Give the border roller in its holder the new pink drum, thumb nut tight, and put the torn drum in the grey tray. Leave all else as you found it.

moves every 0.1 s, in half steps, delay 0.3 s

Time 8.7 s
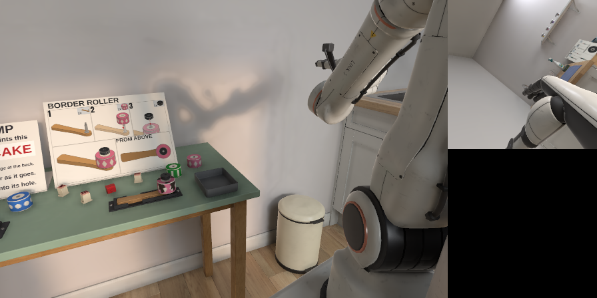C522 R593515468500487599598479497136t521485675i530648677m506649678r482650673l460647646e563478321

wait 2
Ri501500500m501500500r500485502l500497502
Ri503500500m502500500r501441491l502469509
Ri503500500m503500500r502417458l509424494
Rr503431425l510414454
Rr502469435l506447436
Rl501487452
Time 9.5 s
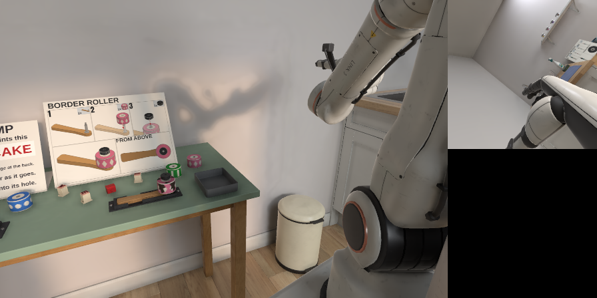C522 R593515468500487599598479497136t521485675i533648677m508649678r483588660l464608655e563478321

Rr501500492l499502479
Rr501500497l501501493
R500502500i501500500l501500497
R500512500l501500498e500512500
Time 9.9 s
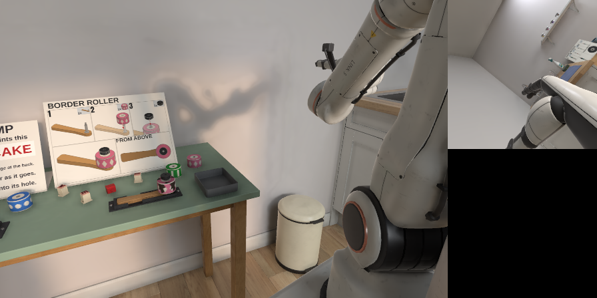C522 R593515468500487599598479497136t521484675i533648677m509649678r485557596l469555589e563478321

R500524500e500526500
R500534500e500536500
R500542500e501538502
R500552500e500540508
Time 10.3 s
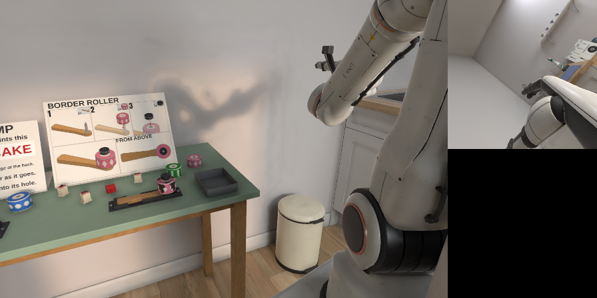C522 R593518468500487599598479497136t521484675i534648677m509649678r486557594l470555585e563480321

R499548498e500540506
R499538498e500540500
R500538500e499540498
R500540500e500540500
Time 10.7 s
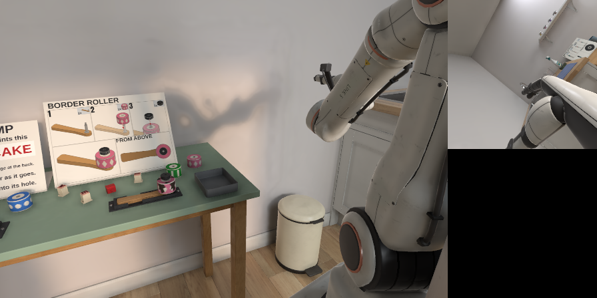C522 R593529468500487599598479497136t521484675i534648677m509649678r486557594l470555585e563489322

R500538500e499540498
R500536500e499540498
R500538500e499540498
R500540500e500540500
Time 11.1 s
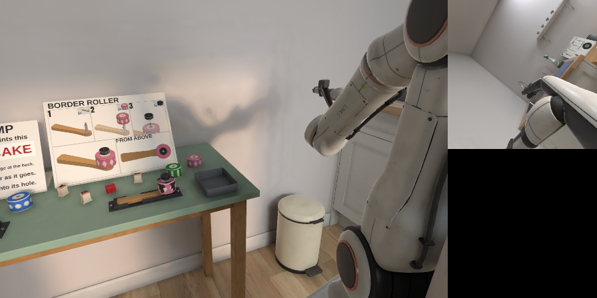C522 R593537468500487599598479497136t521484675i534648677m509649678r486557594l470555585e563498322

R500538500e500540500
R500540500e500540500
R499538498e499540498
R499538498e499540498
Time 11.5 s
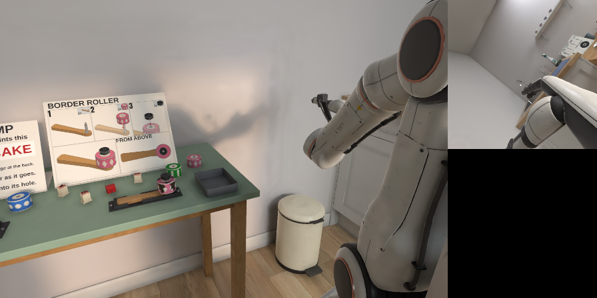C522 R593546468500487599598479497136t521484675i534648677m509649678r486557594l470555585e563507322

R500538500e499540498
R500534500e499540496
R500526500e499540490
R500514500e500526492
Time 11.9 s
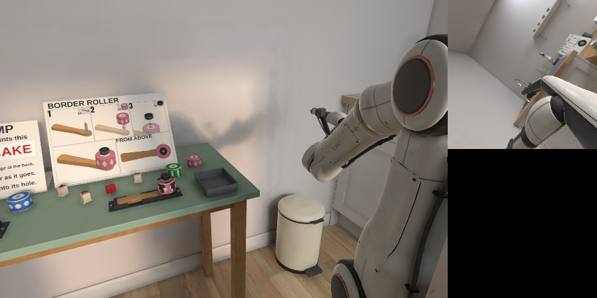C522 R593555468500487599598479497136t521484675i534648677m509649678r486557594l470555585e563516322

hold
hold
hold
hold
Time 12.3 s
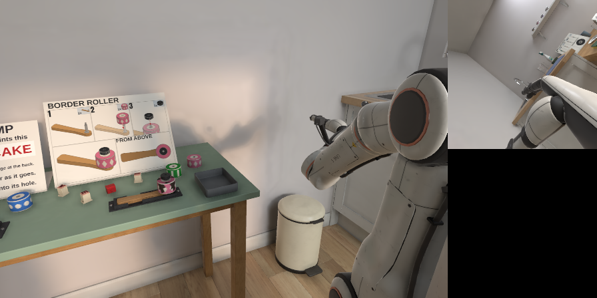C522 R593559468500486599598479497136t521484675i534648677m509649678r486557594l470555585e563522321

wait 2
R499500502
R493502506498498501500
R487504512494494502500
R480504518492492502500
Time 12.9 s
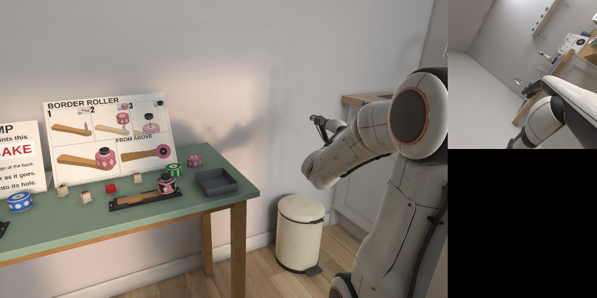C522 R593559468500487599598479497136t521484675i534648677m509649678r486557594l470555585e563521321

R473506524490490503500
R466508528488486501500
R462508529488484501500
R455510531485482500500
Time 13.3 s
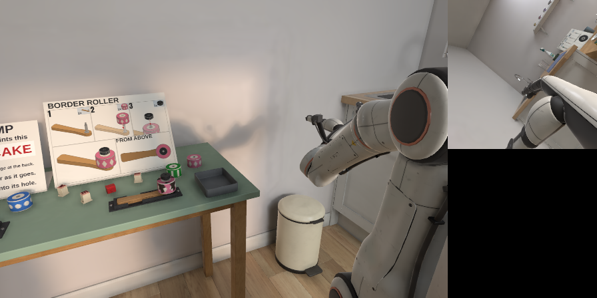C522 R588560472495492600598481503136t521484675i534648677m509649678r486557594l470555585e563521321

R446512531484480500500
R438512532481478499500
R431512529479476498500
R424512527478474496500
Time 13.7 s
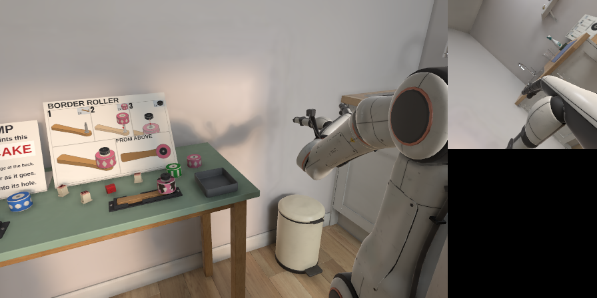C522 R578563479482502598597483518136t521484675i534648677m509649678r486557594l470555585e563521321

R419512522478472494500
R414512518477470492500
R414514511477468492500
R410514504476466490500
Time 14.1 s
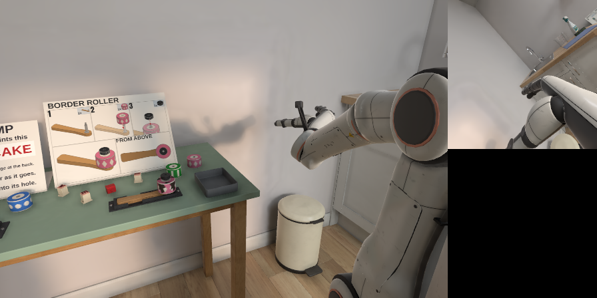C522 R560567485464518592591484539136t521484675i534648677m509649678r486557594l470555585e564522320

R412512495478466489500
R412512489478466487500
R416512482480466487500
R418508475480466487500
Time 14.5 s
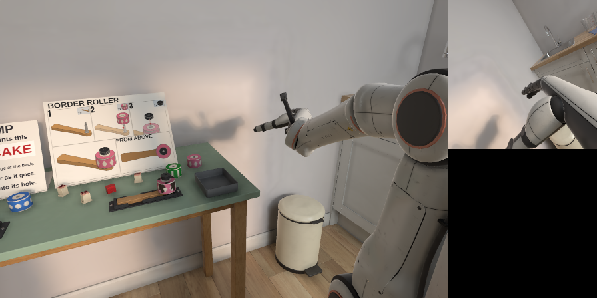C522 R539572486446535576578487562136t521484675i534648677m509649678r486557594l470555585e564522320

R426508471482468486500
R431506467484470486500
R434506462484470488500
R442502462484472488500
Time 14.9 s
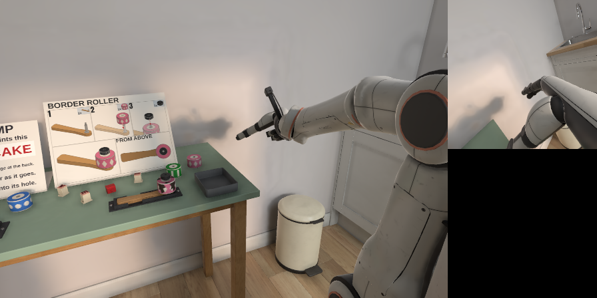C522 R521576480434551555559490580136t521484675i534648677m509649678r486557594l470555585e565522319

R450502462487474489500
R457502464489476491500
R464502468490480492500
R474500472492482492500
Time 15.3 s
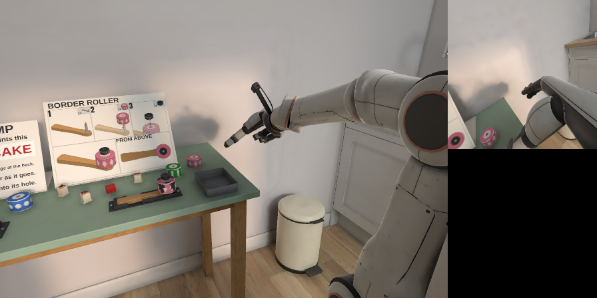C522 R509578471431563535542495591136t521484675i534648677m509649678r486557594l470555585e566522319

R479500477494486493500
R484500481495490495500
R490500488497492497500
R496498493
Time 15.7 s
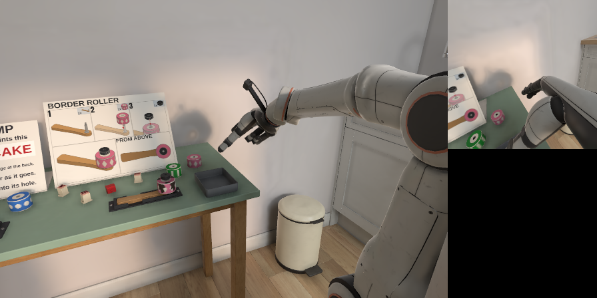C522 R502579464431569522530499596136t521484675i534648677m509649678r486557594l470555585e566522318

R499498498498498501500
hold
hold
R502500499
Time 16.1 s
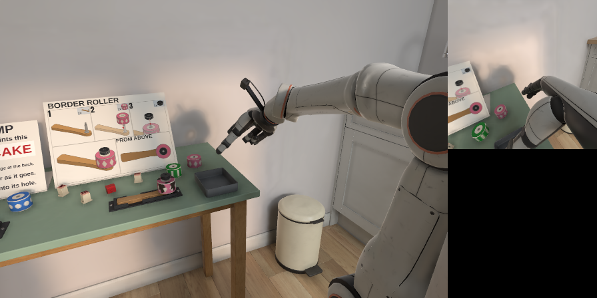C522 R501579462432570519526500597136t521484675i534648677m509649678r486557594l470555585e566522318

R497500497t500504501i500493501m500496500
R487500491499504496500t500509501i500488501m500491500
R480500487497506490500t500511501i500486500m500488500
R473498485497508488500t500513500i500489500m500488500
R469498484496508487500t500512500i500488500m500488500
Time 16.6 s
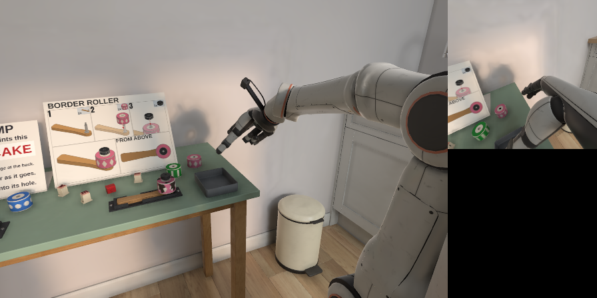C522 R501579462432571518526500596136t521487676i534643678m509647678r486557594l470555585e566522318

R461496480496508485500t500512500i500487500m500488500
R459498478493510483500t500513500i500488500m500488500
R456500477491512482500t500512500i500488500m500488500
R447498475490514478500t500511500i500488500m500488500
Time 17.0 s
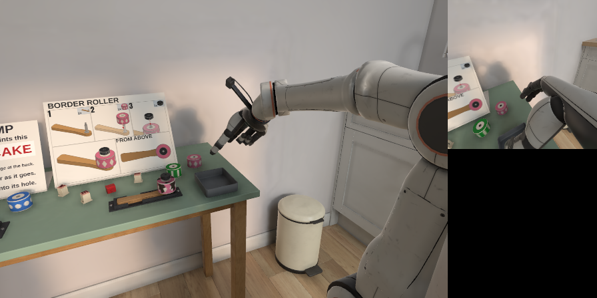C522 R495580458440577521532500595104t522503677i534626678m509631678r486557594l470555585e569522319

R443498472489516476500t500510500i500489500m500488500
R440500471487516477500t500510500i500495500m500489500
R440500469487516477500t500508500i500497500m500495500
R442502470485514477500t500502500i500499500m500497500
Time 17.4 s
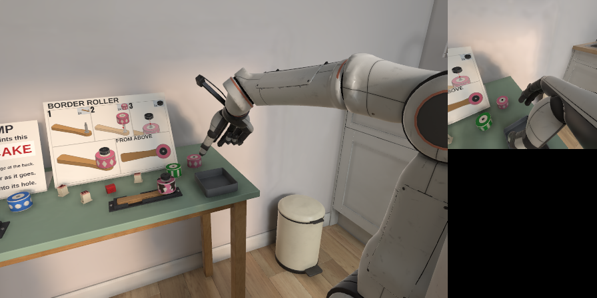C522 R485579453455587521542500591073t522518677i534610678m509615678r486557594l470555585e566521327

R441502473483514478500
R441504473482514480500t500506499i499496499m500495499r500501498l501501498
R443504472482514480500t500501500i500499500m500499500r500501500l501500499
R445504474482514480500t500507499i500497499m500497499r500500499l500500498
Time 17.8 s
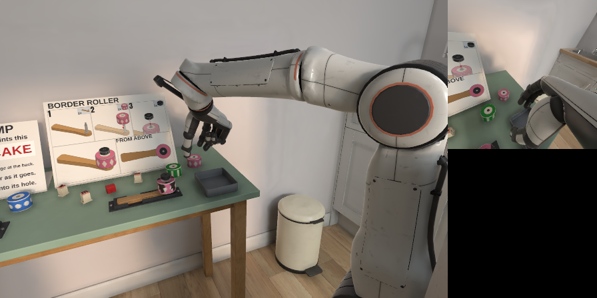C522 R473580446474595519554499584059t522526677i534606678m509607678r486557594l470555585e553522339

R447504475483512482500t500498501i500502501m500502501r500500501l500500501
R452506478483510484500
R464512481484510488500
R475522486488506493500t500499500i500501500m500501500
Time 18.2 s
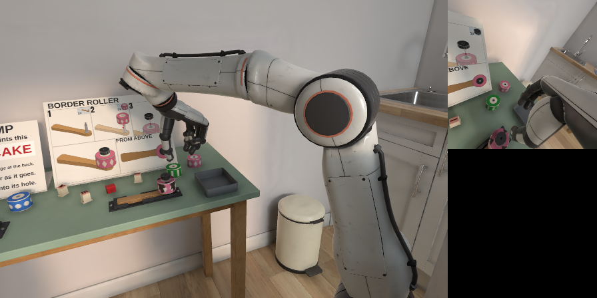C522 R461580440491599510564499576052t522530676i534603677m509604677r486557593l470555584e534527350

R488524493493502496500
R497520497
R501514498
hold
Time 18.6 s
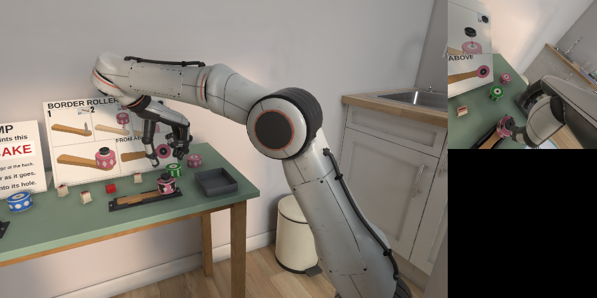C522 R454583436499600502569499572058t521527677i533606678m509606678r486557593l470556585e523533355

R502498499
hold
hold
hold
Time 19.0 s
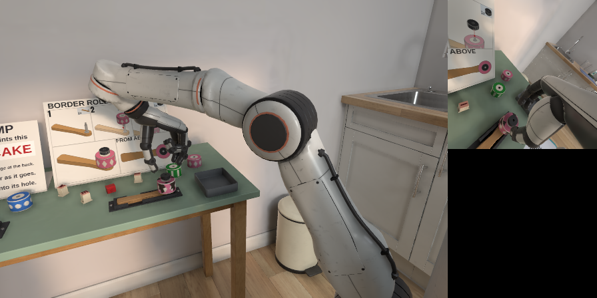C522 R454586435500600501569499572058t521527677i533606678m509606678r486557593l470556585e523533355

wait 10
R506496498
hold
hold
hold
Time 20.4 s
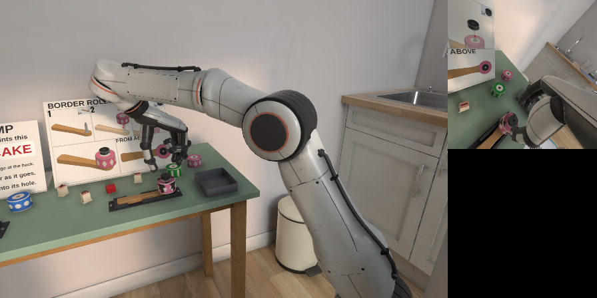C522 R454586435500600501569500572058t521527677i533606678m509606678r486557593l470556585e523533355

R499508496498524501500t500506500i500494500m500494500
R494518493498546501500
R494532493498548499500t500506500i500494500m500494500
R499534496498536499500t500505500i500495500m500495500
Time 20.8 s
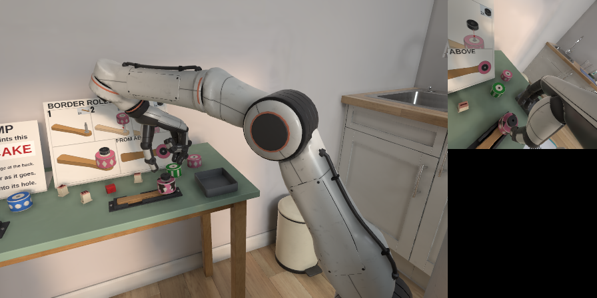C522 R454586435499600500574500567056t521528677i533605678m509605678r486557593l470556585e522535356

R499524498499520498500t500504499i500497499m500497499l500500499
R501506498500506500500t501514497i500492498m500493498r499500497l500500497
Rt500501500i501500500m500499500r499500500l500499500
Ri500501501m500501501r500500501l500500501
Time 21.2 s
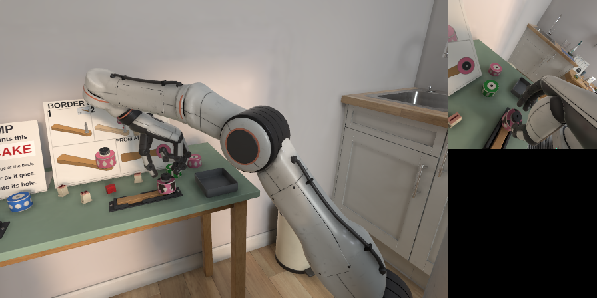C522 R453592434500600500590500544040t522535677i533597678m509597678r486557593l470556585e513542362

Ri500503501
R502502501
R502506501l501500500
R504508499t500499500
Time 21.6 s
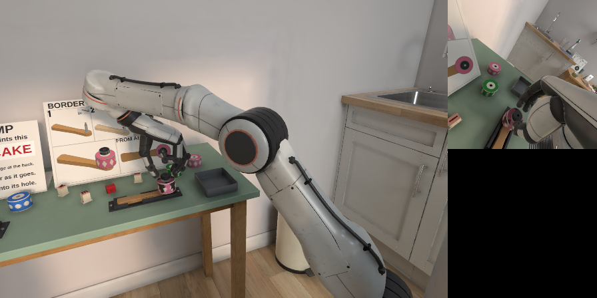C522 R453592434500600500590500544038t522537677i534596678m509597678r486557593l469556585e513542362

R504506499
R502506499
R502508499
R502508499
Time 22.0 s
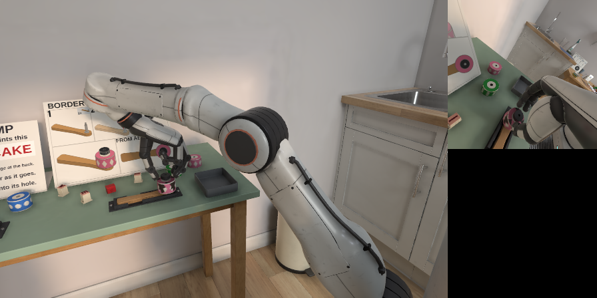C522 R453594434500600500590500544039t521536677i534597678m509597678r486557594l470556585e514542362

R502506499500500500500
R501506498
R502508499
R502498499
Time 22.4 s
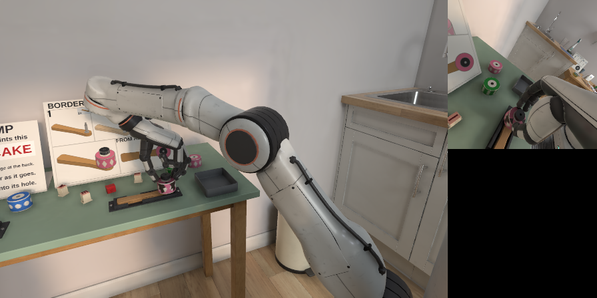C522 R453596434500600500590500544039t521536677i534597678m509597678r486557594l470556585e514542362

hold
hold
hold
hold
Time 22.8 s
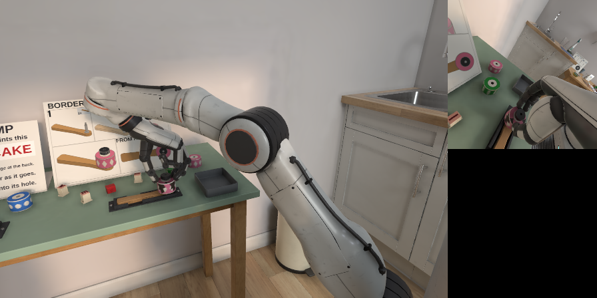C522 R453596434500600500590500544040t521536677i534597678m509597678r486557594l470556585e513542362

hold
R502496499t500503500m500497500
R500492500t500505500m500495500
R498490501m500495500
R498490501500498500500t500504500m500500499
R498494499t500504500m500500499
Rt500504500
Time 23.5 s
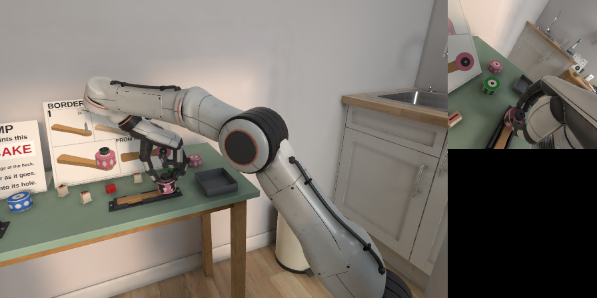C522 R452596434500600500590500544035t522539677i534597678m509594679r486557594l470556585e513542362

R502498499t500504500
R504498501500498500500t500504500
Rt500504500
R502500499500498500500t499504500
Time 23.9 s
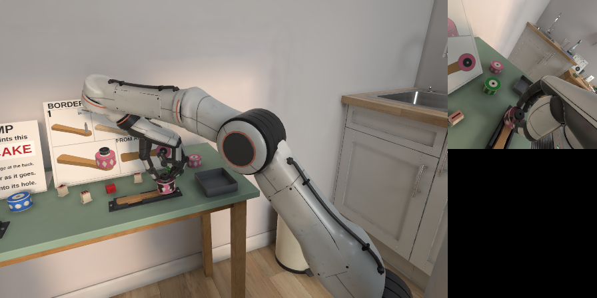C522 R452595434500600500589500545030t522544677i534597678m509594678r486557594l470556585e512543362

R500500500501494502500t499500500i500499500
R502500499501490502500t500508497i499495499m500496499r500500498l500500498
R501498498500486500500t502516494i499491498m500491497r500500496l500500496
R501498498500480500500t502519494i499489498m500490497r500500496l501500496
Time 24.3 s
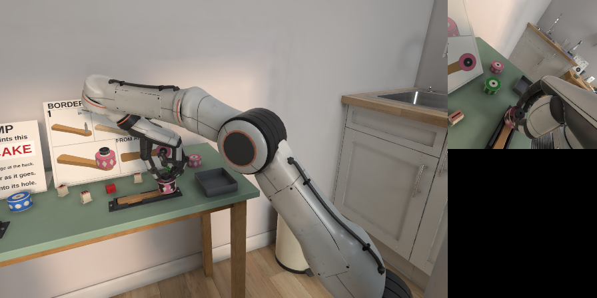C522 R452595434500600500588500547026t521548677i534597678m509594678r486557594l470556585e513542361

R502498499501470502500t502518494i499490498m500490497r500500496l501501496
R504496499501460502500t501518494r500500496l501501496
R504496499501450502500t501520493i499489497m500491497r500500496
R504498499501440502500t499522493r500501496l500501497
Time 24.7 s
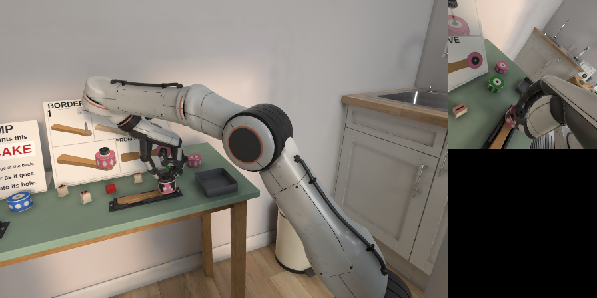C522 R452595434500600499581500558020t522551675i533593678m509591677r486557590l470556581e518538358

R504498499502428501500r499501496l500501497
R504498499502418501500
R502498499503412503500t496520492i498487496r499501497l500501497
R501498498504414505500
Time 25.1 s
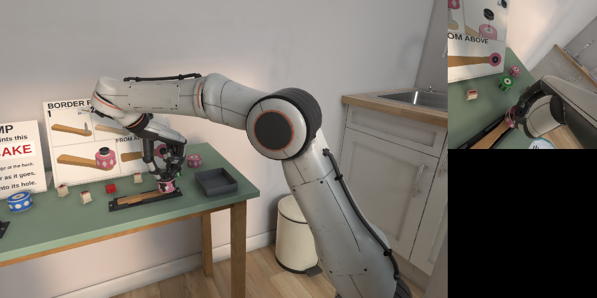C522 R452595434501600499551501586018t525552676i534594678m508588676r486558585l470557576e530529351

R501498498504420505500
R502496499501424504500i498489497r500502498l500501499
R500496500501434504500
R500496500502442506500
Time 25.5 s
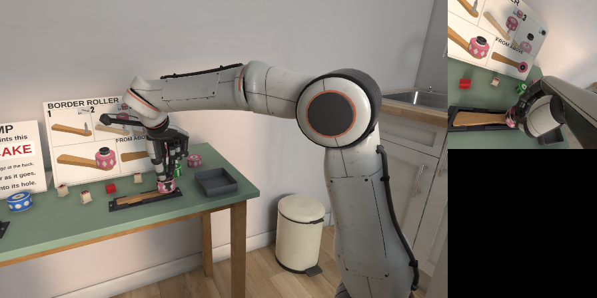C522 R453596434502600499488501599018t521552675i534593677m508590677r486558581l469559573e547523343

R502498499501446504500t503521493i498491498r500502499
R500498500501448504500
R499498498501448504500
R499498498499450502500
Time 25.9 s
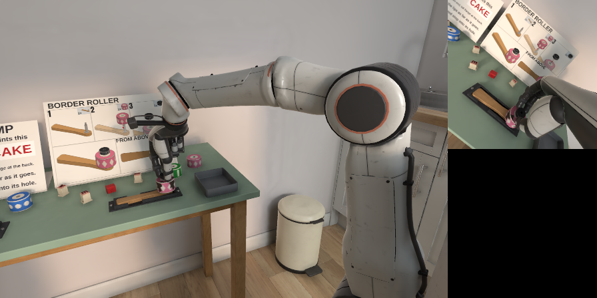C522 R453595434501600499442501582018t519551675i534592677m508590677r486560580l469559572e552522341

R499500498499450502500t505522492
R498500499499446502500
R498500499499442502500
R497500497497442503500
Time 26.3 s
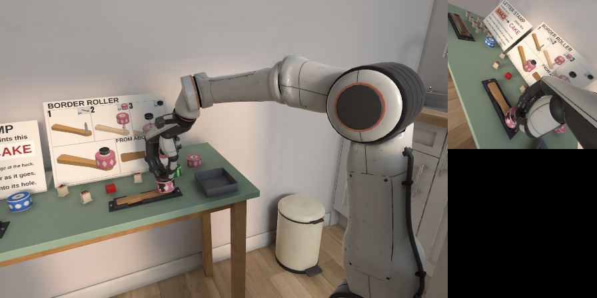C522 R453595434501600500415501553018t519551676i534591677m508590677r486561579l469559572e552522344

R497500497496438501500
R497502497496428501500
R499502496496422499500
R498502494496418499500
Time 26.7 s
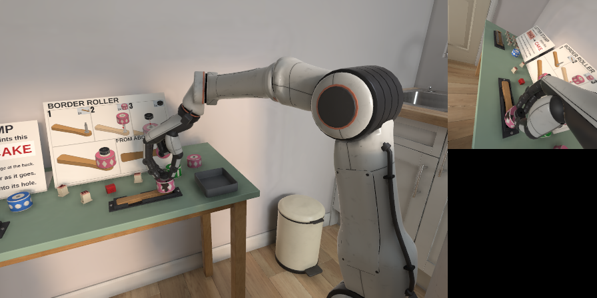C522 R453595435500600502401500511018t520550676i534591677m508589677r486561579l469559572e547525354

R496502495496422499500
R497502497494432500500
R498500494493452498500
R498500494495476497500
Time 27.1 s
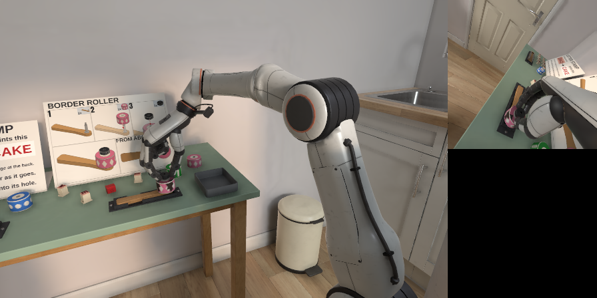C522 R453595435499600502412501453018t522550676i534591677m509588677r486561579l469559572e537533370

hold
hold
R498500494495504497500t501520493i498492498m500496498
R499498496495512497500t500508497i499497499m500498499
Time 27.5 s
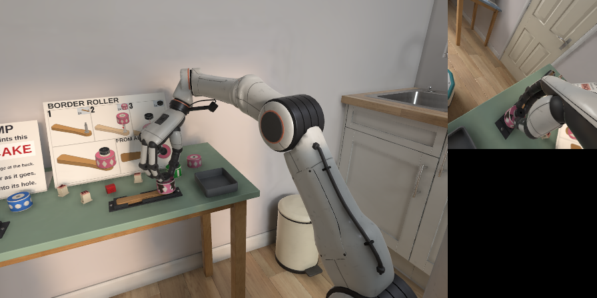C522 R453595435499600501430500429018t522550676i534592677m509588677r486561579l469559572e532539377

R501498496495534497500t500499500i500501500m500501500
R501496496498556499500m500501500
R501496496499572498500t501499500i500502500m500502500
R503496495500582500500t501499500i500503500m500503500
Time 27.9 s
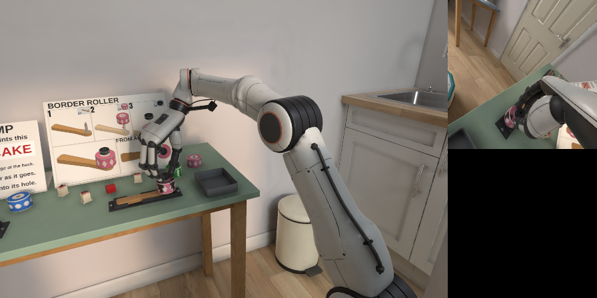C522 R453595435501600499425500434019t521549676i534592677m508588677r486561579l469559572e533538375

R502496493502580501500t501498500i500504500m500504500
R502496493502576501500i500501500
R502498493502570499500t502500499i500498500
R502498493502564499500t503501499i500496500
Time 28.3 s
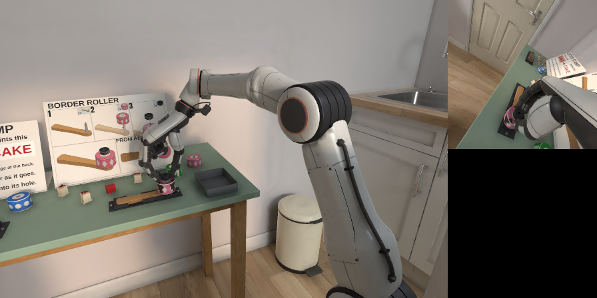C522 R453595435502600498401501484026t521545676i534595678m508591676r486561579l469559572e544527359

R500498494502560499500t504503499m500498500
R498498494502558499500
R498498494504556499500t505506499
R498498494504556499500
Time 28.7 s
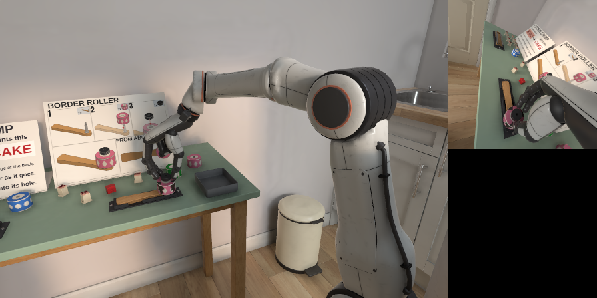C522 R453595434501600497406502535030t520541676i534593678m508593676r486561579l469559572e550523347

R498498494501554498500t505507499i500499500
R499500496501554498500t504507499
R499500496501558498500t504507499m500497499
R499498496501560498500t503507499m500495499
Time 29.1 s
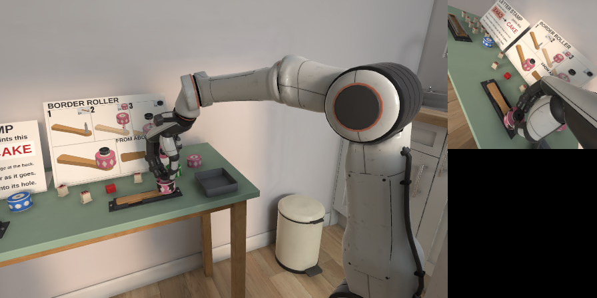C522 R453595434500600498429502570030t522542676i534593678m508593677r486561579l469559572e552522342

R499500498501568498500m500494498
R498500499501574496500t502506498i499498499
R498498499501580496500t502506498m500492497
R498498499501586496500m500491497
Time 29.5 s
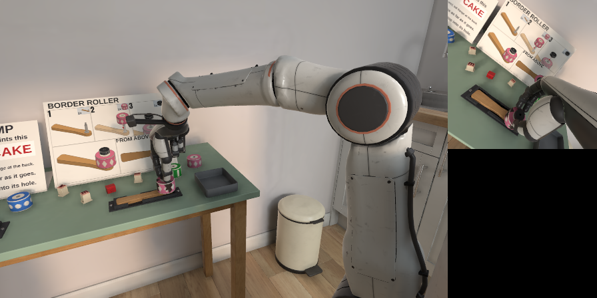C522 R453595433500600498467502594029t523544676i534593678m509596678r486561579l469559572e549522342

R498500499499586496500m500490497
R498500499499582496500
R497500497499578496500i500497499m500489496
R498500499499576496500t501506499
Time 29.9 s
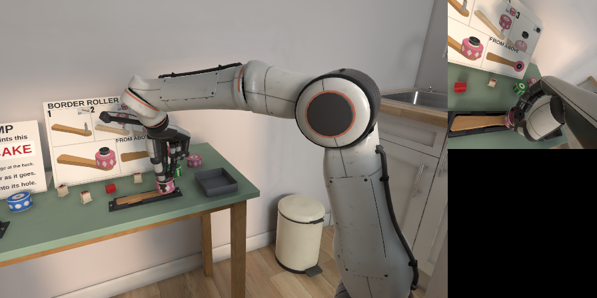C522 R453595434500600499528501596028t523545676i534593678m508595678r486562579l469559572e535527348

R498502499499568496500i500496499m500489495
R498504499497560497500i499495499
R498504499498544499500t500504499
Rt500504499
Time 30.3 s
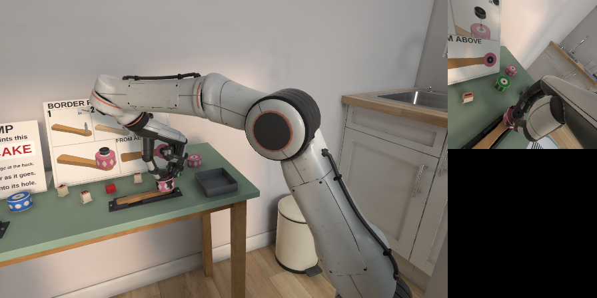C522 R453594434500600499576500565024t524547676i534594677m508591677r486562579l469559572e518537358

Rt500503499i499495499m500494498
R499500498500502500500t499503499
Ri499494499
Rt499502499
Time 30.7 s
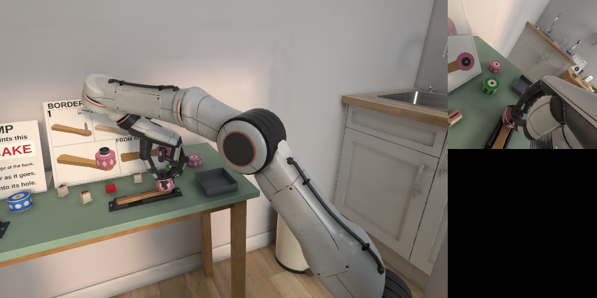C522 R452595433501600499589500545024t524546676i534594678m509590676r486562579l469559572e512543362

Rt499503499i499493499
Rt498494500i499498499m500500499r500499502l500499502
R499498498t498491500i499500499m500503500r500497509l501497507
R499496498t498489501i499501499m501505501r500498506l501498505
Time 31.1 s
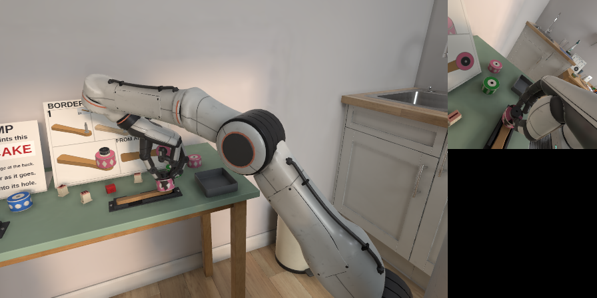C522 R452595434501600498590500544024t523546676i534593678m509589676r486562579l469559572e512543362

R502494499i500501500m501505502r500496506l501498507
R504492501502502501500t500497501i500501500m500505502r500497505l501499506
R505494503i500502500
R505496503502500501500t501501500i500502500r500500503
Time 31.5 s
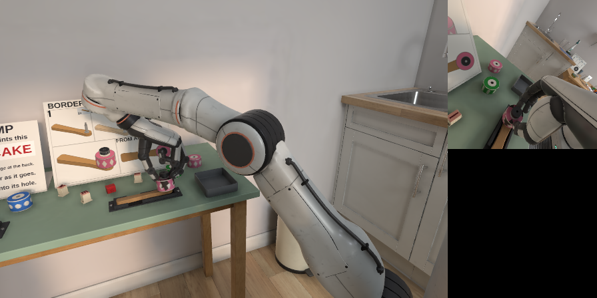C522 R452595433501600498590500544036t521537676i533594677m509593676r486559586l469557578e512543362

Rr500501502l500500501
Ri501501501r500501502
R502498499r500501502
hold
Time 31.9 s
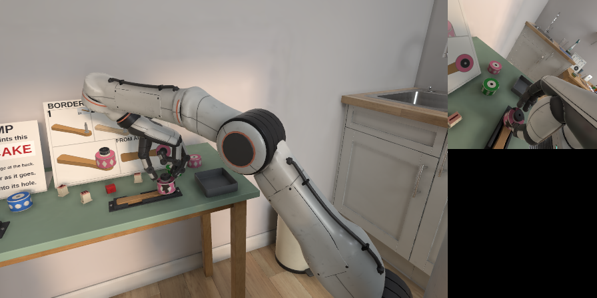C522 R453594434500600500590500544040t521535677i533596677m509597678r486556591l470556584e513542362

hold
R499500498t500503500i500496500m500497500
Rt500505500i500494500m500495500
R498502499i500494500m500495500
R498502501t500504500i500494500m500495500
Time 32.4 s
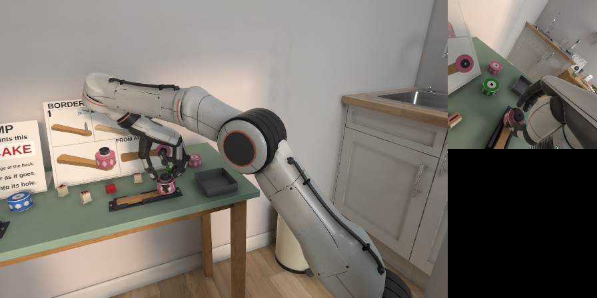C522 R452594434500600500590500544039t522536676i534596678m509596678r486557593l469556584e513543362

R500500500500498500500t500504500i500494500m500495500
Ri500493500m501500500
R501500498501498502500t500504500i499499499m500501499
Rt500504500i499500499
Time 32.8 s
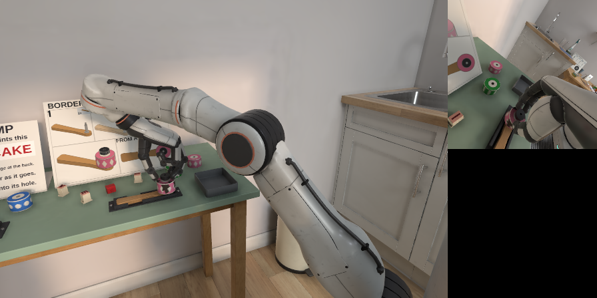C522 R452595434501600500590499544026t522542676i534589679m509591678r486557593l469556584e512543362

R499500498498496501500t499504500
R499500498498492501500t499504500m500501501
R502500499500488500500t500504500
R502498499501480502500t500501499i500497499
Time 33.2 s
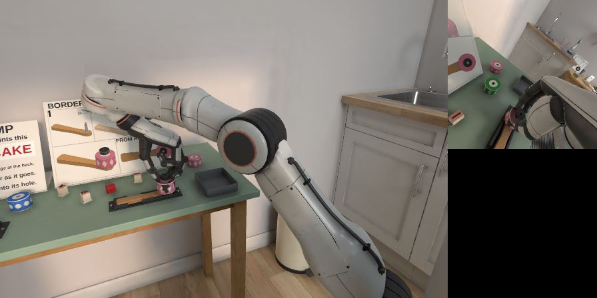C522 R451595434500600500589500546023t522547677i534589678m509592677r486557593l469556584e513542362

R504498499501464502500t501507497i499494498m500495498r500500498l501500498
R504496499502450501500t501513496i499491498m500492497r500500496l501501496
R503496497502436501500t501516495m500492496r500500496
R503496497501428502500i499492498m500493497r500500496l501501496
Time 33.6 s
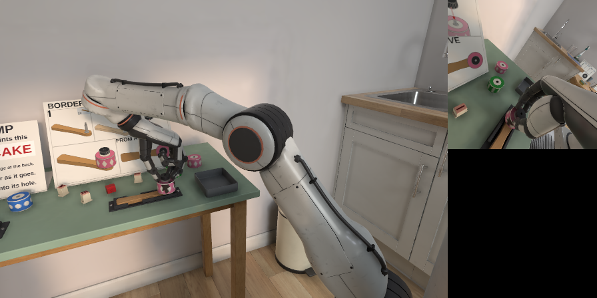C522 R452595434500600499579500561021t522548676i534589678m509592678r486557593l470556584e517538358

R504496499501420502500r500500496l501501497
R504496499503416503500r500500496l501501497
R506496498501414504500t500515496r499501496l500501497
R506496498501412504500
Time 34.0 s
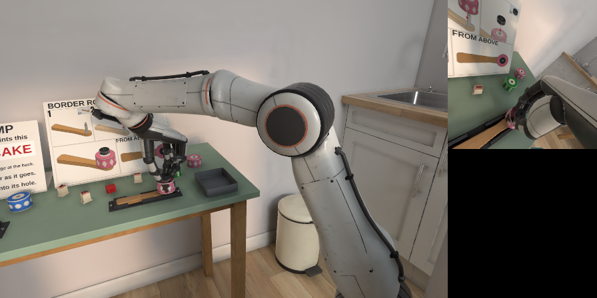C522 R452595434502600499536501593019t522549676i534587678m509591677r486557587l470557579e533528349

R506496498502420506500m500492497r500501496l500501497
R506496498502430506500
R504496501501438504500r500501497l500501497
R502496501501442504500
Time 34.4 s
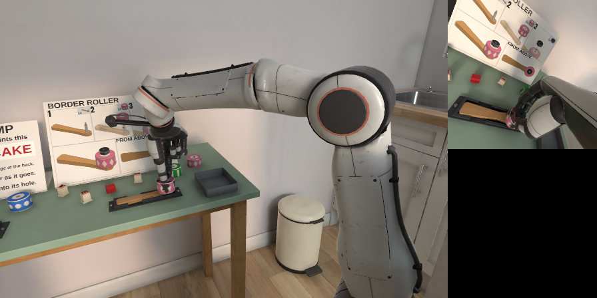C522 R452595433502600499472502596019t521549676i534587678m509591677r486558583l470558575e548523342

R502496501501446504500r499502498
R504496501501448504500
R504498501501448504500
R502498501499448502500
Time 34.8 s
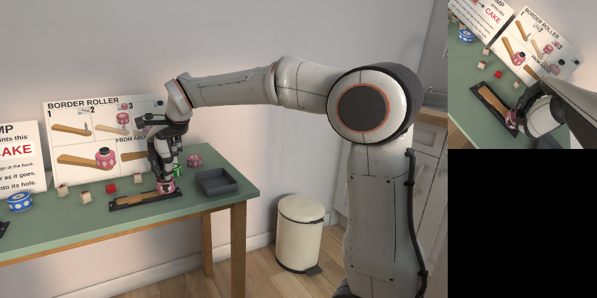C522 R453595434502600499433501574019t521549676i534587678m509591677r486559580l469559572e552522342

R502498501499448502500
R502496501499446502500
R502498499499440502500
R502498499499436502500
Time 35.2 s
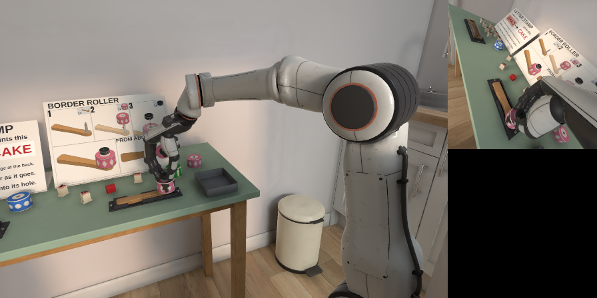C522 R453595434501600500409501541019t521549676i534587678m509591677r486560580l469560572e551523346

R502500499498432501500
R500500500498426499500
R500500500498422499500
R502500499496422499500
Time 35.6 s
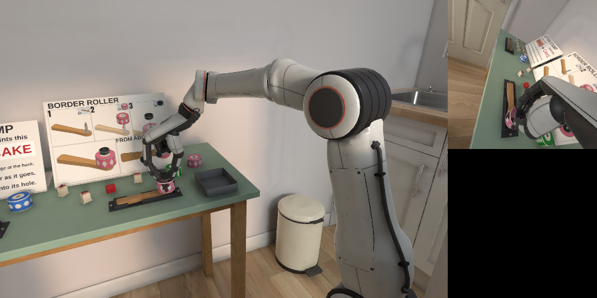C522 R453595434500600501400500493019t521549676i534587678m509591677r486560580l469560572e545526356

R502500499496424499500
R502502499496430499500
R501500498497442497500
R499500496497466497500
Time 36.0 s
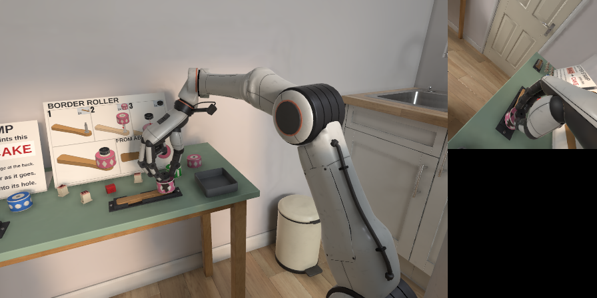C522 R453595435499600502421500439019t521549676i534587678m509591677r486560580l469560572e535536373

hold
hold
hold
R502498499500500500500
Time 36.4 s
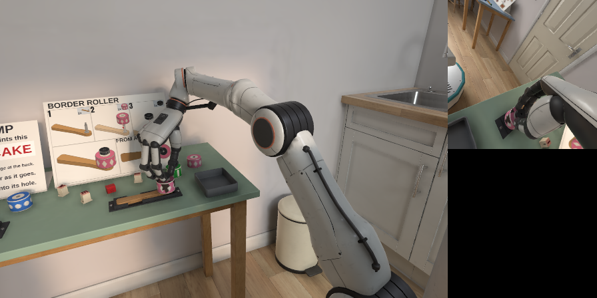C522 R453595435499600501441500419019t522548676i534587678m509591677r486560580l469560572e529543380

hold
hold
R501498498500500500500
R502498499
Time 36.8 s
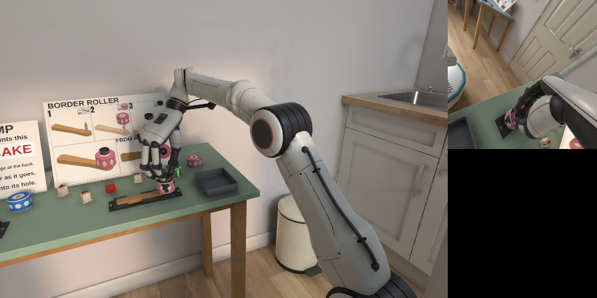C522 R453595435499600501441500419019t522549676i534587678m509591677r486560580l469560572e528544380

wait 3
R501498498498504499500t501512497i499495499m499494498r500501500
R501498496498512499500t500504499i500498499m500498499
R501496498498532499500t500499500i500501500m500501500r501500500l499500500
R501494498500554500500t500499500
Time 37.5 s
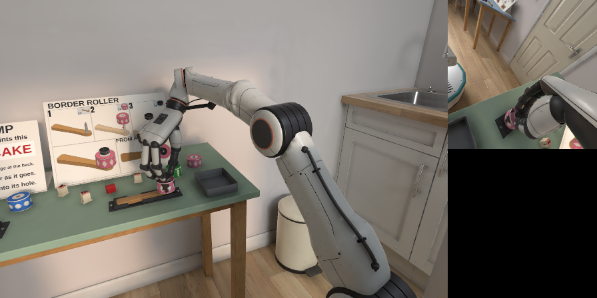C522 R453595435499600500440500420019t522549676i534587678m509591677r486560580l469560572e528544381

R501496498501570502500t500499500i500502500m500502500
R501496498501582502500t501499500i500503500m500503500r499500500l501500500
R502496499503582503500t501494500i500506500m500506500r499499502l501500502
R502496499505580503500t501490499i499509500m500506500r500496504l501498505
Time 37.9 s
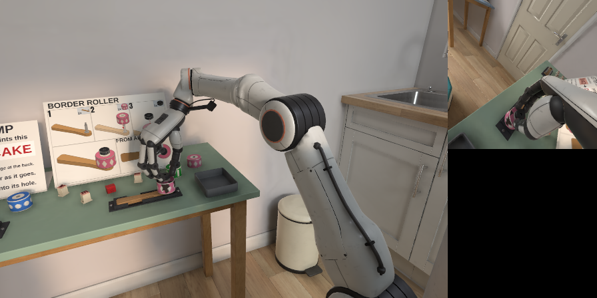C522 R453595434501600499415501447023t521545677i535589678m509592677r487560580l468559572e536535372

R501496498505576503500t501490499i499506500m500503500r500498508l501497507
R501496498503570503500t500495500i499502500m500499500r500499506l501499504
R501496498503566503500t500500501r500500504l502497505
R502496499504560501500r500500503l501498504
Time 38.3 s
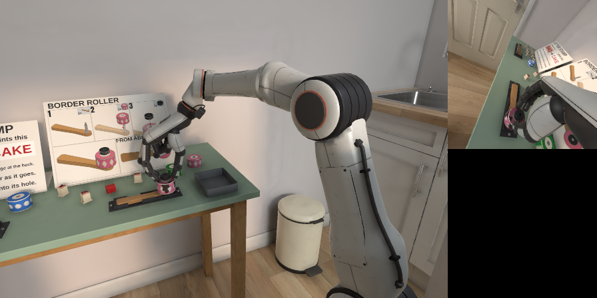C522 R453595434501600498400501504040t522536676i534597678m509599678r486557584l469557577e546526355

R501496498504554499500r500500503l501498504
R501498498504552499500r500500503
R502498499504550499500r500500503l500501502
R500498500502550499500
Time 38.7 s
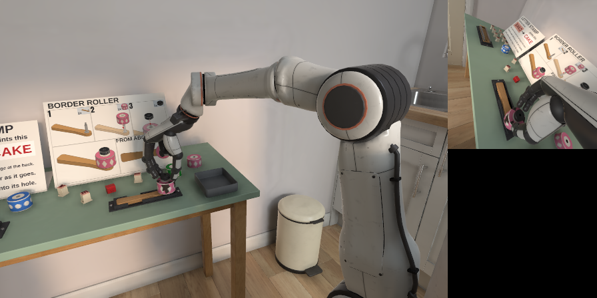C522 R453595434500600498413501550039t522536677i533597678m509597677r486557590l470555583e551522345

R499496498502550499500r499500502
R499498498501552498500
R500498500503556497500
R500500500501562498500
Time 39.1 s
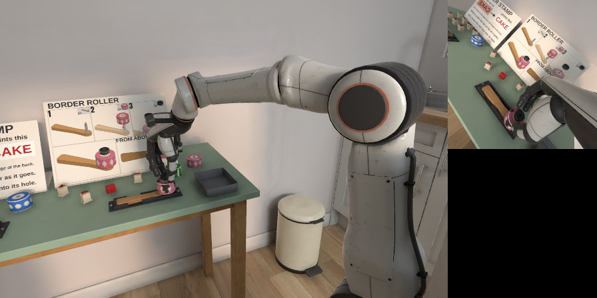C522 R453595434499600498439501579039t522536677i533597678m509597677r486557593l470556585e553522341

R498498501501566498500
R498498501501576498500
R498500501501584496500
R499500502501588496500
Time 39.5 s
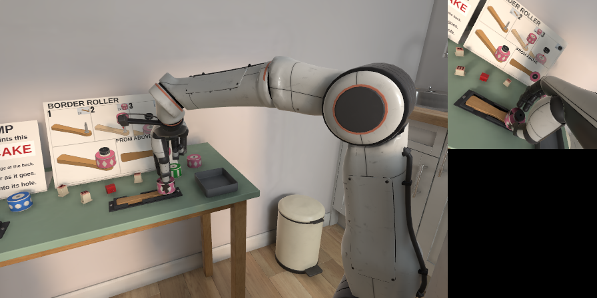C522 R452595434499600499481501598039t522536677i533597678m509597677r486557594l470556585e548523342

R501500502499584496500
R500500500499580496500
R500500500499576496500
R500502500497570497500
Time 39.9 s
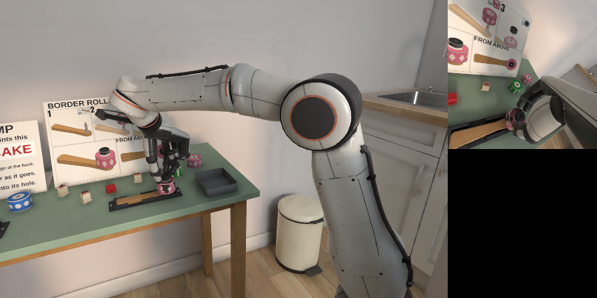C522 R452594434498600500546501589039t522536677i533597678m509597677r486557594l470556585e532528350

R501502502497562497500
R501502502497548497500
R502502499498524499500
hold
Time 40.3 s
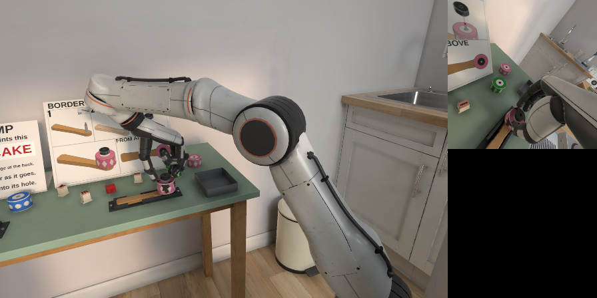C522 R452594434499600501585500553039t522536677i533597678m509597677r486557594l470556585e516539359

hold
R502500501
hold
hold
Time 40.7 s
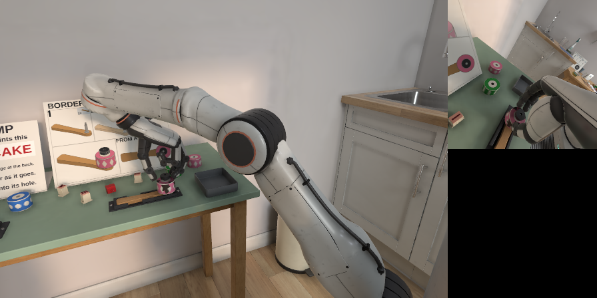C522 R452594434500600500590500544039t522536677i533597678m509597677r486557594l470556585e512543362

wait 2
Rt499506499i500496500m500496500
Rt499507499i500495500
R501498498500498500500i500495500m500496501
Rt500504500i500495500m500496500
R502498499500498500500i500495500m500495500
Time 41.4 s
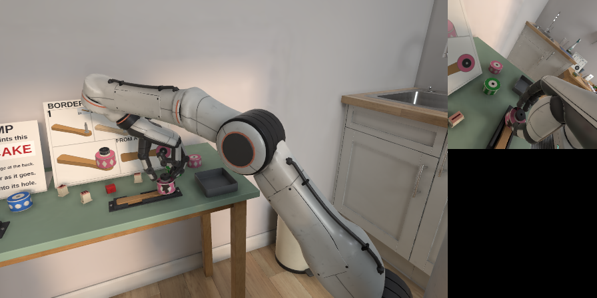C522 R452595434500600500590500544034t521539677i533594678m509595677r486557594l470556585e512543362

Rt500503501i500499500m500499500
R501500498500496500500t500503500
R501500498500492500500t500505500
R504498499500478500500t500506500
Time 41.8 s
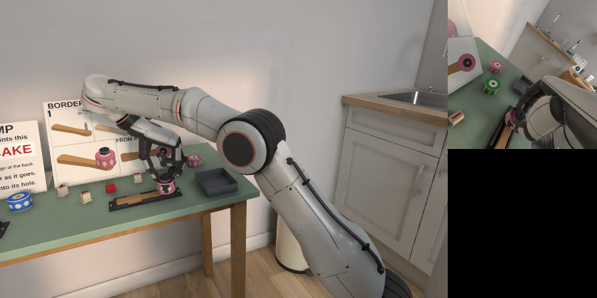C522 R452595434500600500589500545024t521544676i534589678m509591678r486557594l470556585e512543362

R504498499500462500500t500501499i500498499m500498499
R504498499501444502500t500504498i500496499m500496499r500501499l501500499
R504496499501434502500t500508497i499494498m500495498r500500496l501500496
R503496497501428502500t500511497i499494499m500495498
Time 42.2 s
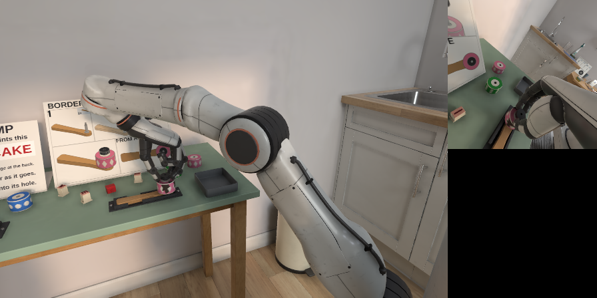C522 R452595434501600500583500556022t522548677i534591678m509592678r486557594l470556585e517538358

R504496499501422504500r500500496l501501496
R504494499501416504500r500500496l501501496
R506496498501410504500r500501496
R506496498502412506500m500496499r500501496l500501497
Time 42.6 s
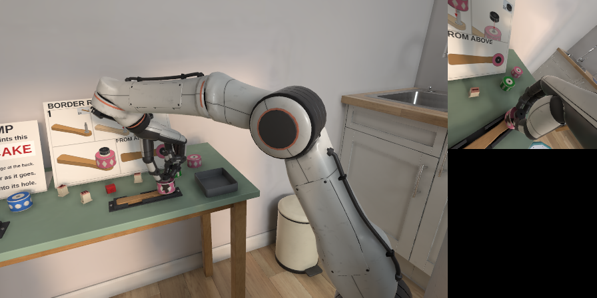C522 R452595434502600499544500590020t522548676i534589678m509590677r486557590l470556581e533528350

R506494498504424505500r500501496l500501497
R504494501504436505500
R504496501501440504500r500501496l500501497
R504496501499442504500
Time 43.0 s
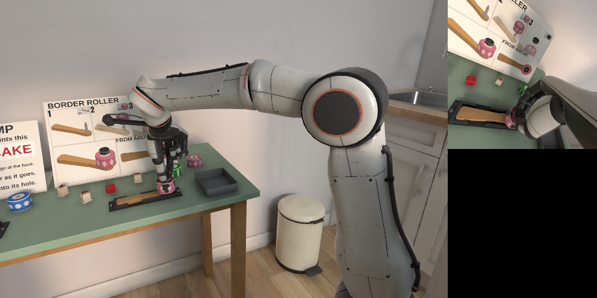C522 R452595434502600499480502598020t522548676i534589678m509590678r486557585l470558577e548523342

R504496501501446504500
R504496501501448504500r499502499l500501498
R502496501501448502500
R502496501499448502500
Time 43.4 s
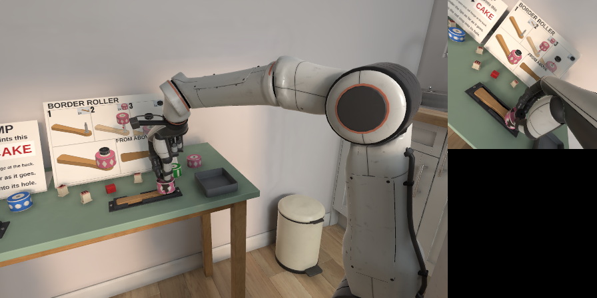C522 R453595434501600499439501579020t522548676i534589678m509590678r486558581l469559573e552522341

R502498501499446502500t500510497r500502499
R502498501499446502500
R502498501499442502500
R502498501499438502500
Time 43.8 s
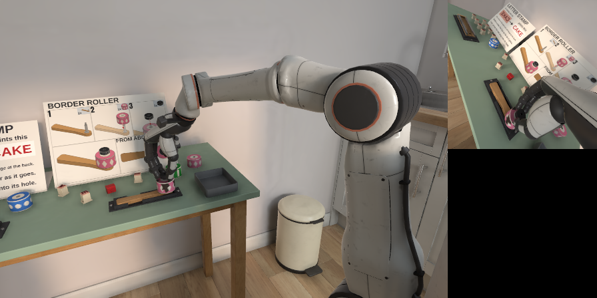C522 R453595434501600500412501548020t522548676i534588678m509590678r485560580l469560572e551523345

R502498501498434501500
R502500501498428501500
R502500501496420499500
R504500501496422499500
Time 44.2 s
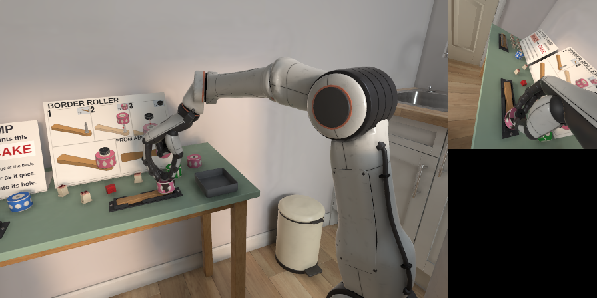C522 R453595434500600501400500504020t522548676i534588678m509590678r486561579l469560572e546526355

R502500501498424499500
R502498499498428499500
R501500498495438497500
R502500499495460497500
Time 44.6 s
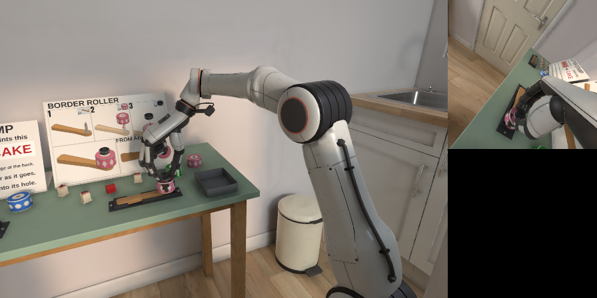C522 R453595435499600501415500448020t522548676i534588678m509590678r486561579l469560572e536535372

R500500500497484497500
hold
hold
hold
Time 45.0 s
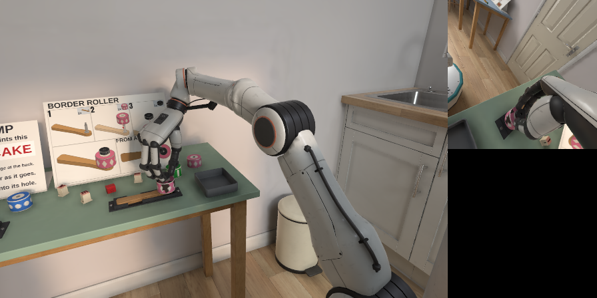C522 R453595435499600500441500419020t522548676i534589678m509590678r486561579l469560572e528544381

hold
hold
R503498497500498500500
hold
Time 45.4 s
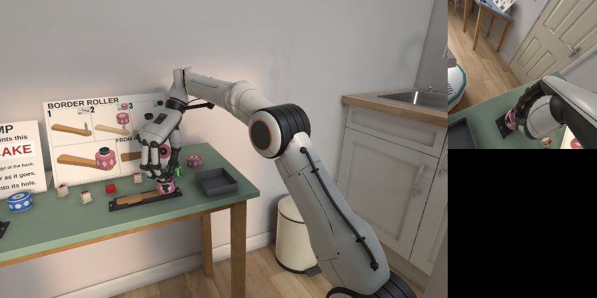C522 R453595435500600500441500419020t522548676i534589678m509590678r486561579l469560572e528544381

R501498498
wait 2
R501496498500504500500t499507498i499496499m500497499
R501496498500512500500t500502500i500499500m500499500
R502496499500532500500t500499500i500501500m500501500
R502496499500554500500t500499500i500502500m500502500
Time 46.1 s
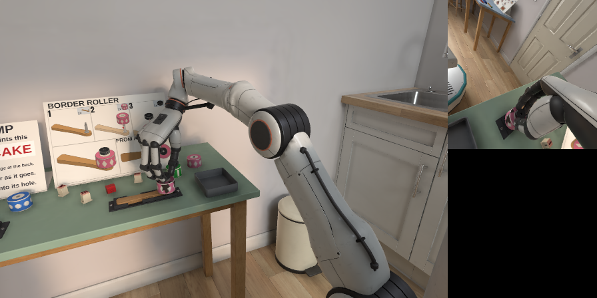C522 R453595434500600500441500419020t522548676i534589678m509590678r486561579l469560572e528544381

R502494499501570502500t501499500i500503500m500502500
R502496499503580503500t501498500i500503500m500503500
R503496497503580503500t501493500i500506500m500506500r500499502l500499502
R503496497503580503500t500491500m500505500r500498506l501498505
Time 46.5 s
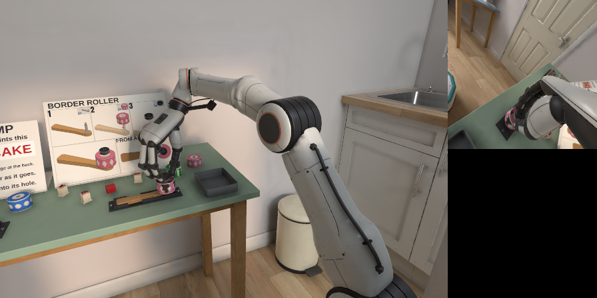C522 R453595434502600499419501441024t521545677i534591678m509592678r486561579l469560572e536535372

R502496499504576501500m500502500r500495507l502496506
R502496499504570501500t500497500r500498508l501499506
R501496498505564503500l500499503
R501496498504560501500r500501505l500500502
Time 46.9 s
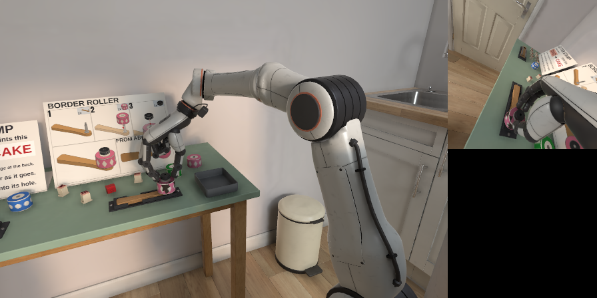C522 R453595434501600498400501498038t521538677i534596678m509597678r486559583l469558575e546526355

R501496498504554501500r500500503l500500502
R501498498504554501500r500500503l501500502
R501498498502554499500r500499502l501500502
R499498498502552499500l501500502
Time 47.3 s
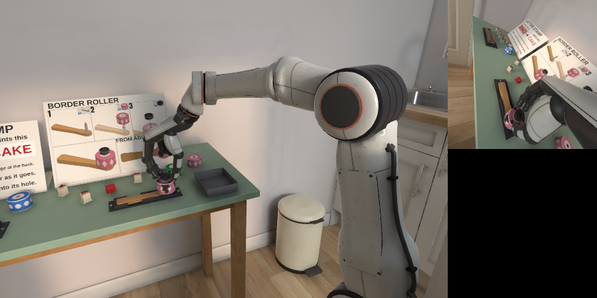C522 R453595434501600498410501545039t521536677i534597678m509597678r486558591l469556580e551522345

R500498500504552499500r500500501l500500502
R500498500501552498500
R499498498501558498500l500499502
R500498500501564498500
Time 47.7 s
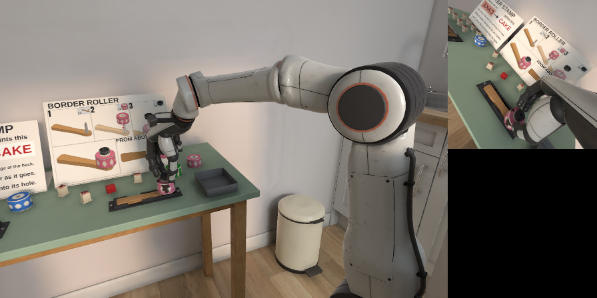C522 R453594434499600499436501577039t521536677i534597678m509597678r486557593l470556583e553522341

R500498500501566498500
R498500501501578496500
R498500501501586496500
R498500501501586496500
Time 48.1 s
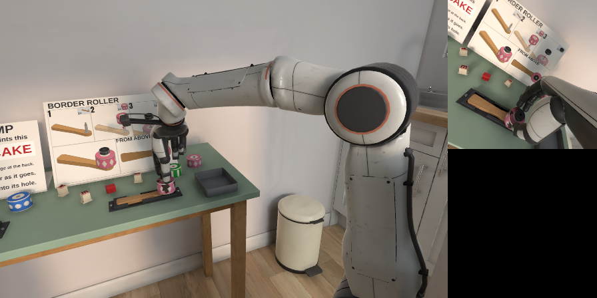C522 R453594434499600499477501597039t521536677i534597678m509597678r486557594l469555585e548523342

R501500502499584496500
R501502502499582496500
R501502502499576496500
R500502500497568497500
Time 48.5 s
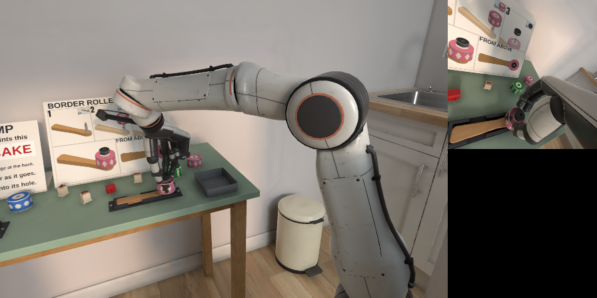C522 R452594434498600500540500592039t521536677i534597678m509597678r486557594l469555585e532528350

R500500500497562497500
R500502500497542497500
R502504499498518499500
R504502501498504499500
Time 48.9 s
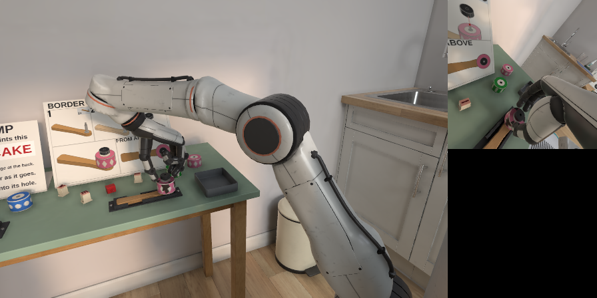C522 R452594434499600501583500556039t521536677i534597678m509597678r486557594l469555585e515540360

hold
hold
R502498499t500505500i500494500m500495500
hold
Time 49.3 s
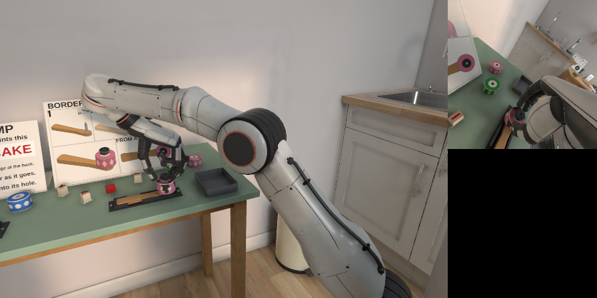C522 R452594434500600500590500544039t521536677i534597678m509597678r486557594l469555585e512543362

Rt500505500i500494500m500495500
R502498499500498500500t500505500i500494500m500495500
Ri500494500m500495500
R502498499500498500500t500504500i500493500m500499500
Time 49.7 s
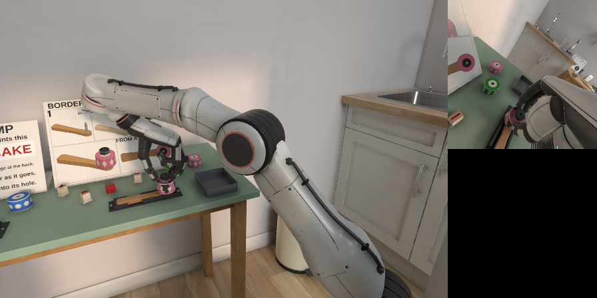C522 R452594434500600500590500544030t522540677i534592678m509592678r486557594l469555585e512543362

R500500500501496502500t500505500i500499499m500501499
R499500498501492502500t500502499i499496499m500498499
R501500498500478500500t500505498i499494498m500495498r500500498l501500498
R503498497500460500500t500508497i498491498m500492498r500500496l501501496
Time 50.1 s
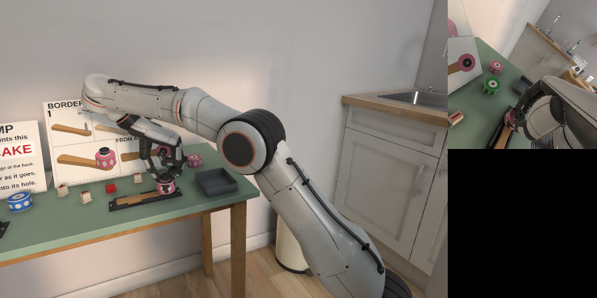C522 R452594434501600500589500546023t522544677i534587679m509590678r486557594l469555585e513542362

R501498498501444502500t501510497i499491497r500500496
R501498498501434502500r500500496l501501496
R503498497501426502500i499493498r500500496l501501496
R503496497501422504500r500500496
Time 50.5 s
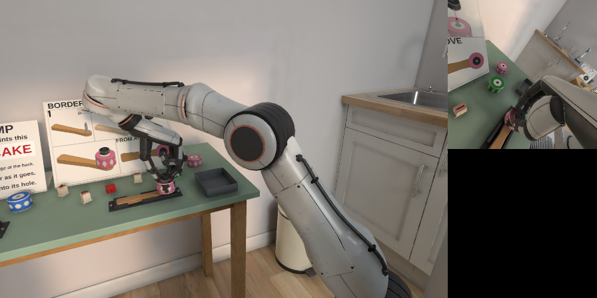C522 R452595434501600499577500564021t521545676i534586679m509588678r486557591l470556582e520535356

R503496497501416504500t501511497r500501496l500501497
R504498499501412504500r500501496l500501497
R506496498502414506500
R506496498502422506500r499501496l500501497
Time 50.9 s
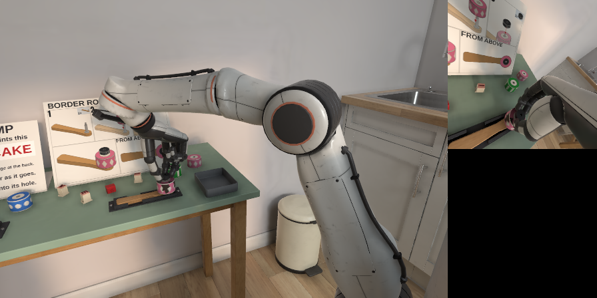C522 R452595434502600499528501596020t522545676i534586678m509588678r486557586l470557578e537526347

R504496501502432506500
R504496501501438504500
R504498501501444504500r500502498l500501499
R504496501501448504500
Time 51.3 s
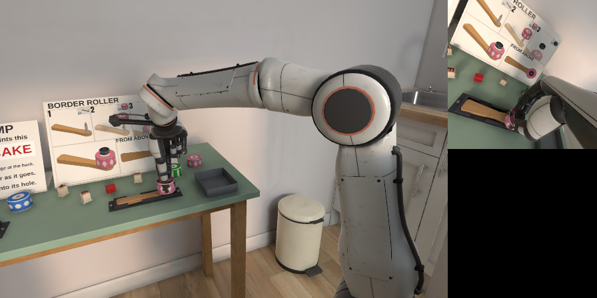C522 R452595434502600499467502594020t522545676i534585678m509588678r486558582l469559574e550522342

R505496503501448504500
R505496503501450504500
R505496503499448502500
R504496501499448502500
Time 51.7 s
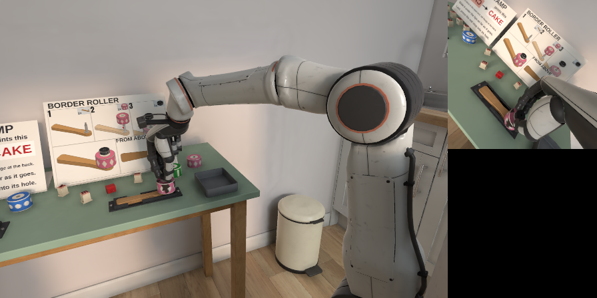C522 R453595434502600500430501572020t522545676i534585678m509588678r486560579l469560572e552522342

R502498501499446502500
R502498501499442502500
R503498503499438502500
R505498503498434501500
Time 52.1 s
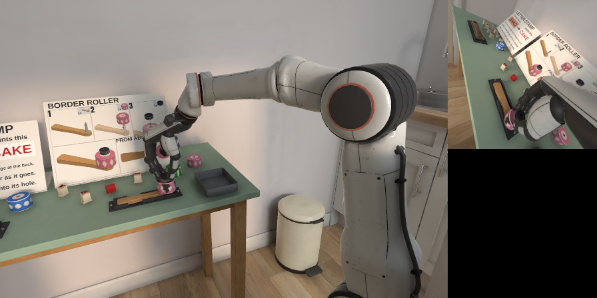C522 R453595434501600500408501539020t522545676i534585678m509588678r486560579l469560572e550523347

R504498501498426501500
R502498501498422501500
R502498501498420499500
R502498501496422499500
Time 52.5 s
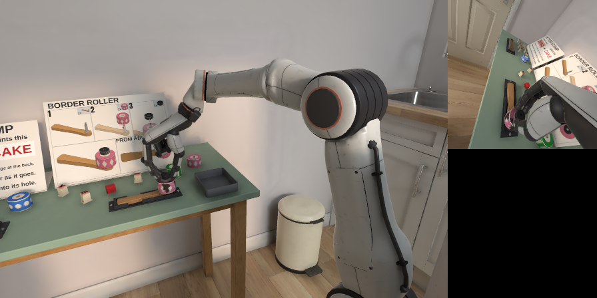C522 R453595434501600501400501490020t522545676i534585678m509588678r486560579l469560572e544527359

R502498501496428499500
R502500499497440497500
R501500498497460497500
hold
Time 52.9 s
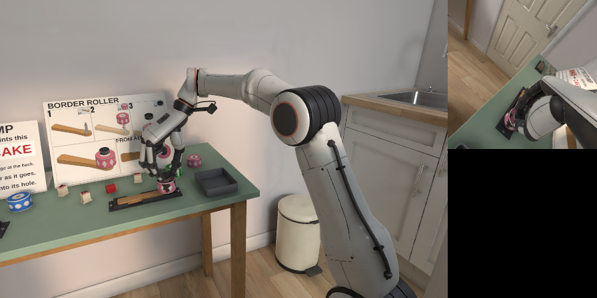C522 R453594435499600501423500436020t522545676i534585678m509588678r486560579l469560572e533538376

R502498499498496499500
Rt501510498i499495499m500496499r499501500
Rt501508498m500497499
Ri499496499
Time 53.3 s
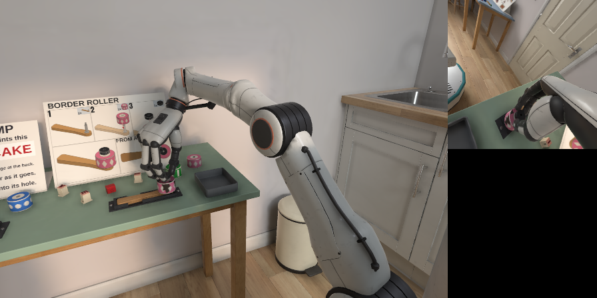C522 R453595435499600500441500419020t522545676i534585678m509588678r486560579l469560572e528544381

R502498499499502498500t501504499i499498499m500498499
R502498499499506498500t500500499i500500499m500500499r501500500
R502496499500524500500t500499500i500501500m500501500
R502496499501546502500t500499500i500502500m500502500
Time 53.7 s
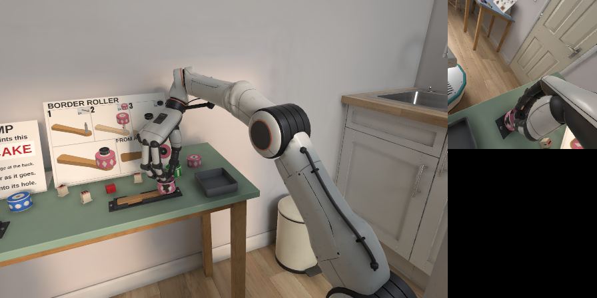C522 R453595435500600500441500419021t522545676i534586679m509588678r485561580l469560572e528544381

R504494499501564502500t500498500i500503500m500502500
R502496499501574502500t500497500i500504500m500503500
R502496499502578501500t500493500i500509500m500507500r499498505l500500503
R501496498505578503500t500495500m500505500l501497507
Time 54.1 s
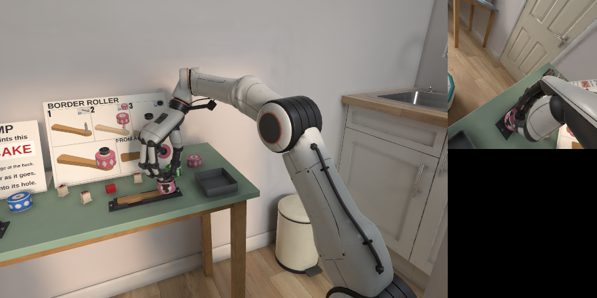C522 R453595435501600499419500442025t521543676i534588678m509591678r486561580l469560572e534537374

R501494498505580503500r500496506l502495506
R503496497503572503500r500499507l501497506
R501496498505566503500r500499506l500500504
R501496498504562501500r500501505l500501504
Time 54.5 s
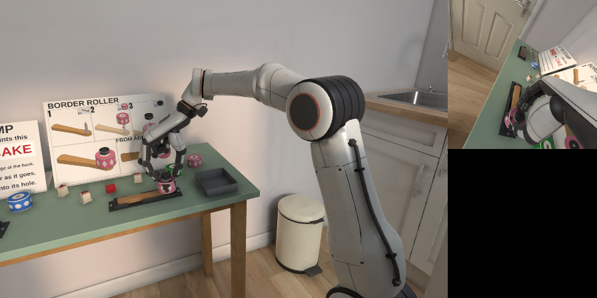C522 R453594434502600498400502498038t521537676i534597678m509596678r486558585l469557578e545526357

R501496498504558501500r500500503l500500503
R501498498504554501500r500500503
R499496498502552499500l501499501
R499496498502552499500r500500501
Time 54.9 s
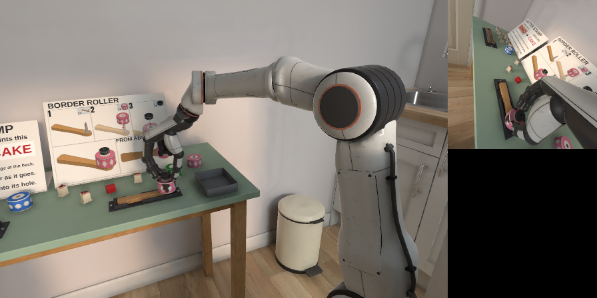C522 R453595434501600498411501545039t521537676i534597678m509596678r486557592l469556583e551523346

R499498498504554499500
R499498498504554499500
R500498500502556499500
R500498500501560498500
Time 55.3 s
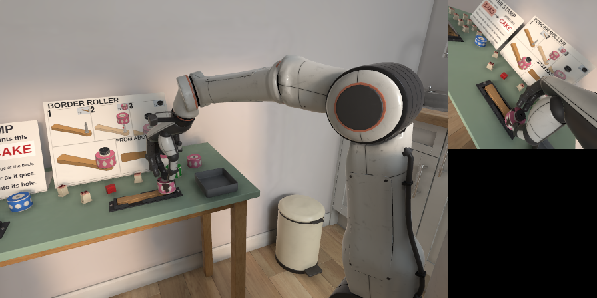C522 R453595434500600498436501577039t521537676i534597678m509596678r486557594l470555585e553522341

R500498500501564498500
R500498500501574498500
R500500500501584496500
R498500501501584496500
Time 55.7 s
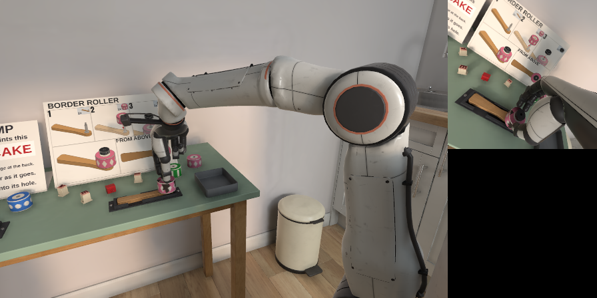C522 R453594434499600499477501597039t521537676i534597678m509596678r486557594l470555585e549522342

R498500501499584496500
R498500501499580496500
R498500501499576496500
R500502500497574497500
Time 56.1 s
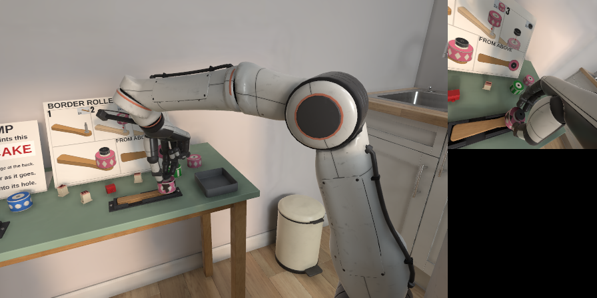C522 R452594434499600500540500592039t521537676i534597678m509596678r486557594l470555585e534527349

R502502499497566497500
R502502499497556497500
R502502499498534499500
hold
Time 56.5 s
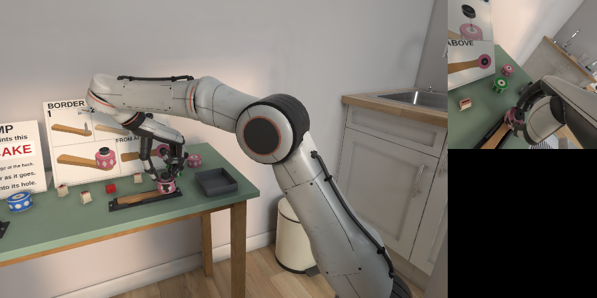C522 R452594434499600501582500557039t521537676i534597678m509596678r486557594l470555585e517538359

hold
hold
hold
hold
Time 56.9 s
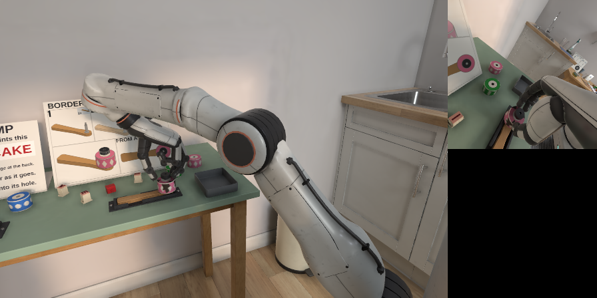C522 R452594434500600500590500544039t521537676i534597678m509596678r486557594l470555585e512543362

R502498501t500504501i500494500m500495500
R501498502
R501498502t500504500i500494500m500495500
R502498501t500506500i500493500m500495500
R502498501500498500500i500493500m500495500
R502498499500496500500t500505500i499493500m500499500
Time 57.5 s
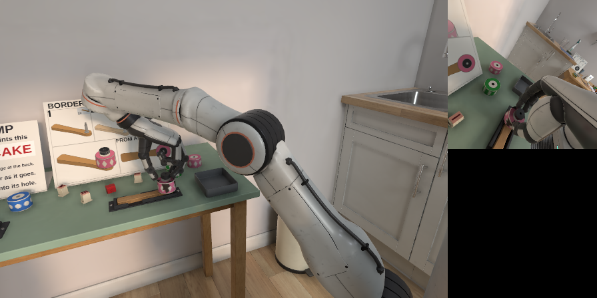C522 R452594435500600500590500544031t521540677i534592678m509592678r486557594l470555585e512543363

R502500499500496500500t500505500i499499499
R500500500500492500500t500504499i499496499m500497499r500500499
R501500498500478500500t500507498i499494498m500495499r500501497l500501497
R503498497501460502500t501509497i499492498m500494498r500500496l501500496
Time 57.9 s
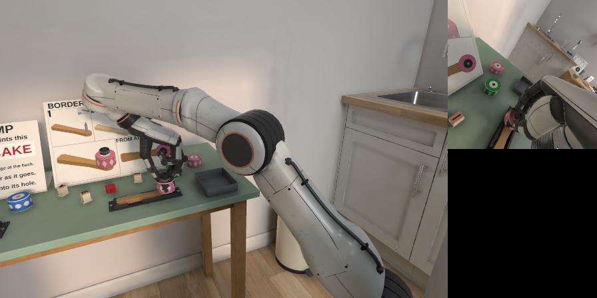C522 R452594435500600500589500546022t521545677i534587679m509589678r486557594l470555585e512543362

R501498498501444502500t501510497m500494498r500500496l501501496
R501498498502434501500t500511497i499493498r500500496l501501496
R503498497503428503500r500500496l501501496
R503498497501422504500r500501496l500501497
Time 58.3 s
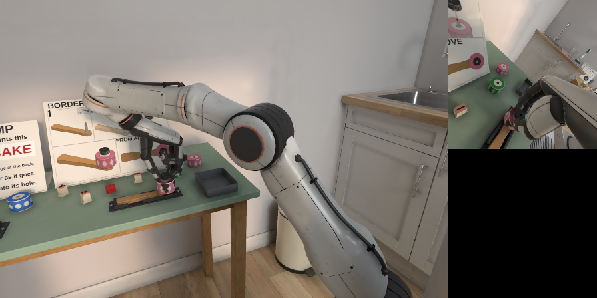C522 R452595435501600499576500565020t522546677i534586679m509588678r486557591l470556581e520536357

R503496497501418504500r500501496l500501497
R505496496501410504500
R505498496501410504500r499501496l500501497
R506496498501422504500
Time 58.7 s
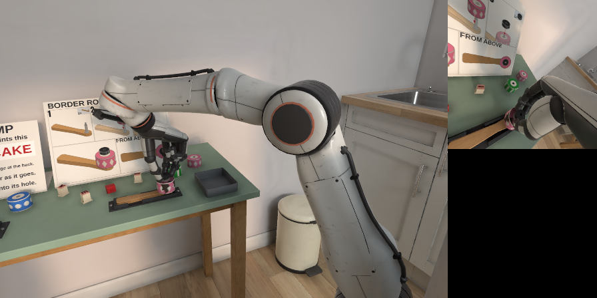C522 R452595435502600499529500596019t521546677i534585679m509588678r486558585l470557577e537526348

R504496499501432504500
R504498499501438504500r500502498l500501498
R504498501501444504500
R504496501501448504500
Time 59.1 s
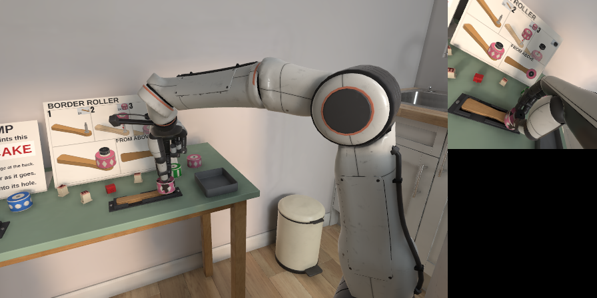C522 R452595434502600499467502594019t521546677i534585679m509588678r486558581l469558574e550522342

R504496501499450504500
R504496501499448504500
R505496503499446504500
R504496501499448502500
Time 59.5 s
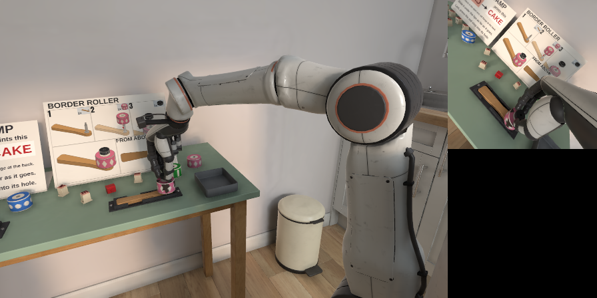C522 R453595434502600500431501572019t521546677i534585678m509588678r486560580l469559572e552522342

R504498501499446502500
R502498501499442502500
R502498501498438501500
R502498501498434501500
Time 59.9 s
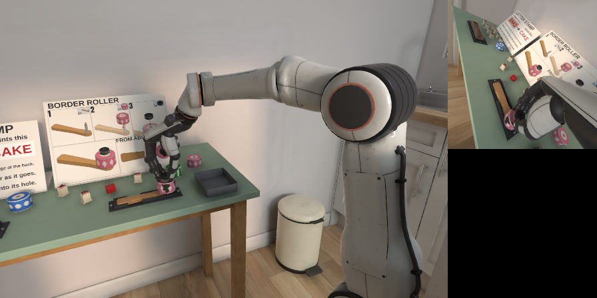C522 R453595434501600500408501539019t521546677i534585678m509588678r486560580l469559572e550523347

R504498501498426501500
R504498501498422501500
R502498499498422499500
R502498499496420499500
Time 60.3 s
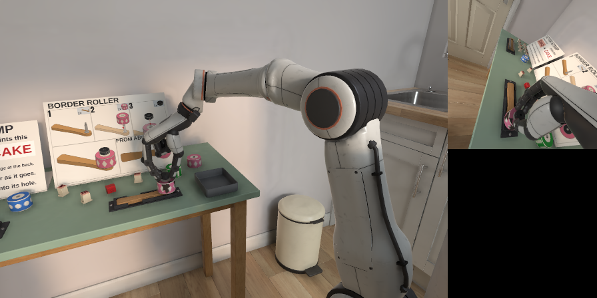C522 R453595434500600501401501490019t521546677i534585678m509588678r486560580l469559572e544527359

R502498499496430499500
R502500499497440497500
R502500499497460497500
hold
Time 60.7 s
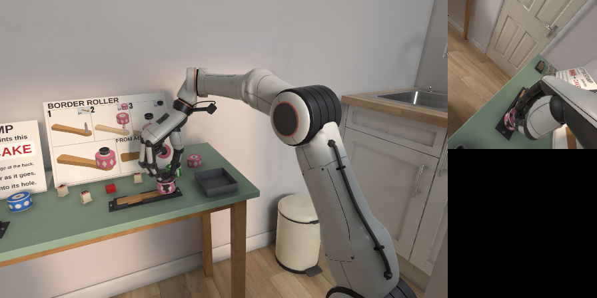C522 R453594434499600502424500436019t521546677i534585679m509588678r486560580l469559572e533538375

hold
R501498498498500499500
hold
hold
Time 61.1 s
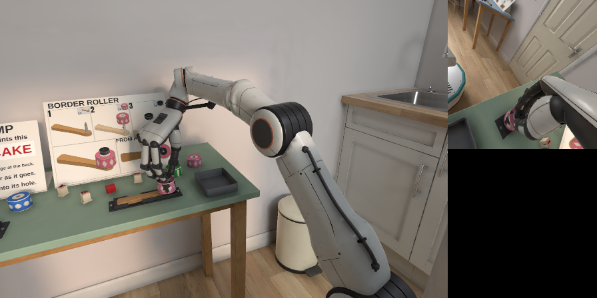C522 R453594434499600501441500419019t521546677i534585678m509588678r486560580l469559572e528544381

R502498499500504500500t501508498i499496499m500496499
R502496499500510500500t500502500i500499500m500499500
R504496499500530500500t500499500i500501500m500501500
R502496499500554500500t500499500i500501500m500501500
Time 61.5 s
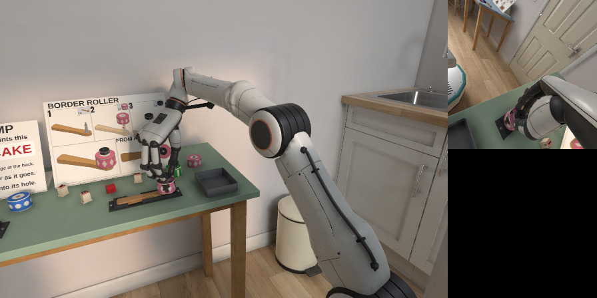C522 R453595434500600500441500420019t521546677i534585678m509588678r486560580l469559572e528544381

R502496499502568499500t501498500i500502500m500502500
R502496499502576501500t501498500i500503500m500502500
R503496497503580503500t501494499i499508499m500506499r500499502l500499502
R503496497503580503500t500493499i499510499m500507499r500499505l500498505
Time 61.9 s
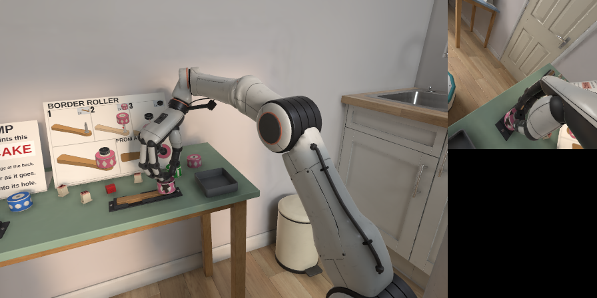C522 R453594434502600499420501440023t521543677i535587679m509589678r486560580l469559572e535535372

R501496498503576503500t500495500i499507500m500505500r500499505l501496506
R502496499505570503500r500498509l501498507
R502496499505564503500
R501496498504560501500i500499500r500499507l500501504
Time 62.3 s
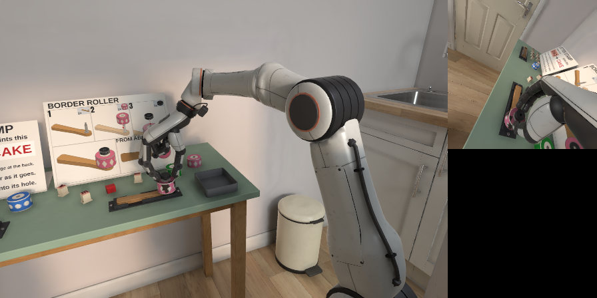C522 R453594434502600498400502497038t521537676i534596678m509596677r486559583l469558576e546526356

R501496496504556501500r500500503l500500502
R499496498504554501500r500500502l500500502
R499498498502552499500l501500502
R499498498502552499500l501500502
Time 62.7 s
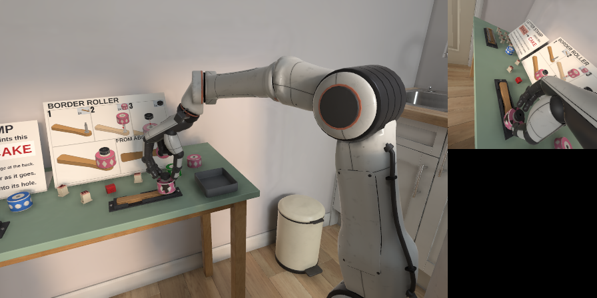C522 R453594434501600498410501544039t521536677i533597678m509597678r486557592l469556582e551523345

R501498498504554499500l501499501
R499496498504552499500
R499500498501558498500
R500500500501564498500
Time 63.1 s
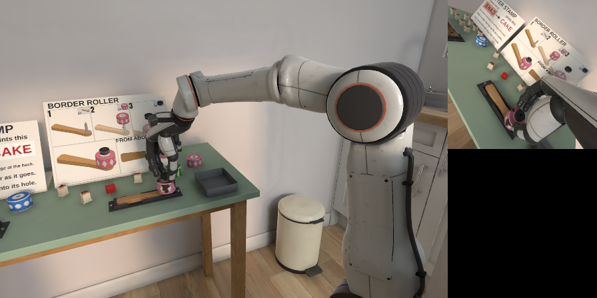C522 R453594434500600499439501579039t521536677i533597678m509597678r486557593l470556584e553522341

R498498501501566498500
R498498501501576498500
R500500500501586498500
R500500500499586496500
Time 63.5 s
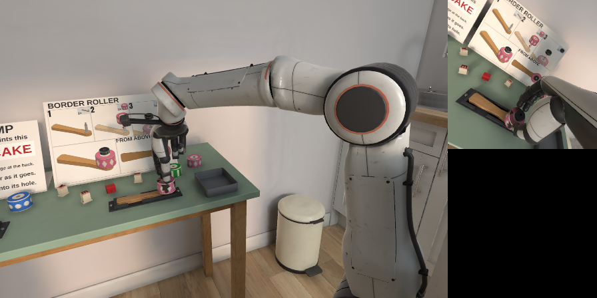C522 R453594434499600499476500597039t521536677i533597678m509597678r486557593l470555584e548523342

R498500501499584496500
R498502501499578496500
R500502500497574497500
R500502500497570497500
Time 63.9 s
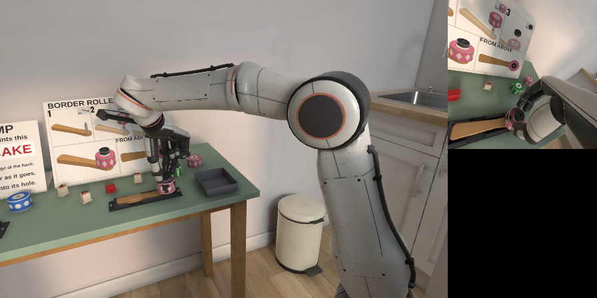C522 R452594434499600500539500592039t521536677i533597678m509597678r486557593l470555584e532528350

R501502502497562497500
R502502499497548497500
R502502499498524499500
hold
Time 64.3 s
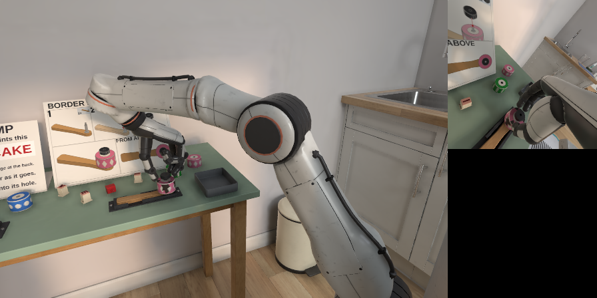C522 R452594434499600501581500558039t521536677i533597678m509597678r486557593l470555584e516539359

hold
hold
hold
Rt500502500i500497500m500498500
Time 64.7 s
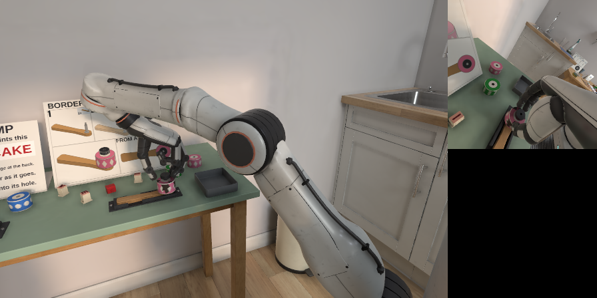C522 R451594434500600500590500544039t521536677i533597678m509597678r486557593l470555584e512543362

Rt500506500i500494500m500495500
Ri500494500m500495500
Rt500505500i500494500m500495500
R502500499500498500500t500505500i500494500m500495500
Ri500493500m500494500
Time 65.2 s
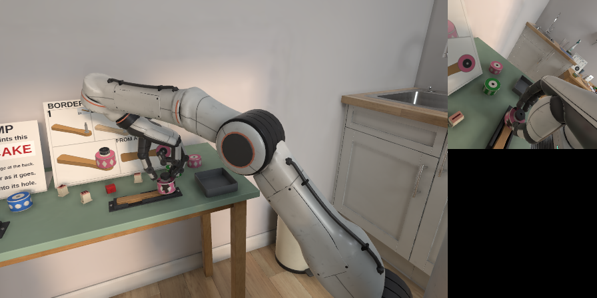C522 R452594434500600500590500544032t521540677i533592678m509594678r486557593l470555584e512543362

R501500498500496500500t500505500i500499500m500500499
R501500498500492500500t500502499i500496499m500498499
R501500498501478502500t500506498i499495498m500496498r500500498l500501498
R502498499501460502500t500509497i499492497m499493498r500500496l501500496
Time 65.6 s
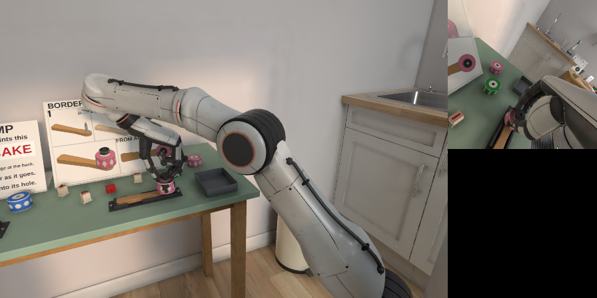C522 R452594434501600500589500545023t522544677i534587679m509589679r486557593l470555584e513543362

R501498498501444502500t500511497i499492497r500500496l501501496
R503498497501434502500i499493498r500500496l501501496
R503496497501426502500t501511497r499500496l501501496
R503496497501422502500r499500496
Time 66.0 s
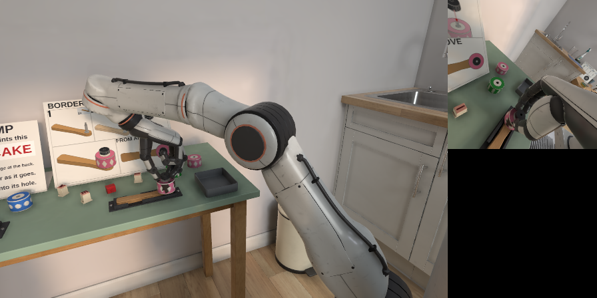C522 R452595434501600500577500564021t522545676i534586678m509589678r486557590l470556582e520535356

R505496496501416504500r500501496l500501497
R506496498502412506500r500501496l500501497
R506496498504414505500
R506496498504424505500t500511497r499501497l500501497
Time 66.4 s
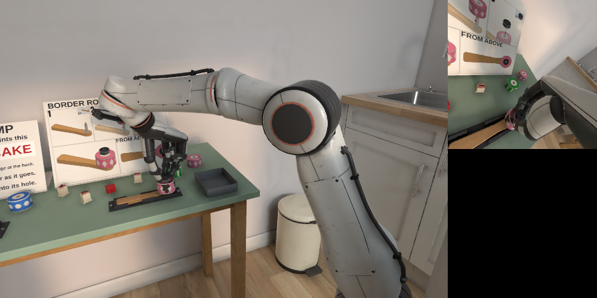C522 R452595434502600498528501596020t522546676i534586678m508588678r486557586l470557577e537526347

R506496500501432504500
R506496500501436504500
R504496501501444504500r500502499l500501499
R504496501501448504500
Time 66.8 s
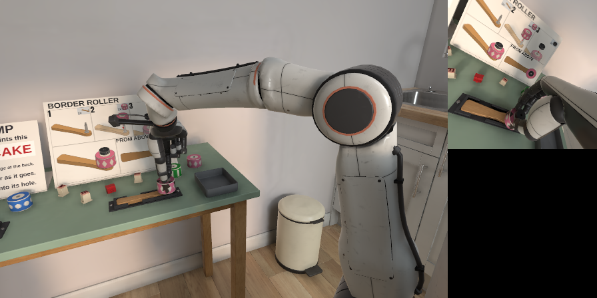C522 R452595434502600499467501595020t522546676i534586678m508588678r486558581l469558574e550522342

R505496503501450504500
R505496503499448504500t499511497r499502499
R503496503499448502500
R503496503501448502500
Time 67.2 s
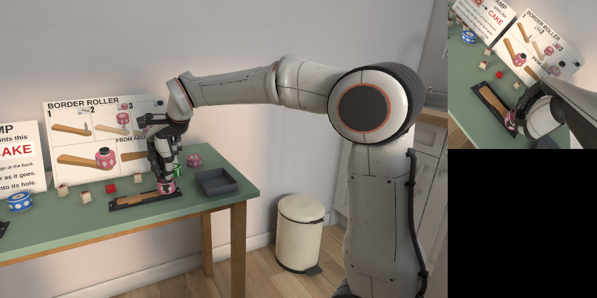C522 R453595434502600500430501572020t522545676i534586678m508588678r486560580l469560572e553522342

R504496501499446502500
R504498501499442502500
R502498501499438502500
R502496501498434501500
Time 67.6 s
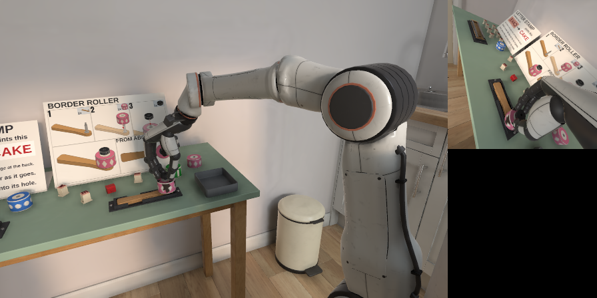C522 R453595434501600501408501539020t521546676i534586678m508588678r485561579l469560572e550523347

R502498501498426501500
R502498501496422501500
R504498501496420499500
R504498501498422499500
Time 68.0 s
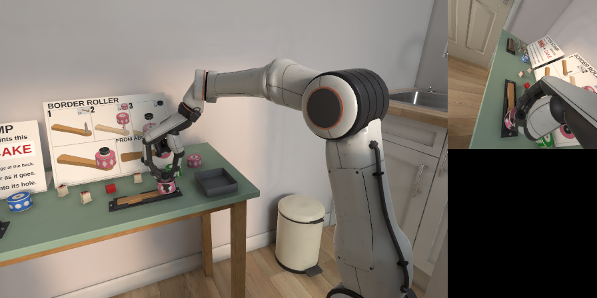C522 R453594434500600501400501491020t521546676i534586678m508588678r485561579l469560572e544527359

R502498499498430499500
R500498500498438499500
R500500500495458497500
hold
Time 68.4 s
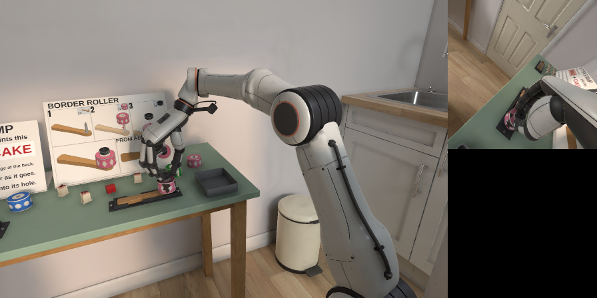C522 R454594434499600502423500436020t521546676i534586678m508588678r485561579l469560572e533538375

hold
R501498498499500498500t500509498m501496499
Rt500507498i498495498m501497499
Ri499495499
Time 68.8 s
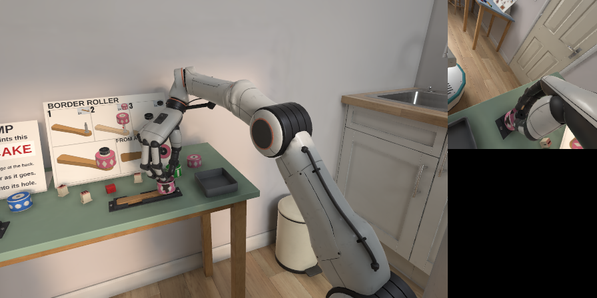C522 R453595434499600500441500419020t521546676i534586678m508588678r485561579l469560572e528544381

R504498499500502500500t500504499i500498499m500499499
R504496499500506500500t500501500i501500500m499500500
R502496499500522500500t500499500i500501500m499501500
R502496499500546500500t500499500i500502500m500501500
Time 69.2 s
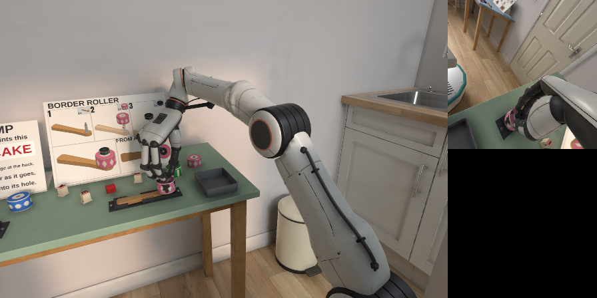C522 R453595434500600500441500419021t521545676i534586678m509588678r485561579l469560572e528544381

R502496499501564502500t500498500i500503500m500502500
R502496499502576501500t500497500i500504500m500503500
R502496499502582501500t500493500i500509500m500507500r500499502l500500503
R501496498503582503500i499507500r500497509l501497507
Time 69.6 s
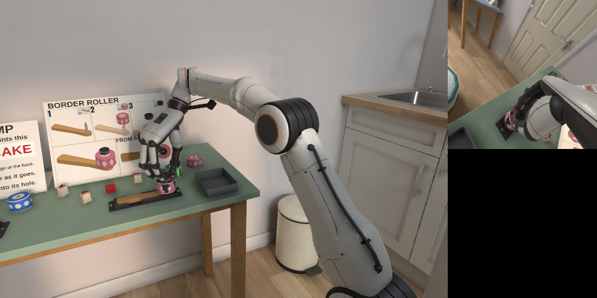C522 R453594434501600499423500436024t521543677i534588678m509590678r485561579l469560572e534536373

R503496497503578503500m500503500r500498506l502495507
R503494497505570503500l501497507
R502496499505564503500r501498505l500501504
R499496498505560503500l500501504
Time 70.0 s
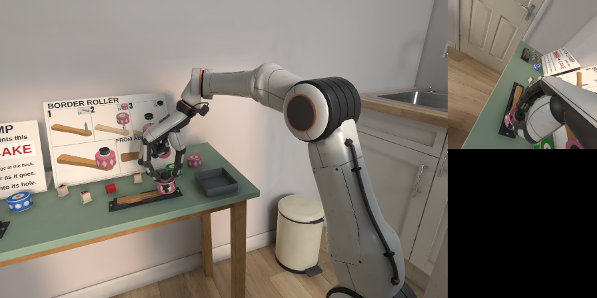C522 R453594434502600498400502493038t521537677i534596678m509597678r485558585l469558577e545526357

R501498498504558501500r500498504
R501498498504554499500r500500503
R499498498502552499500l501499501
R499496498502554499500r500501502
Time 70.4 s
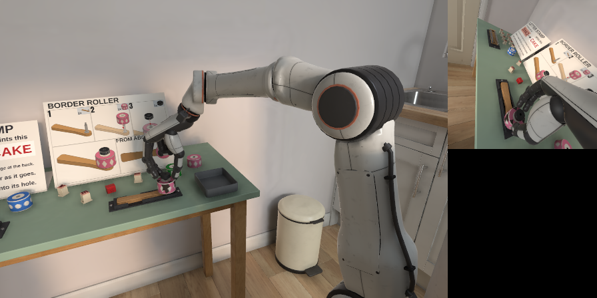C522 R453594434500600498409501541039t521536677i534597678m509597678r486556591l469557583e551523345

R499496498504552499500
R499498498504552499500
R499500498502556499500
R500500500501562498500
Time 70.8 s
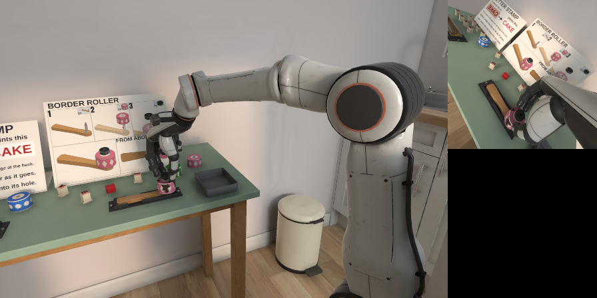C522 R453594434500600498433501574039t521536677i534597678m509597678r486557594l470556585e553522341

R500498500501566498500
R498498501501572498500
R498500501501582498500
R498500501499586496500
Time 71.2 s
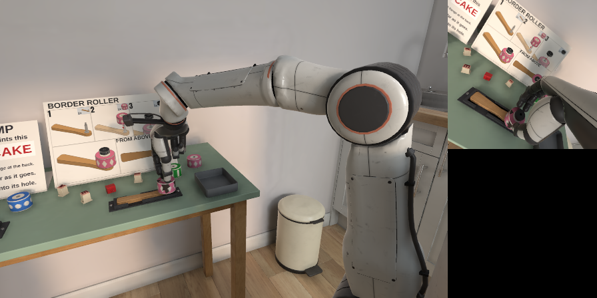C522 R453594434499600499472501596039t521536677i534597678m509597678r486557594l470555585e549522342

R498500501499584496500
R498502501499580496500
R500502500499576496500
R501500502497572497500
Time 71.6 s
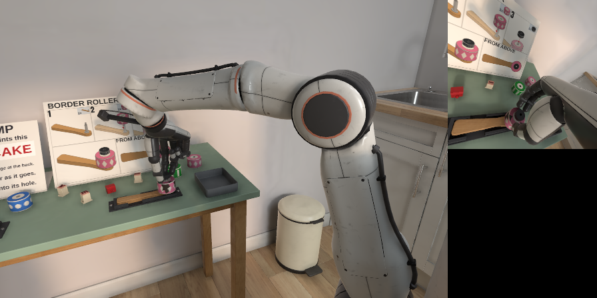C522 R452594434498600500534500594039t521536677i534597678m509597678r486557594l470555585e533527349

R500502500497564497500
R502504499497554497500
R502504499498530499500
R502502501498510499500
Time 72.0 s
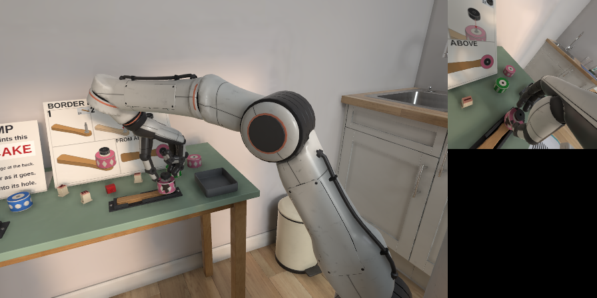C522 R452593434499600501580500561039t521536677i534597678m509597678r486557594l470555585e517538359

hold
R502498499
hold
Rt500503500i500496500m500497500
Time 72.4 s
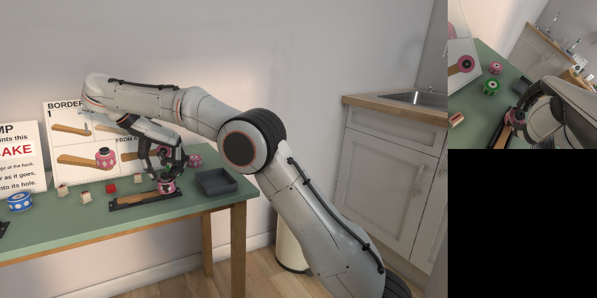C522 R452594434500600500590500544039t521536677i534597678m509597678r486557594l470555585e512543362

Rt500505500i500494500m500495500
Ri500494500m500495500
R502498499t500505500i500494500m500495500
R500498500498498501500t500504500i500494500m500495500
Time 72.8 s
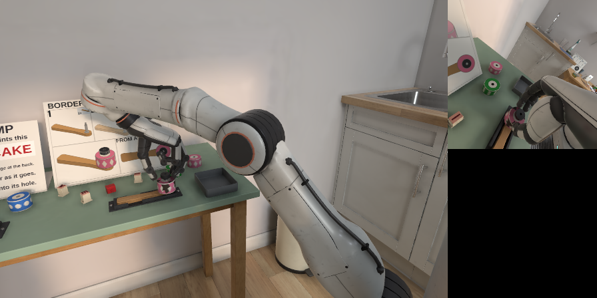C522 R452594434500600500590500544036t521538677i534595678m509595678r486557594l470555585e512543362

Rt500504500i500494500m500499500
R502500499501498502500t500504500i500499499
R501500498501496502500t500504500
R501498498500492500500t500501500
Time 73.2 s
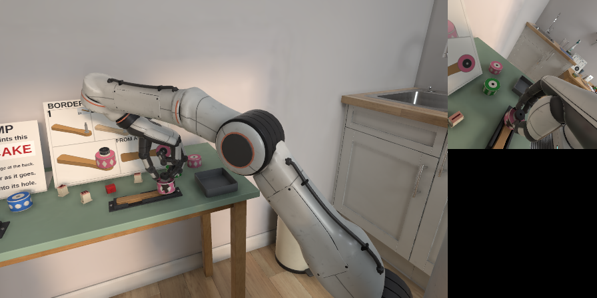C522 R452594434500600499589500545024t521544677i534588679m509590679r486557594l470555585e512543362

R501498498500478500500t500503499i499494499m500497499r500500499l500500499
R502498499500460500500t500506498i499491499m500495498r500500496l500500497
R504496499501444502500t500507498m500495498l501501496
R503496497501434504500t501508497i499492498r500500496l501501496
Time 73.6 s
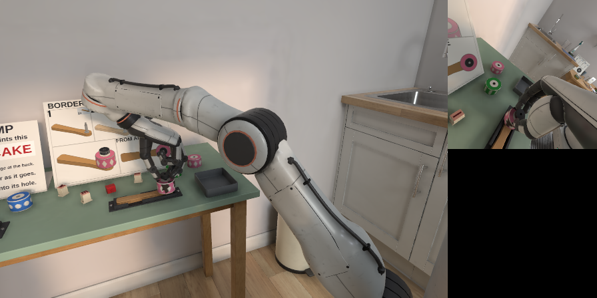C522 R452594434501600499587500550022t521546677i534589678m509591678r486557594l470555585e514541360

R503496495503428503500t501510497m500495498r500500496l501501496
R503496497503420503500r500500496
R503496497501416504500r500501496l500501497
R503496497501412504500m500496499r500501496l500501497
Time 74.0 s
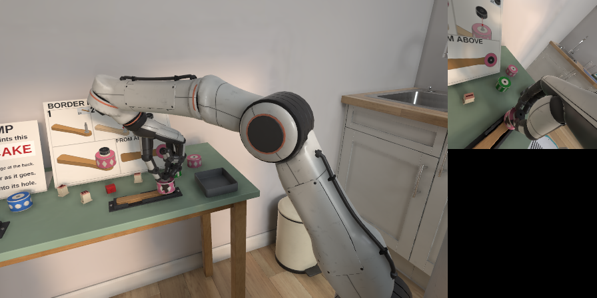C522 R452594434501600499557501582020t521546676i534586679m509589677r486557589l470556580e528530352

R505496496501412504500
R505496496502422506500r499501496l500501497
R504496499502432506500
R504496499501438504500
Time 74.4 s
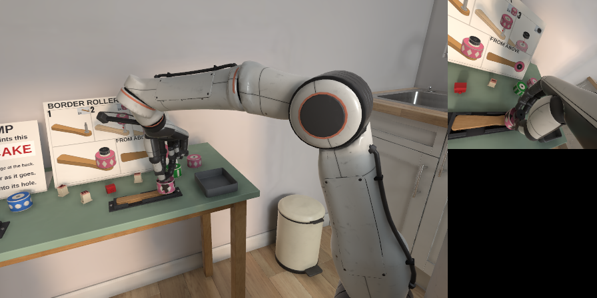C522 R452594434502600499495501600019t521546676i534586678m509589677r486557584l470558576e545523344

R504496499501442504500r500502498l500501498
R504496501501446504500
R502496501499448504500
R502496501499448504500r499502499
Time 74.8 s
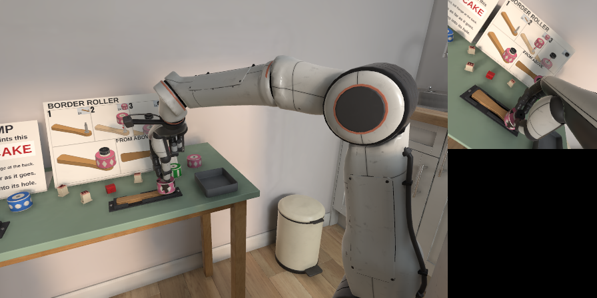C522 R453595434502600499446502584019t521546676i534586678m509589678r486558581l469559574e552522341

R502496501499448504500
R504498501499448502500
R504498501499446502500
R502498501499442502500
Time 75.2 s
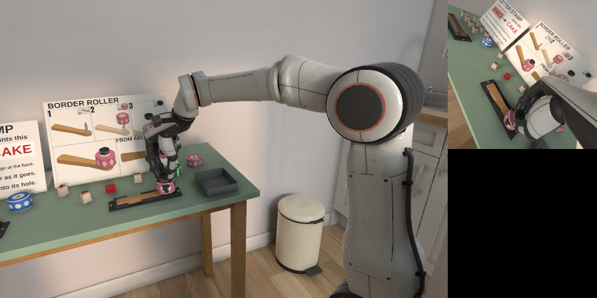C522 R453594434501600500417501555019t521546676i534586678m509588678r486560579l469560572e552522344

R502498501498440501500
R504498501498434501500
R504498501498426501500
R502498501498422501500
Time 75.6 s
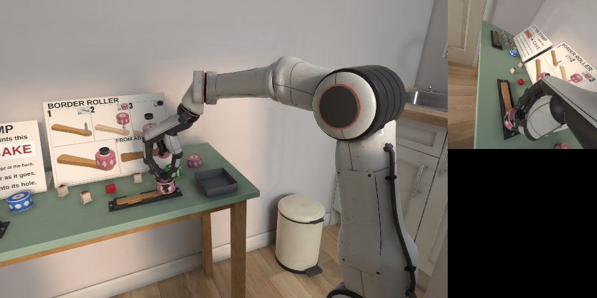C522 R453594434500600501401500515019t521546676i534586678m509588678r485561579l469560572e547525353

R502498499498420499500
R504498499495424497500
R502500499495430497500
R502500499498440499500
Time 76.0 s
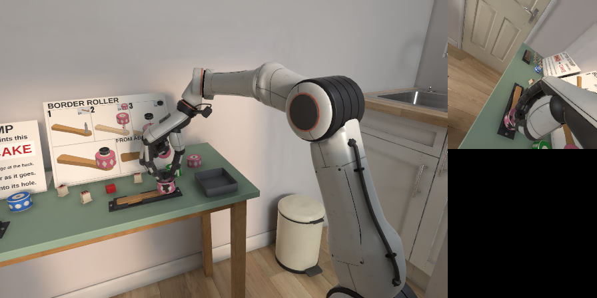C522 R453594434499600502409500459019t521546676i534586678m509588678r485561579l469560572e538532368

R501500498498462499500
hold
hold
hold
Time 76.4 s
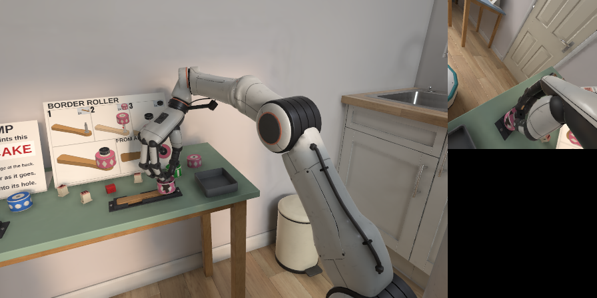C522 R453594434498600501439500421019t521546676i534586678m509589678r485561579l469560572e529543380

R502498499
hold
Rt502509498m500497499
R502496499500502500500t501504499i499497499m500499499
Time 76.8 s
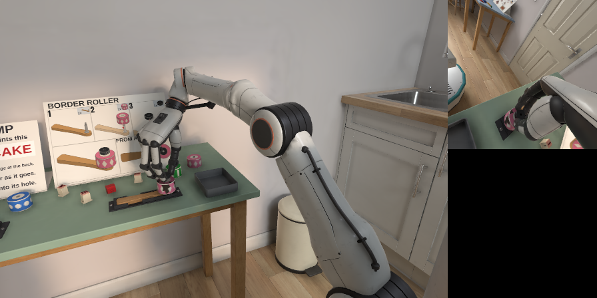C522 R453594434499600500441500419019t521546676i534586678m509589678r485561579l469560572e528544381

R502496499500506500500t500499500i500501500m500501500
R502496499500524500500
R501496498500548500500t500498500i500502500m500502500
R503494497500566500500t500498500i500502500m500502500
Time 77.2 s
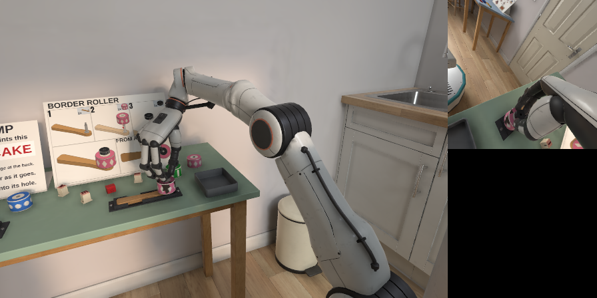C522 R453594434500600500440500420020t521546676i534586678m509589678r485561579l469560572e529543380

R504496499501576502500t500496500i500504500m500504500
R502496499503580503500t501492500i500509500m500507500r500498506l501498505
R501496498503580503500t501494500m500504500r500498505l500498504
R501496498503576503500m500502500r500497510l501497508
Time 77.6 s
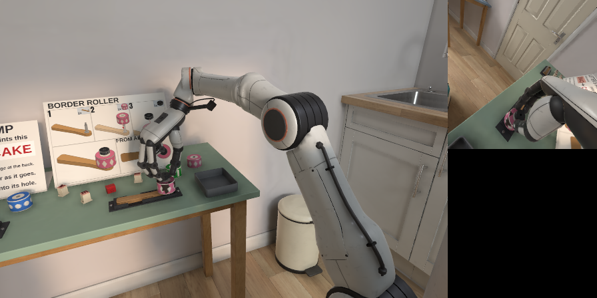C522 R453594434502600499414501449026t521543676i534589679m509591678r485561579l469560572e538533369

R502496499503572503500i499501499r500500506l500500505
R501496498504564501500r500500505l500501504
R501496498504560501500r500500503l501500502
R501496498504556501500r500500503l501500502
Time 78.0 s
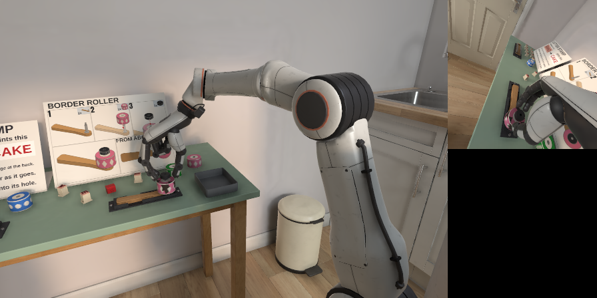C522 R453594434501600498400501506039t522537676i534597679m509596678r486558587l469556579e547525353

R499498498504554501500r500500503
R499498498502552501500r500499502l500499502
R499498498502552499500
R501498498501552498500l501499501
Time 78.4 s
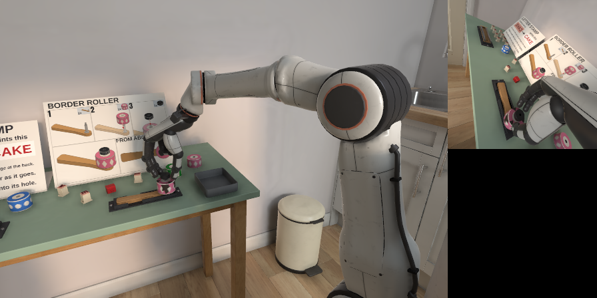C522 R453594434500600498413501549039t522536676i533597678m509596678r486558592l469557582e552522344

R499498498501552498500l501499501
R500498500501552498500
R500498500501558498500
R500500500501566498500
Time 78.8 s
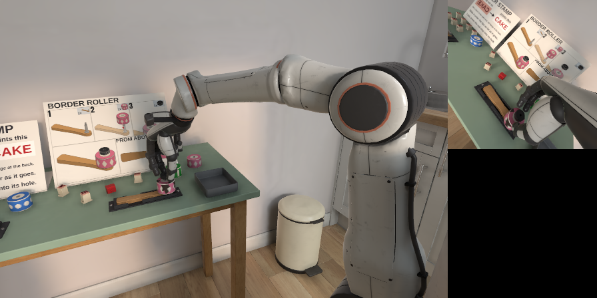C522 R453594434500600498439501580039t522536676i533597678m509596678r486557594l469556584e553522341

R498500499501572498500
R498500501501580496500
R498500501501586496500
R498500501501586496500
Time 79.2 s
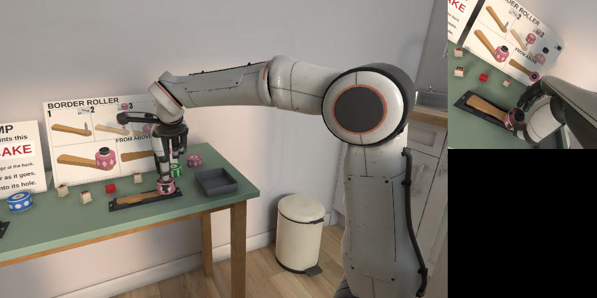C522 R453594434499600499483501599039t522536676i533597678m509596678r486557594l470555585e547523343

R500500500499584496500
R500502500497574497500
R500502500497570497500
R501502502497564497500
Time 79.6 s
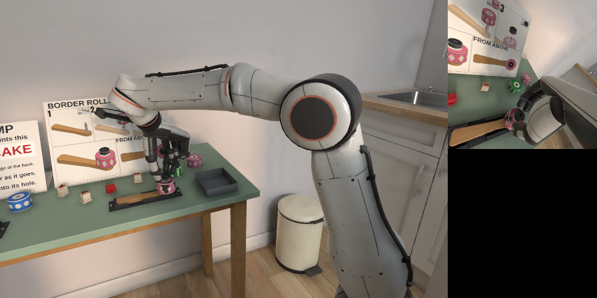C522 R452593434499600500546500589039t522536676i533597678m509596678r486557594l470555585e530529351

R502502501497558497500
R502504499497546497500
R500504500498522499500
hold
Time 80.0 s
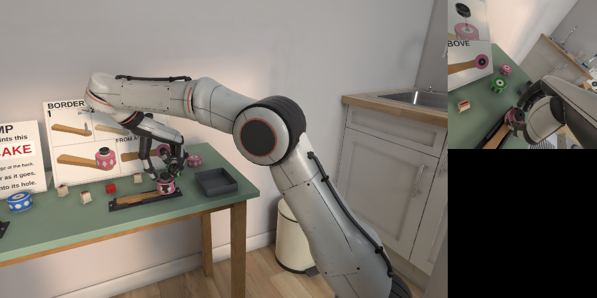C522 R452593434499600501584500554039t522536676i533597678m509596678r486557594l470555585e514541360

hold
hold
Rt500504500i500497500m500496500
hold
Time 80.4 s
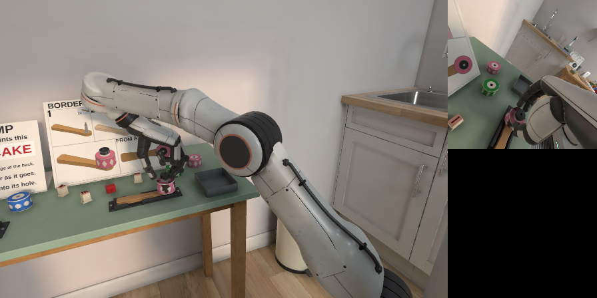C522 R451594434500600500592500540039t522536676i533597678m509596678r486557594l470555585e511544363

Rt500504500i500497500m500495500
R501498498t500503500i500497500m500495500
R501498498500498500500t500503500i500497500
Rt499503500i500497500m500501500
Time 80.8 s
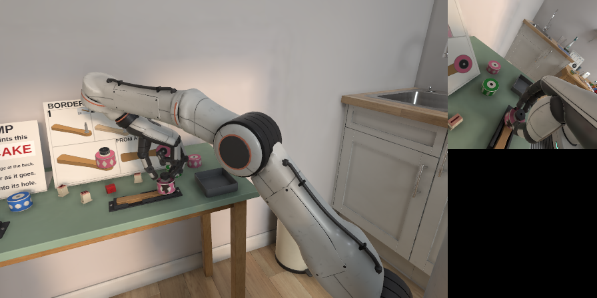C522 R452594434500600500591500540031t522540676i533594678m509592678r486557594l470555585e511544363

R502498499500496500500t499503500i500497500
R502498499500492500500t500503500i500497500
R504498499500478500500t500504500i500501500
R504498499500460500500
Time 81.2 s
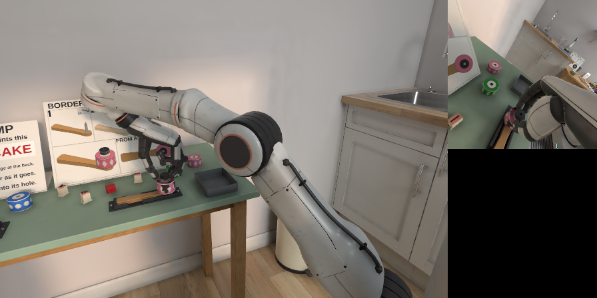C522 R452594434500600499591500542026t521544676i534591678m509592678r486557594l470555585e511544363

R504496499501446502500t500500499i500499500m500499500
R504496499501436502500t500504499i500496500m500497499r500500498l500500498
R504496499503428503500t501508498i499494499m500495498r500500496l501500496
R503496497503420503500t501509498m500495498r500500496l501501496
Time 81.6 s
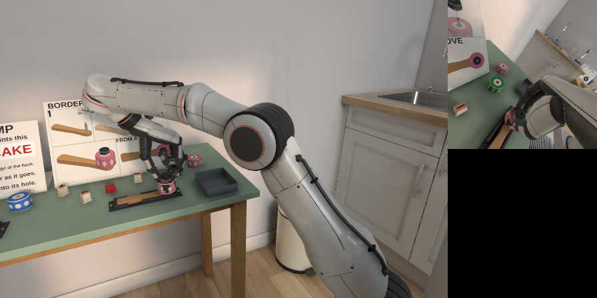C522 R452594434501600499575500566024t522546676i534591678m509592678r486557594l470555585e519537357

R505494496501418504500t500509498i499495499r500500496l501501496
R506494498501414504500r500500496l501501496
R506494498501416504500r500501496
R506494498502422506500r500501496l500501497
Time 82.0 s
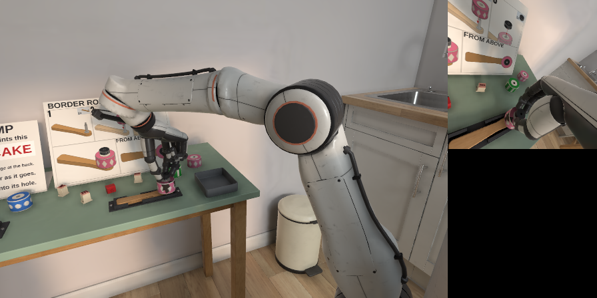C522 R452594434502600499526501597020t522548676i533589678m508590677r486557589l470556580e536526348

R504494501502426506500r500501496l500501497
R504496501501434504500
R504496501501442504500r500501497l500501497
R504496501501448504500
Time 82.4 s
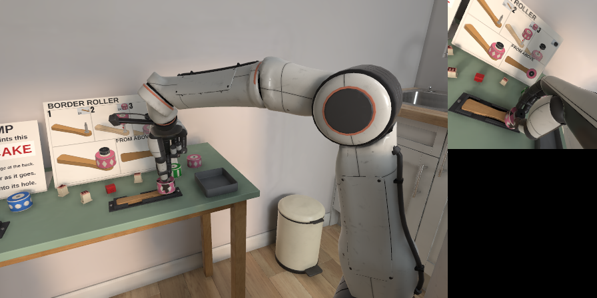C522 R452594433502600499466502594020t522548676i533589678m508590677r486557584l470557576e549522342

R504496501501448504500r499502498l500501498
R504496501499448504500
R504496501499446504500
R502498501499446502500r500502498
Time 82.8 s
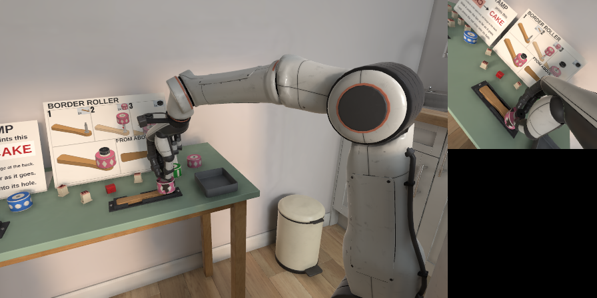C522 R453594434502600500430502571020t522548676i533589678m508590677r486559581l469559573e552522342

R502498501499444502500
R502498501499442502500
R502496501499438502500
R502498501498432501500
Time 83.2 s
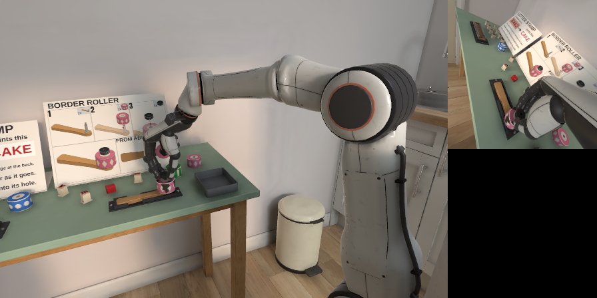C522 R453594434501600500407501536020t522548676i533589678m508590677r486561579l469559572e550523347

R504500501498428501500
R504500501496424501500
R502498501496418499500
R502500501496422499500
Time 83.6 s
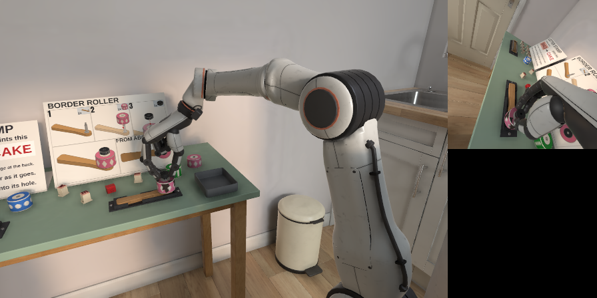C522 R453594434501600501401501486020t522548676i533589678m508590677r486561579l469559572e544527358

R502500499496426499500
R502500499497432497500
R502500499497438497500
R502498499495460497500
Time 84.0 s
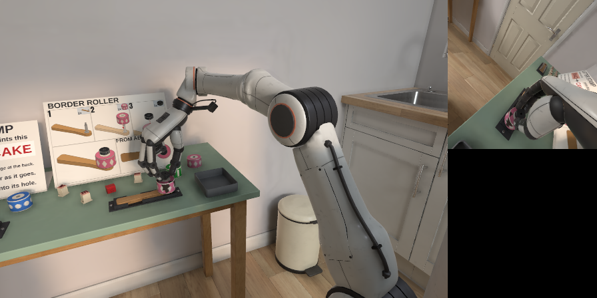C522 R454594434499600501426500433020t522548676i533589678m508590677r486561579l469559572e533538375

R501494498497484497500
R501492498
R503490497
R504492499t499508497m500496499l500501500
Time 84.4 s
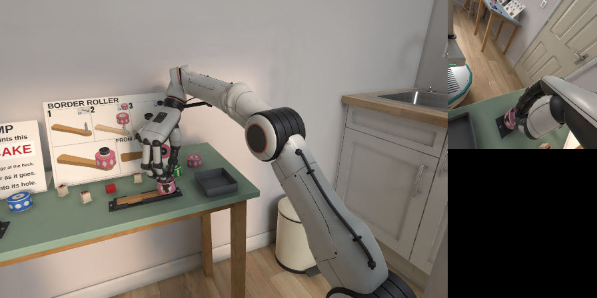C522 R454593434499600501451500413020t522548676i533589678m508591677r486561579l469559572e526547383

R502490499
R502492499
R502496499498500501500
hold
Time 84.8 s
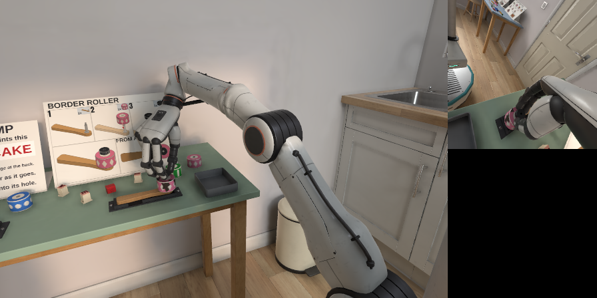C522 R454592434500600500451500413020t521548676i533589678m508591678r486561579l468560572e525548384

hold
hold
R486480502500508500500
R466466505502520501500
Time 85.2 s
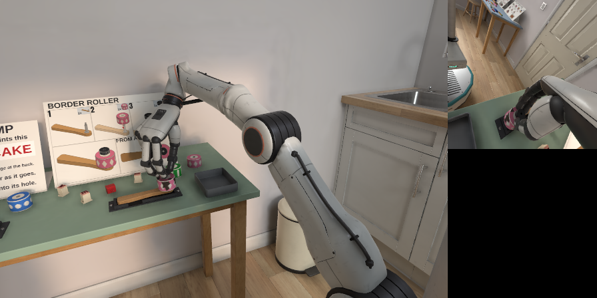C522 R454591434500600499451500413020t521549675i533589678m508591678r486561579l468560572e525549385

R437466513502538501500
R414476520501550502500
R409512523501552502500t501510498m500499500
R417550521501546504500t502513498m500499500
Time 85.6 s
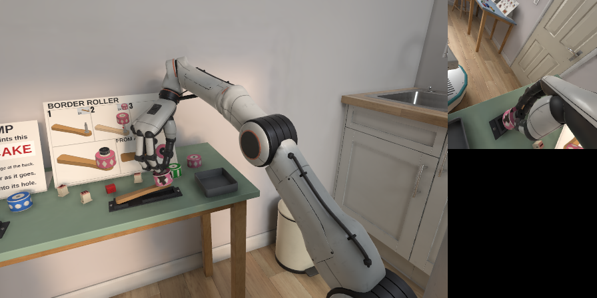C522 R447586436501600500437501422020t520546676i533587678m508589677r486561579l468560572e522553387

R450570520502532506500i500498499m500498499
R478582512504516507500t500491503i501503501m500501501r500499503l501498503
R496560507t499496502i501499501m500498501r500496515l502496513
R501522502504502505500t499499502
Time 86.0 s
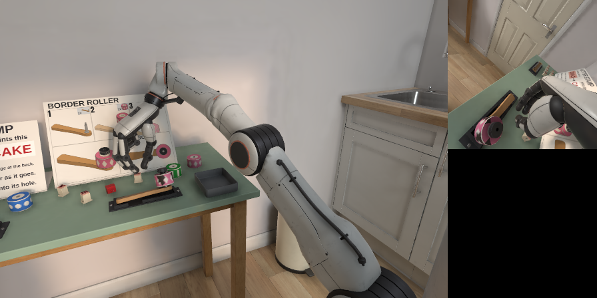C522 R430595440503600499416501446007t522556674i533584677m508586677r486561579l468560572e518556386

Ri500496500m500496500
Rt500504500i500495500m500496500l500500502
Rt500505500m500496500
R502498499500500500500i500495500m500496500
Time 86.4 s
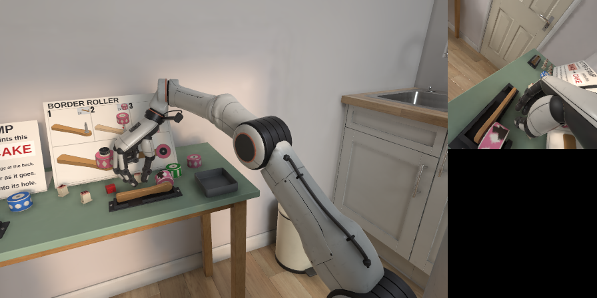C522 R429603441500600500414500449009t521553677i534583678m508584678r486557594l470556585e520551384

Rt500504500i500495500m500496500
Rt500495500i500502500m500501500
R502492499t500489500i500509500m500507500
R502484499t500483500i500516500m500513500
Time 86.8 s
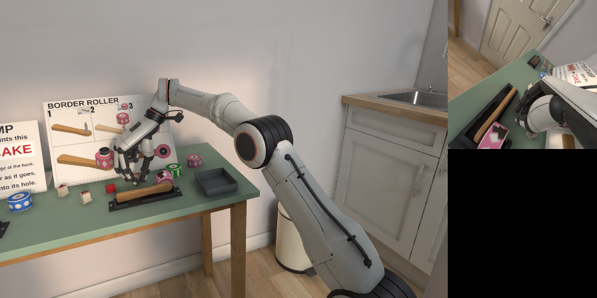C522 R429603442500600500414500449000t521558677i534577678m508579678r486557594l470556585e520551384

R502474499t500482500i500517500m500516500
R502468499t500482500i500518500m500517500
R505462496500502500500t500482500i500517500m500518500
R509458495498504501500t500482500i500517500m500517500
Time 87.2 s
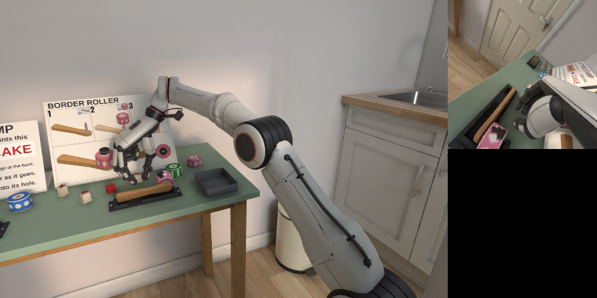C522 R429600442500600500414500449029t521542677i534592678m508591678r486557594l470556585e520552384

R521454494498510499500t500486500i500514500m500514500
R533458491495518497500i500508500
R544464488493526498500
R552476486493528498500
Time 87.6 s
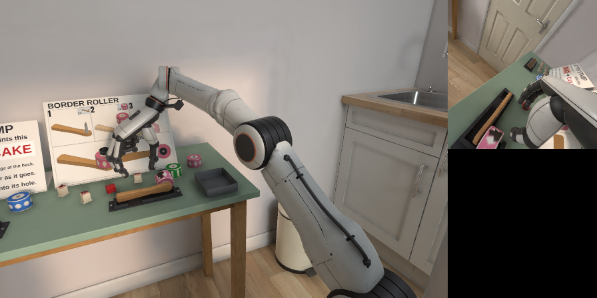C522 R431591441501600499412500452072t521520677i534613678m509613678r486557594l470556585e521550384

R556486485496528499500
R555494483498524501500
R552504492496516499500
R541512505491504496500
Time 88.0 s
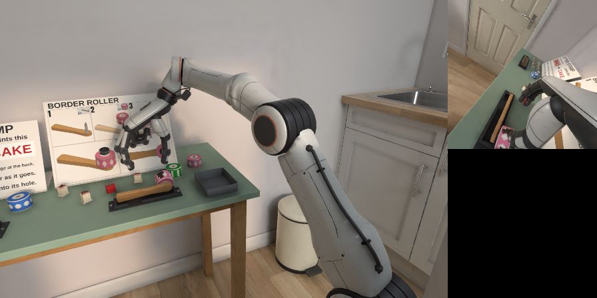C522 R442586438501600494404500472079t521517677i534616678m509617678r486557594l470556585e532537374

R522512519484490494500
R506506528479482493500
R495504528481480493500
R494502522484482494500
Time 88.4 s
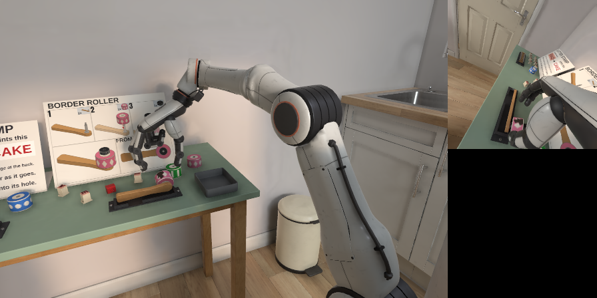C522 R450587438502599488403499476079t521517677i534616678m509617678r486557594l470556585e536536373

R495502520486486494500
R497508518490488494500
R496514509491490496500
R498516501
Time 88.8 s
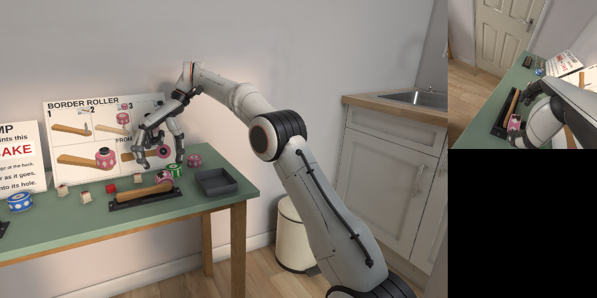C522 R449588443509597477407500464079t521517677i534616678m509617678r486557594l470556585e526554391

R499516496
hold
R501502498
hold
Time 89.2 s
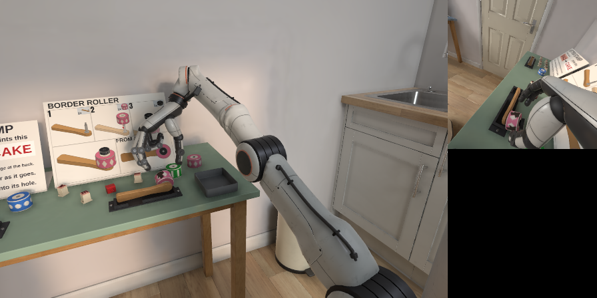C522 R449591445512596473408500460079t521517677i534616678m509617678r486557594l470556585e522566398

hold
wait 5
R502514499496500499500t500505500i500495500m500496500
R502530499493500496500m500495500
R502540499493500496500
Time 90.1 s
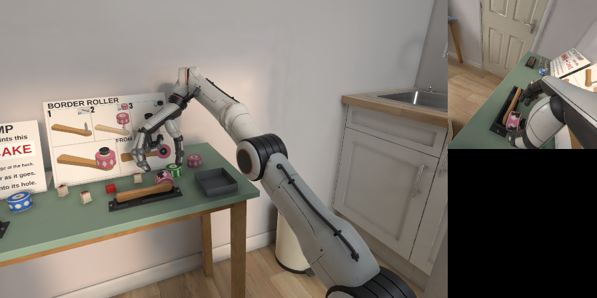C522 R449591445512596473408500460079t521517677i534616678m509617678r486557594l470556585e522566398

R501540498493500498500t500503500i500499500m500499500r500500499l500500499
R502536499496500499500t500507500i500498500m500498500r500500497l500500497
R502530499t500501500i500499500m500499500r500500499l501500500
R502516499500500500500t500498500r500500501l501500501
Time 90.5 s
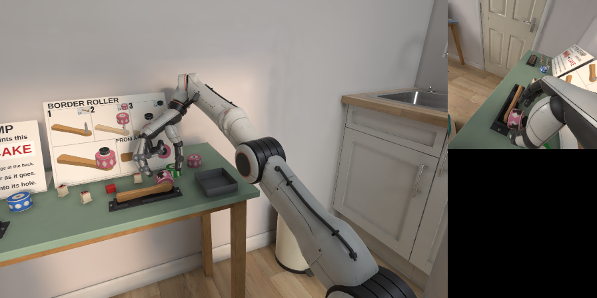C522 R449598444514594469409500460069t521521677i534612678m508612678r486557594l470556585e521567398

hold
Rt500498500
hold
Rt500503500i500497500m500498500
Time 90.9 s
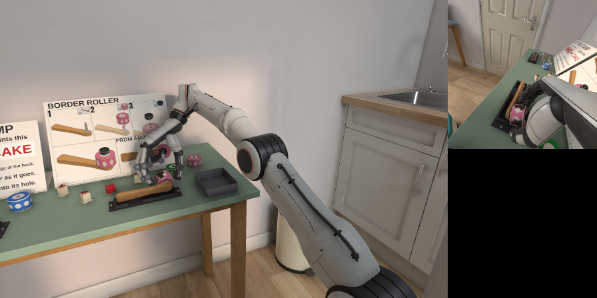C522 R449604444515593467409500460067t521523677i534611678m508611678r486557593l470556584e522566398

Rt500505500i500495500m500495500
Rt500505500i500495500
Rt500505500i500495500m501495500
Rt500504500i500495500m501496500
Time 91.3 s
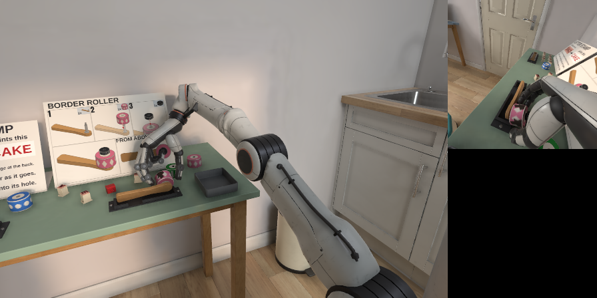C522 R449603445515593467409500460063t521524677i534608678m508609678r486557594l470556585e522566398

Rt500504500i500495500m500496500
Rt500504500i500495500m499500500
Rt500505500i500500499m500501500
Rt500505500i500501500
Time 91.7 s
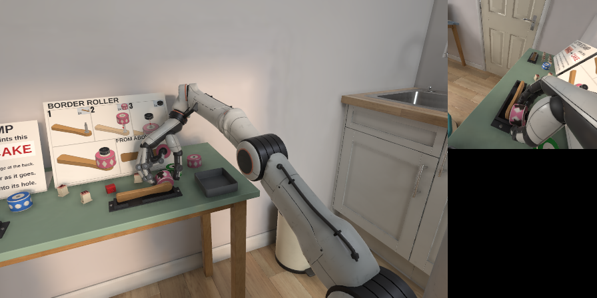C522 R449603444515593467409500460052t522530677i534602678m509604678r486557594l470556585e522566398

Rt500502500i500497500m500498500
R501498498t500506498i499493499m500496499r500500497l500500498
Rt500510497i499491498m500493498r500500496l501500496
Rt501512497r500500496
Rm500495499r500500496l501501496
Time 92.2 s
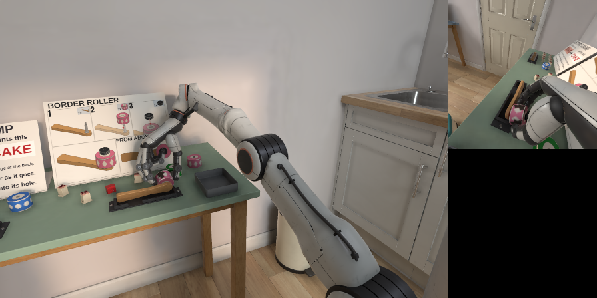C522 R449603444515593467409500460048t522532677i534601678m509604678r486557593l470556584e522566398

Ri499493499r500500496l501501496
Rr500501496
Rr500501496l500501497
Rr500501496l500501497
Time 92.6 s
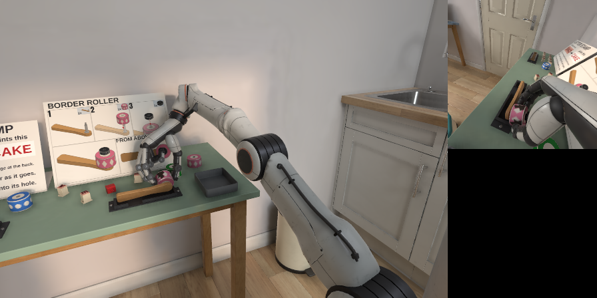C522 R449604444515593467408500460047t522533676i534600678m509603677r486557587l470557579e522566398

R503494497502500501500
R503490495507500502500t500511498r499501497l500501497
R503488495512500505500
R504488493514500506500
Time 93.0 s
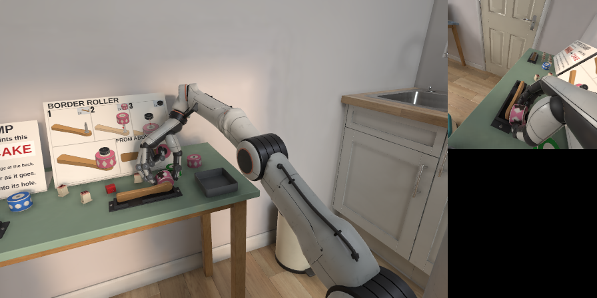C522 R449603444514594468408500460047t522533676i534600678m509603677r486558583l470558575e522565397

R506486490519500509500r500502498l500501499
R507484488524500512500
R506484486528500513500
R508486483533500514500
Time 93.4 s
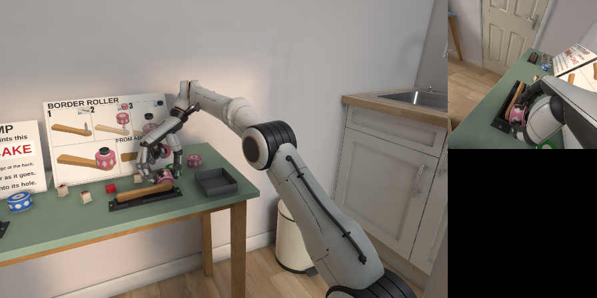C522 R449602443510597478409500460047t521533676i534600678m509603678r486559580l469559573e526552389

R508490483535500515500
R510490483535500515500
R510492483533500516500
R509494481533500516500
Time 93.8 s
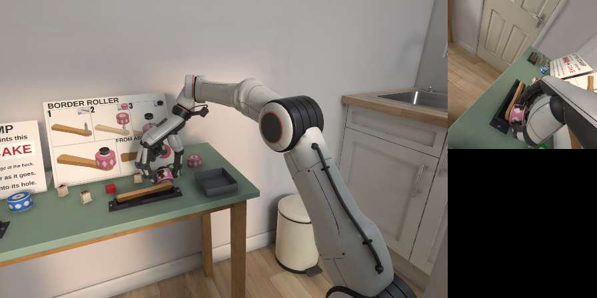C522 R450600442500600501409500459047t521533676i534600678m509603678r486560580l469560572e535536373

R509498481533500516500
R509498481533500516500
R508500483531500514500
R508500485528500511500t502511499r499501500
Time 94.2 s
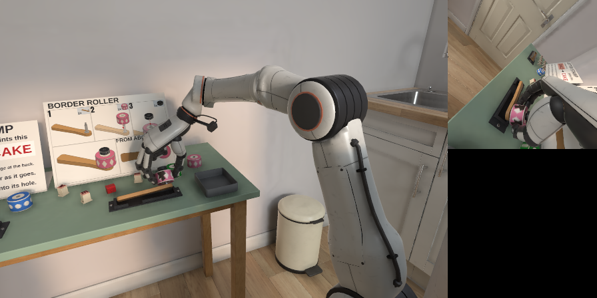C522 R451599439489596526409500460047t521533676i534600678m509603678r486560580l469560572e545526356

R507500488521500509500
R506500490517498508500
R505500495509498504500
R503500497502500501500
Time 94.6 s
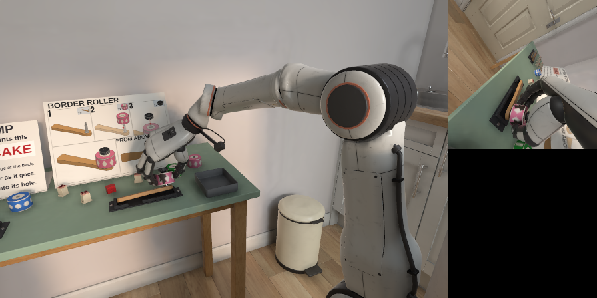C522 R452599437481587545408500460047t521533677i534600678m509603678r485560580l469560572e553522344

R502498499
hold
hold
hold
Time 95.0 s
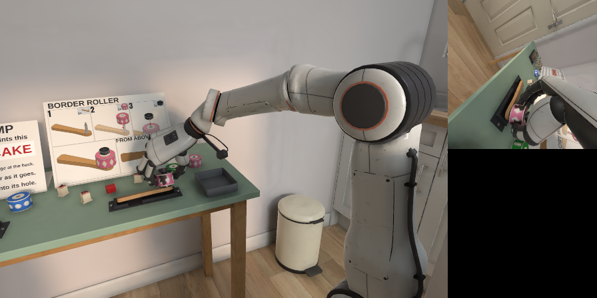C522 R452599437479585548409500459047t521533677i534600678m509603678r485560580l469560572e555522342

hold
R501498498502500501500
R504502493510500506500
R505506488517500508500
R507506488521500509500
R507506488521500509500
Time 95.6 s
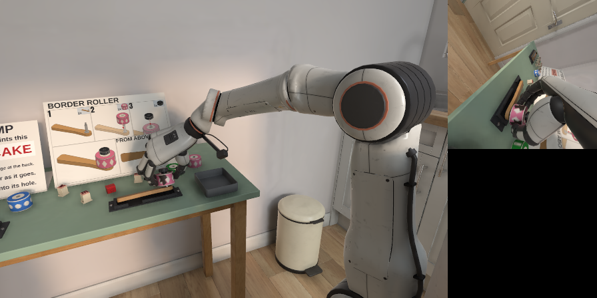C522 R452599436478584550409500459047t521533677i534600678m509603678r485561580l469560572e556521340

R507508488519500509500
R507508488519500509500
R507508488519500507500
R504508493512500505500
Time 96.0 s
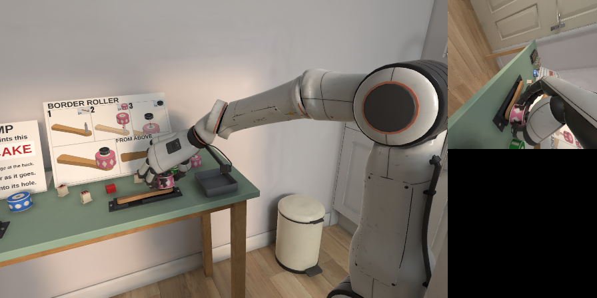C522 R453601434473574561409500460047t522533677i534600678m509602678r485561580l469560572e561521334

R503506497
hold
hold
hold
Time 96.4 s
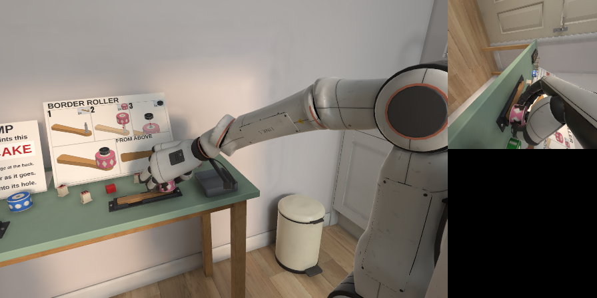C522 R453602433470566569408500460047t522533677i534600678m509602678r485561580l469560572e564521330

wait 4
R500500500
hold
hold
Rt501511498
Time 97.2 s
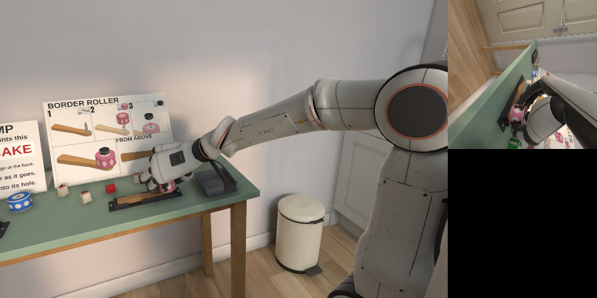C522 R454603433469566569409500460047t522533677i534600678m509602678r485561580l469560572e563521331

R500500500t501505499i500497500m500498500
Rt500499500i500501500m500501500
R502500499
R502500499t500499500i500502500m500502500
Rt500498500i500502500m500502500
R500496500499500498500t500497500i500503500m500503500
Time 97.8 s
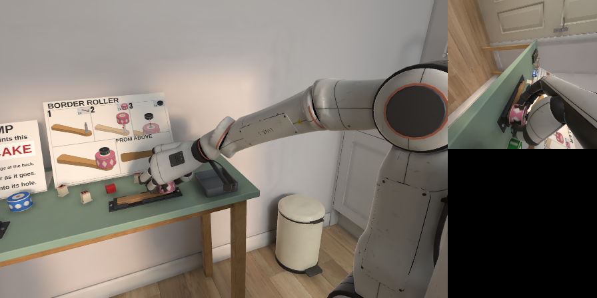C522 R453603433469566569409500460049t522532677i534601678m509603678r485561580l469560572e563521331

R500484500491500496500t500490500i500508500m500509500r500498506l500500503
R499474502479500491500t500492500m500507500r500498505l501497507
R497466505470506488500m500503500r501496506l500498504
R496466507463514485500r500499507l501498507
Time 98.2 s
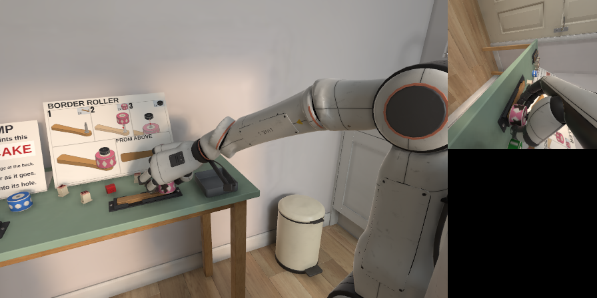C522 R453603433470567568409500459055t522529677i534604678m509606678r485560580l469560572e563521331

R496466509459522486500l501499506
R498470509457526487500r500501505l501499505
R498476507462532490500r500500503
R496484507467542495500l501499501
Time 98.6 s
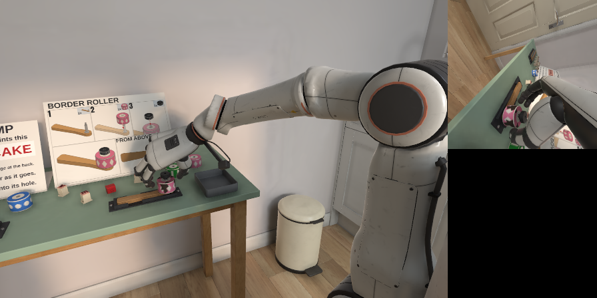C522 R453596433481584552406500466068t522522677i534610678m509611678r486557589l469557580e558521338

R495492505472546497500
R497494505475546501500r500500501
R499494504476546503500
R501494504477544506500
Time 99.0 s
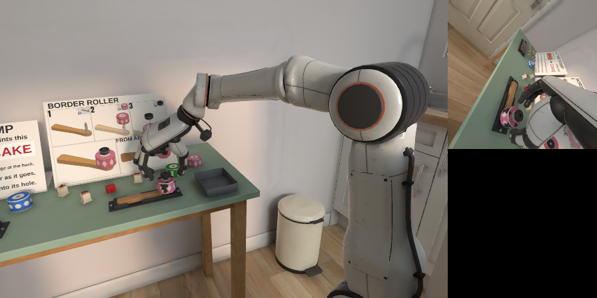C522 R453593434498596529400500493068t522522677i534610678m509611678r486557593l470555584e552522344

R504496505477544508500
R504496505479542508500
R502496501487528506500
R502496499497512503500
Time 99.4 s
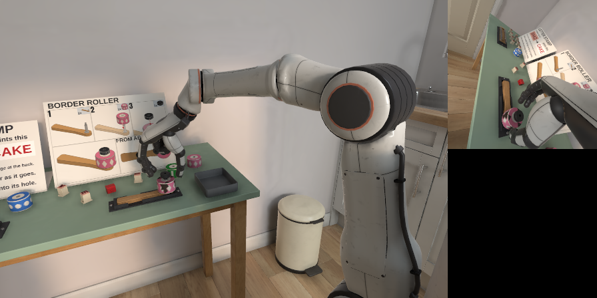C522 R453593434503600509404500528068t522522677i534610678m509611678r486557594l470555584e551523345

R502498499
hold
Rt500502500i500498500m500499500
R502500499499516498500t500507500i500493500m500493500
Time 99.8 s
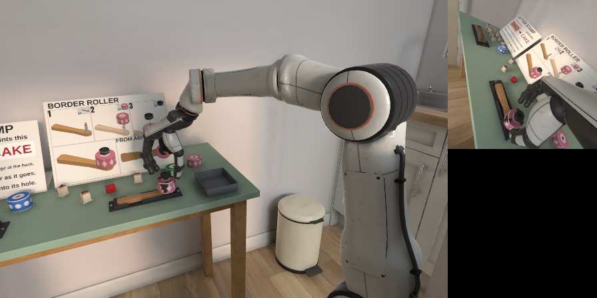C522 R453592434500600500411500545068t522522677i534610678m509611678r486557594l470555584e552522345

R501504498498538499500t500513500i500488500m500488500
R501504496500552500500t500512500i500489500m500488500
R499502498502554499500t500503499i500498499m500499499
R499500498502552499500t499499500i500498500m500499500
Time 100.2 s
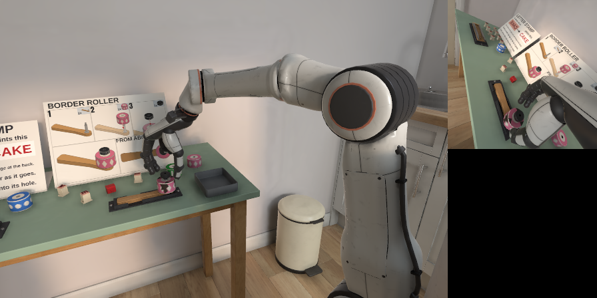C522 R453593434501600500415501552059t522526677i534606678m509607678r486557594l470555584e552522343

R499502498502554499500t499499500
R499500498502558499500t500505499i500496500m500496500r500500499
R498500499501562498500t500502500i500498500m500499500r500500501
R498498501501568498500t500502500r500500501
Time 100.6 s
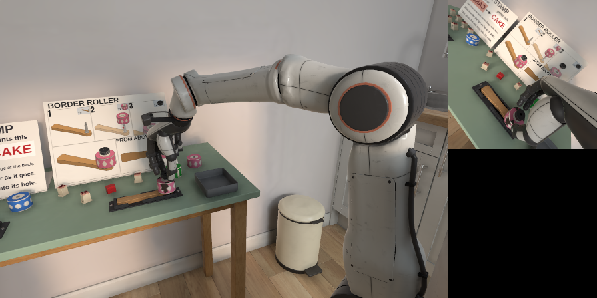C522 R453594434500600499443501582046t521532677i534599678m509601678r486557594l470555584e552522341

R498498501501580498500t500505499i499497499m500498499r500500498l500501499
R498500501499586498500t500501500i500499500m499500500r500500499l500501500
R498500499499586496500t500504499i500498499m500498499r500500499l500500499
R498500499499584496500t500498501i500502501m500501501r500500501l500500501
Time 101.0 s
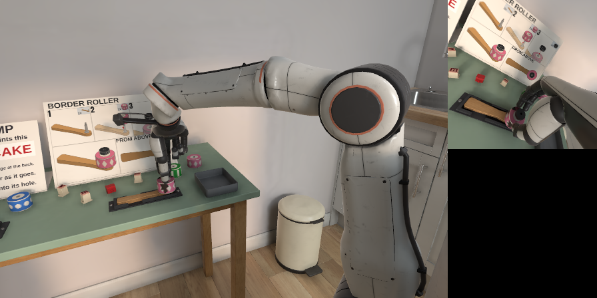C522 R453594434499600500490500600041t521535677i534596678m509599678r486557594l470555584e545523344

R498502501499580496500m500499501
R501502502499578496500
R500502500497566497500
R499502498497556497500
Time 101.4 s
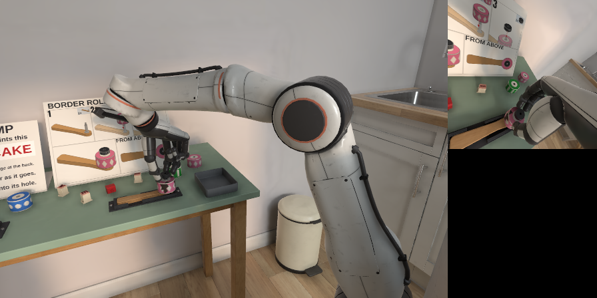C522 R452593434499600501554500584038t521537676i533595678m509598678r486557593l469556584e527531352

R500502500498540499500
R502502499498522499500
hold
hold
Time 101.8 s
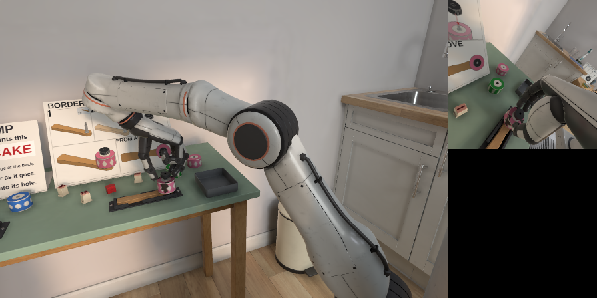C522 R452594434500600501586499550039t521536677i533597679m509597678r486557594l469556585e514541361

R502498499498500501500
hold
hold
R502500499t500503500i500496500m500497500
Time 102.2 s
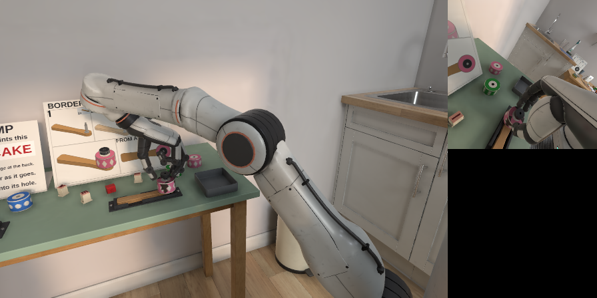C522 R452594434501600500589499545039t521536677i533597679m509597678r486557594l469556585e512543362

R502500501t500506500i500493500m500494500
hold
R501498502501498502500t500505500i500493500m500494500
Rt500505500i500498500m500494500
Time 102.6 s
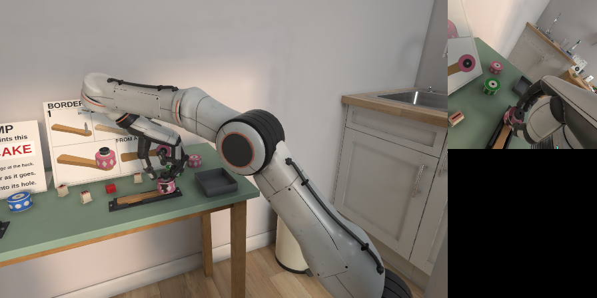C522 R451594434500600500589500545036t521538677i533594679m509595678r486557594l469556585e512543362

R502498499500498500500t500505500i500499499m500499500
R502498499500496500500t500505500m500500499
R502498499500492500500t500501499i500497499m500497499
R502496499500476500500t500504498i500494499m500494498r500500499l501500499
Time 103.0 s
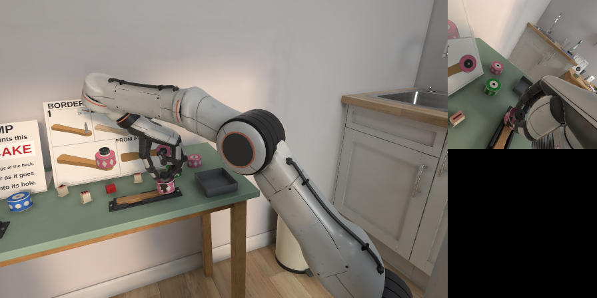C522 R452594435500600500589500545023t522544677i534590679m509589679r486557594l469556585e512543362

R504496499502460499500t500508498i499492499m500493498r500500496l501500496
R503496497502444501500t500511497i499493498m500493497
R503496497501432502500m500494498r500500496l501501496
R503496497501428504500r500500496l501501496
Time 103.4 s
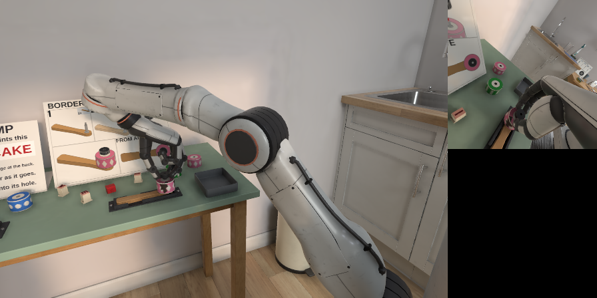C522 R452594435501600499582500557021t522546676i534588678m509588678r486557593l470556584e517538359

R503496497501422504500t500511497i499495499r500500496
R505494496501414504500r500501496l500501497
R506496498503410503500r500501496l500501497
R506496498503414503500
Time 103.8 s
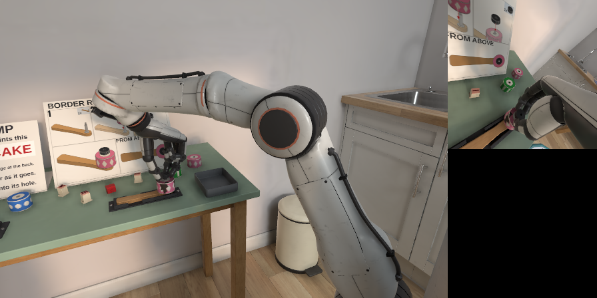C522 R452594435501600499543500590019t522546676i534587678m509588678r486557587l470557578e533528349

R506494498502422506500r499501496l500501497
R506496498502436506500
R506496498501442504500
R504496501501444504500t501511497r500502499l500501499
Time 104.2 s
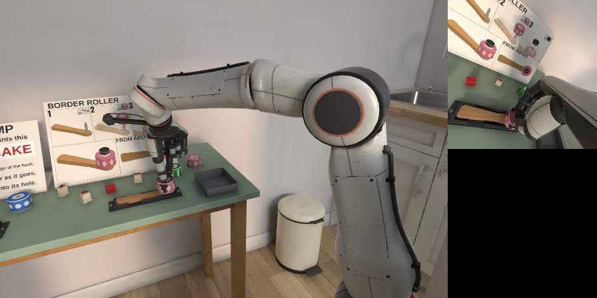C522 R452594434502600499478501597019t522546676i534587678m509588678r486558583l470558575e548523342

R504496501501446504500
R504496501501448504500
R505496503501450504500r499502499
R505496503499448502500
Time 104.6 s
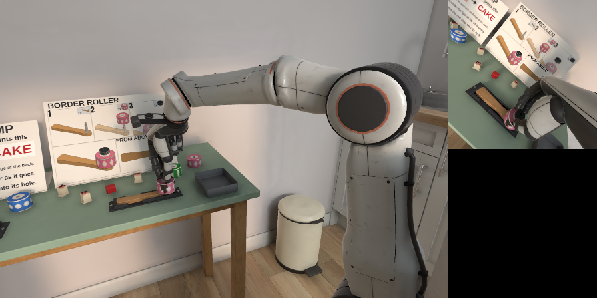C522 R453594434501600500437501578019t522546676i534587678m509588678r486559580l469559573e552522341

R504496501499446502500
R502498501499446502500
R502498501498442501500
R504498501498440501500
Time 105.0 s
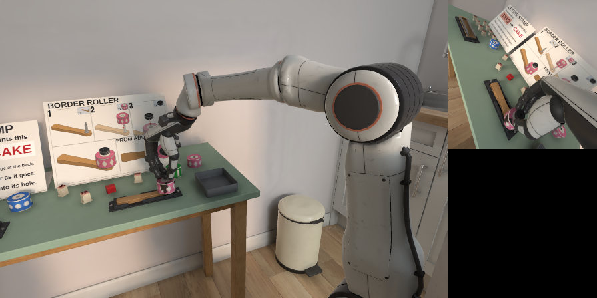C522 R453594434501600501412501547019t522546676i534587678m509588678r485561580l469560572e551523345

R504498501498434501500
R504500501498426501500
R502500501498422501500
R502500501498420499500
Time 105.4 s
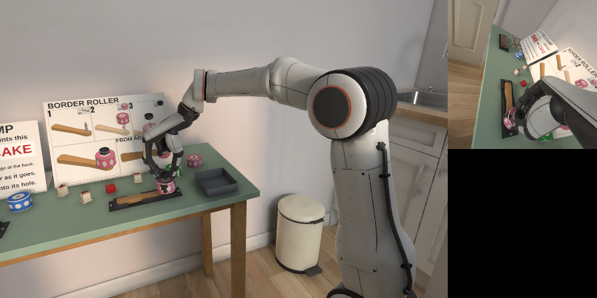C522 R453594434501600501400501503019t522546676i534587678m509588678r485561579l469560572e546526355

R504500499496422499500
R502500499496426499500
R502498499497436497500
R501498498497454497500
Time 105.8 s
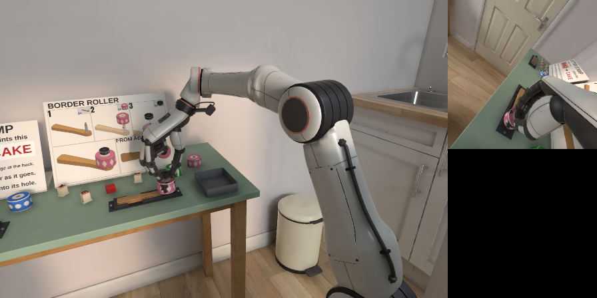C522 R454594434499600502416501446019t522546676i534587678m509588678r485561579l469560572e536535372

R501496498497480497500
R502494499497496497500
R502492499t501509497m500495498
R502492499t501507498i499496498
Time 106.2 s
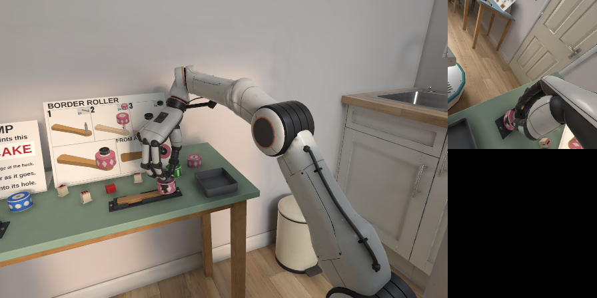C522 R454594434498600501445500417019t522546676i534587678m509588678r485561579l469560572e528544381

hold
Ri499496499m500496499
Rt500508498
R501496498
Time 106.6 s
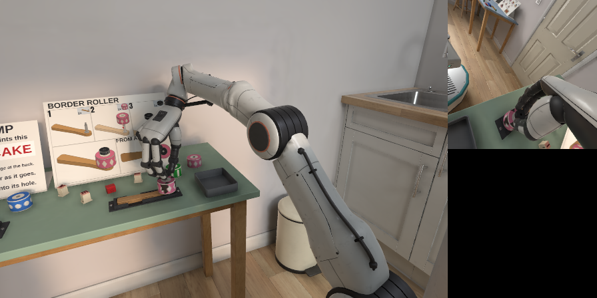C522 R454592434500600500445500417020t522546676i534587678m509587678r485561579l469560572e527546382

hold
hold
hold
R490482492500508500500
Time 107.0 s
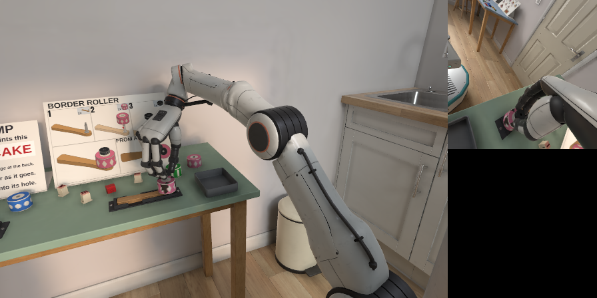C522 R454592434500600500445500417020t522546676i534587678m509588678r485561579l469560572e527546382

R475468484500518500500
R455466471500532500500
R435476462500548500500t500510498m500495498
R421480455500558500500t500511497i499494498m500494497
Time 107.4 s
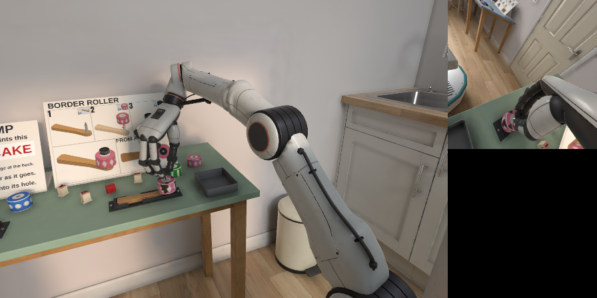C522 R451589433500600500440500420020t522546676i534587678m509588678r485561579l469560572e527545381

R419484454501560502500
R418490452501564504500m500494498
R421498453504564505500
R426504456504562507500i499495499
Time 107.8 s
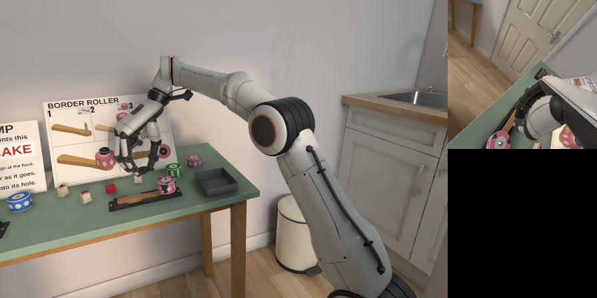C522 R435585424503600498413502450019t522546676i534587678m509587678r485561579l469560572e528538371

R432512459504560505500
R440518465504556505500
R445524467504554505500
R450530468505552503500
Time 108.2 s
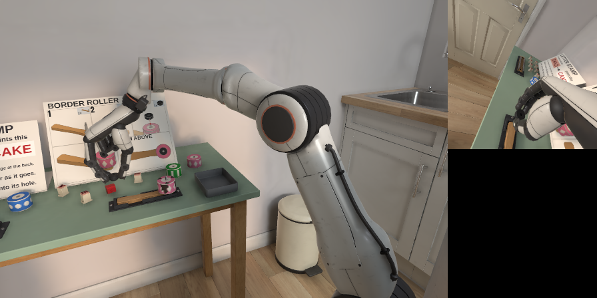C522 R418587414503600497400503496019t522546676i534587678m509587678r485561579l469560572e530531358

R455532471505548503500
R458540474505546503500
R463554477505542503500
R472562483505532503500
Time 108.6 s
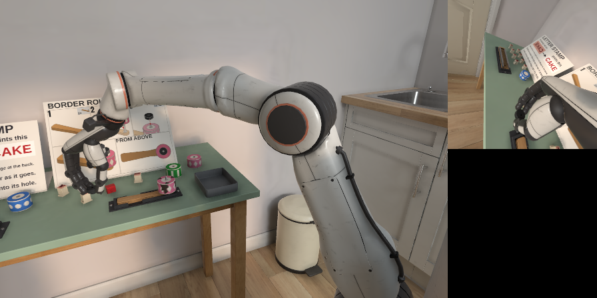C522 R407594407501600498406502535019t522546676i534587678m509587678r485561579l469560572e529530351

R487550491502516501500
R499532498
R504512499
Rt500507498i499496498m500496498
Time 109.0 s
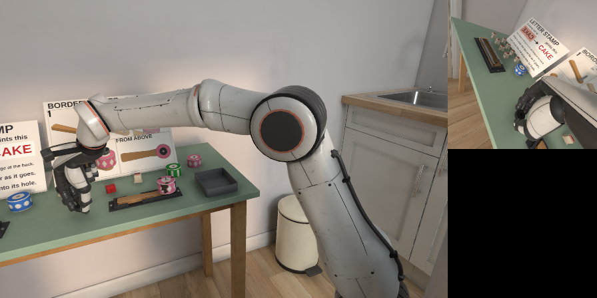C522 R400606404501600499417501556019t522546676i534587678m509587678r485561579l469560572e525531349

hold
Ri499496499
R502500499i499497499
R502502499
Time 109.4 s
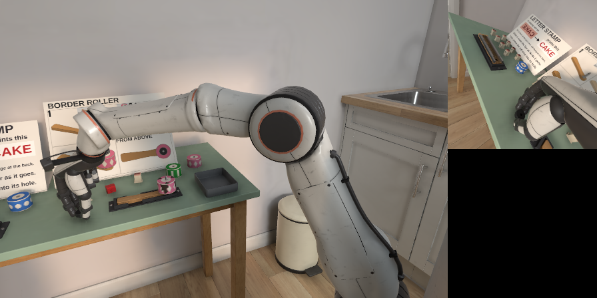C522 R400608404500600500417500556020t522546676i534587678m509587678r485561579l469560572e525531348

R502504499
R502506499
R502506499
R502504499
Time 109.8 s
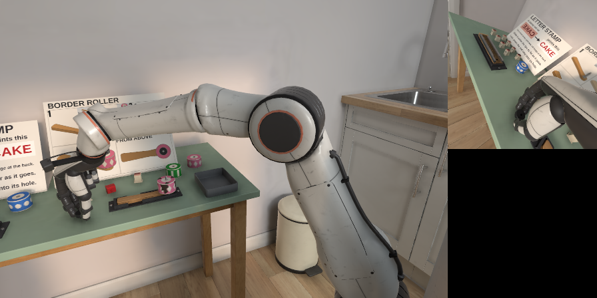C522 R400608404500600500417500556020t522546676i534587678m509587678r485561579l469560572e525531349

R502498499t500509498i499496499
hold
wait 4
R502498499501500502500t500505499i500498499m500497499
Rt500501500i500499500m500499500
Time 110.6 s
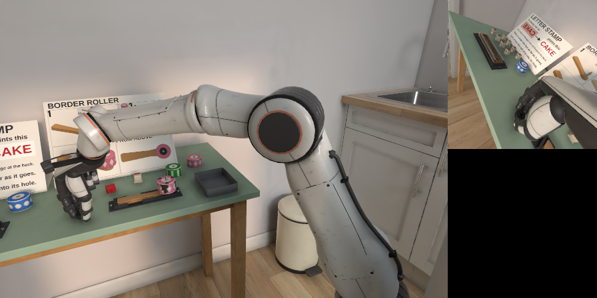C522 R400609404500600500417500556020t522546676i534587678m509588678r485561579l469560572e525531349

Rt500499500i500501500m500501500
R502496499t500498500i500502500m500502500
Rt500498500i500503500m500502500
R502490499t500497500i500503500m500503500
R504476499t500492500i500507500m500508500r500499502l500499502
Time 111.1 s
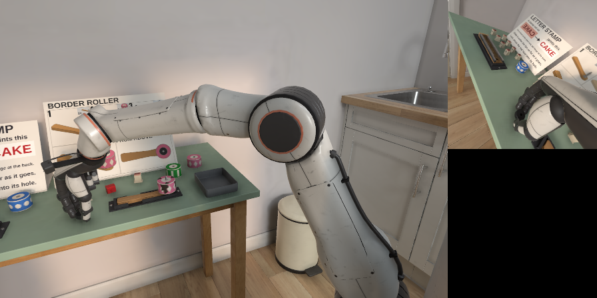C522 R400609404500600500417500556023t522544677i534589678m509589678r485561579l469560572e525531349

R504458499t500487500i500512500m500512500r500499505l501497507
R504434501500502500500t500486500i500513500m500513500r501495507l501498505
R510416506499508502500r500498508l501498507
R534426520492528508500i500504500r500500505l500500504
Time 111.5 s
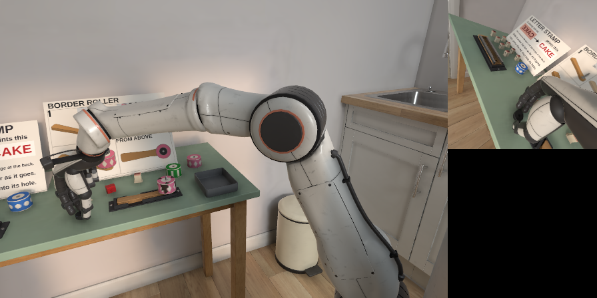C522 R400604404500600500417500556039t521536677i534597678m509597678r485560582l469558575e526530348

R559452532485548514500r500501505
R568470537482556517500r500500503l501500502
R570476537484556519500r500500503
R558484530490548515500r500499502
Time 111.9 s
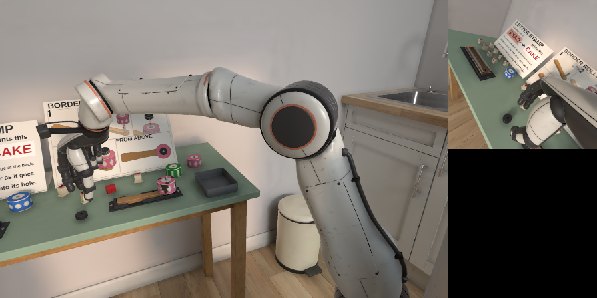C522 R406590407493600495430499571057t521527677i534605678m509606678r486558590l469557582e532528346

R546488523493538512500l500499501
R526494511495520505500l500499501
R511498503500506500500
Rl501500501
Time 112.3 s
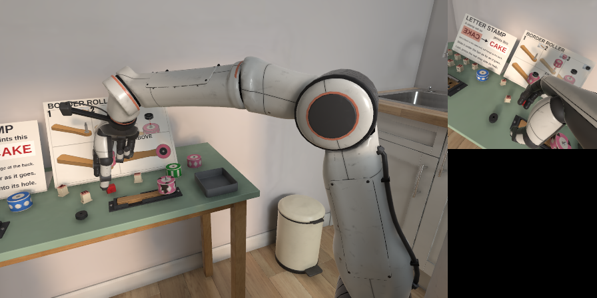C522 R418586414476597491461499592057t521527677i534605678m509606678r486557593l470556583e542524343

hold
hold
hold
hold
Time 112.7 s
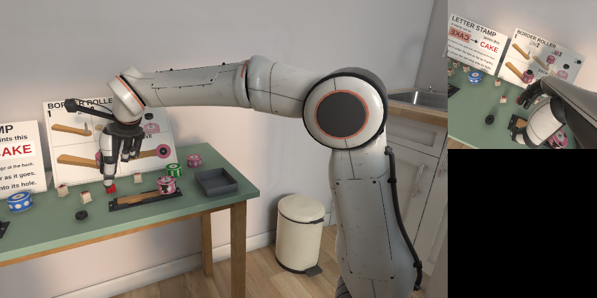C522 R419585414476597491463499593057t521527677i534605678m509606678r486557594l470556584e543524342

R504498501
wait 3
Rt500499501i499503501m500499499
Rt500490502i497513503m499486493
Rt500475502i494528502m498468471
Rt500470500i492530499m499460445
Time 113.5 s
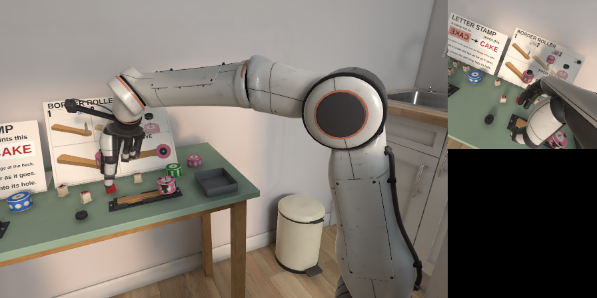C522 R419586414476597491463499593058t521526677i534606678m509606678r486557594l470556585e543524342

Rt500469496i492525496m501473439
Ri493516496m502491462
Rm501499485
Rm500500496
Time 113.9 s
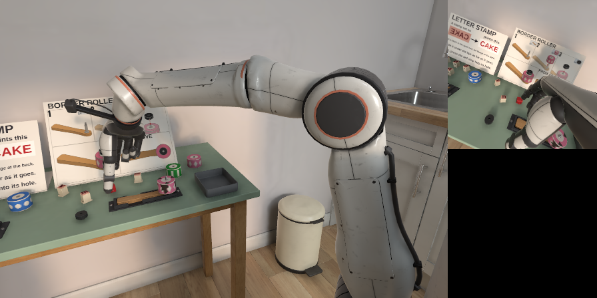C522 R419586414476597491463499593086t521494678i525640679m508563622r486557594l470556585e543524342

Rt500499500i500501500
hold
hold
hold
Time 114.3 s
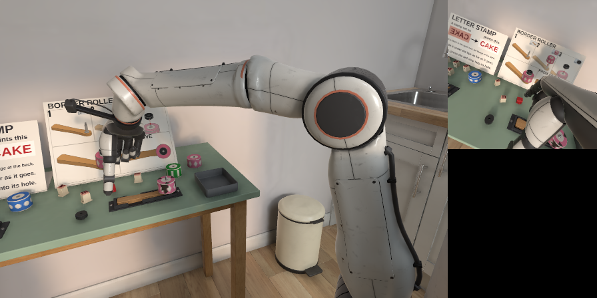C522 R419586414476597491463499593099t521484675i521647677m509562606r486557594l470556585e543524342

R512492505498510501500t500511502i500489502
R524486510497520503500t500517502i500483502
R532480512497526505500t500515501i500484501
R540480516498534507500t500510500i500489500
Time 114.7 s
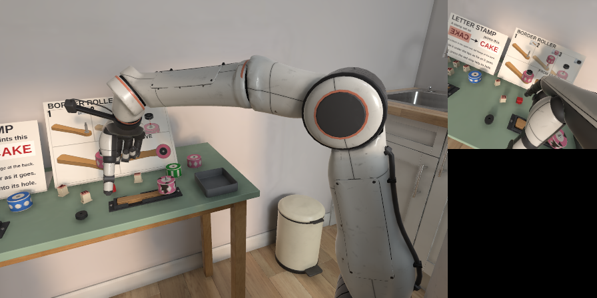C522 R420585415476597492466500594095t521487676i522645677m509562606r486557594l470556585e543524342

R547478520498540509500t500510500i500489500
R551478519498542509500t500511500i500490500
R553480519501544510500t500509500i500496500
R555488518501544512500t500502500i500497500
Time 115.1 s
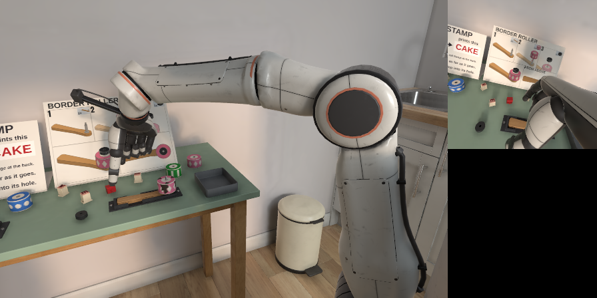C522 R428581419468595496490501600067t521505677i522625678m509562606r486557594l470556585e547522340

R557494518504544513500t500502500
R554502516506542515500t500501500i500497500m500500499
R554512514507542519500t500500499i500499500m501500500
R551518513509540518500t500500499i500498500m501500500
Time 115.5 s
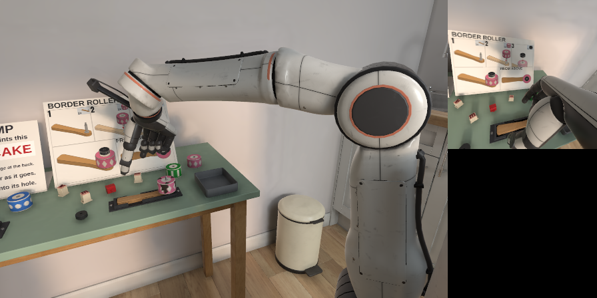C522 R439578424459591509524501597057t522512677i522619678m509562606r486557594l470556585e553521336

R547524514511540518500t500501500i500501500m500500501
R541528514511538518500m499500500
R535530513513534515500
R527530509511526511500
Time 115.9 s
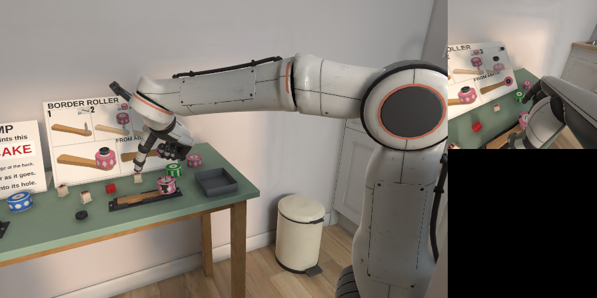C522 R449581428452582529552500585055t522513676i522618678m509562606r486557594l470556585e559521333

R516528506506516507500
R509526504503508503500
R504516501
hold
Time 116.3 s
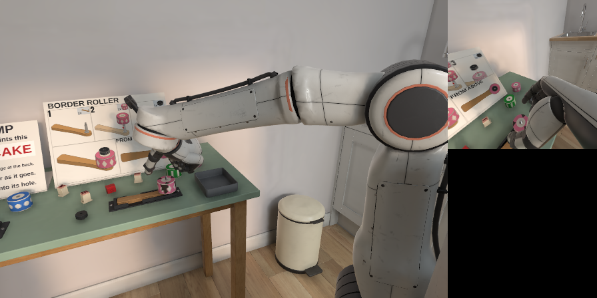C522 R455587431451575545567501574055t522514677i522619678m508562606r486557594l470556585e559521333

hold
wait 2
R497524505t500505500i500496500
R494548508
R493556506i500495500
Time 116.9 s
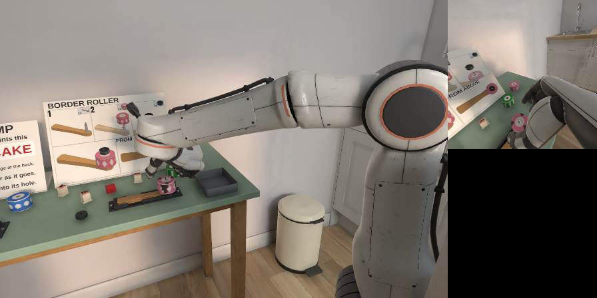C522 R455589432451574546568500573055t522514677i522619678m508562606r486557594l470556585e558521334

R497542503500500500500t500504500i500495500
R502524499t500502500i500498500
R502506499t500506499i500494499m500500497r500501498l500500498
R502498499t500499500i500499500m501500500r500501500l500499500
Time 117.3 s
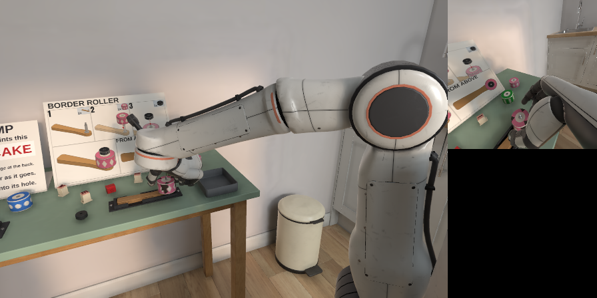C522 R454599433451574546568500573048t522519677i522614678m508562605r486557594l470556585e554521336

Rt500504500i500495500m500500499r500500499l500500499
Rt500502500i500498500m500500502r500500501l500500501
Rt500505500i500495500
Rt500505500i500495500
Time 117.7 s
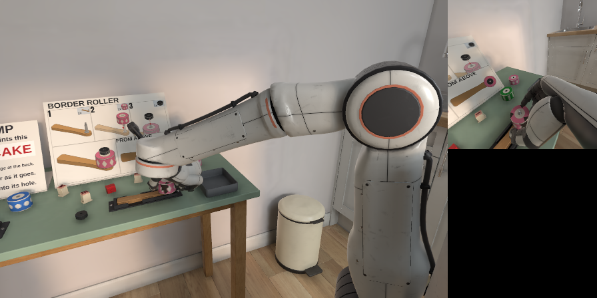C522 R454601433451575545568500573042t522522677i522610678m509562604r486558593l470555584e553521336

Rt500505500
Rt499505500i499500500
Rt499504500
Rt499500500i500499500
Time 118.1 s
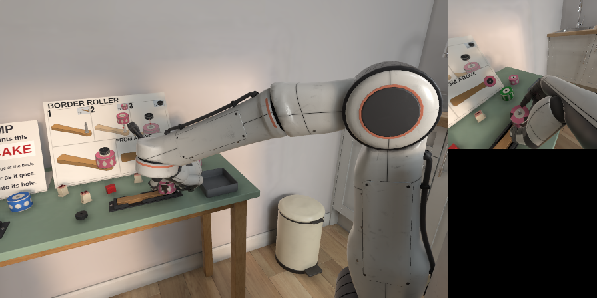C522 R454601433451575545568500573034t522528677i522605678m509562605r486557593l469555584e553521336

Rt501505499i501492499m500500498r500500499l501500499
Rt501510498i501487498m500499495r500500496l501501496
Rt501514497i501485497
Rm500500495r500500496l501501496
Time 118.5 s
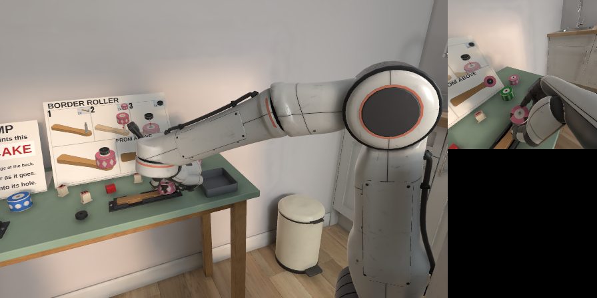C522 R454601433451575545568500573032t521530677i521605678m509562606r486557593l469556584e553521336

Rt501514497i502485497m500500495r500500496l501501497
Rr500500496l501501497
Rt501514498m500500496r500501496l500501497
Rm500500496r500501496l500501497
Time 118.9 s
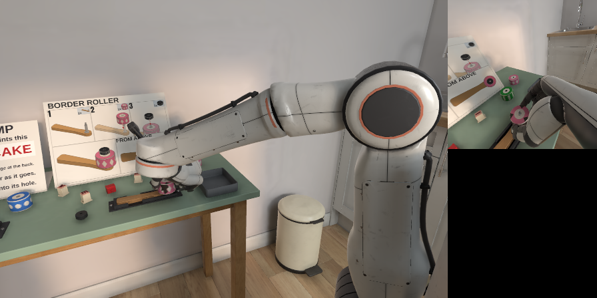C522 R454601433451575545568500573028t521532676i521602678m509561599r486557589l470557580e553521336

R502494499
R502478499m500501496r499501496l500501497
R502460499
R502450499
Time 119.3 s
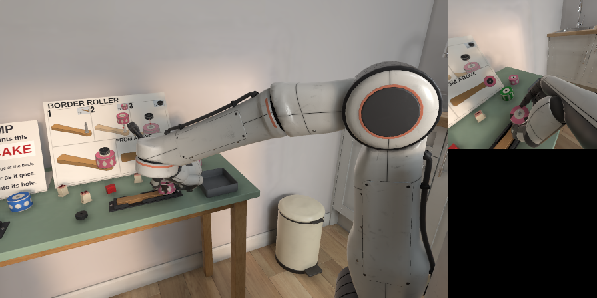C522 R454601433451575545568500573028t521532676i522602678m509561594r486558584l470558576e553521336

R504446501m500502498r500502498l500501499
R512432505500502500500
R527428509500504500500
R562462522500512500500
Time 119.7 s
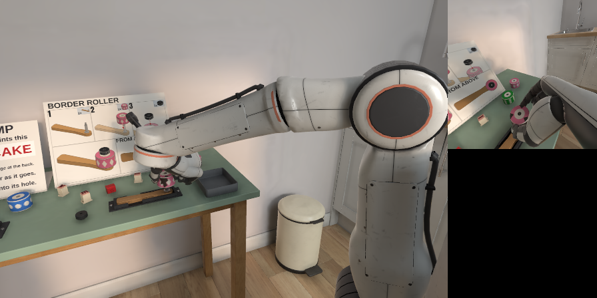C522 R454592433451575545568500573029t521532676i522602678m509562591r486559581l469559573e556521335

R595504536500520500500
R609526542500524500500
R611530542502524499500
R604536538502522499500
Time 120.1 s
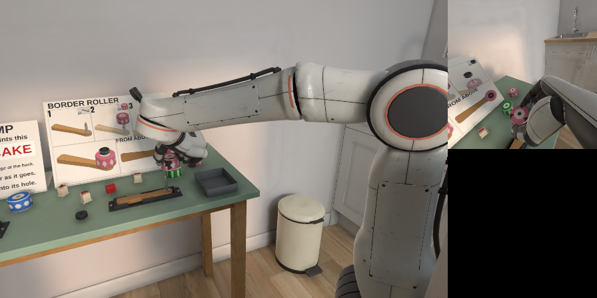C522 R464582436455575548573500568030t521532676i522602678m509564589r486560579l469560573e562521332

R585542530502518499500
R553546519499514498500
R522544506
R505530503
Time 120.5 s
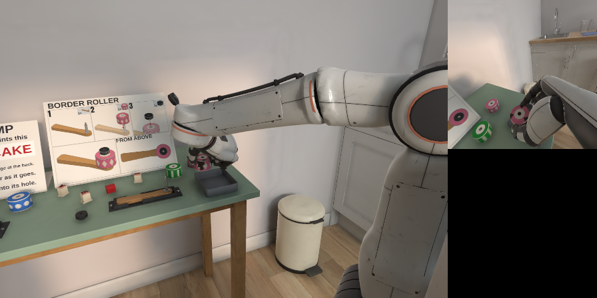C522 R487589446462574555582501557030t521532676i522602678m509564589r486560579l469560573e567521328

R502510499
hold
hold
hold
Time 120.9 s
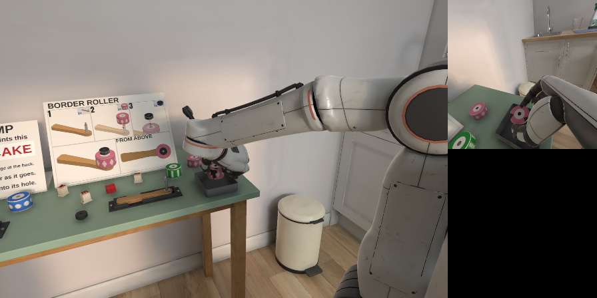C522 R491597448465575556585500553030t521532676i522602678m509564589r486560579l469560573e565521330

hold
hold
R500500500
hold
Rt503514497
R501498502
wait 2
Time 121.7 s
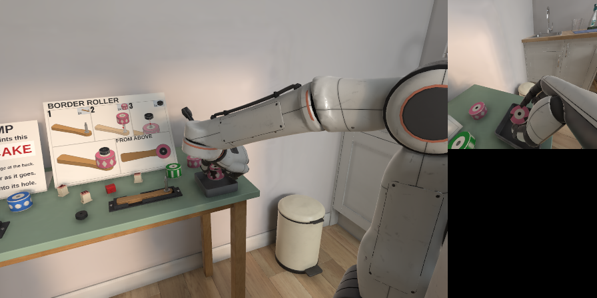C522 R491597448465575556585500553030t521532676i522602678m509564589r486560579l469560572e565521330

R504516499
R508532498502500499500
R506538500
R502530499
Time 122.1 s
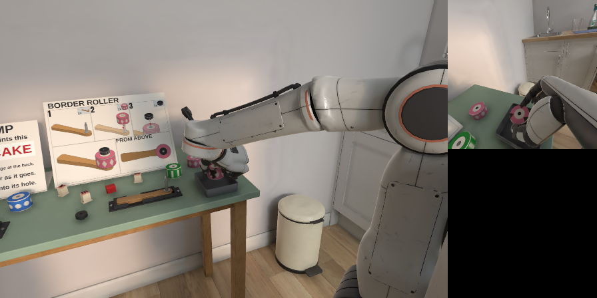C522 R491597448465575556585500553029t522532676i522602678m509564589r486560579l469560572e564521330

R502516499
hold
hold
Rt500507499i500492499
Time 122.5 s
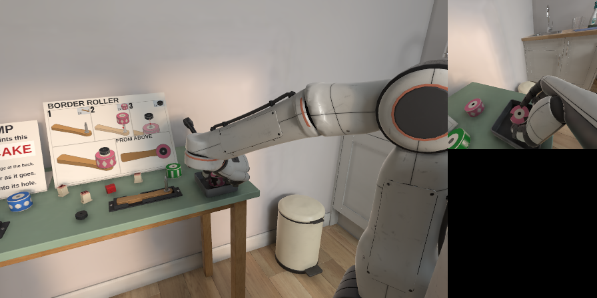C522 R492604448465574557585500553029t522532676i522602678m509564589r486560579l469560573e563521331

R500500500498500501500t499500500i500500501
Rt500499500i500501500
R502498499t500498500i500501500
Rt500498500i500502499
R502492499t500498500i500503500
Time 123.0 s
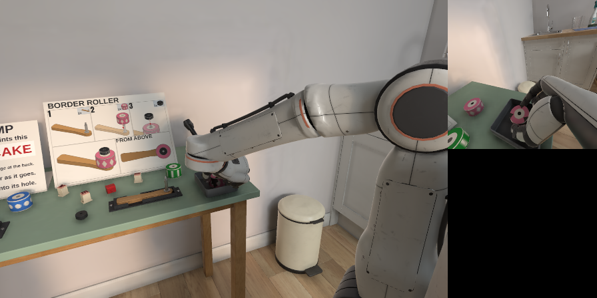C522 R492604448465575556585500553031t522531676i521604679m509564589r486560579l469560573e563521331

R500474500t500496500i500505500
R499452502i500503500m500499502r500499502l500499502
R495428514501496502500t500497500i500501500m500498507r500497504l500500503
R488416530502492501500t500498500m500498510r500498508l501497507
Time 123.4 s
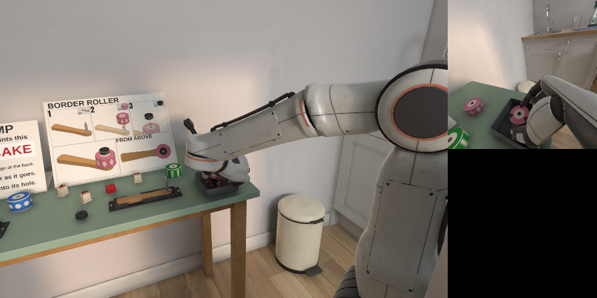C522 R492603448465575556585500553035t522529676i522606678m509564589r486560579l469560573e564521331

R470444562502484501500m500499510l501498504
R453482594505476503500m500500508r500499504l501497507
R449502608507474504500m500500506r500500503l501498504
R447504608508472506500r500500503l501498504
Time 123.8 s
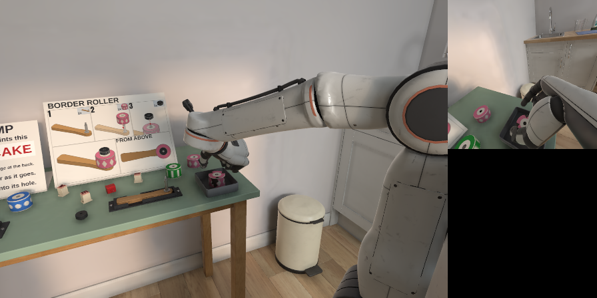C522 R489588453462574555582500557038t522525676i522608678m509562598r486558586l469558578e564521331

R452508603506474507500r500500503l501500502
R458512588506478507500r500500503l500500502
R474524555505486505500r500500503
R491534521505494503500
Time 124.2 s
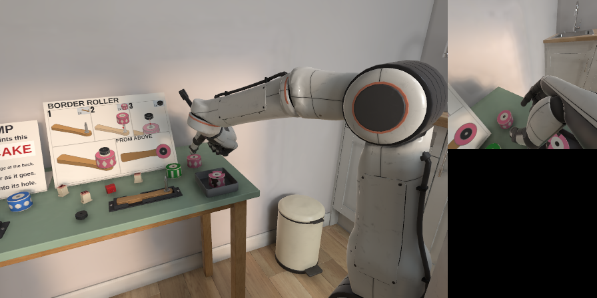C522 R477588475450572548569500572038t522525676i522608678m509562605r486557590l470555583e553522344

R499524504
hold
hold
R502500499
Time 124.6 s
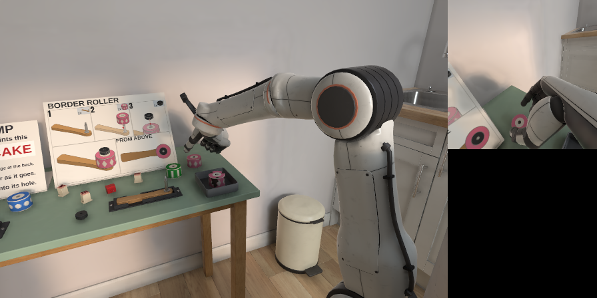C522 R471594486444570544562500578038t522525676i522608678m509562605r486557593l469555585e549524350

hold
hold
hold
hold
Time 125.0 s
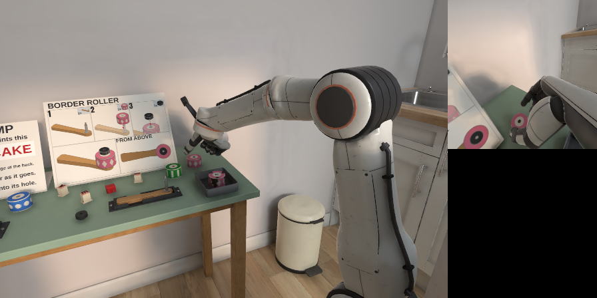C522 R471594486444569545562500578038t522525676i522608678m509562605r486557593l469555585e549524350

hold
hold
R501496498
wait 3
R493522504t500497500i500503500
R488544510
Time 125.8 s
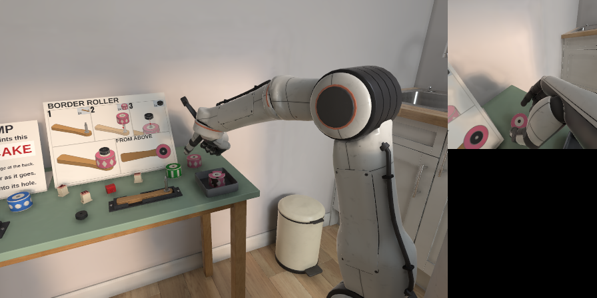C522 R471594486444569545562500578038t522525676i522608678m509562605r486557593l469555585e549524350

R488552510
R495542504
R500524500
R501506498
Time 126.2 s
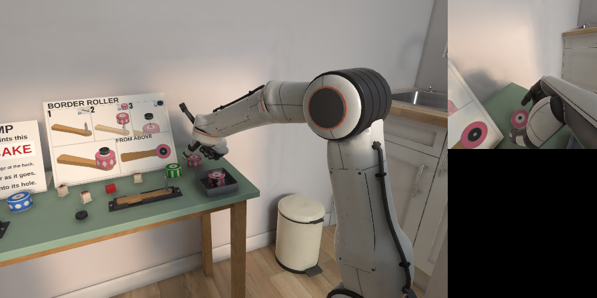C522 R469602487444569545562500578042t522522676i522611678m509562605r486557593l469555585e546525353

hold
hold
Rt500504500i500497500
Rt500506500i500495500
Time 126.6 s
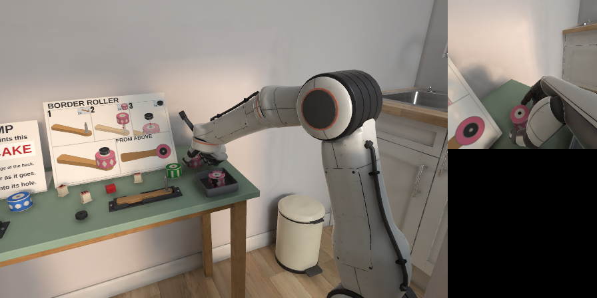C522 R469605487444569545562500578042t522522676i522611678m509562605r486557593l469555585e545525354

Rt500506500
Rt500505500i500495500
Rt500504500i500495500
Rt500504500i500495500
Rt500504500i500495500
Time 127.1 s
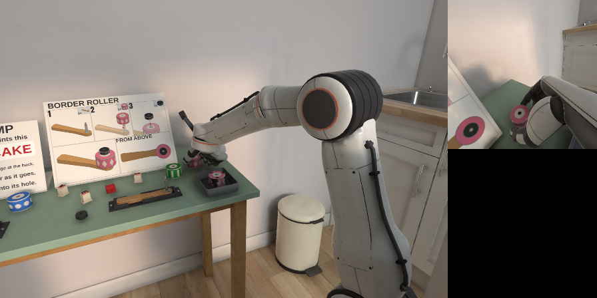C522 R469605487444569545562500578034t522529676i522606678m509562605r486557593l469555585e545525354

Ri499500500
Rt500504499i500494499m500500499r500500499l501500499
Rt500511498i501488498m500500496r500500496l501501496
Rt501516497i502482496m500500495
Rm500500495r500500496l501501496
Rt501518496i502483496m500500495r500500496l501501496
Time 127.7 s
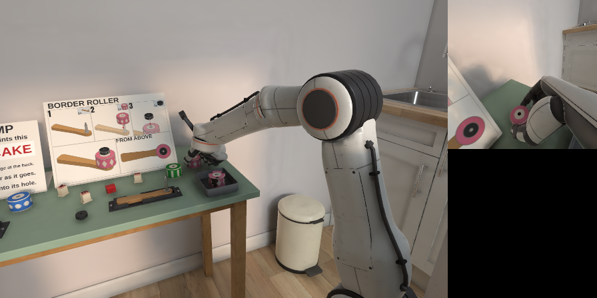C522 R469605487444569545562500578028t522532676i521602678m509562604r486557593l470555584e545525354

Rm500500496r500500496
Rm500500496r499501496l500501497
R502492499m500500496r499501496l500501497
R502468499
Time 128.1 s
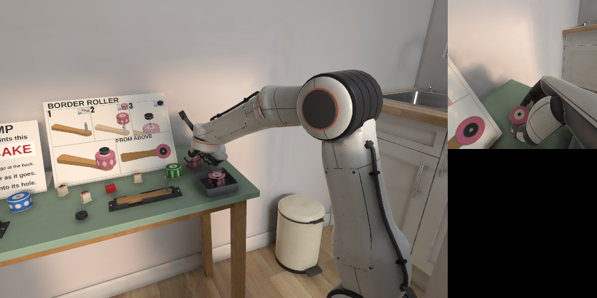C522 R469605487444569545562500578027t522532676i522600678m509562597r486557587l470557578e545525354

R501438498m500500496r500501496l500501497
R494410487500502500500
R482396472500504500500m500501497r500502498l500501498
R466410439500506500500
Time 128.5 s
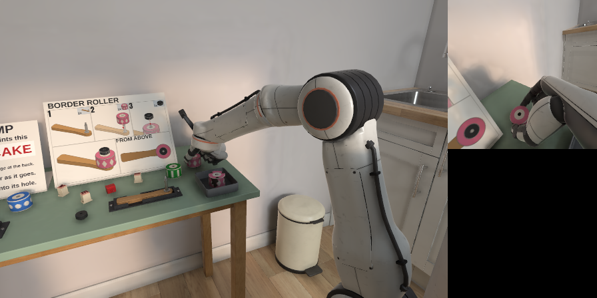C522 R469601487444569545562500578027t522533676i522600678m509562593r486558583l470558575e547525353

R454438407498508501500m500502499r499502499
R455470388500508500500
R461490376500506500500
R472500375
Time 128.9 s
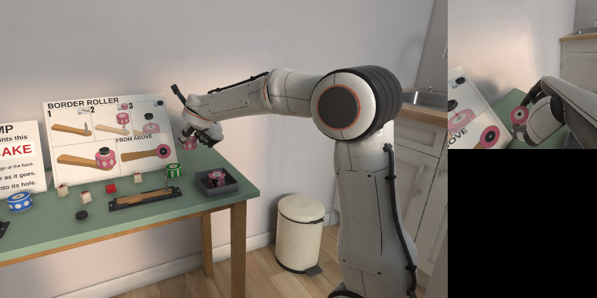C522 R464581478445569547566500576027t522533676i522600678m509563589r486560580l469559573e550523345

R480504377
R485516386
R489526401
R494536440
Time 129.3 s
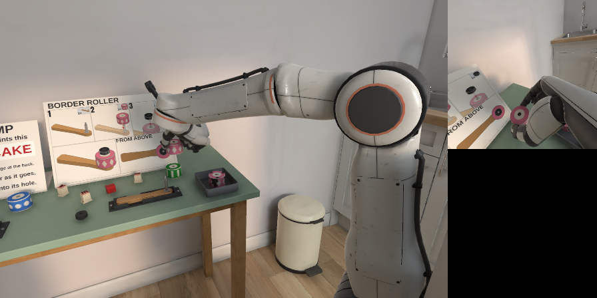C522 R456579451447568550569499573028t522533676i522600678m509564589r485561580l469559573e556521336

R499540475
R501530496
hold
hold
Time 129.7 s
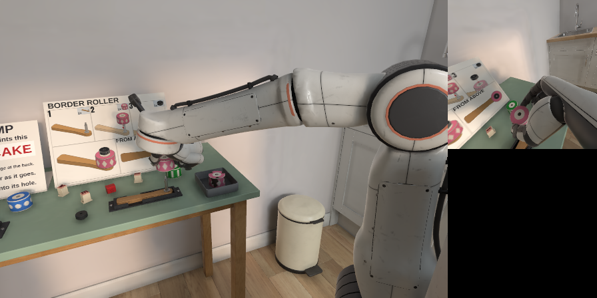C522 R454585433447568550569499573028t522533676i522600678m509564589r485561580l469559573e559521333

hold
R504500499
R504502499498500501500
R504504499
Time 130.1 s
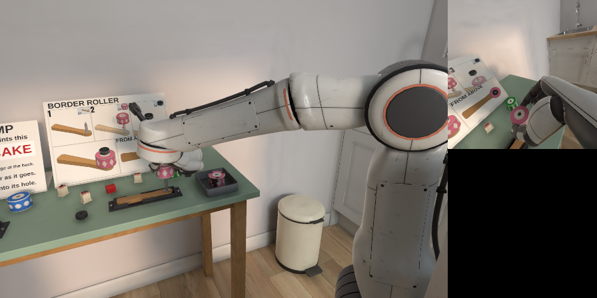C522 R454587433447569550568500573028t522533676i522600678m509564589r485561580l469559573e559521333

R502506499
R502510499
R502510499
R502510499
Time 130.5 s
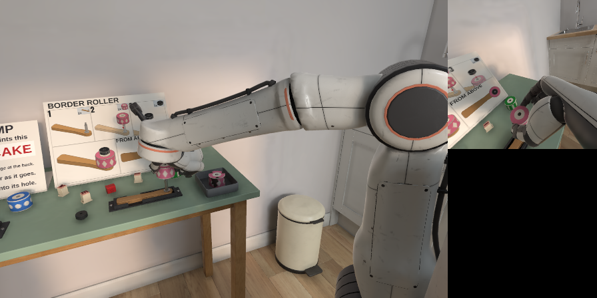C522 R454588433447569549568501573028t522533676i522600678m509564589r485561580l469559573e559521333

R500510500
R500510500
R502508499
R502510499
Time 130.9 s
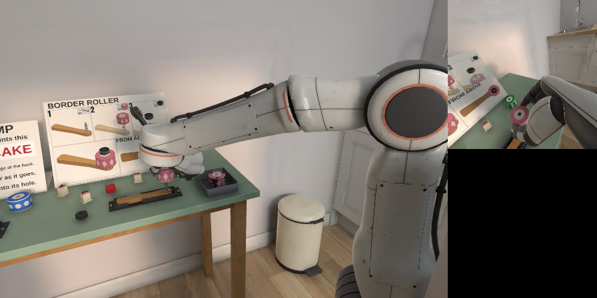C522 R454591433447569549568501573028t522533676i522600678m509564589r485561580l469559573e558521334

R502510499
R502510499
R502510499
R502510499
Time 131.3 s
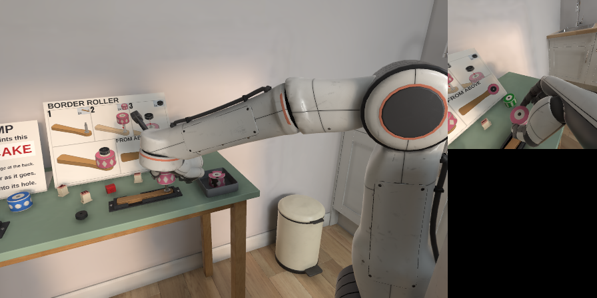C522 R454593433447569549568501573028t522533676i522600678m509564589r485561580l469559573e558521334

R502508499
R502508499
R502510499
R502510499
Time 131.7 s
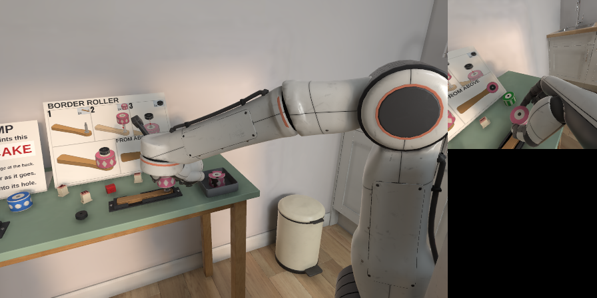C522 R454596433447569549568501573028t522533676i522600678m509564589r485561580l469559573e557521334

R502510499
R502510499
R502510499
R502508499
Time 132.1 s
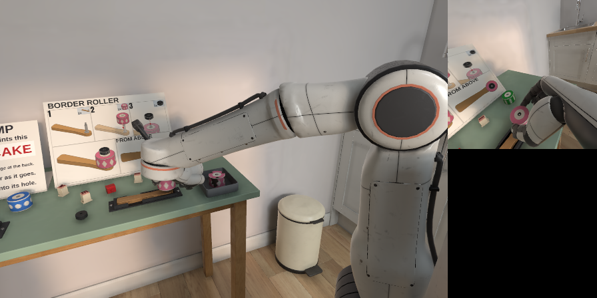C522 R454598433447569549568501573028t522533676i522600678m509564589r485561580l469559573e556521335

R502508499
R502510499
R502510499
R502498499
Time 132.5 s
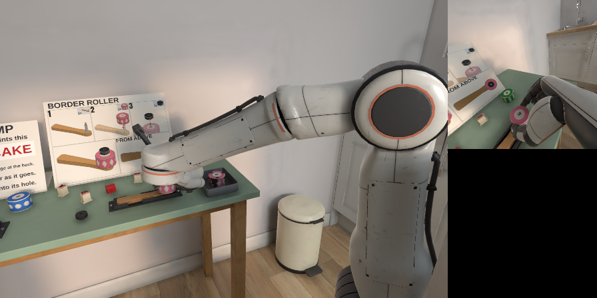C522 R454600433447569549568501573028t522533676i522600678m509564589r485561580l469559573e555521335

hold
hold
hold
hold
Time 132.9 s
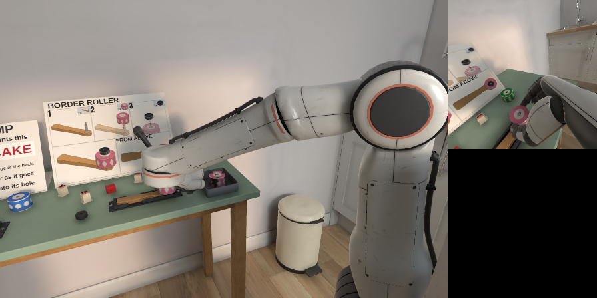C522 R454601433447569549568501573028t522533676i522600678m509564589r485561580l469559573e555521335

hold
Rt499515497i501486497
R504498499502500499500t500506499i501494499
Rt500499500i500501500
R502498499t500499500
R502496499t500499500i500502500
R502492499t500498500i500502500
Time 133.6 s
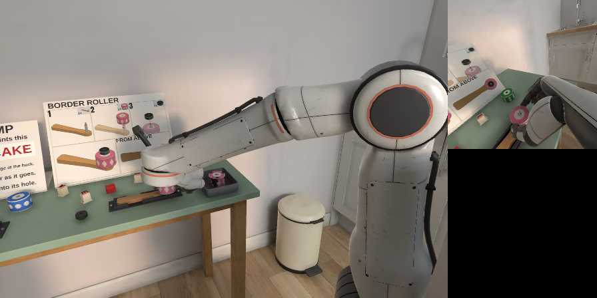C522 R454601433447569549568500573029t522532676i522600678m509564589r485561580l469559573e555521335

R502480499t500496500i500504500m500500501r500500501l500500501
R500462500t500490500i500510500m500499507r500498506l500500504
R495438497498494499500t500487500i500512500m500497510r500498505l501497507
R488426495496486495500m500498511r501496506l501498504
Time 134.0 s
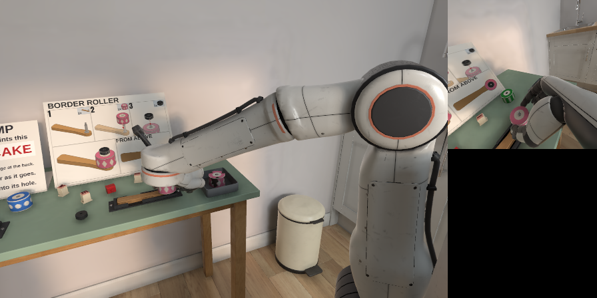C522 R454599433447569550568500573034t522529676i522604678m509564589r485560580l469559573e556521335

R470446488492468488500m500500508r500499507l502497505
R449474481486452481500i500502500m500501505l501498504
R442490479488446478500t499500500m500500503r500501505l501498504
R442494477490446480500t499500500r500500503l500500503
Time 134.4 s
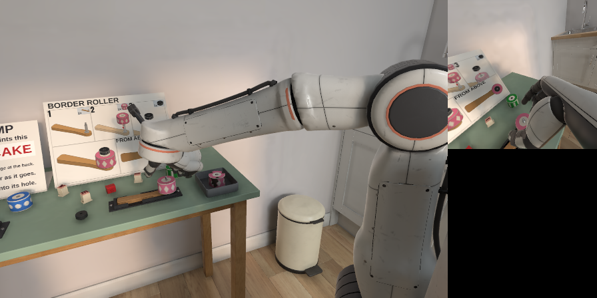C522 R450586431445573540558499581050t522517676i522616678m509561602r486556588l469557579e561521333

R453496480493454481500m500500501
R465496485496464487500
R481496491498478494500
R495498497
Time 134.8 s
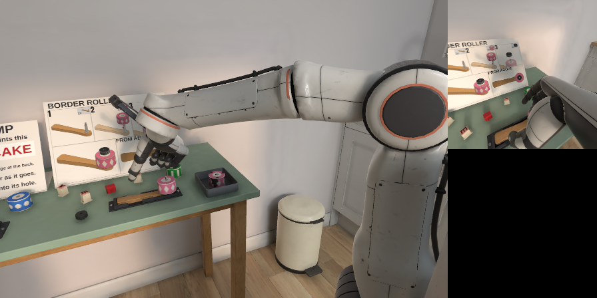C522 R438586424449585513524500597051t521516676i522617678m509562605r486557593l470555584e558521334

hold
hold
hold
hold
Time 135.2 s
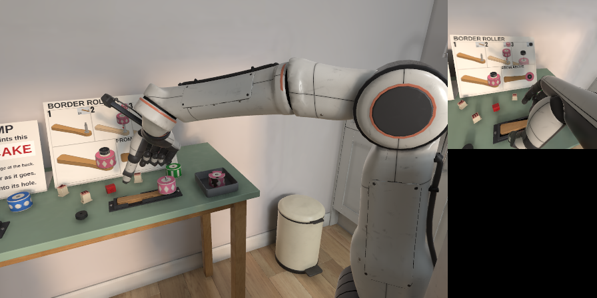C522 R435585423450586507514500599052t521516676i522617678m509562605r486557594l469555584e557521335

R502500501
R502502501
hold
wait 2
Rt500499500i500502500m500500501
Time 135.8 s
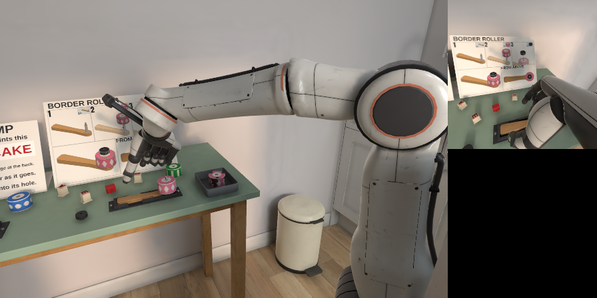C522 R436586423450586507514500599052t521516676i522617678m509562605r486557594l469555584e557521335

Rt500492502i502510502m499501517
Rt500481502i507521502m498513545
Rt500474499i508522500m498553565
Rt500478497i509519497m501582551
Ri506511497m502570523
Rm502533502
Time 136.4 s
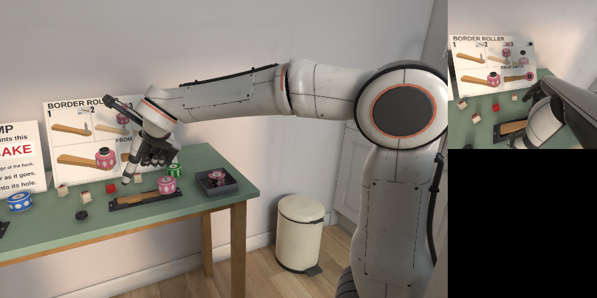C522 R435586423450586507514500599078t521502679i526634680m507567640r486557594l469555584e557521335

Rm501511500
hold
hold
Rm500501500
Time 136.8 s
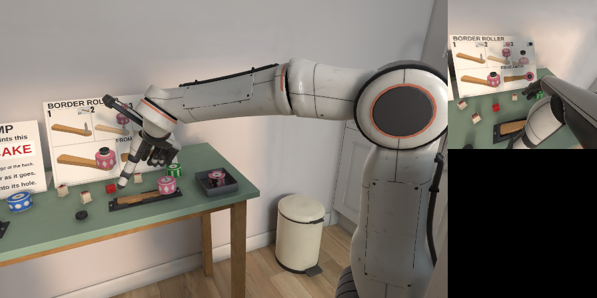C522 R436586423450586507514500599136t521485675i534648677m509645677r486557594l469555584e557521335

hold
R499498498499498498500t500508501i500491501m500496499
R493498496499494496500t500514501i500486501m500490499
R486500494498488494500t500515501i500485501m500488500
R481500493500482492500t500512500i500487500m500487500
R476500490499476490500t500512500i500488500m500487500
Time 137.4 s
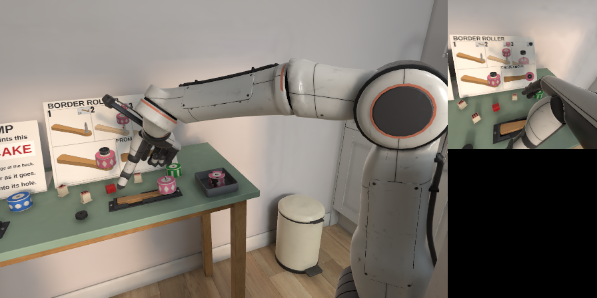C522 R435586423451587507513500599133t521490676i533642678m509646678r486557594l469555584e556521335

R470500488501472487500t500512500i500488500m500488500
R467500484501470487500t500513500i500488500m500488500
R464502483501470487500t500511500i500488500m500488500
R464500483503468487500t500509500i500495500m500488500
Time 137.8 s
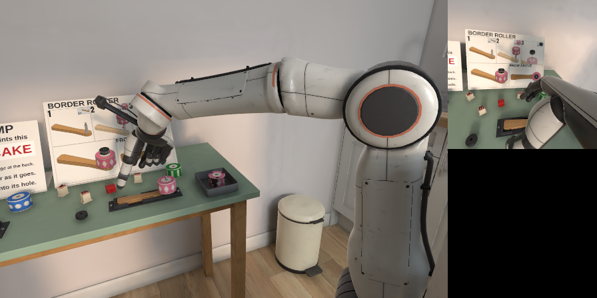C522 R430587420457590499498500600098t521507677i533624678m509629677r486557594l469555584e552522338

R464500483505466486500t500502500i500495500m500490500
R464502483505468486500t500502500m500495500
R464502481505468488500t500503500m500497500
R464502481505468488500t500502500m500499500
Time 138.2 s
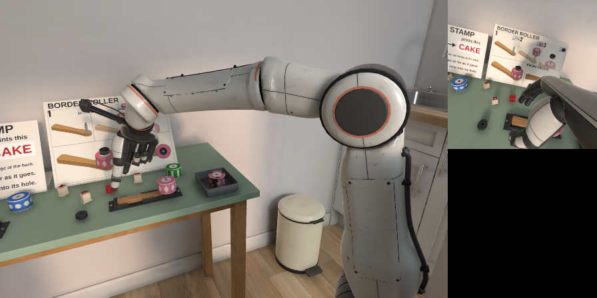C522 R423588416469595492474500597071t521520677i533612678m509614678r486557594l469555584e545523341

R464500481505468488500t501500500
R463502479508468490500t500502500i500498500m500499500
R465502479508468490500t500509499i500495500m500496500r500500497l501500498
R466500480508468492500t500501500i501500500m500500501r500500501l501500500
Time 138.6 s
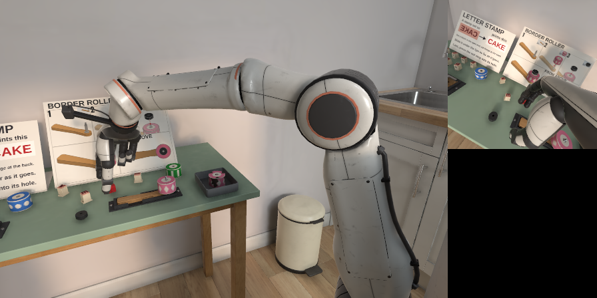C522 R415589412482598490451500587066t521522677i533610678m509610678r486557594l469555584e538525345

R464500481510468491500i500502500m500501500r500500501
R466504480510470491500m500502500
R469510479509472493500
R477516484507478496500
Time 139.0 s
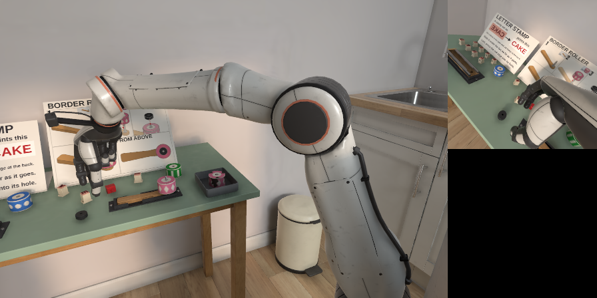C522 R407590408494600493431501572060t521526676i534608678m509608678r486557593l470555584e530528347

R487524491506486498500
R495528495
R499526498501498502500
R502516499
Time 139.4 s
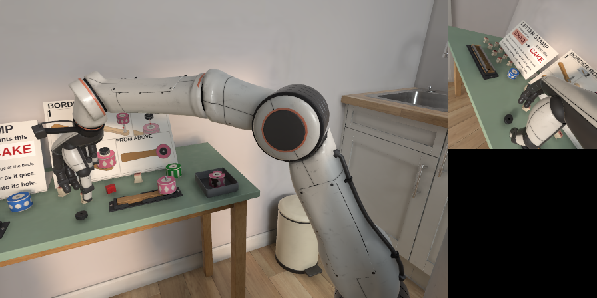C522 R401593404501600499418501558065t521523677i533609678m509609678r486557594l470555584e525531348

hold
hold
R504498499500500500500
hold
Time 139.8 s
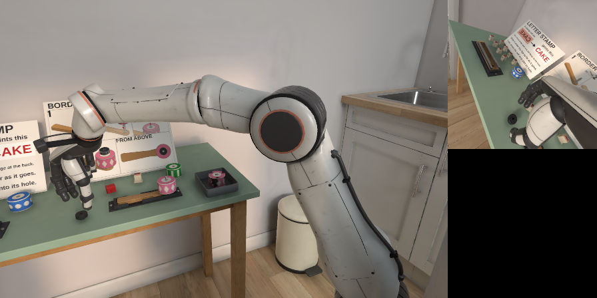C522 R400598404500600500417500556065t521523677i533609678m509609678r486557594l470555584e525531348

R502498499
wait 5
R502496499
hold
hold
hold
R504508499t500505500i500496500m500496500
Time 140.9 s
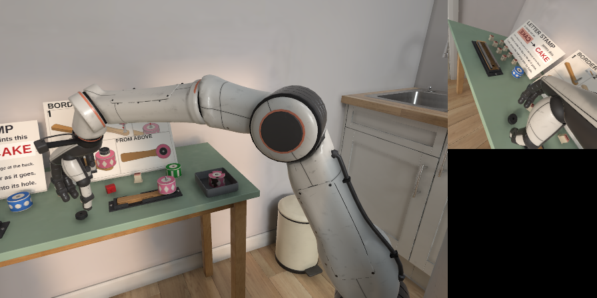C522 R400598404501600500417500556065t521523677i533609678m509609678r486557594l470555584e525531348

R503518497t500511500i500490500m500490500
R503524497t500513500i500488500m500488500
R503524497t500502500i500499500m500499500
R504524499501498502500t500507498i500497499m500497499r500500498l500500498
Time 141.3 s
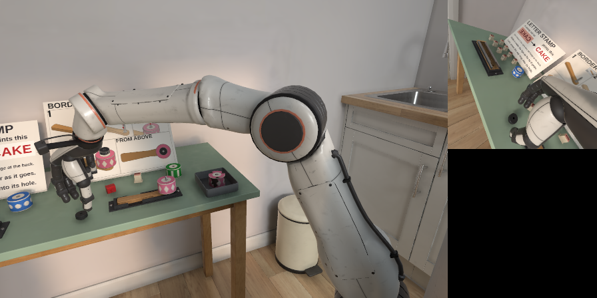C522 R400600404501600500417500556056t522528677i533605678m509605678r486557594l470555584e525531348

R504522499t500502500i500497500m500497500r499500500l500500501
R504522499t500504499m500496499r500500499l500500499
R502520499t501508499i500495500m500495499r500501496l500501497
R502512499t500499500i501500500m500500501r500500501l500500501
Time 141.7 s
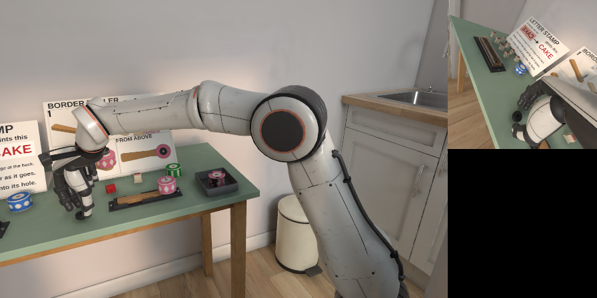C522 R401606403500600500417500555040t522537676i533598678m509598677r486557593l470555584e526530348

Rt500504499i500498499m500498500r500500499l501500500
Rt499496501i500501500m500501501r500500503l501500502
hold
Rt500498501i500499500m500498500l500500501
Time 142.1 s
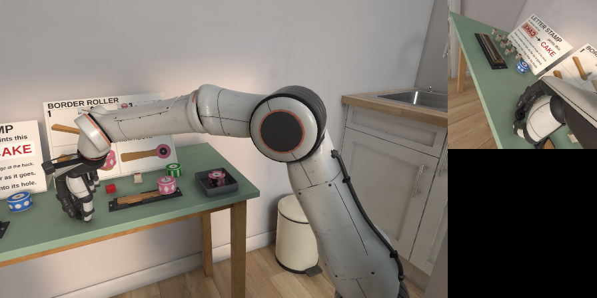C522 R401609403500600500417500555033t522540675i534595677m509595677r486557592l470556583e525531348

Rt500503500i500496500m500495500
Rt500504500
Rt500504500i500497500m500495500
Rt500503500i500496500m500495500
Rt500503500m500495500
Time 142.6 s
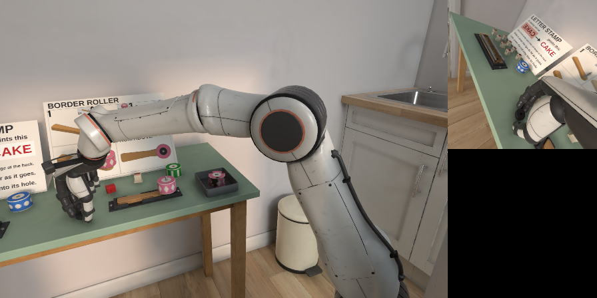C522 R401609403500600500417500555030t522541676i534592678m509592678r486557594l470556584e525531348

Rt500503500i500496500m500495500
Rt500499500i500496500m500495500
Ri500496500m500501500
Rt500504499i499500500m500499499r500500499
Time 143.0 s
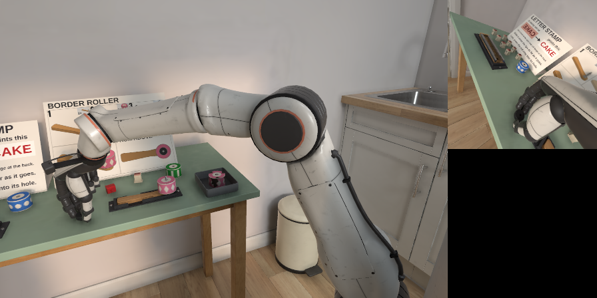C522 R401609403500600500417500555023t522543676i534588678m509586678r486557594l470556584e525531348

Rt501510498i499500499m500498498r500500496l501500497
Rm500496498l501501496
Ri500498499r500500496
Rt500506499i500497500r500500496l501501496
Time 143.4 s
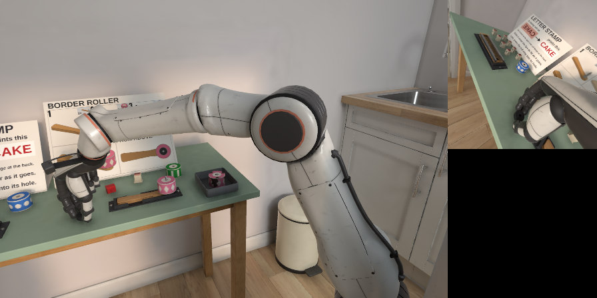C522 R401609403500600500417500555022t522544676i533588678m509586678r486557592l470556584e525531348

Rr500500496
Ri499496499r500501496l500501497
Rt500508498m500495499r500501496l500501497
R502492499
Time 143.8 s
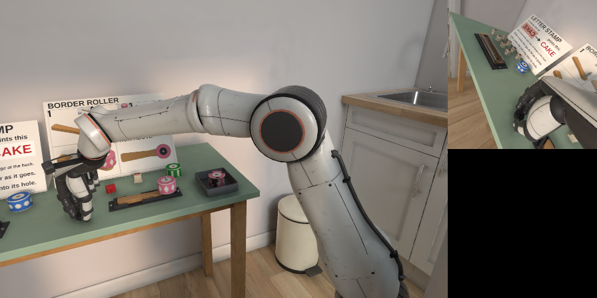C522 R401609403500600500417500555021t522544676i534588678m509586678r486557587l470557578e525531348

R502468501i500497499r500501496l500501497
R507442504500496500500
R525432514500478500500
R542436524499462498500i499496499m499495498r499502498l500501498
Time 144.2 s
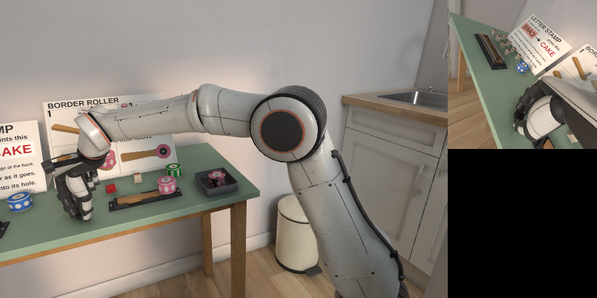C522 R400606404500600500417500555021t522544676i533587678m509585678r486558583l470558575e526531348

R550446530498454501500t500510498i499495499m499494498
R555460533498452501500t500511497
R557470534498452501500r500501499
R560472535498450501500
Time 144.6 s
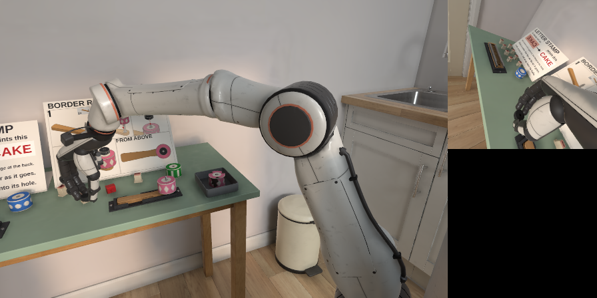C522 R408593408500600501406500533020t522544676i534587678m509585678r486560580l469560572e531529350

R565478538498446501500m500494497
R571482540498442501500
R576486541498442499500
R583490545497440497500
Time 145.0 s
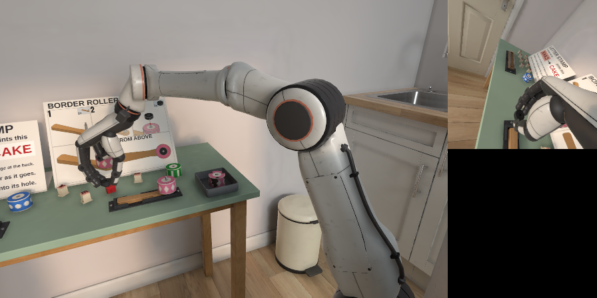C522 R420587416499600501400500494020t522545676i534587678m509585678r486561579l469560572e533529356

R590496548497438497500
R592502547497440497500
R589506546497442497500
R577516539496450495500
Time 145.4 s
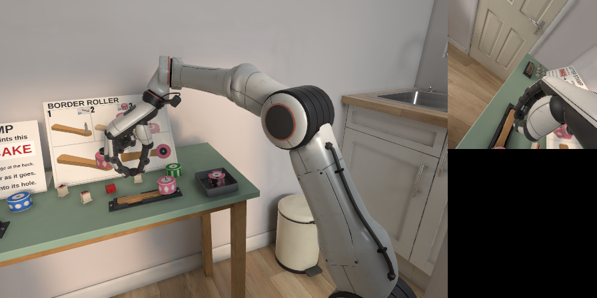C522 R438585426498600501413499450020t522545676i534587678m509585678r486561579l469560572e532535368

R546530523496472495500
R521532509498488494500
R509520502
hold
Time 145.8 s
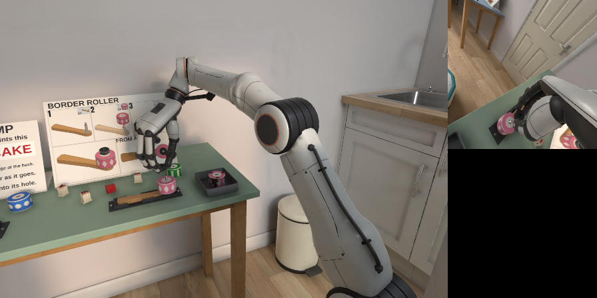C522 R453588434497600501435499424020t522545676i534587678m509585678r486561579l469560572e530541379

hold
R503498497499500498500
hold
R502498499
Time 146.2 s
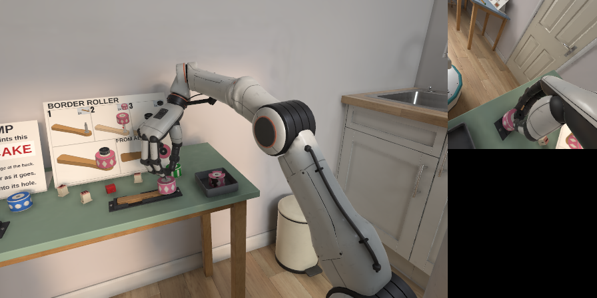C522 R454591434499600500437500423020t522545676i534587678m509585678r486561579l469560572e530542380

hold
hold
hold
hold
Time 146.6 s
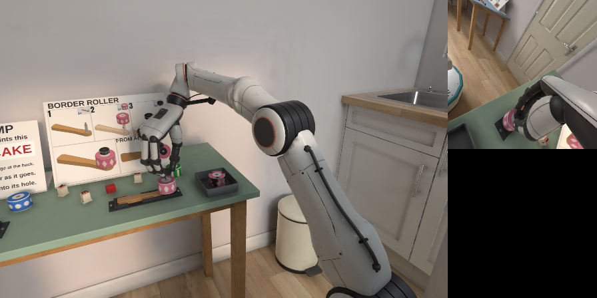C522 R454591434500600500437500423020t522545676i534587678m509585678r486561579l469560572e529543380

R499500502
hold
R500502500
hold
R500500500
R500500500
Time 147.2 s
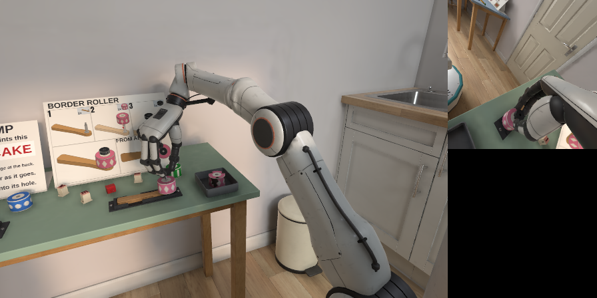C522 R453591435500600500437500423020t522545676i534587678m509585678r486561579l469560572e529543380

R499502498
R499502498
R499502498
R499502498
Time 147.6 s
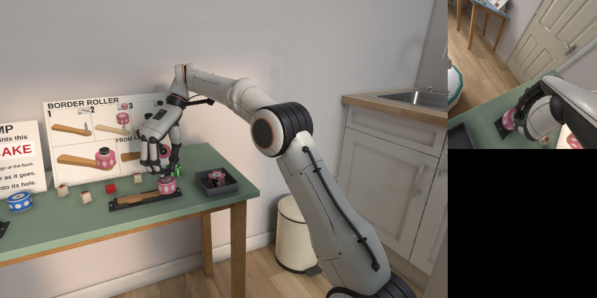C522 R453592435500600500437500423020t522545676i534587678m509585678r486561579l469560572e529543380

R499502498
R502502499
R504504501
R504502501
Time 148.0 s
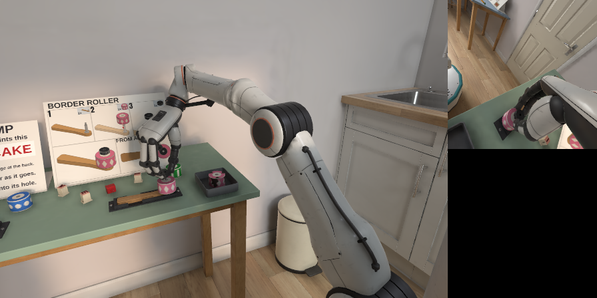C522 R453593434500600500437500423020t522545676i534587678m509585678r486561579l469560572e529543380

R504504499
R502506499
R502504499t499510497
R502504499
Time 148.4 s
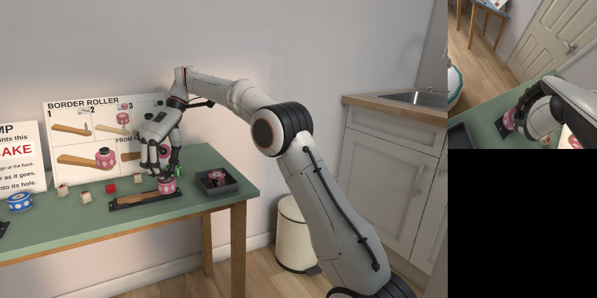C522 R453594435500600500437500423020t522545676i534587678m509585678r486561579l469560572e529543380

R502498499
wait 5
R501498498500510500500
R501498498500522500500
R500496500500536500500
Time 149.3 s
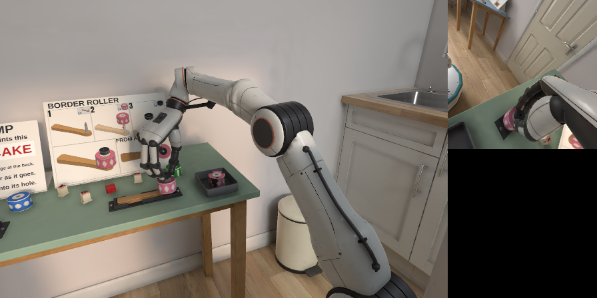C522 R453594435500600500437500423020t521544676i534587678m509585678r486561579l469560572e529543380

R501496502501550502500
R502496501501566502500
R502496499502578501500
R502496499502582501500
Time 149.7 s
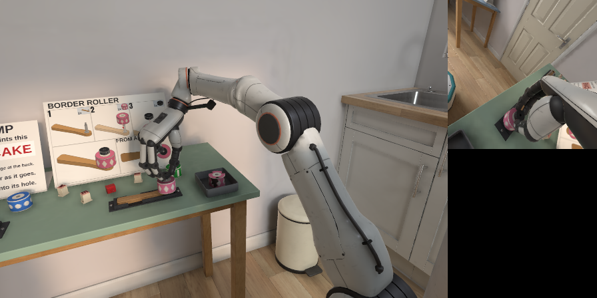C522 R453594435501600499422500438020t520544676i534586678m509585678r486561579l469560572e534537374

R502496499503580503500t502511498
R502496501505574503500
R502496499505566503500
R502496499504562501500
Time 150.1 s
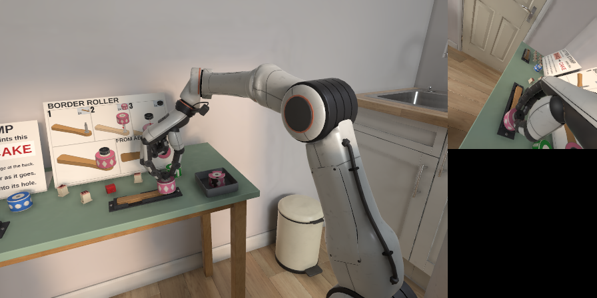C522 R453594435502600498401501490020t520544676i534586678m509585678r486561579l469560572e544527358

R502498499504560501500
R499498498504556501500
R501498498502554499500
R501498498502554499500
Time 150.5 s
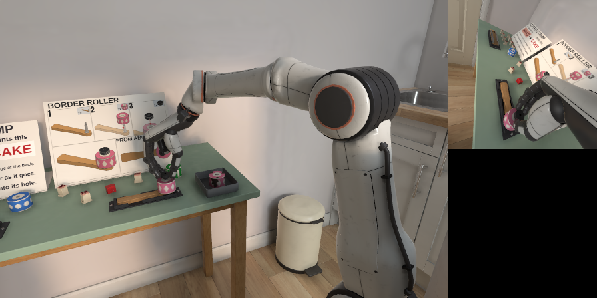C522 R453594435501600498408501540020t521544677i534586678m509585678r486561579l469560572e550523347

R500498500502554499500
R499498498502554499500
R501498498501554498500
R501498498501562498500
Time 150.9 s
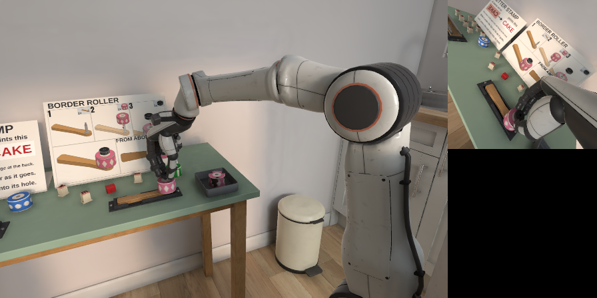C522 R453594435500600498433501574020t521544677i534586678m509585678r486561579l469560572e552522342

R500498500501568498500
R500498500501576498500
R500498500501582498500
R501500498501586498500
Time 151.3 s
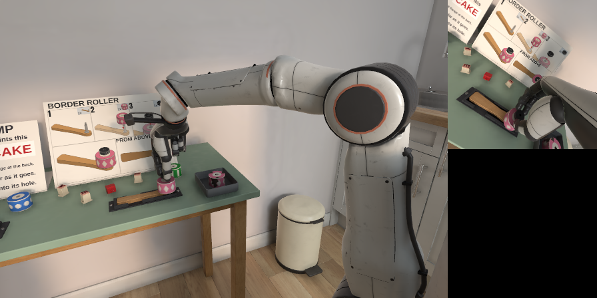C522 R453594435499600499472501596020t521544677i534586678m509585678r486561579l469560572e548523342

R501500498499586496500
R499500498499582496500t503511497m500495498
R499500498499578496500
R501500498497572497500
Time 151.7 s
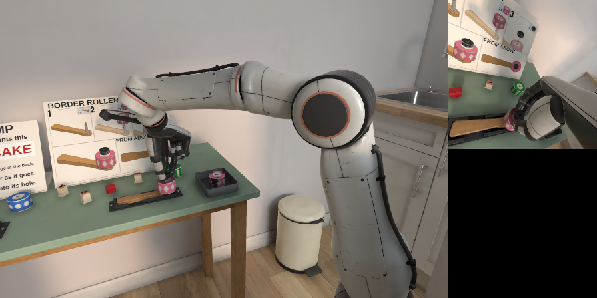C522 R453594435498600500533500594020t521544677i534586678m509585678r486561579l469560572e534527349

R501500498497564497500
R499502498497554497500
R500502500498530499500
hold
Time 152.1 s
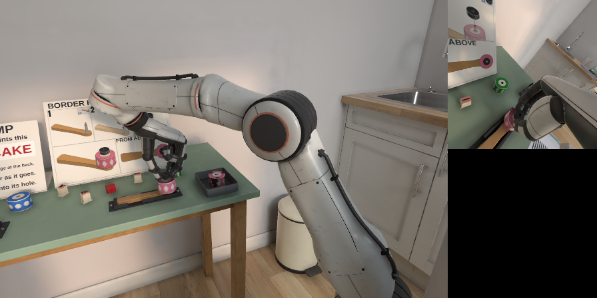C522 R453594434499600501580500560020t522545677i534587678m509585678r486561579l469560572e517538358

hold
Rt500507498m500496499
Rt500505499i499497499m500497500
R499498498t500502500i500499500m500499500
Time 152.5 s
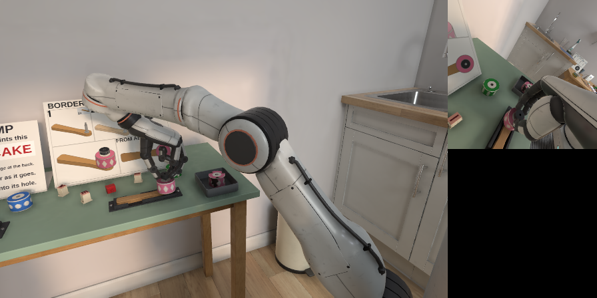C522 R453594434500600500590500544020t522545676i534587678m509585678r486561579l469560572e513542362

R499498498500498500500t501500500i500501500m500501500
R498498499500494500500t500499500i500501500m500501499
R498498499500486500500t500498500i500502500m500502500
R499498498500466500500t500497500i500502500m500502500
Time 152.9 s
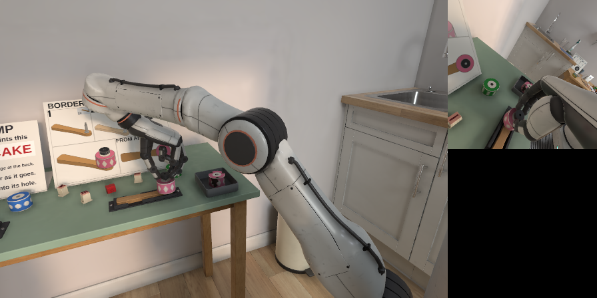C522 R452594434500600500590500544021t522544677i534588678m509586679r486561579l469560572e513542362

R502496499501448502500t500494500i500505500m500508500r500499502l500499502
R504496499501434504500t500494500i499507499m500511499r500498506l501498505
R504496499501426504500t499496500r500498505l502496506
R503494497501422504500i500502500m500503500r500498509l501499505
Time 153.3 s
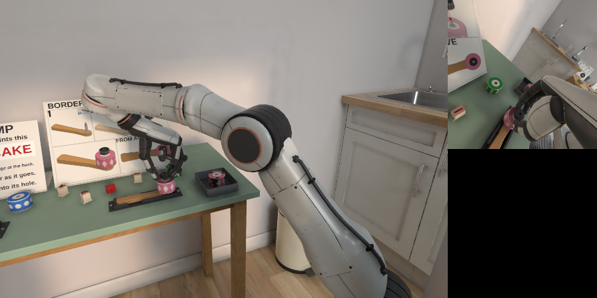C522 R452594434501600500579499561027t522542677i534592679m509589678r486561579l469560572e519536357

R504494499501418504500m500499501l500500505
R506494498503414503500r500499506l500500504
R506494498503412503500
R506494498502420506500r500500503l500500502
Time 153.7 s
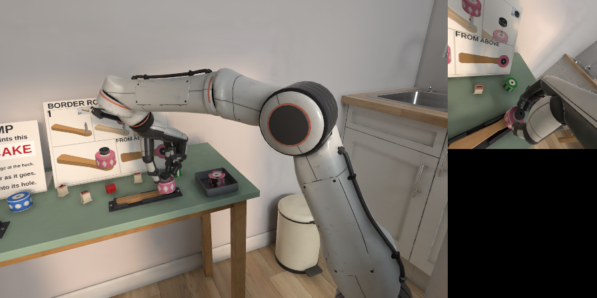C522 R452594434501600498534501594040t521537677i533597678m509598678r486558588l470557579e536526348

R506494500502428506500l500500502
R506494500502436506500
R506496500501442504500l501499501
R505496503501446504500l501499501
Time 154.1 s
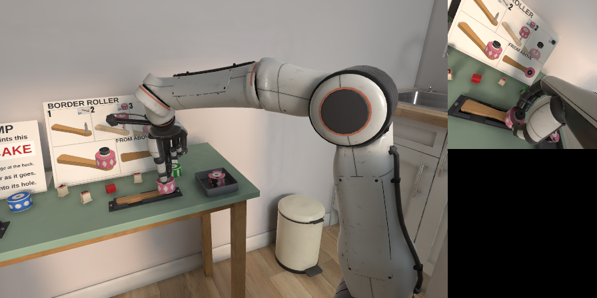C522 R453594434502600499471502596039t521536677i534597678m509597678r486557593l469556583e550522342

R505496503501448504500
R505496503501448504500
R505496503499448502500
R502498501499448502500
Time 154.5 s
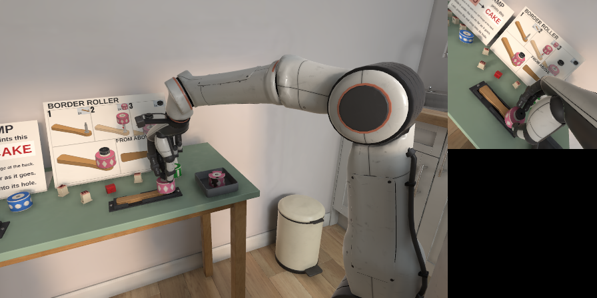C522 R453594434502600500432501574039t521536677i534597678m509597678r486557594l470555584e553522342

R502498501499444504500
R502496501499442502500
R505496503498440501500
R505498503498434501500
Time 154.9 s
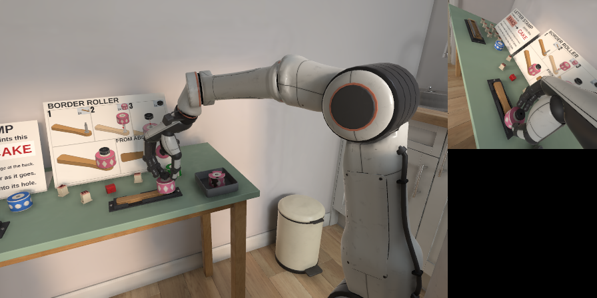C522 R453594434501600500408501540039t521536677i534597678m509597678r486557594l470555584e551523347

R502500501498428501500
R502500501498422501500
R502500501498418501500
R504498501496420499500
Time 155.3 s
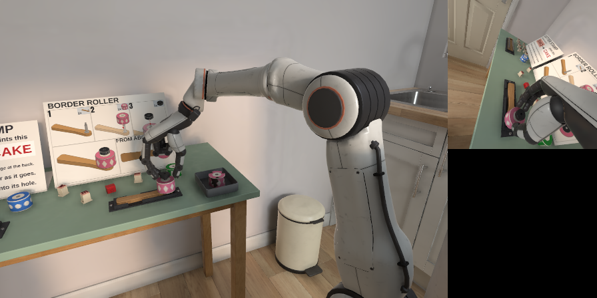C522 R454594434500600501400501493039t521536677i534597678m509597678r486557594l470555584e544527358

R502500501495430497500
R500500500497444497500
R502500499498466499500
hold
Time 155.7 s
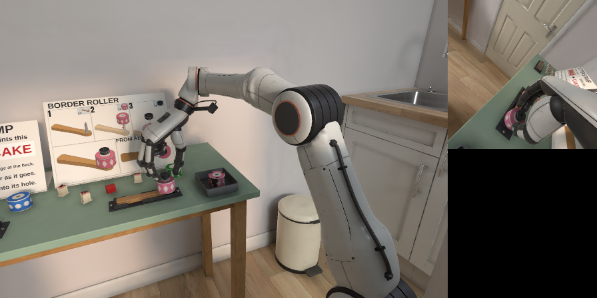C522 R454594434499600501423500437039t521536677i534597678m509597678r486557594l470555584e533538375

hold
hold
hold
R500498500499500498500t500503500i500497500m500497500
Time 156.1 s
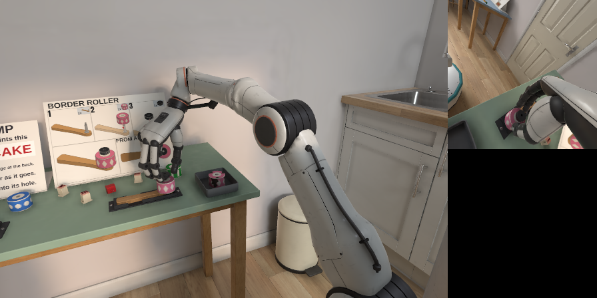C522 R454594435499600500437500422039t521536677i534597678m509597678r486557594l470555584e530542379

R501498502t500505500i500495500m500494500
R501498504499500498500t500505500i500495500
R501498504t500505500i500494500m500494500
R501498502500502500500t500504500i500494500m500499500
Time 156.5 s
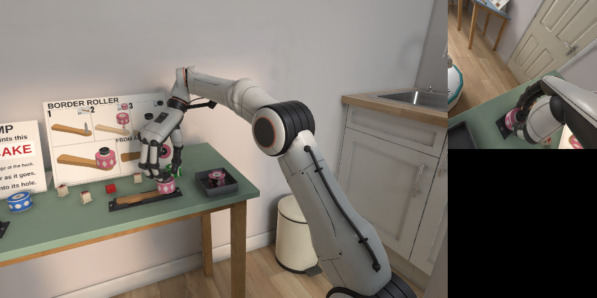C522 R453594435500600500437500422036t521538677i534595678m509595678r486557594l470555584e529543380

R502498499500504500500t500504500i500494500m500500499
R502498499500504500500t500505500i500497500
R500500500500508500500t500502499m500497499
R501500498501522502500t501506498i499497498m500495499r500500497l500500498
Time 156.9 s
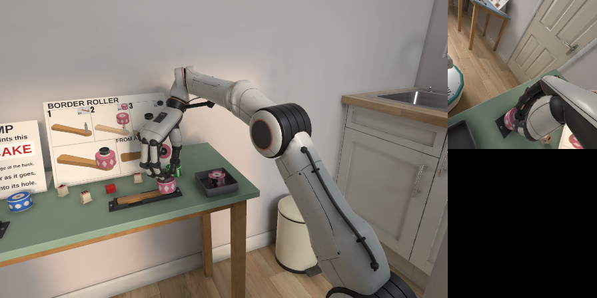C522 R453594435501600499437500423024t522544677i534588678m509590678r486557594l470555584e529544381

R501498498501540502500t501509497i499495498m500494499r500500496l501500496
R502498499502560499500t501510497i499495498r500500496l501501496
R501498498502574499500t502510497m500495498r500500496l501501496
R501498498503578503500r500500496l501501496
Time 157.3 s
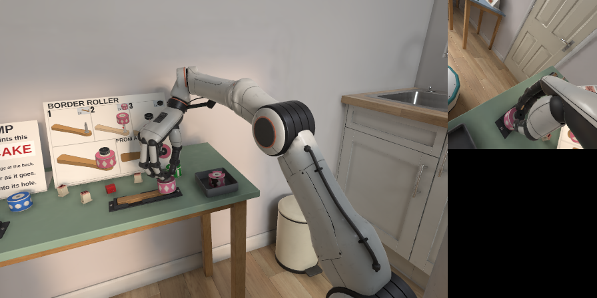C522 R453594435501600499427500431022t521545676i534587678m509589677r486557592l470555583e532539377

R501496498505580503500r500500496
R501496496504576501500r500501496l500501497
R501496496505570503500r499501496l500501497
R501496498505564503500
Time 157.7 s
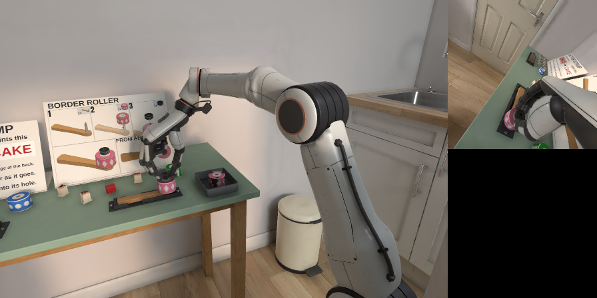C522 R453594435502600498402502480020t521545676i534586678m509588677r486557587l470557578e543528361

R501496496504562501500r499501496l500501497
R501498496504556501500
R499498498504552501500
R499498498502554499500r500502499l500501499
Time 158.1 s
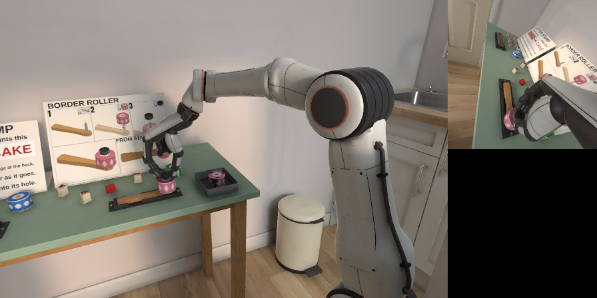C522 R453594435501600498405502533020t521545676i534586678m509588677r486558583l470558575e550523348

R499498496502554499500
R499498496502552499500
R499498498504552499500r500502499
R499498498503556497500
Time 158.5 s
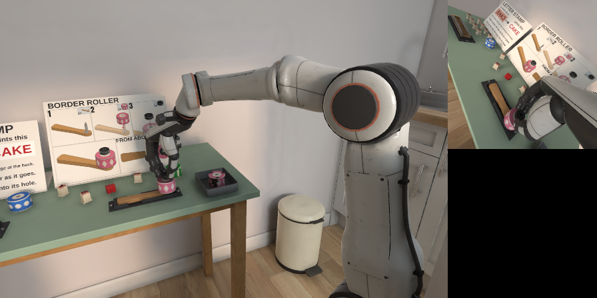C522 R453594435501600498427502568020t521545676i534586678m509588677r486559580l469559572e552522342

R499498498501562498500
R499498498501568498500
R499500498501574498500
R498500499501584496500
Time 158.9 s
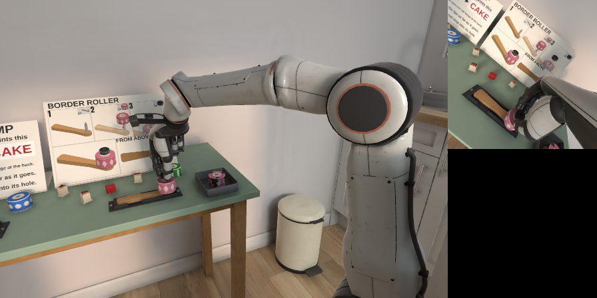C522 R453594434500600499462501592020t521545676i534586678m509588677r486561579l469559572e550522342

R498500499499588496500
R498500499499586496500
R498500501499580496500
R498500501499574496500
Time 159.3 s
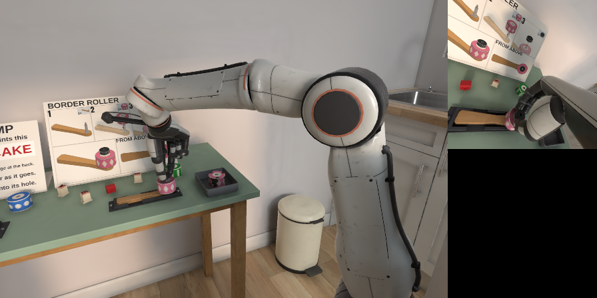C522 R452594434499600500520500598020t521545676i534586678m509588677r486561579l469559572e537526347

R499500498499570496500
R499500498497564497500
R499502498498552499500
R499504498498526499500
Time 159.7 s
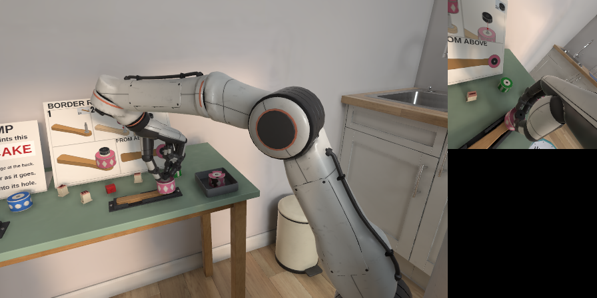C522 R452594434500600501572500569020t521545676i534586678m509589677r486561579l469559572e519536357

Rt503509498m499494498
hold
R501500498498500501500
hold
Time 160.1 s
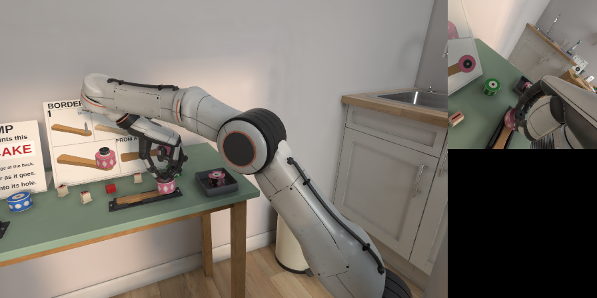C522 R452594434501600501590499544020t521546676i534587678m509589677r486561579l469559572e512543362

Rt501505499i499496499m500496499
Rt500501500i500499500m500499500
R499498498500498500500t500499500i500501500m500501500
R499498498500494500500t500499500i500501500m500502500
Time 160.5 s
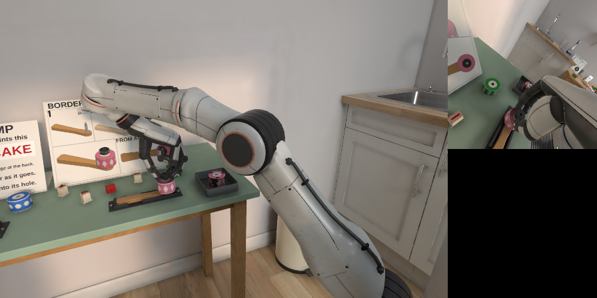C522 R452594434501600500590499545021t522545676i534587678m509589678r486561579l469559572e512543362

R501498498500484500500t500498500i500502500m500502500
R504498499500464500500t500497500i500502500m500502500
R504496499499446502500t500494500i500507500m500506500r500499502l500499502
R503496497499434502500t500494500m500504500r500495505l501496504
R503496497501428502500t500495500m500503500r500499507l500498506
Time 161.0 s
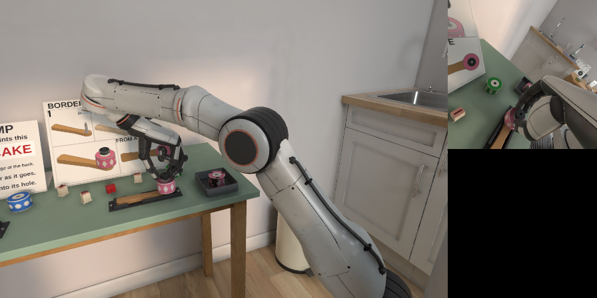C522 R452594434502600500582499557026t521543676i534590678m509592678r486561579l469559572e515539359

R503496497503424503500r500499505l501499504
R506494498501418504500r499502506l501499508
R506494498501414504500
R506494498502414506500i499500500r500500503
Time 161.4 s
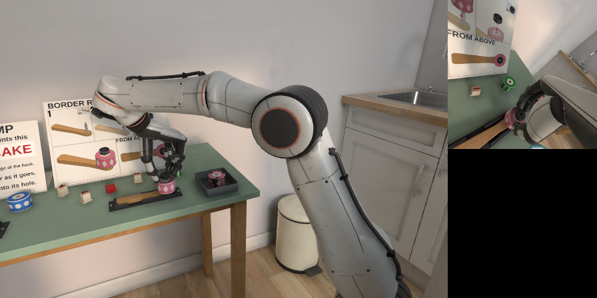C522 R452595434502600499541500591038t521537676i534596678m509596678r486559586l469557578e531529350

R506494498502420506500r500499502
R506494500501428504500r500499502
R506496500501434504500r500499502l500500501
R504496501501440504500
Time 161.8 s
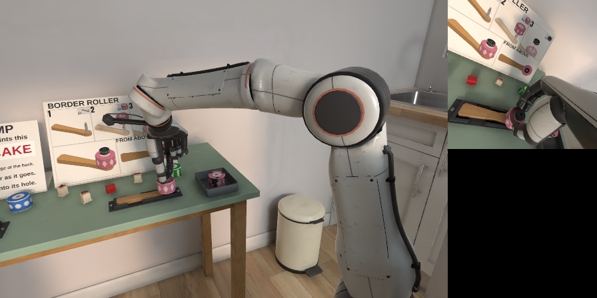C522 R452594434502600499478502597038t521537676i533597678m509597678r486559591l470555584e547523343

R504496501501446504500r500499502
R505496503499448504500l501500500
R505496503499448504500
R504496501499448504500
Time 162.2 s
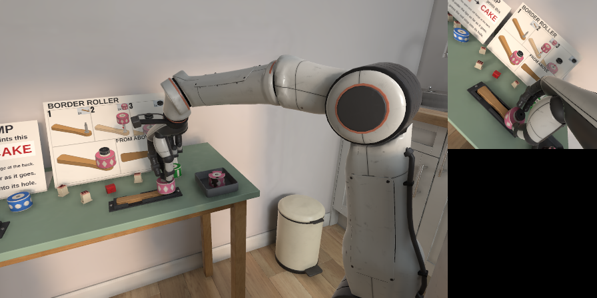C522 R453594434503600500436502577038t521537676i533597678m509597678r486558593l469555585e552522342

R504496501499448502500
R502498501499446502500
R502498501499440502500
R504498501499438502500
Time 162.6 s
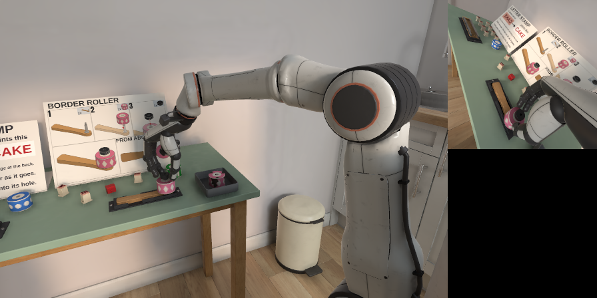C522 R453594434502600500411501546038t521537676i533597678m509597678r486557594l470555585e551523345

R504498501498434501500
R502500501498426501500
R503500503496422501500
R503500503496420499500
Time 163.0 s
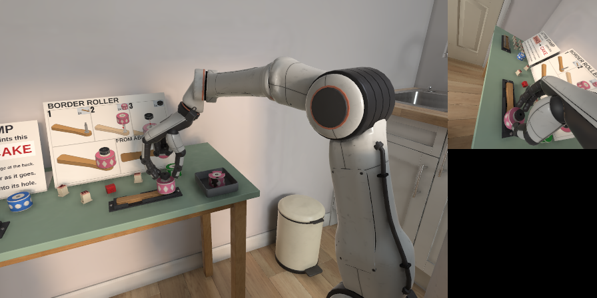C522 R453594434501600501400501499038t521537676i533597678m509597678r486557594l470555585e546525355

R502500501498420499500
R502500499498430499500
R502500499495442497500
R502500499495466497500
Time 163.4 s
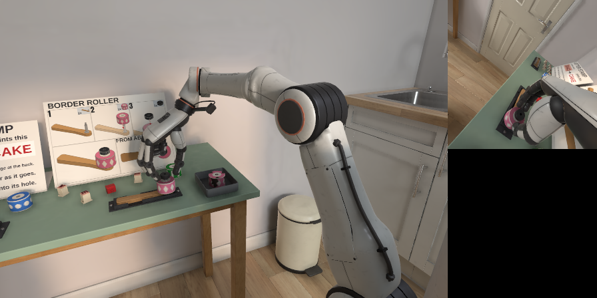C522 R454594434500600502418501443038t521537676i533597678m509597678r486557594l470555585e536535371

hold
R501498498498498499500
hold
Rt500501501i500497500m500498500
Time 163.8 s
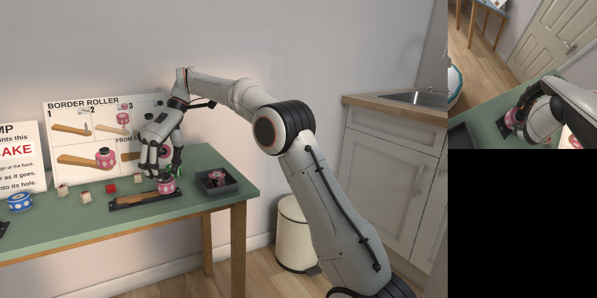C522 R454594434500600500437500422038t521537676i533597678m509597678r486557594l470555585e529542380

Rt500504501i500494500m500495500
R502498501t500504500
Rt500506500i500494500m500495500
R502498501502502499500t500505500i500494500m500495500
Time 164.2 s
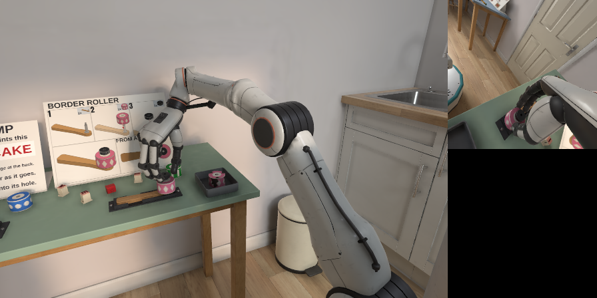C522 R454594434500600499437500422035t521538677i533594678m509594678r486557594l470555585e529543380

Rt500504500i500494500m500495500
R502498499500502500500t500505500i500494500m500499500
R502500499500504500500t500500499i500494500
R502500499500506500500t500505499i500498499m500497499r500500499
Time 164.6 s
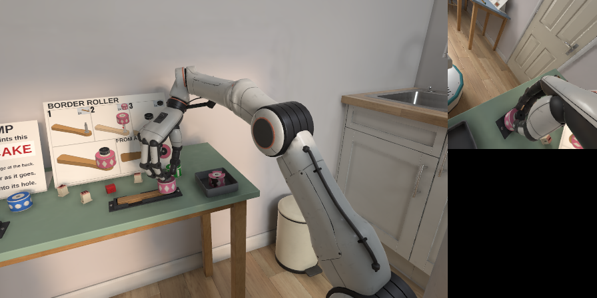C522 R454594435501600500437501423023t521543677i533586678m509589678r486557594l470555585e529543380

R502500499500520500500t501508498i499497498m500495498r500500496l500501497
R502500499500538500500t501510498m500495498l501501496
R501498498501558502500t501510497i499496498m500495498r500500496
R501498498502572501500t501511497r500500496l501501496
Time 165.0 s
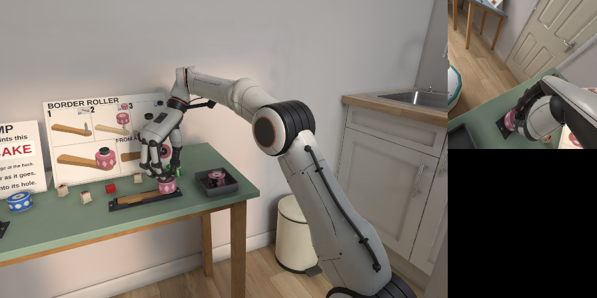C522 R454594435502600499428501431020t521545677i534584678m509589678r486557591l470556583e531541378

R501498498502578501500t501511497i499495498m500494498r500500496
R501496498503578503500r500501496l501501497
R501496498505576503500t502511497r500501496l500501497
R501496498505572503500r500501496l500501497
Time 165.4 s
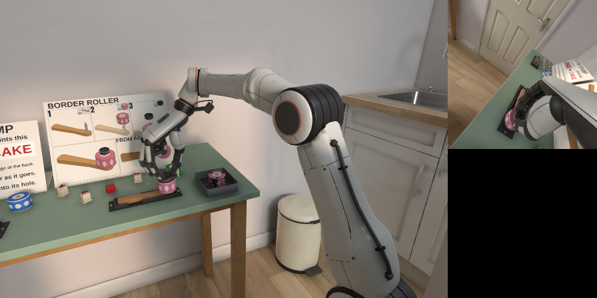C522 R453595435502600498404502471020t521545676i534584678m509588678r486557587l470557579e540530365

R501496498504566501500
R501496498504562501500r500501497l500501497
R501498498504558501500
R501498498504552501500i499494499r499502498l500501498
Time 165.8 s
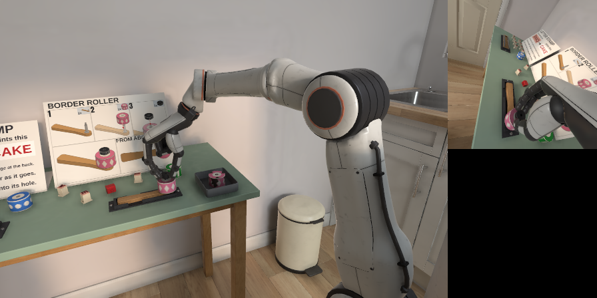C522 R453594434502600498403502525020t522546676i534585678m509589678r486558583l470558575e548524350

R499498498502552499500
R499498498502552499500
R501498496504552499500r500501499
R501498496504552499500
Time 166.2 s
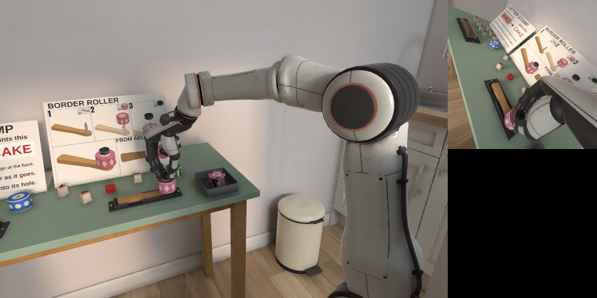C522 R453594434501600498422501563020t522546676i534585678m509589678r486560580l469559573e552522343

R499498498501556498500
R500500500501562498500
R500500500501566498500
R499500498501576498500
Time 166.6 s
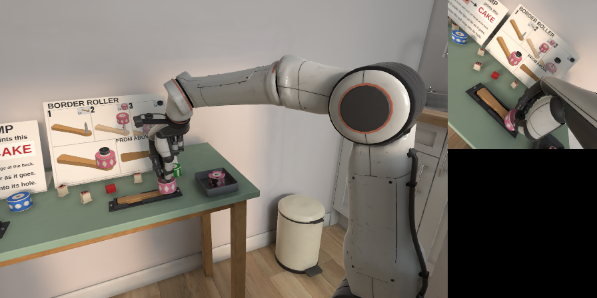C522 R453594434500600499454501589020t522545676i534584678m509588678r486561580l469559572e552522341

R498500501501586496500
R498500501499588496500
R498500499499586496500
R498500499499580496500
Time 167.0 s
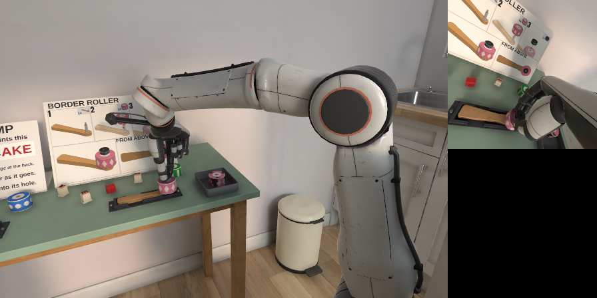C522 R453594434500600500510500599020t522545676i534584678m509588678r486561580l469559572e542524345

R498500499499574496500
R500500500499572496500
R502500499497564497500
R500502500498552499500
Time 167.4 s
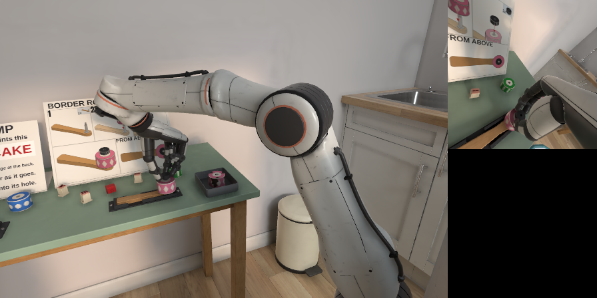C522 R452594434500600501566500575020t522545676i534584678m509588678r486561580l469559572e524533354

R500502500498528499500
R501502498498510499500
hold
hold
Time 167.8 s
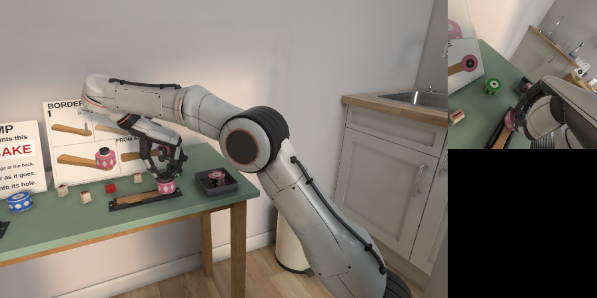C522 R452594435501600501589499545019t521546676i534584678m509589678r486561580l469559572e512543362

hold
Rt501507498i499496498m500495498
R501498498498498501500t500502500i500499500m500499500
R502498499498494501500t500499500i500501500m500501500
R502498499501488502500t500498500i500501500m500501500
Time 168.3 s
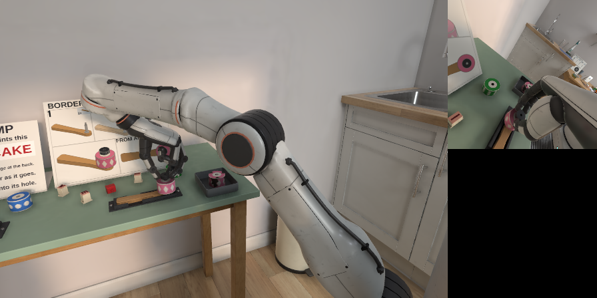C522 R452594434501600500589499545020t522546676i534585678m509589678r486561580l469559572e512543362

R502498499501470502500t500498500i500502500m500502500
R504496499500450500500t500498500i500502500m500503500
R504496499501436502500t500494500i499508500m500506500r500499502l500499502
R503496497501428502500t500493500i499510500m500506500l501498505
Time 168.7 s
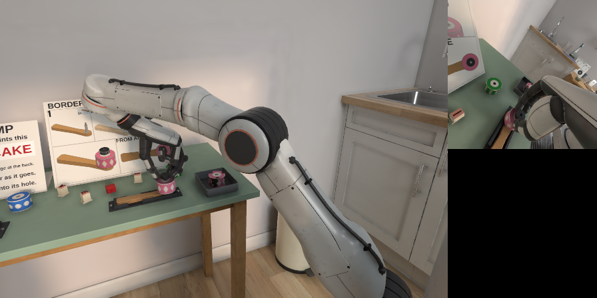C522 R452594434501600499583499556024t522544676i534587678m509591678r486561580l469559572e515540360

R503494497501424504500t500495500i500508500m500503500r500497509l502496506
R504494499501420504500i500503500r500498506l501498507
R506494498501416504500
R506494498501412504500r500500503l500501504
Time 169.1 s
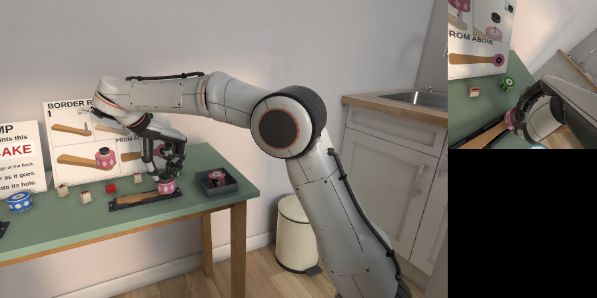C522 R452595434502600499543500590038t521537676i533596678m509597678r486559584l469557577e530529351

R506494498502416506500l500500503
R506494500502428506500r500500503
R506494500502434506500r500500503l501499502
R504496501501440504500r500500503
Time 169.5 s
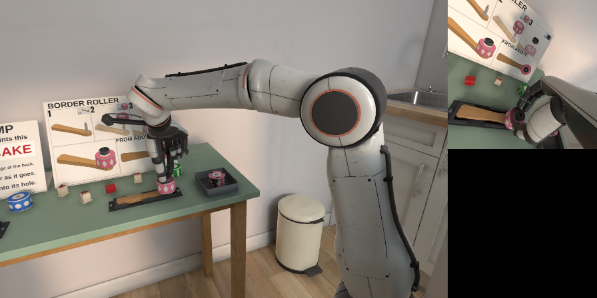C522 R452595434503600498480502598039t521537676i533597678m509597678r486558590l469556583e546523343

R504496501501444504500
R504496501501448504500
R505494503499450504500
R505496503499448502500
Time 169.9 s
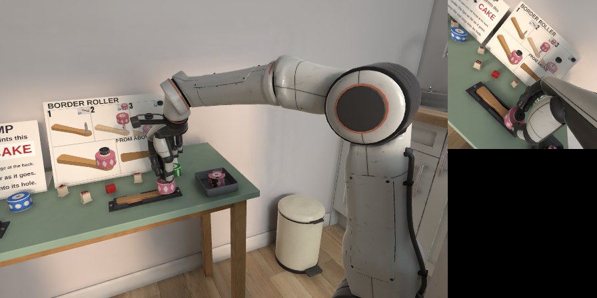C522 R453595434503600499437502578039t521537676i533597678m509597678r486557593l470555585e552522342

R505496503499446502500
R502496501499446502500
R502498501499442502500
R503498503499438502500
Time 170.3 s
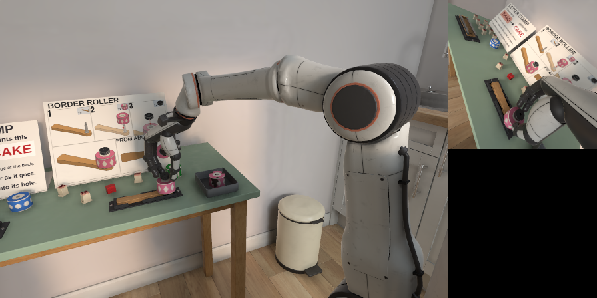C522 R453594434502600500412502547039t521537676i533597678m509597678r486558593l470555585e551522345

R505498503498436501500
R504498501496430501500
R502500501496422501500
R502500501498420499500
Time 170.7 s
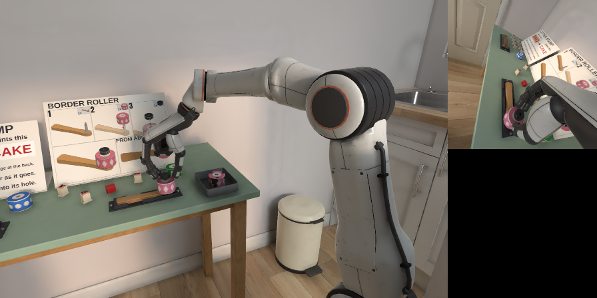C522 R453594434501600501400501502039t521537676i533597678m509597678r486558593l470555585e546525355

R502500501498418499500
R502500501496428499500
R502500499495438497500
R502498499497462497500
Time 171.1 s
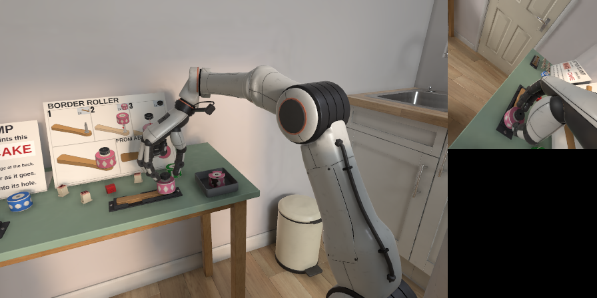C522 R454594435500600502417501445039t521537676i533597678m509597678r486558593l470555585e536534371

R502500499497486497500
hold
hold
R502498499i500498499m500498499
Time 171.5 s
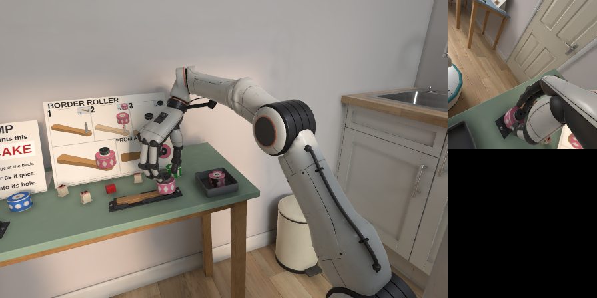C522 R454594435500600501438501422039t521537676i533597678m509597678r486558593l470555585e529543380

R504498499498500501500t500504500i500494499m500494499
Ri500495500
R502498501500502500500t500504500m500496500
Rt500504500i500496500m500502500
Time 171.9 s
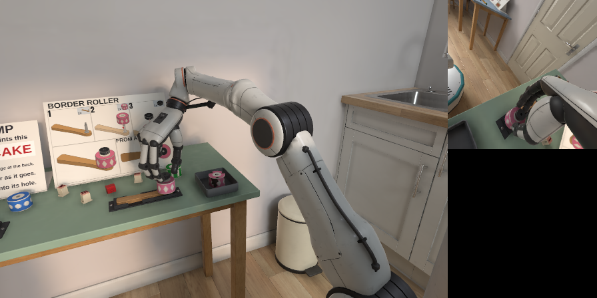C522 R454594435501600499438500422036t522537676i533594678m509594678r486558593l470555585e529543380

R502498499500502500500i500495500
R501500498500504500500t500504500i500495500
R501498498500508500500t500504500i500495500
R502498499501522502500t500504500i500495500
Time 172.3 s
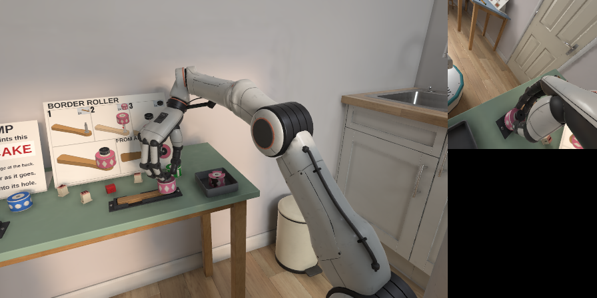C522 R454594435501600499437500423027t522543676i533589678m509593677r486558593l470555585e529543380

R502498499501540502500t499500500i500499500
R502498499502560499500t500504499i499498499m500498500r500500499l500500499
R502498499502574501500t501508497i499497498m500496499r500500496l501500496
R501496498503578503500t501510497i499496498m500496498
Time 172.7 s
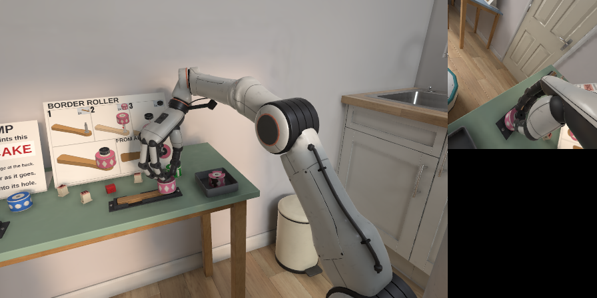C522 R454594435501600499424500435023t521545677i534585678m509594677r486558593l470555585e533538376

R501496498503578503500r500500496l501501496
R501494496502576501500i499495499m500495499r500500496l501501496
R501494498504570501500t502508498r500501496
R501496498505564503500r500501496l500501497
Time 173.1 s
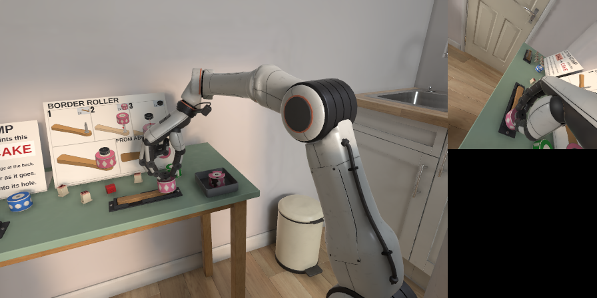C522 R454595435502600498401501488020t521547676i533584677m509593677r486557589l470555581e543528360

R501496498505560503500r499501496l500501497
R501496498504556501500
R499496498504554499500r499501496l500501497
R499496498504552499500
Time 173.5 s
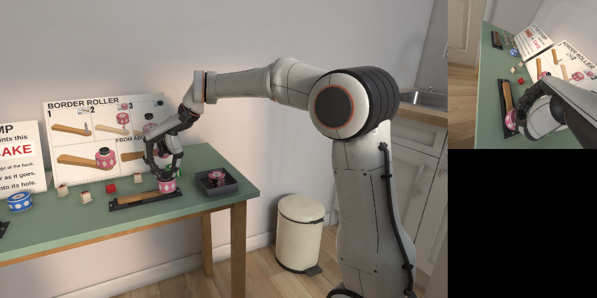C522 R453595434500600498407501537020t521547676i533584678m509592678r486558584l470557576e550523348

R499496498504552499500
R501496498502552499500r500502499l500501499
R499498498501552498500
R500498500501554498500
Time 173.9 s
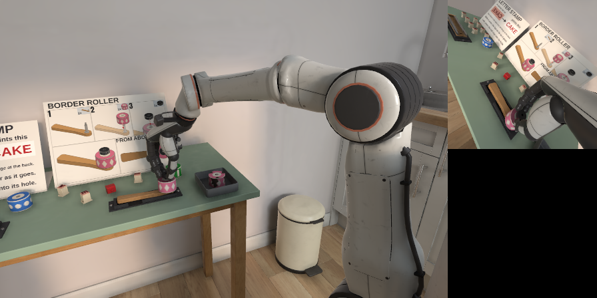C522 R453595434500600498430501571020t521547676i533584678m509592678r486559580l469558573e553522342

R500498500503560497500
R500498500501566498500
R498498499501574498500
R498498501501582496500
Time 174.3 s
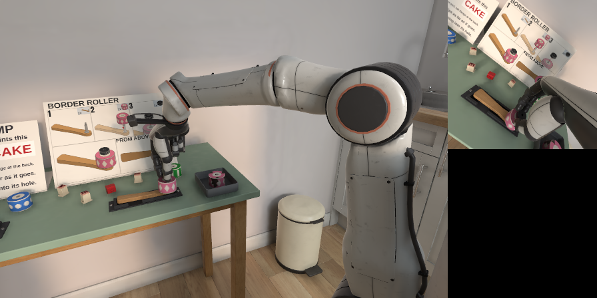C522 R453595434500600499465501594020t521547676i533584678m509592678r486560580l469559573e550522341

R498498501501588496500
R500500500499584496500
R500500500499580496500
R498500501499576496500
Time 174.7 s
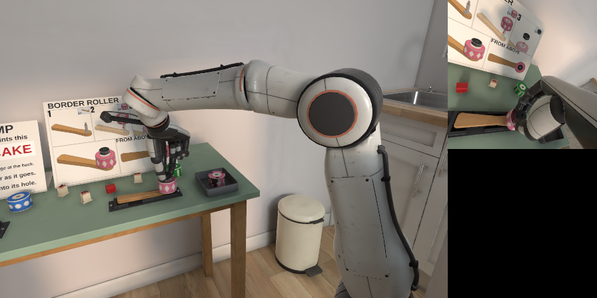C522 R452594434499600500526501596020t521547676i533584678m509592678r486560580l469559573e538526347

R498500499497574497500
R500500500497562497500
R502500499497554497500
R502502499498532499500
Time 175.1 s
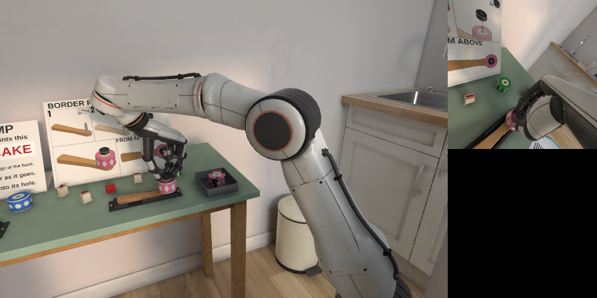C522 R452594434499600500576500566020t521547676i533584678m509592678r486560580l469559573e520535356

hold
Rt501507498i500497499r500501499
Rt500505499i500498499m499497498
Rt500504500m500498499
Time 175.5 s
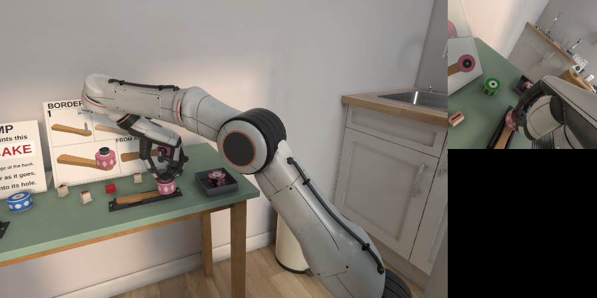C522 R452595434500600500590500544020t521547676i533584678m509592678r486560580l469559573e512543362

Rt500501500i500499500m500499500
R502496499500498500500t500500499i500501500m501500500r500499500
R502496499500494500500t500499499m500501500
R501496498500488500500t500498500i499502500m500502500
R503496497500470500500t500498500i499503500m500503500
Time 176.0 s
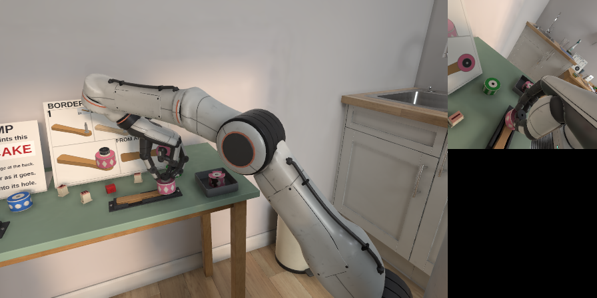C522 R452594434500600500589500545021t521545676i534584678m509592678r486561579l469559573e512543362

R504496499500450500500t500494500i500508500m500506500r500499502l500499502
R504496499501436502500t500493500i500510500m500504500
R504496499501430504500m500501500r500498509l501498507
R505496496501422504500i500504500r500499506l501499505
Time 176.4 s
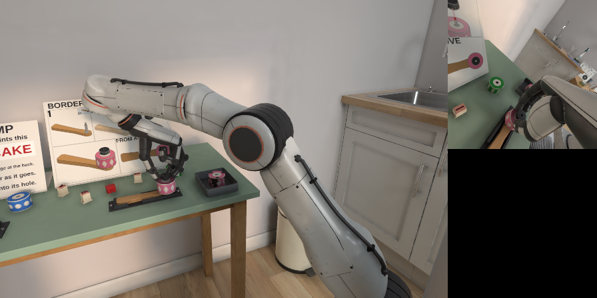C522 R452594434501600499577500564028t521543676i533589678m509596678r486560580l469559573e518537358

R506496498501418504500l501499503
R506494498501414504500r500500503l501498504
R506494498501412504500l501498504
R506494498502418506500r500500503
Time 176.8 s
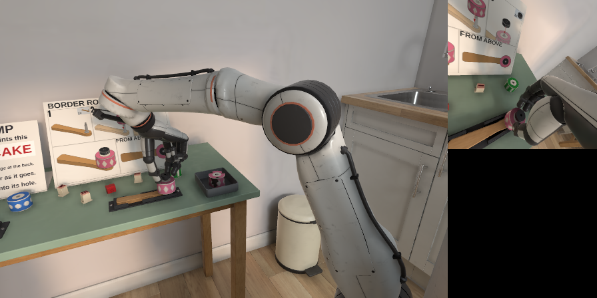C522 R452595434502600498529501596038t521537676i533597678m509597678r486558587l469557579e535527348

R504496499502428506500r499500503l500500502
R504496501502434506500r499500503l500501502
R506496500501440504500
R506496500501446504500r500499502
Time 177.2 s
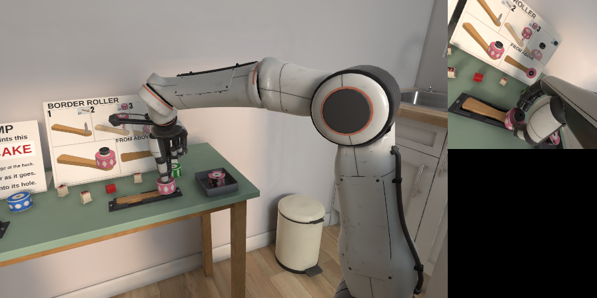C522 R453595434502600498467502594038t521537676i533597678m509597678r486558591l470555583e549522342

R504496501499450504500
R505496503499448504500
R505498503499448504500
R502498501499446502500
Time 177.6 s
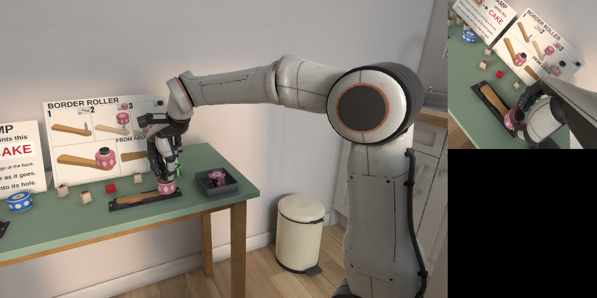C522 R453595434502600499430502572038t521537676i533597678m509597678r486557594l469556585e552522342

R502496501499446502500
R502498501499444502500
R502498501499440502500
R502500501499436502500
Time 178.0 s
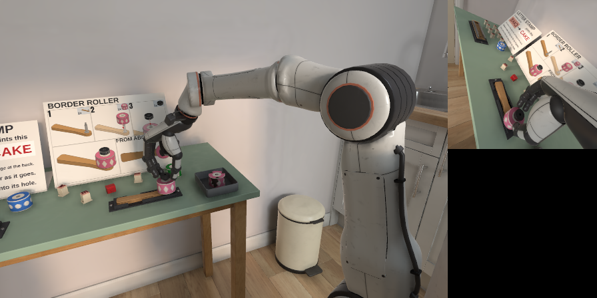C522 R453594434502600500407502537038t521537676i533597678m509597678r486557594l469556585e550523347

R504498501496428501500
R504498501496422501500
R502500501498418501500
R502500501498420499500
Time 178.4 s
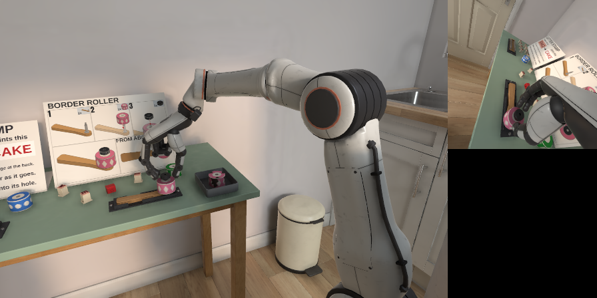C522 R453594434501600501401501488038t521537676i533597678m509597678r486557594l469556585e544527358

R502500499495426497500
R502500499495438497500
R502500499496462499500
hold
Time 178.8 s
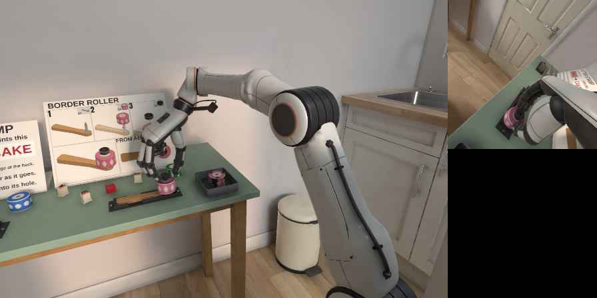C522 R454594435500600501425500434038t521537676i533597678m509597678r486557594l469556585e534537375

R502500499497498497500
hold
hold
R501498498500500500500m500499500
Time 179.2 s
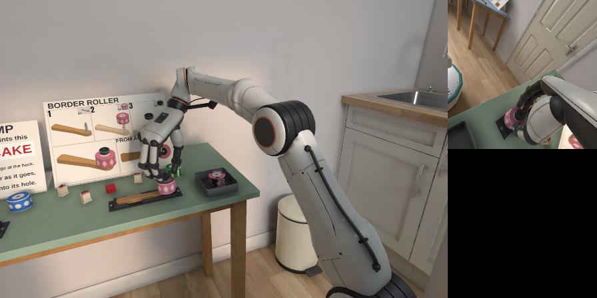C522 R454594435500600500437500422038t521537676i533597678m509597678r486557594l469556585e529543380

R503498497t501503500i500496500m500495500
R504500499
R502500501502502499500m500495500
Rt500502500i500496500m500495500
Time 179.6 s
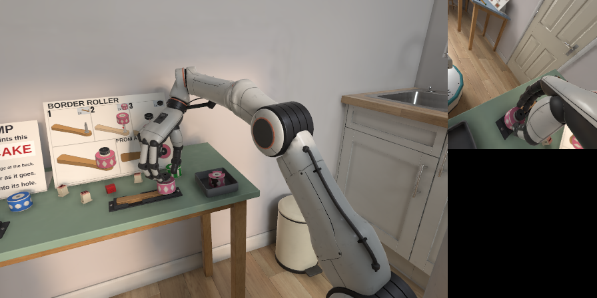C522 R454594434500600499437500422037t521538676i533596678m509596678r486557594l469556585e529543380

R501498498501502502500m500495500
R501498498501504502500t500502501i500496500m500495500
R502498499500508500500t500503500i500496500m500499500
R502498499500522500500t500503501
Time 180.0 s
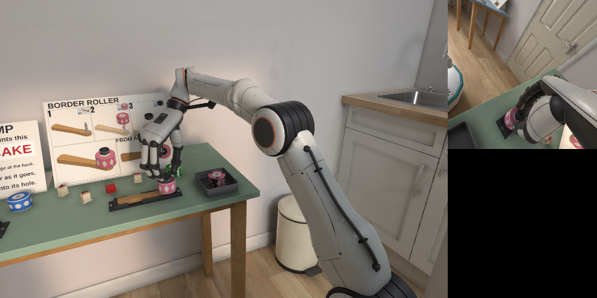C522 R454595435500600500436500423028t521541676i533591678m509589678r486557594l469556585e530542379

R502498499500540500500t500505500i500496500
R504498499501558502500t500499500i500496500
R502498499502574501500
R501496498502580501500t501505499i500501500m499497499r500500499
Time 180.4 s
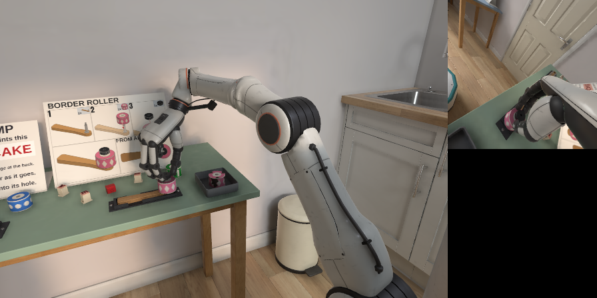C522 R454595434501600499424500435023t521543677i533586678m509589678r486557594l469556585e533538375

R501496498503580503500t501510498i500500499m499495498r500501497l501500498
R501496498503578503500t501514497i499497499m499493498r500500496l501501496
R501496498505568503500i499495498m500493497r500500496
R501496498505564503500m500492497r500500496l501501496
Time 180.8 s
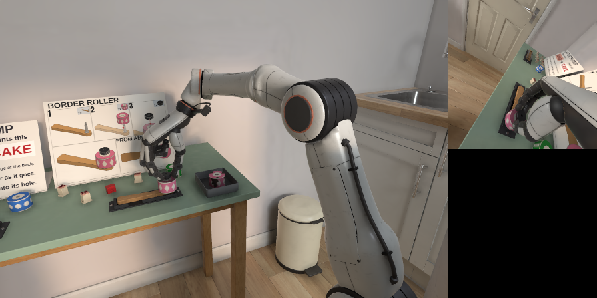C522 R453595434502600498401501488021t521544677i533585678m509590678r486557593l470556584e543527360

R501496498504560501500r500500496l501501497
R501496498502556501500r500501496l501501497
R501496498502552501500r500501496l500501497
R499496498504552499500
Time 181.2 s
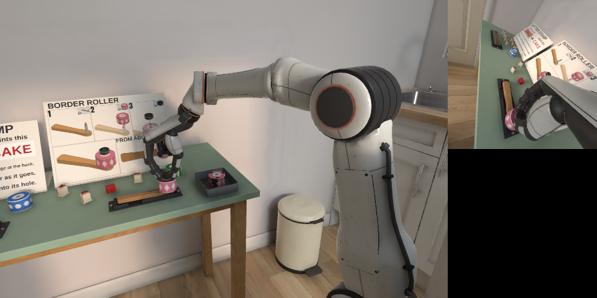C522 R453595434501600499407501538020t521546676i533584677m509590678r486557588l470557579e550523347

R499498498504550499500r500501496l500501497
R499498498502550499500
R499498498502550499500r500501497l500501497
R499498498501554498500r499502498
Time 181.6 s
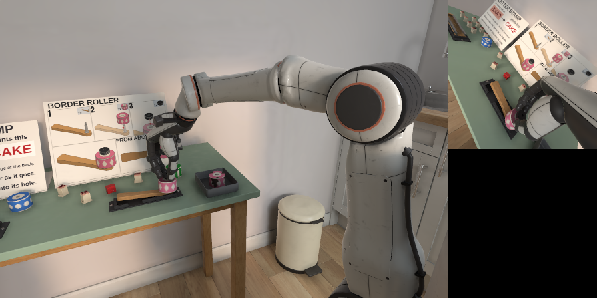C522 R453595434500600499430501571019t521546676i533583677m509590678r486558584l469559576e553522342

R499498498501560498500
R499498498501564498500
R498498499501572498500r500502499
R498500501501584498500
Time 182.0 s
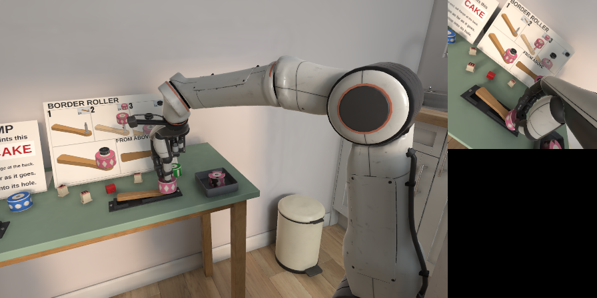C522 R453595434499600499466501594019t521546676i533583677m509589678r486560580l469560573e551522341

R498500501499590496500
R498500501499588496500
R498500501499584496500
R499500498499578496500
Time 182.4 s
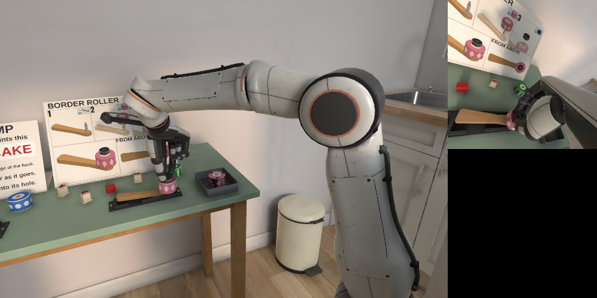C522 R453595434499600500526500597019t521546676i533583677m509589678r486561580l469560573e538525347

R500502500497572497500
R500502500497564497500
R500502500497554497500i500498500
R500502500498530499500
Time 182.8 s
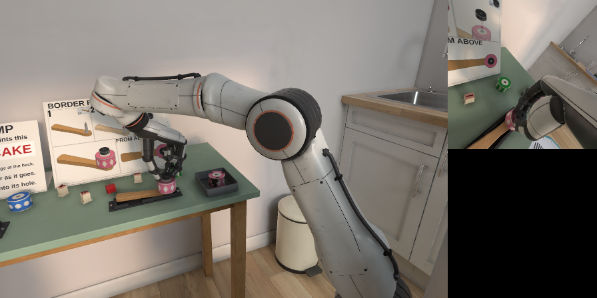C522 R452594434499600501576500565019t520546676i533583677m509590678r486561580l469560573e520535356

R502502499
hold
hold
hold
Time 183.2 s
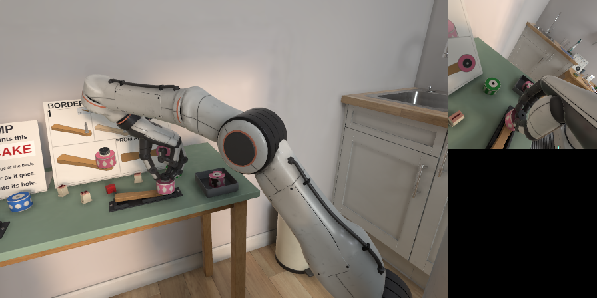C522 R452595434500600500590500545019t520546676i534584677m509590679r486561580l469560573e513542362

hold
hold
R504502499
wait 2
R502498499500500500500
hold
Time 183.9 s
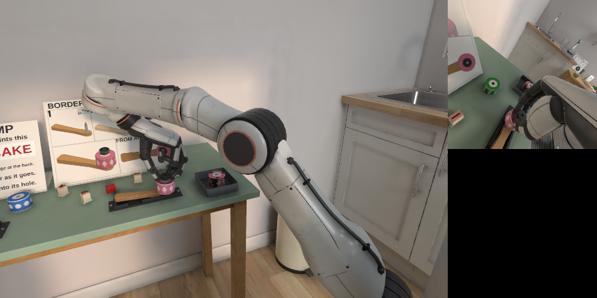C522 R452595434500600500589500545019t520546676i534584677m509590679r486561580l469560573e513542362

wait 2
Rt502508498m500493497
R504500499t501503500i500499500m500497499
R503500497500496500500t500499500i500501500m500501500
R503500497500488500500t500499500
R504498499501466498500t500498500i500502500m500502500
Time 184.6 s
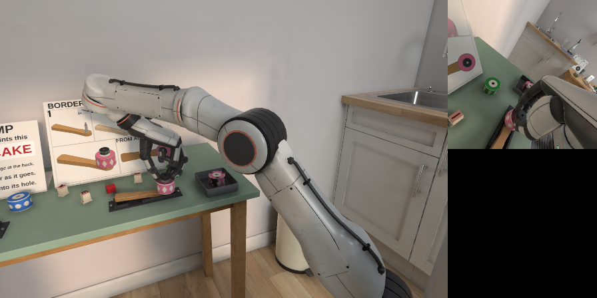C522 R452595434500600500589500545020t521546676i534584677m509590679r486561580l469560573e513542362

R504498499502446499500t500498500i500503500m500502500
R504498499501432502500t499495500i500507500m500505500r500499501l500499501
R504496499501426502500t500493499i500512500m500505499r500497504l501497504
R503496497501422502500t500494500r500498504l502496506
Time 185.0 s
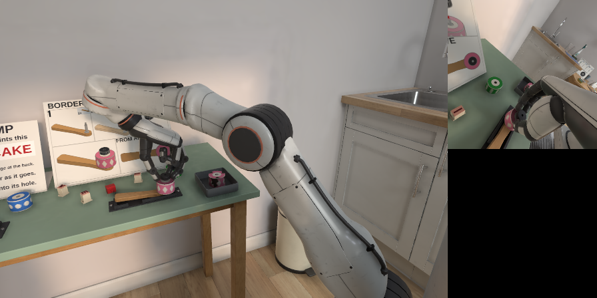C522 R452595434501600500579499561024t521543677i534585677m509592679r486561580l469560573e519536357

R503494497501418504500t501497500i500505500r500498509l501498507
R504494499502412506500
R506494498502412506500r500500505l500500503
R506494500504418505500r500500503l500500502
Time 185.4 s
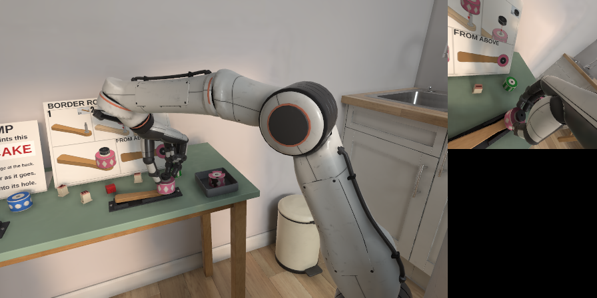C522 R452595434502600499534501594039t521536676i534597677m509597678r486559584l470556577e536526348

R504494501504428505500r500500503l500500503
R504496499501436504500
R504496501501442504500r500499502l501500502
R505494503501446504500
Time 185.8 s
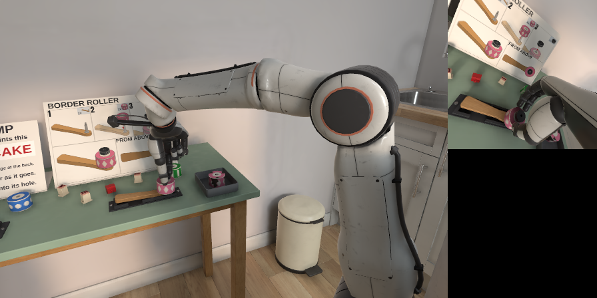C522 R453595434502600499470501595040t521536676i534597677m509597678r486558591l469556582e550522342

R505494503501448504500
R504496501499448504500
R504498501499448502500
R503498503499448502500m500499500
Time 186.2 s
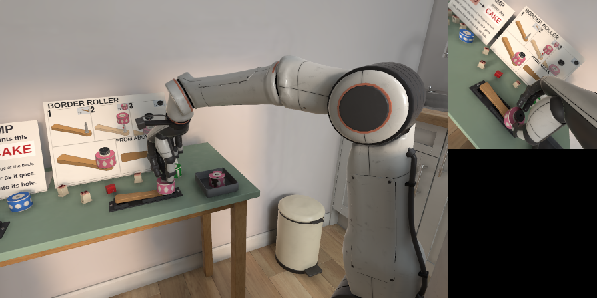C522 R453595434502600500432501574040t521536676i534597677m509597678r486557594l470556584e553522341

R503496503499448502500m500499500
R502498501499444502500
R502498501499438502500i500499501
R502498501499436502500
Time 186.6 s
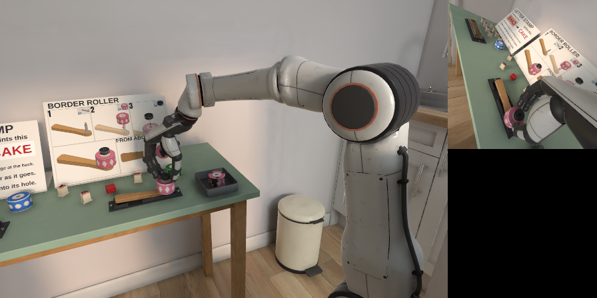C522 R454595434501600500409501541040t521536676i534597677m509597678r486557594l470556584e551523347

R502498501498428501500
R502498501498420501500
R502500501498420499500
R502500501498420499500
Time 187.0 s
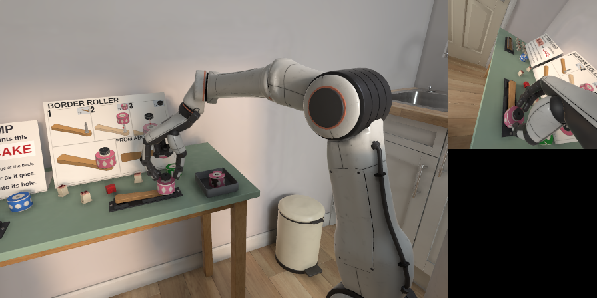C522 R454595434500600501400500494039t521536676i534597678m509597678r486557594l470556584e544527358

R502500501496430499500
R502500501495440497500
R502500499497462497500
hold
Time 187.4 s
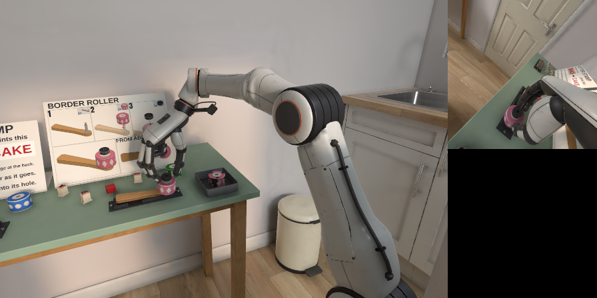C522 R454595434499600502421501438039t521536676i534596678m509597678r486557594l470556585e534537374

hold
hold
R501498502t500501500i500497500m500498500
R502496506498500499500t500505500i500493500m500495500
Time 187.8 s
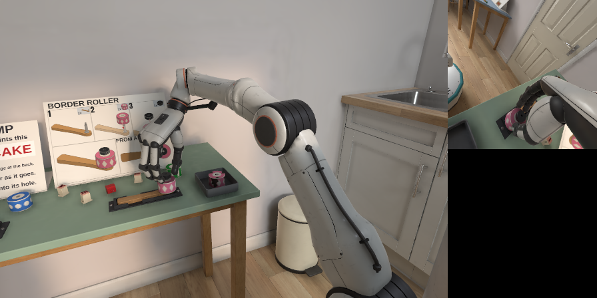C522 R454595434500600501437500422039t521536676i534596678m509597678r486557594l470556585e530542379

R504496505m500495500
R504498505500502500500t500504500i500493499m500495500
Rt500504500i500493500m500499500
R502498499500502500500t500504500i500494500
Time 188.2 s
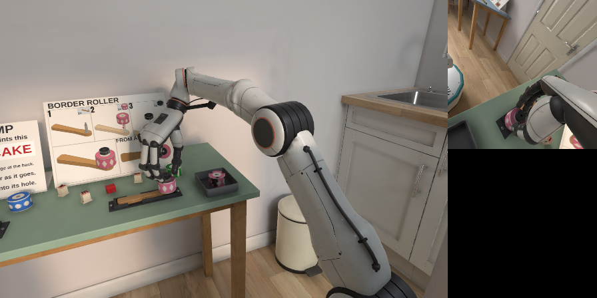C522 R454595435501600499437500422032t521539676i534592679m509593678r486557594l470556585e529544381

R502500499500504500500t500504500i500498500m500501500
R502500499500508500500t500504500i500501499
R502498499501522502500t499500500i500497499m500499500
R502498499501540502500t500503499i499494499m500496499r500500498l500500499
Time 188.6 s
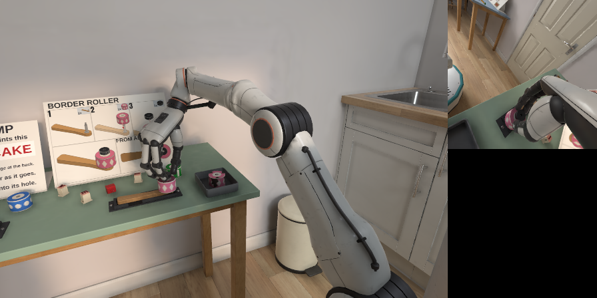C522 R454595435501600499436500423023t522544677i534585679m509592678r486557594l470556585e529543381

R501498498502558499500t501506498i499492498m500494498r500500496l500500496
R501498498502574499500t502510497r500500496l501501496
R501498498502580501500t502510497m499495498r500500496l501501496
R502496499503580503500r500500496l501501496
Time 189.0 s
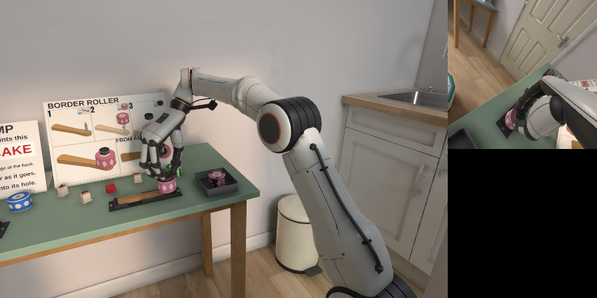C522 R454595436501600499420500440021t521545676i534583678m509591678r486557593l470556584e535536373

R501496498505576503500t502509498r500500496
R501496498505570503500r500501496l500501497
R501498498504564501500r500501496l500501497
R501498498504560501500
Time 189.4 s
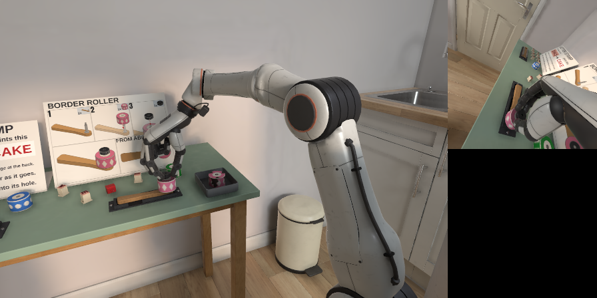C522 R454595435502600497400502495019t521546676i534583678m509591678r486557587l470557578e545526357

R501498498504556501500r499501496l500501497
R501498498504552499500
R499498496504552499500
R499498498504552499500t503509498r500502499l500501499
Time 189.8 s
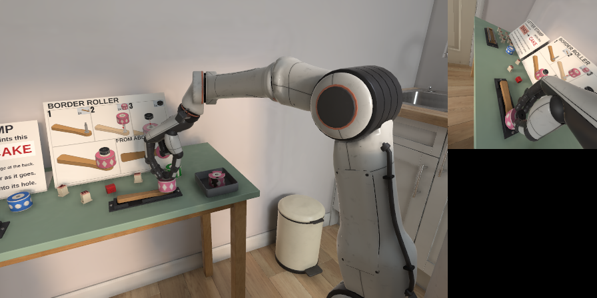C522 R453595435501600498409501542019t521546676i534583678m508591678r486558583l470558575e551523346

R499498498502550499500
R499498498502552499500
R499498498501554498500i498495499r499502499
R499498498501558498500
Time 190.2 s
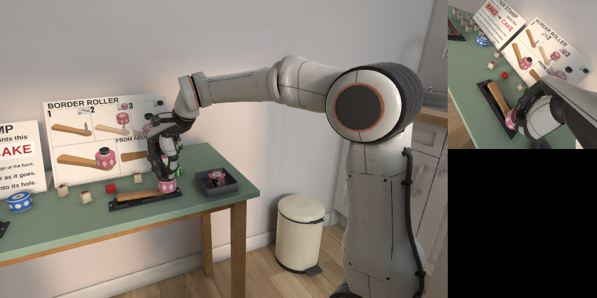C522 R453595435500600499433501574019t521546676i534583678m508590678r486559580l469560573e552522342

R499500498501564498500
R499500498501574496500
R498500499501584496500
R498500499499586496500
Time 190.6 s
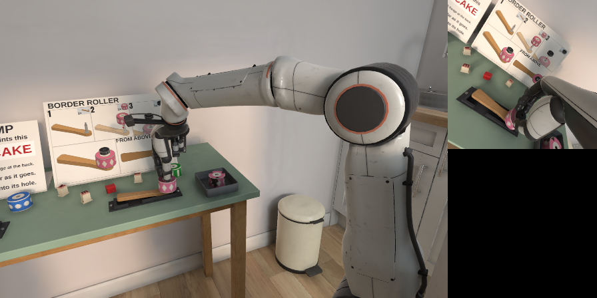C522 R453595435499600499471501596020t521546676i534583678m508590678r485561579l469560572e549522342

R498500499499584496500
R498502499498580494500
R498502499496576495500
R499502498497572497500
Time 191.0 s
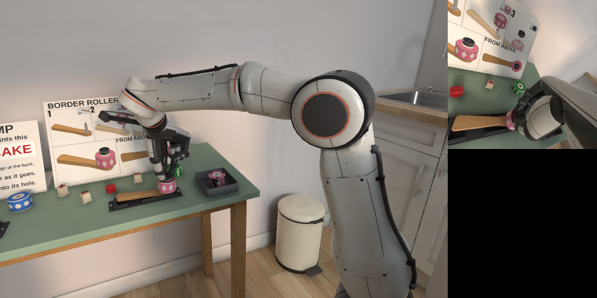C522 R453594435499600500533501594019t521546676i534583678m508590678r485561579l469560572e534527349

R499502498497564497500
R499502498497554497500
R502504499498532499500
hold
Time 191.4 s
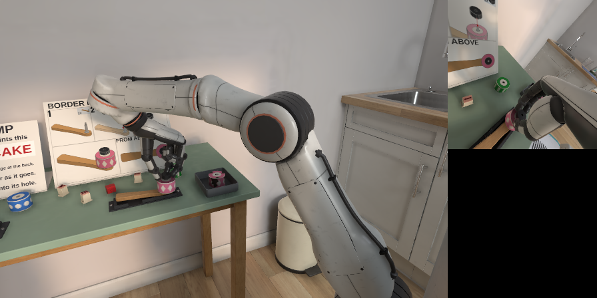C522 R452594434499600501579500561019t521546676i534583678m508590678r485561579l469560572e517539359

R501500498
R501500498
Rt501507498i499495498m500496498
Rt500502500i500498500m500499500
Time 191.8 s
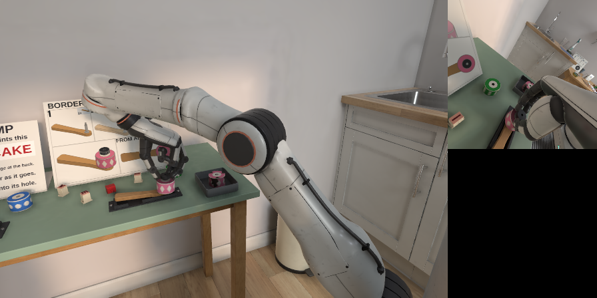C522 R452595434500600500590500544019t521546676i534583678m508590678r485561579l469560572e512543362

R502500499499498498500t500499500i500501500m500501500
R502498499499494498500t500498500i500501500m500501500
R502498499500488500500t500498500i500502500m500502500
R504496499500470500500t500498500i500503500m500503500
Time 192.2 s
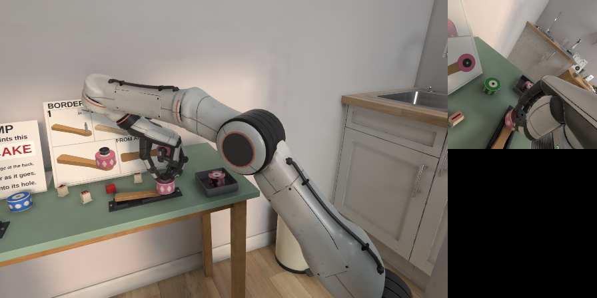C522 R452595434500600500590500544020t521546676i534584679m508591678r485561579l469560572e512543362

R504496499500450500500t500495500i499508500m500506500r500499502l500499502
R504496499501436502500t500493500i500511500m500506500l500500504
R504496499501430504500m500502500r500497508l501498505
R503494497501426504500r500498505l502497508
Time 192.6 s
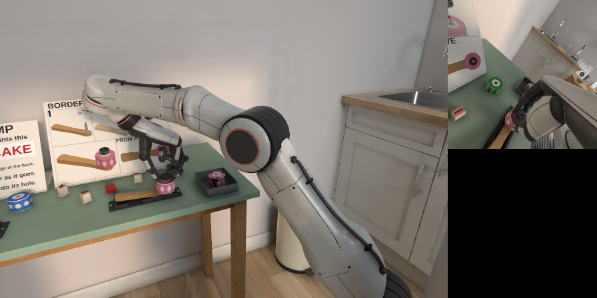C522 R452595434502600499580499560026t521543676i534587678m508594678r485561579l469560572e518537358

R506494498501420504500r501496506l501497506
R506494498502418506500m501499500r501498505l500499502
R506494498502412506500l500500503
R506494498502412506500r500500503
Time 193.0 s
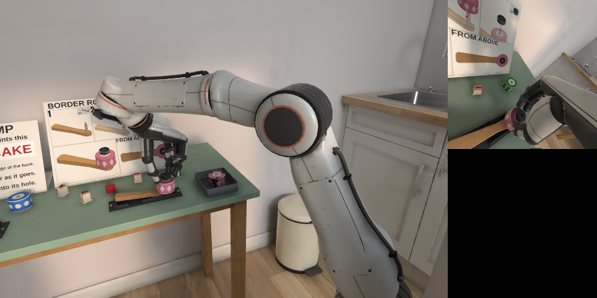C522 R452595434502600498537501593039t521537676i534597679m508597678r486558587l469557580e534527349

R506494498502424506500r499501502
R506494500502434506500r499501502l501499501
R504496501501442504500r500501502l501499501
R504496501501446504500
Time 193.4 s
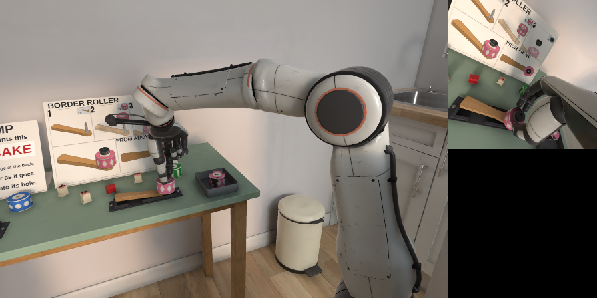C522 R453595434502600498472502596039t521537676i534597679m509597678r486556592l469556584e549522342

R504494501501446504500
R505494503499448504500
R505496503499448504500
R504496501499448504500
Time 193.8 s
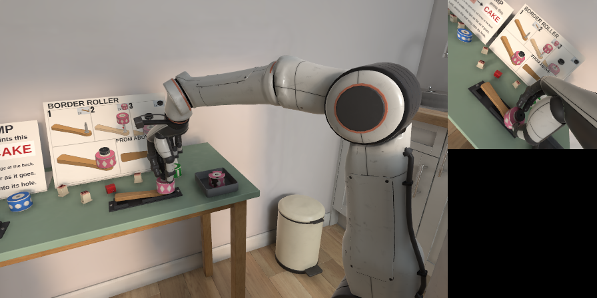C522 R453595434502600499433502574039t521537676i534597679m509597678r486557594l470555585e552522342

R502498501499444502500
R502498501499444502500
R502498501499440502500
R504496501499434502500
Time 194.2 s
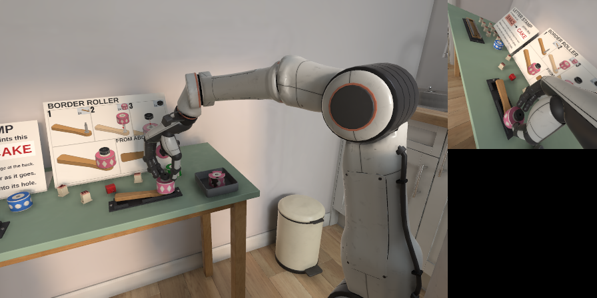C522 R453595434501600500409501542039t521537676i534597679m509597678r486557594l470555585e550523347

R502498501496430501500
R502498501496422499500
R502500501498418499500
R502500501496426501500
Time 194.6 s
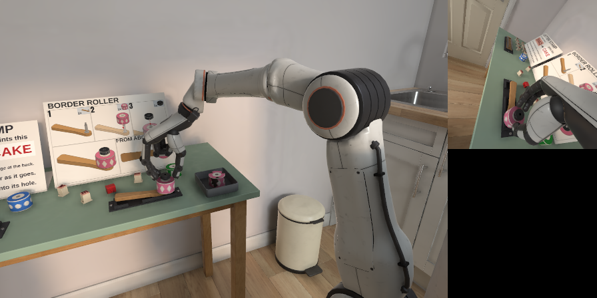C522 R454594434500600501400500495039t521537676i534597679m509597678r486557594l470555585e544527358

R502500501496440499500
R502500499498466499500
R501498498
hold
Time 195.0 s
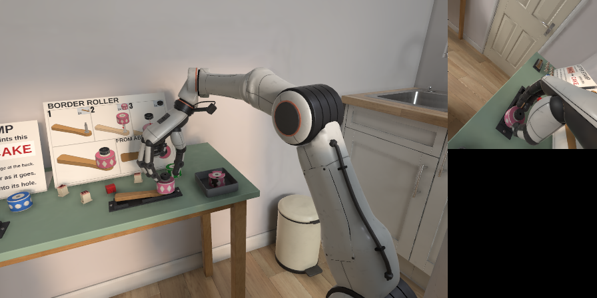C522 R453595435499600501419500441039t521537676i534597679m509597678r486557594l470555585e534537374

hold
R502500499498500499500t500501501i500496500m500497500
Rt500504501i500493500m500495500
R501498498499502498500t500505500i500493499m500495500
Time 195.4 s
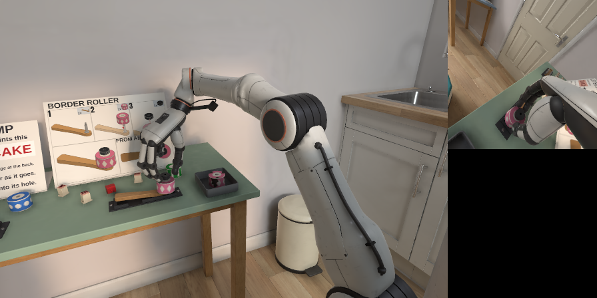C522 R454595435500600500425500434039t521537676i534597679m509597678r486557594l470555585e533538376

Rt500506500i500493500m500495500
R503498497500502500500t500506500i500494500m500494500
Rt500505500i500495500m500494500
R502500499500504500500t500502500i500493500m500499500
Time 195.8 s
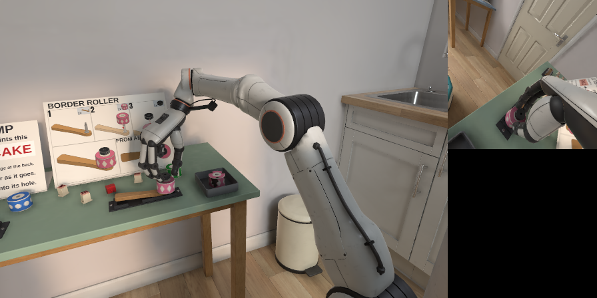C522 R454595434501600499425500434029t521540677i534590678m509592678r486557594l470555585e533539376

R500500500500508500500t500504499i499498499m500498499
R502500499500522500500t501508498i499497499m499497499r500500498l500500498
R501500498500540500500t502513497i499496498m499495498r500500496l501500496
R501498498502560501500t502513496i499495498m499494497r500500496
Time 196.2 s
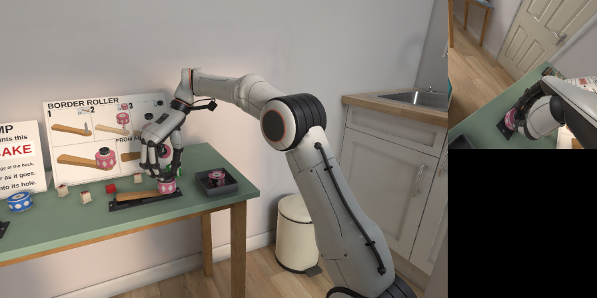C522 R454595434501600499423500436022t521543677i534584679m509588678r486557594l470555585e533538375

R499498498502578501500i499494498r500500496l501501496
R501498498502580501500m500495498r500500496l501501496
R501498498504574501500r500500496
R502498499504570501500r499501496l500501497
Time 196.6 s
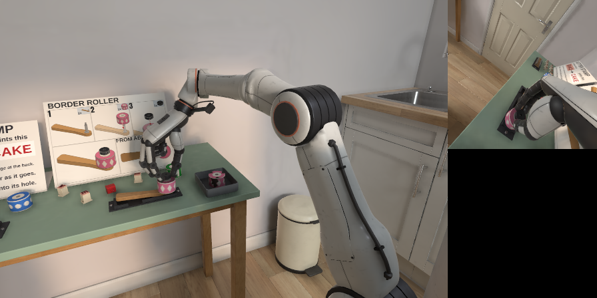C522 R454595434502600498405501468019t521545677i534584678m508587678r486557590l470555581e541529363

R499498498504562501500r499501496l500501497
R501498498504558501500
R501498498504556499500t503512497r500501497l500501497
R501498498503556497500
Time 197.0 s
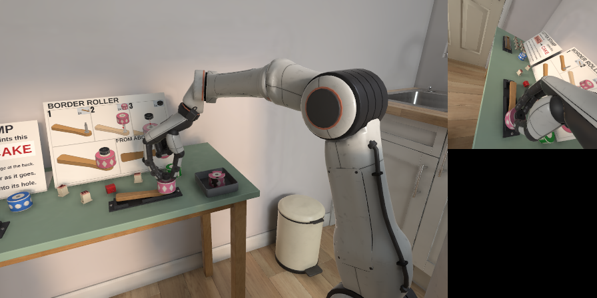C522 R453595434501600497403502523019t520545676i534584678m509587678r486557585l470557577e549524350

R499498498503554497500
R499500498504554499500r499502498l500501499
R499500498504554499500
R498500499503554497500
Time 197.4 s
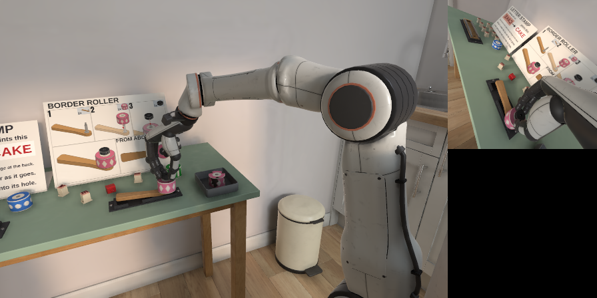C522 R453595434501600497421502561019t520545676i534584678m509587678r486558581l469558573e552522343

R498500499501554498500t504512497r500502499
R498500499501562498500
R498500499501572496500
R498500499501580496500
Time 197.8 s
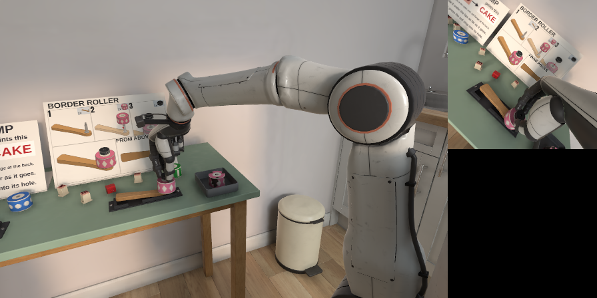C522 R453595434500600498453502588019t520545676i534584678m509587678r485560580l469559573e551522341

R498500501501584496500
R498500501501586496500
R498500501501582496500
R498502501499578496500
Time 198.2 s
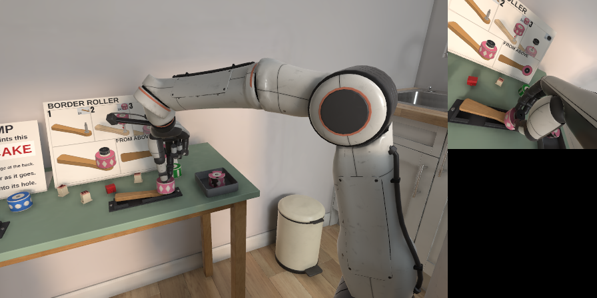C522 R453595434499600499508502600019t520545676i534584678m509587678r486561579l469559573e540525346

R498502501498566494500
R500502500498546494500
R502502499497524497500
R502502499
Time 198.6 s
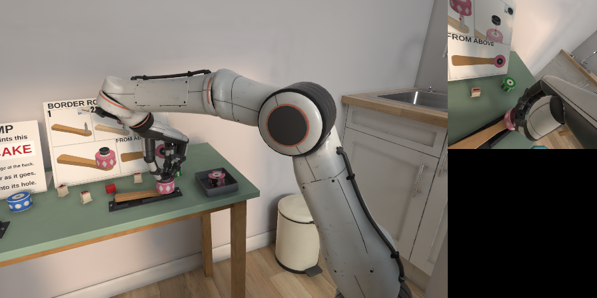C522 R452595434499600500564501577019t520546676i534585678m509588678r486561579l469559573e523533355

R502500499499500498500
hold
hold
Ri498493498m500494498
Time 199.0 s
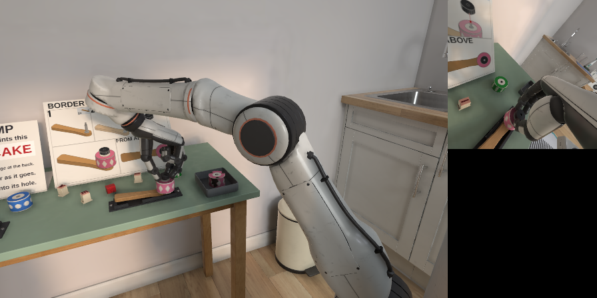C522 R452595434500600499576500566019t520546676i534585678m509588678r486561579l469559573e519536357

R502498499500498500500
R504496499
R506496500501498498500t503507499i498494498m500495498
R506496500501496498500
R504498501501494498500
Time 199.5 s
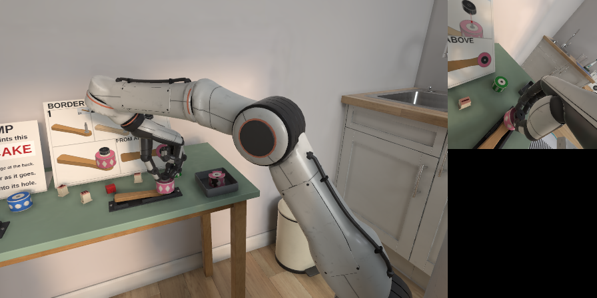C522 R452595434501600499575500566019t521546676i534585678m509588678r486561579l469559573e520536357

R506498500502494499500t503510498i499493498
R506498500500494500500t503511497m500494497
R504496501500494500500t502508498i499494498m500496498
R502498499502494499500
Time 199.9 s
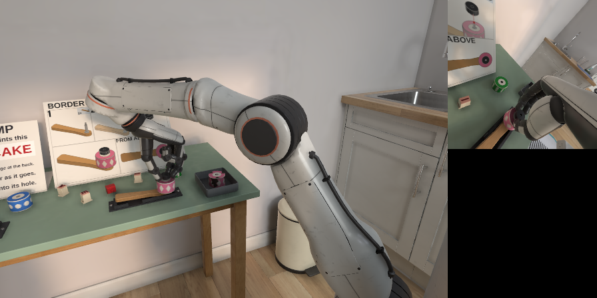C522 R453595434502600500572499569020t521545677i533585678m509588678r486561579l469559573e521535356

R502498499502494499500
R502498499500494500500
R502498499500494500500
hold
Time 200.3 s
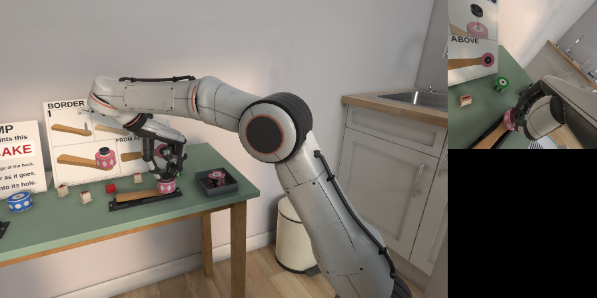C522 R453595435502600500569499572020t522546676i534585678m509588678r486561579l469559573e522534355

R504498499502498499500
hold
R502498499
Rt500507498m500495498
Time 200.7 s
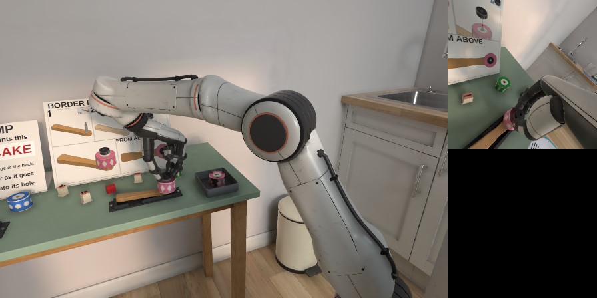C522 R453595435502600500567499575020t522545676i534585678m509588678r486561579l469559573e523533355

hold
hold
hold
R502498499500498500500
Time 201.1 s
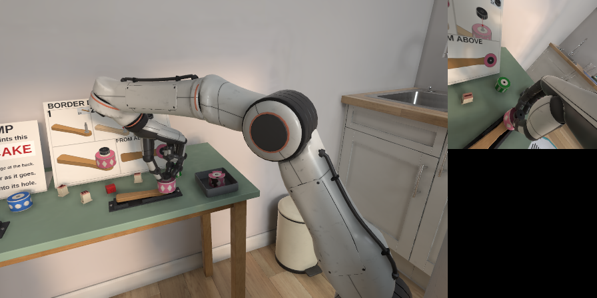C522 R453595435502600500566498575020t522545676i534585678m509588678r486561579l469559573e523533355

R504496501499496502500
R504496501499496502500
R506496500499496502500
R504496499501496502500
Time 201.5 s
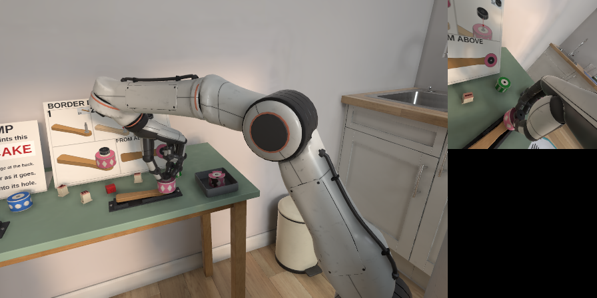C522 R453595435501600500565499576020t521545676i534585678m509587678r486561579l469559573e524533354

R504496499501496502500
R502496499500496500500
hold
Rt500509498
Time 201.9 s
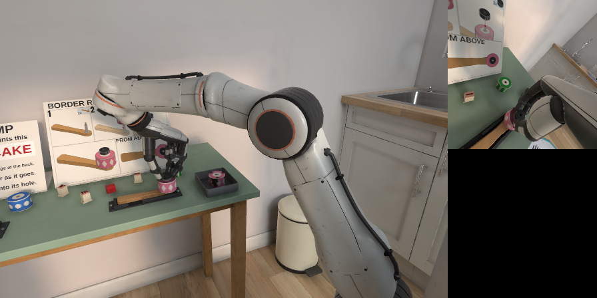C522 R453594435500600499563501578020t521545676i534585678m509587678r486561579l469559573e526532354

hold
hold
hold
hold
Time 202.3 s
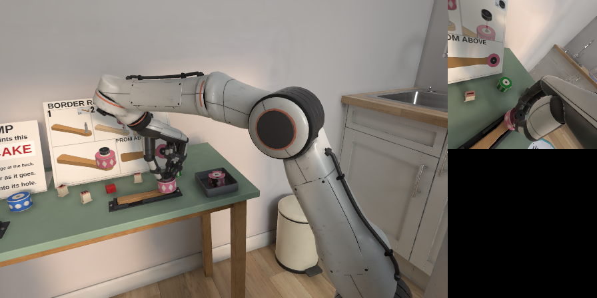C522 R453594435500600499562501578020t521545676i534585678m509587678r486561579l469559573e525532354

R504496499
hold
hold
R502496501
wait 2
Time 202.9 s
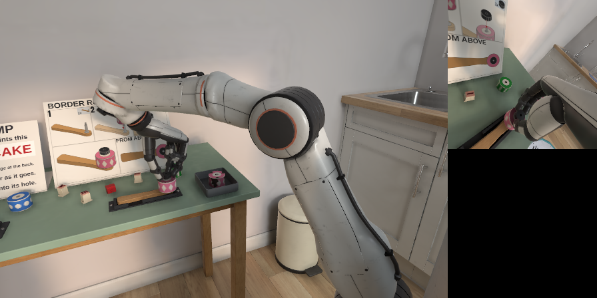C522 R453594435500600499562501578020t521545676i534585678m509587678r486561579l469559573e526532354

R501498498502500499500
R501500498501500498500
R499500498501500498500
R499500498501500498500
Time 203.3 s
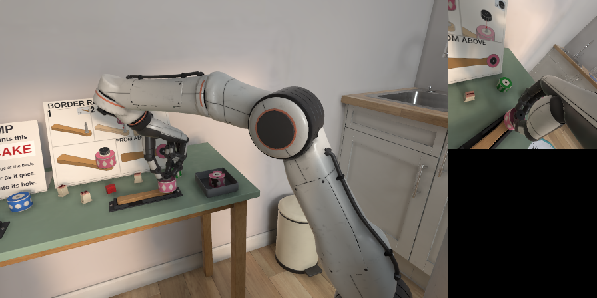C522 R453594435501600499562500578020t521545676i534585678m509587678r486561579l469559573e525532354

R499500498501500496500
R499500498501500496500
hold
hold
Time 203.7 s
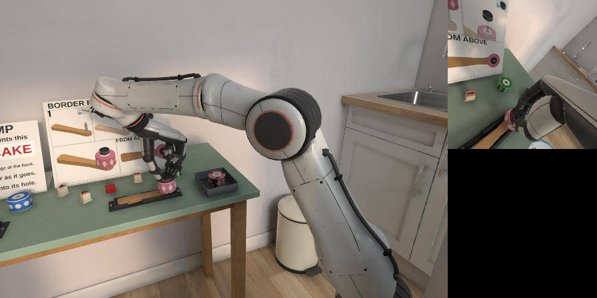C522 R453595435503600500562498578020t521545676i534585678m509587678r486561579l469559573e524533354

hold
R503498497500498506500t500504499i499497499m500498499
R503498495501498510500t500499500i500499500m500499500
R503496495500494506500i500501500m500501500
R501498498501484502500t500498500i500502500m500502500
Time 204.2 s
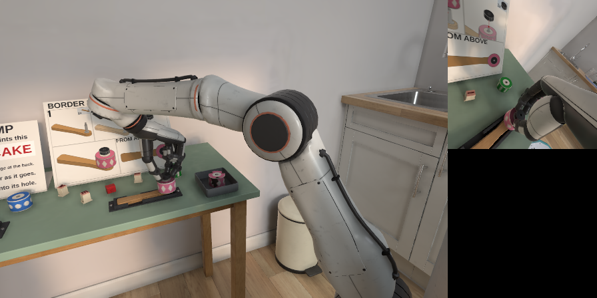C522 R452595434504600500562497578020t521545676i534585678m509587678r486561579l469559573e524532354

R501498498500464500500t500498500i500502500m500502500
R503496497500446500500t500497500i500502500m500503500
R504496499501430502500t500493500i499509499m500508500r500498505l501498503
R504496499501418502500t500495500i499510499m500508499l501497505
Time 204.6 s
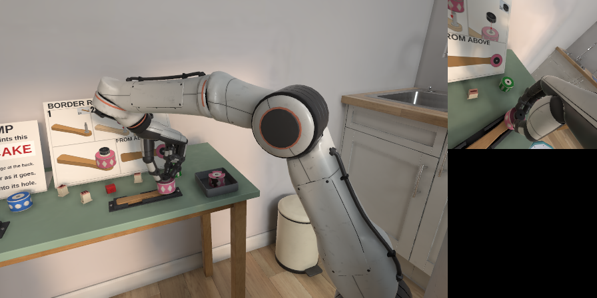C522 R452595434500600500554500584024t521543677i534588679m509589678r486561579l469559573e530529351

R506494498501418504500i500506500m500505500r500496506l501497508
R506494498501418504500t501499500m500501500r500498507
R506494498501428504500r500499506l500500504
R504496501502436506500r500501505l501500503
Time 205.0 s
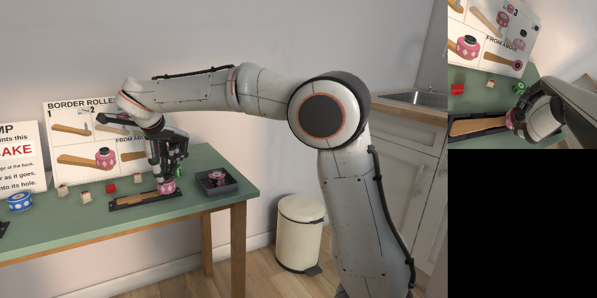C522 R452595434502600499501501600039t521537677i533597678m509597678r486559584l469557577e545523344

R504496501502444506500r500500503
R505496503501450504500r500500503l501500502
R505496503501458504500
R503496503501476504500l500500501
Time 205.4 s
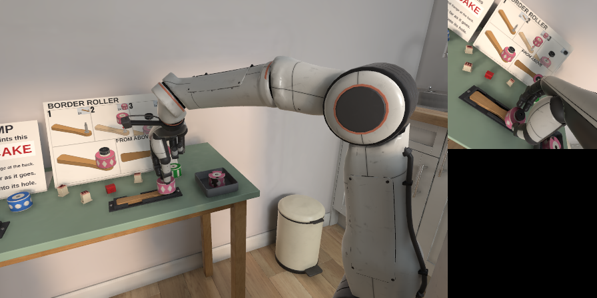C522 R453595433501600499449501586039t521536677i534597678m509597678r486557591l470556583e552522341

hold
hold
hold
hold
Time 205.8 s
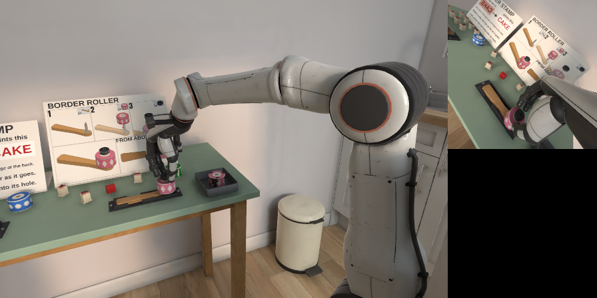C522 R453595434500600500429500570039t521536677i534597678m509597678r486557594l470556584e553522341

hold
R501500498
hold
hold
Ri500498500
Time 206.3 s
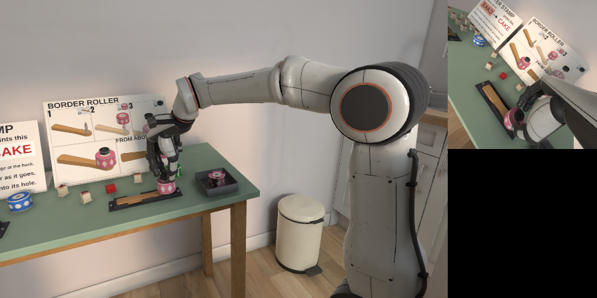C522 R453595434499600500429499571039t521536677i534597678m509597678r486557594l470556584e553522341

R501498498499500498500t500505500i500494500m500495500
Ri500494500
R503498497i500494500m500495500
R503498497500502500500t500504500i500494500m500495500
Rt500504500i500494500m500495500
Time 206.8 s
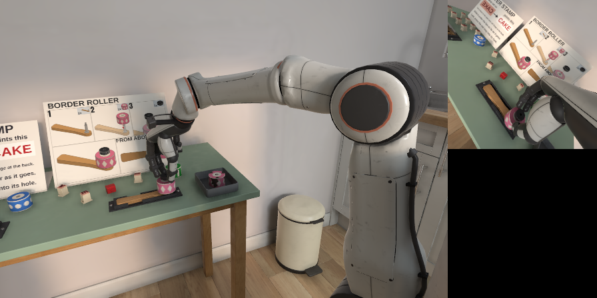C522 R453595433500600500429500571031t522540677i534592678m509593678r486557594l470556584e553522341

R502498499500502500500t500504500i500493500m500495500
R502498499502502499500t500504500i500499500m500495500
R501500498501502498500t500505499i499496499m500498499
R499502498501504498500t501514496i498493497m500494497r500501496l500500497
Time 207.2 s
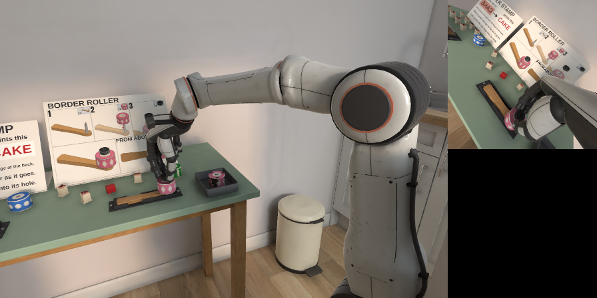C522 R453595433500600500430500572022t522544677i534586679m508588678r486557594l470556584e553522341

R499502498501508498500t501517494i498490496m500493496r500500496l501501496
R499500498499516498500t502516495i498491497r500500496
R500500500500526500500t503518494i498490497m500491496r500500496l501501496
R502500499500536500500t503520494i498490497m500490496r500500496
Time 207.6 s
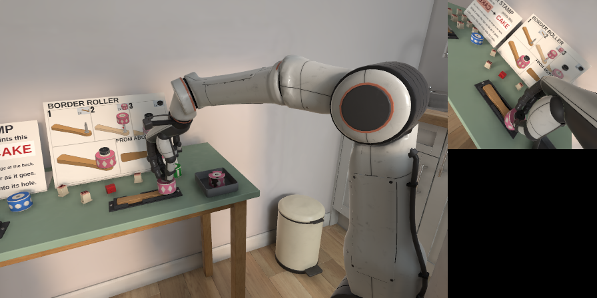C522 R453595433502600501434500575019t521545676i534584678m509587678r486557590l470556581e553522341

R501500498500546500500t503523493i498488496m500489496r500501496l500501497
R499500498502552499500t503522493r500501496l500501497
R500500500502552499500r500501496l500501497
R498500501501552498500m499489495r499501496l500501497
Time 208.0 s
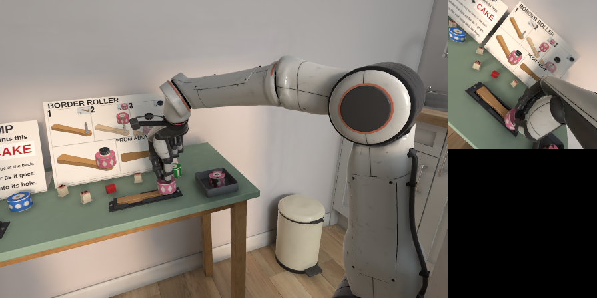C522 R453595433501600500455500589018t521546676i534584678m509587678r486557586l470557578e552522341

R498500501501552498500
R500500500501550498500t504522493r499502498l500501498
R500500500499552498500
R500500500499552498500
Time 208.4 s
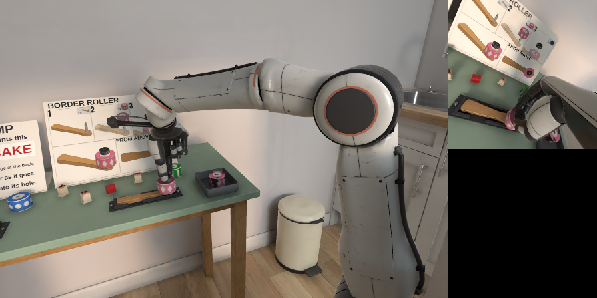C522 R452595433501600501494499600018t521546676i534584678m509587678r486559581l469559574e545523343

R500500500499552498500r500502499
R500500500500552500500
R498502501499552498500
R498500501499552498500
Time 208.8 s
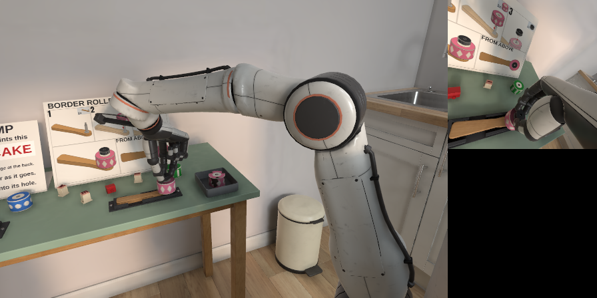C522 R452595434501600501533498594018t521546676i534584678m508587677r485560580l469559573e535527348

R498502501499548498500
R500502500499538498500
R499502498499526498500
R499500498498512501500
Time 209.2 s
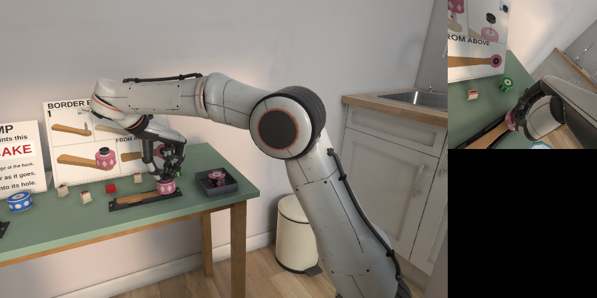C522 R452595434502600502566498575018t521547676i534584678m508587678r486561580l469559573e523533354

R499500498498504501500
hold
hold
R503500497498498501500t503516495i498490496m500491496
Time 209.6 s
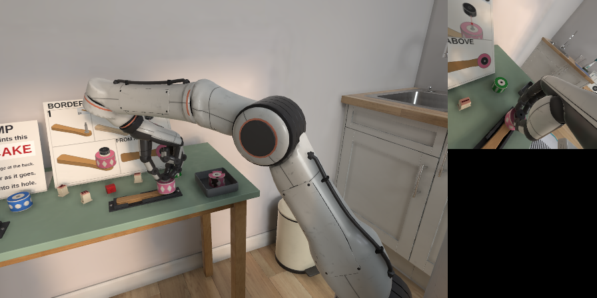C522 R452595434502600502575498566018t521547676i534585678m508588678r486561580l469559573e519536356

R503498497497496503500t501505499i499497499m500497499
R503498497497492503500t500499500i500501500m500501500
R503498497499486502500i500501500m500501500
R505496496501466502500t499498500i500501500m500502500
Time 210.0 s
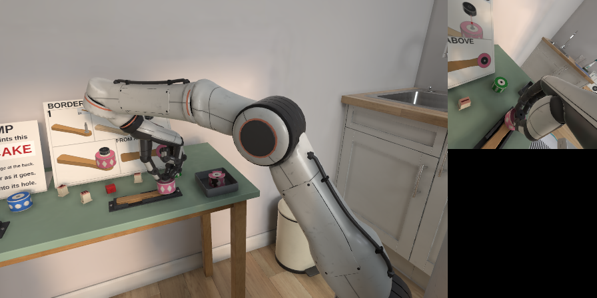C522 R452595434501600501574499567019t522547676i535585678m508588678r486561580l469559573e520536356

R505496496500444500500t499498500i500501500m500502500
R503496497501428502500t499494500i499506500m500506500r500499502l500499502
R503496497501418502500t500492500i499511499m500507500r500500505l500500504
R505494496501414502500i499509499m500505500r500499506l500499505
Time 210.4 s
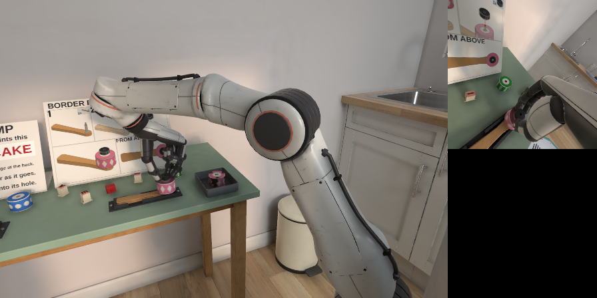C522 R452595434501600500555500584024t521544676i535588679m508591678r486561580l469559573e528530352

R505494496501414504500i500504500r500499504l502496506
R503494497502420506500r500496506l502496505
R503494497502428506500i500499500r500497505l501498504
R504494499503436503500t500500501i500499500r500498505l500501504
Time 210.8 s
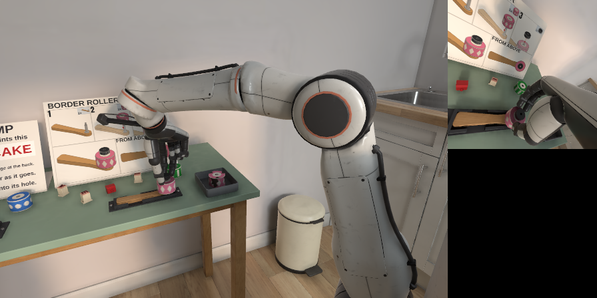C522 R453595433502600499493501600039t521537676i534598678m508597678r486560586l469557578e545523344

R504496501503448503500r500500503l500500502
R504496501501464504500r500500503l501500502
hold
hold
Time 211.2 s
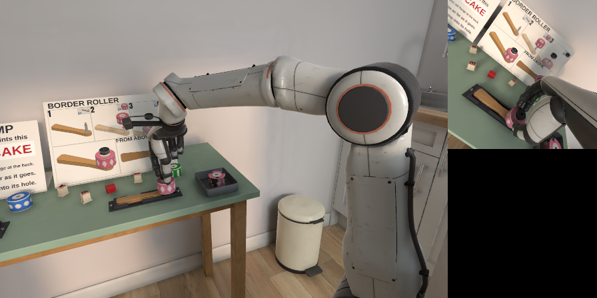C522 R453595432502600500447501585039t521536677i534597678m508597678r486557592l469556583e552522341

hold
hold
Rt500501500i500499500
R502498501501500502500t500506500i500495500m501495500
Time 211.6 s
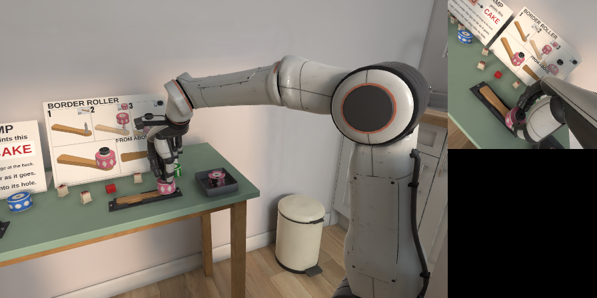C522 R453595433501600500442500581039t521536677i534597678m508597678r486557594l470555584e553522340

Ri500495500
R502498501499500502500t500506500i500495500m500495500
Rt500505500i500495500m500495500
R502498501500502500500t500505500i500495500m500495500
Rt500505500i500494500m500495500
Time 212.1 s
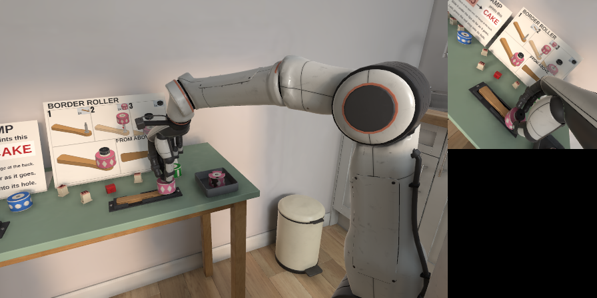C522 R453595433500600500442500581028t521542677i534592678m509592678r486557594l470555584e553522340

R500498500500502500500t500505498i499498499m500498499
R499500498501504498500t501514496i499494498m499494497r500501497l500501497
R499502498501504498500t502523492i498490496m499490495r500500496l501500496
R499500498501508498500t503525492i498488496m499488495r500500496l501501496
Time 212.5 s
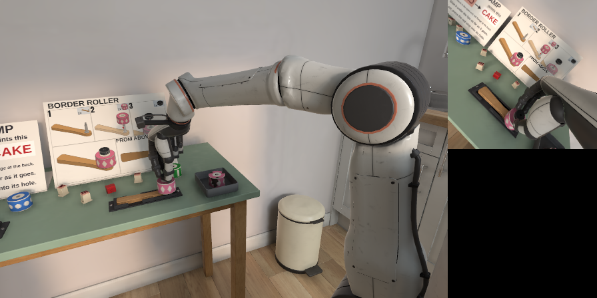C522 R453595433499600500443500582022t521545677i534588679m509589679r486557594l470555584e553522340

R500500500501516498500m500488495r500500496l501501496
R502500499500524500500r500500496
R502500499500534500500r500501496l500501497
R500500500500540500500r500501496l500501497
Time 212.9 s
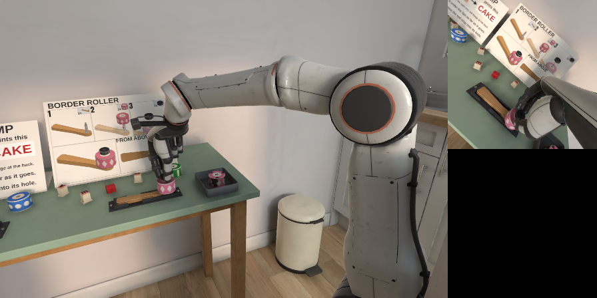C522 R453595433501600501449500586019t521548676i534587678m508589678r486557589l470556580e552522341

R500500500500542500500
R500500500502544499500r499501496l500501497
R500500500501544498500
R500500500499544498500r499501497l500501497
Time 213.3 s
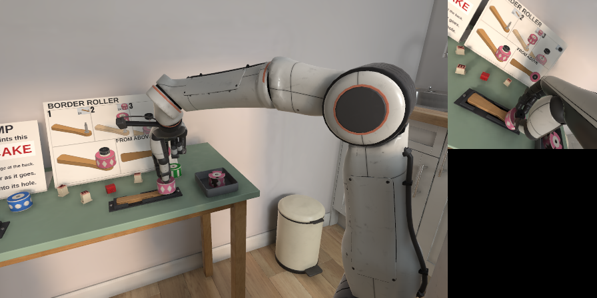C522 R453595433500600500475500597019t521547676i534587678m509589678r486558584l470558576e549522342

R501500502499544498500
R500500500499544498500t507524492m499487495r500502498
R502500499499544498500
R502500499499544498500
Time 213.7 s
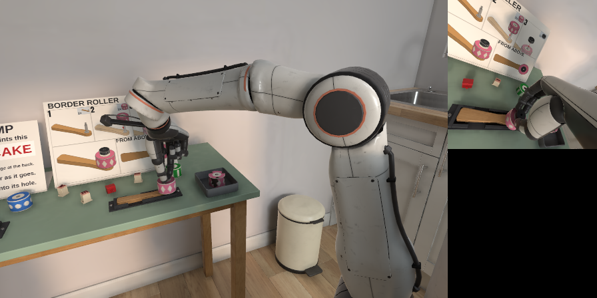C522 R452595433501600501509499600019t517548676i534586677m509590678r486559580l469559573e542524345

R502500501500544500500t510524492m499485494r500501499
R502502501500544500500
R502502499498544499500
R500502500498544499500
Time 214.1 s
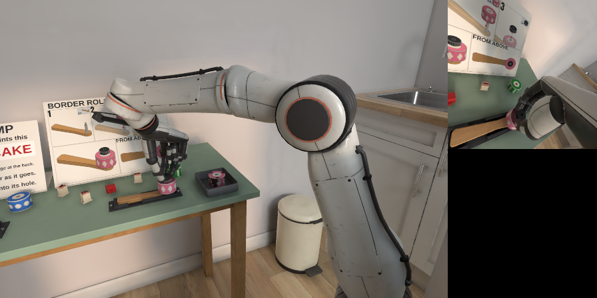C522 R452595434500600502541498591019t516548676i534585677m509591678r486560579l469559572e533528349

R502502499498544499500t509523492i499495498m499484494
R502502499498544499500
R502502499498546501500
R502502499498544501500t513524492i499498500
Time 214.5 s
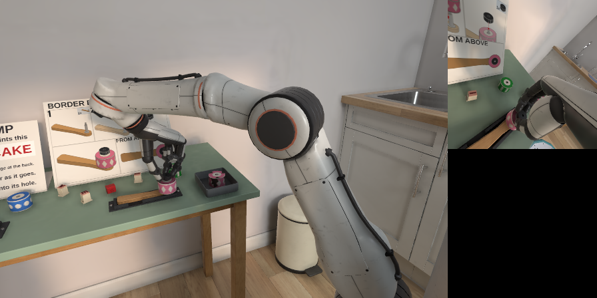C522 R452595434501600502568498574017t517548676i533581676m509592678r486561579l469559572e523533354

R502504499498538499500t509520493i499497499
R502506499498526499500t497513496m500488496
R499506496498514501500i500497500
Ri500497500
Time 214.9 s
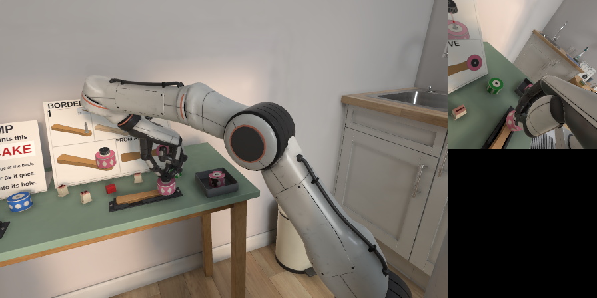C522 R452594435501600502587498549000t528562672i532578675m508587677r486561579l469559572e514541360

Rt498510496i500495499m499487495
Rt498511496m499486495
Rr499501500
R500504494496500501500t497502498i500501500m499492496r500499502l501499502
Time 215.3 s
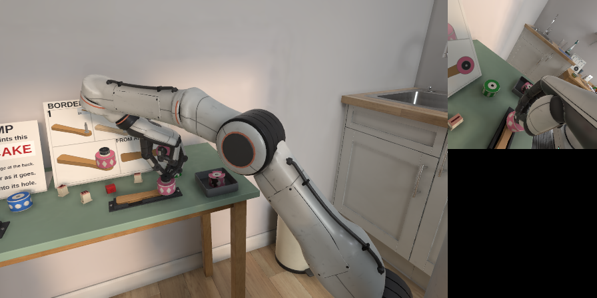C522 R452594435501600502590498544000t526562673i532578675m509588678r486561579l469559572e512543362

R501502496t496486502i501512502m500502499r500497509l501497508
R501500496497502503500t495475504i501517503m500509500r500497508l501498507
R501498496t495474504i501519503m500510500r500498511l501498509
R503496497499500502500t497483502m500508500
R504496501t499495500i500504500m500503500r500500503
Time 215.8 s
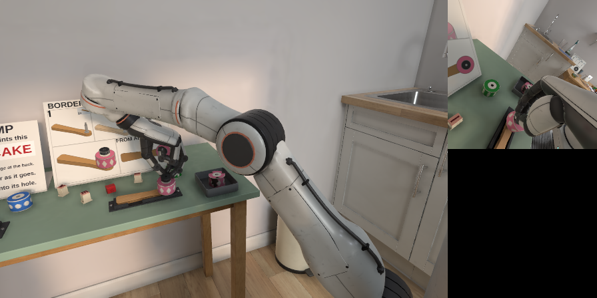C522 R452594435501600501590499544009t525556673i533584676m509590678r486558585l470557577e512543362

R504496501m500500501r500500502l500500502
Rt501501500i500499500m500499500r500500501l500500501
Rm500499500
R502498499
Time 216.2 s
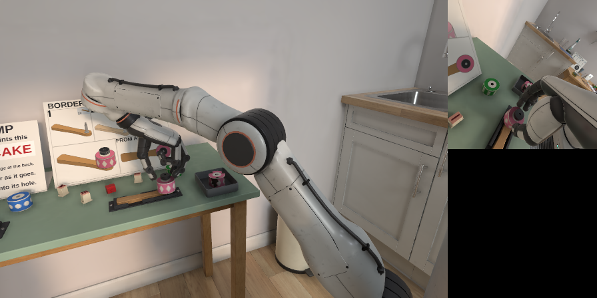C522 R452594434500600500590500543042t521535676i534598678m509599678r486557593l470555584e512543362

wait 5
R502500499500488500500t500502500i500498500m500499500
R502502499500474500500t500505499i500496499m500497499r500500498l500500498
R502500499500464500500t500501500i500500499m500499500r499500500l501500500
R502500499500458500500i500501500r500500501
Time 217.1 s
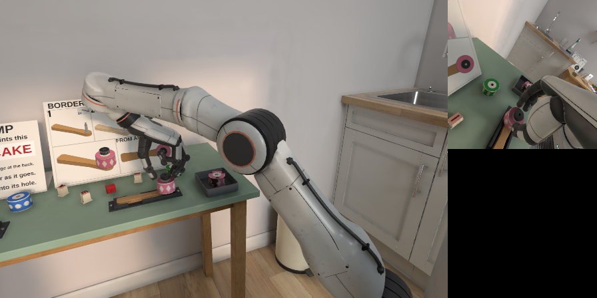C522 R452594434500600500588500547040t521536676i534597678m509597678r486557594l470555585e513542361

R501500498501454502500r500500501l500500501
R503498495501454504500
R503496497501462504500
R503496497502474501500
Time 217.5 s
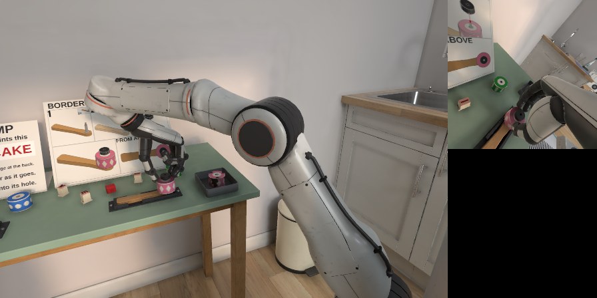C522 R452595434501600499570500572038t521537676i534596678m509596678r486557594l470555585e521535356

R502496499502488501500
R502496499501496502500
hold
hold
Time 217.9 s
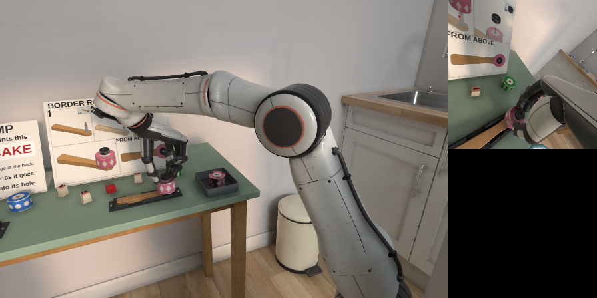C522 R452595434500600500554500584038t521537676i534596678m509596678r486557594l469555585e528530352

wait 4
R502496501
hold
R504498499
hold
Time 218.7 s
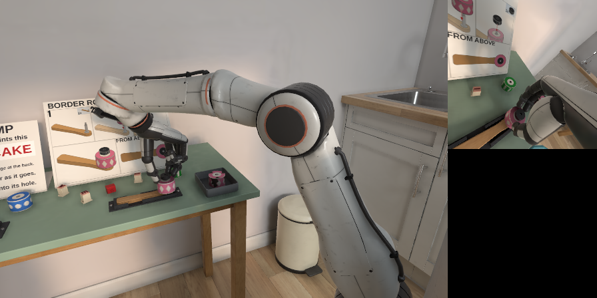C522 R452595434500600499553501585038t521537676i534596678m509596678r486557594l469555585e528530352

Rt500504500i500495500m500495500
R502498501502500499500
Rt500504500i500495500m500495500
R502500499500502500500t500504500i500495500m500495500
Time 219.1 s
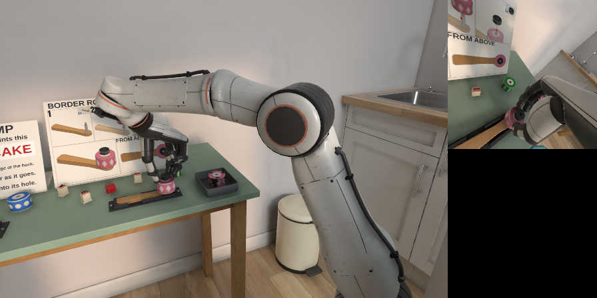C522 R452595434500600499553501585036t521538676i534595678m509595678r486557594l469555585e529530352

Ri500495500m500495500
Rt500503500i500495500m500499500
R502498499500502500500t500503500i500495500
Rt499500500i500495500
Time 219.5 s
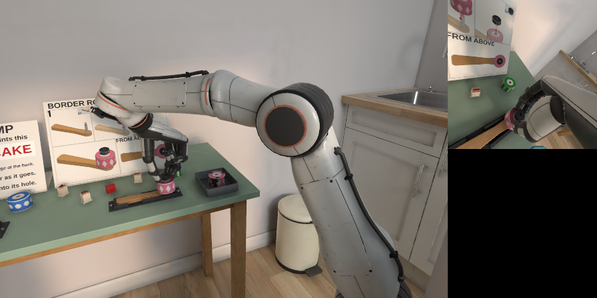C522 R452595434500600500554500584024t522543676i534588678m509589678r486557594l469555585e528530352

R501500498502504499500t500507498i499496498m500494498r500500499l501500499
R499502498501506498500t501515496i498494497m500490497r500500496l501501496
R499502498499510498500m500491497r500500496
R499500498500516500500t502516496i499493498m499491497r500500496l501501496
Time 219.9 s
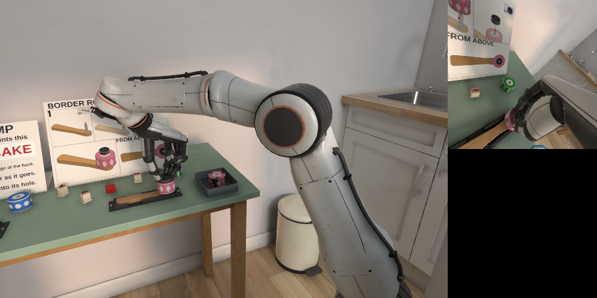C522 R452595434500600501556499583021t521544676i534585678m509589678r486557594l470555585e528530352

R502500499500520500500t503517495i499492498m499489496r500500496l501501496
R502500499500520500500t504520494i499491497m499488495r500500496
R502500499500520500500t505522493i498490497m500487495r500501496l500501497
R502500499500518500500t506522493r500501496l500501497
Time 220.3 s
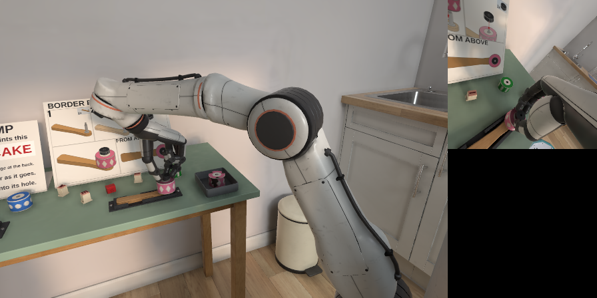C522 R452595434501600501565498576019t520546676i534584678m509588678r486557588l470557579e524533354

R502500499500520500500r500501496l500501497
R502500499500522500500t508522493m499486494r500501496l500501497
R502500499498518501500
Rt510522493r499502498l500501498
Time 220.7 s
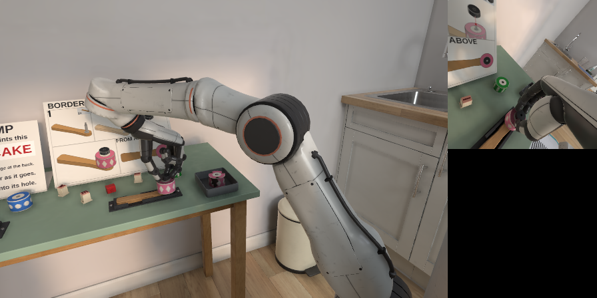C522 R452595434501600501575498566018t518547676i534583678m509589678r486558583l470558575e519536356

hold
R501500498500502500500
Rt512522493r500502499
hold
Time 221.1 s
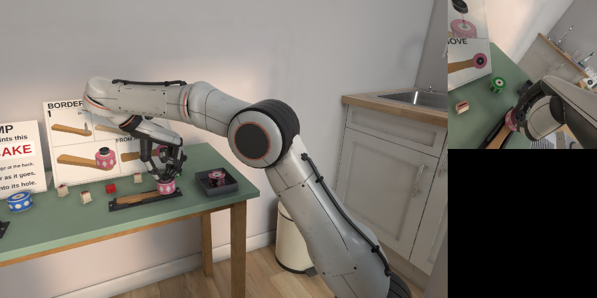C522 R452595434501600501580498561018t516547676i534583677m509589678r486560580l469559573e517538358

Rt507511497i499496498m499493497r500501500
R504500499499502502500t499500500i500499500m500499500r500499500
R504500499497502503500t500499500i500501500m500501500
R504498499t500498500i500502500m500501500
R502498499t501498500i500503500m500502500
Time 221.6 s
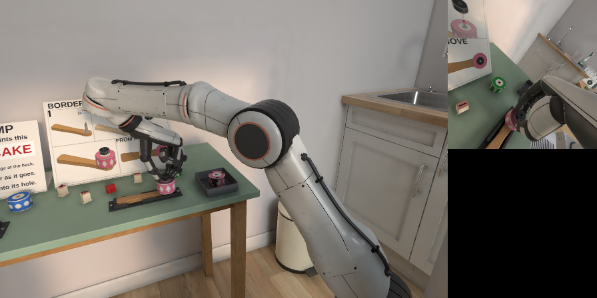C522 R452595434501600501580499560019t516546676i534583677m509589678r486561580l469559572e517538358

R502496499t501498500i500503500m500502500
R502486501t503492500i500512500m500508499r499500504l501498505
R504470501t504487501i500519500m500515499r500498505l500498504
R505446495503500503500t504483501i499521500m500516500r500496506l501498508
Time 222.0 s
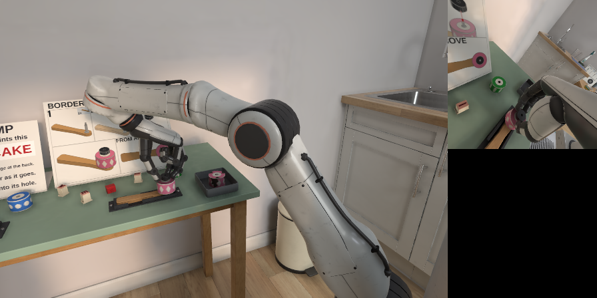C522 R452595434500600500580500560024t516543676i534586678m509592678r486560580l469559572e517538358

R508418483508500508500t503482500i499518500m500516500r500498508l501498506
R512416470518500512500t501485500i500513500m500511500l500500504
R517442456526500518500t501491500r500501505l500500502
R519466447529500521500r500500503l500500502
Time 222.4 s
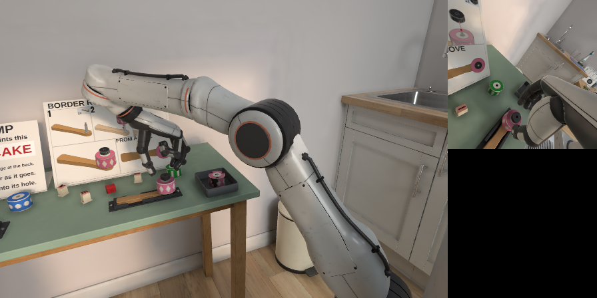C522 R452584433498600503580500560063t520526677i534610678m509610678r486556588l470556580e519536357

R519470443532500524500
R521474434537502527500t500499500l501500502
R524478429539502529500r500500501l501499501
R527478424542500532500
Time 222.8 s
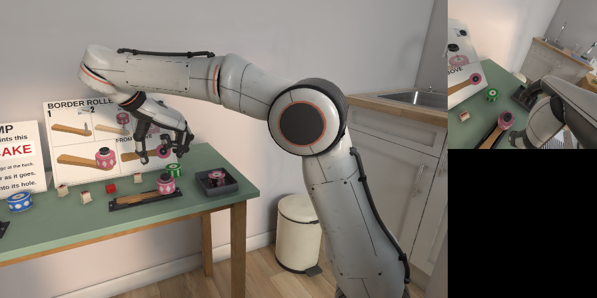C522 R455574423481595525580500560079t521517677i534617678m509617678r486557593l469556583e537525343

R527480426542502530500
R522486438534502526500
R513490457524500518500
R508494477511500511500
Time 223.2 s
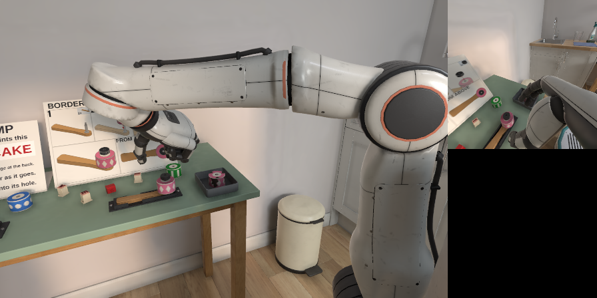C522 R459568408461575553580500560079t521516677i534617678m509617678r486557594l470555584e561521332

R504498493503502503500
hold
hold
hold
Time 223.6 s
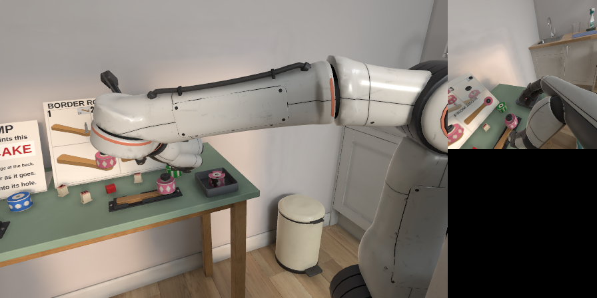C522 R460566402454564562580500560079t521516677i534617678m509617678r486557594l470555584e568521331

hold
hold
R501500502
hold
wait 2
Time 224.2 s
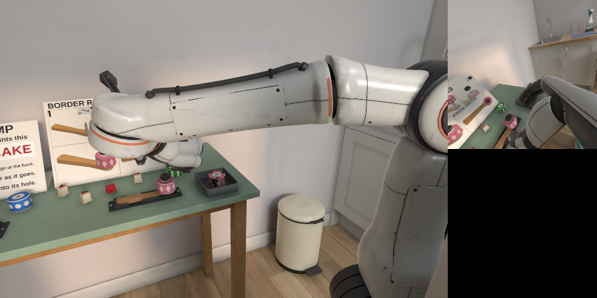C522 R460566403454565561580500560079t521516677i534617678m509617678r486557594l470555584e567521331

hold
hold
hold
hold
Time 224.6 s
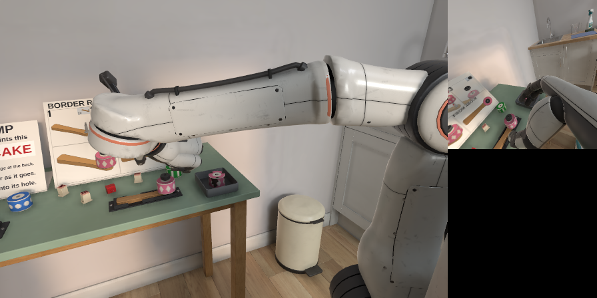C522 R460566403455565561580500560079t521516677i534617678m509617678r486557594l470555584e567521331

hold
hold
hold
hold
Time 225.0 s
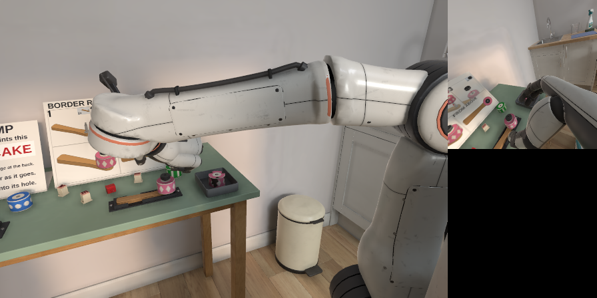C522 R460566403455565561580500560079t521516677i534617678m509617678r486557594l470555584e567521331

done
